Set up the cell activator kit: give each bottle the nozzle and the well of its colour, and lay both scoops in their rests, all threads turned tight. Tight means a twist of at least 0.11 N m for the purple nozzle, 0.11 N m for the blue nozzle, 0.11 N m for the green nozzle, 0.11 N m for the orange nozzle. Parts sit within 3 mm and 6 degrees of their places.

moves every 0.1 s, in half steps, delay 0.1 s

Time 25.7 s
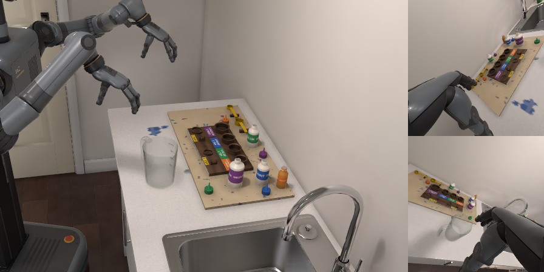C533 R446691583500600501599500489096t517487622i529606624m506607625r482607621e375683520 L469700692500600500400500510096t517513622i529394623m506393625r482393621e393698754

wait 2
Rr501490501
Rr504458495
Rr505437468
Rr504449448
Rr501477454
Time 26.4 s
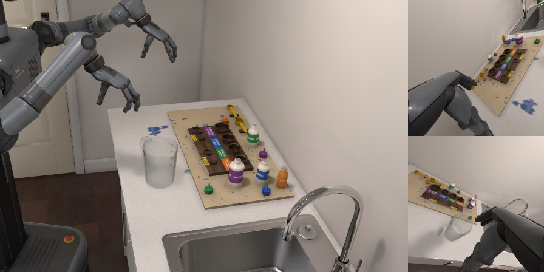C533 R446691583500600501599500489096t517487622i529606624m506607625r487551603e375683520 L469700692500600500400500510096t517513622i529394623m506393625r482393621e393698754

hold
Rr500500492
hold
hold
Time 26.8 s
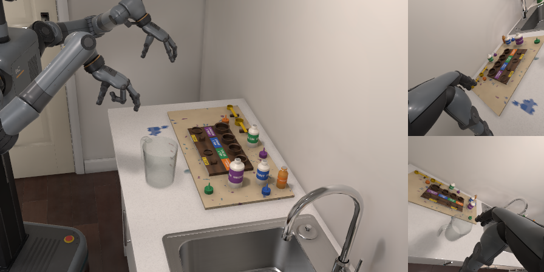C533 R446691583500600501599500489096t517487622i529606624m506607625r487540567e375683520 L469700692500600500400500510096t517513622i529394623m506393625r482393621e393698754

Lr501511502
Lr504542495
Lr505563468
Lr504551450
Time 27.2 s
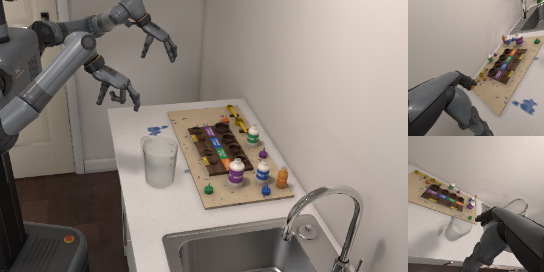C533 R446691583500600501599500489096t517487622i529606624m506607625r487540567e375683520 L469700692500600500400500510096t517513622i529394623m506393625r487449603e393698754

Lr501524457
hold
Lr500501493
Lr500500495
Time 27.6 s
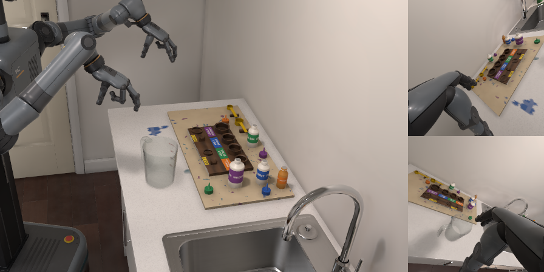C533 R446691583500600501599500489096t517487622i529606624m506607625r487540567e375683520 L469700692500600500400500510096t517513622i529394623m506393625r487461570e393698754

Lr500499496
R498500505503500501500
R497502511507502501500e497494499
R495502516513504502500e494494497
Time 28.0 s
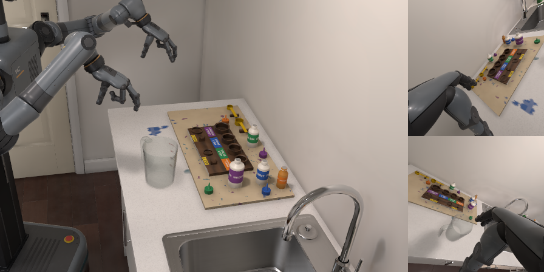C533 R446691584500600503599500489096t517487622i529606624m506607625r487540567e375683520 L469700692500600500400500510096t517513622i529394623m506393625r487460567e393698754

R492502523515506503500e495488498
R491502530521508505500e495486498
R488502536527510508500e492482498
R484502543533512510500e488484495
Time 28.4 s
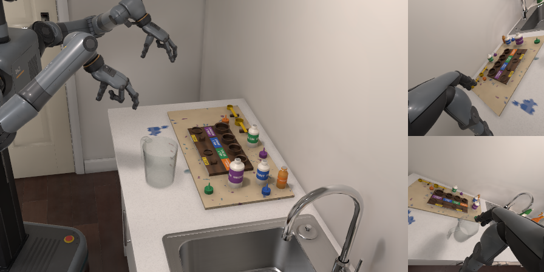C533 R444692592496598521598508483096t517487622i529606623m506607625r487540567e374680519 L469700692500600500400500510096t517513622i529394623m506393625r487460567e393698754

R484500545536516512500e489482497
R481496549543520516500e486482496
R480492552547524520500e484480495
R480488552553530526500e482476496
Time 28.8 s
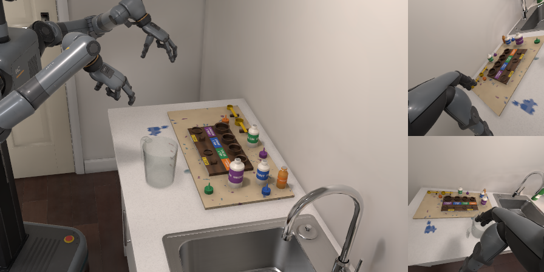C533 R439690604490585552592527473096t517487622i529606623m506607625r487540567e371676519 L469700692500600500400500510096t517513622i529394623m506393625r487460567e393698754

R483482548556536531500e478476494
R485476544560542536500e474476494
R491468541563548541500e475476495
R497460533567552548500e472478495
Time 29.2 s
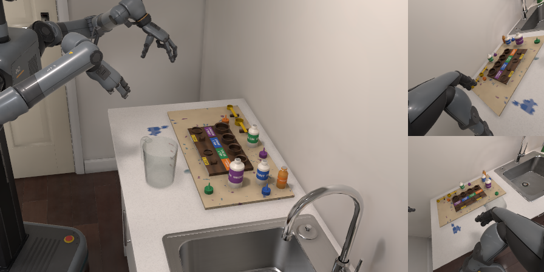C533 R437683615494550586569565467096t517487622i529606623m506607625r487540567e367671518 L469700692500600500400500510096t517513622i529394623m506393625r487460567e393698754

R508454523571558555500e468474495
R521448509574566562500e466476496
R533444494579570566500e464478497
R542440477585574572500e459482495
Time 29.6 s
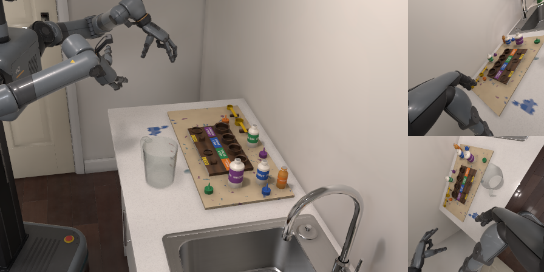C533 R444670616529501596517598494096t517487622i529606623m506607625r487540567e360665517 L469700692500600500400500510096t517513622i529394623m506393625r487460567e393698754

R548436463589574577500e459484495
R549434455595570578500e461490496
R545432453595562576500e467492497
R539436454593550570500e472494499
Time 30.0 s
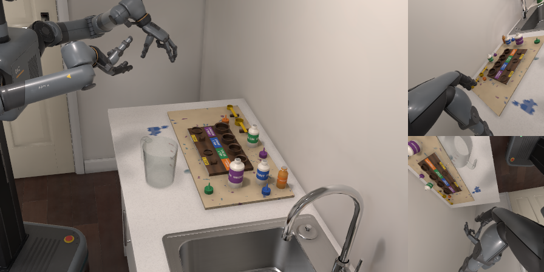C533 R454657607573477564479582553096t517487622i529606623m506607625r487540567e352663516 L469700692500600500400500510096t517513622i529394623m506393625r487460567e393698754

R534442457591542567500e477494499
R532454458591540567500
R531468456588538566500
R532482462584534568500
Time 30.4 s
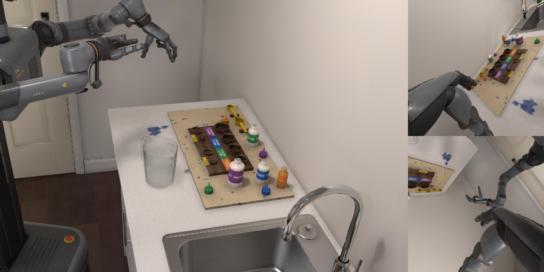C533 R462647595596491525477517596096t517487622i529606623m506607625r487540567e348662516 L469700692500600500400500510096t517513622i529394623m506393625r487460567e393698754

R531492477583530569500
R527502499578528569500
R520514524569526569500
R510526544560522572500e533482510
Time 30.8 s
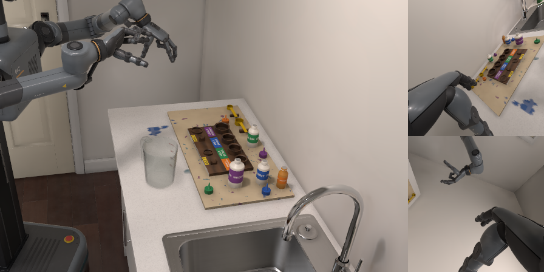C533 R468650593594533511506455589096t517487622i529606623m506607625r487540567e351661517 L469700692500600500400500510096t517513622i529394623m506393625r487460567e393698754

R496540559552518574500e538484511
R482558567541518576500e539482513
R469564565532518576500e538478516
R455572563525518575500e535476518
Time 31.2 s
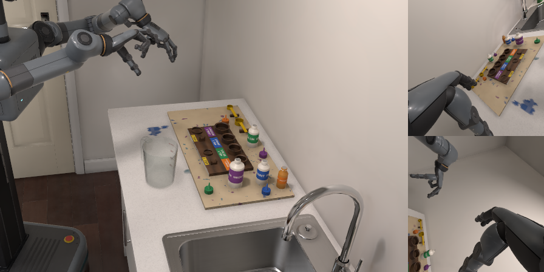C533 R463665608559579518552446566096t517487622i529606623m506607625r487540567e359657520 L469700692500600500400500510096t517513622i529394623m506393625r487460567e393698754

R441572559517518573500e528474519
R432574550508518570500e525474521
R424574536500520568500e522474520
R427572512493526563500e513476516
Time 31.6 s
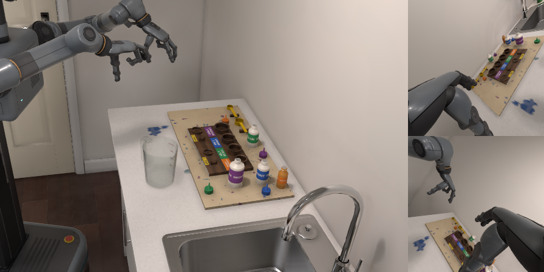C533 R449680617521596518579473555096t517487622i529606623m506607625r487540567e364651524 L469700692500600500400500510096t517513622i529394623m506393625r487460567e393698754

R446564475489536551500e500484509
R473552433486546537500e483492498
R499538398486552521500
R514526383486552508500
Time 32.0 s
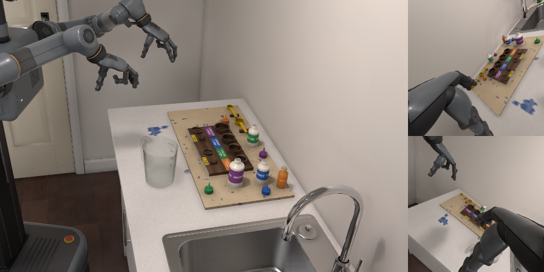C533 R441691605496600508596501527096t517487622i529606623m506607625r487540567e361650523 L469700692500600500400500510096t517513622i529394623m506393625r487460567e393698754

R520518389488546499500
R518510406489538497500
R511506428491530496500
R507504446493522495500
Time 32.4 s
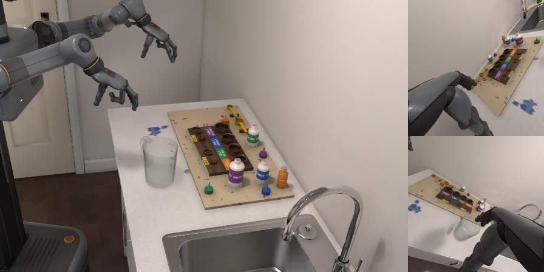C533 R444694584498600502600502497096t517487622i529606623m506607625r487540567e355653520 L469700692500600500400500510096t517513622i529394623m506393625r487460567e393698754

R505502463495514496500
R502502478497508499500
hold
hold
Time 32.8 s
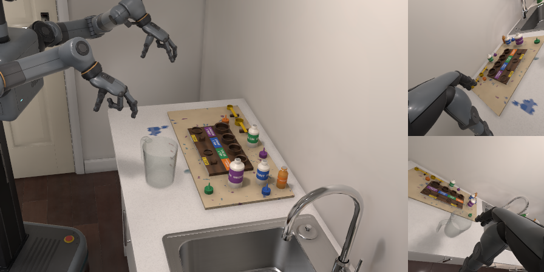C533 R445695579500600500599500490096t517487622i529606623m506607625r487540567e353654519 L469700692500600500400500510096t517513622i529394623m506393625r487460567e393698754

hold
hold
hold
B500500496
B500500485
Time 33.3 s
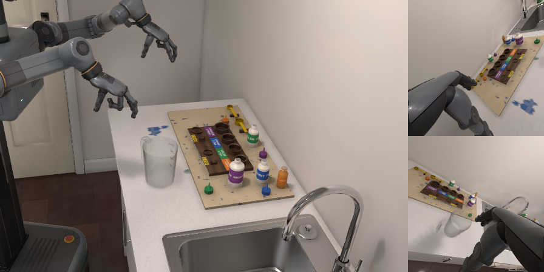C533 R445695579500600500599500490096t517487622i529606623m506607625r487540567e353654519 L469700692500600500400500510096t517513622i529394623m506393625r487460567e393698753

B500500469
R498500496 L500500496 B500500453
B500500441
L499498494 B500500432
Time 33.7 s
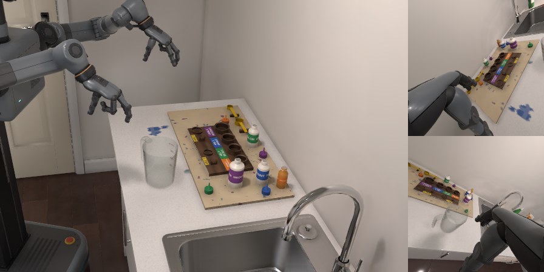C533 R436695565500600500598500478096t517487622i529606623m506607625r487540567e337654517 L474700674500600500402500522096t517513622i529394623m506393625r487460567e406698744

R498500496 B500500428
B500500426
B500500428
B500500433
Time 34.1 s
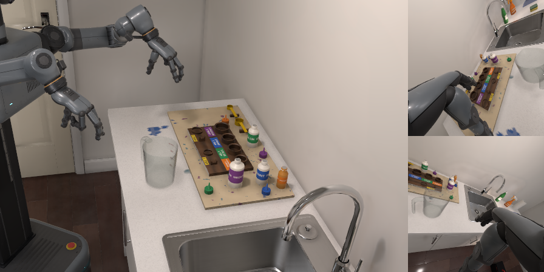C533 R420695545500600500592500460096t517487622i529606623m506607625r487540567e310655517 L478700645500600500408500540096t517513622i529394623m506393625r487460567e427698725

B500500442
B500500454
R502500504 B500500468
B500500483
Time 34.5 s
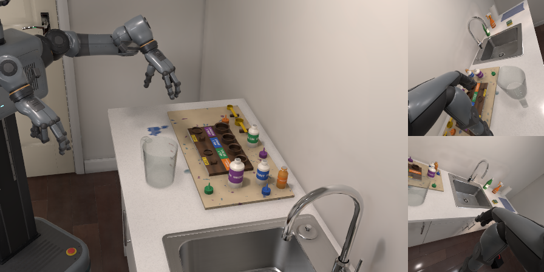C533 R402695530500600500583500445096t517487622i529606623m506607625r487540567e292655521 L476699619500600500417500555096t517513622i529394623m506393625r487460567e438698709

L503500505 B504500495
R504500503 L503500505 B514500502
R504500500 B529500503
B543500504
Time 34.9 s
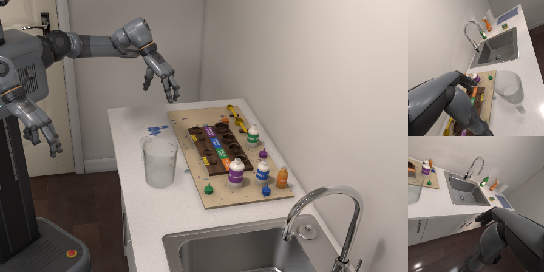C533 R403694529500600500583500444096t517487622i529606623m506607625r487540567e297654517 L478699617501600500417501556096t517513622i529394623m506393625r487460567e443698705

B553500504
R510506493 B557500504
L502502499 B555500503
B549500503
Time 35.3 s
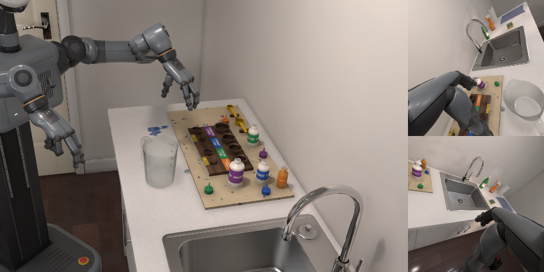C533 R425695515499600500583501445096t517487622i529606623m506607625r487540567e317654504 L499700604500600500416500555096t517513622i529394623m506393625r487460567e462698693

B539500503
B525500502
B510500502
B501500505
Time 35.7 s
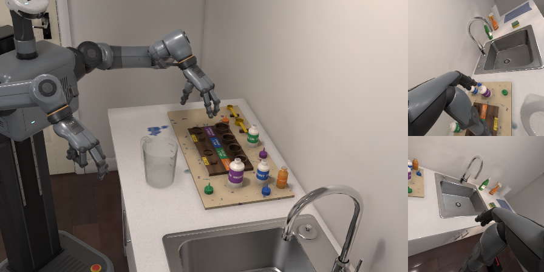C533 R438695508499600500584501446096t517487622i529606623m506607625r487540567e328654498 L511700597500600500416499554096t517513622i529394623m506393625r487460567e471698688

B499500511
B499500519
B500500528
R509504500500500500500 B500500536
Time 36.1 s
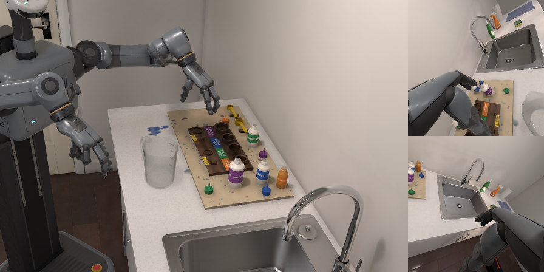C533 R440694512500600500586500449096t517487622i529606623m506607625r487540567e334654496 L510699604500600500414500551096t517513622i529394623m506393625r487460567e467698694

Re499492503 L504502503 B500500542
B500500548
B500500555
B500500561
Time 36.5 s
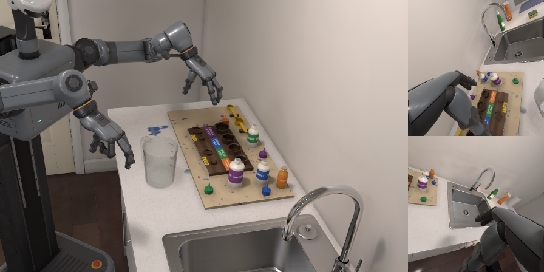C533 R457695526500600500593500463096t517487622i529606623m506607625r487540567e351653494 L511699628500600500407500537096t517513622i529394623m506393625r487460567e455698708

B500500566
R503500501 L503500501 B500500571
B500500576
R499498503 B500500579
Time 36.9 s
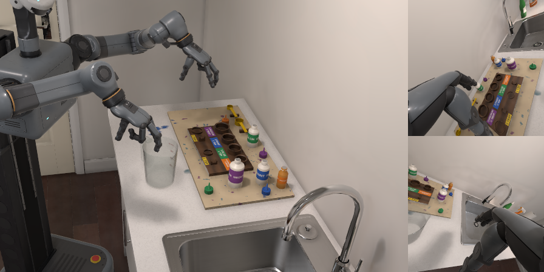C533 R472695545500600500598500480096t517487622i529606623m506607625r487540567e377653495 L508700655500600500402500520096t517513622i529394623m506393625r487460567e435698726

L497500504 B500500581
B500500583
B500500585
B500500586
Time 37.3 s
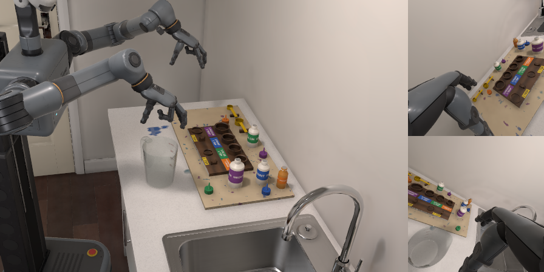C533 R488695578500600500600500507096t517487622i529606623m506607625r487540567e407653503 L492700694500600500400500493096t517513622i529394623m506393625r487460567e406698741

B500500586
B500500585
B500500584
B500500581
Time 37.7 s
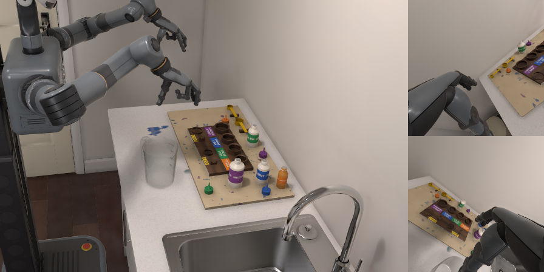C533 R494695611500600500595500532096t517487622i529606623m506607625r487540567e434653519 L469700725500600500405500468096t517513622i529394623m506393625r487460567e374698749

B500500578
B500500574
B500500570
B500500564
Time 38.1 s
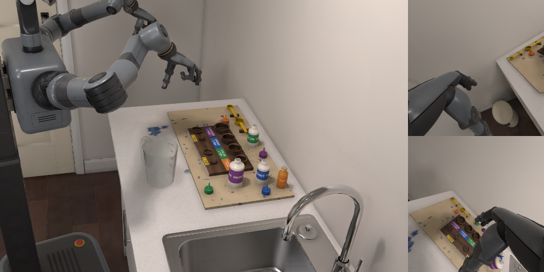C533 R493695638500600500587500550096t517487622i529606623m506607625r487540567e455653538 L446700744500600500413500450096t517513622i529394623m506393625r487460567e345698749

L501498497 B500500558
B500500552
R501500497 B500500546
B500500539
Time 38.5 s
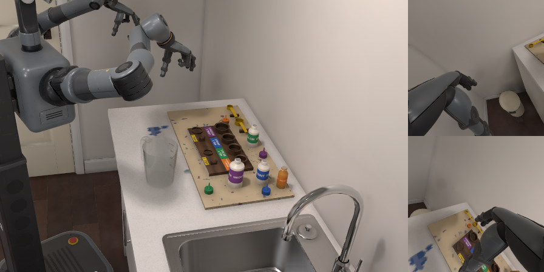C533 R488695660500600500577500564096t517487622i529606623m506607625r487540567e466653554 L424700757500600500423500436096t517513622i529394623m506393625r487460567e324698745

L502500499 B500500532
B500500524
R501500497 B500500516
R503500496 L504498498 B500500508
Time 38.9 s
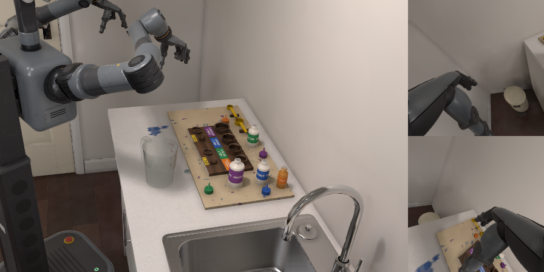C533 R483695672500600500571500570096t517487622i529606623m506607625r487540567e471653562 L411700762500600500429500430096t517513622i529394623m506393625r487460567e315698742

hold
R501500497 L501500497
hold
hold
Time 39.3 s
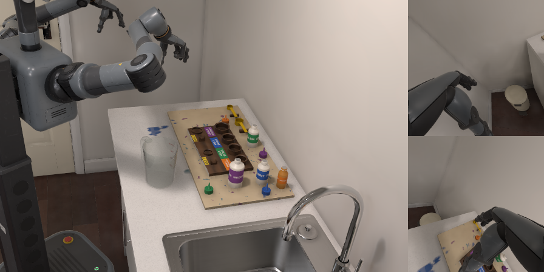C533 R483695672500600500570500571096t517487622i529606623m506607625r487540567e471654563 L411700762500600500430500429096t517513622i529394623m506393625r487460567e315698742

hold
R507504492t500505502i499495501m500494500
R517508482t500511502i499489501m500489500
R530514468t500511502i499489501m500488500
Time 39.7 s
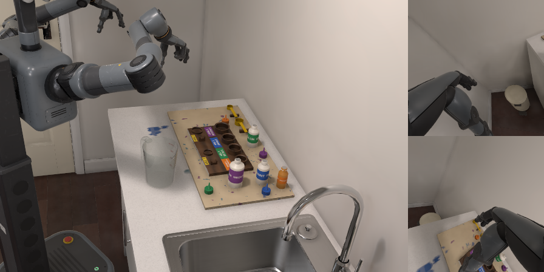C533 R485696670500600500571500571092t517492623i528600625m506601625r487540567e470655561 L410700762500600500430500429096t517513622i529394623m506393625r487460567e315698742

R542518457t500510500i499488500m500488500
R554524444t500510500i499488500m500488500
R563530436t500510500i499489500m500488500
R568532429t500505500i500496500m500495500
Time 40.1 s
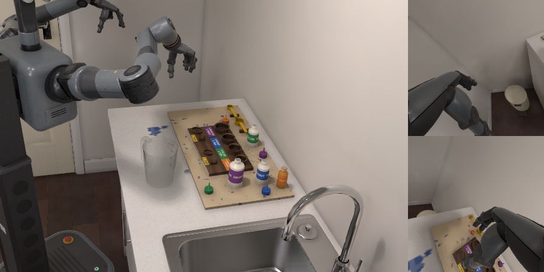C533 R496701659500600500570500571063t517505624i527585625m506586625r487540567e465659551 L411700762500600500430500429096t517513622i529394623m506393625r487460567e315698742

R570532428t500504500i500497500m500496500
R570532428t500503500
R568532429
R568532429t500501500
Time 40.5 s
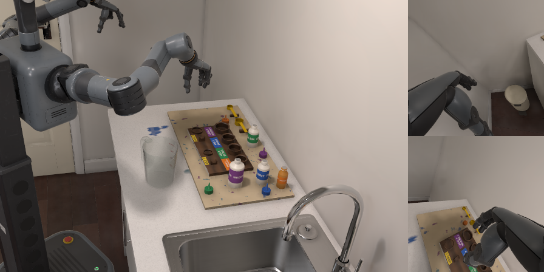C533 R511708644500600500570500571056t517510624i527582625m506582625r487540567e458663542 L411700762500600500430500429096t517513622i529394623m506393625r487460567e315698742

R569532431t500507499i500496499m500496499r500500499e480516479
R569532431t499500500i500499500m500499500r500500501
R569530431t499500500i500501500m500501500r500500501
R568532429500500500500
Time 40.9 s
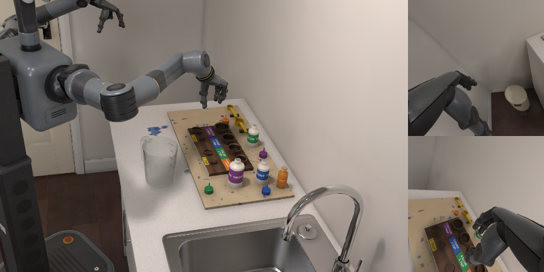C533 R526715629500600500570500571052t517512624i527581625m506581624r487540567e454666539 L411700762500600500430500429096t517513622i529394623m506393625r487460567e315698742

R568532429
R568530429
R568532429
R568532429
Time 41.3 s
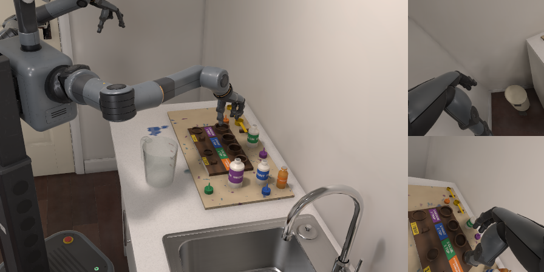C533 R543722611500600500570500571054t516511624i527582625m506582624r487540567e455665539 L411700762500600500430500429096t517513622i529394623m506393625r487460567e315698742

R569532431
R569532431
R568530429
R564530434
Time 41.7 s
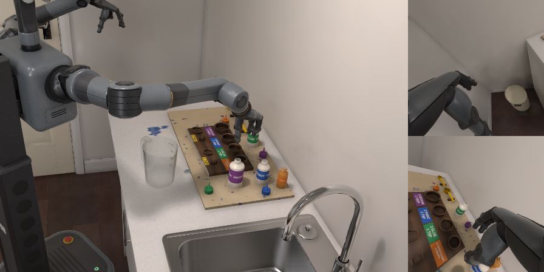C533 R556728598499600500570500571054t516511624i527582625m506582624r487540567e460665544 L411700762500600500430500429096t517513622i529394623m506393625r487460567e315698742

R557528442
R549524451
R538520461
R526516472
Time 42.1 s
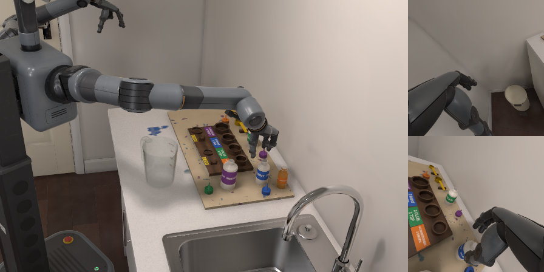C533 R567734587500600500570500571054t516511624i527582625m506582624r487540567e467664551 L411700762500600500430500429096t517513622i529394623m506393625r487460567e315698742

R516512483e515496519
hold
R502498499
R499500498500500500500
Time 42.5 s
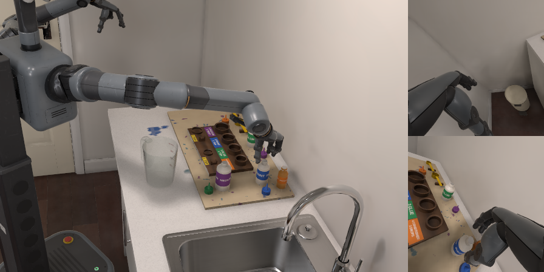C533 R569735585500600500570500571054t516511624i527582625m506582624r487540567e469664554 L411700762500600500430500429096t517513622i529394623m506393625r487460567e315698742

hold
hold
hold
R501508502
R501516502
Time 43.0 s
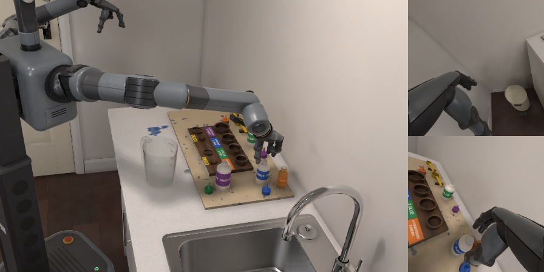C533 R569736585500600500570500571054t516511624i527582625m506582624r487540567e469664554 L411700762500600500430500429096t517513622i529394623m506393625r487460567e315698742

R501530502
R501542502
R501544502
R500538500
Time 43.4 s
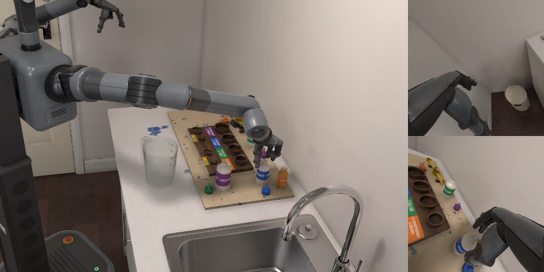C533 R569743586500600500570500571054t516511624i527582625m506582624r487540567e472665556 L411700762500600500430500429096t517513622i529394623m506393625r487460567e315698742

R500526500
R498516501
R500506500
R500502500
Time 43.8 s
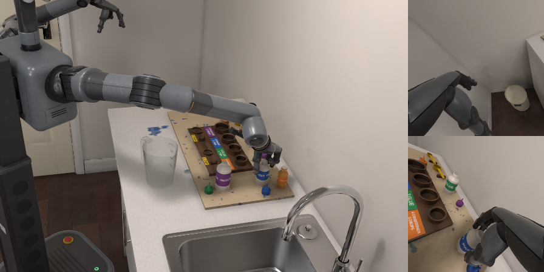C533 R569748586500600500570500571054t516511624i527582625m506582624r487540567e473666558 L411700762500600500430500429096t517513622i529394623m506393625r487460567e315698742

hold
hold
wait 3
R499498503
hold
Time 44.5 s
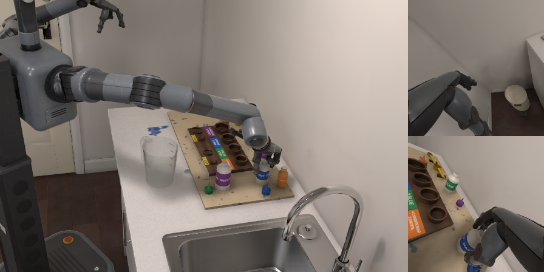C533 R569748586500600500570500571054t516511624i527582625m506582624r487540567e473666558 L411700762500600500430500429096t517513622i529394623m506393625r487460567e315698742

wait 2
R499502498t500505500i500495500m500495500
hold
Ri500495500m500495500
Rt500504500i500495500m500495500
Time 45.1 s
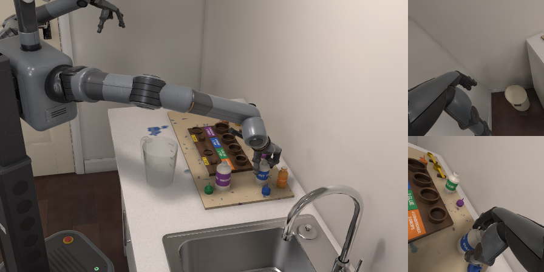C533 R569748586500600500570500571046t516515624i526578625m506578624r487540567e473666558 L411700762500600500430500429096t517513622i529394623m506393625r487460567e315698742

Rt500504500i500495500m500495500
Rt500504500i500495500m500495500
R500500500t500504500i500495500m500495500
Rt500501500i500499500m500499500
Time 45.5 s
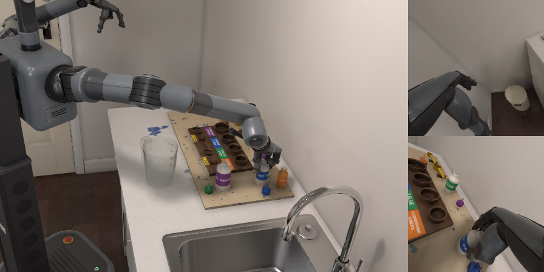C533 R569748586500600500570500571037t516518624i526572625m506573625r487540567e473666558 L411700762500600500430500429096t517513622i529394623m506393625r487460567e315698742

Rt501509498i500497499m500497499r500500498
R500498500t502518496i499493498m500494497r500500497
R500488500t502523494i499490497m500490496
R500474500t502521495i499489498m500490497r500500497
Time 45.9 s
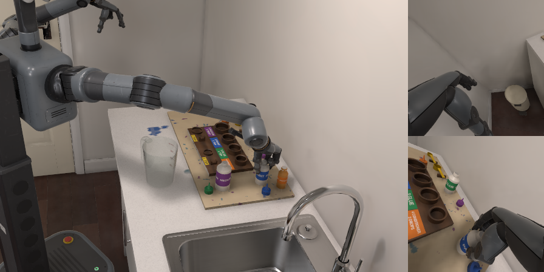C533 R569748586500600500570500571034t517521623i526572624m506572624r487540565e473666557 L411700762500600500430500429096t517513622i529394623m506393625r487460567e315698742

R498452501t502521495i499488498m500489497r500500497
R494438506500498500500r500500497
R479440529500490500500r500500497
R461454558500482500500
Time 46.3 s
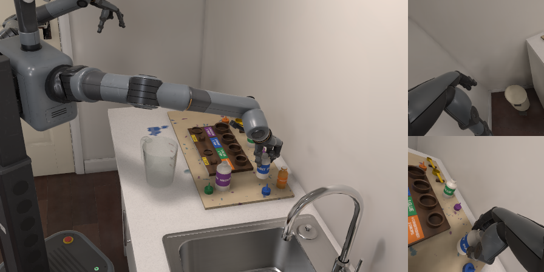C533 R568738587500600500569500572033t517521623i526571625m506571624r487540562e469664553 L411700762500600500430500429096t517513622i529394623m506393625r487460567e315698742

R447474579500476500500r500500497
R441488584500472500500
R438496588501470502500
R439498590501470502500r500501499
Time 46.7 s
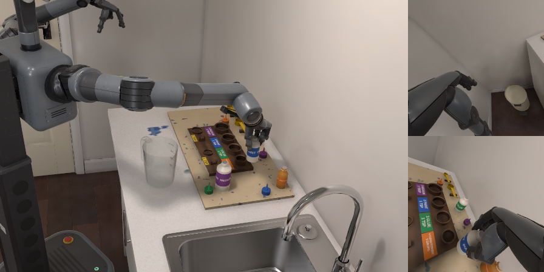C533 R557733603500600500555500584033t517521623i526571625m506571624r487540558e466664550 L411700762500600500430500429096t517513622i529394623m506393625r487460567e315698742

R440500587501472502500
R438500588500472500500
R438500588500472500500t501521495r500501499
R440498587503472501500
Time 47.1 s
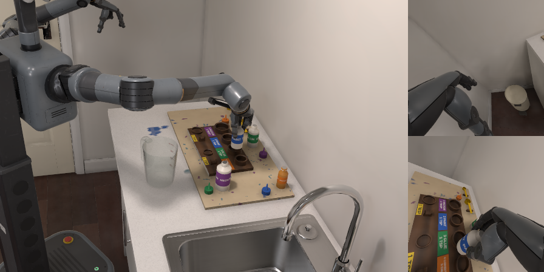C533 R544733622500600500536500593033t517521623i526571625m506571624r487541558e467663551 L411700762500600500430500429096t517513622i529394623m506393625r487460567e315698742

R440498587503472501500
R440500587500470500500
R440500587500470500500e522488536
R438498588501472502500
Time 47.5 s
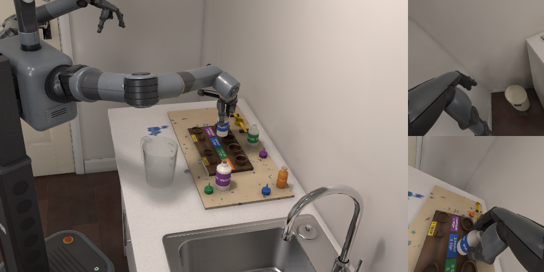C533 R529733643500600500512500599033t516521623i526571625m506571624r487542557e471662557 L411700762500600500430500429096t517513622i529394623m506393625r487460567e315698742

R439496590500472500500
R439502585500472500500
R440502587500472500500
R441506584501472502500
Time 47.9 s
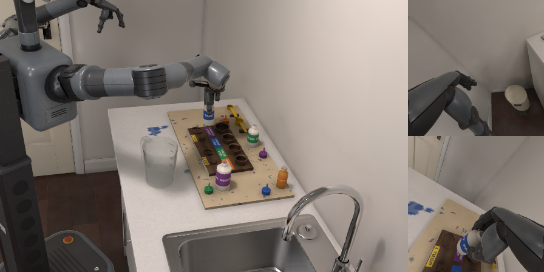C533 R516733662500600500491500600033t516521623i526571625m506571624r487542557e476660567 L411700762500600500430500429096t517513622i529394623m506393625r487460567e315698742

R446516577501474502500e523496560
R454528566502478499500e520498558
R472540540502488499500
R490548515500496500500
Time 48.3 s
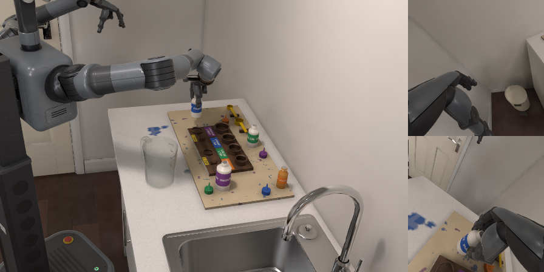C533 R507738676500600500476500597033t516521623i526571625m506571624r487542557e480660578 L411700762500600500430500429096t517513622i529394623m506393625r487460567e315698742

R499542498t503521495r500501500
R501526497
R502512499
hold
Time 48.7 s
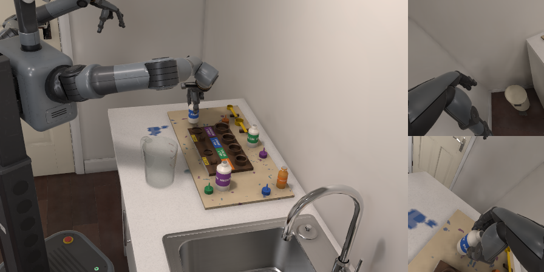C533 R507746676500600500476500597033t516521623i526571625m506571624r486543557e481662580 L411700762500600500430500429096t517513622i529394623m506393625r487460567e315698742

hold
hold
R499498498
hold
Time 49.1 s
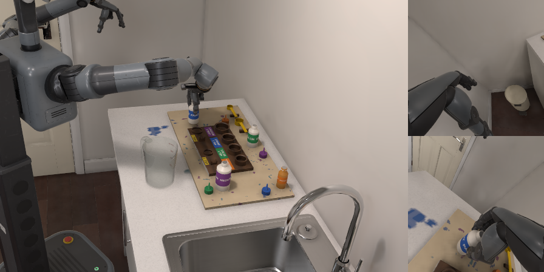C533 R507746676500600500476500597033t516521623i526571625m506571624r486543557e481662580 L411700762500600500430500429096t517513622i529394623m506393625r487460567e315698742

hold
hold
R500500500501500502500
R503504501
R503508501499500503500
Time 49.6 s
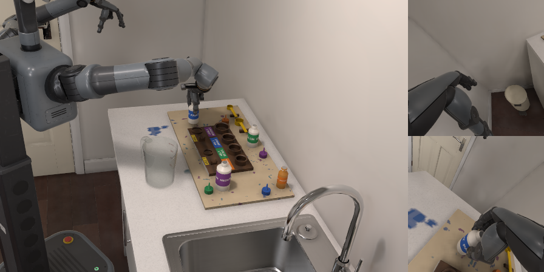C533 R507746676499600500476500597033t516521623i526571625m506571624r486543557e481663580 L411700762500600500430500429096t517513622i529394623m506393625r487460567e315698742

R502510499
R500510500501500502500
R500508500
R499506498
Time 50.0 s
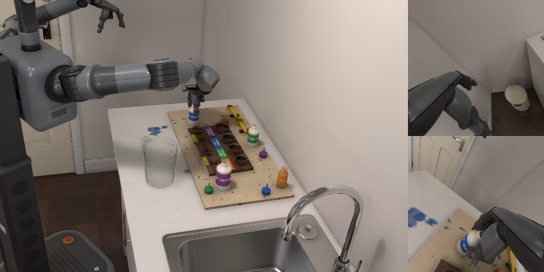C533 R507748676497600500476499597033t516521623i526571625m506571624r486543557e482664581 L411700762500600500430500429096t517513622i529394623m506393625r487460567e315698742

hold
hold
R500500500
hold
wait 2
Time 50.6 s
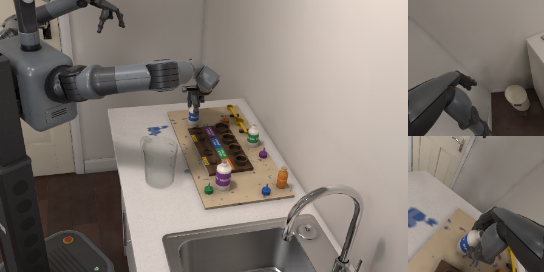C533 R507748676498600500476499597033t516521623i526571625m506571624r486543557e482664581 L411700762500600500430500429096t517513622i529394623m506393625r487460567e315698742

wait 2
Rt501511498i500494499m500495499 L508504493498500496500t500495502i499505501m500506500
R500498500t499500500i500499500m500499500 L518510483494500494500t500489502i499511501m500511500
Rt500499500i500501500m500501500 L531518469491498491500t500489502i499511501m500512500
R500496500t500499500i500502500m500502500 L543524458487498489500t500490500i499512500m500512500
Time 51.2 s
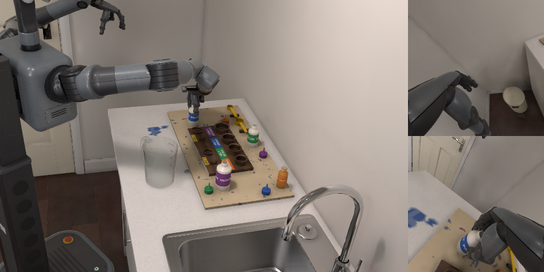C533 R507748676498600500476499597036t516519624i526572625m506572625r486543557e482664581 L414702759504600496430500429083t517503624i528404625m506403625r487460567e317700742

R500486500t501499500i500502500m500502500 L557532446484496483500t500490500i499511500m500512500
R500472500t500498500i500503500m500503500 L567536439482496480500t500490500i499510500m500511500
R500450500t500493500i501508500m500507500r500499504 L570540435480496479500t500495500i500504500m500505500
R502436495500502500500t500494500r500499505 L569540433479496477500t500496500i500502500m500503500
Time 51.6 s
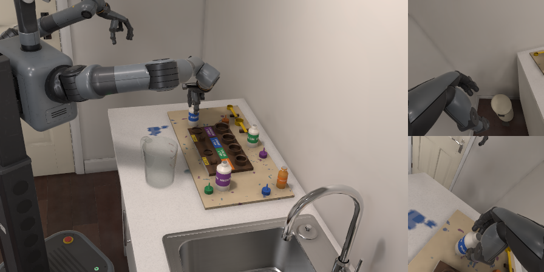C533 R507742676498600500476499597043t516516624i526576625m506576625r486543558e481662579 L428709746517597484432500427060t517493624i527416625m506416625r487460567e324708741

R520444466500518500500r500499505 L570540432480496476500t500497500i500501500
R540466435500538500500m500502500r500499505 L570540432480496476500t500499500
R551484413500548500500r500499504 L570542432480496476500t500492499i500505499m500505499r500500498
R554494407500552500500r500499504 L570542432480496476500t500500499i500501500m500501500r500500499
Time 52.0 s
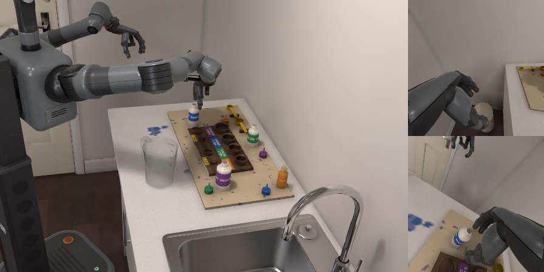C533 R514734665498600501499499600052t516512624i527581625m506581625r487541564e476660566 L444718731534589471434500425055t517489624i527418625m506418624r487460567e332719738

R556500406500554500500 L570542432480496476500t499500500i500499500m500499500
R557500408497554499500t500501500 L570542432480496476500t500503500r500500501
R557500408497554499500 L570542432480496476500
R556500406500554500500 L571542434480496476500
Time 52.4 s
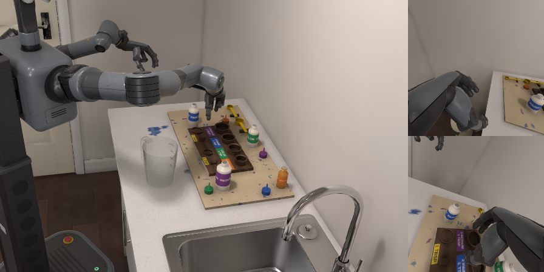C533 R528734642499600501543499590052t516512624i527581625m506581625r487540567e467663552 L462728714551576458437500423056t517490623i527417625m506417624r487460567e341731730

R556500406500554500500 L570542432480496476500e535550451
R556500406499554498500 L570542432481496478500
R556500406499554498500 L566542437483496477500
R557500408500554500500e478512476 L561538444484496479500
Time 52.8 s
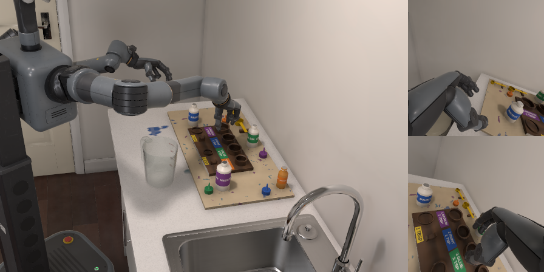C533 R539734624499600502571499570052t516513624i527581625m506581625r487540567e460665544 L476735702561562452438500421056t517490623i527417625m506417624r487460567e349742719

R557500408498554501500 L550532453486496483500
R557500408497554499500 L541526462490498485500
R556502406497554499500 L529518473494498489500
R555498409499554498500 L518512483496498493500
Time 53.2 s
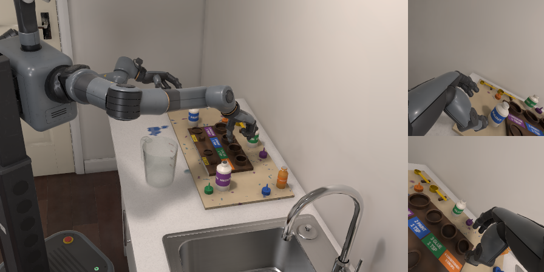C533 R551734604500600501593500537052t516513624i527581625m506581625r487540567e458666541 L485740693568552448440500420056t517490623i527417625m506417624r487460567e354748708

R555498409499554498500 L508506493
R557500408500554500500
R557504408500554500500 L500500500
R554512411497552499500
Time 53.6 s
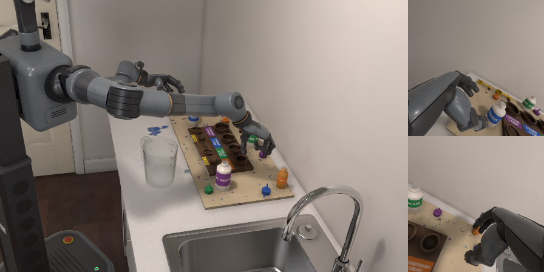C533 R563734584500600502600500497052t516513624i527581625m506581625r487540567e460665543 L486741692569550448440500420056t517490623i527417625m506417624r487460567e354749707

R548528424497546499500
R537546439499536498500
R520556466499520498500
R508556489
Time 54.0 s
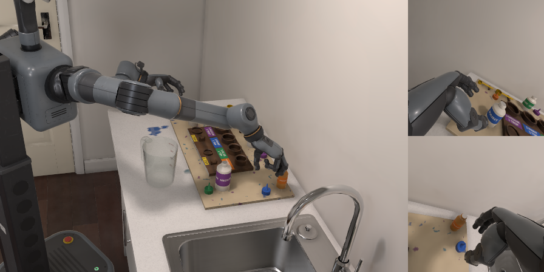C533 R572743571501600501596500471052t516513624i527581625m506581625r487540567e465666548 L487741692569550448440500420056t517490623i527417625m506417624r487460567e354749707

R500546500
R498530501500500500500
R497516499 L498500501
R498504501
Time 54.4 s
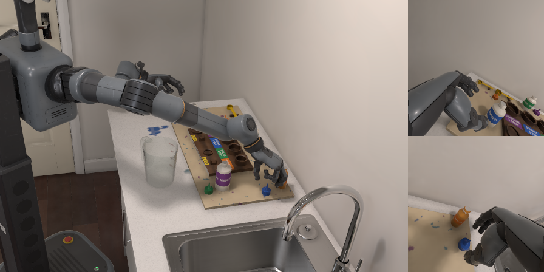C533 R572750571501600501596500470052t516513624i527581625m506581625r487540567e468667551 L487741692569550448440500420056t517490623i527417625m506417624r487460567e354749707

hold
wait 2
R501506502t500503500i500497500m500497500 L505504497
R501514502t500505500i500495500m500495500 L513510491
R502526504 L524518480e519500490
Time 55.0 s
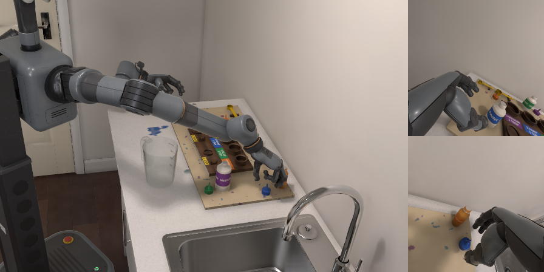C533 R572751571501600501596500471047t516515624i526579625m506578625r487540567e468667551 L488742691569550448440500420056t517490623i527417625m506417624r487460567e355749706

R504534503t501506499r500500499 L535524472e527494495
R504536503t500501500r500499500 L544532467e535484502
R500532500r500500501 L547536465e540480503
R498522501r500500501 L544534467e538488491
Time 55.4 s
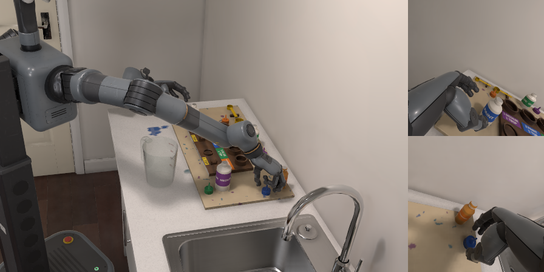C533 R572758571501600501596500471041t517519623i526576625m506576625r487540566e471669554 L495748685569550448440500420056t517490623i527417625m506417624r487460567e362746706

R497514499 L537528471e532496476
R500506500 L530522475e526500472
L524518480e522500477
L516512487e515500485
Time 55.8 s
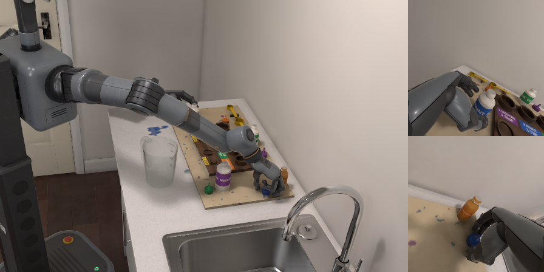C533 R572760571501600501596499471042t517517624i526576625m506576625r487540567e471669555 L503754679569550448440500420056t517490623i527417625m506417624r487460567e368746701

L510508493
hold
L502500499
hold
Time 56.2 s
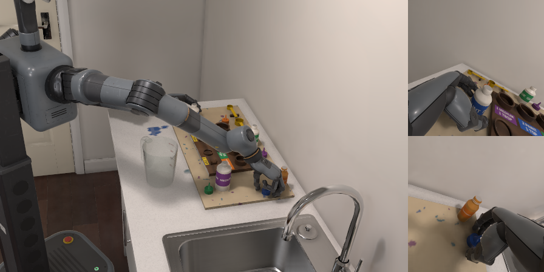C533 R572760571501600501596499471042t517517624i526576625m506576625r487540567e471669554 L505755678569550448440500420056t517490623i527417625m506417624r487460567e370745699

hold
Rt500503500i500496500m500497500 L500500500t500496500i500503500m500503500
Rt500505500i499494500m500495500 Lt500494500i500505500m500505500
R498502501t500505500i499494500m500495500
Rt500505500i499494500m500495500 L500500500t500496500i500505500m500505500
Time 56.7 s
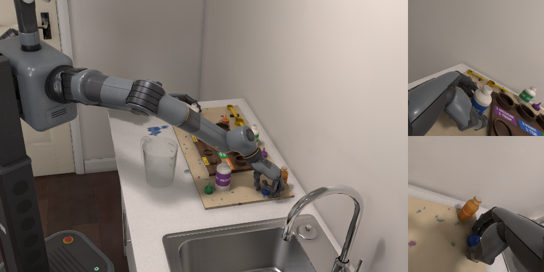C533 R572760571501600501596499471035t517521624i526572625m506573625r487540567e471669555 L505755678569550448440500420049t517486623i527420625m506420624r487460567e370745699

R500500500t500504500i499494500m500495500 Lt500496500i500505500m500505500
Rt500504500i499494500m500495500 Li500505500m500505500
Rt500504500i499494500m500495500 Lt500497500i500505500m500505500
R498498501t500499500i500499500m500495500 Lt500496500i500505500m500505500
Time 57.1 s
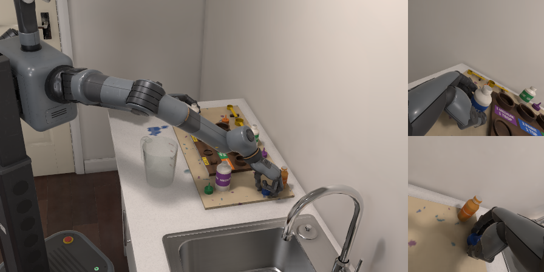C533 R572761571501600501596500471025t516524624i525566625m506566625r487540567e471669555 L505755678569550448440500420039t517482623i526426625m506427625r487460567e370745699

R498486501t500502500i500497499m500499500 Lt500501500i500501500m500501500
R500470500t501511497i499494498m500497498r500500498 Lt500492499i500503499m500503499r500500499
R500450500t502520495i499490497m500494497r500500497 Lt501483497i499507499m500506498r500500497
R497432499500498500500t502518495r500500497 Lt502477495i499510498m500509497
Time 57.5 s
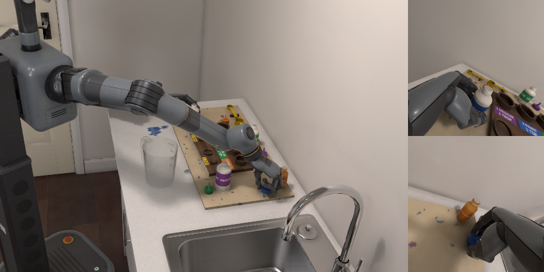C533 R572756572501600501596499471023t516525624i525564625m506565624r487540566e469668552 L505755678569550448440500420037t517482623i526428625m506428624r487460566e370745699

R495412507500490500500m500493498r500500497 Lr500500497
R489406517498480501500i499490497r500500497 Lt502478495i499513497m500512496r500500497
R475426538499456503500t502517496i499489497m500492497r500500497 Lr500500497
R462454559501432502500t502519495i499488497r500500497 Lr500500497
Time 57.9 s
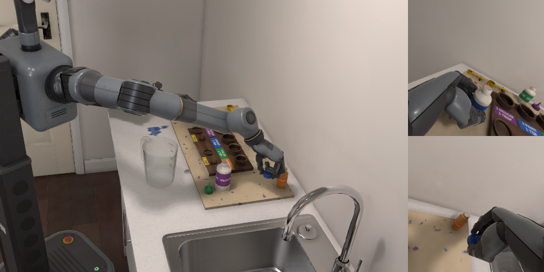C533 R569737576500600500599500487022t516526623i525564625m506565625r487540562e463665546 L505755678569550448440500420035t517480623i526428625m506429624r487460562e370745699

R456478569500420500500t502522494i499487496m500490496r500500497 Lm500511497r500500497
R457492571500418500500t502523493
R457498571500418500500r500501498 Lr500499498
R458500573501418502500t503522493r500501498
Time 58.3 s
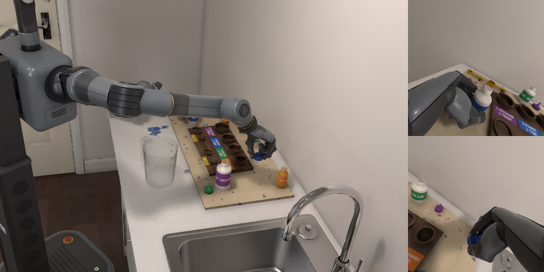C533 R561734588500600500592500538021t516526623i525564625m506564624r487540559e459665543 L505755678569550448440500420035t517480623i526428625m506429624r487460559e370745699

R457500571501418502500
R455500572503418501500 Lr500499499
R455500572501418502500r500501499
R457500571501418502500
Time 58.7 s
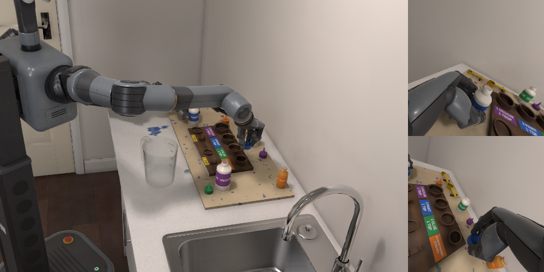C533 R552734603500600500554499584021t516526623i525564625m506565624r487541557e463664547 L505755678569550448440500420035t517480623i526428625m506429625r487458558e370745699

R458500573501416502500
R456500574501416502500
R455500572501418502500e545490567
R457500571500418500500
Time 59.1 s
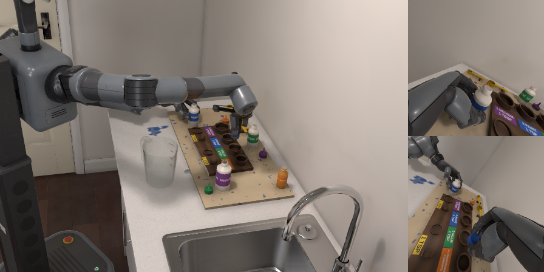C533 R541734621500600501488499599021t516526623i525564625m506565624r487542557e472663558 L505755678569550448440500420035t517480623i526428625m506429625r487458557e370745699

R457498571500418500500
R454502570498420501500
R457500571498420501500
R458500570498418501500e528504589
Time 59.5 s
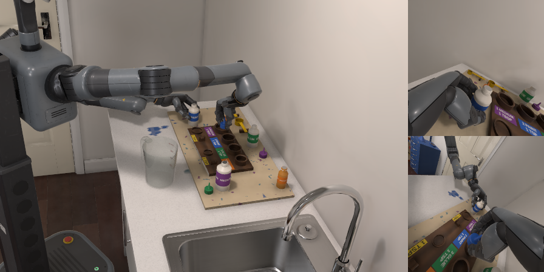C533 R533734634500600500440500580021t516526623i525564625m506565624r487542557e480663574 L505755678569550448440500420035t517480623i526428625m506429625r487458557e370745699

R456500569500418500500e525502593
R457498571500420500500
R457498571500420500500
R456500569500420500500
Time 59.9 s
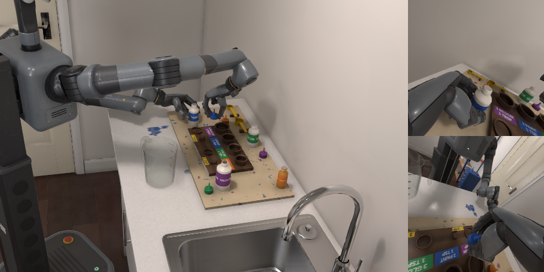C533 R522733651500600500403500523021t516526623i525564625m506565624r487542557e484665593 L505755678569550448440500420035t517480623i526428625m506429625r487458557e370745699

R456500569500420500500e500508589
R457500568500420500500e493504588
R459498568499424498500e489504581
R461500562499430498500e487504573
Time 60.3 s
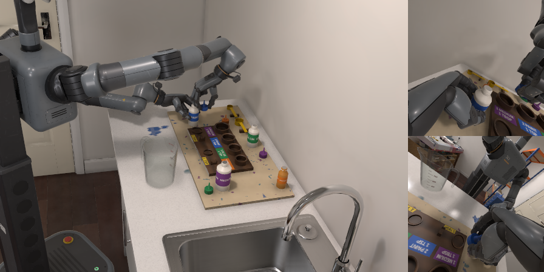C533 R514733664500600500404500472021t516526623i525564625m506565624r487542557e483666611 L505755678569550448440500420035t517480623i526428625m506429625r487458557e370745699

R467502552500440500500
R474504541500452500500
R481506528500466500500
R487506518500478500500t503515496i499490497m500493497r500501500
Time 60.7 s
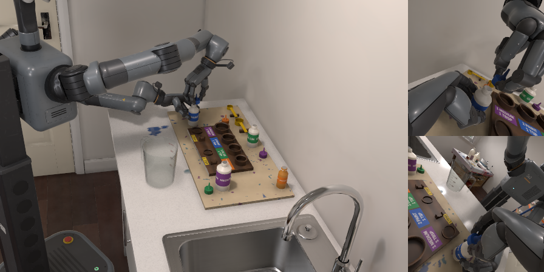C533 R508734675500600500424500435021t516526623i525564625m506565624r487542557e480668621 L505755678569550448440500420035t517480623i526428625m506429625r487458557e370745699

R493504508500490500500
hold
Rt501516496m500494498
R502500499 Lt503478494r500499499
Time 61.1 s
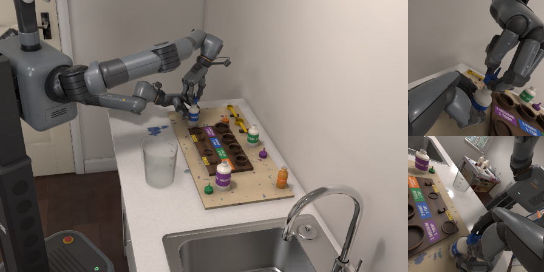C533 R506735676500600500429500430022t517526623i525564625m506564624r486543556e480668622 L505755678569550448440500420035t517480623i526428625m506429625r487458557e370745699

hold
hold
hold
R500500500499500498500
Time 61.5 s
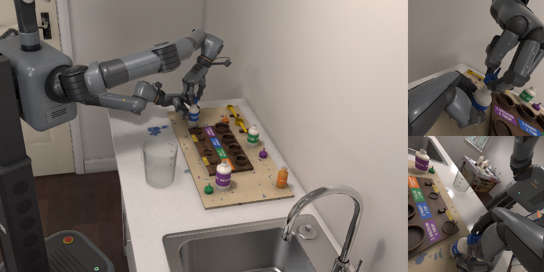C533 R507735676500600500428500430022t517526623i525564625m506564624r486543556e480668622 L505755678569550448440500420034t517480623i526428625m506429625r486457556e370745699

R499502498497500495500
R499506498497500495500
R499508498498500496500
R500510500
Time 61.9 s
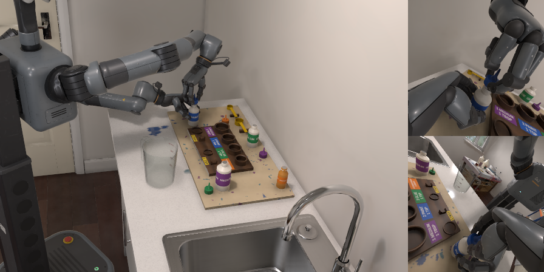C533 R507736676503600498428501430022t517526623i525564625m506564624r486543556e480668622 L505755678569550448440500420034t517480623i526428625m506429625r486457556e370745699

R500510500
R500510500
R500510500
R500510500
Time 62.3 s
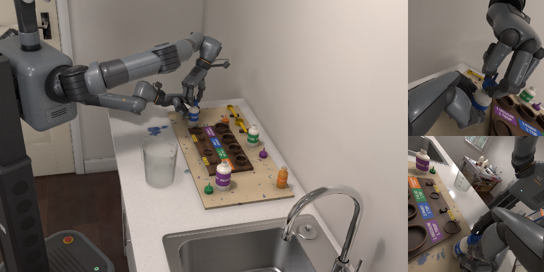C533 R507739676503600498428501430022t516526623i525564625m506564624r486543557e480669623 L505755678569550448440500420034t517480623i526428625m506429625r486457556e370745699

R500508500
R498508501
R497508499
R499506498
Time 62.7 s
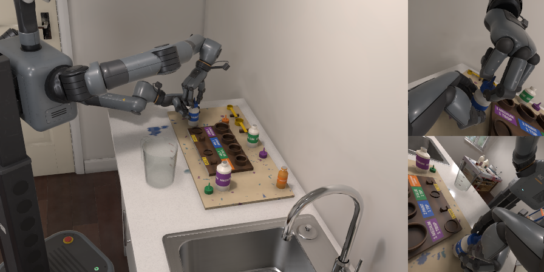C533 R507740676503600498428501430021t516526623i525564625m506564624r486543557e480670623 L505755678569550448440500420035t517480623i526428625m506429625r486457556e370745699

Rt502518495i499490497m500493497e498496505
R500500500t502522494i499488496m500491497e500500500
hold
hold
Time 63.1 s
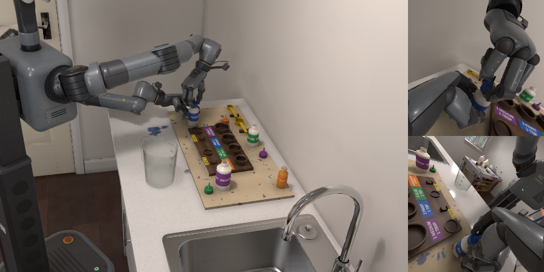C533 R507740676503600498428501430021t516526623i525563625m506564624r486543557e480670623 L505755678569550448440500420035t517480623i526428625m506429625r486457556e370745699

R500500500
hold
hold
R500500500499524498500t502516496i499491498m500494498
R500500500499552498500
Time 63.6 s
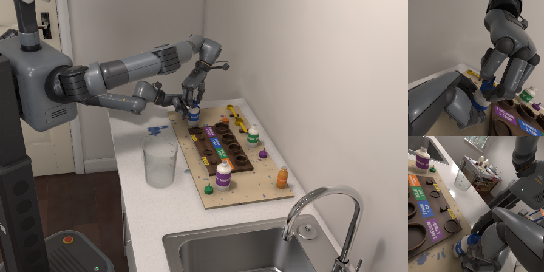C533 R507740676503600498427501431021t516526623i525563625m506564624r486543557e480671623 L505755678569550448440500420035t517480623i526428625m506429625r486457556e370745699

R502502499500580500500
R502502499501600502500t502517496i499490497e514494454
R502502499501612502500t503520495i499489496m500492497
R500502500500614500500t503522494i499488496m500491497
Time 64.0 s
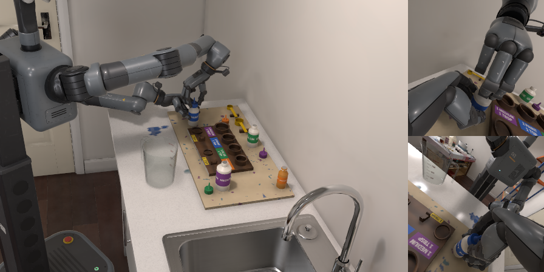C533 R507740676501600496401501487021t516526624i525564625m506564624r486543557e483670613 L505755678569550448440500420034t517480623i526428625m506429625r486457556e370745699

R499500498500614500500t503523493m500491496
R499500498502614499500
R501500497502614499500
R499500498502612499500e481462401
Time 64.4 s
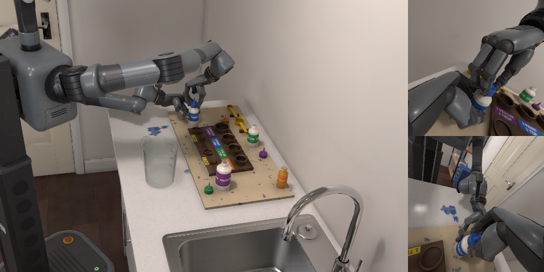C533 R507740676498600496424501565021t516526624i525564625m506564624r486543557e484665591 L505755678569550448440500420034t517480623i526428625m506429625r486457556e370745699

R500502500502604499500
R500502500502592499500e474458444
R500502500502580499500
R497502499502564499500
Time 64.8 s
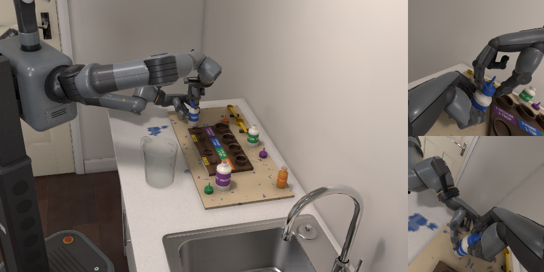C533 R507740676496600499494500600021t516526623i525564625m506564624r486543557e479656579 L505755678569550448440500420034t517480623i526428625m506429625r486457556e370745699

R497502499500552500500
R499502498500546500500
R499500498500544500500
R497502499500548500500e495496491
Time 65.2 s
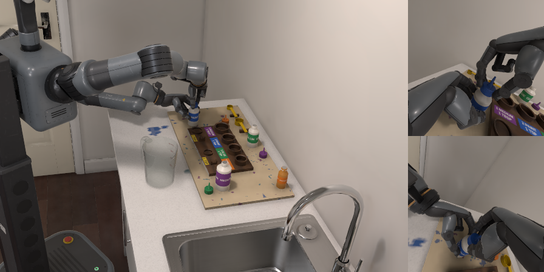C533 R507740676496600501526500597021t516526623i525564625m506564624r486543557e475649578 L505755678569550448440500420035t517480623i526429625m506429625r486457556e370745699

R496502500498554501500e506530474
R499502498500558500500e513546473 Lt504478495m500511496
R504502498502562499500e514544483
R502502499500576500500e516534505
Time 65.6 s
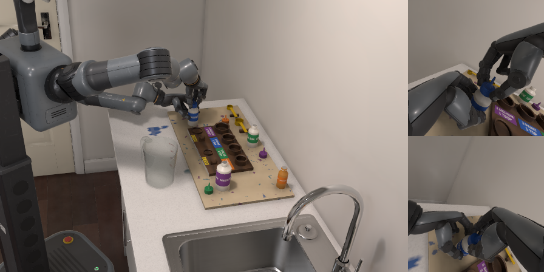C533 R506740676496600503561500579021t516526623i525564625m506565624r486543557e477656574 L505755678569550448440500420035t517480623i526429625m506430624r486457556e370745699

R500502500498596501500
R500502500497610499500
R500502500499614498500e515490592
R500502500497614499500
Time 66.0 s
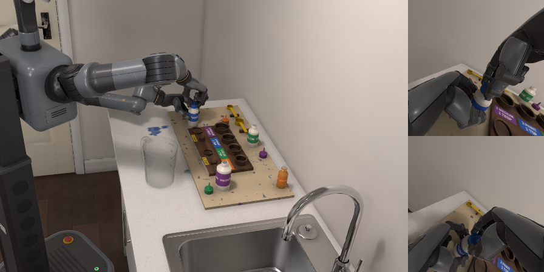C533 R507740676499600506598500520021t516526623i525564625m506565624r486543557e481657586 L505755678569550448440500420035t517481623i526429625m506430624r486457556e370745699

R500500500497616499500e504494609
R499502498498616501500
R499502498498614501500e492502602
R497502499496602502500
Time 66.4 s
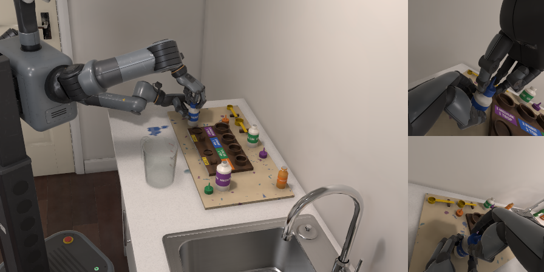C533 R507740676503600506580501440021t516526623i525564625m506565624r486543557e481657607 L505755678569550448440500420035t518481623i526429625m506430624r486457556e370745699

R496500500496586502500e489510567
R496500500498556501500t505522493i499487496m500491497
R497500499498524501500
R499500498
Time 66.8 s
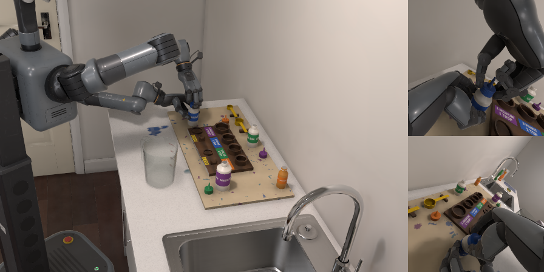C533 R507740676505600503538501408021t517526623i525564625m506564624r486543557e479659617 L505755678569550448440500420035t517481623i526429625m506430624r486457556e370745699

hold
hold
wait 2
R499502498t502522493
hold
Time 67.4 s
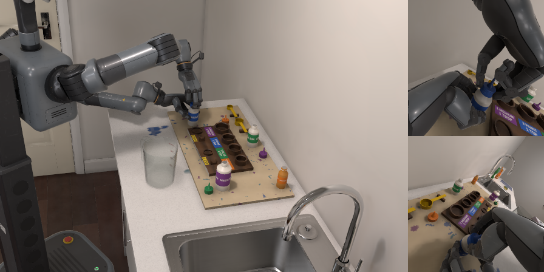C533 R507740676505600502538500408021t518526623i525564625m506564624r486543557e479659617 L505755678569550448440500420035t517481623i526429625m506430624r486457556e370745699

hold
Rt501521494
R500500500t501510498i500494498m500496499 Lt502477495i499511498m500510497
Rt501500500i500501500m500500501
R500498500t500499500m500501500
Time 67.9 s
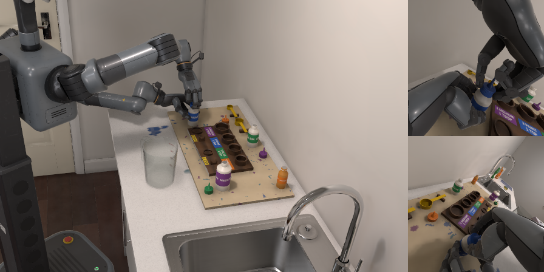C533 R507740676505600502538500408023t518525624i525565625m506565625r486543557e479659617 L505755678569550448440500420035t517480623i526429625m506430624r486457556e370745699

R500498500501496502500t500499500i500502500m500502500
R500494500501474502500t500499500i500502500m500502500
R500492500500446500500t500497500i500503500m500504500
R499492498500418500500t499492500i501510500m500508500r500498504
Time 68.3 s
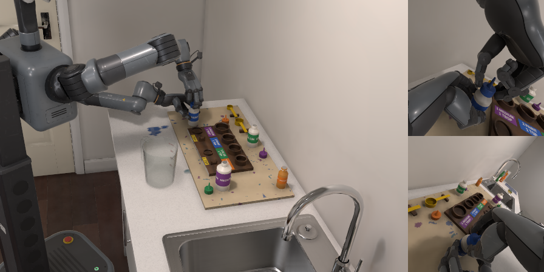C533 R507740676503600503556501417027t518523624i525568625m506567624r486543557e480657613 L505755678569550448440500420035t517480623i526429625m506430624r486457556e370745699

R499494498500400500500t499494500i501508500r500499505e505480425
R499498498500392500500t499497499m500505500r500499505
R500500500500390500500i500501499r500499505e501494404
R500500500500390500500t500501500m500501500r500499505
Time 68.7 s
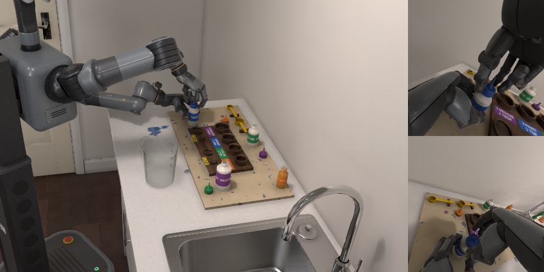C533 R507739676500600503599500490040t517518623i526575625m506575624r487541563e481655595 L505755678569550448440500420035t517480623i526429625m506429624r486457556e370745699

R498500501500390500500r500499504
R497500499501390502500e487514405
R499500498501392502500
R502498499502402499500
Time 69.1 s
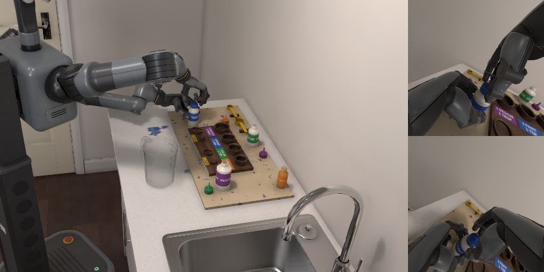C533 R506739676498600502582501557040t517519624i526575624m506575624r487540566e478657576 L505755678569550448440500420035t517480623i526429625m506429624r486457556e370745699

R502500499502414499500e488498470
R503500501501422502500
R503498501501432502500
R503500501502438499500e502498508
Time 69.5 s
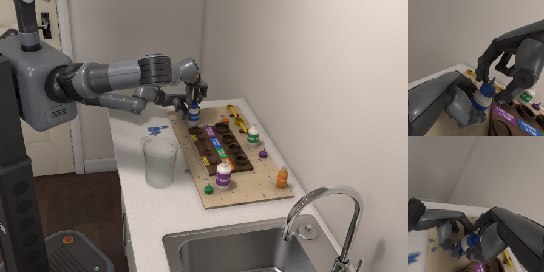C533 R507739676497600501537500593040t517519624i526575624m506575624r487540566e477656573 L505755678569550448440500420035t517480623i526429625m506429624r486457556e370745699

R502500499501440497500e510520506
R501502497499436498500e515534508
R499500498498430501500e521546514
R498498501500424500500e525552525
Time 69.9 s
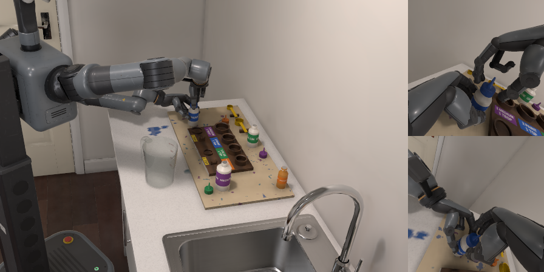C533 R507739676498600500491500600040t517519624i526575624m506575624r487540566e480662575 L505755678569550448440500420035t517480623i526429625m506429624r486457556e370745699

R498500501500414500500
R498500501500400500500
R498500501500390500500
R500500500500388500500
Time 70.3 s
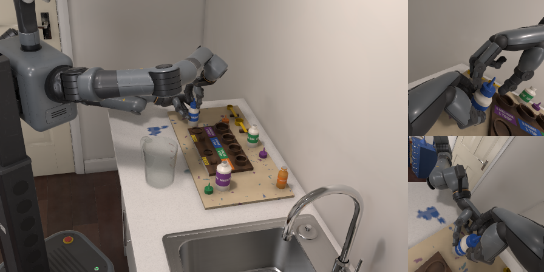C533 R507739676499600500428500570040t517519624i526575624m506575624r487540566e485671587 L505755678569550448440500420035t517480623i526429625m506429624r486457556e370745699

R500500500500388500500e510530606
R500500500499388498500
R500500500498390496500e492510602
R500500500498388496500
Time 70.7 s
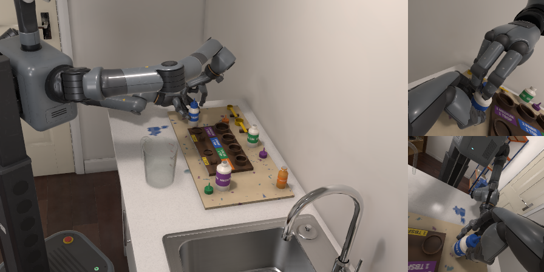C533 R507739676500600501400500496040t517519624i526575624m506575624r487540566e485677608 L505755678569550448440500420035t517480623i526429625m506429624r486457556e370745699

R502498499498388496500e484500575
R502500499496390497500
R502498499496400497500
R502498499498418496500e493486517
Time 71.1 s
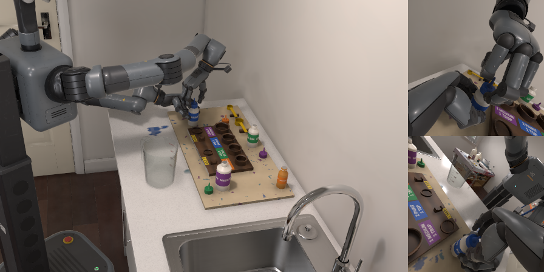C533 R507739676499600501433500426040t517519624i526575624m506575624r487540566e483677619 L505755678569550448440500420035t517480623i526429625m506429624r486457556e370745699

R502498499499446498500
R502498499499476498500
hold
hold
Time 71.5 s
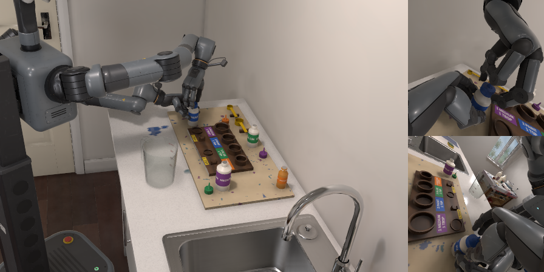C533 R507739676500600500453500412040t517519624i526575624m506575624r487540566e482675620 L505755678569550448440500420035t517480623i526429625m506429624r486457556e370745699

hold
R500500500
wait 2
R500506500t500503500i500497500m500497500
R500512500t500505500i500496500m500495500
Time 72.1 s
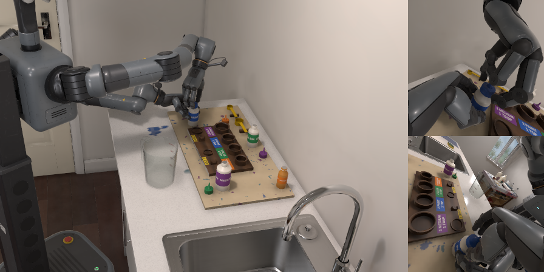C533 R507740676501600500453500412037t517520624i526574624m506573624r487540566e482676620 L505755678569550448440500420035t517480623i526429625m506429624r486457556e370745699

R499510498t500505500i500496500
Rt500504500i500496500m500495500
R500500500t500504500i500496500m500495500
Rt500499500i500496500m500495500
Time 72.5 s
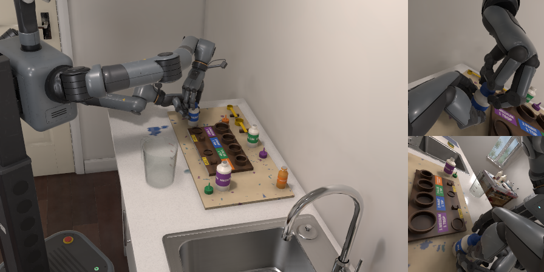C533 R507741676501600500453500412027t517524624i525569624m506567625r487540566e482676620 L505755678569550448440500420035t517480623i526429625m506430624r486457556e370745699

Ri500496500m500495500
Ri500496500m500495500
Ri500496500m500501500
R500500500500504500500i500496500m500501500
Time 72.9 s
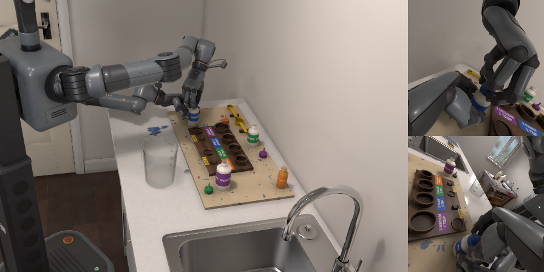C533 R507741675501600500452500412026t517522624i525564625m506565625r487540566e482676620 L505755678569550448440500420035t517480623i526429625m506429625r486457556e370745699

R498500501500524500500i500496500
R498500501500550500500t500507499i500499499m500496499e501500502
R500500500500580500500t501514497i500496498m500493497r500500497
R500500500500602500500t501514497i500496498
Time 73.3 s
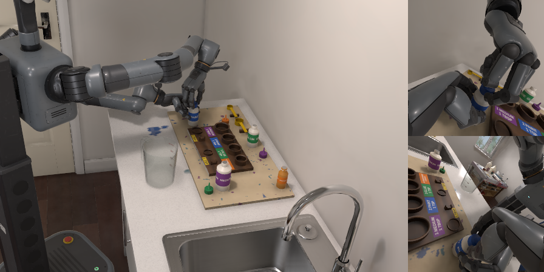C533 R507741676501600500425501434023t517524623i525563624m506565625r487540566e482677620 L505755678569550448440500420034t517480623i526429625m506429625r486457556e370745699

R501500497501610502500t502515497i500494499m500491497r500500497e513498445
R499500498503614501500t502517496i499493498m500490497r500500497
R499500498502614499500t502519495i499491498m500489496r500500497e513476411
R497498499500614500500t502521494i499490497m500487495r500500497
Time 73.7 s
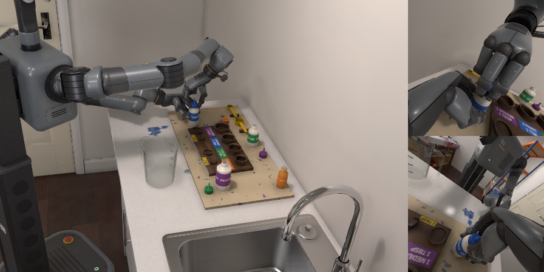C533 R507741675501600500401501510021t517526623i525563624m506564625r487540562e485675605 L505755678569550448440500420034t517480623i526428625m506429625r486457556e370745699

R498498501501614502500t502524492i499489496m500486494r500500497
R500500500503612501500t502525492i499488496e489468395
R499500498502610499500i499489496r500501498
R499500498500608500500m500486494r500501498
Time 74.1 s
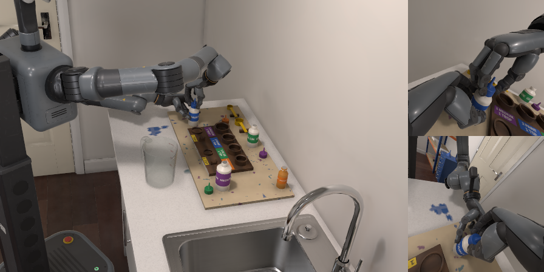C533 R507741676500600500449500586020t516526623i525562624m506564625r487541558e484668584 L505755678569550448440500420034t517480623i526428625m506429625r486457556e370745699

R499500498502594499500e475462436
R498500501502576499500
R498502501501566497500r500501499
R497502499499562498500
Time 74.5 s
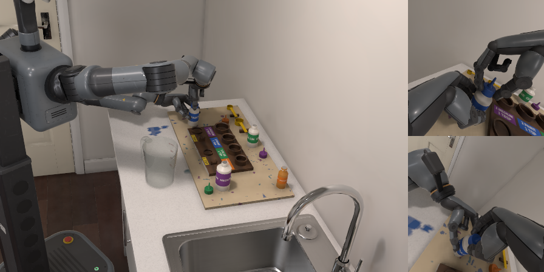C533 R507741676500600500498500600020t516526623i525562624m506564625r487542557e479662574 L505755678569550448440500420035t517480623i526428625m506429625r486457556e370745699

R497500499500560500500e488480486
R497502499500558500500
R495502498499558498500
R495502498499566498500
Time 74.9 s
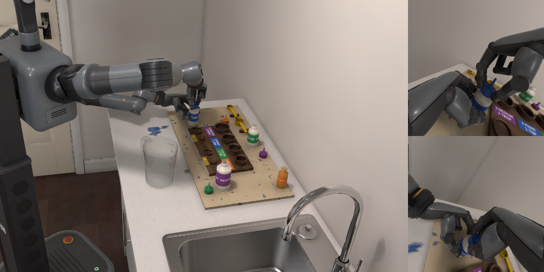C533 R506741676499600501541500591020t516526623i525562624m506564625r486542556e478660571 L505755678569550448440500420035t517480623i526429625m506430624r486457556e370745699

R497502499499576498500
R498502501497584499500e513502532
R496504502497588499500 Lt504477495
R496504502497584499500e514492560
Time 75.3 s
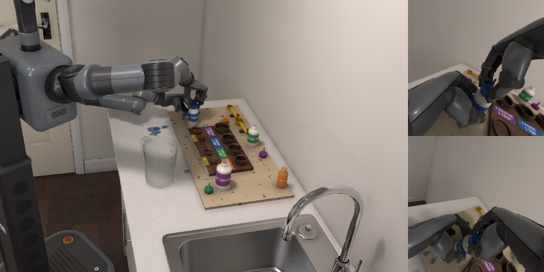C533 R506741676499600501586500552020t516526623i525562624m506564625r486542556e480661577 L505755678569550448440501420035t516481624i526429625m506430624r486457556e370745699

R497502499497570499500
R498502496496556497500
R498502496496550497500
R497502499497548499500
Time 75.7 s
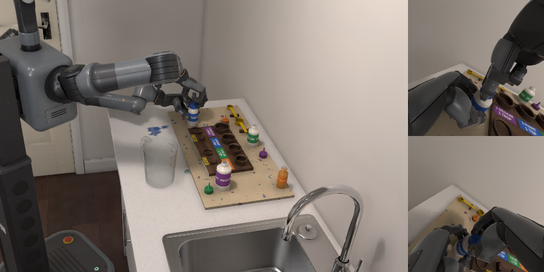C533 R507741676500600502600500508020t516526623i525562624m506565625r486542556e482660587 L505755678569550448440501420035t516481624i526430625m506430624r486457556e370745699

R497502499498548501500e503494548
R497502499498548501500
R497502499497548499500t506525492m500484493r500501500
R496502497497546499500
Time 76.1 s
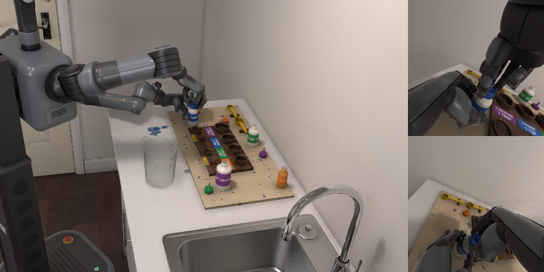C533 R507741676501600502595500469020t514526623i525562624m506565625r486543556e483660597 L505755678569550448440501420035t516481624i526430625m506430624r486457556e370745699

R496502497497536499500
R497502499498524501500
R497502499498518501500 Lt506476495
R500500500500494500500 L500500500500500500500
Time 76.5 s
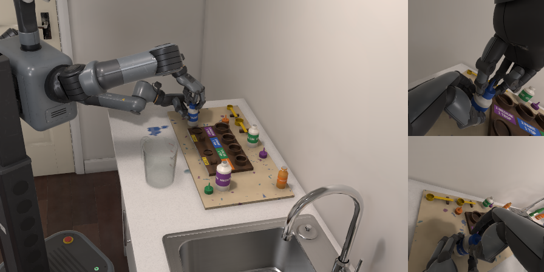C533 R507741676501600502589500454020t514526623i525562624m506565625r486543556e483660602 L505755678569550448439501421035t516481624i526430625m506430625r486457556e370745699

hold
Rt508525492i499490497
hold
hold
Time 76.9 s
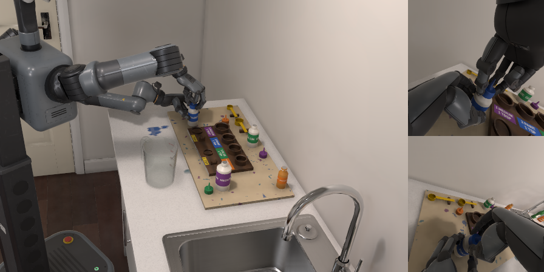C533 R507741676501600502591500459020t515526623i525562624m506565625r486543556e483660600 L505755678569550447439501421035t517481624i526430625m506430625r486457556e370745700

Lt503486497i500506498m500506498
L498498501t501498500i500501500m500501500
Lt500501500i500499500m500499500
L498498501t500501500i500499500m500499500
L493494504t501501500i500498500m500498500
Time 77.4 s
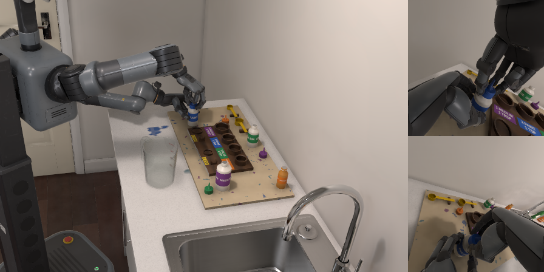C533 R507741676501600502591500459020t518526623i525562624m506564624r486543556e483660600 L505755678569550447439501421038t516483624i526428625m506428625r486457556e369745700

R500498500 L485490510t501502500i500498500m500498500
R500488500t501519495i499493498m500490496 L469482519t501506500i501491500m500492500r500501503
R498474501t500517495 L452476524m500492500r500502506e461500542
R498452501 L429474525t500503500i501494500r500503507e443500549
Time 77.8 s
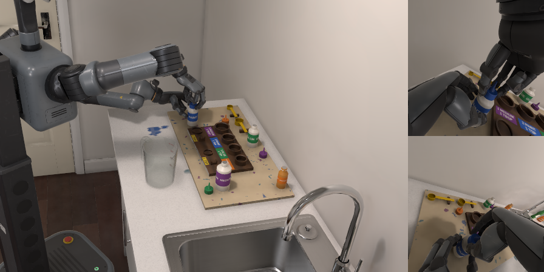C533 R507740676501600502591500459020t520526624i525562624m506563624r486543556e482660600 L500752681569550448440501420048t517487624i526422625m506423625r487458558e364746705

R503436496 L418476521r500501506e431502544
R527440474500492500500t500520494i499491497m500489495 L427476521t500499500r500500504
R553456451500484500500t500523493i499490497m500488495 L451476522i500501500r500500503
R573476433498478501500t500526492i499489496m500487494 L493480520
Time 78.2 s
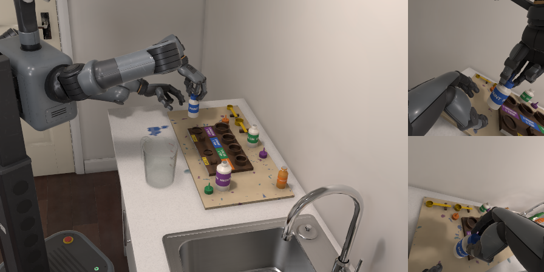C533 R510728673501600502593500462020t519526623i525562624m506563624r486543556e481656591 L484747686570550448440501420053t517488624i527418625m506419625r487459565e351746712

R581492427499476503500e487504416 L529486516
R583500426501476502500e483508418 L536492512
R579498428500476500500m500486494e482512425 L524494510
R572500431500476500500e482512437 L509496504
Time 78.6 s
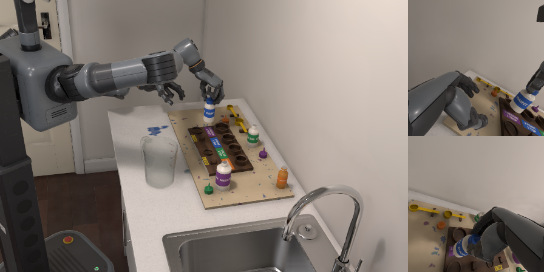C533 R528726657499600502598501479020t518526623i525562624m506563624r486543556e478658573 L489744689569550448439500421052t517488624i527419625m506419625r487460566e356743714

R564500438500478500500
R554504448500484500500
R541510462500488500500
R522518481
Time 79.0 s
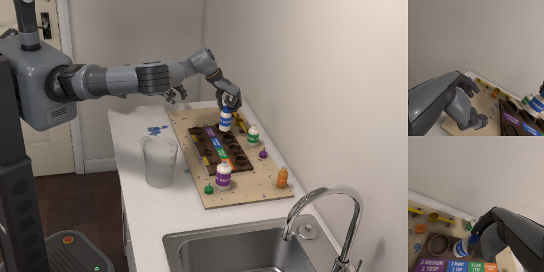C533 R542728644498600501600502494020t518526623i525562624m506563624r486543556e475660565 L490744689569550448439501420052t517488624i527419625m506419625r487460566e356743714

R507518496
R498512501
hold
Rt500525491
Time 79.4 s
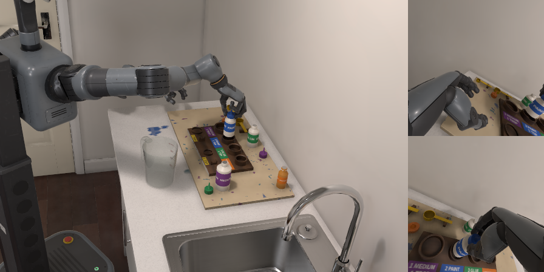C533 R543730644499600501600501495020t518526623i525562624m506563624r486543556e475661565 L490744689569550448439501420052t517488624i527419625m506419625r487460566e356743714

hold
hold
hold
hold
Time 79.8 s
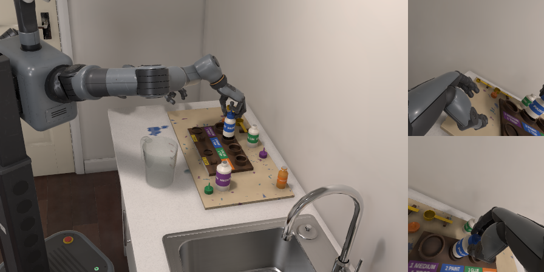C533 R542731644499600501600501495020t516526623i525562624m506564625r486543556e475661565 L490744689569550448439501420052t517488624i527419625m506419625r487460566e356743714

hold
hold
R500496500
hold
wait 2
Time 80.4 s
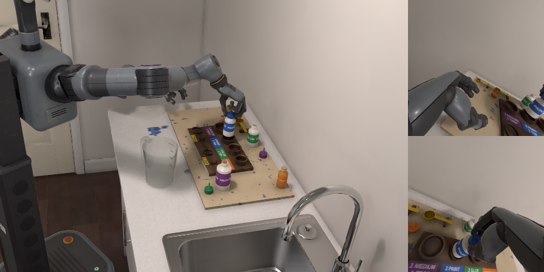C533 R543730644499600501600501495020t516526623i525562624m506564625r486543556e475661565 L490744689569550448439501420052t517488624i527419625m506419625r487460566e356743714

R499500498499500498500
R498502496495500496500
R496506497494500494500
R497508499
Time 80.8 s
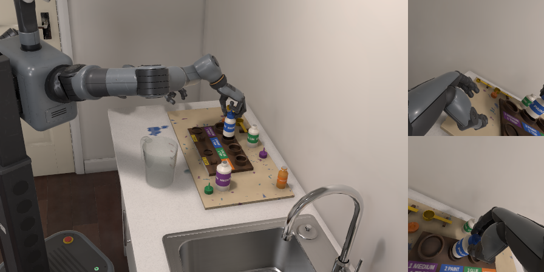C533 R542731643501600499600499495020t516526623i525562624m506564625r486543556e476661565 L490744689569550448439501420052t517488624i527419625m506419625r487460566e356743714

R499510498
R500510500
R500510500t503525492i499491497m500485492
R500510500
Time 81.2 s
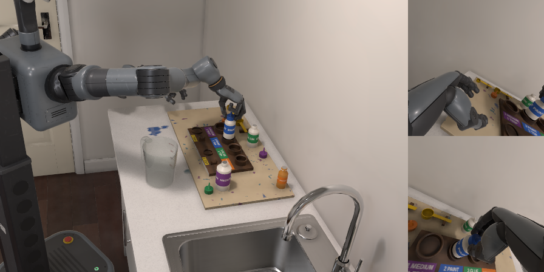C533 R542733643502600498600498495020t516526623i525562624m506564625r486543556e476662566 L490744689569550448439501420052t517488624i527419625m506419625r487460566e356743714

R500510500
R497510499
R499508498
R499508498
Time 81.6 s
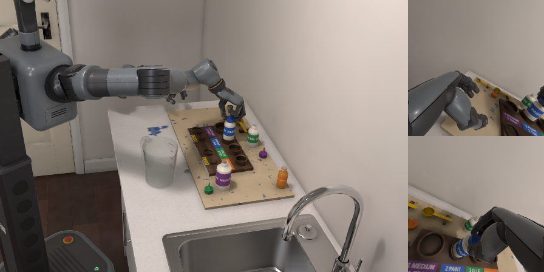C533 R542735643502600498600498495020t517526623i525562624m506564624r486543556e476662566 L489744689569550448439501420052t517488624i527419625m506419625r487460566e356743714

R500510500
R500510500
R500506500
hold
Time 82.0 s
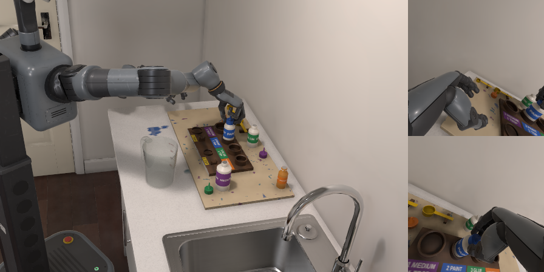C533 R542737643502600498600498495020t517526623i525562624m506564624r486543556e477663566 L489744689569550448439501420052t517488624i527419625m506419625r487460566e356743714

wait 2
Rt501513497i500495499m500492497
R500496500t501500500i500499500m500499500
Rt500499500i500501500m500501500
R500496500t500499500i500501500m500502500
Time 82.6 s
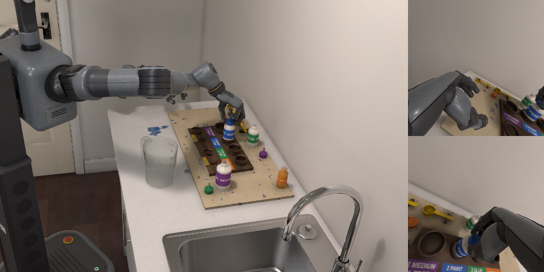C533 R542737643502600498600498495023t517524623i525562624m506564625r486543556e477663566 L490744689569550448439501420052t517488624i527419625m506419625r487460566e356743714

R500488500t500499500i500502500
R498474501t500498500i500503500m500502500
R497454499t500493500i501510500m500509500r500498504
R502438499500496500500t500488500i501515500m500514500r500497506
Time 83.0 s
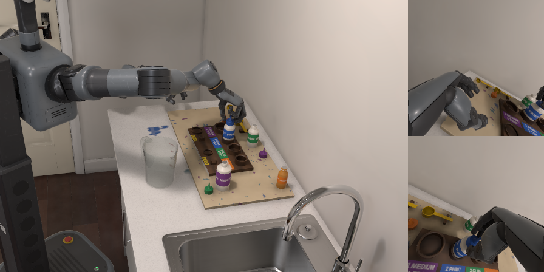C533 R542732643502600498600498495031t517521623i525567624m506569625r486543557e476662565 L490744689569550448439501420052t517488624i527419625m506419625r487460566e356743714

R516432500500478500500t500490500i501514500m500513500r500498507
R535436497500458500500t500495500i501509500r500499506
R552458495501440502500r500500504 L500500500
R562482496502428504500e496494497
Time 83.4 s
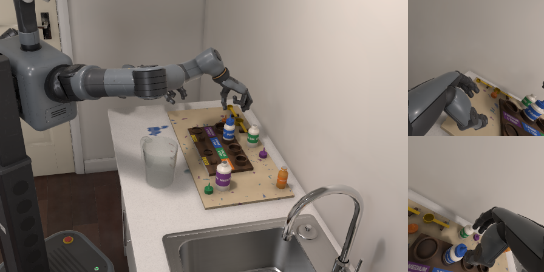C533 R547720643502600499599498516053t517512624i527581625m506581625r487540565e473661561 L489744689569550448439501420052t517488624i527419625m506419625r487460566e356743714

R563502495502426504500r500500501
R560506497503430501500r500500501
R554524498500438500500
R545544499500446500500
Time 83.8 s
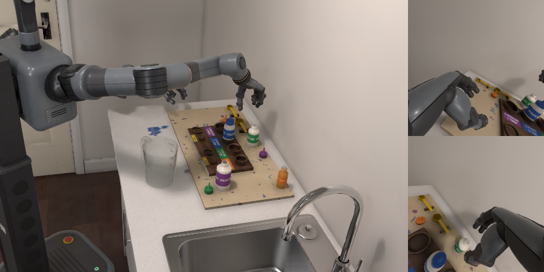C533 R560720642500600500577500563053t517512624i527582625m506582625r487540566e476661567 L489744689569550448439501420052t517488624i527419625m506419625r487460566e356743714

R530558500500464500500
R513560500502484499500
R502548499
R498530496
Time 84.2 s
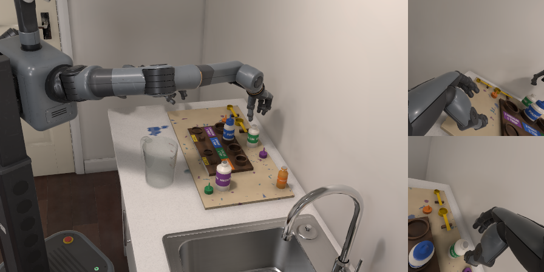C533 R566732642499600501562500579053t517512624i527582625m506582625r487540567e480665573 L490744689569550448439501420052t517488624i527419625m506419625r487460566e356743714

R497516499
hold
hold
hold
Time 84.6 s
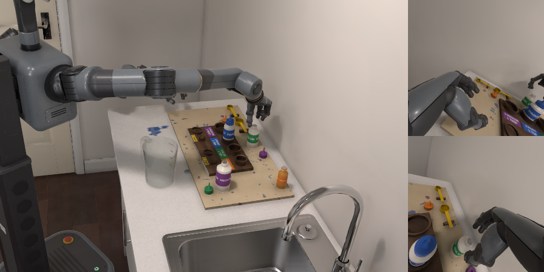C533 R565735642500600501562500579053t517512624i527582625m506582625r487540567e480666573 L489744689569550448439501420052t517488624i527419625m506419625r487460566e356743714

hold
R498506501
R498516501
R498532501e503502510
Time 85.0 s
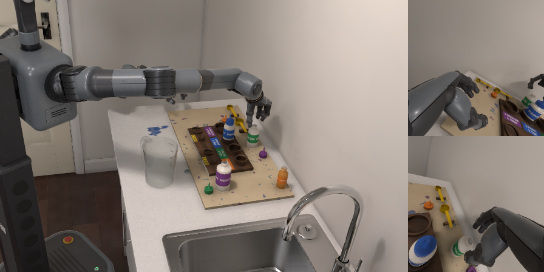C533 R565737642500600501562499578053t517512624i527582625m506582625r487540567e480666573 L489744689569550448439501420052t517488624i527419625m506419625r487460566e356743714

R498542501
R499542503
R498538501
R498528501
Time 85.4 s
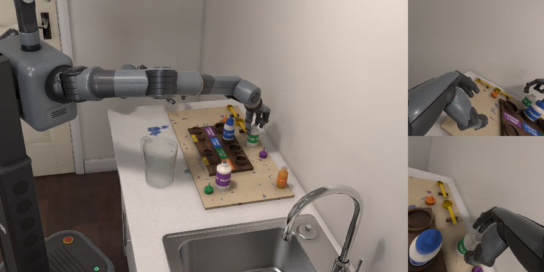C533 R565746642500600501562500578053t517512624i527582625m506582625r487540567e482668575 L489744689569550448439501420052t517488624i527419625m506419625r487460566e356743714

R499518498
R500508500
R500502500
hold
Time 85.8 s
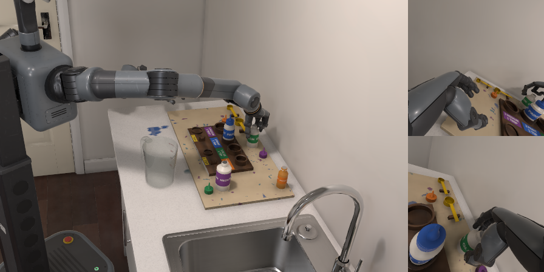C533 R565748642500600501562500579053t517512624i527582625m506582625r487540567e482669576 L489744689569550448439501420052t517488624i527419625m506419625r487460566e356743714

hold
Rt500505500i500495500m500495500 L497498506500498500500
R500502500 L493494517500496500500
Rt500505500i500495500m500495500 L488490532501494502500
Rt500504500i500495500m500495500 L483486544501492502500
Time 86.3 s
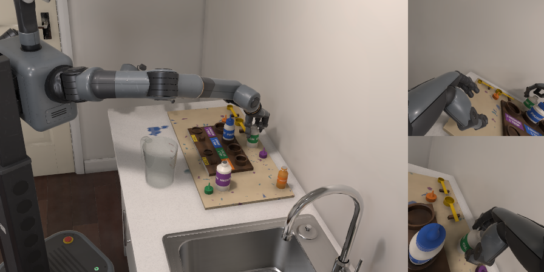C533 R565748642500600501562500579044t517516624i526577625m506577625r487540567e482669576 L488743693570550450442501419052t517488624i527419625m506419625r487460566e355743715

Rt500504500i500495500m500495500 L479480557501488502500e477490521
Rt500504500i500495500m500495500 L474478566501486502500e476488522
Rt500504500i500495500m500495500 L474476566500486500500e475488520
Rt500501500i500499500m500499500 L476480561500486500500e478492519
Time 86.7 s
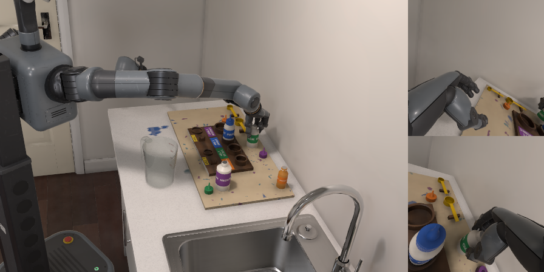C533 R565748642500600501562500579037t517519624i526572625m506572625r487540567e482669576 L483738706574551457449500414052t517488624i527419625m506419625r487460566e350741719

Rt500509498i500497499m500496498r500500499 L480484552501488502500e484492513
R499496498t501518496i500493498m500493497r500500497 L485488540501492502500e488494511
R500486500t502523495i499490498m500490497 L490490528501494502500
R500472500t502521495m500490497r500500497 L493494517
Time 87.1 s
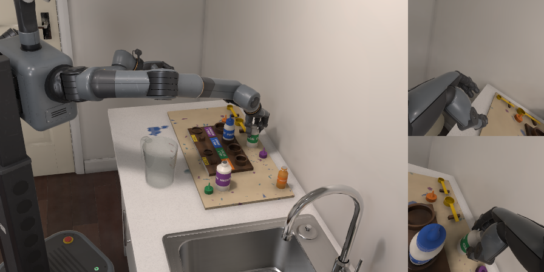C533 R565747642500600501562500579034t517521623i526572624m506572624r487540564e482669575 L480736716576552462456500410052t517488624i527419625m506419625r487460566e347740722

R498450501t502521495i499488498m500488497r500500497
R497430499m500488496r500500497
R496408502500498500500r500500497
R489398506500494500500e487468489
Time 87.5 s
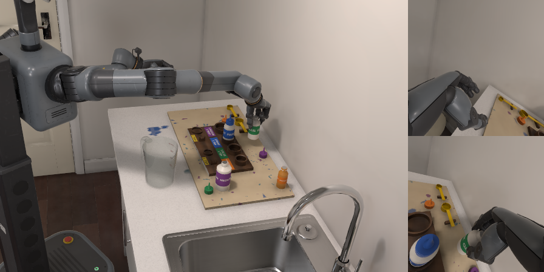C533 R565730642500600501561499579033t517521623i526571625m506571625r487540560e480665572 L480735716577552463456500410052t517488624i527419625m506419625r487460566e347739722

R464410522498480501500r500501497 L498500501
R436434537498468501500
R416460547500458500500
R409480554501452502500r500501498
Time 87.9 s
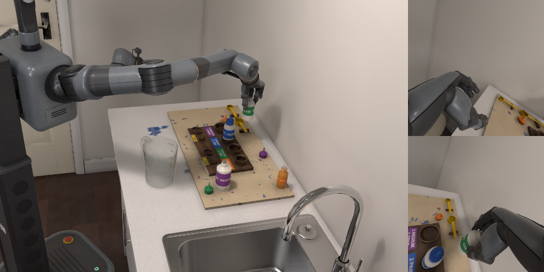C533 R553718649500600500544500590033t517521623i526571625m506571624r487541558e477661569 L479735717577552463456500410052t517488624i527419625m506419625r487460566e347739722

R405494556501450502500
R403500557500450500500
R403502557500450500500e502494508
R403502557499450503500e505492518
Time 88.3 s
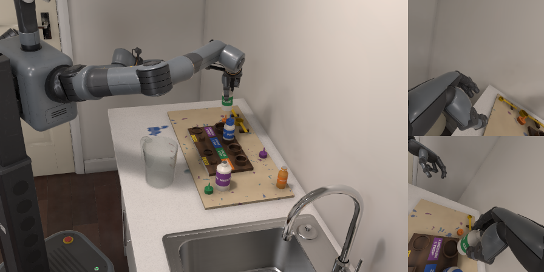C533 R533718661501600500508500600033t517521623i526571625m506571624r486542556e477660569 L479735717576552463456500410052t517488624i527419625m506419625r487460566e347739722

R403504557499452503500e508496523
R404514554501452502500e510500527 L500500500
R413534549501456502500
R429556541500464500500
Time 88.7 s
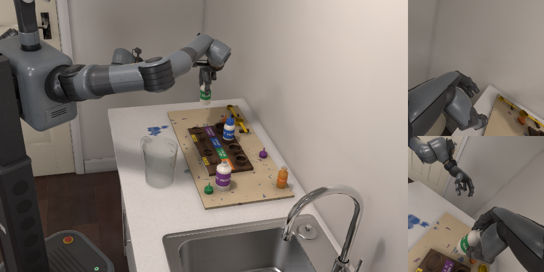C533 R513721672500600500473500596033t517521623i526571625m506571624r486542556e479660574 L479735717577552463456500410052t517488624i527419625m506419625r487460566e347739722

R455578526500476500500
R481588510
R496580502501498502500
R499564498e508514514
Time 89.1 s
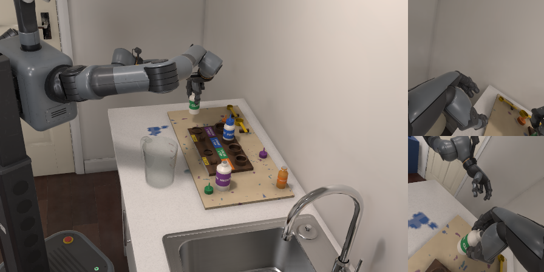C533 R507739676500600500463500593033t517521623i526571625m506571624r486542556e482665579 L479735717577552463456500410052t517488624i527419625m506419625r487460566e347739722

R499544498
R500526500
R500512500
hold
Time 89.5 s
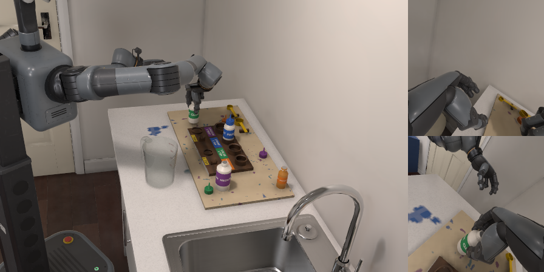C533 R507746676499600500463500593033t517521623i526571625m506571624r486542556e483666580 L479735717577552463456500410052t517488624i527419625m506419625r487460566e347739722

hold
hold
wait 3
R500502500
R500504500498500501500
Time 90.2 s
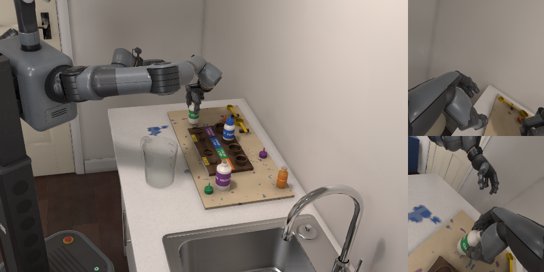C533 R507746676500600500463500593033t517521623i526571625m506571624r486542556e483666580 L479735717577552463456500410052t517488624i527419625m506419625r487460566e347739722

R498506501497500504500
R499506503
R500508500
R500508500
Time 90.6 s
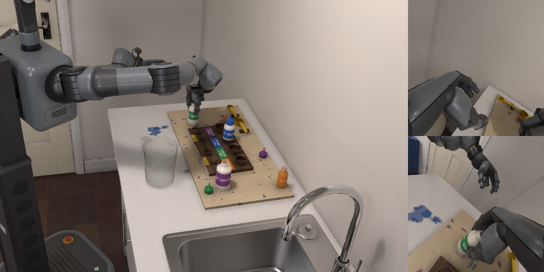C533 R507748676498600499463500593033t517521623i526571625m506571624r486542556e483667582 L479735717577552463456500410052t517488624i527419625m506419625r487460566e347739722

R499506498
R498506501
hold
R500498500
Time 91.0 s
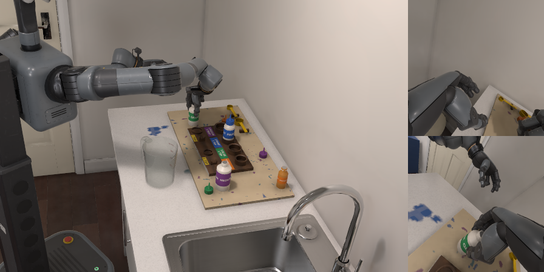C533 R507748676498600499463500593033t517521623i526571625m506571624r486542556e483668582 L479735717577552463456500410052t517488624i527419625m506419625r487460566e347739722

hold
R500500500
hold
hold
hold
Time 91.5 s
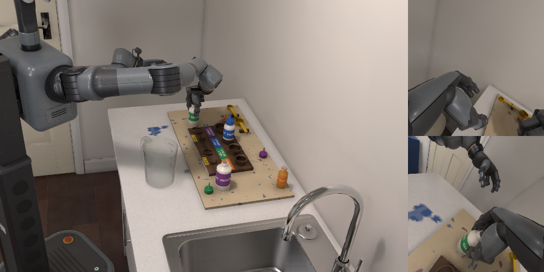C533 R507748676498600499463500593033t517521623i526571625m506571624r486542556e483668582 L479735717577552463456500410052t517488624i527419625m506419625r487460566e347739722

R500498500t502519495i499490497m500490497r500501500 L501502490
Rt501509499i500496499m500496499 L505504475500502500500
Rt500499500i500501500m500501500r500499500 L508510455499504498500
R500496500r500499500 L511514437499504498500
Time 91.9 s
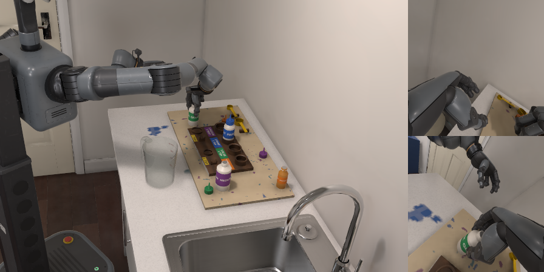C533 R507748676498600499463500593036t517519624i526572625m506572625r486542556e483668582 L481737710576552461454500411052t517488624i527419625m506419625r487460566e348741720

R500486500t500499500i500502500m500502500 L514516424499504498500
R500472500t500499500i500502500m500502500 L514516417499504498500e523518467
R499454498t500497500i500504500m500504500 L512516425499504498500e520514473
R499436498500502500500t500493500i501508500m500507500r500499505 L511512440499504498500
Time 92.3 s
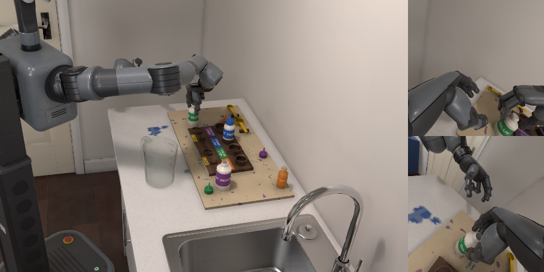C533 R507743676498600499463500593040t517518624i526575625m506575625r487542556e482666580 L484740695576551459452500412052t517488624i527419625m506419625r487460566e352745713

R503420489500510500500t500494500r500498507 L507508458499504498500
R511418474500524500500i500504500r500499508 L505504475
R523442449500548500500t500499500 L501504488
R532470428500568500500r500500503
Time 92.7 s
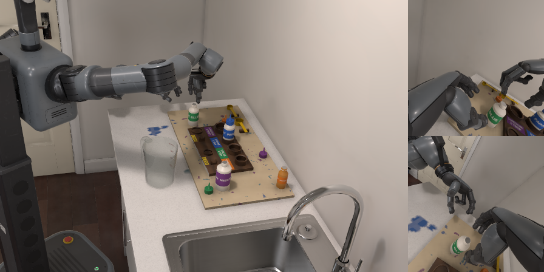C533 R510727671498600500482500598052t517512624i527581625m506581625r487540565e478661570 L485741689575550457451500413052t517488624i527419625m506419625r487460566e354747710

R535490417500576500500r500500502
R535496417500578500500
R534500420500580500500
R535500422499580498500
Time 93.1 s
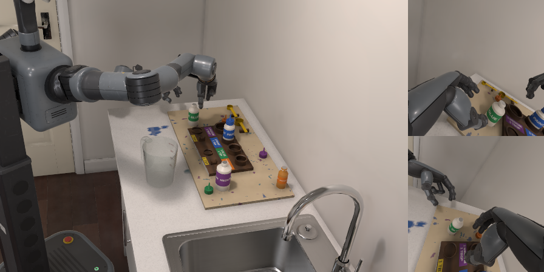C533 R517726653498600501538500592052t517512624i527581625m506581625r487540566e467662552 L485741689575550457450500413052t517488624i527419625m506419625r487460566e354747710

R536500419499578498500
R535500417500578500500
R530500418500580500500
R526500418500580500500e472510474
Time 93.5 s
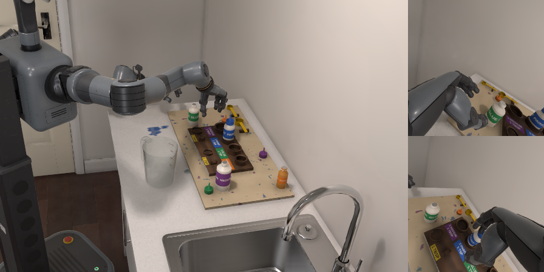C533 R525726635499600502583500556052t517512624i527581625m506581625r487540566e459664543 L485741689575550457451500413052t517488624i527419625m506419625r487460566e354747710

R521500416497578499500
R515498415497578499500
R506500410498580501500
R499500410500580500500
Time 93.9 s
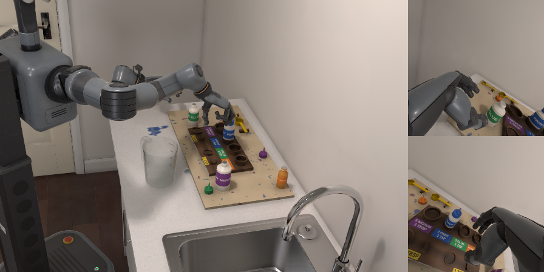C533 R528726617500600502600500501052t517512624i527581625m506581625r487540566e453665539 L485741689575550457451500413052t517488624i527419625m506419625r487460566e354747710

R494500408498578501500
R491500407498578501500
R490500405498580501500e492508493
R490500405496580502500
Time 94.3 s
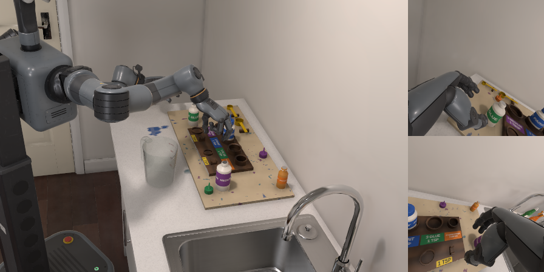C533 R526726594502600502579500439052t517512624i527581625m506581625r487540566e450665536 L485741689575550457451500413052t517488624i527419625m506419625r487460566e354747710

R488502406496580502500
R489508408498578501500
R490524410499576503500
R489544417499570503500
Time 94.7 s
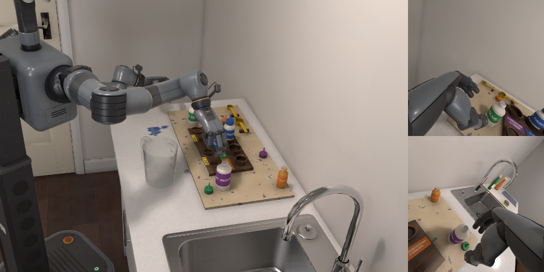C533 R524728577502600501540500408052t517512624i527581625m506581625r487540566e449665535 L485741689575550457451500413052t517488624i527419625m506419625r487460566e354747710

R493564445499546503500
R497576474498522501500
R498574492498508501500
R498560501
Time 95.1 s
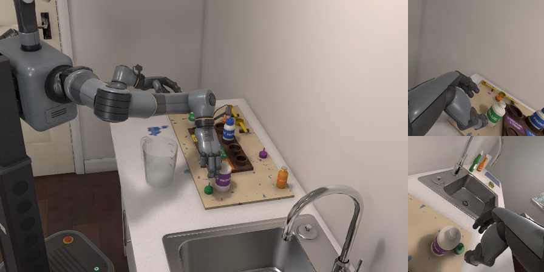C533 R523745569501600500518500402052t517512624i527581625m506581625r487540566e452665538 L485741689575550457451500413052t517488624i527419625m506419625r487460566e354747710

R498542501
R500526500
R500514500
hold
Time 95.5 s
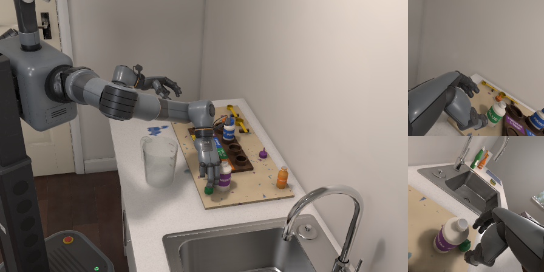C533 R523750569501600500519500402052t517512624i527581625m506581625r487540566e455665539 L485741689575550457451500413052t517488624i527419625m506419625r487460566e354747710

hold
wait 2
R500504500t500505500i500495500m500495500 L507504496
R500514500t500506500i500497500m500497500 L514510492
R500526500t500502500 L525518484
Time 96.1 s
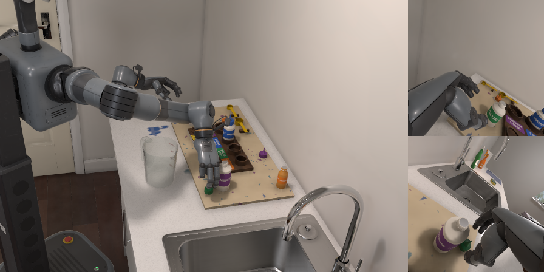C533 R523751569501600500519500402045t517516624i526578625m506578625r487540566e455665540 L486742688575550457451500413052t517488624i527419625m506419625r487460566e355747709

R503534501t500502500i500498500m500498500 L537526480
R503536501t501510498i500494499m500494498r500500498 L547532473e539494484
R500532500t500502500i500498500m500498500r500500501 L550536471e546482496
R500522500t500499500m500501500r500500501 L548532474e544484492
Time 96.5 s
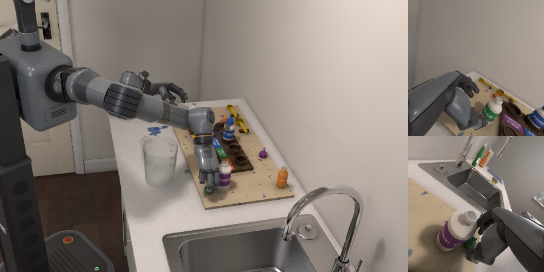C533 R523758569501600500519500402036t517521623i526574624m506574624r487540566e458665542 L494748683575550457450500413052t517488624i527419625m506419625r487460566e363745706

R497512499r500500501 L540528478e537492480
R498506501i500501500 L532522480e529496478
L525516484
L518510490
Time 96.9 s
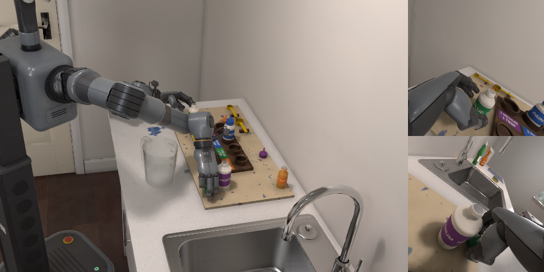C533 R523760569501600500519500402041t517518623i526576625m506576624r487540567e459665543 L503754678575550457450500413052t517488624i527419625m506419625r487460566e370744702

L511508494
L505504497
hold
hold
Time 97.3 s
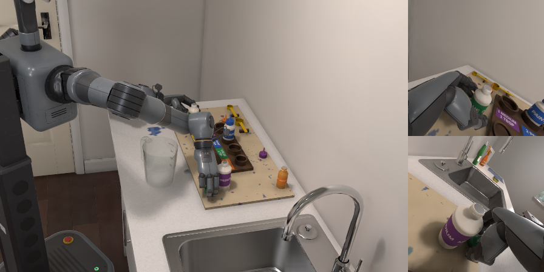C533 R523760569501600500519500402041t517518623i526576625m506576624r487540567e459665543 L505755678575550457451500413052t517488624i527419625m506419625r487460566e371744700

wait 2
Rt500505500i500495500m500495500 L500500500t500495500i500505500m500506500
R500502500 L502500499
Rt500505500i500495500m500495500 Lt500495500i500505500m500506500
Rt500504500i500495500m500495500 Lt500496500i499506500m500506500
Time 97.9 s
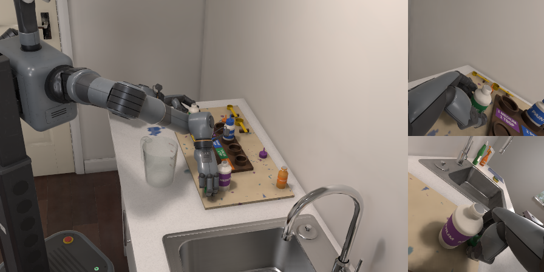C533 R523761569501600500519500402031t517523623i526571625m506571624r487540567e459665543 L505755677575550457451500413041t517483624i526425625m506425625r487460566e371744700

Rt500503500i500495500m500495500 Lt500496500i499507500m500506500
Rt500503500i500495500m500495500 Lt500496500i499507500m500503500
Rt500504500i500495500m500495500 Lt500495499i500503499m500502499
R499496498t500499500i500495500m500501500 Lt501486497i500506498m500506497r500500498
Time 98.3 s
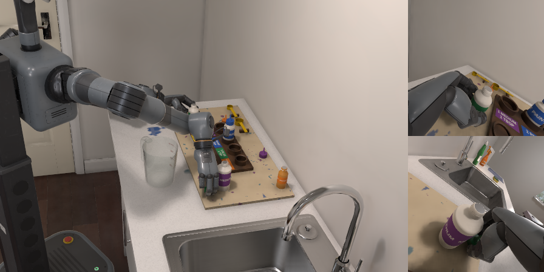C533 R523760569501600500519500402024t517524624i525565625m506566625r487540567e459665543 L505755677575550457451500413037t517482624i526428625m506428625r487460566e371744700

R500486500t501507498i500497499m500497499r500500499 Lt501478495i499510497m500510496r500500497
R498470501t501516496i500494498m500494497r500500497 Lt502477494i499511497
R498446501t501517496e475502479 Lt502477495i499512497m500511497r500500497
R498426501m500493498r500500497 Lr500500497
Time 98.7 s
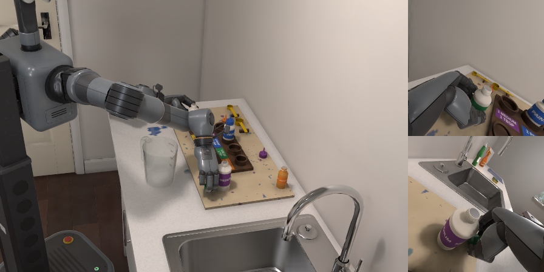C533 R523754569501600500519500402022t517527623i525565625m506566624r487540564e456665540 L505755678575550457451500413035t517480623i526429625m506429624r487460563e371744700

R499412510500488500500t502516496i499492497m500492497r500500497
R497408520500472500500t502518495i499491497m500490497r500500497 Lr500500497
R494430535500448500500t502520494i499490497m500489496r500500497
R491460550500428500500t503521494i499490497r500500497
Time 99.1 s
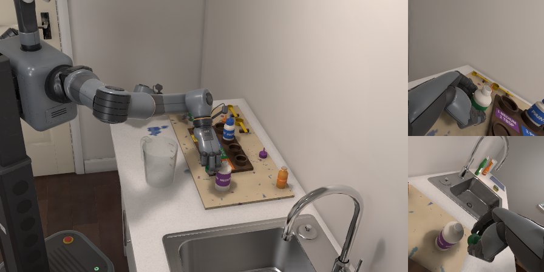C533 R522736575501600501545500411021t516527623i525564624m506566624r487540560e448665535 L505755677575550457450500413035t517480623i526429625m506429625r487460559e371744700

R490482558500418500500e459504479 Lr500499498
R491492559500416500500r500501498e460506481
R491498559500416500500e461504482
R491500559500416500500e466502487 Lr500499499
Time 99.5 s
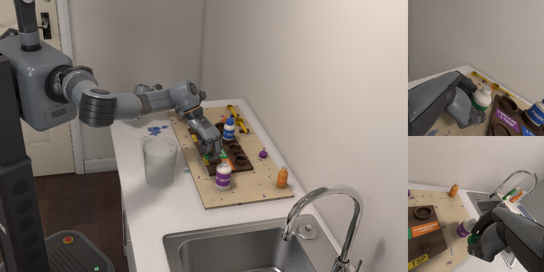C533 R520734587501600500589499454021t517527623i525564624m506566624r487541558e440666531 L505755677575550457451500413035t517480623i526429625m506429625r487459558e371744700

R491500559502416499500r500501499e469504489
R491500559503416501500
R489500560503416501500
R491500559501416502500
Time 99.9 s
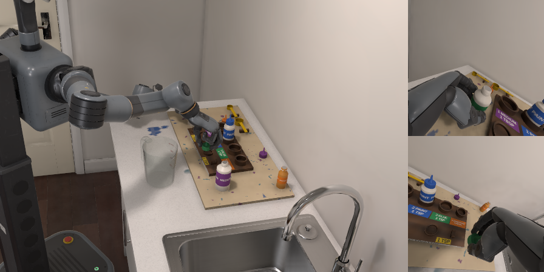C533 R519734598500600500600500506021t517527623i525564624m506566624r487542557e435666529 L505755677575550457451500413035t517480623i526429625m506429625r487458557e371744700

R493500558500418500500e504502500
R491502559503418501500e516504505
R491500559503416501500e528500510
R493498558503416501500e540498515
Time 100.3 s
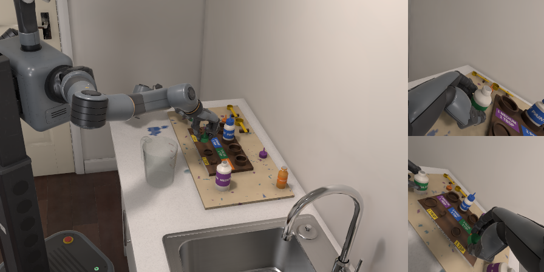C533 R517734611500600500578500563021t517527623i525564624m506566624r487542557e438666530 L505755677575550457451500413035t517480623i526429625m506429625r487458557e371744700

R493500558500416500500e553504522
R491500559500416500500e560506527
R491500559500416500500
R490498558500416500500
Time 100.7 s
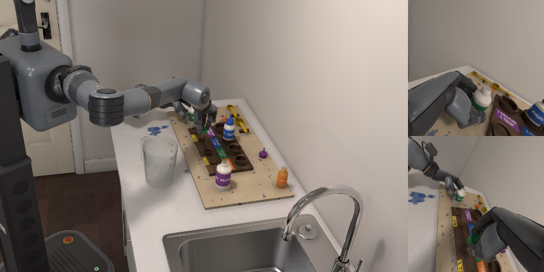C533 R515734623500600500527500596021t517527623i525564624m506566624r487542557e451667536 L505755677575550457451500413035t517480623i526429625m506429625r487458557e371744700

R490498558500416500500
R491498559500416500500
R491500559501416502500
R488500559501416502500
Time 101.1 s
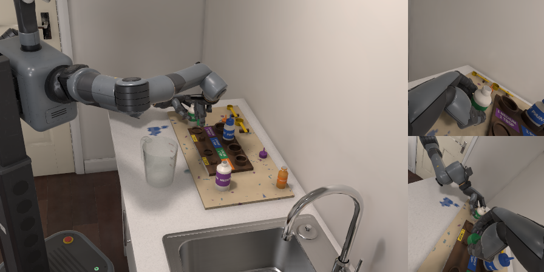C533 R513734636500600500466500594021t517527623i525564624m506566624r487542557e467662552 L505755677575550457451500413035t517480623i526429625m506429625r487458557e371744700

R488500559500416500500
R491498559500416500500e554488609
R491500559500416500500e547492616
R491498559500418500500e536500613
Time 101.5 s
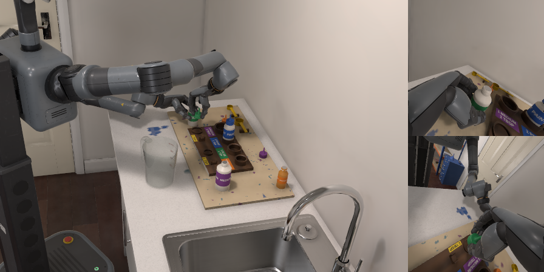C533 R511733650500600500413500549021t517527623i525564624m506566624r487542557e479660575 L505755677575550457451500413035t517480623i526429625m506429625r487458557e371744700

R490500558500418500500e529510612
R490500558500416500500e519516610
R490500558499416498500e511518608
R491500559499418498500e501518606
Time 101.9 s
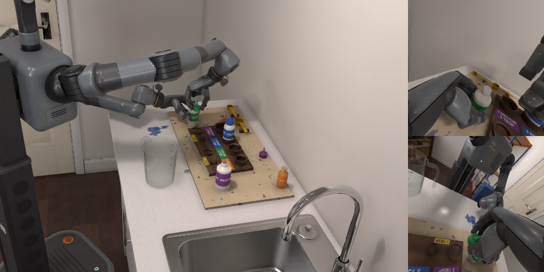C533 R509733661500600500400500497021t517527623i525564624m506566624r487542557e483663599 L505755677575550457451500413035t517480623i526429625m506429625r487458557e371744700

R492500557500422500500e494518599
R492502552500426500500e488516586
R493502542500436500500e485512569
R494502535499450498500
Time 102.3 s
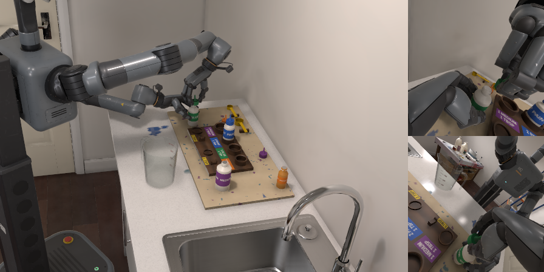C533 R507734673500600500418500442021t517527623i525564624m506566624r487542557e481666617 L505755678575550457451500413035t517480623i526429625m506429625r487458557e371744700

R495504525501464497500
R498506517502476499500
R499504507500488500500
R499502503
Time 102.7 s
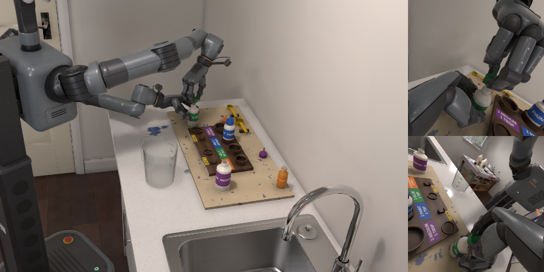C533 R507735676501600500428500430021t517527623i525564624m506566624r487542557e480668623 L505755678575550457451500413035t517480623i526429625m506429625r487458557e371744700

hold
hold
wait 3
R499500498502500499500
R500502496
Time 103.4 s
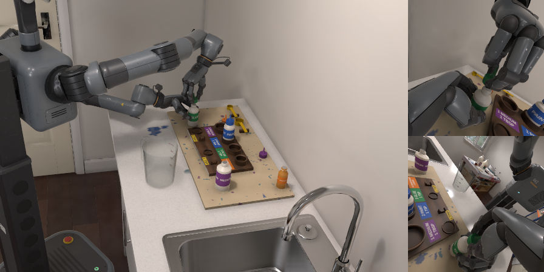C533 R507735676501600500428500430021t517527623i525564624m506566624r487542557e480668622 L505755677575550457451500413035t517480623i526429625m506429625r487458557e371744700

R499504494504500498500
R499508494 Lt503477495r500499499
R500508496
R499510498
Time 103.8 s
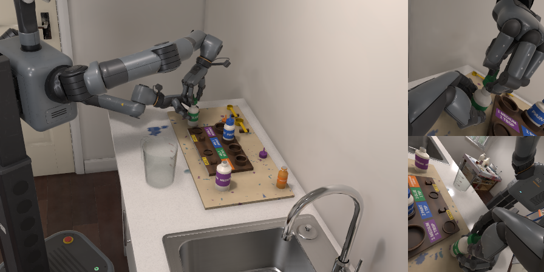C533 R507736675502600502428502430021t517527623i525564624m506566624r487542557e481668620 L505755677575550457451500413035t517480623i526429625m506429625r486457556e371744700

R500510500
R500510500
R500510500
R499510498
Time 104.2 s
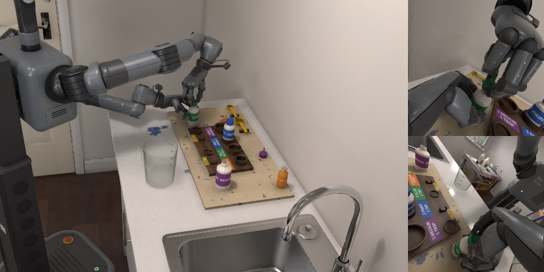C533 R507738675502600502428502430021t517527623i525564624m506566624r487542557e481669621 L505755677575550457451500413035t517480624i526429625m506429625r486457556e371744700

R500508500
R498508501
R498506501t501521494i499492498m500488496r500501499
R500500500
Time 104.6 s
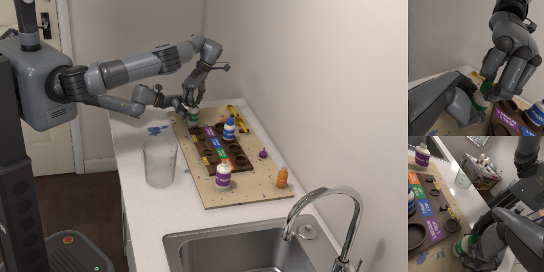C533 R507740675502600502428502430021t517527623i525564624m506566624r487542557e481669621 L505755677575550457451500413035t517480624i526429625m506429625r486457556e371744700

R500500500
hold
hold
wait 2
R500500500502504499500
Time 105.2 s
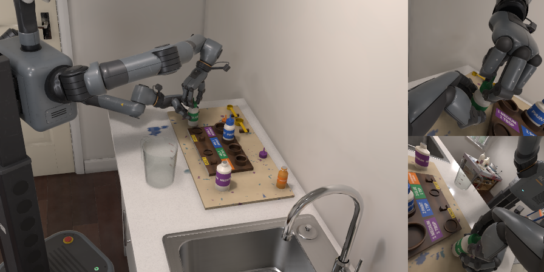C533 R507740675502600502428502430021t517527623i525564624m506566624r486543556e481669621 L505755677575550457451500413035t517480624i526429625m506429625r486457556e371744700

R500500500502524499500
R499502498500550500500
R499502498500580500500e511498469
R499502498500602500500
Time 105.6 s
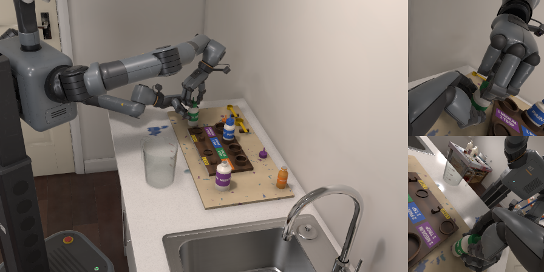C533 R506740675503600501409503459021t516527623i525563624m506566625r486543556e482669617 L505755678575550457451500413035t517480624i526429625m506429625r486457556e371744700

R500502500500612500500e511482428
R500502500502612499500e511486407
R498502501502614499500
R498502501502614499500
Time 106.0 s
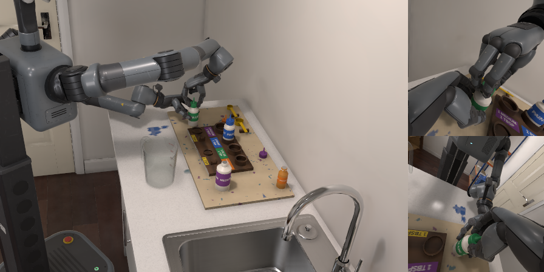C533 R506740675503600499408503540021t516527623i525563624m506566625r486543556e484666599 L505755678575550457450500413034t517480624i526429625m506429625r486457556e371744700

R500500500502614499500e484464404
R500500500502612499500
R500502500502598499500
R500502500502584499500e476464456
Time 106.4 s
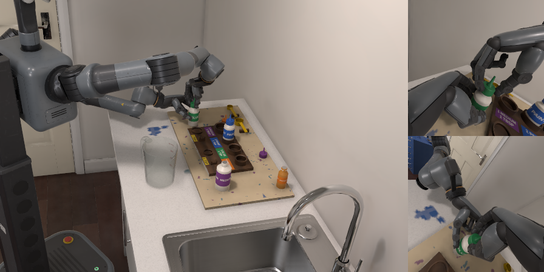C533 R506740675501600498471503596021t516527623i525564624m506566625r486543556e481659581 L505755677575550457450500413034t518480624i526429625m506429625r486457556e372744700

R500502500502576499500
R500502500500566500500
R498502501500556500500
R498502501500552500500
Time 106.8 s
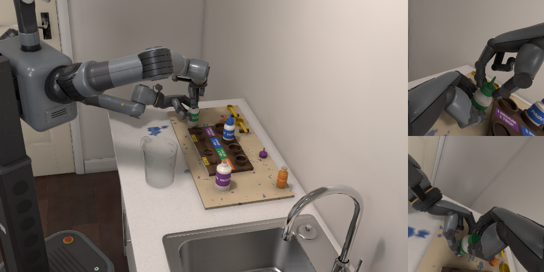C533 R506740676500600498517502598021t516527623i525564624m506566625r486543556e476651578 L505755677575550457450500413035t518480624i526429625m506429625r486457556e372744700

R497502499500552500500e495494491
R498502501500558500500e506528478
R500502500500570500500e514548476
R504500500500578500500e518548490
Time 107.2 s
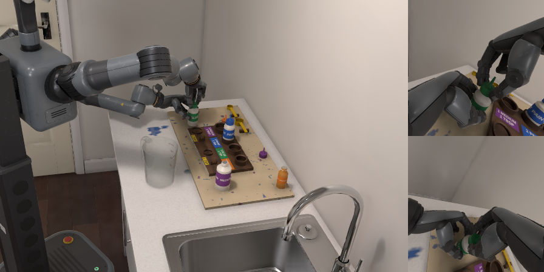C533 R506740676499600498553502585021t516527623i525564624m506566625r486543556e477655575 L505755677575550457450500413035t517480624i526429625m506429625r486457556e371744700

R504500500500590500500
R503502501500604500500
R503502501500612500500t503521494m500488495
R502502499500616500500
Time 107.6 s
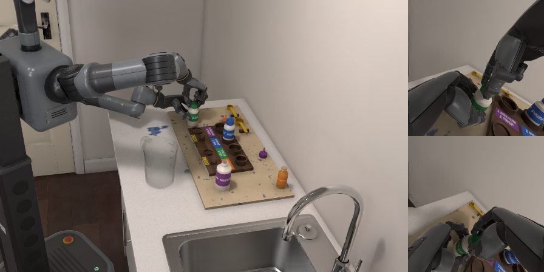C533 R507740676498600501598501518021t517527624i525564624m506566624r486543556e480658583 L505755677575550457450500413035t517480624i526429625m506429625r486457556e371744700

R504502498498616501500e508492603
R501502497498616501500
R499500498498614501500e497502599
R499502498498614501500e490502592
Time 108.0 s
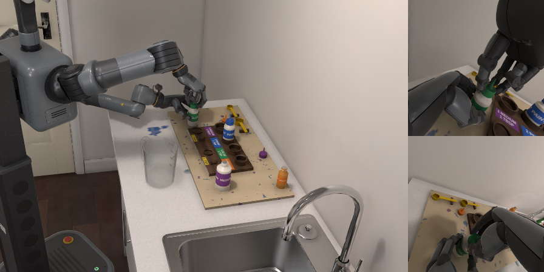C533 R507740676499600503584502446021t517527624i525564624m506566624r486543556e481657604 L505755677575550457450500413035t517480624i526429625m506429625r486457556e371744700

R499500498498600501500
R499500498498582501500
R499500498498552501500
hold
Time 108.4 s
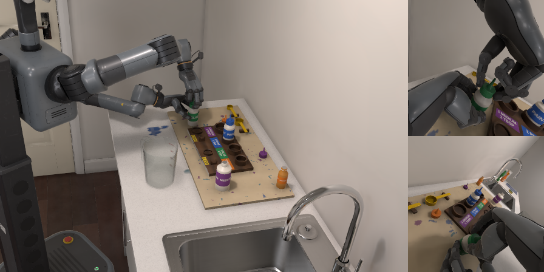C533 R507740676500600502538502407021t517527624i525564624m506566624r486543556e480660616 L505755678575550457450500413035t517480624i526429624m506429625r486457556e371744700

R499500498500504500500
hold
Rt501519494i500493498m500490496
Rt500509498i500497499m500495498
Rt500499500i500501500m500501500
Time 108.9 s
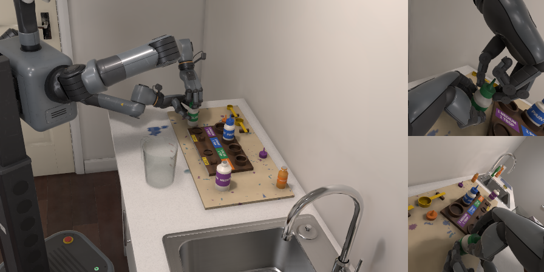C533 R507740676500600502537502407021t517527624i525564624m506566624r486543556e480660616 L505755677575550457450501413035t516480624i526429624m506429625r486457556e371744700

R500498500t500499500
R500496500t500499500i500502500m500502500
R500494500500480500500t500499500i500502500m500502500e499488489
R500492500500454500500t500497500i500504500m500504500
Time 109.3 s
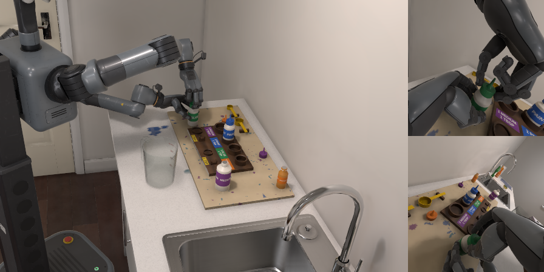C533 R507740676500600502542502409026t518524624i525566624m506568624r486543556e480659615 L505755678575550457451500413035t517480624i526429624m506429625r486457556e371744700

R499492498500426500500t500493499i501508500m500507500r500498504
R497496499500404500500t499493499r500497506e505480434
R498498501500392500500t499496500r500498507
R498498501500390500500t499500500i500502500r500499506
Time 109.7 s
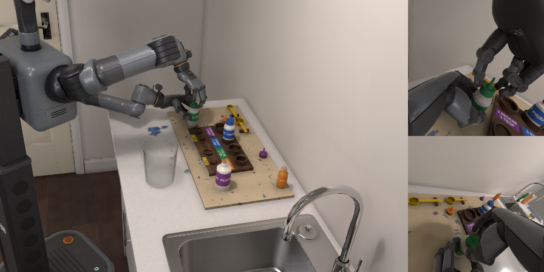C533 R507738676499600501589502454040t517517623i526574624m506575624r487540562e481655603 L505755677575550457451500413035t517480624i526429624m506430625r486457556e371744700

R498500501502390499500t500501500r500500504e499500401
R497500499502390499500r500500503
R497500499502388499500
R499500498500388500500e485512413
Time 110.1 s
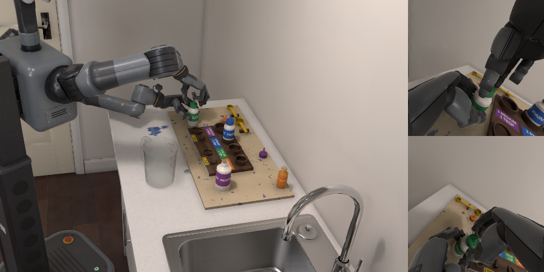C533 R506738676499600500594501534040t517518623i526575624m506575624r487540566e480657582 L505755677575550457451500413035t517480624i526429624m506430625r486457556e371744700

R499500498501398502500
R500500500501408502500
R502500499501416502500
R503498501503426501500e494486497
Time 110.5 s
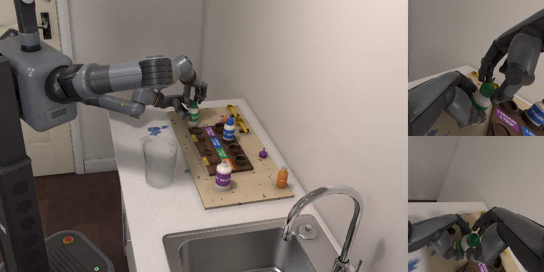C533 R506739676500600498550502587040t517518623i526575624m506575624r487540567e477658572 L505755677575550457451500413035t517480624i526429624m506430625r486457556e371744700

R502498499503436501500
R502498499500438500500e504500512
R502500499499436498500
R500502500500434500500
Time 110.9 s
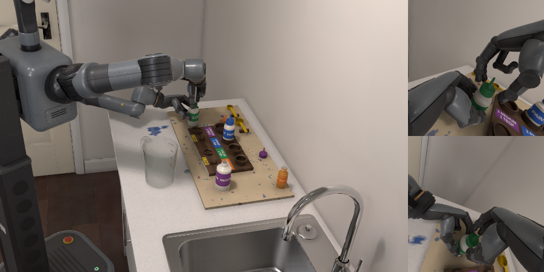C533 R507738675501600499499501600040t517518623i526575624m506575624r487540567e478657574 L505755677575550457451500413035t517480624i526429624m506430625r486457556e371744700

R497500499500432500500
R497500499498424501500
R497500499498406501500e525532559
R498500501501394502500
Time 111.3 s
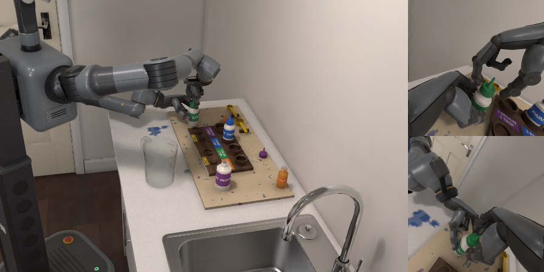C533 R506738675501600499450502586040t517518623i526575624m506575624r487540567e482663582 L505755677575550457451500413035t517480624i526429624m506430625r486457556e371744700

R500500500501388502500e521532593
R502502499498388501500
R500500500498388501500
R499500498497390499500e497524599
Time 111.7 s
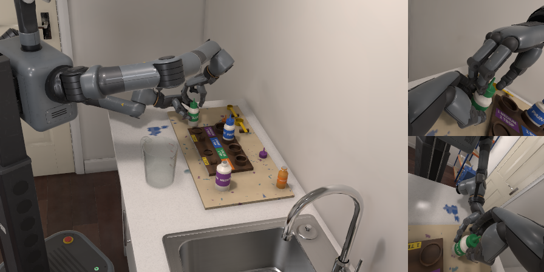C533 R506739675501600501403500522040t517518623i526575624m506575624r487540567e485671602 L505755677575550457451500413035t517480624i526429624m506430625r486457556e371744700

R502500499497388499500
R502500499496388497500e484510579
R502500499496390497500
R503498501498396496500
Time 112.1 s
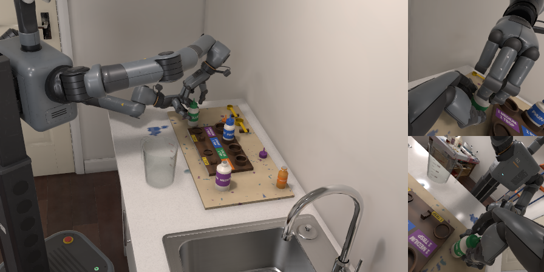C533 R506739675500600501423501437040t517518623i526575624m506575624r487540567e483673618 L505755678575550457451500413035t517480624i526429624m506430625r486457556e371744700

R503500501499412498500e492494523 Lt502476493i499510498
R502498499498436496500
R502498499498468496500
R502500499499490498500
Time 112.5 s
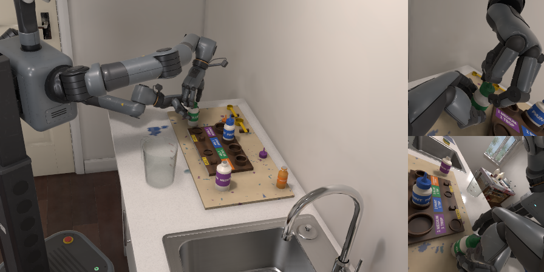C533 R507738675501600501452501412040t517518623i526575624m506575624r487540567e482672620 L505755678575550457451500413034t517480623i526429625m506429625r486457556e371744700

hold
R500500500
hold
hold
R498506501t500504500i500496500m500496500
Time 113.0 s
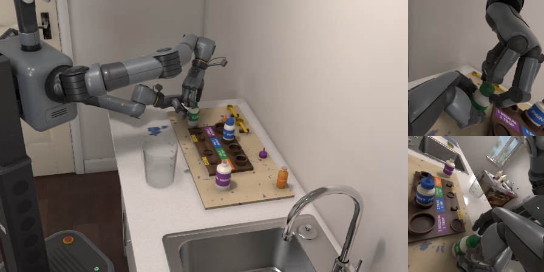C533 R507739675501600500452501412040t517518623i526575624m506575624r487540567e482673620 L505755677575550457451500413034t517480623i526429625m506429625r486457556e371744700

R499512503t500505500m500495500
R501510502i500496500
Rt500504500i500496500m500495500
Rt500503500i500496500m500495500
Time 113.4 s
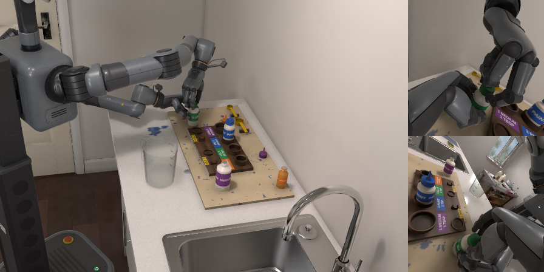C533 R507740676501600500452501412030t517523623i526570624m506569624r487540567e481674621 L505755677575550457451500413034t517480623i526429625m506429625r486457556e371744700

Rt500503500i500496500m500495500
Rt500501500i500496500m500495500
Rt500499500i500496500m500501500
Ri500496500m500501500
R500500500500504500500t500501500i500501500m500499500
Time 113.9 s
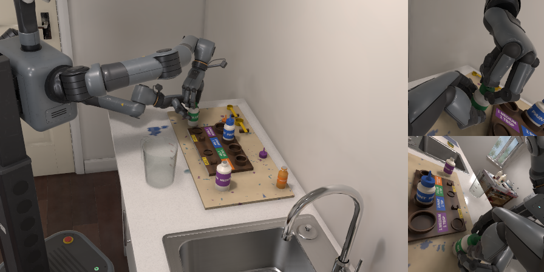C533 R507740676501600500452501412026t517523624i525565625m506567625r487540567e481673621 L505755677575550457451500413034t517480623i526428625m506429625r486457556e371744700

R498500501500524500500t501511498i500496499m500494498r500500499
R498500501500550500500t501517496i499493498m500491497r500500497
R500500500500580500500t501514497e503502489
R501500497500602500500t502515496i499493498m500491497r500500497
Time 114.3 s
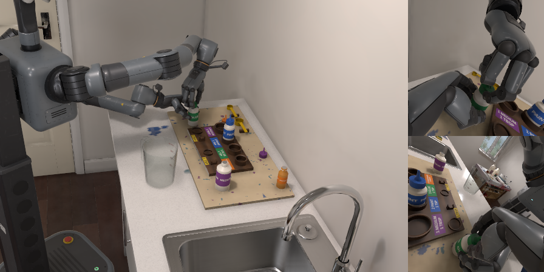C533 R507740676501600500431501427022t516526623i525564624m506565625r487540565e482674620 L505755678575550457451500413034t517479623i526428625m506429625r486457556e371744700

R499500498503612501500t502518495i499492497m500490496r500500497e515494444
R499500498503614501500t503521494i499491497m500489496r500500497
R499500498501614502500t503523493i499489496m500488495r500500497e512480414
R500500500501614502500t503525492i499488496m500486494r500500497
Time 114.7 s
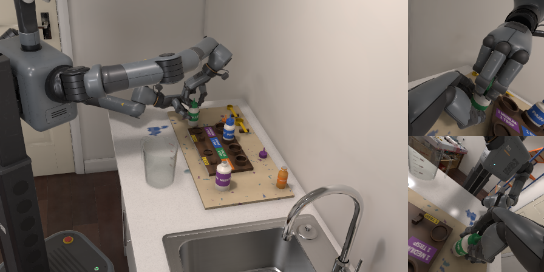C533 R507741676501600500400501500021t516526623i525563624m506565624r487540561e485672606 L505755677575550457450500413034t517479623i526428625m506429625r486457556e371744700

R498498501502614499500
R497498499502614499500r500501498e488462393 Lt502478494i499513497
R499500498502612499500r500501498
R500500500502608499500
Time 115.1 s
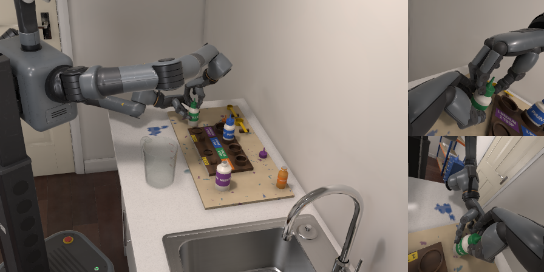C533 R507741676500600499434501575021t516526623i525563624m506565624r487541558e483665585 L505755677575550457450500413034t517479623i526428625m506429625r486457556e372744700

R498500501502590499500e476466438
R498500501502572499500r500501499
R498500501502564499500e479462477
R500500500501560497500
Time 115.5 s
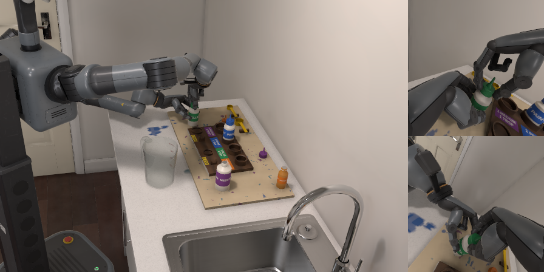C533 R507741676500600500497500600021t516527623i525563624m506565624r487542556e479658576 L505755677575550457450500413034t517479623i526428625m506429625r486457556e372744700

R497500499500556500500
R495500498501556502500e496504480
R495500498500556500500e502524478
R497502499500558500500
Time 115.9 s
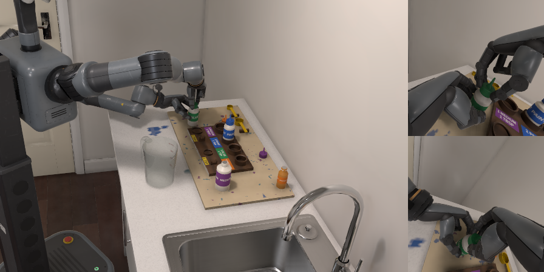C533 R506741676500600500532500595021t516527623i525563624m506565624r486542556e477657573 L505755677575550457450500413034t517480623i526429625m506429625r486457556e371744700

R500502500500570500500 Li500511498
R498500501499582498500
R498502501499588498500
R501502502499588498500
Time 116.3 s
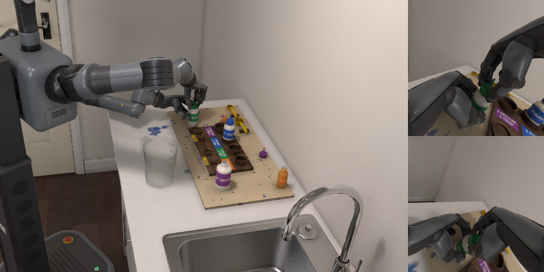C533 R506741676500600500576500565021t516527623i525563624m506565624r486542556e479659576 L505755677575550457450500413034t516480623i526429625m506429625r486457556e371744700

R500502500500580500500e513492561
R499502498498566501500
R499502498497554499500
R499502498497550499500
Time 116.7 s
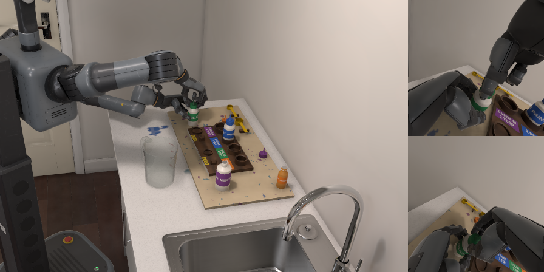C533 R506741676500600501599499517021t516527623i525563624m506565624r486542556e481658587 L505755677575550457450500413034t516480623i526429625m506429625r486457556e371744700

R499502498498550501500
R499502498498548501500
R497502499498548501500e499494548
R497502499498550501500t506525492r500501500
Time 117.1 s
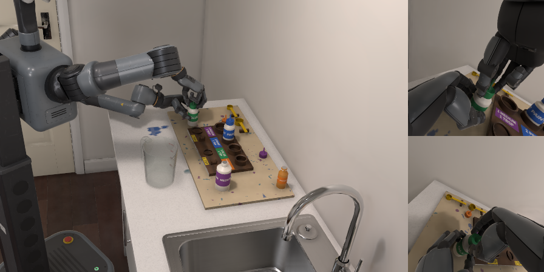C533 R507741676501600501598499482020t514527623i525563624m506565624r486542556e482658597 L505755677575550457450500413034t516480623i526430625m506429625r486457556e371744700

R499502498498542501500 Lt505477495
R500502500498530501500
R499502498500520500500
R497500499501516502500
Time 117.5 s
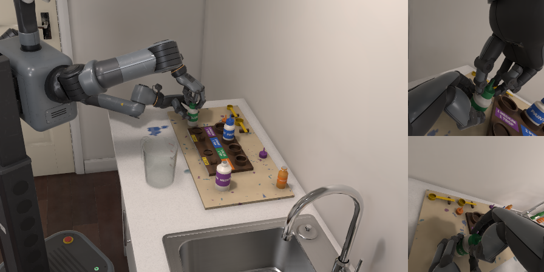C533 R507741676501600501590499456020t514527623i525563624m506565624r486543556e482658603 L505755677575550457450500413035t516480623i526430625m506429625r486457556e371744701

R500500500500498500500t509525492 L500500500500500500500
hold
hold
hold
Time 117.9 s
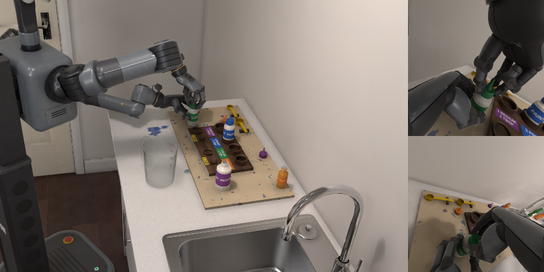C533 R507741676502600501590499456021t515527623i525563624m506565624r486543556e482658603 L505755677575550456449501414035t516480623i526429625m506429625r486457556e371744701

hold
Lt505482497i500508498m500508497
L498498501t502494499i500503499m500503499
Lt500501500i500499500m500499500
L498498501t500501500i500499500m500499500
L493494504t500501500i500499500m500498500
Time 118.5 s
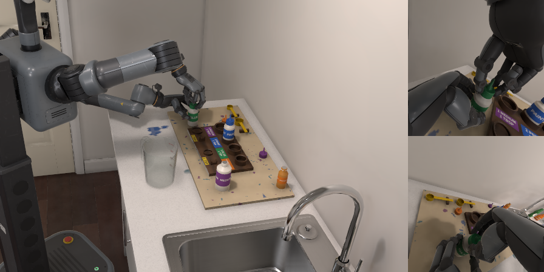C533 R507741676501600501590499456020t518526623i525563624m506564624r486543556e482658602 L504755677575550457450500414039t515483623i526427625m506428625r486457556e371744701

R500498500 L483490507t500501500i500498500m500497500
R500488500 L466484514t501505500i501493500m500494500r500501502
R498472501 L450478518t501507500i501490499m500492499r500501505
R498450501 L432474521t501504500i501493499r500501505e444510535
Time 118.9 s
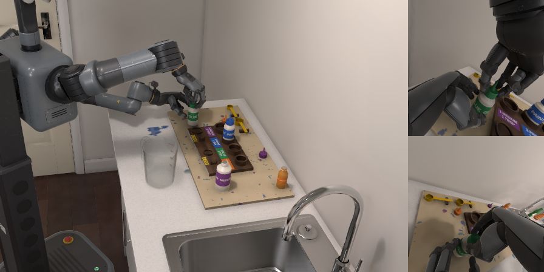C533 R507738676501600501590499456020t520526623i525563624m506563624r486543556e481657602 L498752680575550457450500413049t516487623i526421625m506422625r487458558e365746704

R498432501t501526491m500489495 L419474519i500498500m500497500r500501505e433508536
R498412501 L423476517i500501500r500501505e437506532
R499400498 L442476515r500501505e452502524
R505394493498498501500 L485480515e488494516
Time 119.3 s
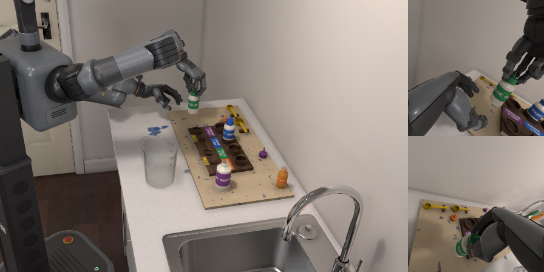C533 R506721676502600501590499456020t520526623i525563624m506563624r486543556e479652598 L483746684575550457450501413053t516488623i527419625m506419625r487459565e353747711

R516398483498496501500t500525491 L524486514e520488507
R534416461500492500500 L533490511e527488504
R550436441500488500500 L523494506
R559458425498484501500 L512496501
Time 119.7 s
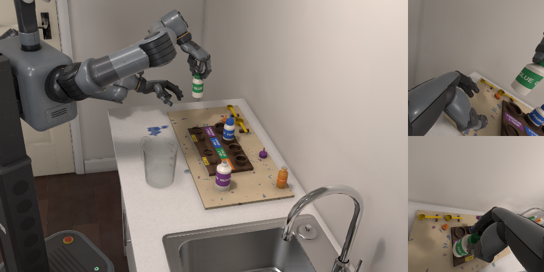C533 R513703669501600501592499461020t518527623i525563624m506564624r486543556e477648587 L487744687575550457450500413053t516488623i527419625m506419625r487459566e356745712

R563476418498482501500
R564492417499480498500
R567498418499480498500e481522422
R569500417500480500500t500525492
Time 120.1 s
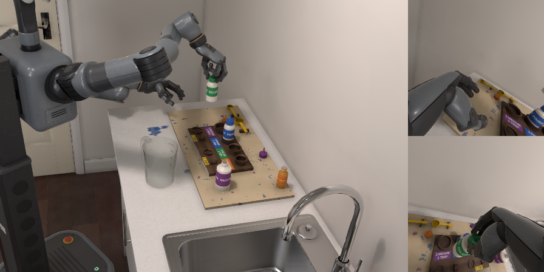C533 R529700649501600500597499477020t518527623i525563624m506564624r486543556e474653569 L488744687575550457450500413053t516488623i527419625m506419625r487459566e357745712

R567502418500482500500
R566510416500482500500
R564522420499482498500
R554548432499484498500
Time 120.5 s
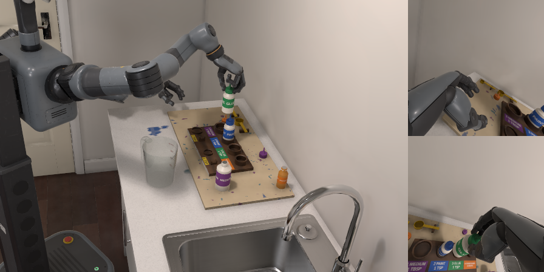C533 R543703631501600500599499490021t516527623i525563624m506565624r486543556e469658557 L488744687575550457450500413053t516488623i527419625m506419625r487459566e357745712

R540572449500488500500
R521584472500494500500
R507586492
R500576500
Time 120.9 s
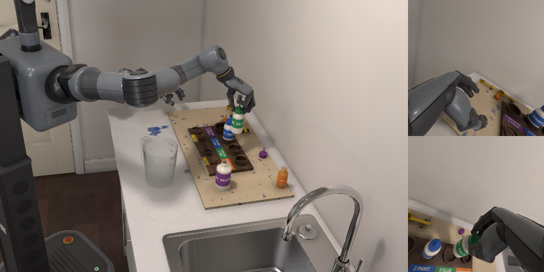C533 R548719626501600500600499494021t516527623i525563624m506565624r486543556e468662554 L488744687575550457450500413053t516488623i527419625m506419625r487459566e357745712

R498562501
R498542501
R498528501
R498512501t504525492i499489497m500486495
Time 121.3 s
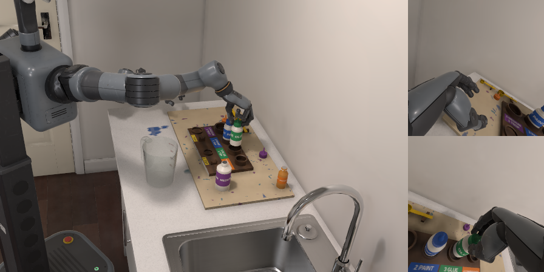C533 R547730626501600500600499494021t516527623i525563624m506565624r486543556e469663555 L488744687575550457450500413053t516488623i527419625m506419625r487459566e357745712

L498500501
hold
hold
hold
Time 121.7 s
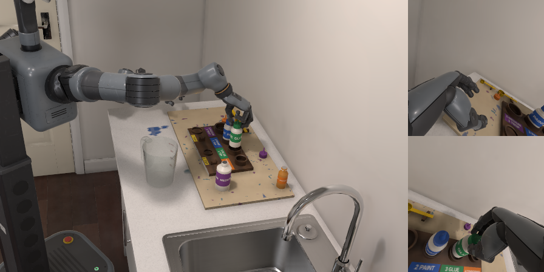C533 R547730626501600500600499494021t516527623i525563624m506565625r486543556e469663555 L488744687575550457450500413053t516488623i527419625m506419625r487459566e357745712

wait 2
R499500498
R497502495500500496500
R497506495
R498508496498500496500
R499510498
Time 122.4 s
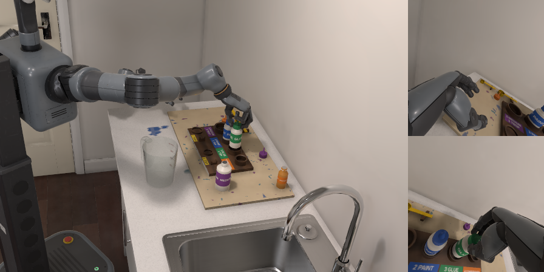C533 R547731626503600500600497494021t516527623i525563624m506565625r486543556e469663554 L488744687575550457450500413053t516488623i527419625m506419625r487459566e357745712

R500512500
R500510500
R499510498
R499510498
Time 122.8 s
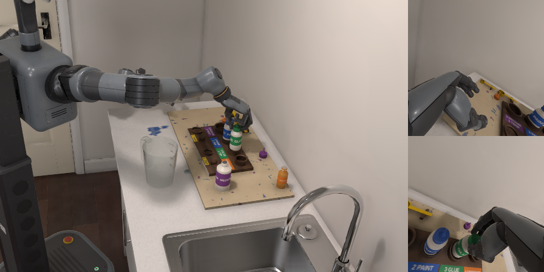C533 R547733626504600499600496494021t516527623i525563624m506565625r486543556e469664554 L488744687575550457450500413053t516488623i527419625m506419625r487459566e357745712

R500510500
R500510500
R500510500
R498510501
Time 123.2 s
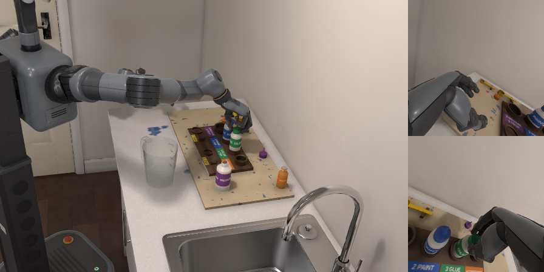C533 R547736625504600499600496494021t516527623i525563624m506565625r486543556e470664555 L488744687575550457450500413053t516488623i527419625m506419625r487459566e357745712

R498508501
R500506500
R500502500
hold
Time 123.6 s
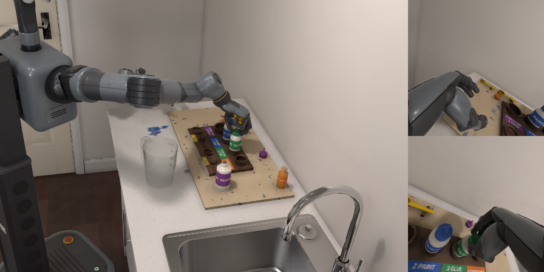C533 R547737626504600499600496494020t516527623i525563624m506565625r486543556e470664555 L488744687575550457450500413053t516488623i527419625m506419625r487459566e357745712

hold
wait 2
Rt503519494i499491497m500489495
Rt501506499i500497499m500496499
Rt500499500i500501500m500501500
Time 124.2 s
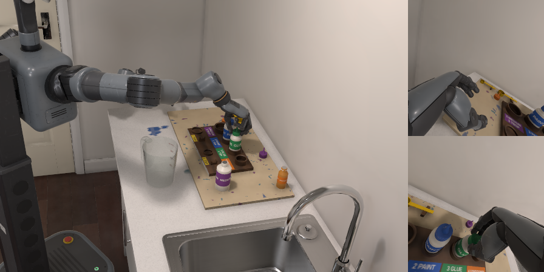C533 R547737626504600499600496494021t517527623i525563625m506565625r486543556e470664555 L488744687575550457450500413053t516488623i527419625m506419625r487459566e357745712

R500496500t500499500i500501500
R500488500t500499500i500502500m500502500
R500476500t500498500i500502500m500502500
R500454500t500495500i501507500m500506500r500499502
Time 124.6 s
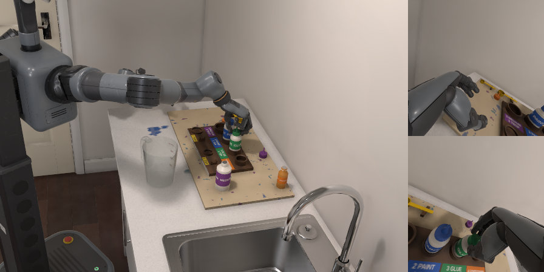C533 R547736625504600499600496494026t517524623i525566625m506568625r486543556e470664555 L488744687575550457450500413053t516488623i527419625m506419625r487459566e357745712

R503440496t500490500i501511500m500511499r500499505
R519440476501498502500t500492500i501510500r500499505
R539450454t500496500m500505500r500499505
R558470435501498502500r500499505
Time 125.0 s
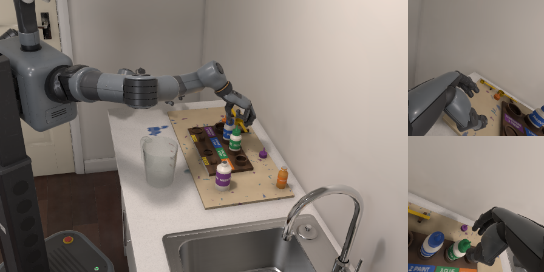C533 R551723621503600499600497495045t516515623i526577625m506578624r487542562e467663552 L488744687575550457450500413053t516488623i527419625m506419625r487459566e357745712

R568488424501496502500r500499504
R570496419r500499503
R570498419502496499500
R568500420502496499500
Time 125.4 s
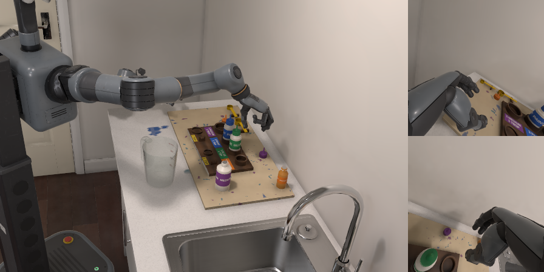C533 R564721606502600500600498497046t516516623i526578625m506578625r487541566e467664551 L488744687575550457450500413053t516488623i527419625m506419625r487459566e357745712

R568502420500496500500
R569506422500496500500e520494528
R567514425501496502500
R556528440
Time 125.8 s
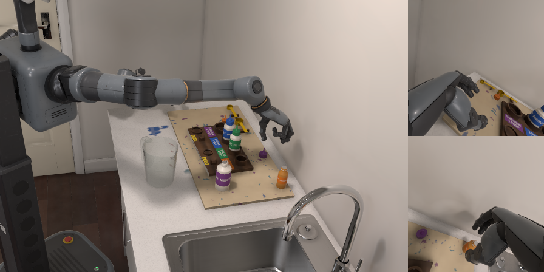C533 R579723589501600501600499501046t516516623i526578625m506578625r487540566e471663556 L488744687575550457450501413053t516488623i527419625m506419625r487459566e357745712

R539550454500498500500
R521558475
R507554492
R500540500
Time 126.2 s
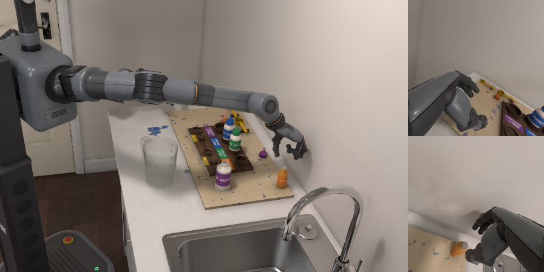C533 R586734581500600502600500502046t516516623i526578625m506578625r487540566e475666562 L488744687575550457450500413053t516488623i527419625m506419625r487459566e357745712

R498526501
R497514499
hold
hold
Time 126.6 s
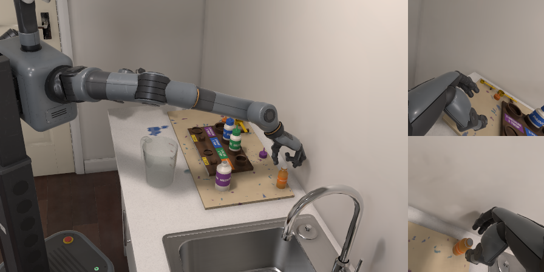C533 R586738581501600501600499502046t516516623i526578625m506578625r487540566e476667563 L488744687575550457450500413053t516488623i527419625m506419625r487459566e357745712

hold
hold
R499506503
R499516503
R500530500
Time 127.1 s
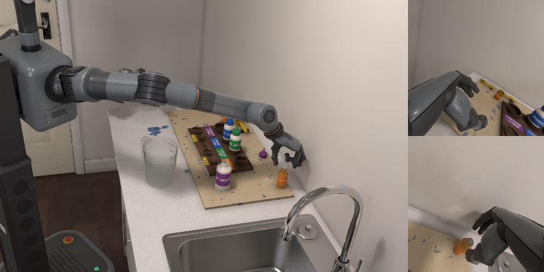C533 R586740581501600501600499502046t516516623i526578625m506578625r487540566e476667563 L488744687575550457450500413053t516488623i527419625m506419625r487459566e357745712

R499540498498500501500
R500542500
R500538500
R500528500
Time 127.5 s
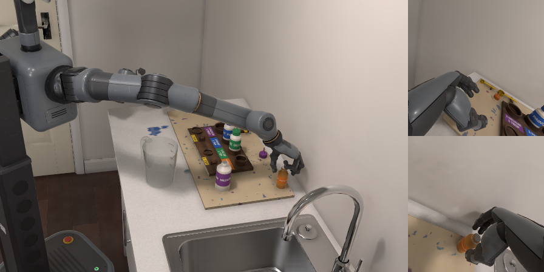C533 R586748581500600501600500502046t516516623i526578625m506578625r487540566e478670565 L488744687575550457450500413053t516488623i527419625m506419625r487459566e357745712

R499518503
hold
hold
hold
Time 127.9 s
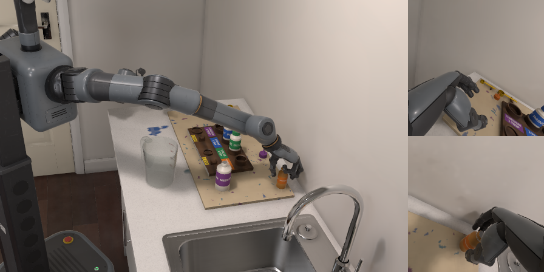C533 R586750581500600501600500502046t516516623i526578625m506578625r487540566e478670566 L488744687575550457450500413053t516488623i527419625m506419625r487459566e357745712

R500500500t500505500i500495500m500494500 L498498508500498500500
R500502500 L493494517
Rt500505500i500495500m500494500 L488490529500494500500
Rt500504500i500495500m500494500 L484486543501492502500
Rt500504500i500495500m500494500 L479480559501488502500e480490522
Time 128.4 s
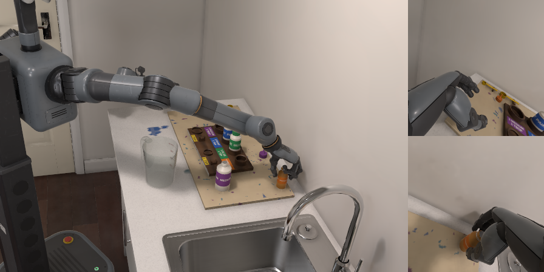C533 R586751581500600501600500502035t517520623i526572625m506572625r487540566e478671566 L486742691576550459453500412053t516488623i527419625m506419625r487459566e355744714

Ri500495500m500494500 L475478568501486502500e478486526
Rt500504500i500495500m500494499 L475478568501486502500
Rt500499500i499495500m500500499 L477480562501488502500
Rt501508498i500497499m500496498 L482482551501490502500
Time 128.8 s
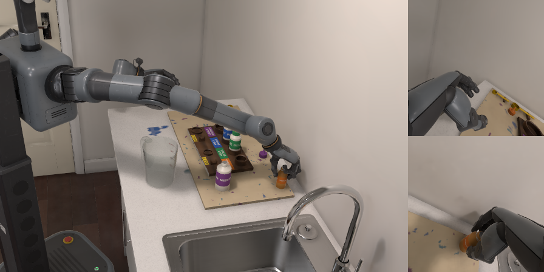C533 R586751581500600501600500502028t516522624i525567625m506566625r487540566e479670566 L481738705579552467461500408053t516488623i527419625m506419625r487459566e350742718

R499498498t502517496i500494498m500492497r500500497 L485488540501492502500
R499488498t502521495i499493498m500491497 L490492528
R500472500i499492498m500491497r500500497 L493494517500496500500
R498448501i499490497m500490496r500500497 L496496509
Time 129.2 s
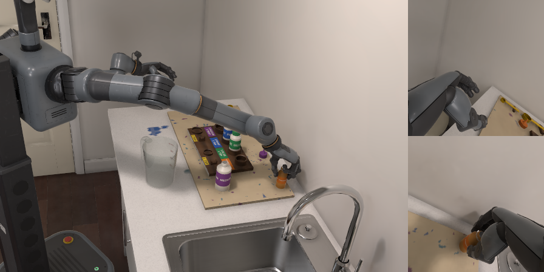C533 R586749581500600501600500502025t517524623i525567625m506566624r487540564e478669565 L479735714580552471466501406053t516488623i527419625m506419625r487459566e348741720

R498430501t501519495r500500497
R500412500m500489496r500500497
R499400503t502521494i499490497r500500497
R492396507500498500500t502522494m500489496
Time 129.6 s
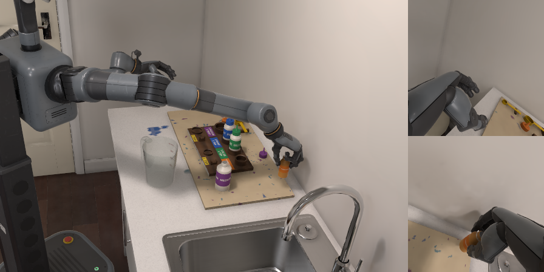C533 R586733581501600501600499502025t516524623i525566624m506566624r487540560e475665561 L478735714580552472467500406053t516488623i527419625m506419625r487459566e348741720

R485398515500494500500r500501498
R469412535500486500500r500501498
R451432556500480500500
R437458568500476500500
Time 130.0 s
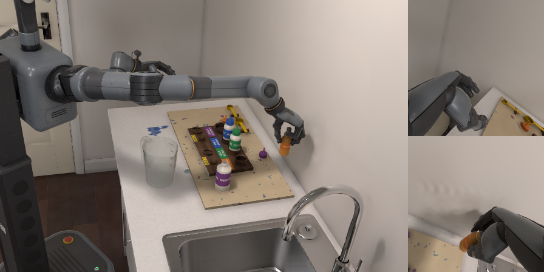C533 R580712588501600501599499511025t516524623i525566624m506566624r487541557e469662555 L478735714580552472467500406053t516488623i527419625m506419625r487459566e348741720

R430478576500472500500r500502499
R427494580500470500500
R428500582501470502500
R428502582499470503500
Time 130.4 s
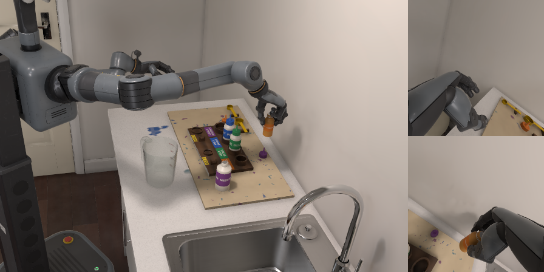C533 R565709605501600501595498531025t516524623i525566624m506566624r486543556e464663548 L478735714580552472467500406053t516488623i527419625m506419625r487459566e348741720

R427502583501470502500 L500500500
R427502580501472502500
R427502580501472502500
R427500580501470502500
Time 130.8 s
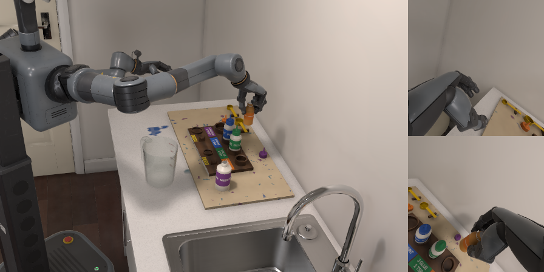C533 R549709622501600501586499551025t516524623i525566624m506566624r486543556e462663547 L478735714580552472467500406053t516488623i527419625m506419625r487459566e348741720

R427500580501470502500
R427500580500472500500
R427500580500472500500
R427500580501470502500
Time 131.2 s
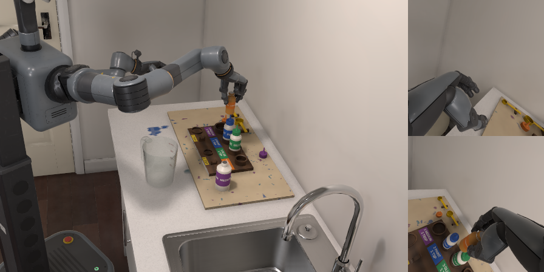C533 R534709639501600500573499568025t516524623i525566624m506566624r486543556e463662548 L478735714580552472467500406053t516488623i527419625m506419625r487459566e348741720

R429500579501470502500
R429500579501472502500
R429500579500472500500e519486531
R427500580500470500500
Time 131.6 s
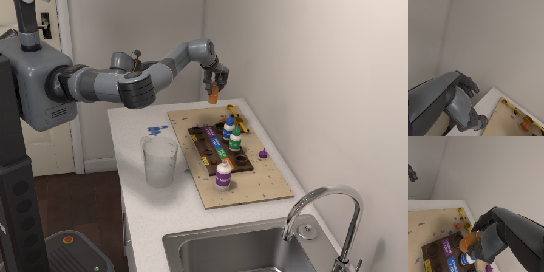C533 R520709654500600501559499581025t516524623i525566624m506566624r486543556e467660553 L478735714580552472467500406053t516488623i527419625m506419625r487459566e348741720

R427496580500470500500
R428508577501472502500
R430516576501472502500
R438536570501474502500
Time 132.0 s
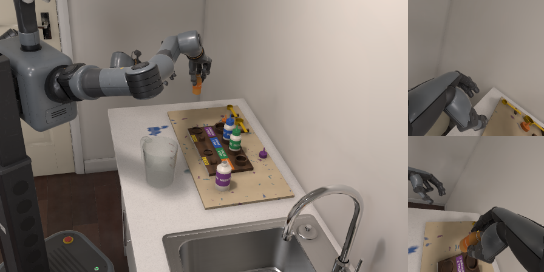C533 R505710671500600500540500592025t516524623i525566624m506566624r486543556e472657563 L478735714580552472467500406053t516488623i527419625m506419625r487459566e348741720

R446558561500478500500e522492549
R463582541502486499500
R480594522503492501500
R492600507
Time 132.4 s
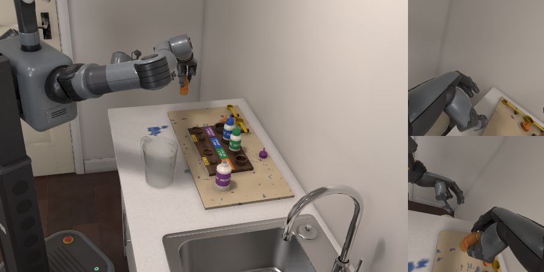C533 R495724683500600500527500596025t516524623i525566624m506566624r486543556e477658572 L478735714580552472467500406053t516488623i527419625m506419625r487459566e348741720

R500594500
R501580497
R499562498
R499544498e507512512
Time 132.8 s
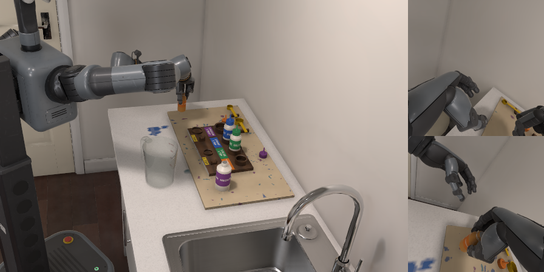C533 R494743683500600501526500597025t516524623i525566624m506566624r486543556e480663575 L478735714580552472467500406053t516488623i527419625m506419625r487459566e348741720

R499528498 Le498494505
R498512501
R500504500
hold
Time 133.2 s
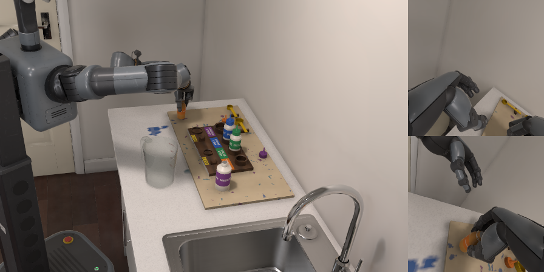C533 R494748683500600501526499596025t516524623i525566624m506566624r486543556e481664577 L478735714580552472467500406053t516488623i527419625m506419625r487459566e348741720

hold
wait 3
R500500500
R502504499497500499500
R503506501
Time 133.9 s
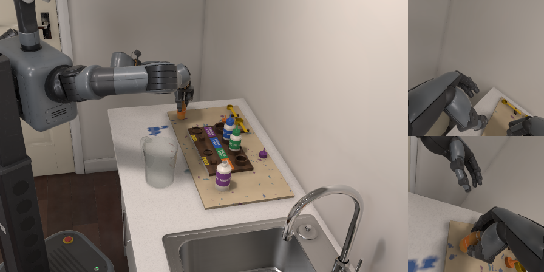C533 R495749683500600500526500597025t516524623i525566624m506566624r486543556e481664577 L478735714580552472467500406053t516488623i527419625m506419625r487459566e348741720

R503506501497500499500
R500508500
R499510498
R500508500
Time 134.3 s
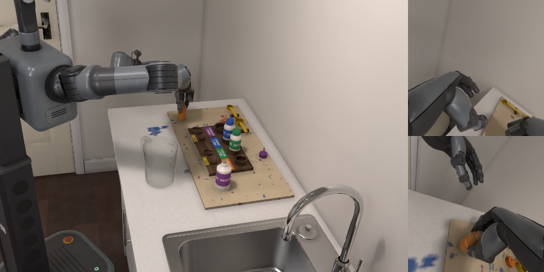C533 R495751683500600499526501596025t516524623i525566624m506566624r486543556e482665578 L478735714580552472467500406053t516488623i527419625m506419625r487459566e348741720

R500506500
hold
Rt503522494i499489497m500490497
R500504500
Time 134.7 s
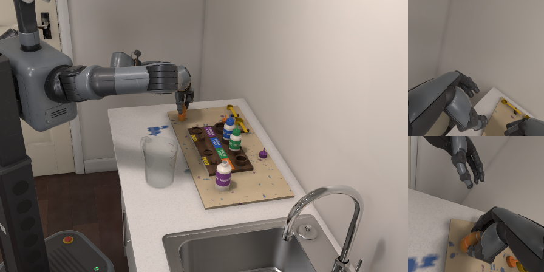C533 R495751683500600499526501597025t517524623i525566624m506565625r486543556e482665578 L478735714580552472467500406053t516488623i527419625m506419625r487459566e348741720

hold
R500500500
hold
hold
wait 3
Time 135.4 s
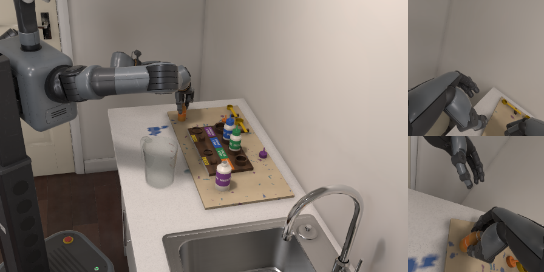C533 R495751683500600499526501597025t517524623i525566624m506565625r486543556e482665578 L478735714580552472467500406053t516488623i527419625m506419625r487459566e348741720

Rt502519495i499491497m500491497 L499506494499508498500t501498501i500502500m500502500
R499498498t501508498i500496499m500496499 L496512484498516496500t501496500
Rt500499500i500501500m500501500 L492522473496528493500t501491500i500504500m500504499r500500498
R498498501t500499500i500501500m500501500 L489530463494538489500t500498500i500501500m500502500r500501500
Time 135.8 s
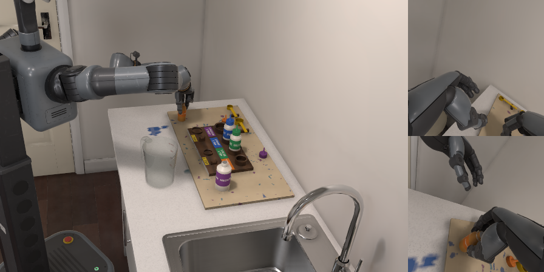C533 R495751683500600499526501597028t517522623i525568624m506567625r486543556e482665578 L477739709577549459453500412044t517482623i526422625m506422624r487459566e344741721

R501488502t500499500i500502500m500502500 L487532459493542488500t500502500m500500499r500500501
R507476501500502500500t500499500i500502500m500502500 L489528463494538489500m500499500e472480524
R527464499500508500500t500496500i500504500m500505500 L492520473496528493500
R551460497500516500500t500492500i501508500m500509499r500499504 L496512484495518496500
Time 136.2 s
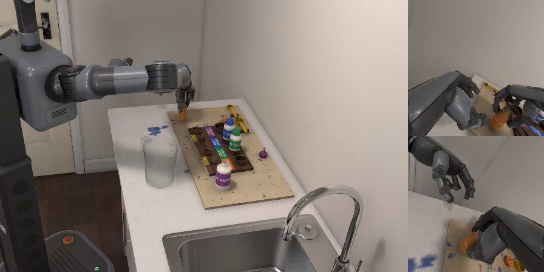C533 R497746683500600499529501596032t517521623i526570625m506569625r486543556e481663577 L475743702568542441434501425048t517486623i526421625m506421624r487460567e338738725

R580472496500524500500t500495500r500497506 L498508492
R600488496500530500500t500498500r500498507
R609502496502532499500r500499506
R609508496502532499500r500500504e509506529
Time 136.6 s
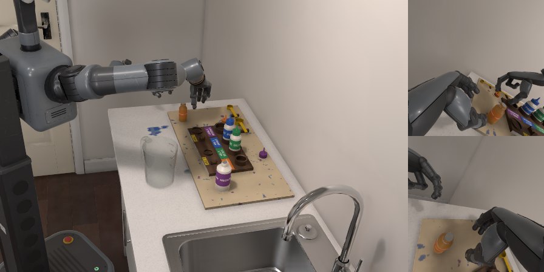C533 R517743682500600500547500588044t517516623i526577625m506577624r487541564e481663579 L475744701567541438432501427048t517486623i526421625m506421624r487459567e338737726

R605510496502532499500r500500503
R594512497501530497500
R575518496501522497500
R555522497499516498500
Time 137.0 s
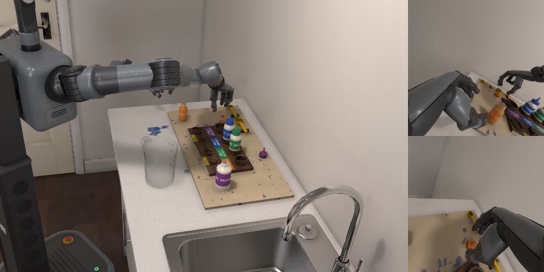C533 R537746681500600500564500576044t517516624i526577625m506577624r487541567e484666586 L475744701567541438432501427048t517486623i526421625m506421624r487459567e338737726

R529524498
R509520500502504499500
R500512500
hold
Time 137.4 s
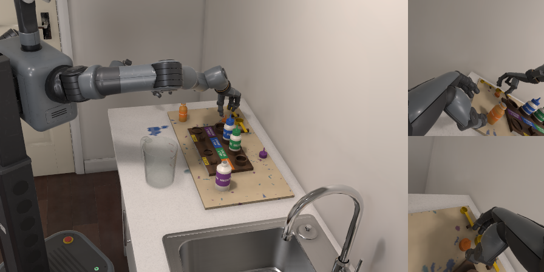C533 R541750681500600501568499573044t517516624i526577625m506577624r487541567e484668588 L475744701567541438432501427048t517486623i526421625m506421624r487459567e338737726

hold
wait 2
R498506501t500503500i500499500 L506502494
R498514501t501507500i500497500m500498500r500500499 L513506486
R500526500t500502500i500499500m500499500r500499500 L525514475500502500500
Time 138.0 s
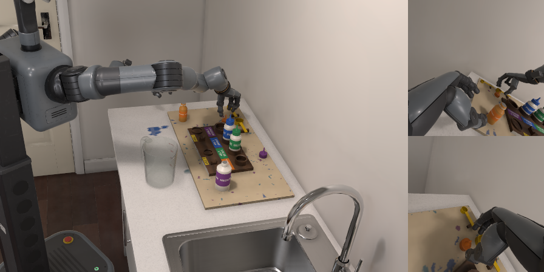C533 R540751681500600501568499574043t517517624i526577625m506577624r487541567e485669589 L476745700567541438432501427048t517486623i526421625m506421624r487459567e339738725

R500534500t500499500 L537520467
R500536500 L546524459
R500532500e502506512 L550528455
R500522500e501502511 L546526455
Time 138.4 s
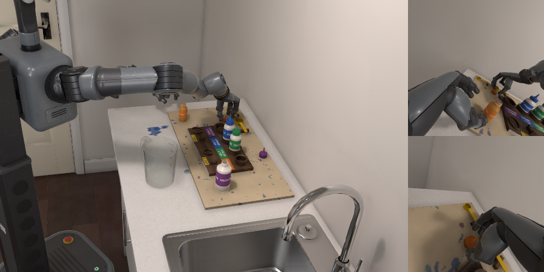C533 R540759681500600501568499574041t517518624i526576625m506576624r487540567e485672591 L485750692566541437431500428048t517486623i526421625m506421624r487459567e349743717

R500512500e501506502 L538522461
L531520469
L525516475
L517510484
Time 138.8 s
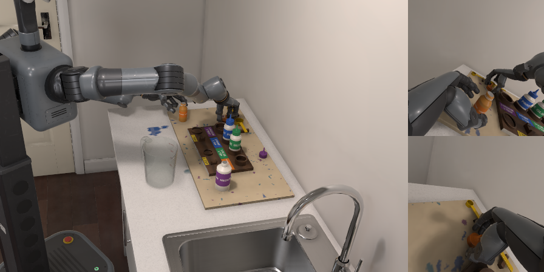C533 R540760681500600501568499574041t517518624i526576625m506576624r487540567e485673591 L492754685566541437431500428048t517486623i526421625m506421624r487459567e356746710

L510506490
hold
hold
hold
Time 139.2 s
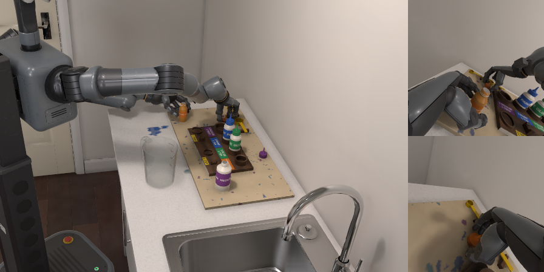C533 R540760681500600501568499574041t517518624i526576625m506576624r487540567e485673591 L494755683566541437431500428048t517486623i526421625m506421624r487459567e357747708

hold
R500502500t500503500i500498500m500498500 L502500499t500497500i500503500m500502500
Rt500505500i500495500m500496500 Lt500495500i500505500m500505500
Lt500495500
Rt500504500i500495500m500496500 L500500500t500496500i500505500m500505500
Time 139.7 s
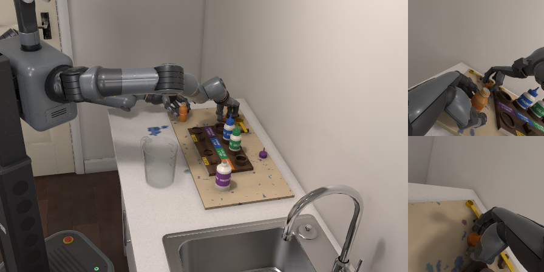C533 R540760681500600501568499574034t517522624i526572625m506573624r487540567e486673591 L494756683566541437431500428040t517482623i526425625m506425624r487459567e358747708

Rt500504500i500495500m500496500 Lt500496500i500505500m500505500
Rt500504500i500495500m500496500 Li500505500
Rt500504500i500495500m500496500 Lt500496500i500505500m500505500
R500498500t500504500i500495500m500496500 Lt500496500i500505500m500505500
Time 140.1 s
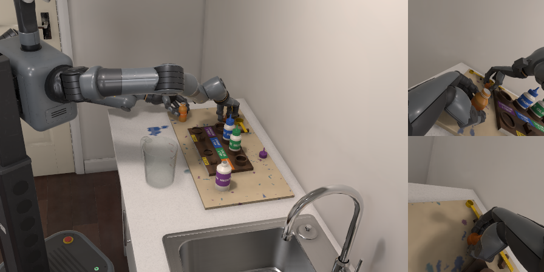C533 R540760681500600501568499574025t517525624i525567625m506568624r487540567e486673591 L494756683566541437431500428032t517479623i526431625m506430624r487459567e358747708

R500488500t500499500i500501500m500496501 Lt500501500i500501500m500505500
R500474500t500501500i500499500m500500501 Lt500493499i500504499m500502499r500500499
R498452501t501510498i500495499m500498499r500501499 Lt501484497i499507498m500505498r500500497
R498432501498498501500t502518495i499490498m500494497r500500497 Lt502476494i499510497m500508497
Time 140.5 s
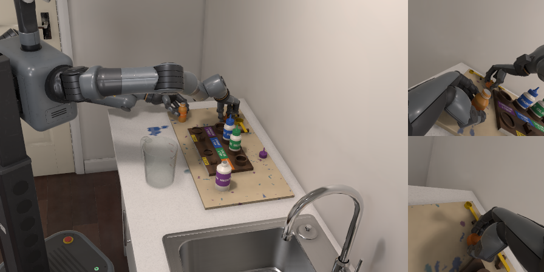C533 R540755682500600501568499573024t517526624i525566625m506567625r487540566e485670590 L494756683566541437431500428029t517478624i525433625m506432624r487459566e358747708

R496414500498490501500 Lm500509496r500500497
R488406499500480500500t502516495i499491497m500493497r500500497 Lt502478494i499512497m500511496r500500497
R477426499500458500500t501516496i499490497m500492497r500500497 Lr500500497
R470454498498436501500t502520494i499488496m500491496r500500497 Lr500500497
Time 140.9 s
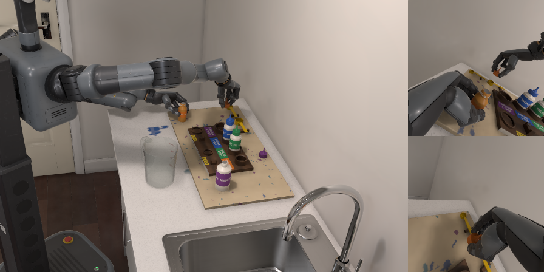C533 R538737681500600501555499584021t517528623i525565625m506566624r487540562e483664585 L494756683566541437431500428027t517476623i525433625m506432624r487459562e358747708

R466478500500424500500t502521493r500500497
R462490502500420500500r500500497 Lr500500497
R462498502500418500500e510526518
R460500501498418501500r500501498e510524531
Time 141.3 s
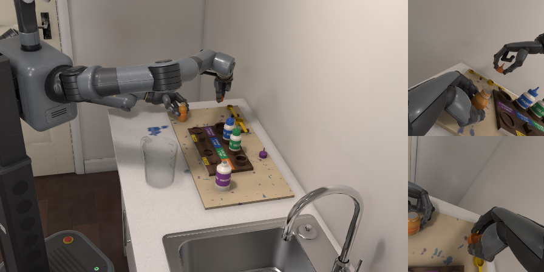C533 R530734681501600500500500600021t516528623i525565625m506566624r487540559e484667585 L494756683566541437431500428027t517476623i525433625m506432624r487459559e358747708

R460500501498418501500e510524540 Lr500499498
R460502501498418501500e510526547
R462504500499418503500r500501499e506524553
R462504500499420503500 Lr500498499
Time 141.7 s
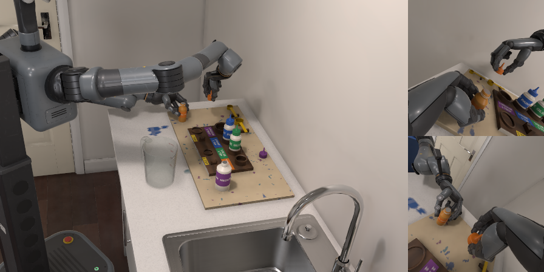C533 R521734682500600501443500583021t516528623i525565625m506566624r487541558e486672594 L494756683566541437431500428027t517476623i525433625m506432624r487458557e358747708

R462502500498420501500
R462502500497420499500
R462502500497420499500
R462504500498420501500e491510564
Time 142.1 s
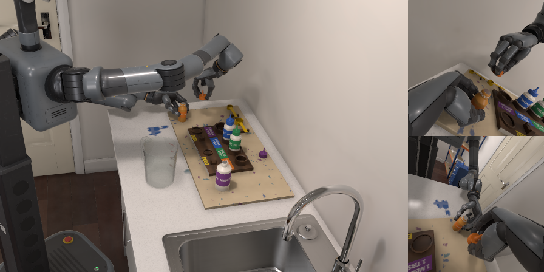C533 R512734682500600501405500530021t516528623i525565625m506566624r487542557e485676606 L494756683566541437431500428027t517476623i525433625m506432624r486457556e358747708

R461504499498420501500e489504556
R462502500497418499500e487504552
R462502500497418499500e487502548
R462502500497420499500e488500536
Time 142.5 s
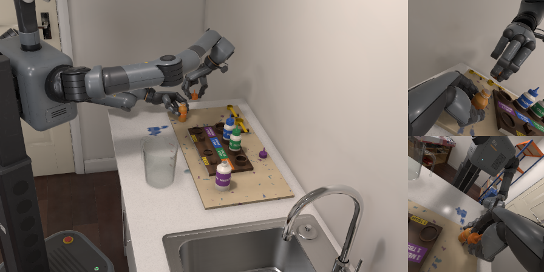C533 R505734682500600501403500478021t516528623i525565625m506566624r487542557e483677617 L494756683566541437431500428027t517476623i525433625m506432624r486457556e358747708

R463502499499426498500e493496524
R466502500500430500500e491484521
R470504500498440501500e489478517
R478504501499454498500e491476514
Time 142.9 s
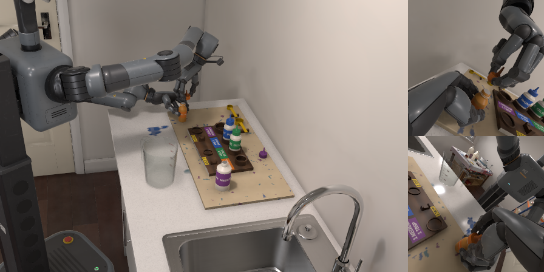C533 R497735682500600500429500429021t516528623i525565625m506566624r487542557e481674622 L494756683566541437431500428027t517476623i525433625m506432624r486457556e358747708

R487510500500472500500e495486507
R495516498t503518495i499489497r500501499e498498505
R499514498500498500500t503517495i499490497m500492497
Rt502514497i499491498m500494498
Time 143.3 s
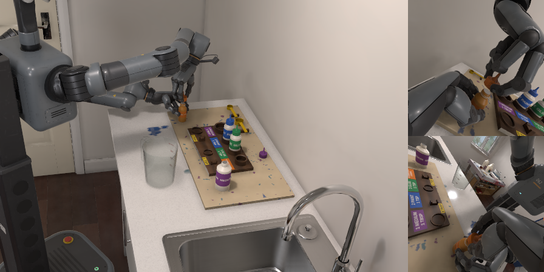C533 R496737682500600500436500423021t517528623i525565625m506566624r486543556e481672623 L494756683566541437431500428027t517476623i525433625m506432624r486457556e358747708

R500500500
hold
Rt502515496
hold
R500500500
hold
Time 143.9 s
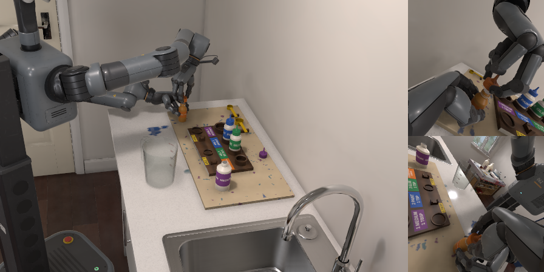C533 R496737682500600500436501424021t517527624i525565625m506566624r486543556e481672623 L494756683566541437431500428027t517476623i525433625m506432624r486457556e358747708

hold
R499500498497500499500
R499502498496500500500
R499506498495500498500
R499508498496500500500
R497508499497500499500
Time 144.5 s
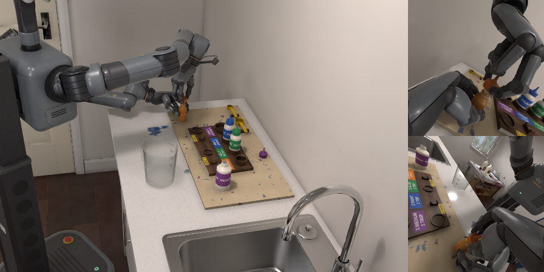C533 R496739681501600497436498424021t517527624i525565625m506566624r486543556e480673624 L494756683566541437431500428027t517476623i525433625m506432624r486457556e358747708

R497508499
R500510500
R500510500
R500510500
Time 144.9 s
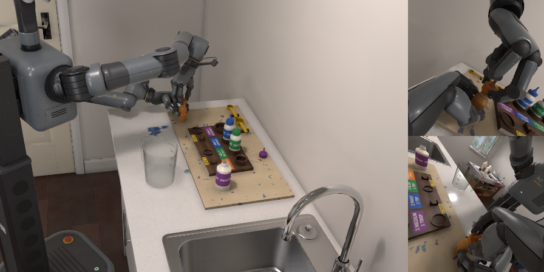C533 R496741681501600496435498424021t517527624i525565625m506566624r486543556e480674625 L494756683566541437431500428027t517476623i525433625m506432624r486457556e358747708

R500510500
R500508500
R499508498 Lt503478494m500510497
R499506498
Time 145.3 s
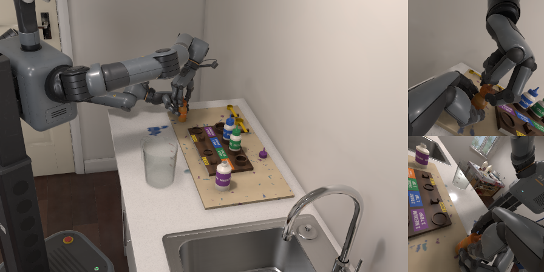C533 R496742681501600496436498424021t517527624i525565625m506566624r486543556e480675625 L494756683566541437431500428027t517476623i525433625m506432624r486457556e358747708

R500500500t502516496i499490497
Rt502518495m500493498
R500500500
hold
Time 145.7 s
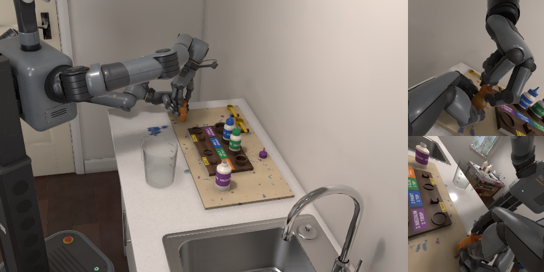C533 R496742681501600496436498424021t517527624i525565625m506566624r486543556e480675625 L494756683566541437431500428027t517476623i525433625m506433624r486457556e358747708

hold
hold
R500500500500524500500t502516496
R499500498500552500500t501514496i499491497m500494498
R501502497500580500500e512498468
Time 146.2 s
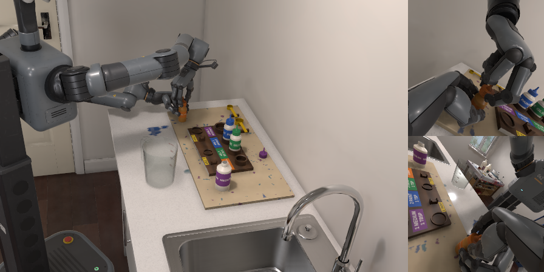C533 R496742681501600496427498432021t517527624i525565625m506566624r486543556e481676623 L494756683566541437431500428027t517476623i525433625m506432625r486457556e358747708

R501502497500602500500t502516495
R501500497500612500500
R501500497501614502500t503518495i499491497m500493497e518482406
R499500498501614502500t503520494i499489497m500492497
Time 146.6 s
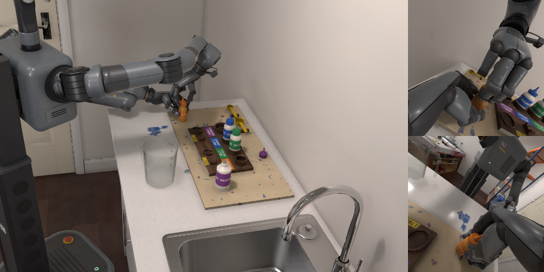C533 R496742681498600496400498499021t516527623i525565625m506566624r486543556e485674608 L494756683566541437431500428027t517476623i525433625m506432625r486457556e358747708

R499500498500614500500t503521494m500491497e502468394
R499500498500614500500
R497500499500612500500e483456405
R499502498500598500500
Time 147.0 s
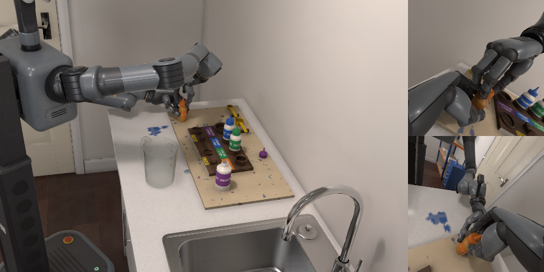C533 R496742681496600498433498574021t516528623i525565625m506566624r486543556e484666587 L494756683566541437431500428027t517476623i525433625m506432625r486457556e358747708

R499502498502584499500
R499502498502576499500
R498500501502566499500e480460476
R498500501500556500500
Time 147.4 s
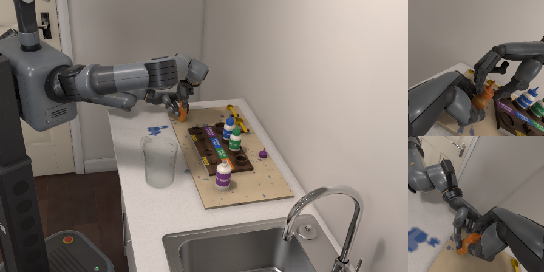C533 R496743681495600502488498599021t516528623i525565625m506566624r486543556e480658578 L494756683566541437431500428027t517476623i525433625m506432625r486457556e358746708

R496500502500538500500
R496500500500518500500
Rt504517495i499490497m500492497
Rt503514496i499491497m500494497
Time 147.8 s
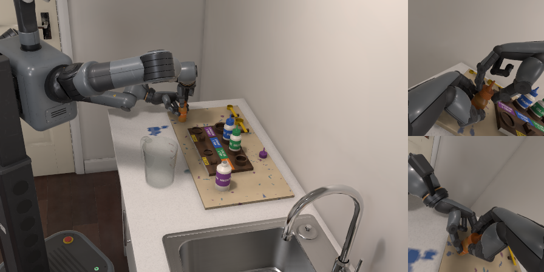C533 R495742681496600503511498599021t516528623i525565625m506566624r486543556e478655577 L494756683566541437431500428027t517476623i525433625m506432625r486457556e358746708

Rt503513497m500494498
Rt501506499i500496499m500497499
R500498500t499500500i500500501m500500501
Rt499500500i500501500m500501500
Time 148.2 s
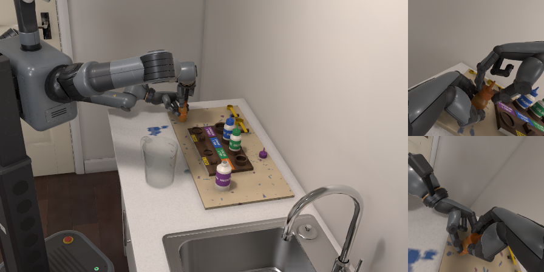C533 R495742681496600503511498599022t516527624i525566625m506566624r486543556e478655577 L494756683566541437431501428027t517476623i525433625m506432625r486457556e358746708

R500496500499500498500t500499500i500501500m500502500
R500496500499486498500t500498500i500502500m500502500e503512496
R502494499499466498500t500497500i500503500m500503500
R502494499499446498500t500492500i501509499m500507500r500498504e515534506
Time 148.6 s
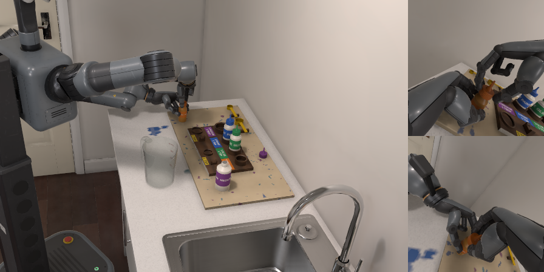C533 R495742681497600501499499600028t516524624i526569625m506569625r486543556e479658577 L494756683566541437431500428027t517476623i525433625m506432625r486457556e358747708

R500494500499430498500t501494500i501509499r500499505e521548514
R500498500499420498500i500505500m500504500r500499505
R498498501502410499500i500501500m500501500r500499506
R499498503502402499500i500498500r500499505
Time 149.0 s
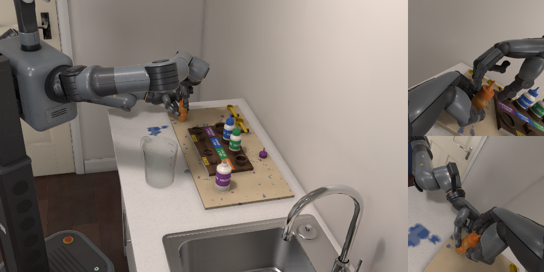C533 R496741681498600500445499584040t517519624i526576625m506575625r487541562e483667583 L494756683566541437431500428027t517476623i525433625m506432625r486457556e358747708

R499500503499398498500r500499504e517532586
R501500502499398498500
R501500502499410498500r500500501
R500500500499426498500e498514567
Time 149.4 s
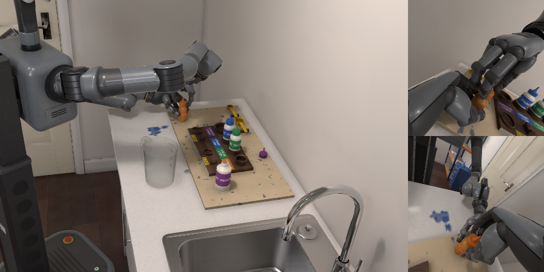C533 R496741681499600500406499534040t517518624i526575625m506575625r487540566e486674600 L494756683566541437431500428027t517476623i525433625m506432625r486457556e358746708

R500500500499456498500
R502500499499482498500
hold
hold
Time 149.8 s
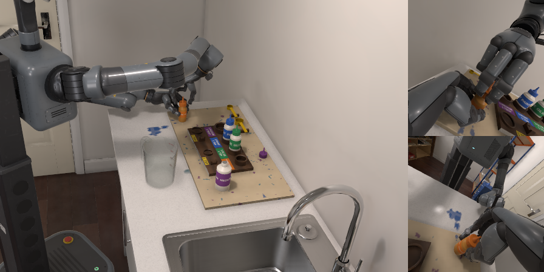C533 R496741681500600500400500507040t517518624i526575625m506575625r487540566e485674606 L494756683566541437431500428027t517476623i525433625m506432625r486457556e358746708

hold
R498500501
hold
hold
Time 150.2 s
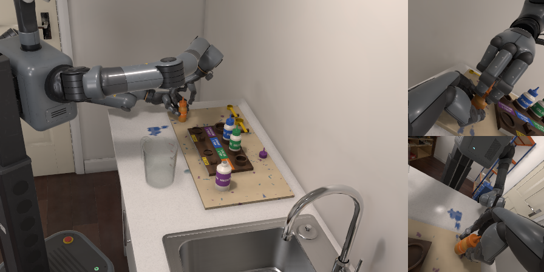C533 R496741681500600500400500507040t517518624i526575625m506575625r487540566e485674606 L494756683566541437431500428027t517476623i525433625m506432625r486457556e358746708

R498506501t500502500i500498500m500498500
R497510499t500505500i500495500m500495500
R497510499t500505500m500495500
Rt500505500i500495500m500495500
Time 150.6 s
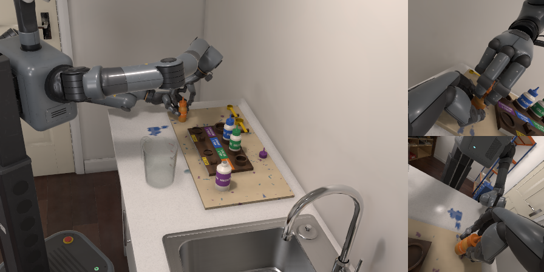C533 R495742681500600500400500507032t517522624i526571625m506571625r487540566e485675606 L494756683566541437431500428027t517476623i525433625m506432625r486457556e358746708

Rt500504500i500495500m500495500
Rt500504500i500495500m500495500
Rt500499500i500495500m500495500
Ri500495500m500499500
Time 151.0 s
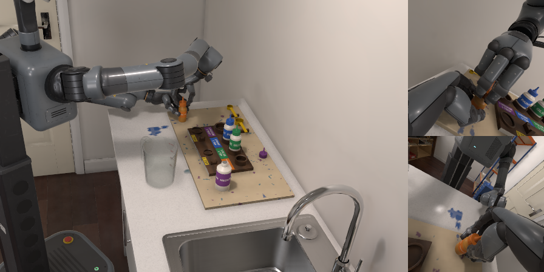C533 R495743681500600500400500507025t517524624i525566625m506566625r487540566e485675606 L494756683566541437431500428027t517476623i525433625m506432625r486457556e358746708

Rt500501500i500499500
R500500500500504500500t501513497i500497499m500496498r500500499
R500500500500526500500t502522494i499493497m500491496r500500497
R498500501500550500500t501518495m500492497
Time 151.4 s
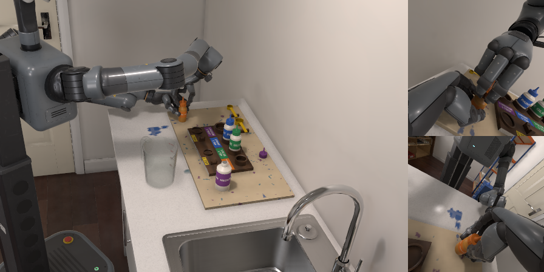C533 R495743681500600500401500515022t517526623i525564624m506566624r487540565e486675604 L494756683566541437431500428027t517476623i525433625m506433625r486457556e358746708

R500498500499580498500t502519495i499491498m500490497r500500497e499476430
R500498500499602498500i499492498r500500497
R499500498500608500500t502520494i499491497m500489496e486460410
R499500498502606499500t503523493i499489496m500487495r500500497
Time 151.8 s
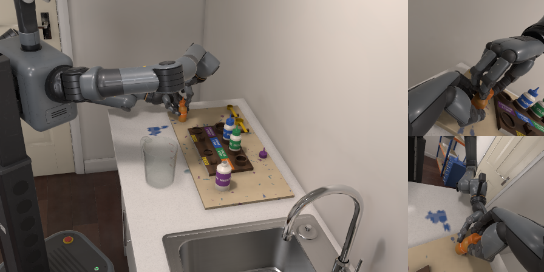C533 R495743681500600498440501580021t516527623i525564624m506566625r487540561e484669588 L494756683566541437431500428027t517476623i525433625m506432625r486457556e358746708

R500500500502592499500t503526491i499488496m500486494
R500500500500576500500r500501497e480462463
R501500502500568500500
R501498502499564498500r500501498
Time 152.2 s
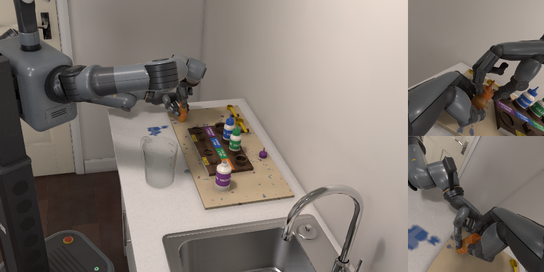C533 R495743681499600499486501599020t517527623i525564624m506565624r487541558e480661578 L494756683566541437431500428027t518476623i525433625m506433625r486457556e358747708

R498498501500562500500
R497500499500560500500e494490489
R500500500500560500500r500501499
R500500500500570500500
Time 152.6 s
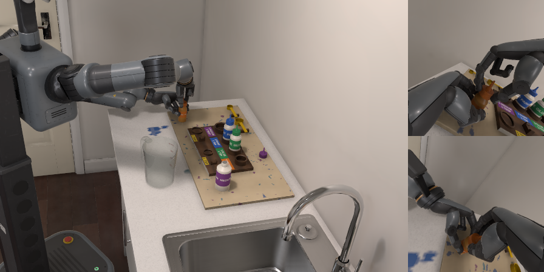C533 R495743682499600499530501595020t516527623i525564624m506566624r487542557e479659576 L494755683566541437431500428027t518476623i525433625m506433625r486457556e358746708

R500500500499584498500
R501500502499596498500e512506535
R501500502499606498500
R501500502497612499500e514494585
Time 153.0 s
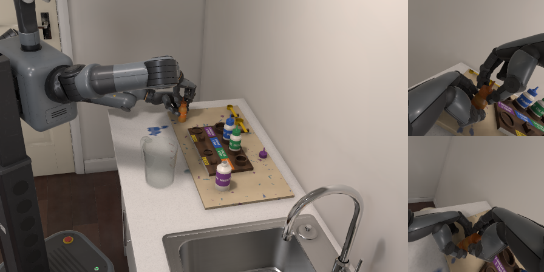C533 R495743682499600501589501546020t516528623i525564624m506566624r486543556e481661582 L494755683566541437431500428027t517476623i525433625m506433625r486457556e358747708

R502500499498614501500
R502498499497614499500e502494606
R501500497496616500500
R499500498496616500500
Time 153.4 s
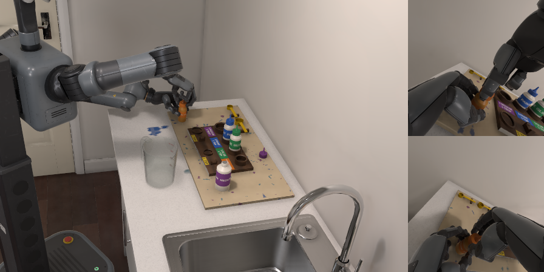C533 R496743682499600502597502475020t516528623i525564624m506566624r486543556e482660603 L494755683566541437431501428027t517476623i525433625m506433625r486457556e358747708

R497500499496614502500e489514590
R497500499496602502500
R497498499498564501500
R496498497498528501500
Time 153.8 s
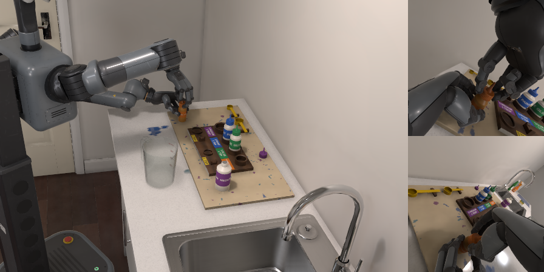C533 R496743682500600502559502419020t516527623i525564624m506566624r486543556e481663617 L494756683566541437431501428027t517476623i525434625m506433625r486457556e358747708

hold
hold
R498498501500500500500
hold
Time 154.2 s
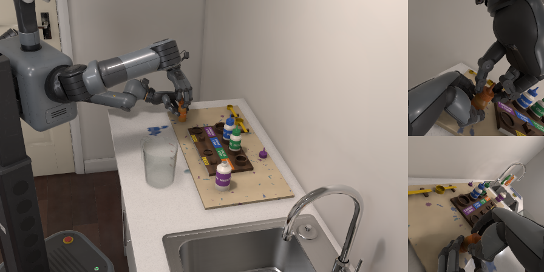C533 R495743682500600501555501416020t517527623i525564624m506566624r486543556e480664618 L494755683566541437431501428027t516477623i525434625m506433625r486457556e357747708

hold
Rt503517495i499492497m500491496
R499496498t501504499i500498499m500498499
Rt500499500i500501500m500501500
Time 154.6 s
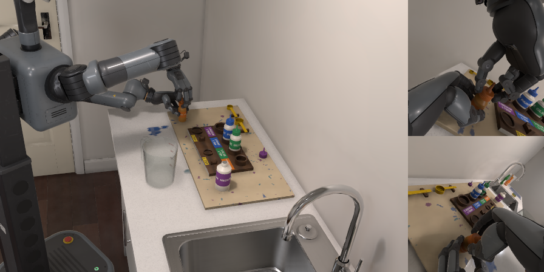C533 R495743682500600501555501416022t517527623i525565624m506566624r486543556e480664618 L494755683566541437431501428027t516477623i525434625m506433625r486457556e357747708

R500494500500494500500t499499500i500501500m500501500
R500492500500470500500t499499500i500502500m500502500
R500492500500442500500t499499500i500502500m500502500
R499492498500414500500t500494500i501507500m500506500r500499502e506478444
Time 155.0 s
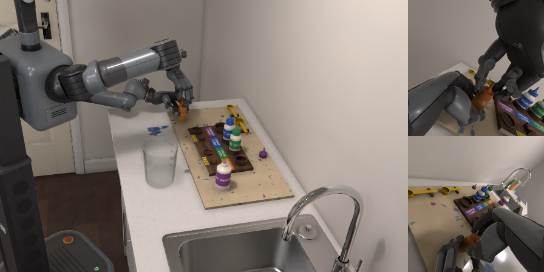C533 R496742682499600501577501436028t517524624i525568624m506569625r486543557e481662614 L494756683566541437431500428027t517476624i525433625m506433625r486457556e358747708

R499494498502394499500t500492500i501508500m500507500r500499505e507478424
R497498499503386501500t500495500r500499505
R498500501501384502500r500499506
R500502500500384500500r500499505e498502394
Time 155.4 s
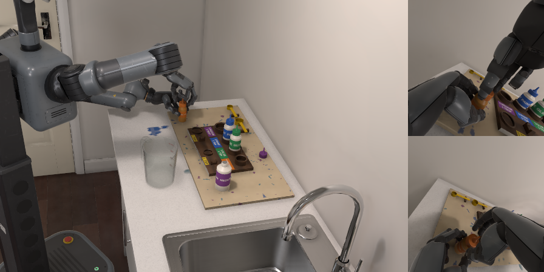C533 R495741682499600500600501504040t517518624i526575624m506575625r487541562e483660596 L494756683566541437431500428027t517476624i525433625m506433625r486457556e358747708

R499502498502384499500r500499504
R497500499503382501500
R499500498503386501500r500500501e483500427
R501498497503406501500r500500501
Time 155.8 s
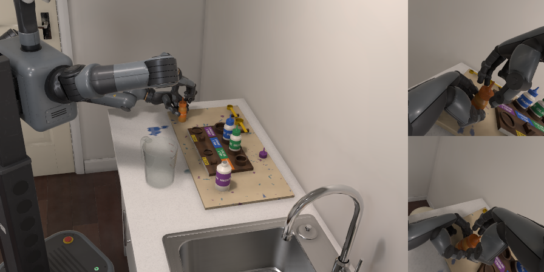C533 R495741681499600499563501578041t517518624i526575624m506575625r487540566e480661577 L494756683566541437431500428027t517476624i525433625m506433625r486457556e358747708

R503498501503426501500e490482485
R501500502501436502500
R501500502500438500500
R502500499499440498500e502498512
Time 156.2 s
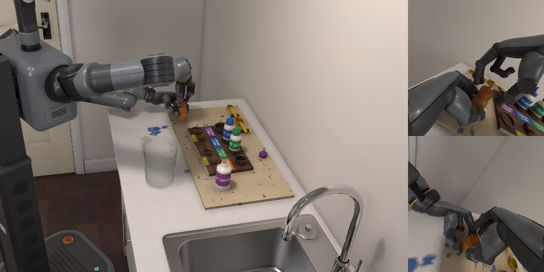C533 R495741682499600499516501599041t517518624i526575624m506575625r487540567e479657577 L494756683566541437431500428027t517476624i525433625m506433625r486457556e358746708

R502498499500442500500e510522506
R499500498500442500500e515538508
R499500498500436500500e520552512
R499500498500418500500e524560528
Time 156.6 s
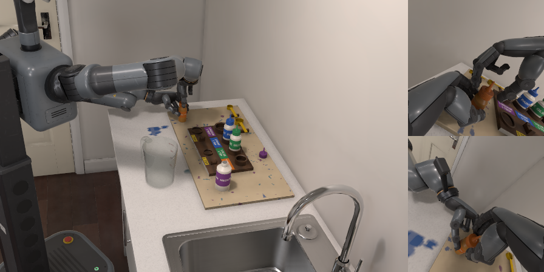C533 R495741681501600499473501596041t517518624i526575624m506575625r487540567e481664578 L494756683566541437431500428027t517476624i525433625m506433625r486457556e358747708

R499500498501404502500
R498500501501392502500
R499500503500388500500
R499500503500402500500e508524591
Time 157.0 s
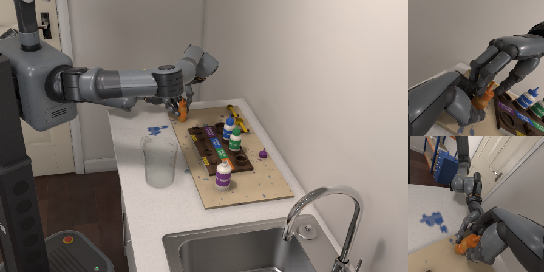C533 R495741681500600501414500551041t517518624i526575624m506575625r487540567e486674592 L494756683566541437431500428027t517476624i525433625m506433625r486457556e358746708

R500500500497424499500
R500498500497458499500
R499500498499484498500
R501500497
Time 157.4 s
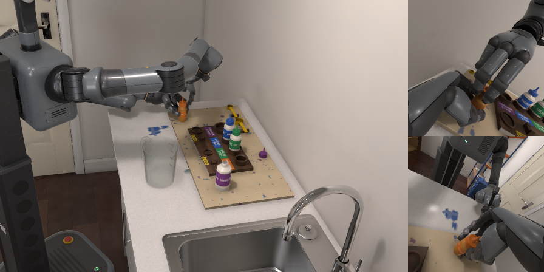C533 R495741681500600500401500517041t517518624i526575624m506575625r487540567e486676602 L494756683566541437431500428027t517476624i525433625m506433625r486457556e358747708

hold
hold
hold
R500506500t500503500i500498500m500497500
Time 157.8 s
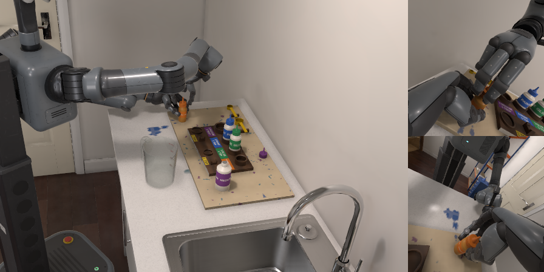C533 R495741681500600500401500517041t517518624i526575624m506575625r487540567e486676602 L494756683566541437431500428027t517476624i525433625m506433625r486457556e358747708

R501512497t500505500i500496500m500495500
R501510497t500505500i500496500m500495500
R500504500t500505500i500496500m500495500
Rt500504500i500496500m500495500
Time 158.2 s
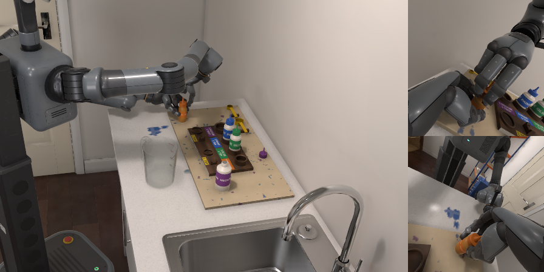C533 R495743681500600500402500517031t517523624i526571624m506570625r487540567e486677602 L494756683566541437431500428027t517476624i525433625m506433625r486457556e358747708

Rt500504500i500496500m500495500
Rt500504500i500496500m500495500
Rt500499500i500496500m500499500
Ri500496500
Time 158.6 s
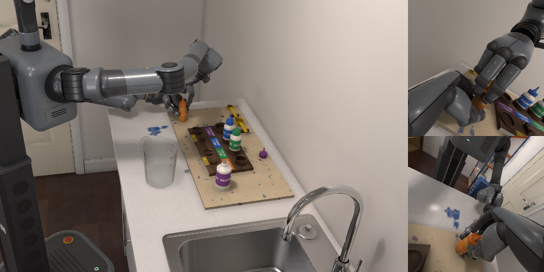C533 R495743681500600500402500517025t517525624i525567624m506566625r487540567e486677602 L494756683566541437431500428027t517476624i525433625m506433625r486457556e358747708

R500500500500504500500i500496500
R500500500500524500500t501512497i500497499m500494498r500500499
R500500500500550500500t502521495i500494498m500490497r500500497
R500500500500580500500t502519495m500491497e497476431
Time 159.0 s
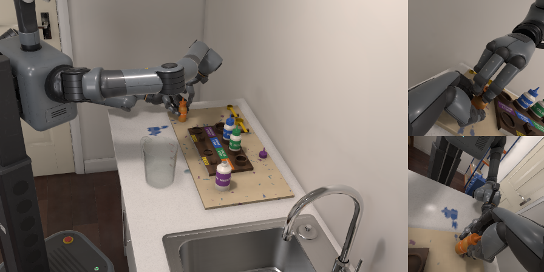C533 R495743681501600500406501535022t516526623i525565624m506565625r487540566e486676597 L494756683566541437431500428027t517476624i525433625m506433625r486457556e358747708

R499500498500602500500t502519495i499492498m500490496r500500497
R499500498500610500500t502521493i499490497m500489495r500500497
R500500500499608498500t503525491i499488496m500487494r500500497e478454430
R501500502500592500500t503526491m500486494r500500497e476444456
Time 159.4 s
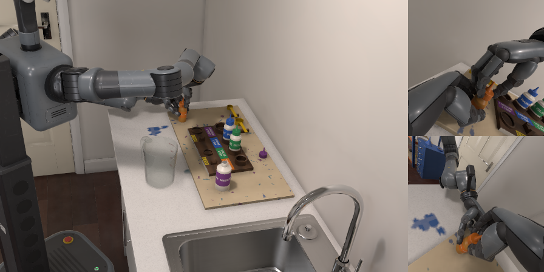C533 R495743681500600498457502590021t516528623i525565624m506565624r487540562e483668581 L494756683566541437431500428027t517476623i525433625m506433625r486457556e358746708

R499498503502574499500r500500497e479446473
R500498500500564500500
R500500500500560500500r500501498
R500500500500562500500
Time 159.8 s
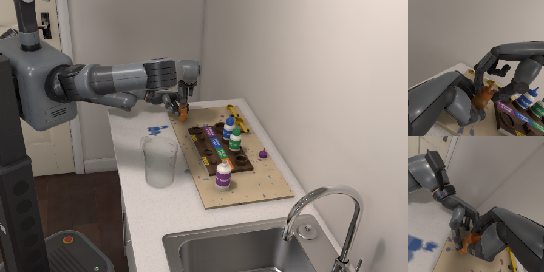C533 R495743681499600499506501600020t516528623i525565624m506565624r487540559e480661576 L494756683566541437431500428027t517476624i525433625m506433625r486457556e358746708

R498498501500562500500
R498498501500562500500r500501499
R500500500500572500500e505508509
R501500502499590498500
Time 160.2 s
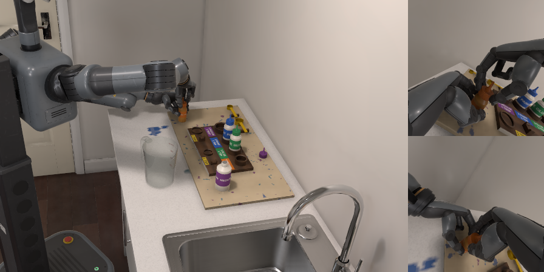C533 R495743681498600499551501586020t516528623i525565624m506565624r487542557e480662575 L494756683566541437431500428027t517476624i525433625m506433625r486457556e358746708

R501500502499594498500
R501498502499576498500
R500498500500558500500e507494542
R502500499498550501500
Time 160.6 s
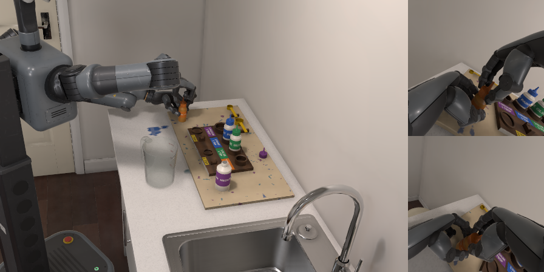C533 R495743682498600501591501541020t516528623i525565624m506565624r487542557e482663584 L494756683566541437431500428027t517476624i525433625m506433625r486457556e358747708

R502498499497548499500
R500498500497550499500
R500500500500550500500
R500500500500548500500 Lm500511496
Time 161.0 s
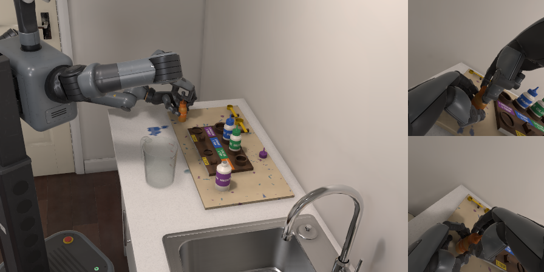C533 R496743682499600501599501511020t514528623i525564624m506565625r487542557e483663593 L494755683566541437431500428027t517476623i525433625m506433625r486457556e358746708

R499498498498542501500t507526491r500501499
R499498498498530501500
R499500498498520501500e498494522
R499500498500518500500
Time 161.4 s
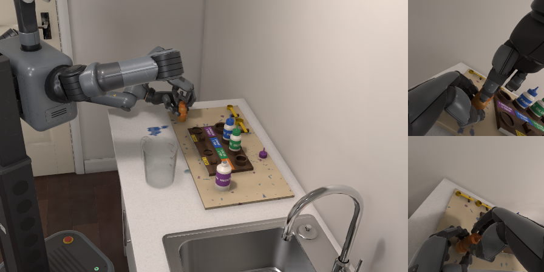C533 R496743682498600501599502487020t515528623i525564624m506566625r486543556e484663599 L494755683566541437431500428027t516476623i525433625m506433625r486457556e358746709

R499498498500518500500
R500500500500494500500 L500500500500500500500
hold
hold
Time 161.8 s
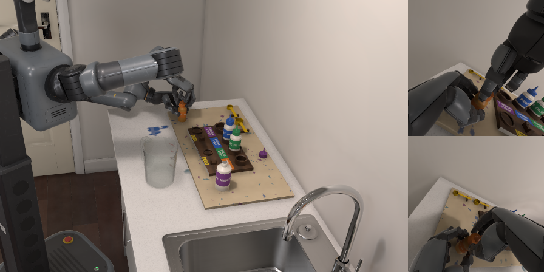C533 R496743682499600501599501487020t515528623i525564624m506565625r486543556e484663599 L494755683565541437430501428027t517476623i525433625m506433625r486457556e358746709

hold
hold
Lt502486497i500507498m500507497
L498498501t500498500i500501500m500501500
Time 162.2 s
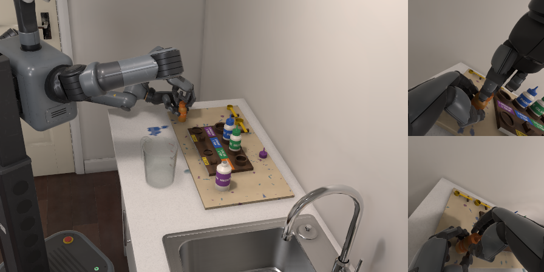C533 R496743682499600501599501487020t515528623i525564624m506565625r486543556e484663599 L494755683565541437430501428027t516476623i525433625m506432625r486457556e358746709

Rt507526491 Lt500501500i500499500m500499500
Lt500502500i500499500m500499500
L494496506t500502500i500499500m500499500
R500496500t504523492i499490497m500488495 L486492512t500502500i500498500m500498500
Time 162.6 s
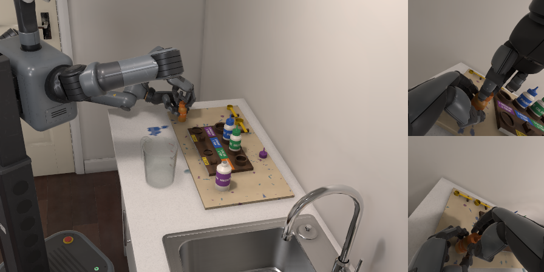C533 R496743682499600501599501487020t519527623i525565624m506564624r486543556e484663599 L493755684566541437431500428033t516479624i526430625m506430625r486457556e357746709

R500486500t502518495i499492498m500491497 L475484520t501506500i501492500m500493500r500501503
R498472501 L466478530i501492499m500493499r500501505
R498450501t500518495 L459474538t501503500r500501505
R498428501i499491497 L456472540i500498500r500501505
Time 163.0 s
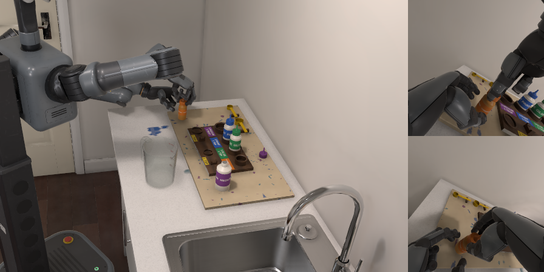C533 R496736682499600501599501487021t519527623i525566624m506564625r486543556e483661598 L486750691566541437431501428045t517484624i526423624m506423624r487458561e351744715

R500408500t500520494i499490497e487464484 L460476535r500501505
R500396500t501522493i499489497m500489495e484458483 L468480529i500501500r500501504
R507392492t502525491i499488496m500488494 L476486520r500501503
R515398478t502526491i499487496m500487494 L486490512
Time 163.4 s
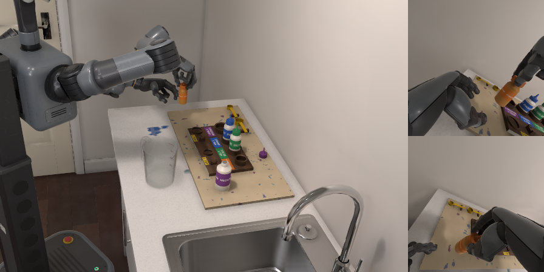C533 R496714681499600501599501487020t518527623i525565624m506564624r486543556e480653593 L479746697566541437431501428044t517484624i526423625m506423624r487459566e343741721

R534416454498496501500
R551438434498494501500 L500498500
R564464420500494500500
R567484414499494498500
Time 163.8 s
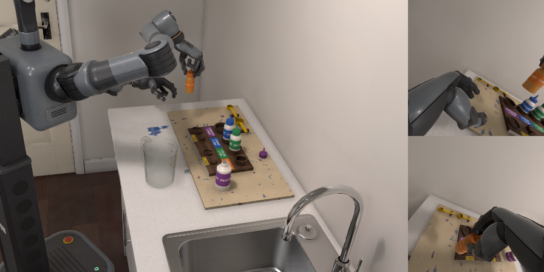C533 R506703668498600501599502490020t518527623i525565624m506564624r486543556e477653578 L479746697566541437431501428044t517484624i526423625m506423624r487460566e343740722

R567494414499494498500
R565498415499492498500
R567500414500492500500
R567500414500494500500
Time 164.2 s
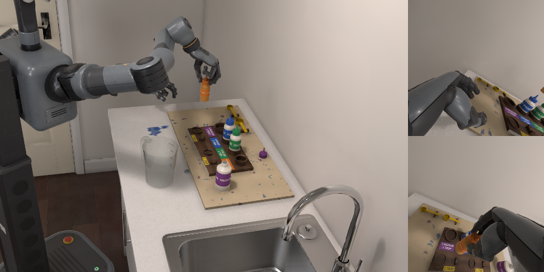C533 R520702650499600501600501496020t518527623i525565624m506564624r486543556e472657561 L479746697566541437431501428044t517484624i526423625m506423624r487460566e343740722

R566498412499494498500
R566500412497494499500
R567500414499494498500t501526491
R567502414500494500500
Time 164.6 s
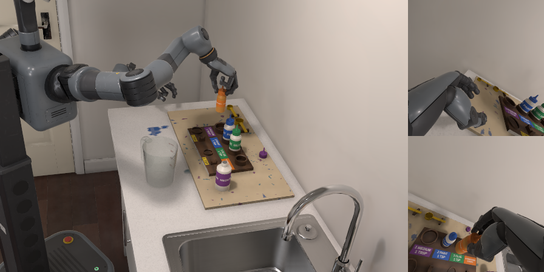C533 R537702629499600500600501501020t517527623i525565624m506564624r486543556e465661550 L479746697566541437431501428044t517484624i526423625m506423624r487460566e343740722

R565508415500492500500
R564520417499492498500
R557544428499494498500
R544568442e493514488
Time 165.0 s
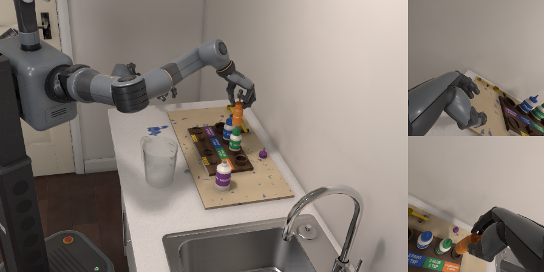C533 R550709612499600499600501506020t517527623i525565624m506564624r486543556e461662545 L479746697566541437431501428044t517484624i526423625m506423624r487460566e343740722

R525586466
R509590491
R499582498
R498564501
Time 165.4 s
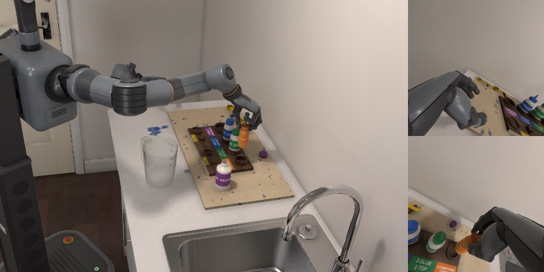C533 R552725609499600499600501506020t517527623i525565624m506564624r486543556e462664545 L479746697566541437431501428044t517484624i526423625m506423624r487460566e343740722

R498546501
R498530501500498500500
R498512501
hold
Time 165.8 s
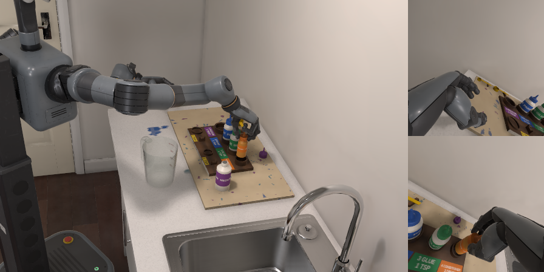C533 R552733609499600499600501507020t517527623i525565624m506564624r486543556e463664546 L479746697566541437431501428044t517484624i526423625m506423624r487460566e343740722

hold
R500500500
R500500500
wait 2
R499500498502500499500
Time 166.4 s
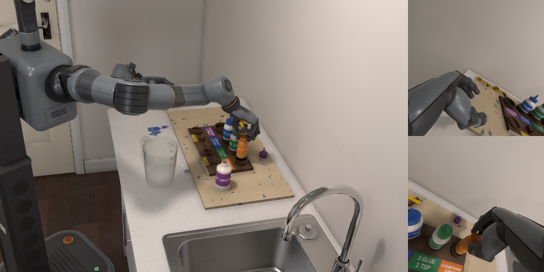C533 R552733609499600499600501507020t517527623i525565624m506564624r486543556e463664546 L479746697566541437431501428044t517484624i526423625m506423624r487460566e343740722

R498502496503500496500
R500506496
R501508497
R500510500
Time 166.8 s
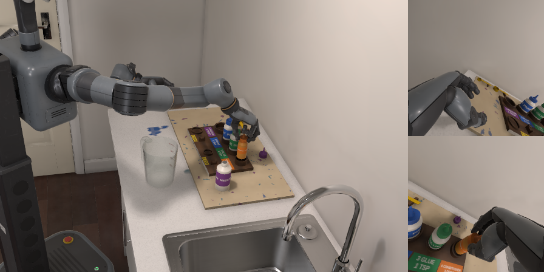C533 R552734608501600500600499507020t517527623i525565624m506564624r486543556e462665545 L479746697566541437431501428044t517484624i526423625m506423624r487460566e343740722

R498512501
R498510501
R500510500
R500510500
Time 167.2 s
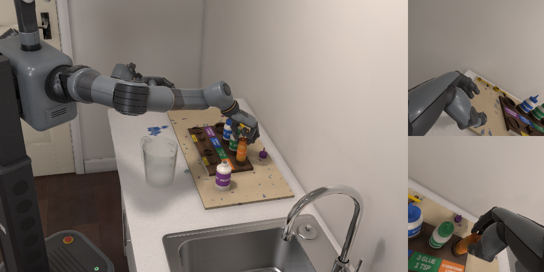C533 R552736609501600500600499507020t517527623i525565624m506564624r486543556e462665546 L479746697566541437431501428044t517484624i526423625m506423624r487460566e343740722

R500510500
R500510500
R500510500
R498510501
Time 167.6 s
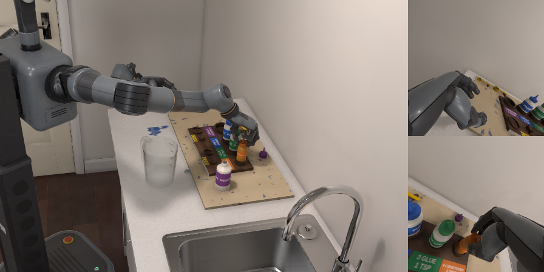C533 R552739609501600500600499507020t517527623i525565624m506564624r486543556e463665546 L479746697566541437431501428044t517484624i526423625m506423624r487460566e343740722

R497508499
R499506498
hold
hold
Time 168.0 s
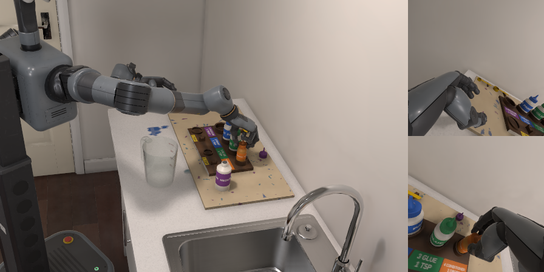C533 R552740608501600500600499507020t517527623i525565624m506564624r486543556e463665547 L479746697566541437431501428044t517484624i526423625m506423624r487460566e343740722

Rt501520494i499491497m500490496
R500498500t500507499i500497499m500496499
Rt500499500i500501500m500501500
R500496500t500499500i500501500m500501500
R500488500t500499500i500502500m500502500
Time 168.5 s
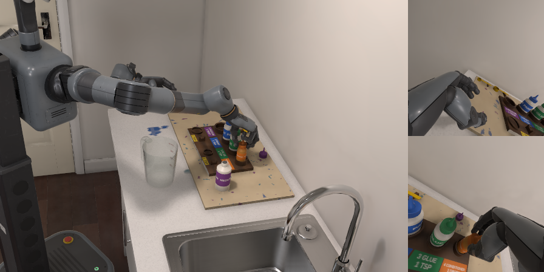C533 R552740608501600500600499507024t516525624i525566624m506566625r486543556e463665546 L479746697566541437431501428044t517484624i526423625m506423624r487460566e343740722

R498474501t500498500i500502500m500502500
R498452501t500495499i501506500m500506499r500499502
R500436504t501493499i501508500m500508499r500499505
R502432529500498500500t500495500i501506500m500506500r500499505
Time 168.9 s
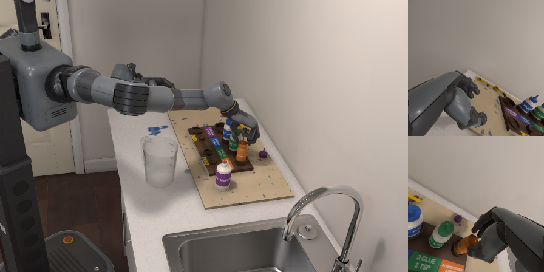C533 R552733608501600500600499507032t516522623i526570624m506570624r487542557e461664545 L479746697566541437431501428044t517484624i526423625m506423624r487460566e343740722

R505440559500496500500r500499505
R508462587500492500500r500499505
R510484603500490500500r500499505
R512496610500490500500
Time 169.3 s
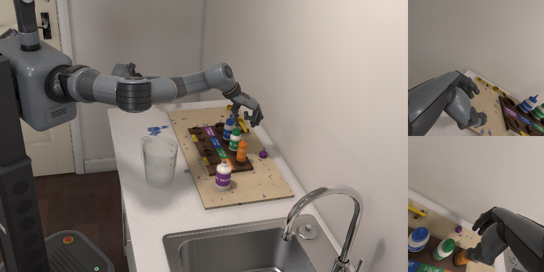C533 R553722622501600501599499511040t516518624i526575624m506575625r487541564e468663553 L479746697566541437431501428044t517484624i526423625m506423624r487460566e343740722

R511500608500492500500e544486574
R508500607500492500500
R508498607502490499500
R508506607500490500500
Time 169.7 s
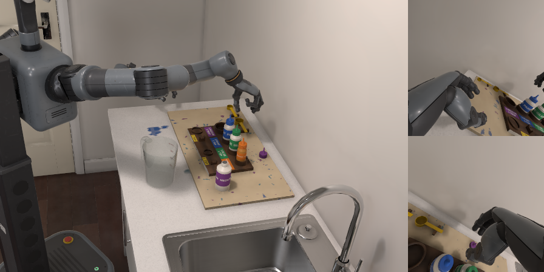C533 R555722646501600500598499518040t516518624i526575624m506575625r487540567e477661570 L479746697566541437431501428044t517484624i526423625m506423624r487460566e343740722

R509516604500490500500
R508538595502492499500
R508560578502494499500
R505576547
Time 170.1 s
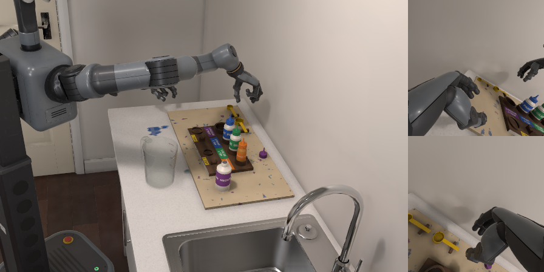C533 R557727667500600501597500524040t516518624i526575624m506575625r487540567e483664587 L479746697566541437431501428044t517484624i526423625m506423624r487460566e343740722

R502584517e510528527
R500578500e505520513
R499562498
R499544498
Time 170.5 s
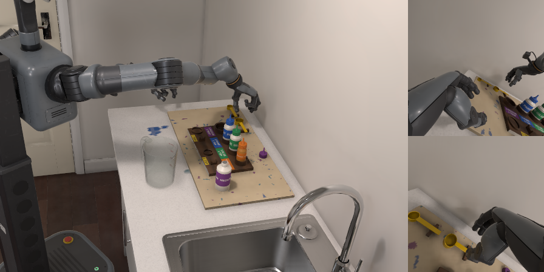C533 R557744672500600501597500525040t516518624i526575624m506575625r487540567e485669592 L479746697566541437431501428044t517484624i526423625m506423624r487460566e343740722

R500528500500498500500
R500514500
R499504498500500500500
R499498498
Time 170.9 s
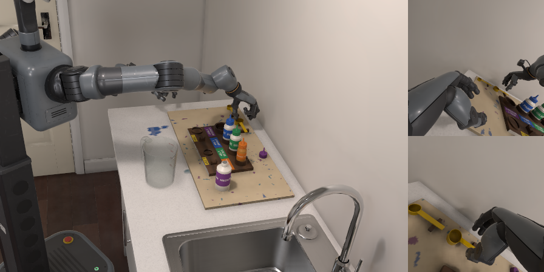C533 R557749672500600501597500526040t516518624i526575624m506575625r487540567e485671593 L479746697566541437431501428044t517484624i526423625m506423624r487460566e343740722

hold
hold
hold
R500506500t500505500i500496500m500495500
R500512500
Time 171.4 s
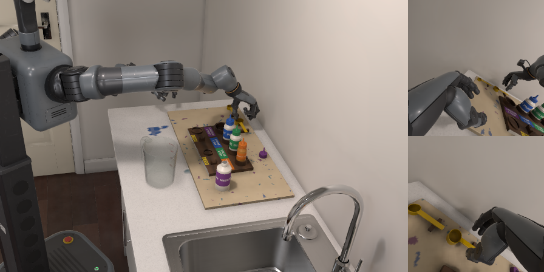C533 R557750671500600501597500525038t516519624i526574624m506574625r487540567e485671593 L479746697566541437431501428044t517484624i526423625m506423624r487460566e343740722

R500524500t500505500i500496500m500495500
R499532498t500504500i500496500m500497500
R499534498i500499500
R500530500t501511497i500495499m500494498r500500498
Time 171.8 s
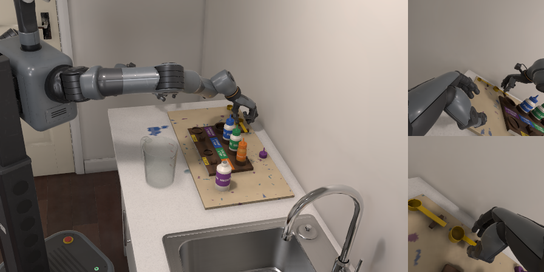C533 R557756671500600501597500525028t517525624i526569624m506569625r487540567e486674594 L479746697566541437431501428044t517484624i526423625m506423624r487460566e343740722

R500522500t500501500i500501501m500499500r500499500
R500512500t501507499i500497500m500496499r500500499
Rt500496501i500500501m500503501r500500501
hold
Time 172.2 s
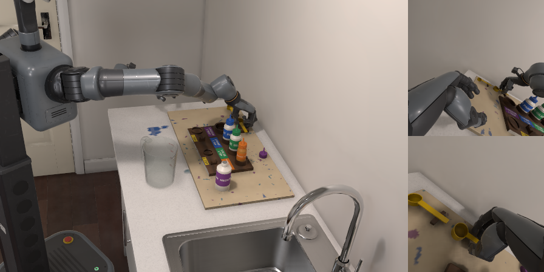C533 R557759671500600501597500525019t517530623i525567625m506565624r487540566e486676595 L479746697566541437431501428044t517484624i526423625m506423624r487460566e343740722

Ri500501500m500503501
hold
R500500500t500502501i500496500m500497500
Rt500504500i500495500m500495500
R498502501t500505500i500495500m500495500
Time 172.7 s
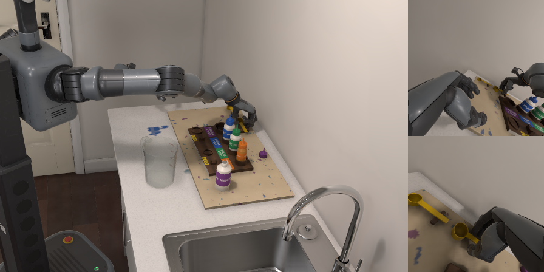C533 R558759671500600501597500525020t517528624i525565625m506566625r487540566e486676595 L479746697566541437431501428044t517484624i526423625m506423624r487460566e343740722

Rt500505500i499494500m500495500
Rt500504500m500495500
Rt500504500i499494500m500495500
Rt500504500i499494500m500495500
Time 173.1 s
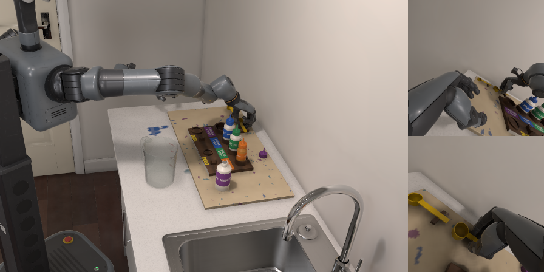C533 R557759671500600501597500525011t517533624i525560625m506560625r487540566e486676595 L479746697566541437431501428044t517484624i526423625m506423624r487460566e343740722

Rt500499500i500499500m500494500
R500498500t500504499i500497499m500498499
R500488500t501510497i500496498m500498498r500500498
R500474500t501514496i500494498m500498498r500500497
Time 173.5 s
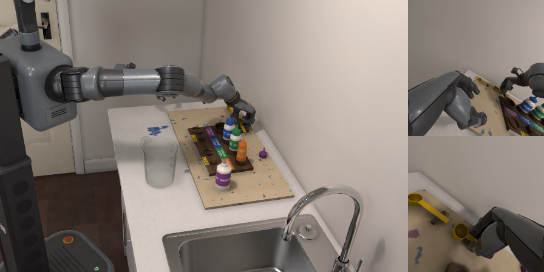C533 R557759671500600501597500525009t517532624i524558625m506557625r487540566e486675594 L479746697566541437431501428044t517484624i526423625m506423624r487460566e343740722

R500450500m500496498
R499430498i499493498m500494498r500500497e493464488
R496410497r500500497e490456482
R487400493e487454473
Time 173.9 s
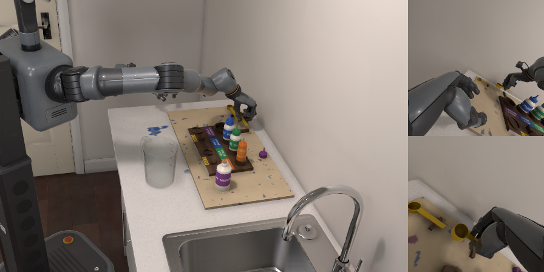C533 R557747671500600501597499525007t517534623i524558625m506558625r487540563e485669591 L479746697566541437431501428044t517484624i526423625m506423624r487460566e343740722

R460412481r500500497
R433436464500498500500
R413462452
R405482447r500501498
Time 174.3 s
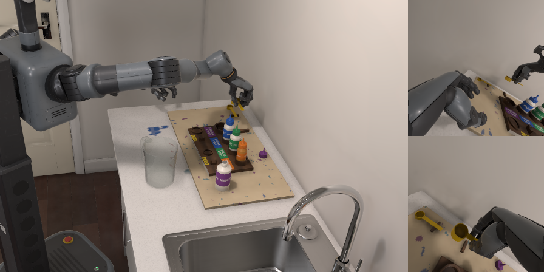C533 R545730665501600501596499526007t517534624i524558625m506558625r487540559e480662577 L479746697566541437431501428044t517484624i526423625m506423624r487460566e343740722

R401496447498498501500
R402504449
R403518450499498503500r500501499
R410534451
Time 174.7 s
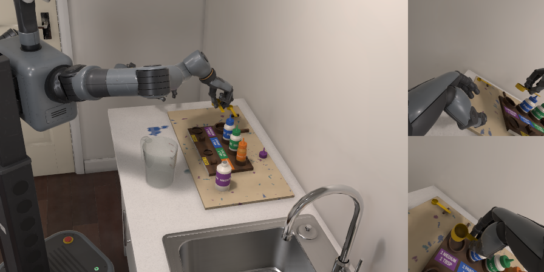C533 R527730655501600501596498527007t517534624i524558625m506558625r487541558e473662560 L479746697566541437430501428044t517484624i526423625m506423624r487460566e343740722

R433558464
R461578478
R485578492
R496566500
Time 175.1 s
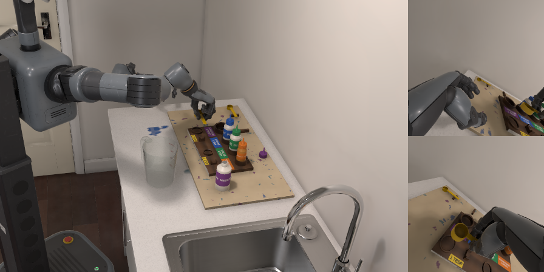C533 R514743648501600501596499527007t517534624i524558625m506558625r487542557e472665556 L479746697566541437431501428044t517484624i526423625m506423624r487460566e343740722

R498546501e511502512
R497530499e508502511
R499512498e503500505
R499506498
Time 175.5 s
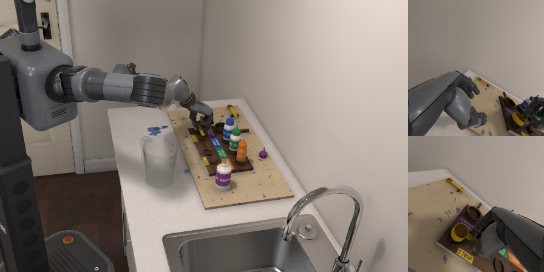C533 R514752648500600501596500528007t517534624i524558625m506558625r487542557e473666559 L479746697566541437431501428044t517484624i526423625m506423624r487460566e343740722

hold
R500500500
hold
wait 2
R500502500502498499500
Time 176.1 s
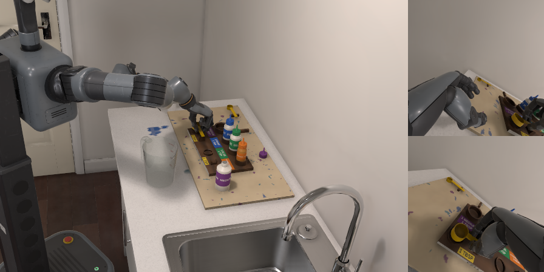C533 R514752648500600501596500528007t517534624i524558625m506558625r487542557e473666559 L479746697566541437431501428044t517484624i526423625m506423624r487460566e343740722

R503504501
R502508499502500499500t503512496m500495497r500501499
R500510500
R500510500
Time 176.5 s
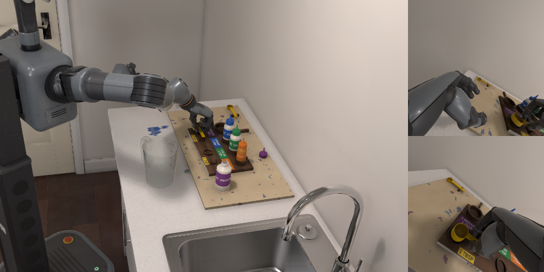C533 R514753648501600502596499528007t518534623i524558625m506557624r486543556e474666559 L479746697566541437431501428044t517484624i526423625m506423624r487460566e343740722

R501510502
R500510500
R500510500
R500508500
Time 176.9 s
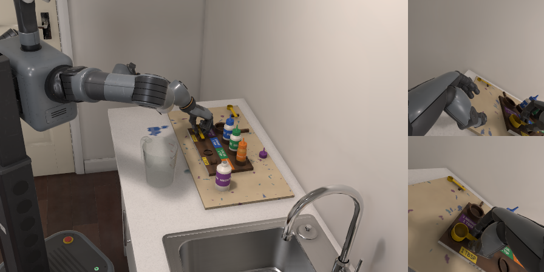C533 R514755648501600502596499528007t518534623i524558625m506557624r486543556e474667560 L479746697566541437431501428044t517484624i526423625m506423624r487460566e343740722

Rt501511497
hold
hold
R500498500t501506499i500496499m500498499
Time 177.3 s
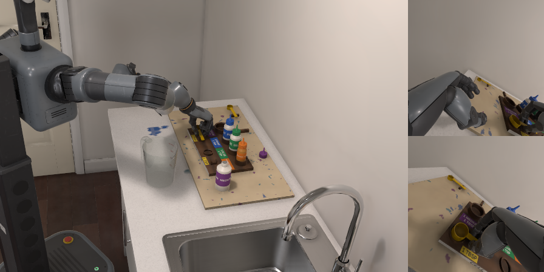C533 R515756648501600502596498528007t517534623i524558625m506557624r486543556e474667560 L479746697566541437431501428044t517484624i526423625m506423624r487460566e343740722

Rt501500500i500501500m500500501
Rt500499500m500501500
R500496500t500499500i500502500m500502500
R500488500t500498499i500502499m500502499
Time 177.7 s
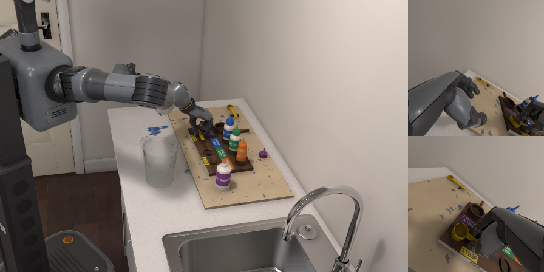C533 R515756648501600502596499528010t517532624i525559625m506559625r486543556e474667560 L479746697566541437431501428044t517484624i526423625m506423624r487460566e343740722

R500474500t500498500i500503500m500503500
R500454500t500492500i501510500m500508500r500498504
R499436498t500487500i501514500m500513500r500497506
R501418493500496500500t500483500i501515500m500517500r500498507
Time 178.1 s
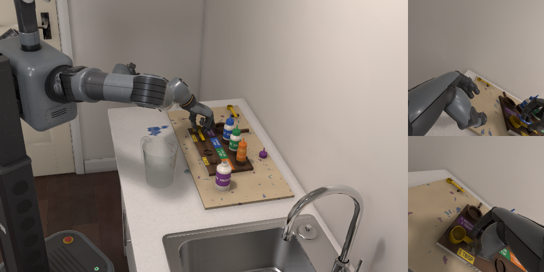C533 R515749648501600502596498528021t517527624i525566625m506565625r487542558e472665557 L479746697566541437431501428044t517484624i526423625m506423624r487460566e343740722

R504410482500492500500t499482500i502517500m500518500r500499506
R513426452500480500500t499488500i501513500m500513500r500500504
R521452421498468501500r500500503
R526474402498460501500m500503500
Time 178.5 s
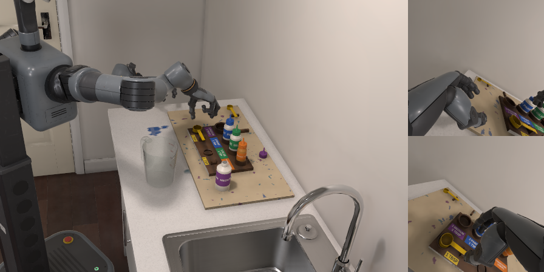C533 R517731638501600502591499541060t516508624i527585625m506585625r487540566e460664544 L479746697566541437431501428044t517484624i526423625m506423624r487460566e343740722

R528488396500458500500e419520435
R530496395500458500500e429522449
R529500398498456501500e444516464
R529502398497456499500e460518476
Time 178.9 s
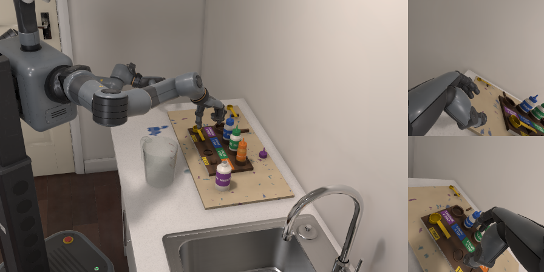C533 R522730618500600502577499564062t516507624i527586625m506586625r487540567e445668533 L479746697566541437430501428044t517484624i526423625m506423624r487460566e343740722

R529500398497456499500
R528500396497456499500
R527500399498456501500
R524502405500460500500e507518501
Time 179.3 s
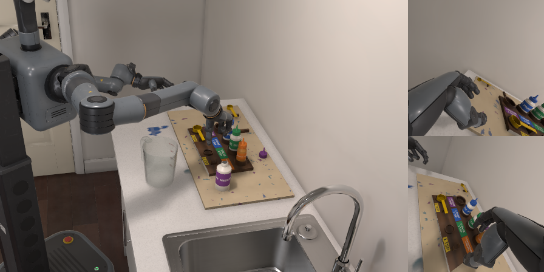C533 R529730596500600501553499585062t516507624i527586625m506586625r487540567e441672530 L479746697566541437431501428044t517484624i526423625m506423624r487460566e343740722

R522500415500462500500e516518505
R520500428497468499500
R515500444497476499500
R509506466498486501500
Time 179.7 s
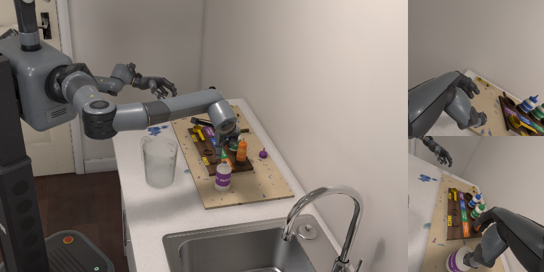C533 R533730579500600501530499596062t516507624i527586625m506586625r487540567e445675532 L479746697566541437431501428044t517484624i526423625m506423624r487460566e343740722

R503512485498492501500
R502508495
hold
hold
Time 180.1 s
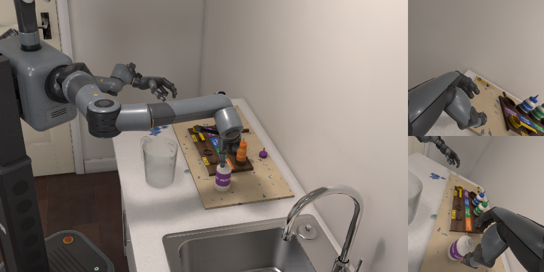C533 R534732576500600500524500597062t516507624i527586625m506586625r487540567e446674532 L479746697566541437431501428044t517484624i526423625m506423624r487460566e343740722

R498500501
hold
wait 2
R500508500
R500518500
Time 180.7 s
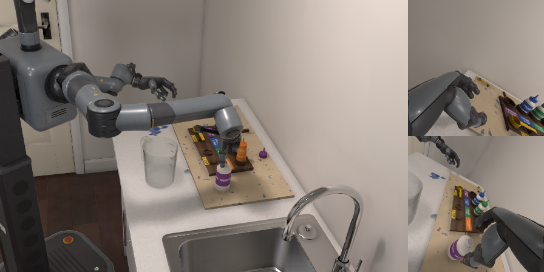C533 R534732576500600500525500597062t516507624i527586625m506586625r487540567e446674532 L479746697566541437431501428044t517484624i526423625m506423624r487460566e343740722

R500530500
R498540501
R498544501
R500540500
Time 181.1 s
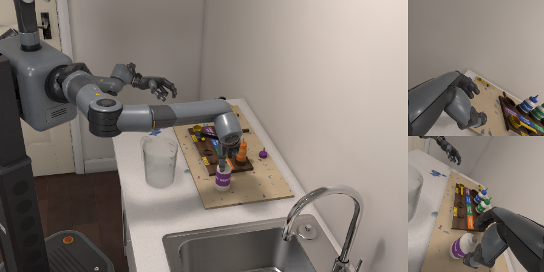C533 R534739576500600500525500597062t516507624i527586625m506586625r487540567e447674533 L479746697566541437431501428044t517484624i526423625m506423624r487460566e343740722

R499528498
R500516500
hold
R500502500
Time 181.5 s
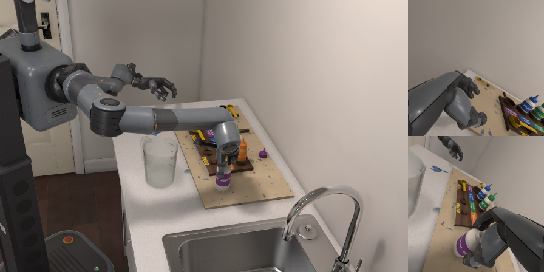C533 R534744576500600500524500597062t516507624i527586625m506586625r487540567e448674533 L479746697566541437431501428044t517484624i526423625m506423624r487460566e343740722

hold
hold
Rt500503500i500499500m500497500
R500500500t500505500i500497500m500495500
Rm500495500
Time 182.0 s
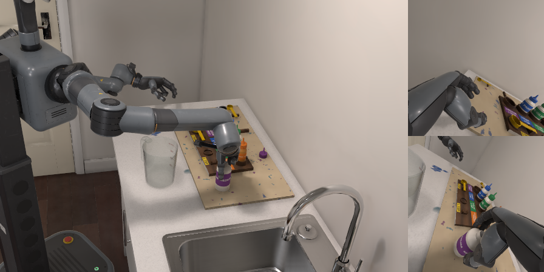C533 R534745576500600500525500597060t516508624i527586625m506585625r487540567e448674533 L479746697566541437431501428044t517484624i526423625m506423624r487460566e343740722

Rt500504500i500496500m500495500
Rt500504500i500496500m500495500
Rt500504500i500496500m500495500
Rt500504500i500495500m500495500
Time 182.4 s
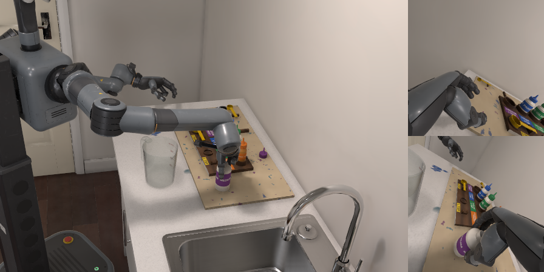C533 R534745576500600500525500597049t516514624i527581625m506578625r487540567e448674533 L479746697566541437431501428044t517484624i526423625m506423624r487460566e343740722

Rt500504500i500495500m500501500
Rt500499500i499494500m500501500
Ri499494500
R500488500t501505499i500497499m500496499
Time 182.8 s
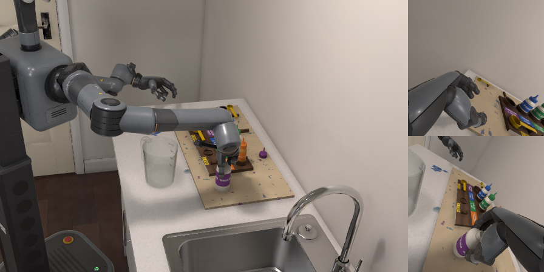C533 R534745576500600500525500597046t516514624i526576625m506578625r487540567e448674533 L479746697566541437431501428044t517484624i526423625m506423624r487460566e343740722

R500474500t501516498i500495499m500492498r500500498
R498452501t502524496i499491498m500489497r500500497
R498432501t502523495i499490498
R498412501t502523495i499488498m500488497r500500497e487506493
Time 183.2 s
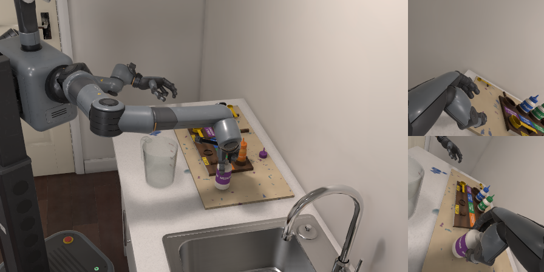C533 R534738576500600500525500597041t517517623i526575625m506576624r487540564e446674532 L479746697566541437431501428044t517484624i526423625m506423624r487460566e343740722

R498400501m500487497r500500497 L498500501
R499396507r500500497
R501400518500500500500r500500497
R502414546500498500500
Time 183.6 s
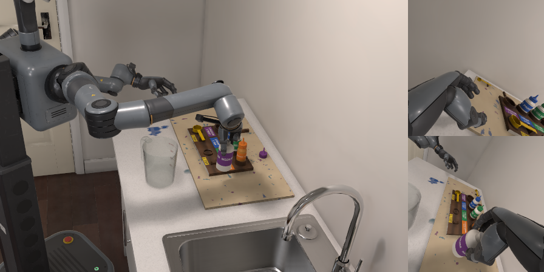C533 R534714577500600500525500597041t517518623i526575625m506576625r487540560e446673532 L479746697566541437431501428044t517484624i526423625m506423624r487460566e343740722

R501432574500496500500r500501497
R503456594500496500500
R502476601500496500500
R502490604500494500500r500501499
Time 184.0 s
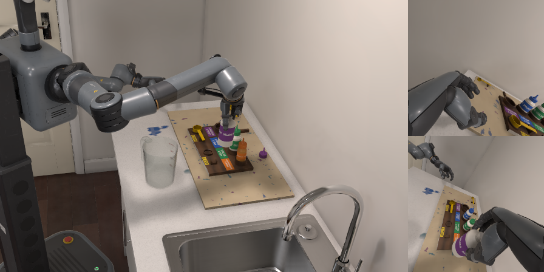C533 R535704596500600500522500598041t517518623i526575625m506576625r487541558e452669537 L479746697566541437431501428044t517484624i526423625m506423624r487460566e343740722

R501496606502494499500
R501500606502494499500
R501500606500494500500
R501498606500494500500
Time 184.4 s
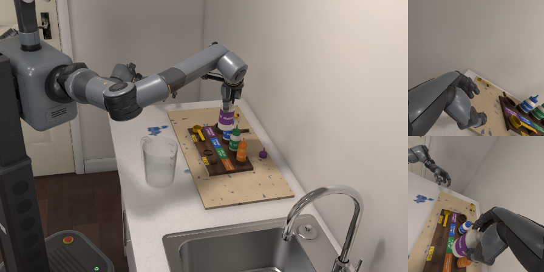C533 R535704616500600500518500598041t517518623i526575625m506576625r487542557e461663545 L479746697566541437431501428044t517484624i526423625m506423624r487460566e343740722

R502498606
R502500606502496499500
R502502604502494499500
R502510604502494499500e533474566
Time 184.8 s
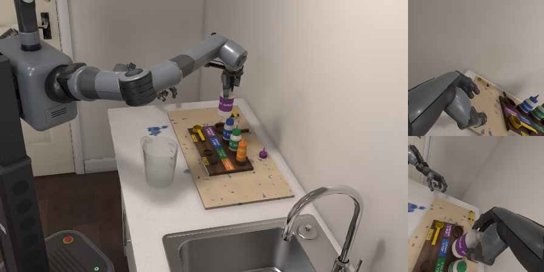C533 R535704639500600500514500599041t517518623i526575625m506576625r487542557e470658557 L479746697566541437431501428044t517484624i526423625m506423624r487460566e343740722

R501524599502494499500
R502548583
R501574561500498500500
R501584531
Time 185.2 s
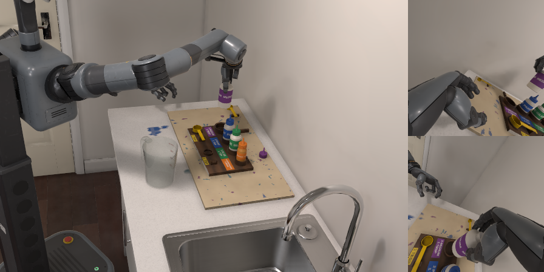C533 R536712658500600500511500599041t517518623i526575625m506576625r487542557e476656571 L479746697566541437431501428044t517484624i526423625m506423624r487460566e343740722

R499586507
R498576496
R498558496e507508508
R499540498
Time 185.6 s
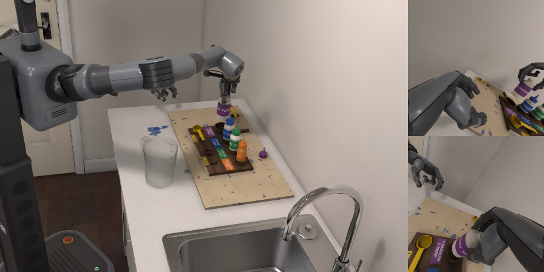C533 R536729661499600500510500599041t517518623i526575625m506576625r487542557e478659573 L479746697566541437431501428044t517484624i526423625m506423624r487460566e343740722

R500526500
hold
R500502500
hold
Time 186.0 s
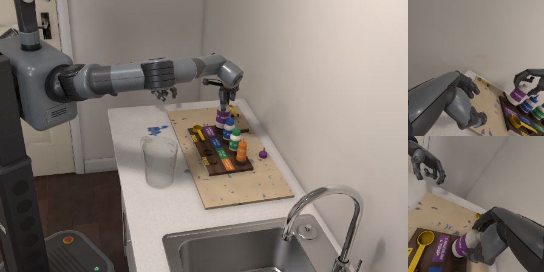C533 R536734661500600501510499599041t517518623i526575625m506576625r487542557e479660574 L479746697566541437431501428044t517484624i526423625m506423624r487460566e343740722

hold
hold
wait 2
R498500501499500498500
R499502503499500494500
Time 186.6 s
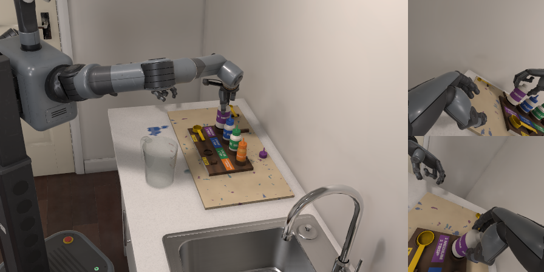C533 R536734661501600500510500599041t517518623i526575625m506576625r487542557e479660574 L479746697566541437431501428044t517484624i526423625m506423624r487460566e343740722

R497504504499498494500t501522495r500501499
R499506503498500496500
R500510500
R500510500
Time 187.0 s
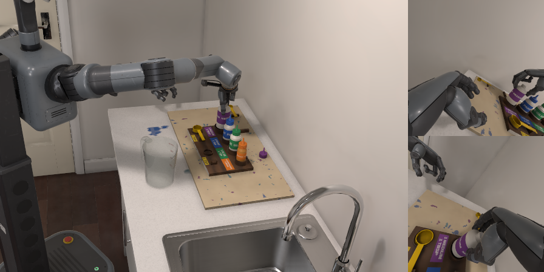C533 R536736662503600499510500599041t516518623i526574625m506576625r486543556e479660574 L479746697566541437431501428044t517484624i526423625m506423624r487460566e343740722

R499510498
R500508500
R500508500
R498508501
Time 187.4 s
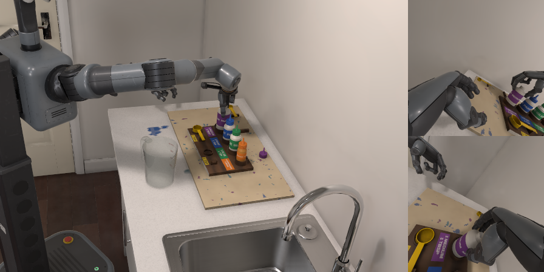C533 R536738662503600499510500599041t516518623i526574625m506576625r486543556e479661575 L479746697566541437431501428044t517484624i526423625m506423624r487460566e343740722

R498510501
R499510498
R499508498
R499508498
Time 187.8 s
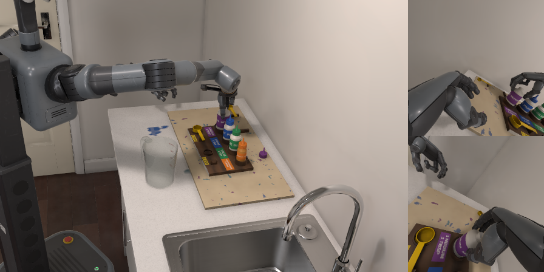C533 R536740662503600500510500599041t516517623i526574625m506575625r486543556e480661575 L479746697566541437431501428044t517484624i526423625m506423624r487460566e343740722

R500498500
hold
hold
hold
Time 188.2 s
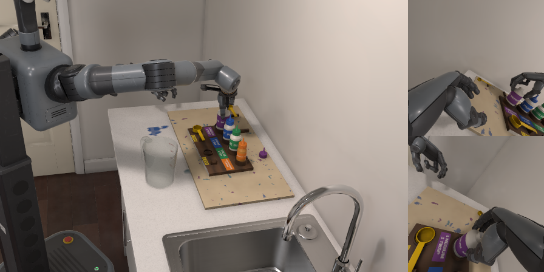C533 R536740662503600499510500599041t516517623i526574625m506575625r486543556e480661575 L479746697566541437431501428044t517484624i526423625m506423624r487460566e343740722

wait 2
R500500500
R500502500
R500506500
R500508500
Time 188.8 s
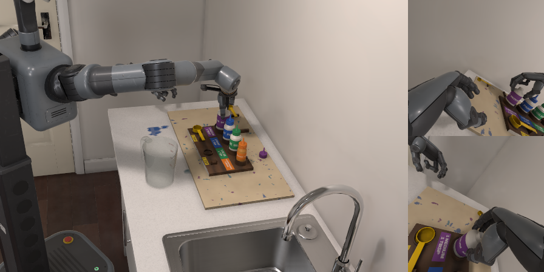C533 R536740662503600500510500599041t516517623i526574625m506575625r486543556e480661575 L479746697566541437431501428044t517484624i526423625m506423624r487460566e343740722

R500498500
hold
hold
R500500500
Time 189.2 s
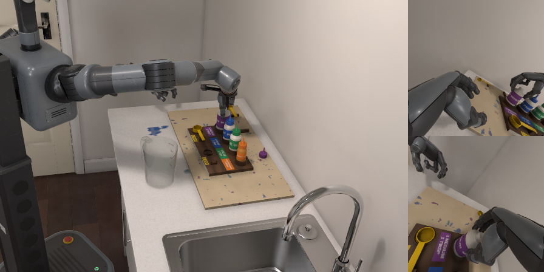C533 R536740662503600499510500599041t516517623i526574625m506575625r486543556e480661575 L479746697566541437431501428044t517484624i526423625m506423624r487460566e343740722

hold
hold
R500496500
R500492500
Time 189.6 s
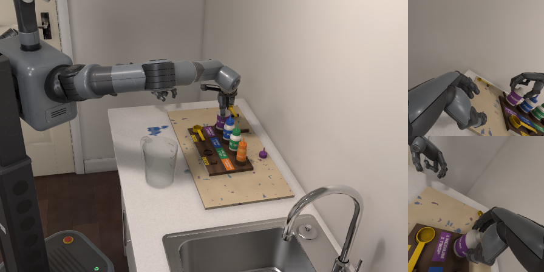C533 R536740661503600499510500599041t516517623i526574625m506575625r486543556e480661575 L479746697566541437431501428044t517484624i526423625m506423624r487460566e343740722

R500484500
R500478500
R498476501
R498480501
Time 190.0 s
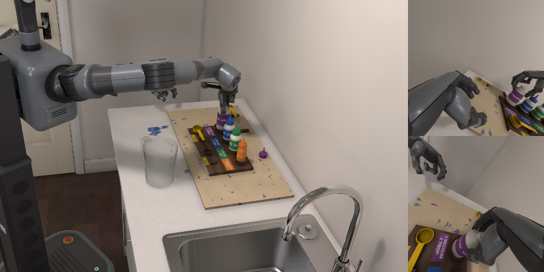C533 R536736662503600499510500599041t516517623i526574625m506575625r486543556e479660574 L479746697566541437431501428044t517484624i526423625m506423624r487460566e343740722

R500486500
R500490500
hold
hold
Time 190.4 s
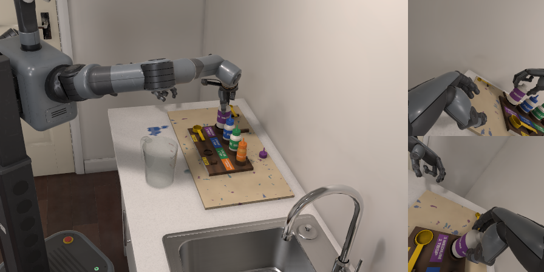C533 R536734662503600499510500599041t516517623i526574625m506575625r486543556e479660574 L479746697566541437431501428044t517484624i526423625m506423624r487460566e343740722

hold
Rt503523495m500488496
hold
hold
hold
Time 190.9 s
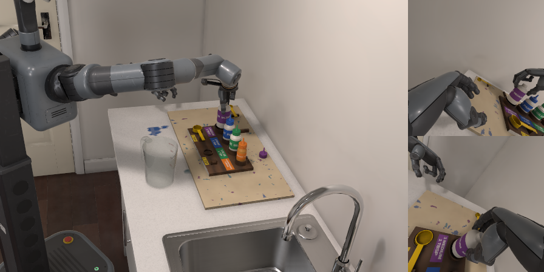C533 R536734662503600499510500599041t517517623i526574625m506575624r486543556e479660574 L479746697566541437431501428044t517484624i526423625m506423624r487460566e343740722

hold
R498502501
R498506501497500499500
R498510501
R500508500
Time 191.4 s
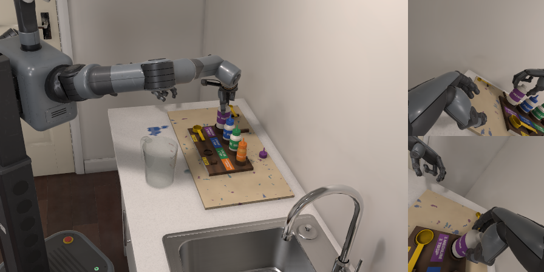C533 R536736662503600498510502599041t517517623i526574625m506575624r486543556e479660574 L479746697566541437431501428044t517484624i526423625m506423624r487460566e343740722

R500508500
R500508500
R500510500
R500510500
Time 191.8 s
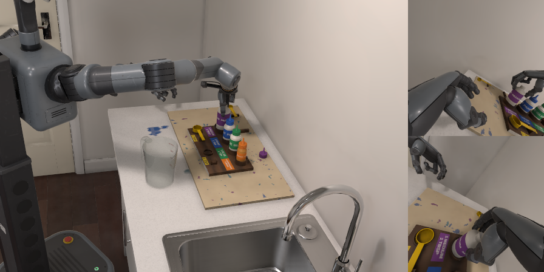C533 R536738662503600498510501599041t517517623i526574625m506575624r486543556e479661575 L479746697566541437431501428044t517484624i526423625m506423624r487460566e343740722

R500508500
R499508498
R499508498
R500508500
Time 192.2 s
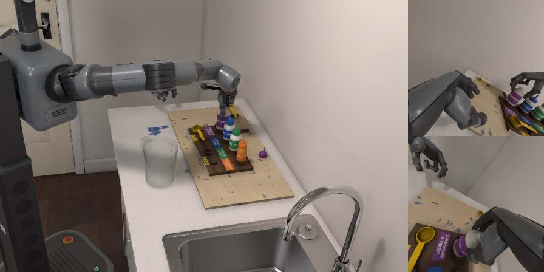C533 R536740662503600498510501599041t517517623i526574625m506575624r486543556e480662575 L479746697566541437431501428044t517484624i526423625m506423624r487460566e343740722

R500510500
R500498500
hold
hold
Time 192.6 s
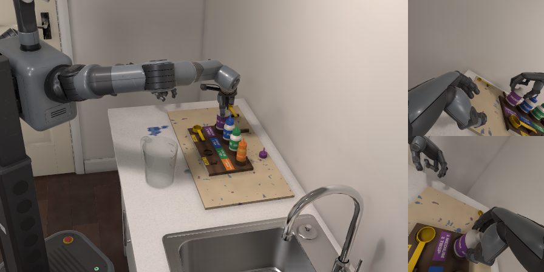C533 R536740662503600498510502599041t517517623i526574625m506575624r486543556e480662575 L479746697566541437431501428044t517484624i526423625m506423624r487460566e343740722

hold
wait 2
R500500500
R500504500
R500506500
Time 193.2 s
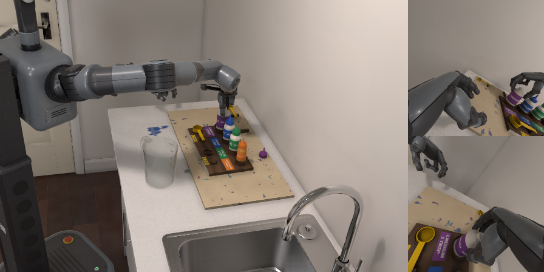C533 R536740662504600498510501599041t517517623i526574625m506575624r486543556e480662575 L479746697566541437431501428044t517484624i526423625m506423624r487460566e343740722

R500498500
hold
hold
hold
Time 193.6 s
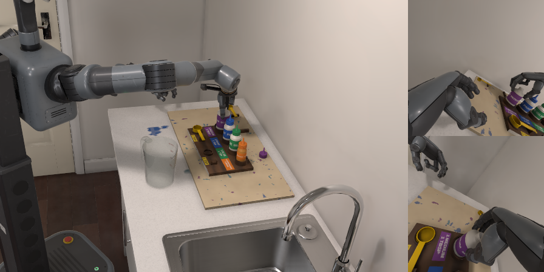C533 R536740662503600498510502599041t517517623i526574625m506575624r486543556e480662575 L479746697566541437431501428044t517484624i526423625m506423624r487460566e343740722

hold
hold
R500496500t501523495
R500492500
R498484501
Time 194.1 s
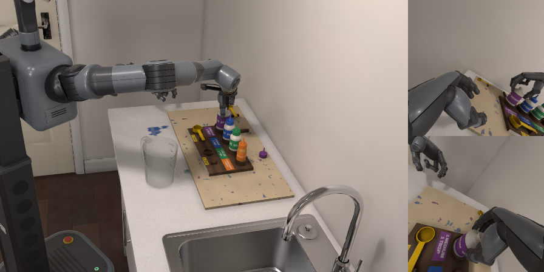C533 R536739662503600498510502599041t517517623i526574625m506575624r486543556e480662575 L479746697566541437431501428044t517484624i526423625m506423624r487460566e343740722

R498478501
R498476501
R500480500
R500486500
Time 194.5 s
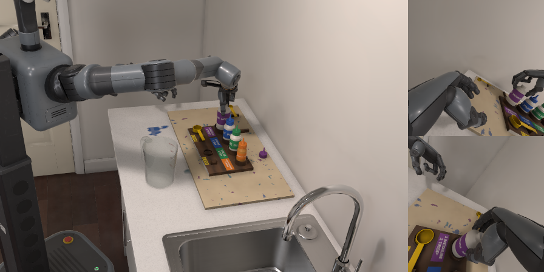C533 R536735662503600498510501599041t516517623i526574625m506575624r486543556e479661574 L479746697566541437431501428044t517484624i526423625m506423624r487460566e343740722

R500490500
hold
hold
hold
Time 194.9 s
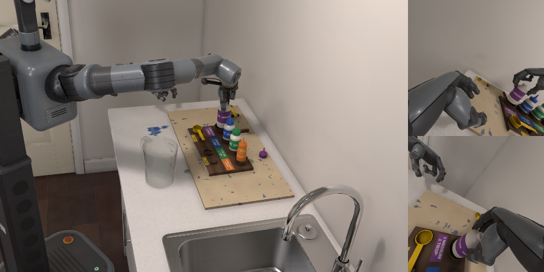C533 R536734662503600498510501599041t516517623i526574625m506575624r486543556e479661574 L479746697566541437431501428044t517484624i526423625m506423624r487460566e343740722

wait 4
R497500499
R498504501499500503500
R498506501
R498508501
R500508500
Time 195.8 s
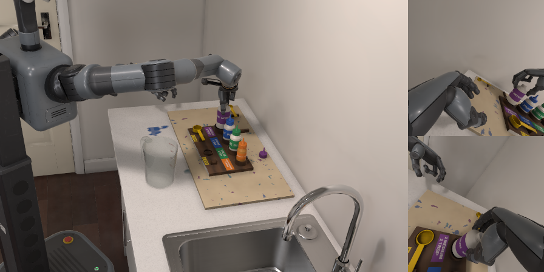C533 R536736662502600498510502599041t516517623i526574625m506575624r486543556e479661574 L479746697566541437431501428044t517484624i526423625m506423624r487460566e343740722

R500508500
R500508500
R499510498
R499510498
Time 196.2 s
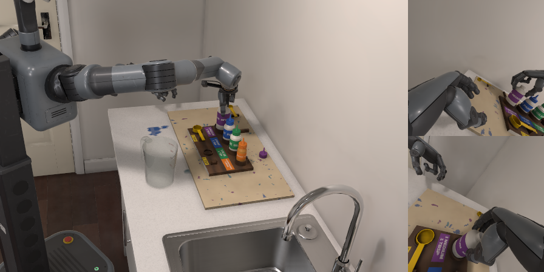C533 R536738662502600498510502599041t516517623i526574625m506575624r486543556e480662575 L479746697566541437431501428044t517484624i526423625m506423624r487460566e343740722

R500508500
R498508501
R498508501
R499508498
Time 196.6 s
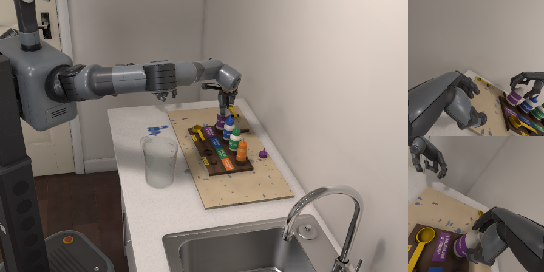C533 R536740662502600498510502599041t516517623i526574625m506575624r486543556e480662575 L479746697566541437431501428044t517484624i526423625m506423624r487460566e343740722

R499510498
R500498500
hold
hold
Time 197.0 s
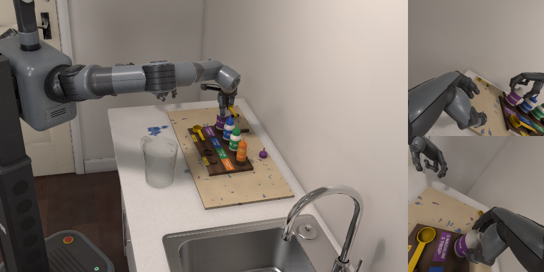C533 R536740662502600498510502599041t516517623i526574625m506575624r486543556e480662575 L479746697566541437431501428044t517484624i526423625m506423624r487460566e343740722

hold
hold
hold
R500500500
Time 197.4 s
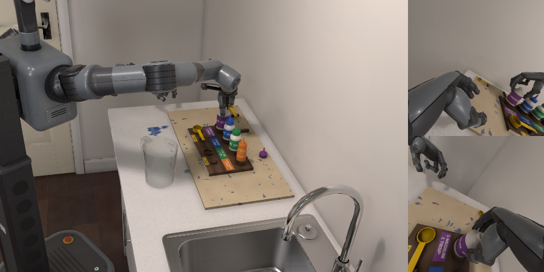C533 R536740662502600498510502599041t516517623i526574625m506575624r486543556e480662575 L479746697566541437431501428044t517484624i526423625m506423624r487460566e343740722

R500504500
R500508500
R500498500
R500498500
hold
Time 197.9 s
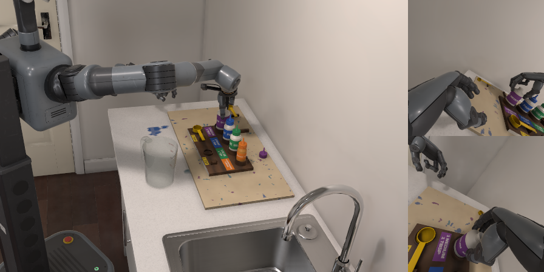C533 R536740662502600498510502599041t516517623i526574625m506575624r486543556e480663575 L479746697566541437431501428044t517484624i526423625m506423624r487460566e343740722

hold
hold
hold
R500496500
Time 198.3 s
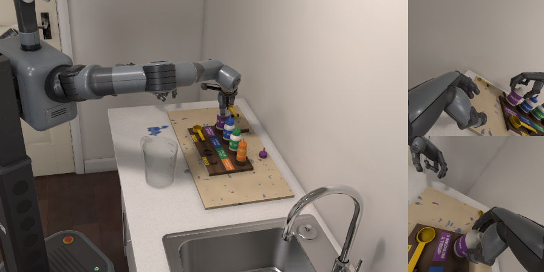C533 R536740662502600498510502599041t516517623i526574625m506575624r486543556e480663575 L479746697566541437431501428044t517484624i526423625m506423624r487460566e343740722

R500492500
R500484500
R498478501
R498476501
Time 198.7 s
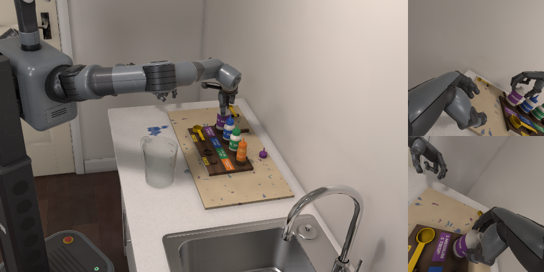C533 R536737662502600498510502599041t516517623i526574625m506575624r486543556e480662574 L479746697566541437431501428044t517484624i526423625m506423624r487460566e343740722

R498478501
R500484500
R500492500
R500496500
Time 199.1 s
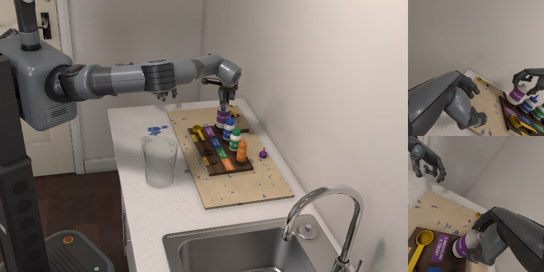C533 R536734662502600498510502599041t516517623i526574625m506575624r486543556e479661574 L479746697566541437431501428044t517484624i526423625m506423624r487460566e343740722

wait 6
R499500498
R497502495502500499500
R496504493504500500500
R497506495
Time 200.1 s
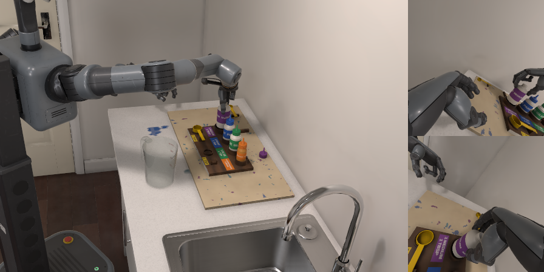C533 R536735661502600499510501599041t516517623i526574625m506575624r486543556e479662573 L479746697566541437431501428044t517484624i526423625m506423624r487460566e343740722

R497508499
R498508501
R498508501
R500510500502500499500
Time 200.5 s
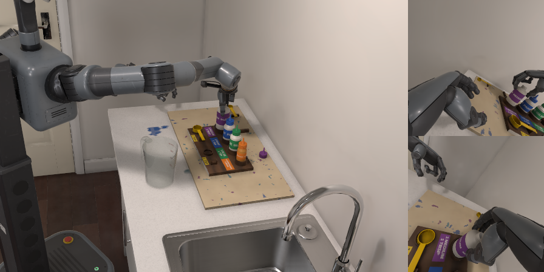C533 R535737661502600500510500599041t516517623i526574625m506575624r486543556e479662573 L479746697566541437431501428044t517484624i526423625m506423624r487460566e343740722

R499510498
R499510498
R500508500
R498506501
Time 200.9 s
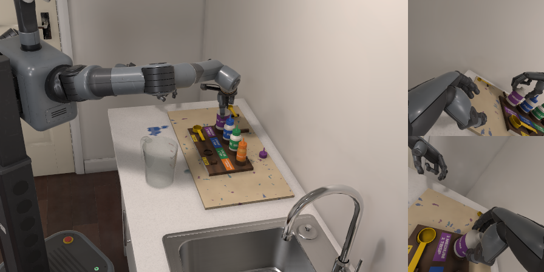C533 R535739661503600501510499599041t516517623i526574625m506575624r486543556e479663573 L479746697566541437431501428044t517484624i526423625m506423624r487460566e343740722

R498504501
hold
hold
hold
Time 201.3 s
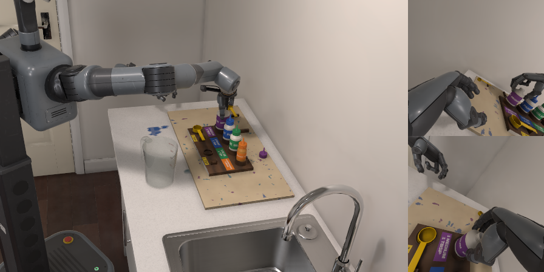C533 R535740661503600501510499599041t516517623i526574625m506575624r486543556e479663573 L479746697566541437431501428044t517484624i526423625m506423624r487460566e343740722

Rt501512498i500495499m500494499 L507498496t500506500i501494500m500494500
R500498500t500501500i500499500m500499500 L518494490501500502500t500510500i501490500m500490500
Rt500499500i500501500m500501500 L532488483
R500496500t500499500i500502500m500501500 L546484475504500503500
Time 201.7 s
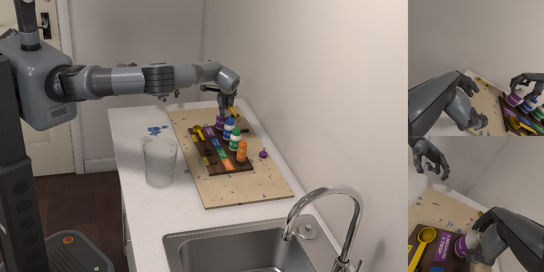C533 R535740661503600501510499599045t516514624i526575625m506576624r486543556e480663573 L484745694565542437431500428062t517493624i527414625m506414624r487460566e347740721

R500486500t500499500i500502500m500502500 L560480468505498504500
R500472500t500498500i500503500m500503500 L572474461505498504500
R499452498t501493500i501509500m500509500r500498504 L579472457505498504500e588478478
R503436494t501494500m500507500r500497506 L579472457505498504500e587470476
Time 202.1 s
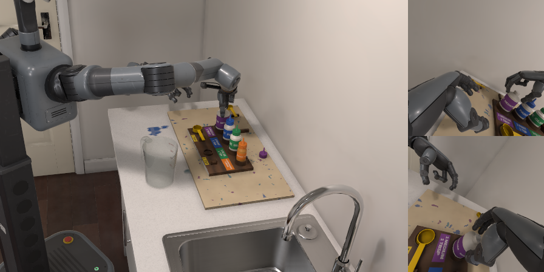C533 R535732661503600501510499599055t516510624i527582625m506583625r487542558e479662571 L500740686564546439431500427064t517494624i527414625m506413624r487460566e363737717

R523434479498506501500t501496500r500498507 L572474461504498503500
R543444458498514501500t500499500r500499506 L564476468504498503500
R562466442501520502500r500500504e493492490 L554480473504498503500
R576486430501524502500r500500503 L542484477
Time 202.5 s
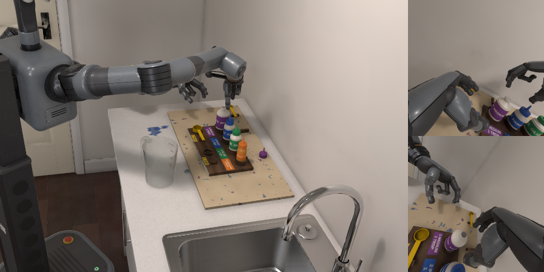C533 R544723653502600500519499598060t517508624i527585625m506585624r487540565e477660569 L512735680564549440432500427064t517494624i527414625m506413624r487460566e379731711

R582496424499526503500t500501500 L528492485501500502500
R579500423499526503500 L519494492501500502500
R578504426500526500500 L508496498
R576514427500524500500
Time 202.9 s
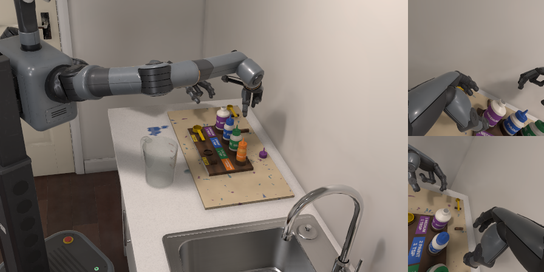C533 R561723637500600500538499593060t517508624i527585625m506585624r487540566e478662570 L517734678563550441432500427064t517494624i527414625m506413624r487460566e383729708

R572534431500522500500
R562558442500520500500e520526532
R540578465500514500500e518530529
R517586486e513532520
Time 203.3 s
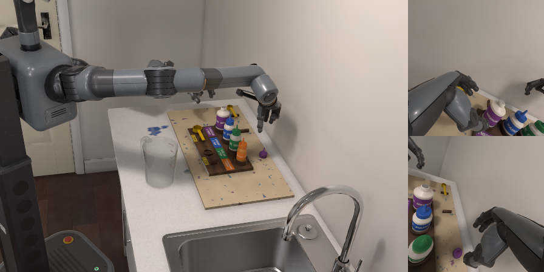C533 R574734625499600501550499586060t517508624i527585625m506585624r487540566e482668576 L517734678563550441432500427064t517494624i527414625m506413624r487460566e383729708

R503578496
R499562498
R498544501
R499528503
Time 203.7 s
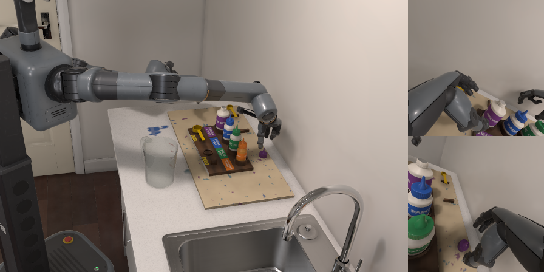C533 R574749625500600501550499586060t517508624i527585625m506585624r487540566e484674578 L517734678563550441432500427064t517494624i527414625m506413624r487460566e383729708

R500514500 L500500500
hold
hold
hold
hold
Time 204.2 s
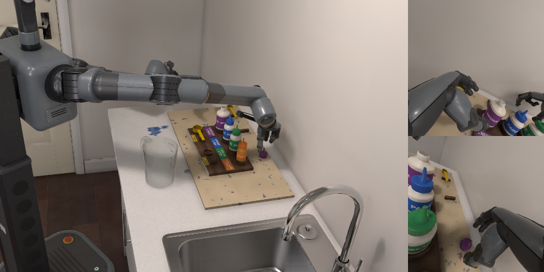C533 R574750624500600501551499586060t517508624i527585625m506585624r487540566e484675579 L517734678563550441432500427064t517494624i527414625m506413624r487460566e383729708

hold
R500506500t500505500i500496500m500495500 L504504495
R500510500 L512510489
R500508500t500505500i500496500m500495500 L523518479
R500506500t500504500i500495500m500495500 L531524469e527492470
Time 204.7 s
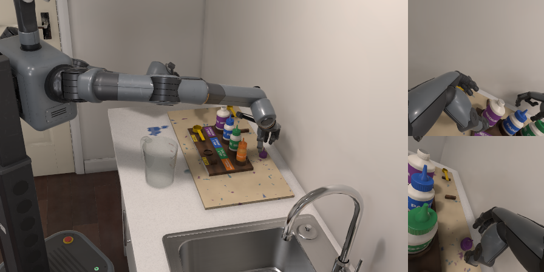C533 R574751624500600501551500586051t517513624i527581625m506580625r487540566e484675579 L519736675563550441432500427064t517494624i527414625m506413624r487460566e385729705

R500518500t500504500i500495500 L539532463e535482468
R499530503t499500500i500499500m500499500 L543536461500498500500e540472465
R501534502t500506499i500497499m500497499r500500499e503524501 L542532464e538470461
R500532500t500501500i500498500m500499500r500500501 L537528468e534474459
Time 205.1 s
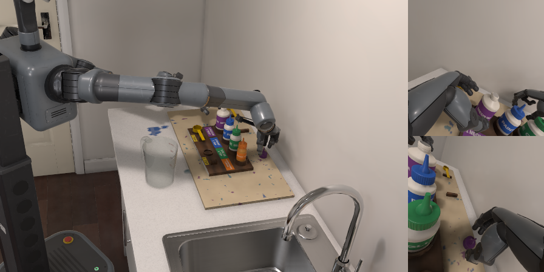C533 R574757625500600501551500586042t517518623i526577624m506576624r487540566e485679580 L529744667564550441432500427064t517494624i527414625m506413624r487460566e393723697

R499524498t501505500i500497500m500497500r500500499 L529522473e528478464
R498512501t500499500i500500501m500501500r500500501 L520516478e522480470
R498504501m500501500 L514510488e515482478
Ri500501500 L508506493e510488485
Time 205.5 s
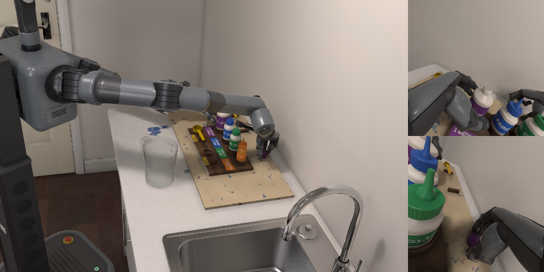C533 R574760625500600501551499586041t517518623i526576625m506576624r487540567e485681580 L533747663564550441432500427064t517494624i527414625m506413624r487460566e398719691

L503504496
hold
L500500500
hold
Rt500502501i500497500m500498501 Lt500496500i500503500m500503500
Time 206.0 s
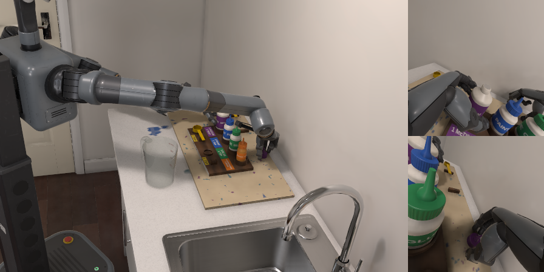C533 R574760625500600501551499586042t517517623i526576625m506576624r487540567e485681580 L534748662564550441432500427064t517494624i527414625m506413624r487460566e399718690

R500500500t500505501i499494500m500496501 L500500500t500494500i499505500m500505500
R500502500t500505500m500495500 L502500499i499505500
Rt500506500i499494500m500494500 Lt500495500i500505500m500505500e504494503
Rt500505500i499494500m500494500 Lt500496500i500505500m500505500
Rt500504500i499494500m500494500 Lt500496500i500505500m500505500
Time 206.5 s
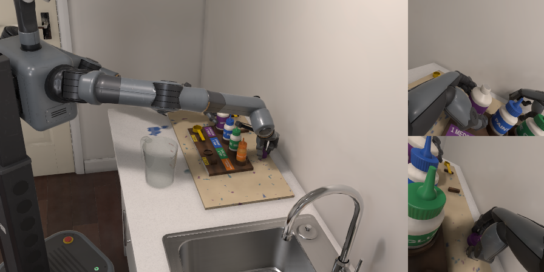C533 R574761625500600501551499586028t517524624i525568625m506569625r487540567e485682580 L534748662564550441432500427050t517486624i527420625m506419624r487460566e399717690

Rt500505500i499494500m500494500 Lt500496500i500499500m500499500
Rt500500499i500499500m500494500 Lt500496500m500499500
R499496498t500505499i500497499m500498499r500500499 Lt500496500
R500488500t501514496i499493497m500495497r500500497 Lt500496500
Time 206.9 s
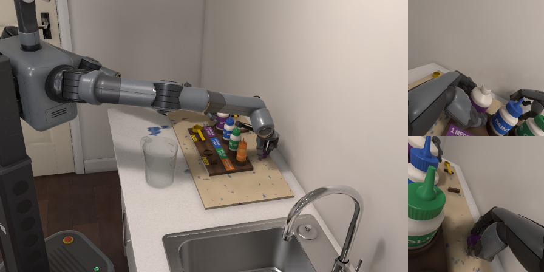C533 R574760625500600501551499586024t517524624i525565625m506564626r487540567e485681580 L534748662564550441432500427048t517483624i527419625m506419625r487460566e399717690

R500474500t502522494i499490497m500492496 Li500503500m500503500
R500454500t502517496i499492498m500493497r500500497 Lt501489498i499507500m500507499r500500498
R500432500r500500497 Lt501481496i499511499m500511498r500500497
R498412501t502516496i499491498r500500497 Lt501479495i499511499m500511498
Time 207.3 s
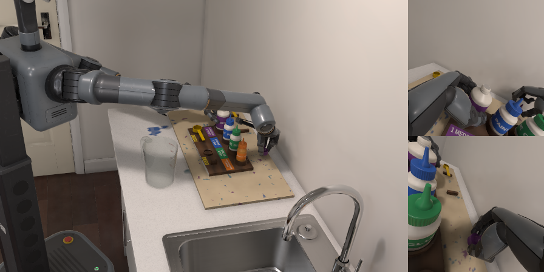C533 R574753625500600501550500586022t516526623i525565625m506565625r487540564e484677578 L534748662564550441432500427044t517481624i527421625m506420625r487460565e399717690

R496400502i499491497r500500497 Lt502478495i499512498m500512497r500500497
R488396511500492500500t502517495r500500497e487456484 Lm500512497r500500497
R476402522500482500500t503518495m500492497e488460491
R455424543500464500500t503519495i499490497r500501497e493474495 Lr500500497
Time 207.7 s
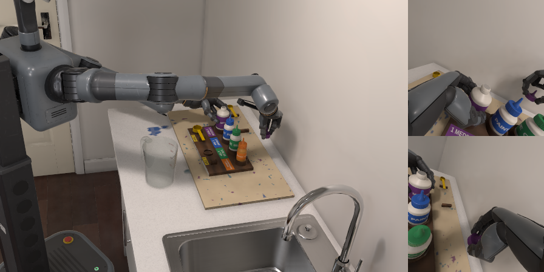C533 R573732626500600501547499588021t516526623i525564625m506565625r487540560e481668574 L534748662564550441432500427042t517480623i526422625m506421624r487460561e399717690

R437450559500450500500t503521494i499489497m500490496e498486501
R426474569500440500500t503522494e500492509
R422490574498436501500r500501499e504498520 Lt502478495r500499498
R421498577498436501500e509502529
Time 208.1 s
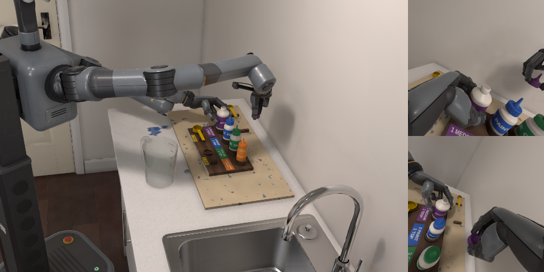C533 R559723638501600500511500599021t517527623i525565625m506565625r487541557e481666575 L534748662564550441432500427042t517480623i526422625m506421624r487460559e399717690

R420500575501436502500e511504533
R424502570501440502500e511504537 Lr500499499
R432504564501446502500
R444508553501456502500
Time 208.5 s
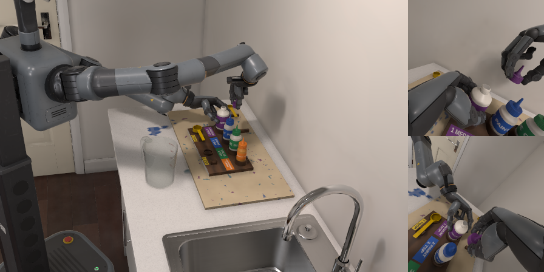C533 R543723654501600500466500594021t517527623i525565625m506565625r487542557e483667583 L534748662564550441432500427042t517480623i526422625m506421624r487458557e399717690

R459514538500468500500
R476518520500482500500
R491520505
R499514498
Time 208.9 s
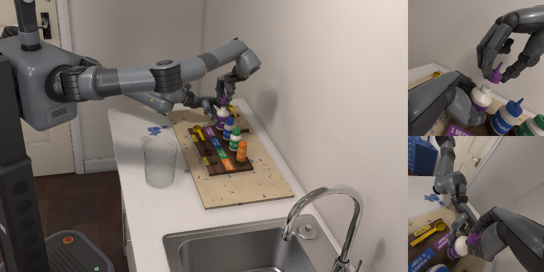C533 R536727661500600500448500585021t517527623i525565625m506565625r487542557e484668586 L534748662564550441432500427042t517480623i526422625m506421624r487458557e399717690

hold
hold
hold
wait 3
R500500500499500503500
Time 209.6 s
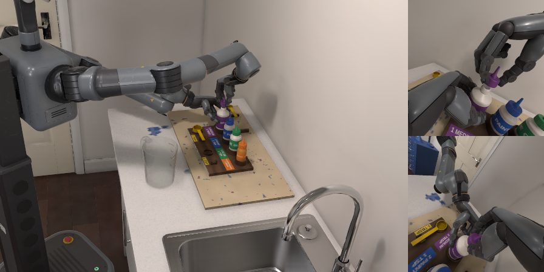C533 R536728660500600501448500586021t517527623i525565625m506565625r487542557e484669586 L534748662564550441432500427042t517480623i526422625m506421624r487458557e399717690

R500502500497500506500
R499506503495500507500
R500510500
R500512500
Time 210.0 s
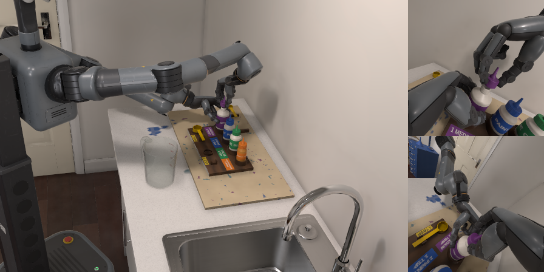C533 R536729661496600498448500586021t517527623i525565625m506565625r487542557e485670589 L534748662564550441432500427042t517480623i526422625m506421624r487458557e399717690

R499512498
R499510498
R500510500
R498510501
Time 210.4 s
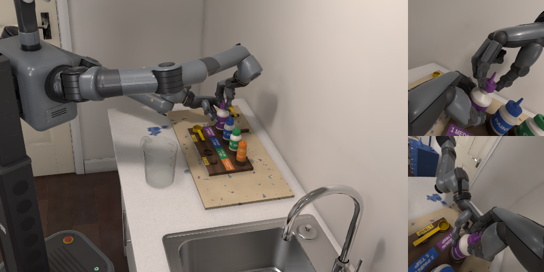C533 R536732660496600498448500586021t517527623i525565625m506565625r487542557e485671589 L534748662564550441432500427042t517480623i526422625m506421624r487458557e399717690

R498510501
R500506500
Ri499488496r500501500
hold
hold
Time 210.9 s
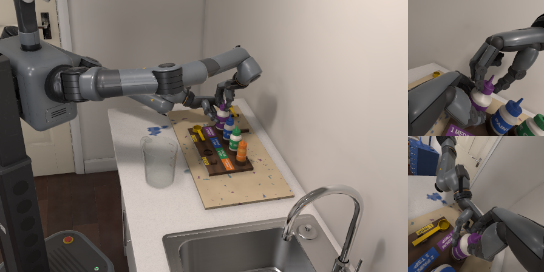C533 R535733661496600498448499586021t517527624i525565625m506565624r486543557e485672589 L534748662564550441432500427042t517480623i526422625m506421624r487458557e399717690

R500502500500524500500e494484476
R500502500498552501500
R499502498498578501500
R501502497499594498500
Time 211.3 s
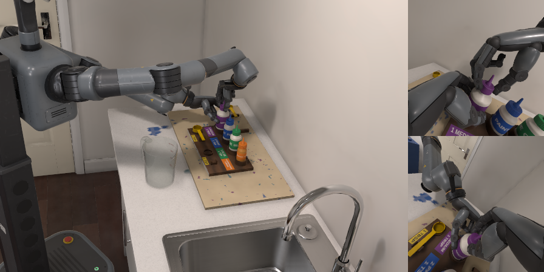C533 R536733661495600499480500598021t517527624i525564625m506564624r486543557e483667580 L534748662564550441432500427042t517480623i526422625m506421624r487458557e399717690

R499502498499590498500
R499502498500578500500e474468455
R500502500500572500500
R498502501500570500500
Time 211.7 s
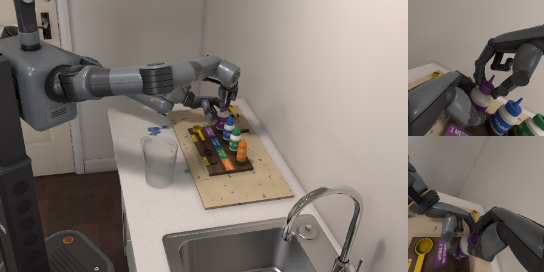C533 R536733661495600501539501592021t517527624i525564625m506564624r486543557e477661569 L534748662564550441432500427042t517480623i526422625m506421624r487458557e400717689

R497502499500568500500
R497502499502568499500
R498502501499572498500e499494503
R498502501497584499500
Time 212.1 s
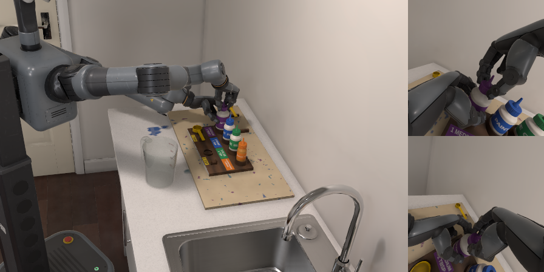C533 R536733661497600504579500561021t517527624i525564625m506565624r486543557e476660567 L534748662564550441432500427042t516480623i526422624m506421624r487458557e399717690

R499502503498596501500
R499502503500606500500e519488560
R500502500499610498500
R500502500497614499500
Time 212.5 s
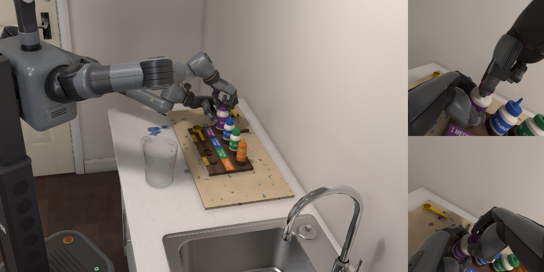C533 R536733661501600507598500481021t517527624i525564625m506564624r486543557e479658578 L534748662564550441432500427042t516480623i526422624m506421624r487458557e399717690

R499502503496614502500e519494610
R499502503496616502500
R498502501498616501500 Lt504478495r500499499
R498502501498614501500e501524606
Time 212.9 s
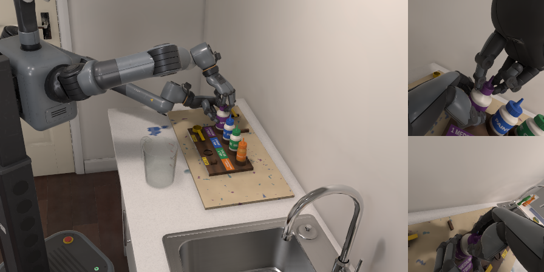C533 R536733661505600505559501420021t516527624i525564624m506564624r486543557e482659600 L534748662564550441432500427042t517480624i526422624m506421624r486457557e399717690

R498502501498608501500
R496502502499572503500
R496502502499530503500
hold
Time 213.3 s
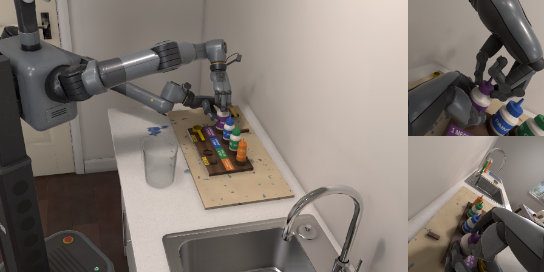C533 R536733661506600502511501401021t516527624i525564624m506564624r486543557e482663613 L534748662564550441432500427042t518480624i526422624m506421624r486457556e399717690

hold
R499500503t502518495i499491498m500493498
Rt501507498i500496499m500497499
R499498503t500499500i500501500m500501500
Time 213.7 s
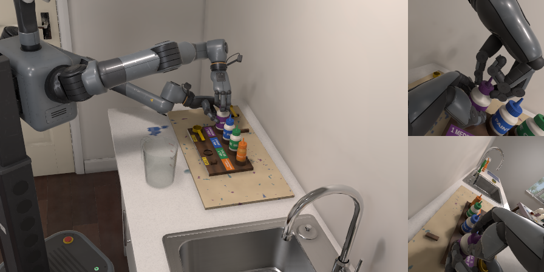C533 R536733661505600501511501401022t516527624i525565625m506565625r486543557e482663613 L534748662564550441432500427042t518480624i526422624m506421624r486457556e399718690

R498496501501496502500
R498494501501472502500t500498500i500501500m500501500
R500492500500446500500t500498500i500502500m500502500e500474459
R499492498500420500500t500495500i500505500m500505500r500500501e500468436 Lt501478495
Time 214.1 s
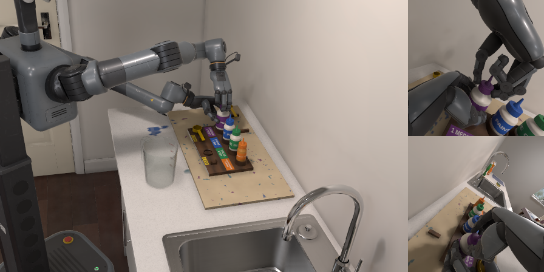C533 R536732662504600502530501405027t516524624i525567625m506567625r486543557e482661609 L534748662564550441432500427042t518480624i526422624m506422624r486457556e399717690

R497494499498400501500t500493500i501509500m500509500r500499505e499474414
R496498497498392501500t500495500i501507500
R499500498500390500500i500503500m500504500r500499505
R499500498501390502500r500499505e488500397
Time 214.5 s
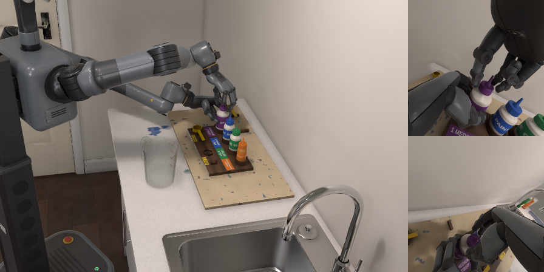C533 R536731662502600503588500453041t516518624i526575625m506576625r487542562e481657589 L534748662564550441432500427042t517480624i526422624m506421624r486457556e399717690

R497500499500392500500t501500500m500499500r500499504
R497500499500392500500r500499503
R499500498500392500500e478508426
R501498497500400500500
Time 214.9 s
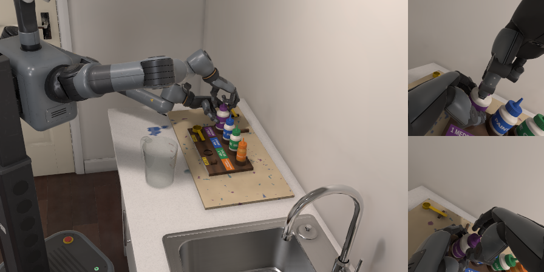C533 R535732661499600502595500531040t517518624i526575625m506575625r487540566e477659571 L534748662564550441432500427042t517480624i526422624m506421624r486457556e399717690

R503498496502412499500
R503500496500420500500
R504500498500426500500
R504498498500430500500
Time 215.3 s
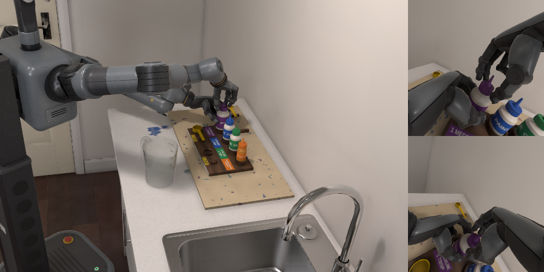C533 R535732661499600501559500580040t517518624i526575625m506575625r487540566e476659567 L534748662564550441432500427042t517480624i526422624m506421624r486457556e399717689

R502498499500430500500
R500500500500426500500e518528520
R498500501500422500500e523542526
R499500498500422500500e525544534
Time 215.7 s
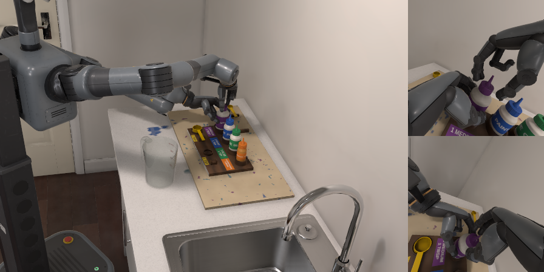C533 R536732660499600500510500599040t517518624i526575625m506575625r487540566e479664571 L534748662564550441432500427042t517480624i526422624m506421624r486457556e399717690

R498498501502428499500
R498500501502444499500
R498500501500470500500
hold
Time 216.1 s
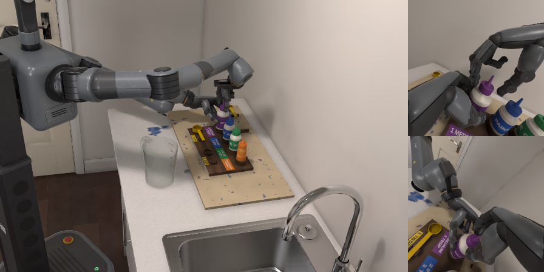C533 R535731661500600501470499595040t517518624i526575625m506575625r487540566e483670578 L534748662564550441432500427042t517480624i526422624m506421624r486457556e399717690

hold
hold
hold
hold
R500508500t500505500i499494500m500495500
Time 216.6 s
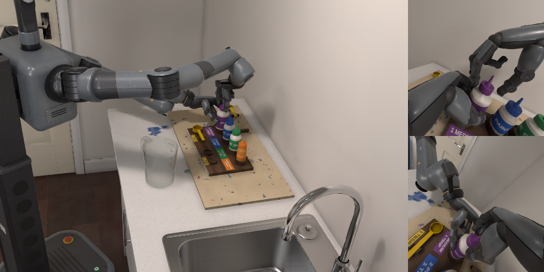C533 R535731661500600501470499595040t517518624i526575625m506575625r487540566e483670578 L534748662564550441432500427042t517480624i526422624m506421624r486457556e399717690

R500514500
Rt500505500i499494500m500495500
Rt500504500i499494500m500495500
Rt500504500i499494500m500495500
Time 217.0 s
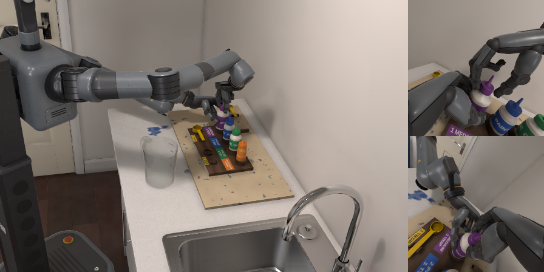C533 R536733660500600500470499595029t517523624i525568625m506569625r487540566e483670579 L534748662564550441432500427042t517480624i526422624m506421624r486457556e399717690

Rt500504500i500496500m500495500
R500500500t499500500i500499500m500497500
Rt501510498i499493498m500496498r500500499
Rt502520494i499488496m500492496r500500497
R500500500499504498500t502520494m500492496
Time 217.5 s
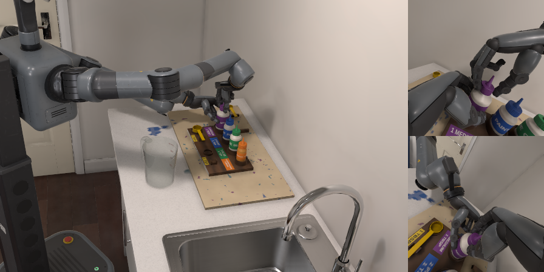C533 R535733661500600501470499595023t517525624i525565625m506565625r487540566e483670579 L534748662564550441432500427042t517480624i526422624m506421624r486457556e399717690

R500500500499524498500t502520494i499488496m500491496r500500497
R500500500500548500500r500500497
R500498500500566500500m500491497
R501500497500572500500t502521494i499488497m500490497r500500497
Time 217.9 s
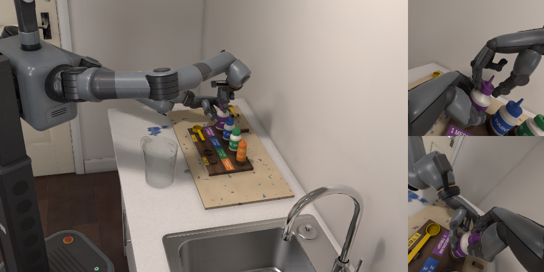C533 R536734661500600500494500600021t517526623i525564625m506565624r487541562e480668572 L534748662564550441432500427042t517480624i526422624m506421624r486457556e399717689

R500500500500574500500t502523493i499487496m500489496
R500500500500576500500t502525492i499485496m500488496r500501497
R500500500500574500500t503527491i499484495m500487495e489488483
R500500500502574499500i499485495r500501498
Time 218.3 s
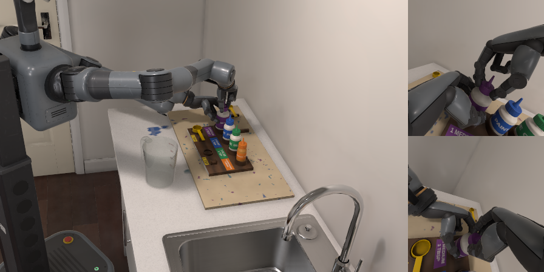C533 R536733661500600500547500588021t516527623i525564625m506565625r487541558e477665566 L534748662564550441432500427042t517480624i526422624m506422624r486457556e400717689

R500500500500580500500r500501499
R501500502500584500500r500501499
R501502502499592498500
R501500502499602498500e521500552
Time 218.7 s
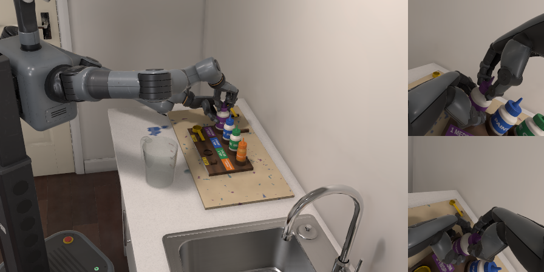C533 R536734661500600500592500539021t516527623i525563625m506565625r486542557e478665568 L534748662564550441432500427042t517481624i526422624m506422624r486457556e399717690

R503500501500610500500
R503500501500614500500
R502500499500616500500e523506597
R500500500498614501500
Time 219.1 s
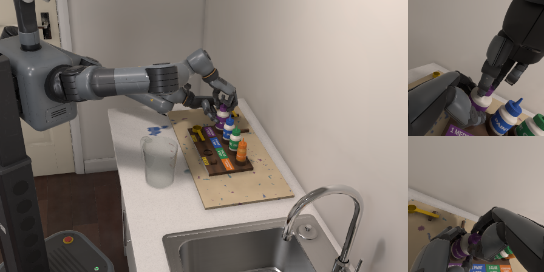C533 R536734661500600502595501469021t516527623i525563625m506565625r486542557e484666585 L534748662564550441432500427042t517481624i526422624m506422624r486457556e399717690

R500500500498614501500e509508604
R499500498497614499500
R499500498497608499500
R497502499498594501500e488508584
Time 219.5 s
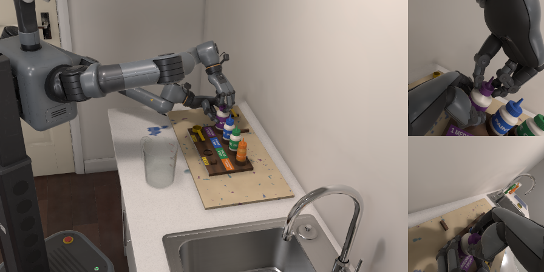C533 R536734661501600501531501405021t516526624i525563625m506565625r486542557e485670606 L534748662564550441432500427042t517481624i526422624m506422624r486457556e399717690

R499500498498570501500t505528490e482490569
R499500498500536500500
R500500500
hold
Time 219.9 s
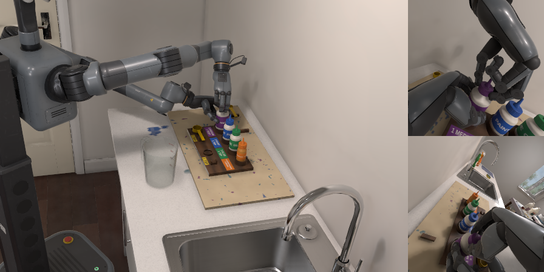C533 R536734661500600501499501400021t517527623i525563625m506565625r486542557e482669615 L534748662564550441432500427042t517481624i526422624m506422624r486457556e399717690

hold
R500498500t502517495i499491497m500492497
Rt500503500i500498500m500499500e497490504
R500496500t500499500i500501500m500501500
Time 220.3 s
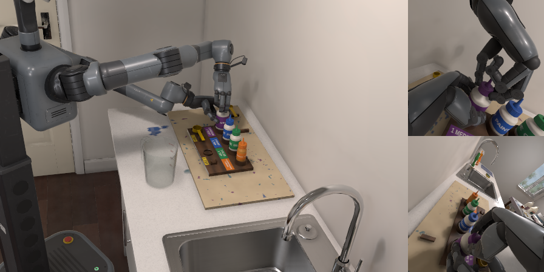C533 R536734661500600501499501400021t517526623i525564625m506565625r486542557e482668616 L534748662564550441432500427042t517481624i526422624m506422624r486457556e399717690

R500494500500496500500t500499500i500501500m500502500e496486505
R500494500500472500500t500499499i500502499
R500490500500442500500t500498500i500502500m500502500
R499492498502414499500t500494500i501509500m500507500r500499503
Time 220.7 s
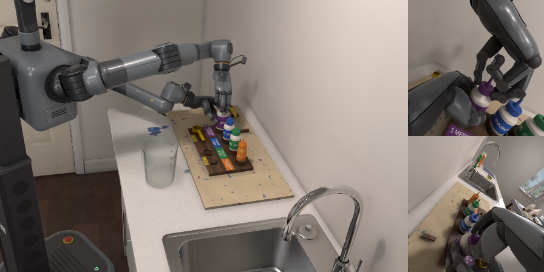C533 R536733661500600501513501401026t517524623i525566625m506567625r486542557e482664612 L534748662564550441432500427042t517481624i526422624m506422624r486457556e399717690

R499496498502394499500t500493500i501509500m500508500r500498506
R497498499500386500500t500496500r500498506
R498498501500384500500r500499506
R498500501502384499500r500500504e489494395
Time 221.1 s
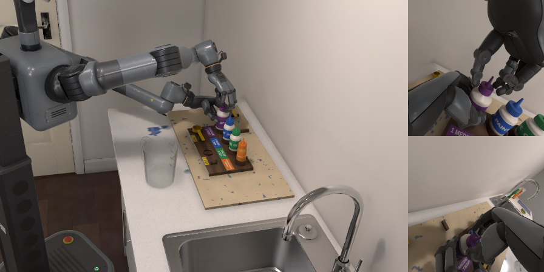C533 R536732661500600500579500439041t517518624i526575625m506575625r487540563e482660591 L534748662564550441432500427042t517481624i526422624m506422624r486457556e399717690

R498500501502386499500r500500503
R497500499501386502500i500499500
R499502498501386502500
R502500499502396499500
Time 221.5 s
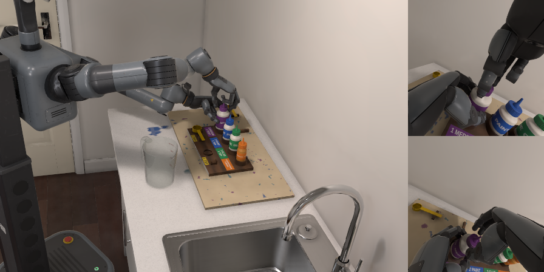C533 R535732661499600499598501519041t517518624i526575625m506575625r487540566e478661572 L534748662564550441432500427042t517481624i526422624m506422624r486457556e399717690

R502498499502408499500e482498462
R502498499503418501500
R502498499503424501500
R504500498500428500500
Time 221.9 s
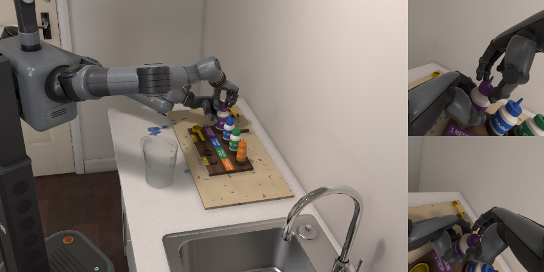C533 R535732661500600500564500576040t517518624i526575625m506575625r487540566e476661567 L534748662564550441432500427042t517481624i526422624m506422624r486457556e399718690

R504500498500430500500
R500498500500426500500e519524522
R496498502500420500500e523540526
R497500499500420500500
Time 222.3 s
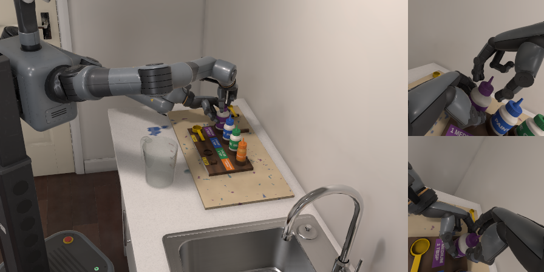C533 R536732661500600500516500599040t517518624i526575625m506575625r487540566e479665571 L534748662564550441432500427042t517481624i526422624m506422624r486457556e399717690

R498500501500424500500
R498500501500434500500
R498500501500460500500
hold
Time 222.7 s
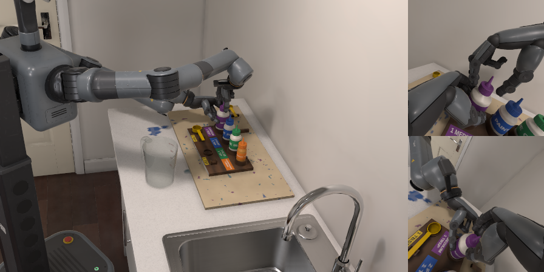C533 R536732661500600501466500594040t517518624i526575625m506575625r487540566e483670580 L534748662564550441432500427042t517481624i526422624m506422624r486457556e399717690

hold
hold
hold
R500502500t500501500i500499500m500499500
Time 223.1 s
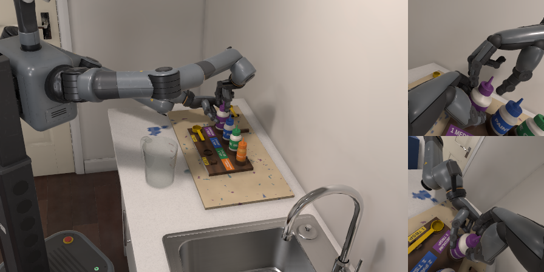C533 R536732661501600501464500593040t517518624i526575625m506575625r487540566e484671580 L534748662564550441432500427042t517481624i526422624m506422624r486457556e399717690

R499508498t500505500i499494500m500494500
R498512496
R499508498t500505500i499494500m500494500
Rt500504500i499494500m500494500
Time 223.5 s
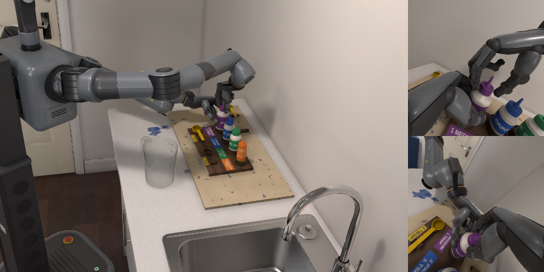C533 R536734660501600500464500593029t517523624i525568625m506569625r487540566e484671580 L534748662564550441432500427042t517481624i526422624m506422624r486457556e399717690

R498500501t500504500i499494500m500494500
Rt500504500i500499500m500494500
Rt500501499i500497499m500499499
Rt501511497i499493498m500495497r500500499
Rt502520494i499488496m500491495r500500497
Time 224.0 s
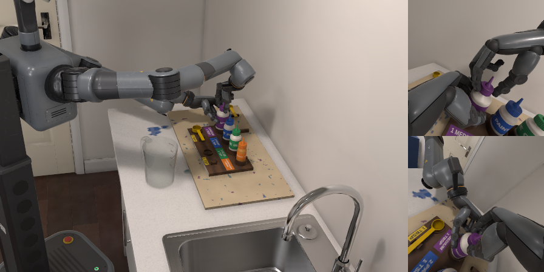C533 R535734661501600500464500593024t517524624i525566625m506566625r487540566e484671580 L534748662564550441432500427042t517481624i526422624m506422624r486457556e399717690

R500500500500504500500t502524493i499487496m500489495
R500498500500524500500i499487496m500489496r500500497
R500498500500548500500r500500497
R500498500500566500500t503522493
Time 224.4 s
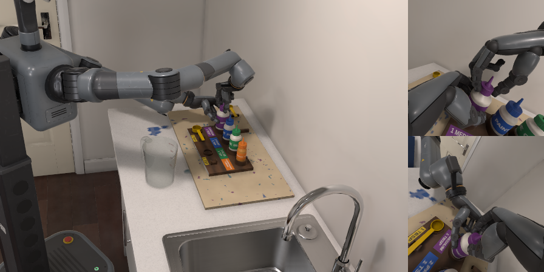C533 R536734661500600500476500597021t516527623i525565625m506565624r487540563e482670576 L534748662564550441432500427042t517481624i526422624m506422624r486457556e399717690

R499500498500576500500t503523493i499487496m500488496r500500497 Li500510498m499510498
R499500498500580500500t504526492i499486496m500487495
R500500500500578500500r500501497e481478469
R501500502500574500500t504525491
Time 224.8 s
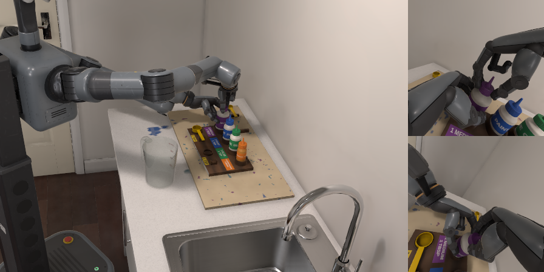C533 R536734661500600500537500593021t516527623i525565625m506565625r487541559e478665567 L534748662564550441432500427042t517481624i526422624m506421624r486457556e400717690

R499500503500574500500i499485495r500501498
R500500500500578500500
R500500500500584500500
R500500500500590500500r500501499
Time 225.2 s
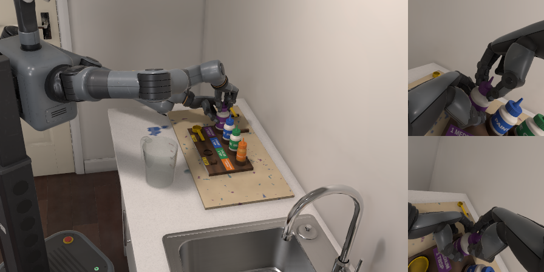C533 R536734661499600500576501565021t516527623i525565625m506565625r487541557e477665566 L534748662564550441432500427042t517481624i526422624m506422624r486457556e399717690

R501500502499602498500
R501500502499600498500e523502560
R503500501500578500500
R500500500500558500500
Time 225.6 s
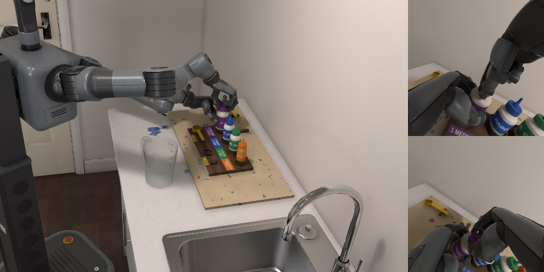C533 R536734661500600501600500501021t516527623i525565625m506565625r486542556e481666576 L534748662564550441432500427042t517481624i526422624m506421624r486457556e399717690

R499500498498550501500
R499500498498548501500e509496545
R500500500498548501500
R500500500500548500500
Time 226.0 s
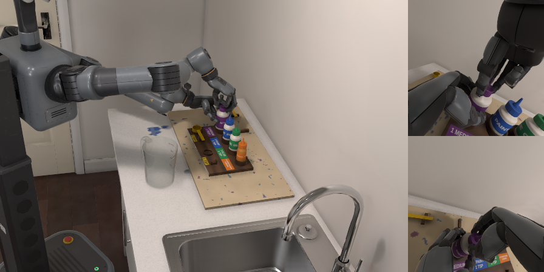C533 R536734661500600501593500464021t515527623i525564625m506565625r486542556e483666586 L534748662564550441432500427042t516481624i526422624m506421624r486457556e399717690

R500500500500548500500
R499500498498542501500
R499500498498530501500t508526492i499487496e501494531
R499500498500520500500
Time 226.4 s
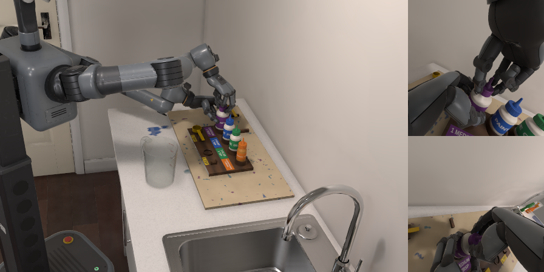C533 R536734661500600501577501437020t513527623i525563624m506565625r486542556e484666593 L534748662563550441432500427042t516481623i526422624m506421624r486457556e399717690

R499500498500518500500 Lt505477495i500510499m499511498
R500500500500496500500 L500500500500500500500
hold
hold
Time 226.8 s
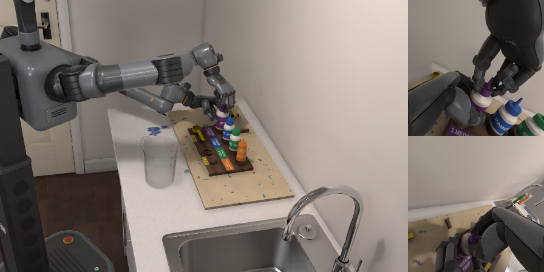C533 R536734661500600501575501434021t515527623i525563625m506564625r486542556e484666594 L534748662563550441431500427042t517480624i526422624m506421625r486457556e399717690

hold
hold
R500498500t505519495i499491497m500491497 L500498500t503484497i500507500m499508499
Rt502506499i500497499m500497499 L498498501t501495500i500502500m500502500
R499498498t500499500i500501500m500501500 Lt500501500i500499500m500499500
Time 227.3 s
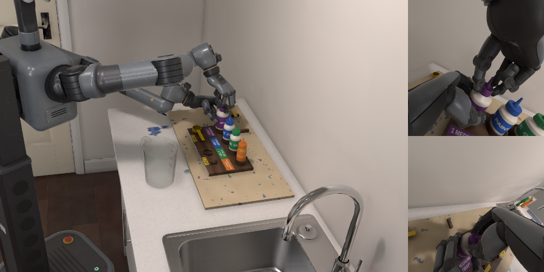C533 R536734661500600501576501434021t515526623i525564625m506565625r486542556e484666594 L534748662563550441431500427043t517481624i526421625m506421625r486457556e399717690

R497496499t500499500i500502500m500501500 L496498502t500501500e500494509
R498488501t500499500i500502500m500502500 L490498507t500501500i500498500m500498500e496496522
R500478504t501499500i500502500m500503500 L479498516t500502500i500498500m500498500e484508538
R505468518500490500500t501495500i501507500m500506500r500499502 L461496533t500508500i501494500m500494500r500501502
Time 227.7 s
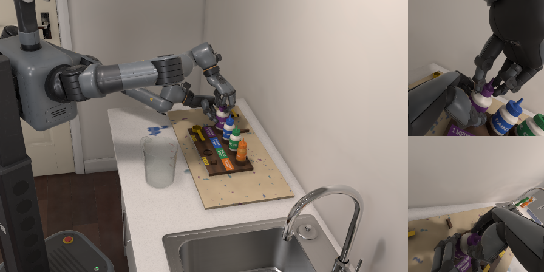C533 R536733661500600501575501434026t515523624i525566625m506567625r486542556e484665593 L533748663563550441432500427048t516483624i527419625m506419625r486457556e398717695

R509468538500474500500t502492500i501509500m500508500r500499505 L445492546500498500500t500509500i501493500m500495500r500502506
R518488563500456500500t501495500r500498506 L429486559500494500500t500506500i500495500m500498500r500503506
R527514583500444500500t501499500r500498506 L422482565500492500500i500501500r500502507e432510589
R530528593502436499500i500501500r500499505 L416478568501490502500r500501505e428502586
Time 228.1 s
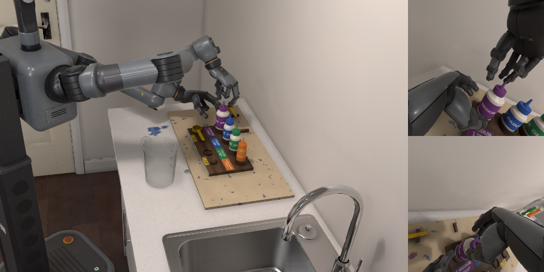C533 R539728671500600501589501453041t516517624i526575625m506575625r487541562e484666599 L520745673565550443434501425061t516491624i527412625m506414625r487460562e386721713

R532532597501432497500r500500504 L416476568501488502500e425502577
R531530595501432497500 L415474566501488502500e422500567
R529532591502434499500 L415472566501488502500r500500501e422496558
R524540578504446498500 L415472566501488502500e419492553
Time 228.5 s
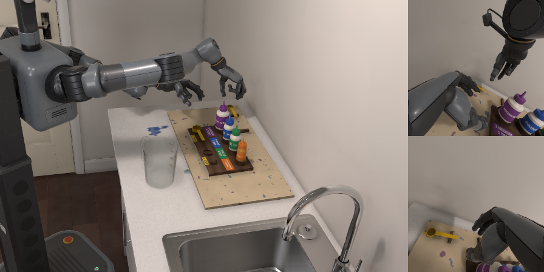C533 R546735691500600500600500501040t517518624i526575625m506575625r487540566e484671609 L502740688570551450441501419060t516491624i527415625m506415625r487460566e369721727

R518554558504460498500 L419474569501486502500e421488547
R510556531502478499500 L434472579501486502500e431480540
R505554509 L453468589501484502500e443474533
R502542499502498499500 L471466598501484502500e458470527
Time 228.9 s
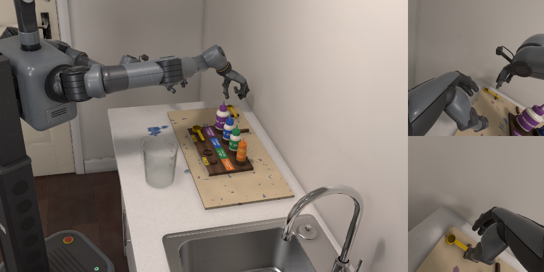C533 R549746702500600500597500525040t517518624i526575625m506575625r487540567e484678615 L486733707575553459452501412060t516491624i527415625m506415625r487460567e354718736

R501528497 L484466602501482502500e469468523
R500512500 L490466599501484502500e476468520
L490470592501484502500e482470517
L490474578501486502500
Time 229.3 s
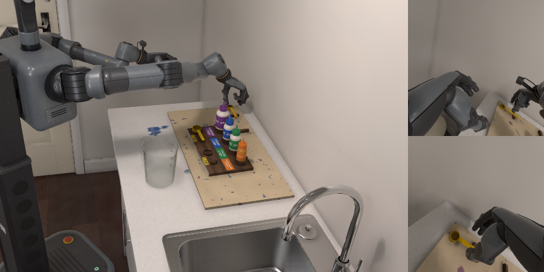C533 R549750702500600501597500526040t517518624i526575625m506575625r487540567e484680615 L483727726578554468461501408060t516491624i527415625m506415625r487460567e349711740

R499500498 L492478561501490502500
L495484541500492500500
L496490527500494500500
hold
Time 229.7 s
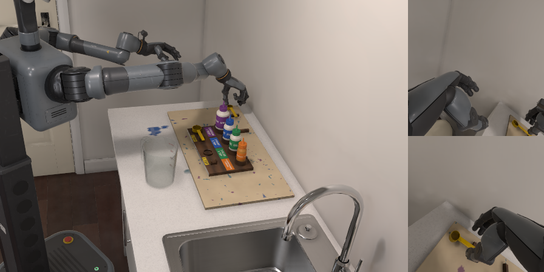C533 R549750701500600501597500526040t517518624i526575625m506575625r487540567e484680615 L481723738580554473468500405060t516491624i527415625m506415625r487460567e347708742

L500498504
hold
hold
R500504500t500503500i500497500m500496500
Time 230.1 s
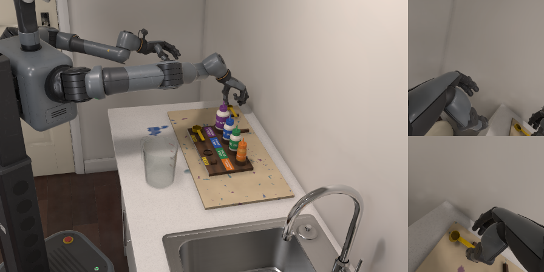C533 R549750701500600501597500526040t517518624i526575625m506575625r487540567e484680615 L481722739580554474469500405060t516491624i527415625m506415625r487460567e347708742

R501512502t500505500i499495500m500494500
R499524503t500505500i499495500
R499532503t500504500i500495500m500496500
R498532501i500498499m500498499
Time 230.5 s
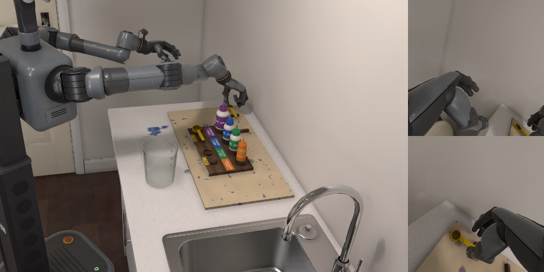C533 R549755702500600501597500526029t517523624i526570625m506569625r487540567e484683616 L481722739580554474469501405060t516491624i527415625m506415625r487460567e347708742

R499528498t501510498i500495499m500494498r500500498e498508505
R500520500t500501500i500499500m500499500r500500501
R500512500t500506499i500496500m500497500r500500499
R500506500t499497501i500502501m500503501r500500501
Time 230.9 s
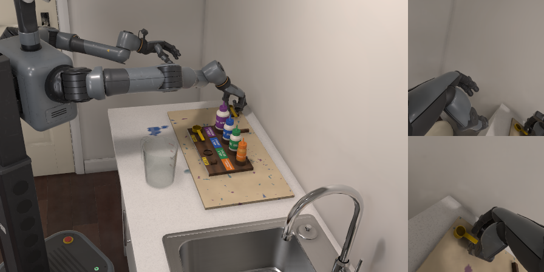C533 R549759702500600501597500526021t517528623i525567624m506566624r487540566e483685617 L481722739580554474469501405060t516491624i527415625m506415625r487460567e347708742

hold
R500500500i500502500
Rt500498500
Rt500503500i500496500m500497500
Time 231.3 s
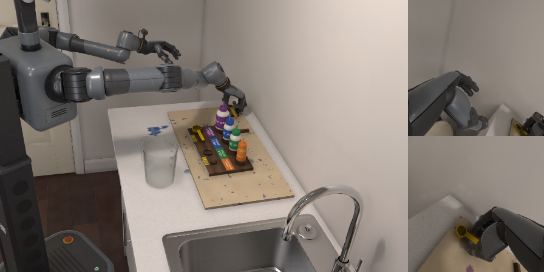C533 R549760702500600501597500526025t516526624i525568625m506568625r487540567e483685618 L481723739580554474469501405060t516491624i527415625m506415625r487460567e347708742

Rt500506500i500495500m500495500
R500502500i500495500m500495500
Rt500505500i499494500m500495500
Rt500505500i500495500m500495500
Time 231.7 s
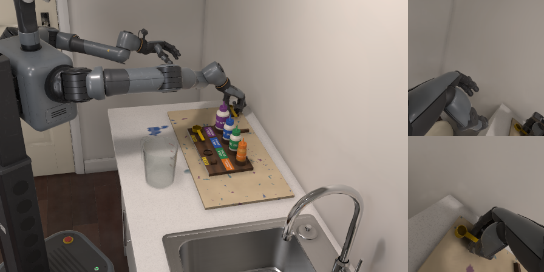C533 R549760702500600501597500526014t517532624i525562625m506563625r487540567e483685618 L481723739580554474469501405060t516491624i527415625m506415625r487460567e347708742

Ri499495500m500495500
Rt500501500i500496500m500495500
Rt501503499i500498499m500499499
R499498498t501508497i500497498m500498498r500500498
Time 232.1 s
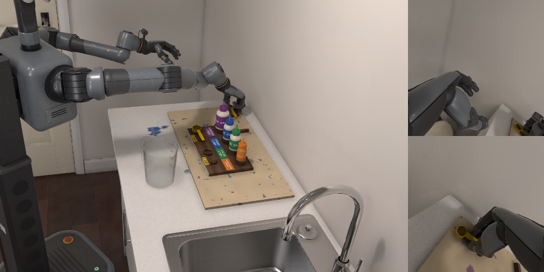C533 R549760702500600501597500526009t516533624i524558625m506559625r487540567e483685618 L481722739580554474469501405060t516491624i527415625m506415625r487460567e347708742

R499486498t501513496i500495498m500497498r500500497
R500470500m500495498
R498450501r500500497
R498430501i499493498r500500497
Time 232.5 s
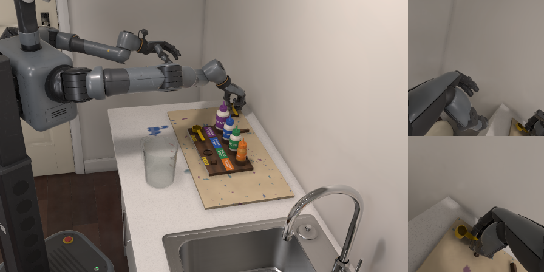C533 R549754702500600501597499526007t516535623i525559625m506559624r487540563e484682616 L481723739580554474469501405060t516491624i527415625m506415625r487460567e347708742

R500410500r500500497e500454487
R500398500r500500497e497448486
R499392494e498450483
R494394485r500501497e497452474
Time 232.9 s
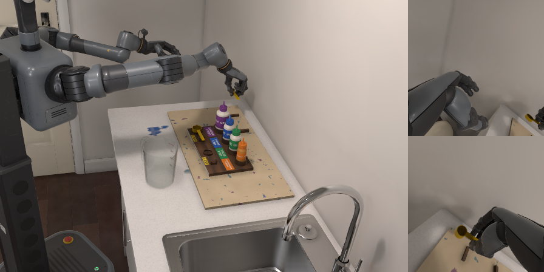C533 R549734701500600501597499526007t516535623i525559625m506559624r487540560e484672613 L481722739580554474469501405060t516491624i527415625m506415625r487460567e347708742

R488406461
R484420436
R478446414t502510497r500501499
R474468401
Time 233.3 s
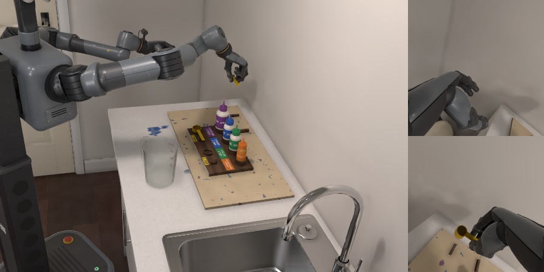C533 R545717689501600501597499526007t516535623i525559625m506559624r487541557e484664598 L481723739580554474469500405060t516491624i527415625m506415625r487460567e347708742

R472488394498498501500
R472498394e478486392
R470504394e471490395
R470502394e463496397
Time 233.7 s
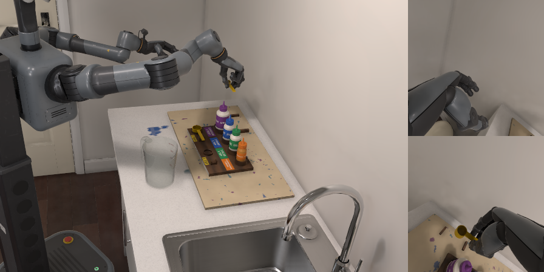C533 R540715667501600501596499526007t517535623i525559625m506559624r487542557e480661575 L481722739580554474469501405060t516491624i527415625m506415625r487460567e347708742

R471504391499498503500
R472502393
R472502393
R472504393
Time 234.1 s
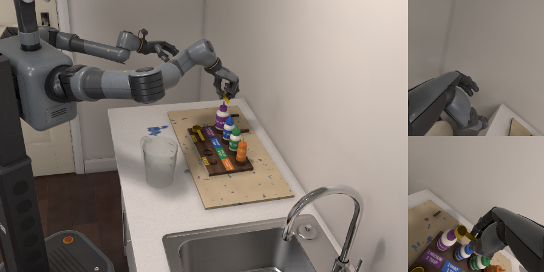C533 R533715644501600501596499527007t517535623i525559625m506559624r487542557e469662554 L481722739580554474469501405060t516491624i527415625m506415625r487460567e347708742

R472506393
R471510395
R472528402e422512435
R476550413500498500500e429514449
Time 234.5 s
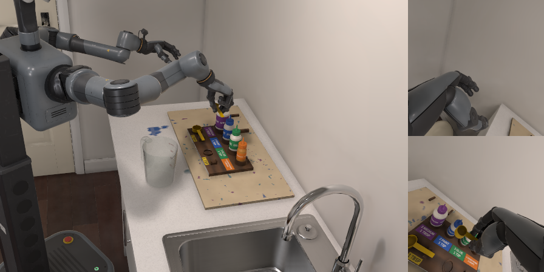C533 R527718622500600501596499527007t517535623i525559625m506559624r487542557e452664538 L481722739580554474469501405060t516491624i527415625m506415625r487460567e347708742

R484574436e452506469
R490592460e481500490
R497600481e506500503
R500596496
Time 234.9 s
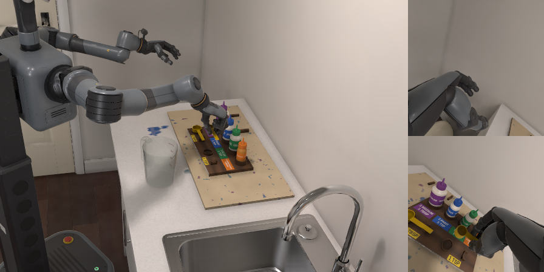C533 R525736612501600501596499528007t517535623i525559625m506559624r487542557e447665535 L481722739580554474469501405060t516491624i527415625m506415625r487460567e347708742

R500582500
R498566501
R497546499
R499528498
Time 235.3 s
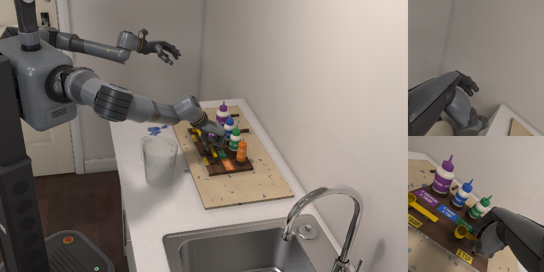C533 R525751612500600501596499528007t517535623i525559625m506559624r487542557e452665538 L481723739580554474469501405060t516491624i527415625m506415625r487460567e347708742

R500514500
R500504500
hold
hold
hold
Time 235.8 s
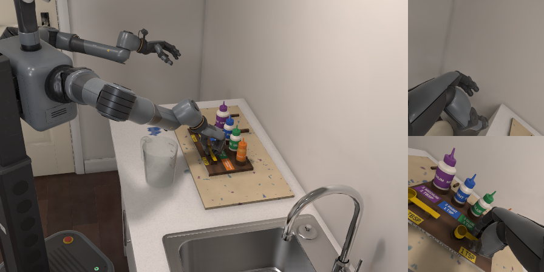C533 R525753612501600501596499528007t517535623i525559625m506559624r487542557e453665538 L481722739580554474469501405060t516491624i527415625m506415625r487460567e347708742

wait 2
R500502500501500502500
R502504499505500502500
R502508499505500502500
R501510497503500501500
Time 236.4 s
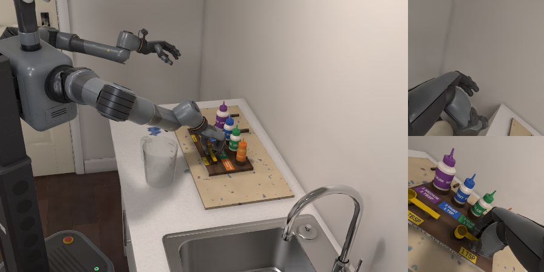C533 R525754612500600503596499528007t517535623i525559625m506559624r487542557e453665538 L481722739580554474469501405060t516491624i527415625m506415625r487460567e347708742

R499512498
R500512500
R500510500
R500508500
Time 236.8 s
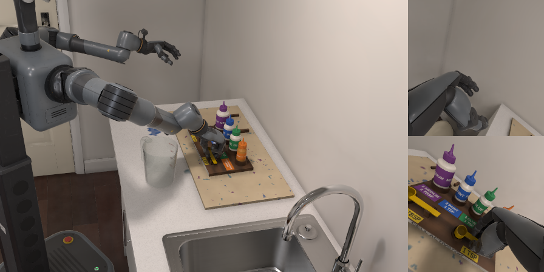C533 R525756612499600504596500528007t517535623i525559625m506559624r487542557e454665539 L481723739580554474469501405060t516491624i527415625m506415625r487460567e347708742

R500506500
hold
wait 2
Rt500505499i500497499m500498499
Rt500501500i500499500m500499500
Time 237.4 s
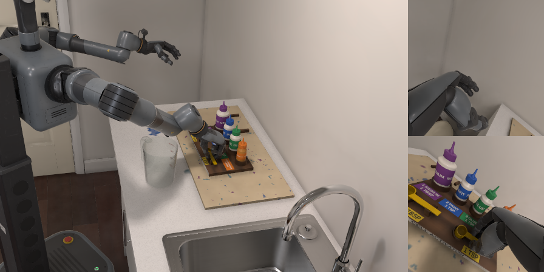C533 R525757612499600504596500528007t517535623i525559625m506559624r487542557e454665539 L481722739580554474469501405060t516491624i527415625m506415625r487460567e347708742

R500498500t500499500i500501500m500501500
R500496500t500499500i500502500m500502500
R499488498t500498500i500503500m500503500
R498478496t500498500i500503500m500503500
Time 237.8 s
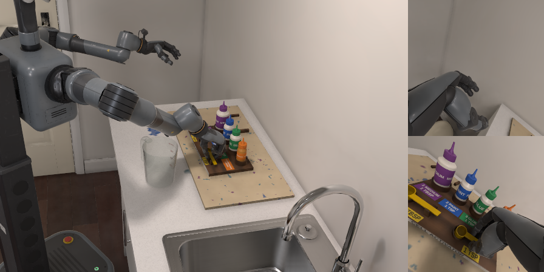C533 R525757612499600504596500528011t516533624i525560625m506561625r487542557e454665539 L481723739580554474469501405060t516491624i527415625m506415625r487460567e347708742

R499460489t500495500i501506500m500505500r500499504
R501444481500502500500r500499505
R502426470500504500500i500503500r500499505e451500472
R502416458500506500500r500499505
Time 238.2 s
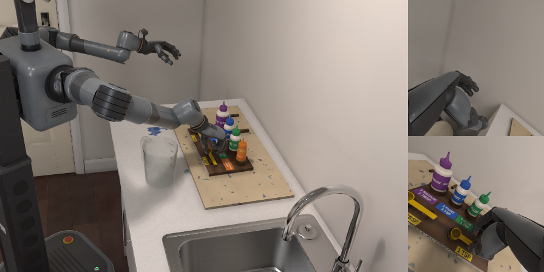C533 R525747608500600504596499527021t516528624i525566625m506566625r487541561e446664534 L481723739580554474469501405060t516491624i527415625m506415625r487460567e347708742

R503410451500506500500r500499505
R502412449498506501500
R503418451498506501500e455506484
R503428455e463510486
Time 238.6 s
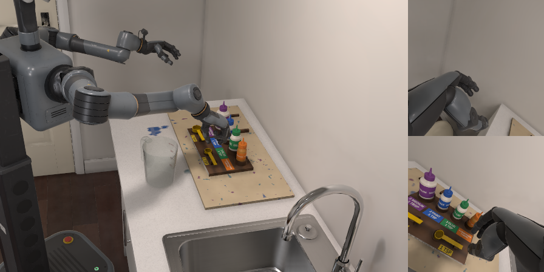C533 R526728598500600504597499523022t516528624i525566625m506566625r487540566e434664529 L481722739580554474469501405060t516491624i527415625m506415625r487460567e347708742

R504440461500504500500e472508490 L500500500
R504452470500504500500e484504495
R503468480e492504498
R501478488498502501500
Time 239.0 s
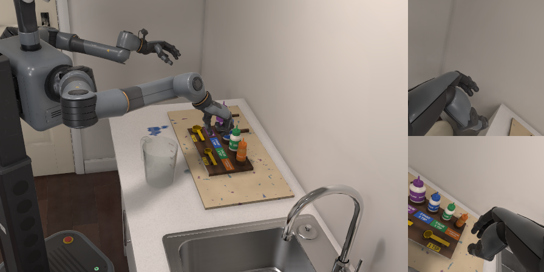C533 R526716590500600504598499520022t516528624i525566625m506566625r487540567e430666528 L481722739580554474469501405060t516491624i527415625m506415625r487460567e347708742

R501490493
hold
R500500500
hold
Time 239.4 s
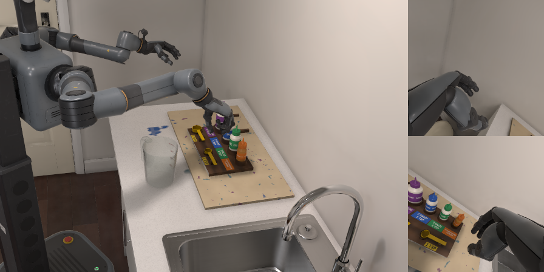C533 R527714589499600503598500520022t516528624i525566625m506566625r487540567e430666528 L481723739580554474469501405060t516491624i527415625m506415625r487460567e347708742

hold
hold
hold
hold
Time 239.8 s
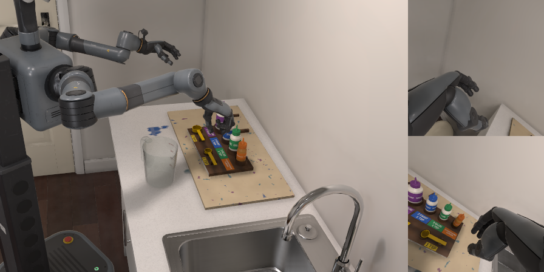C533 R527714589499600503598500520022t516528624i525566625m506566625r487540567e430666528 L481723739580554474469501405060t516491624i527415625m506415625r487460567e347708742

hold
hold
hold
hold
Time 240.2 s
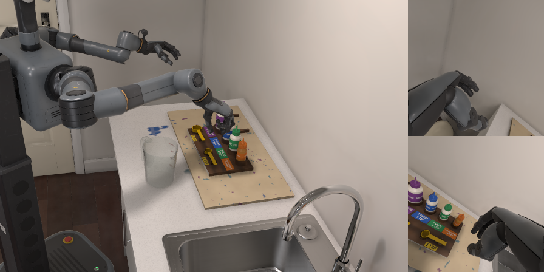C533 R527714589499600503598500520022t516528624i525566625m506566625r487540567e430666528 L481723739580554474469501405060t516491624i527415625m506415625r487460567e347708742

done
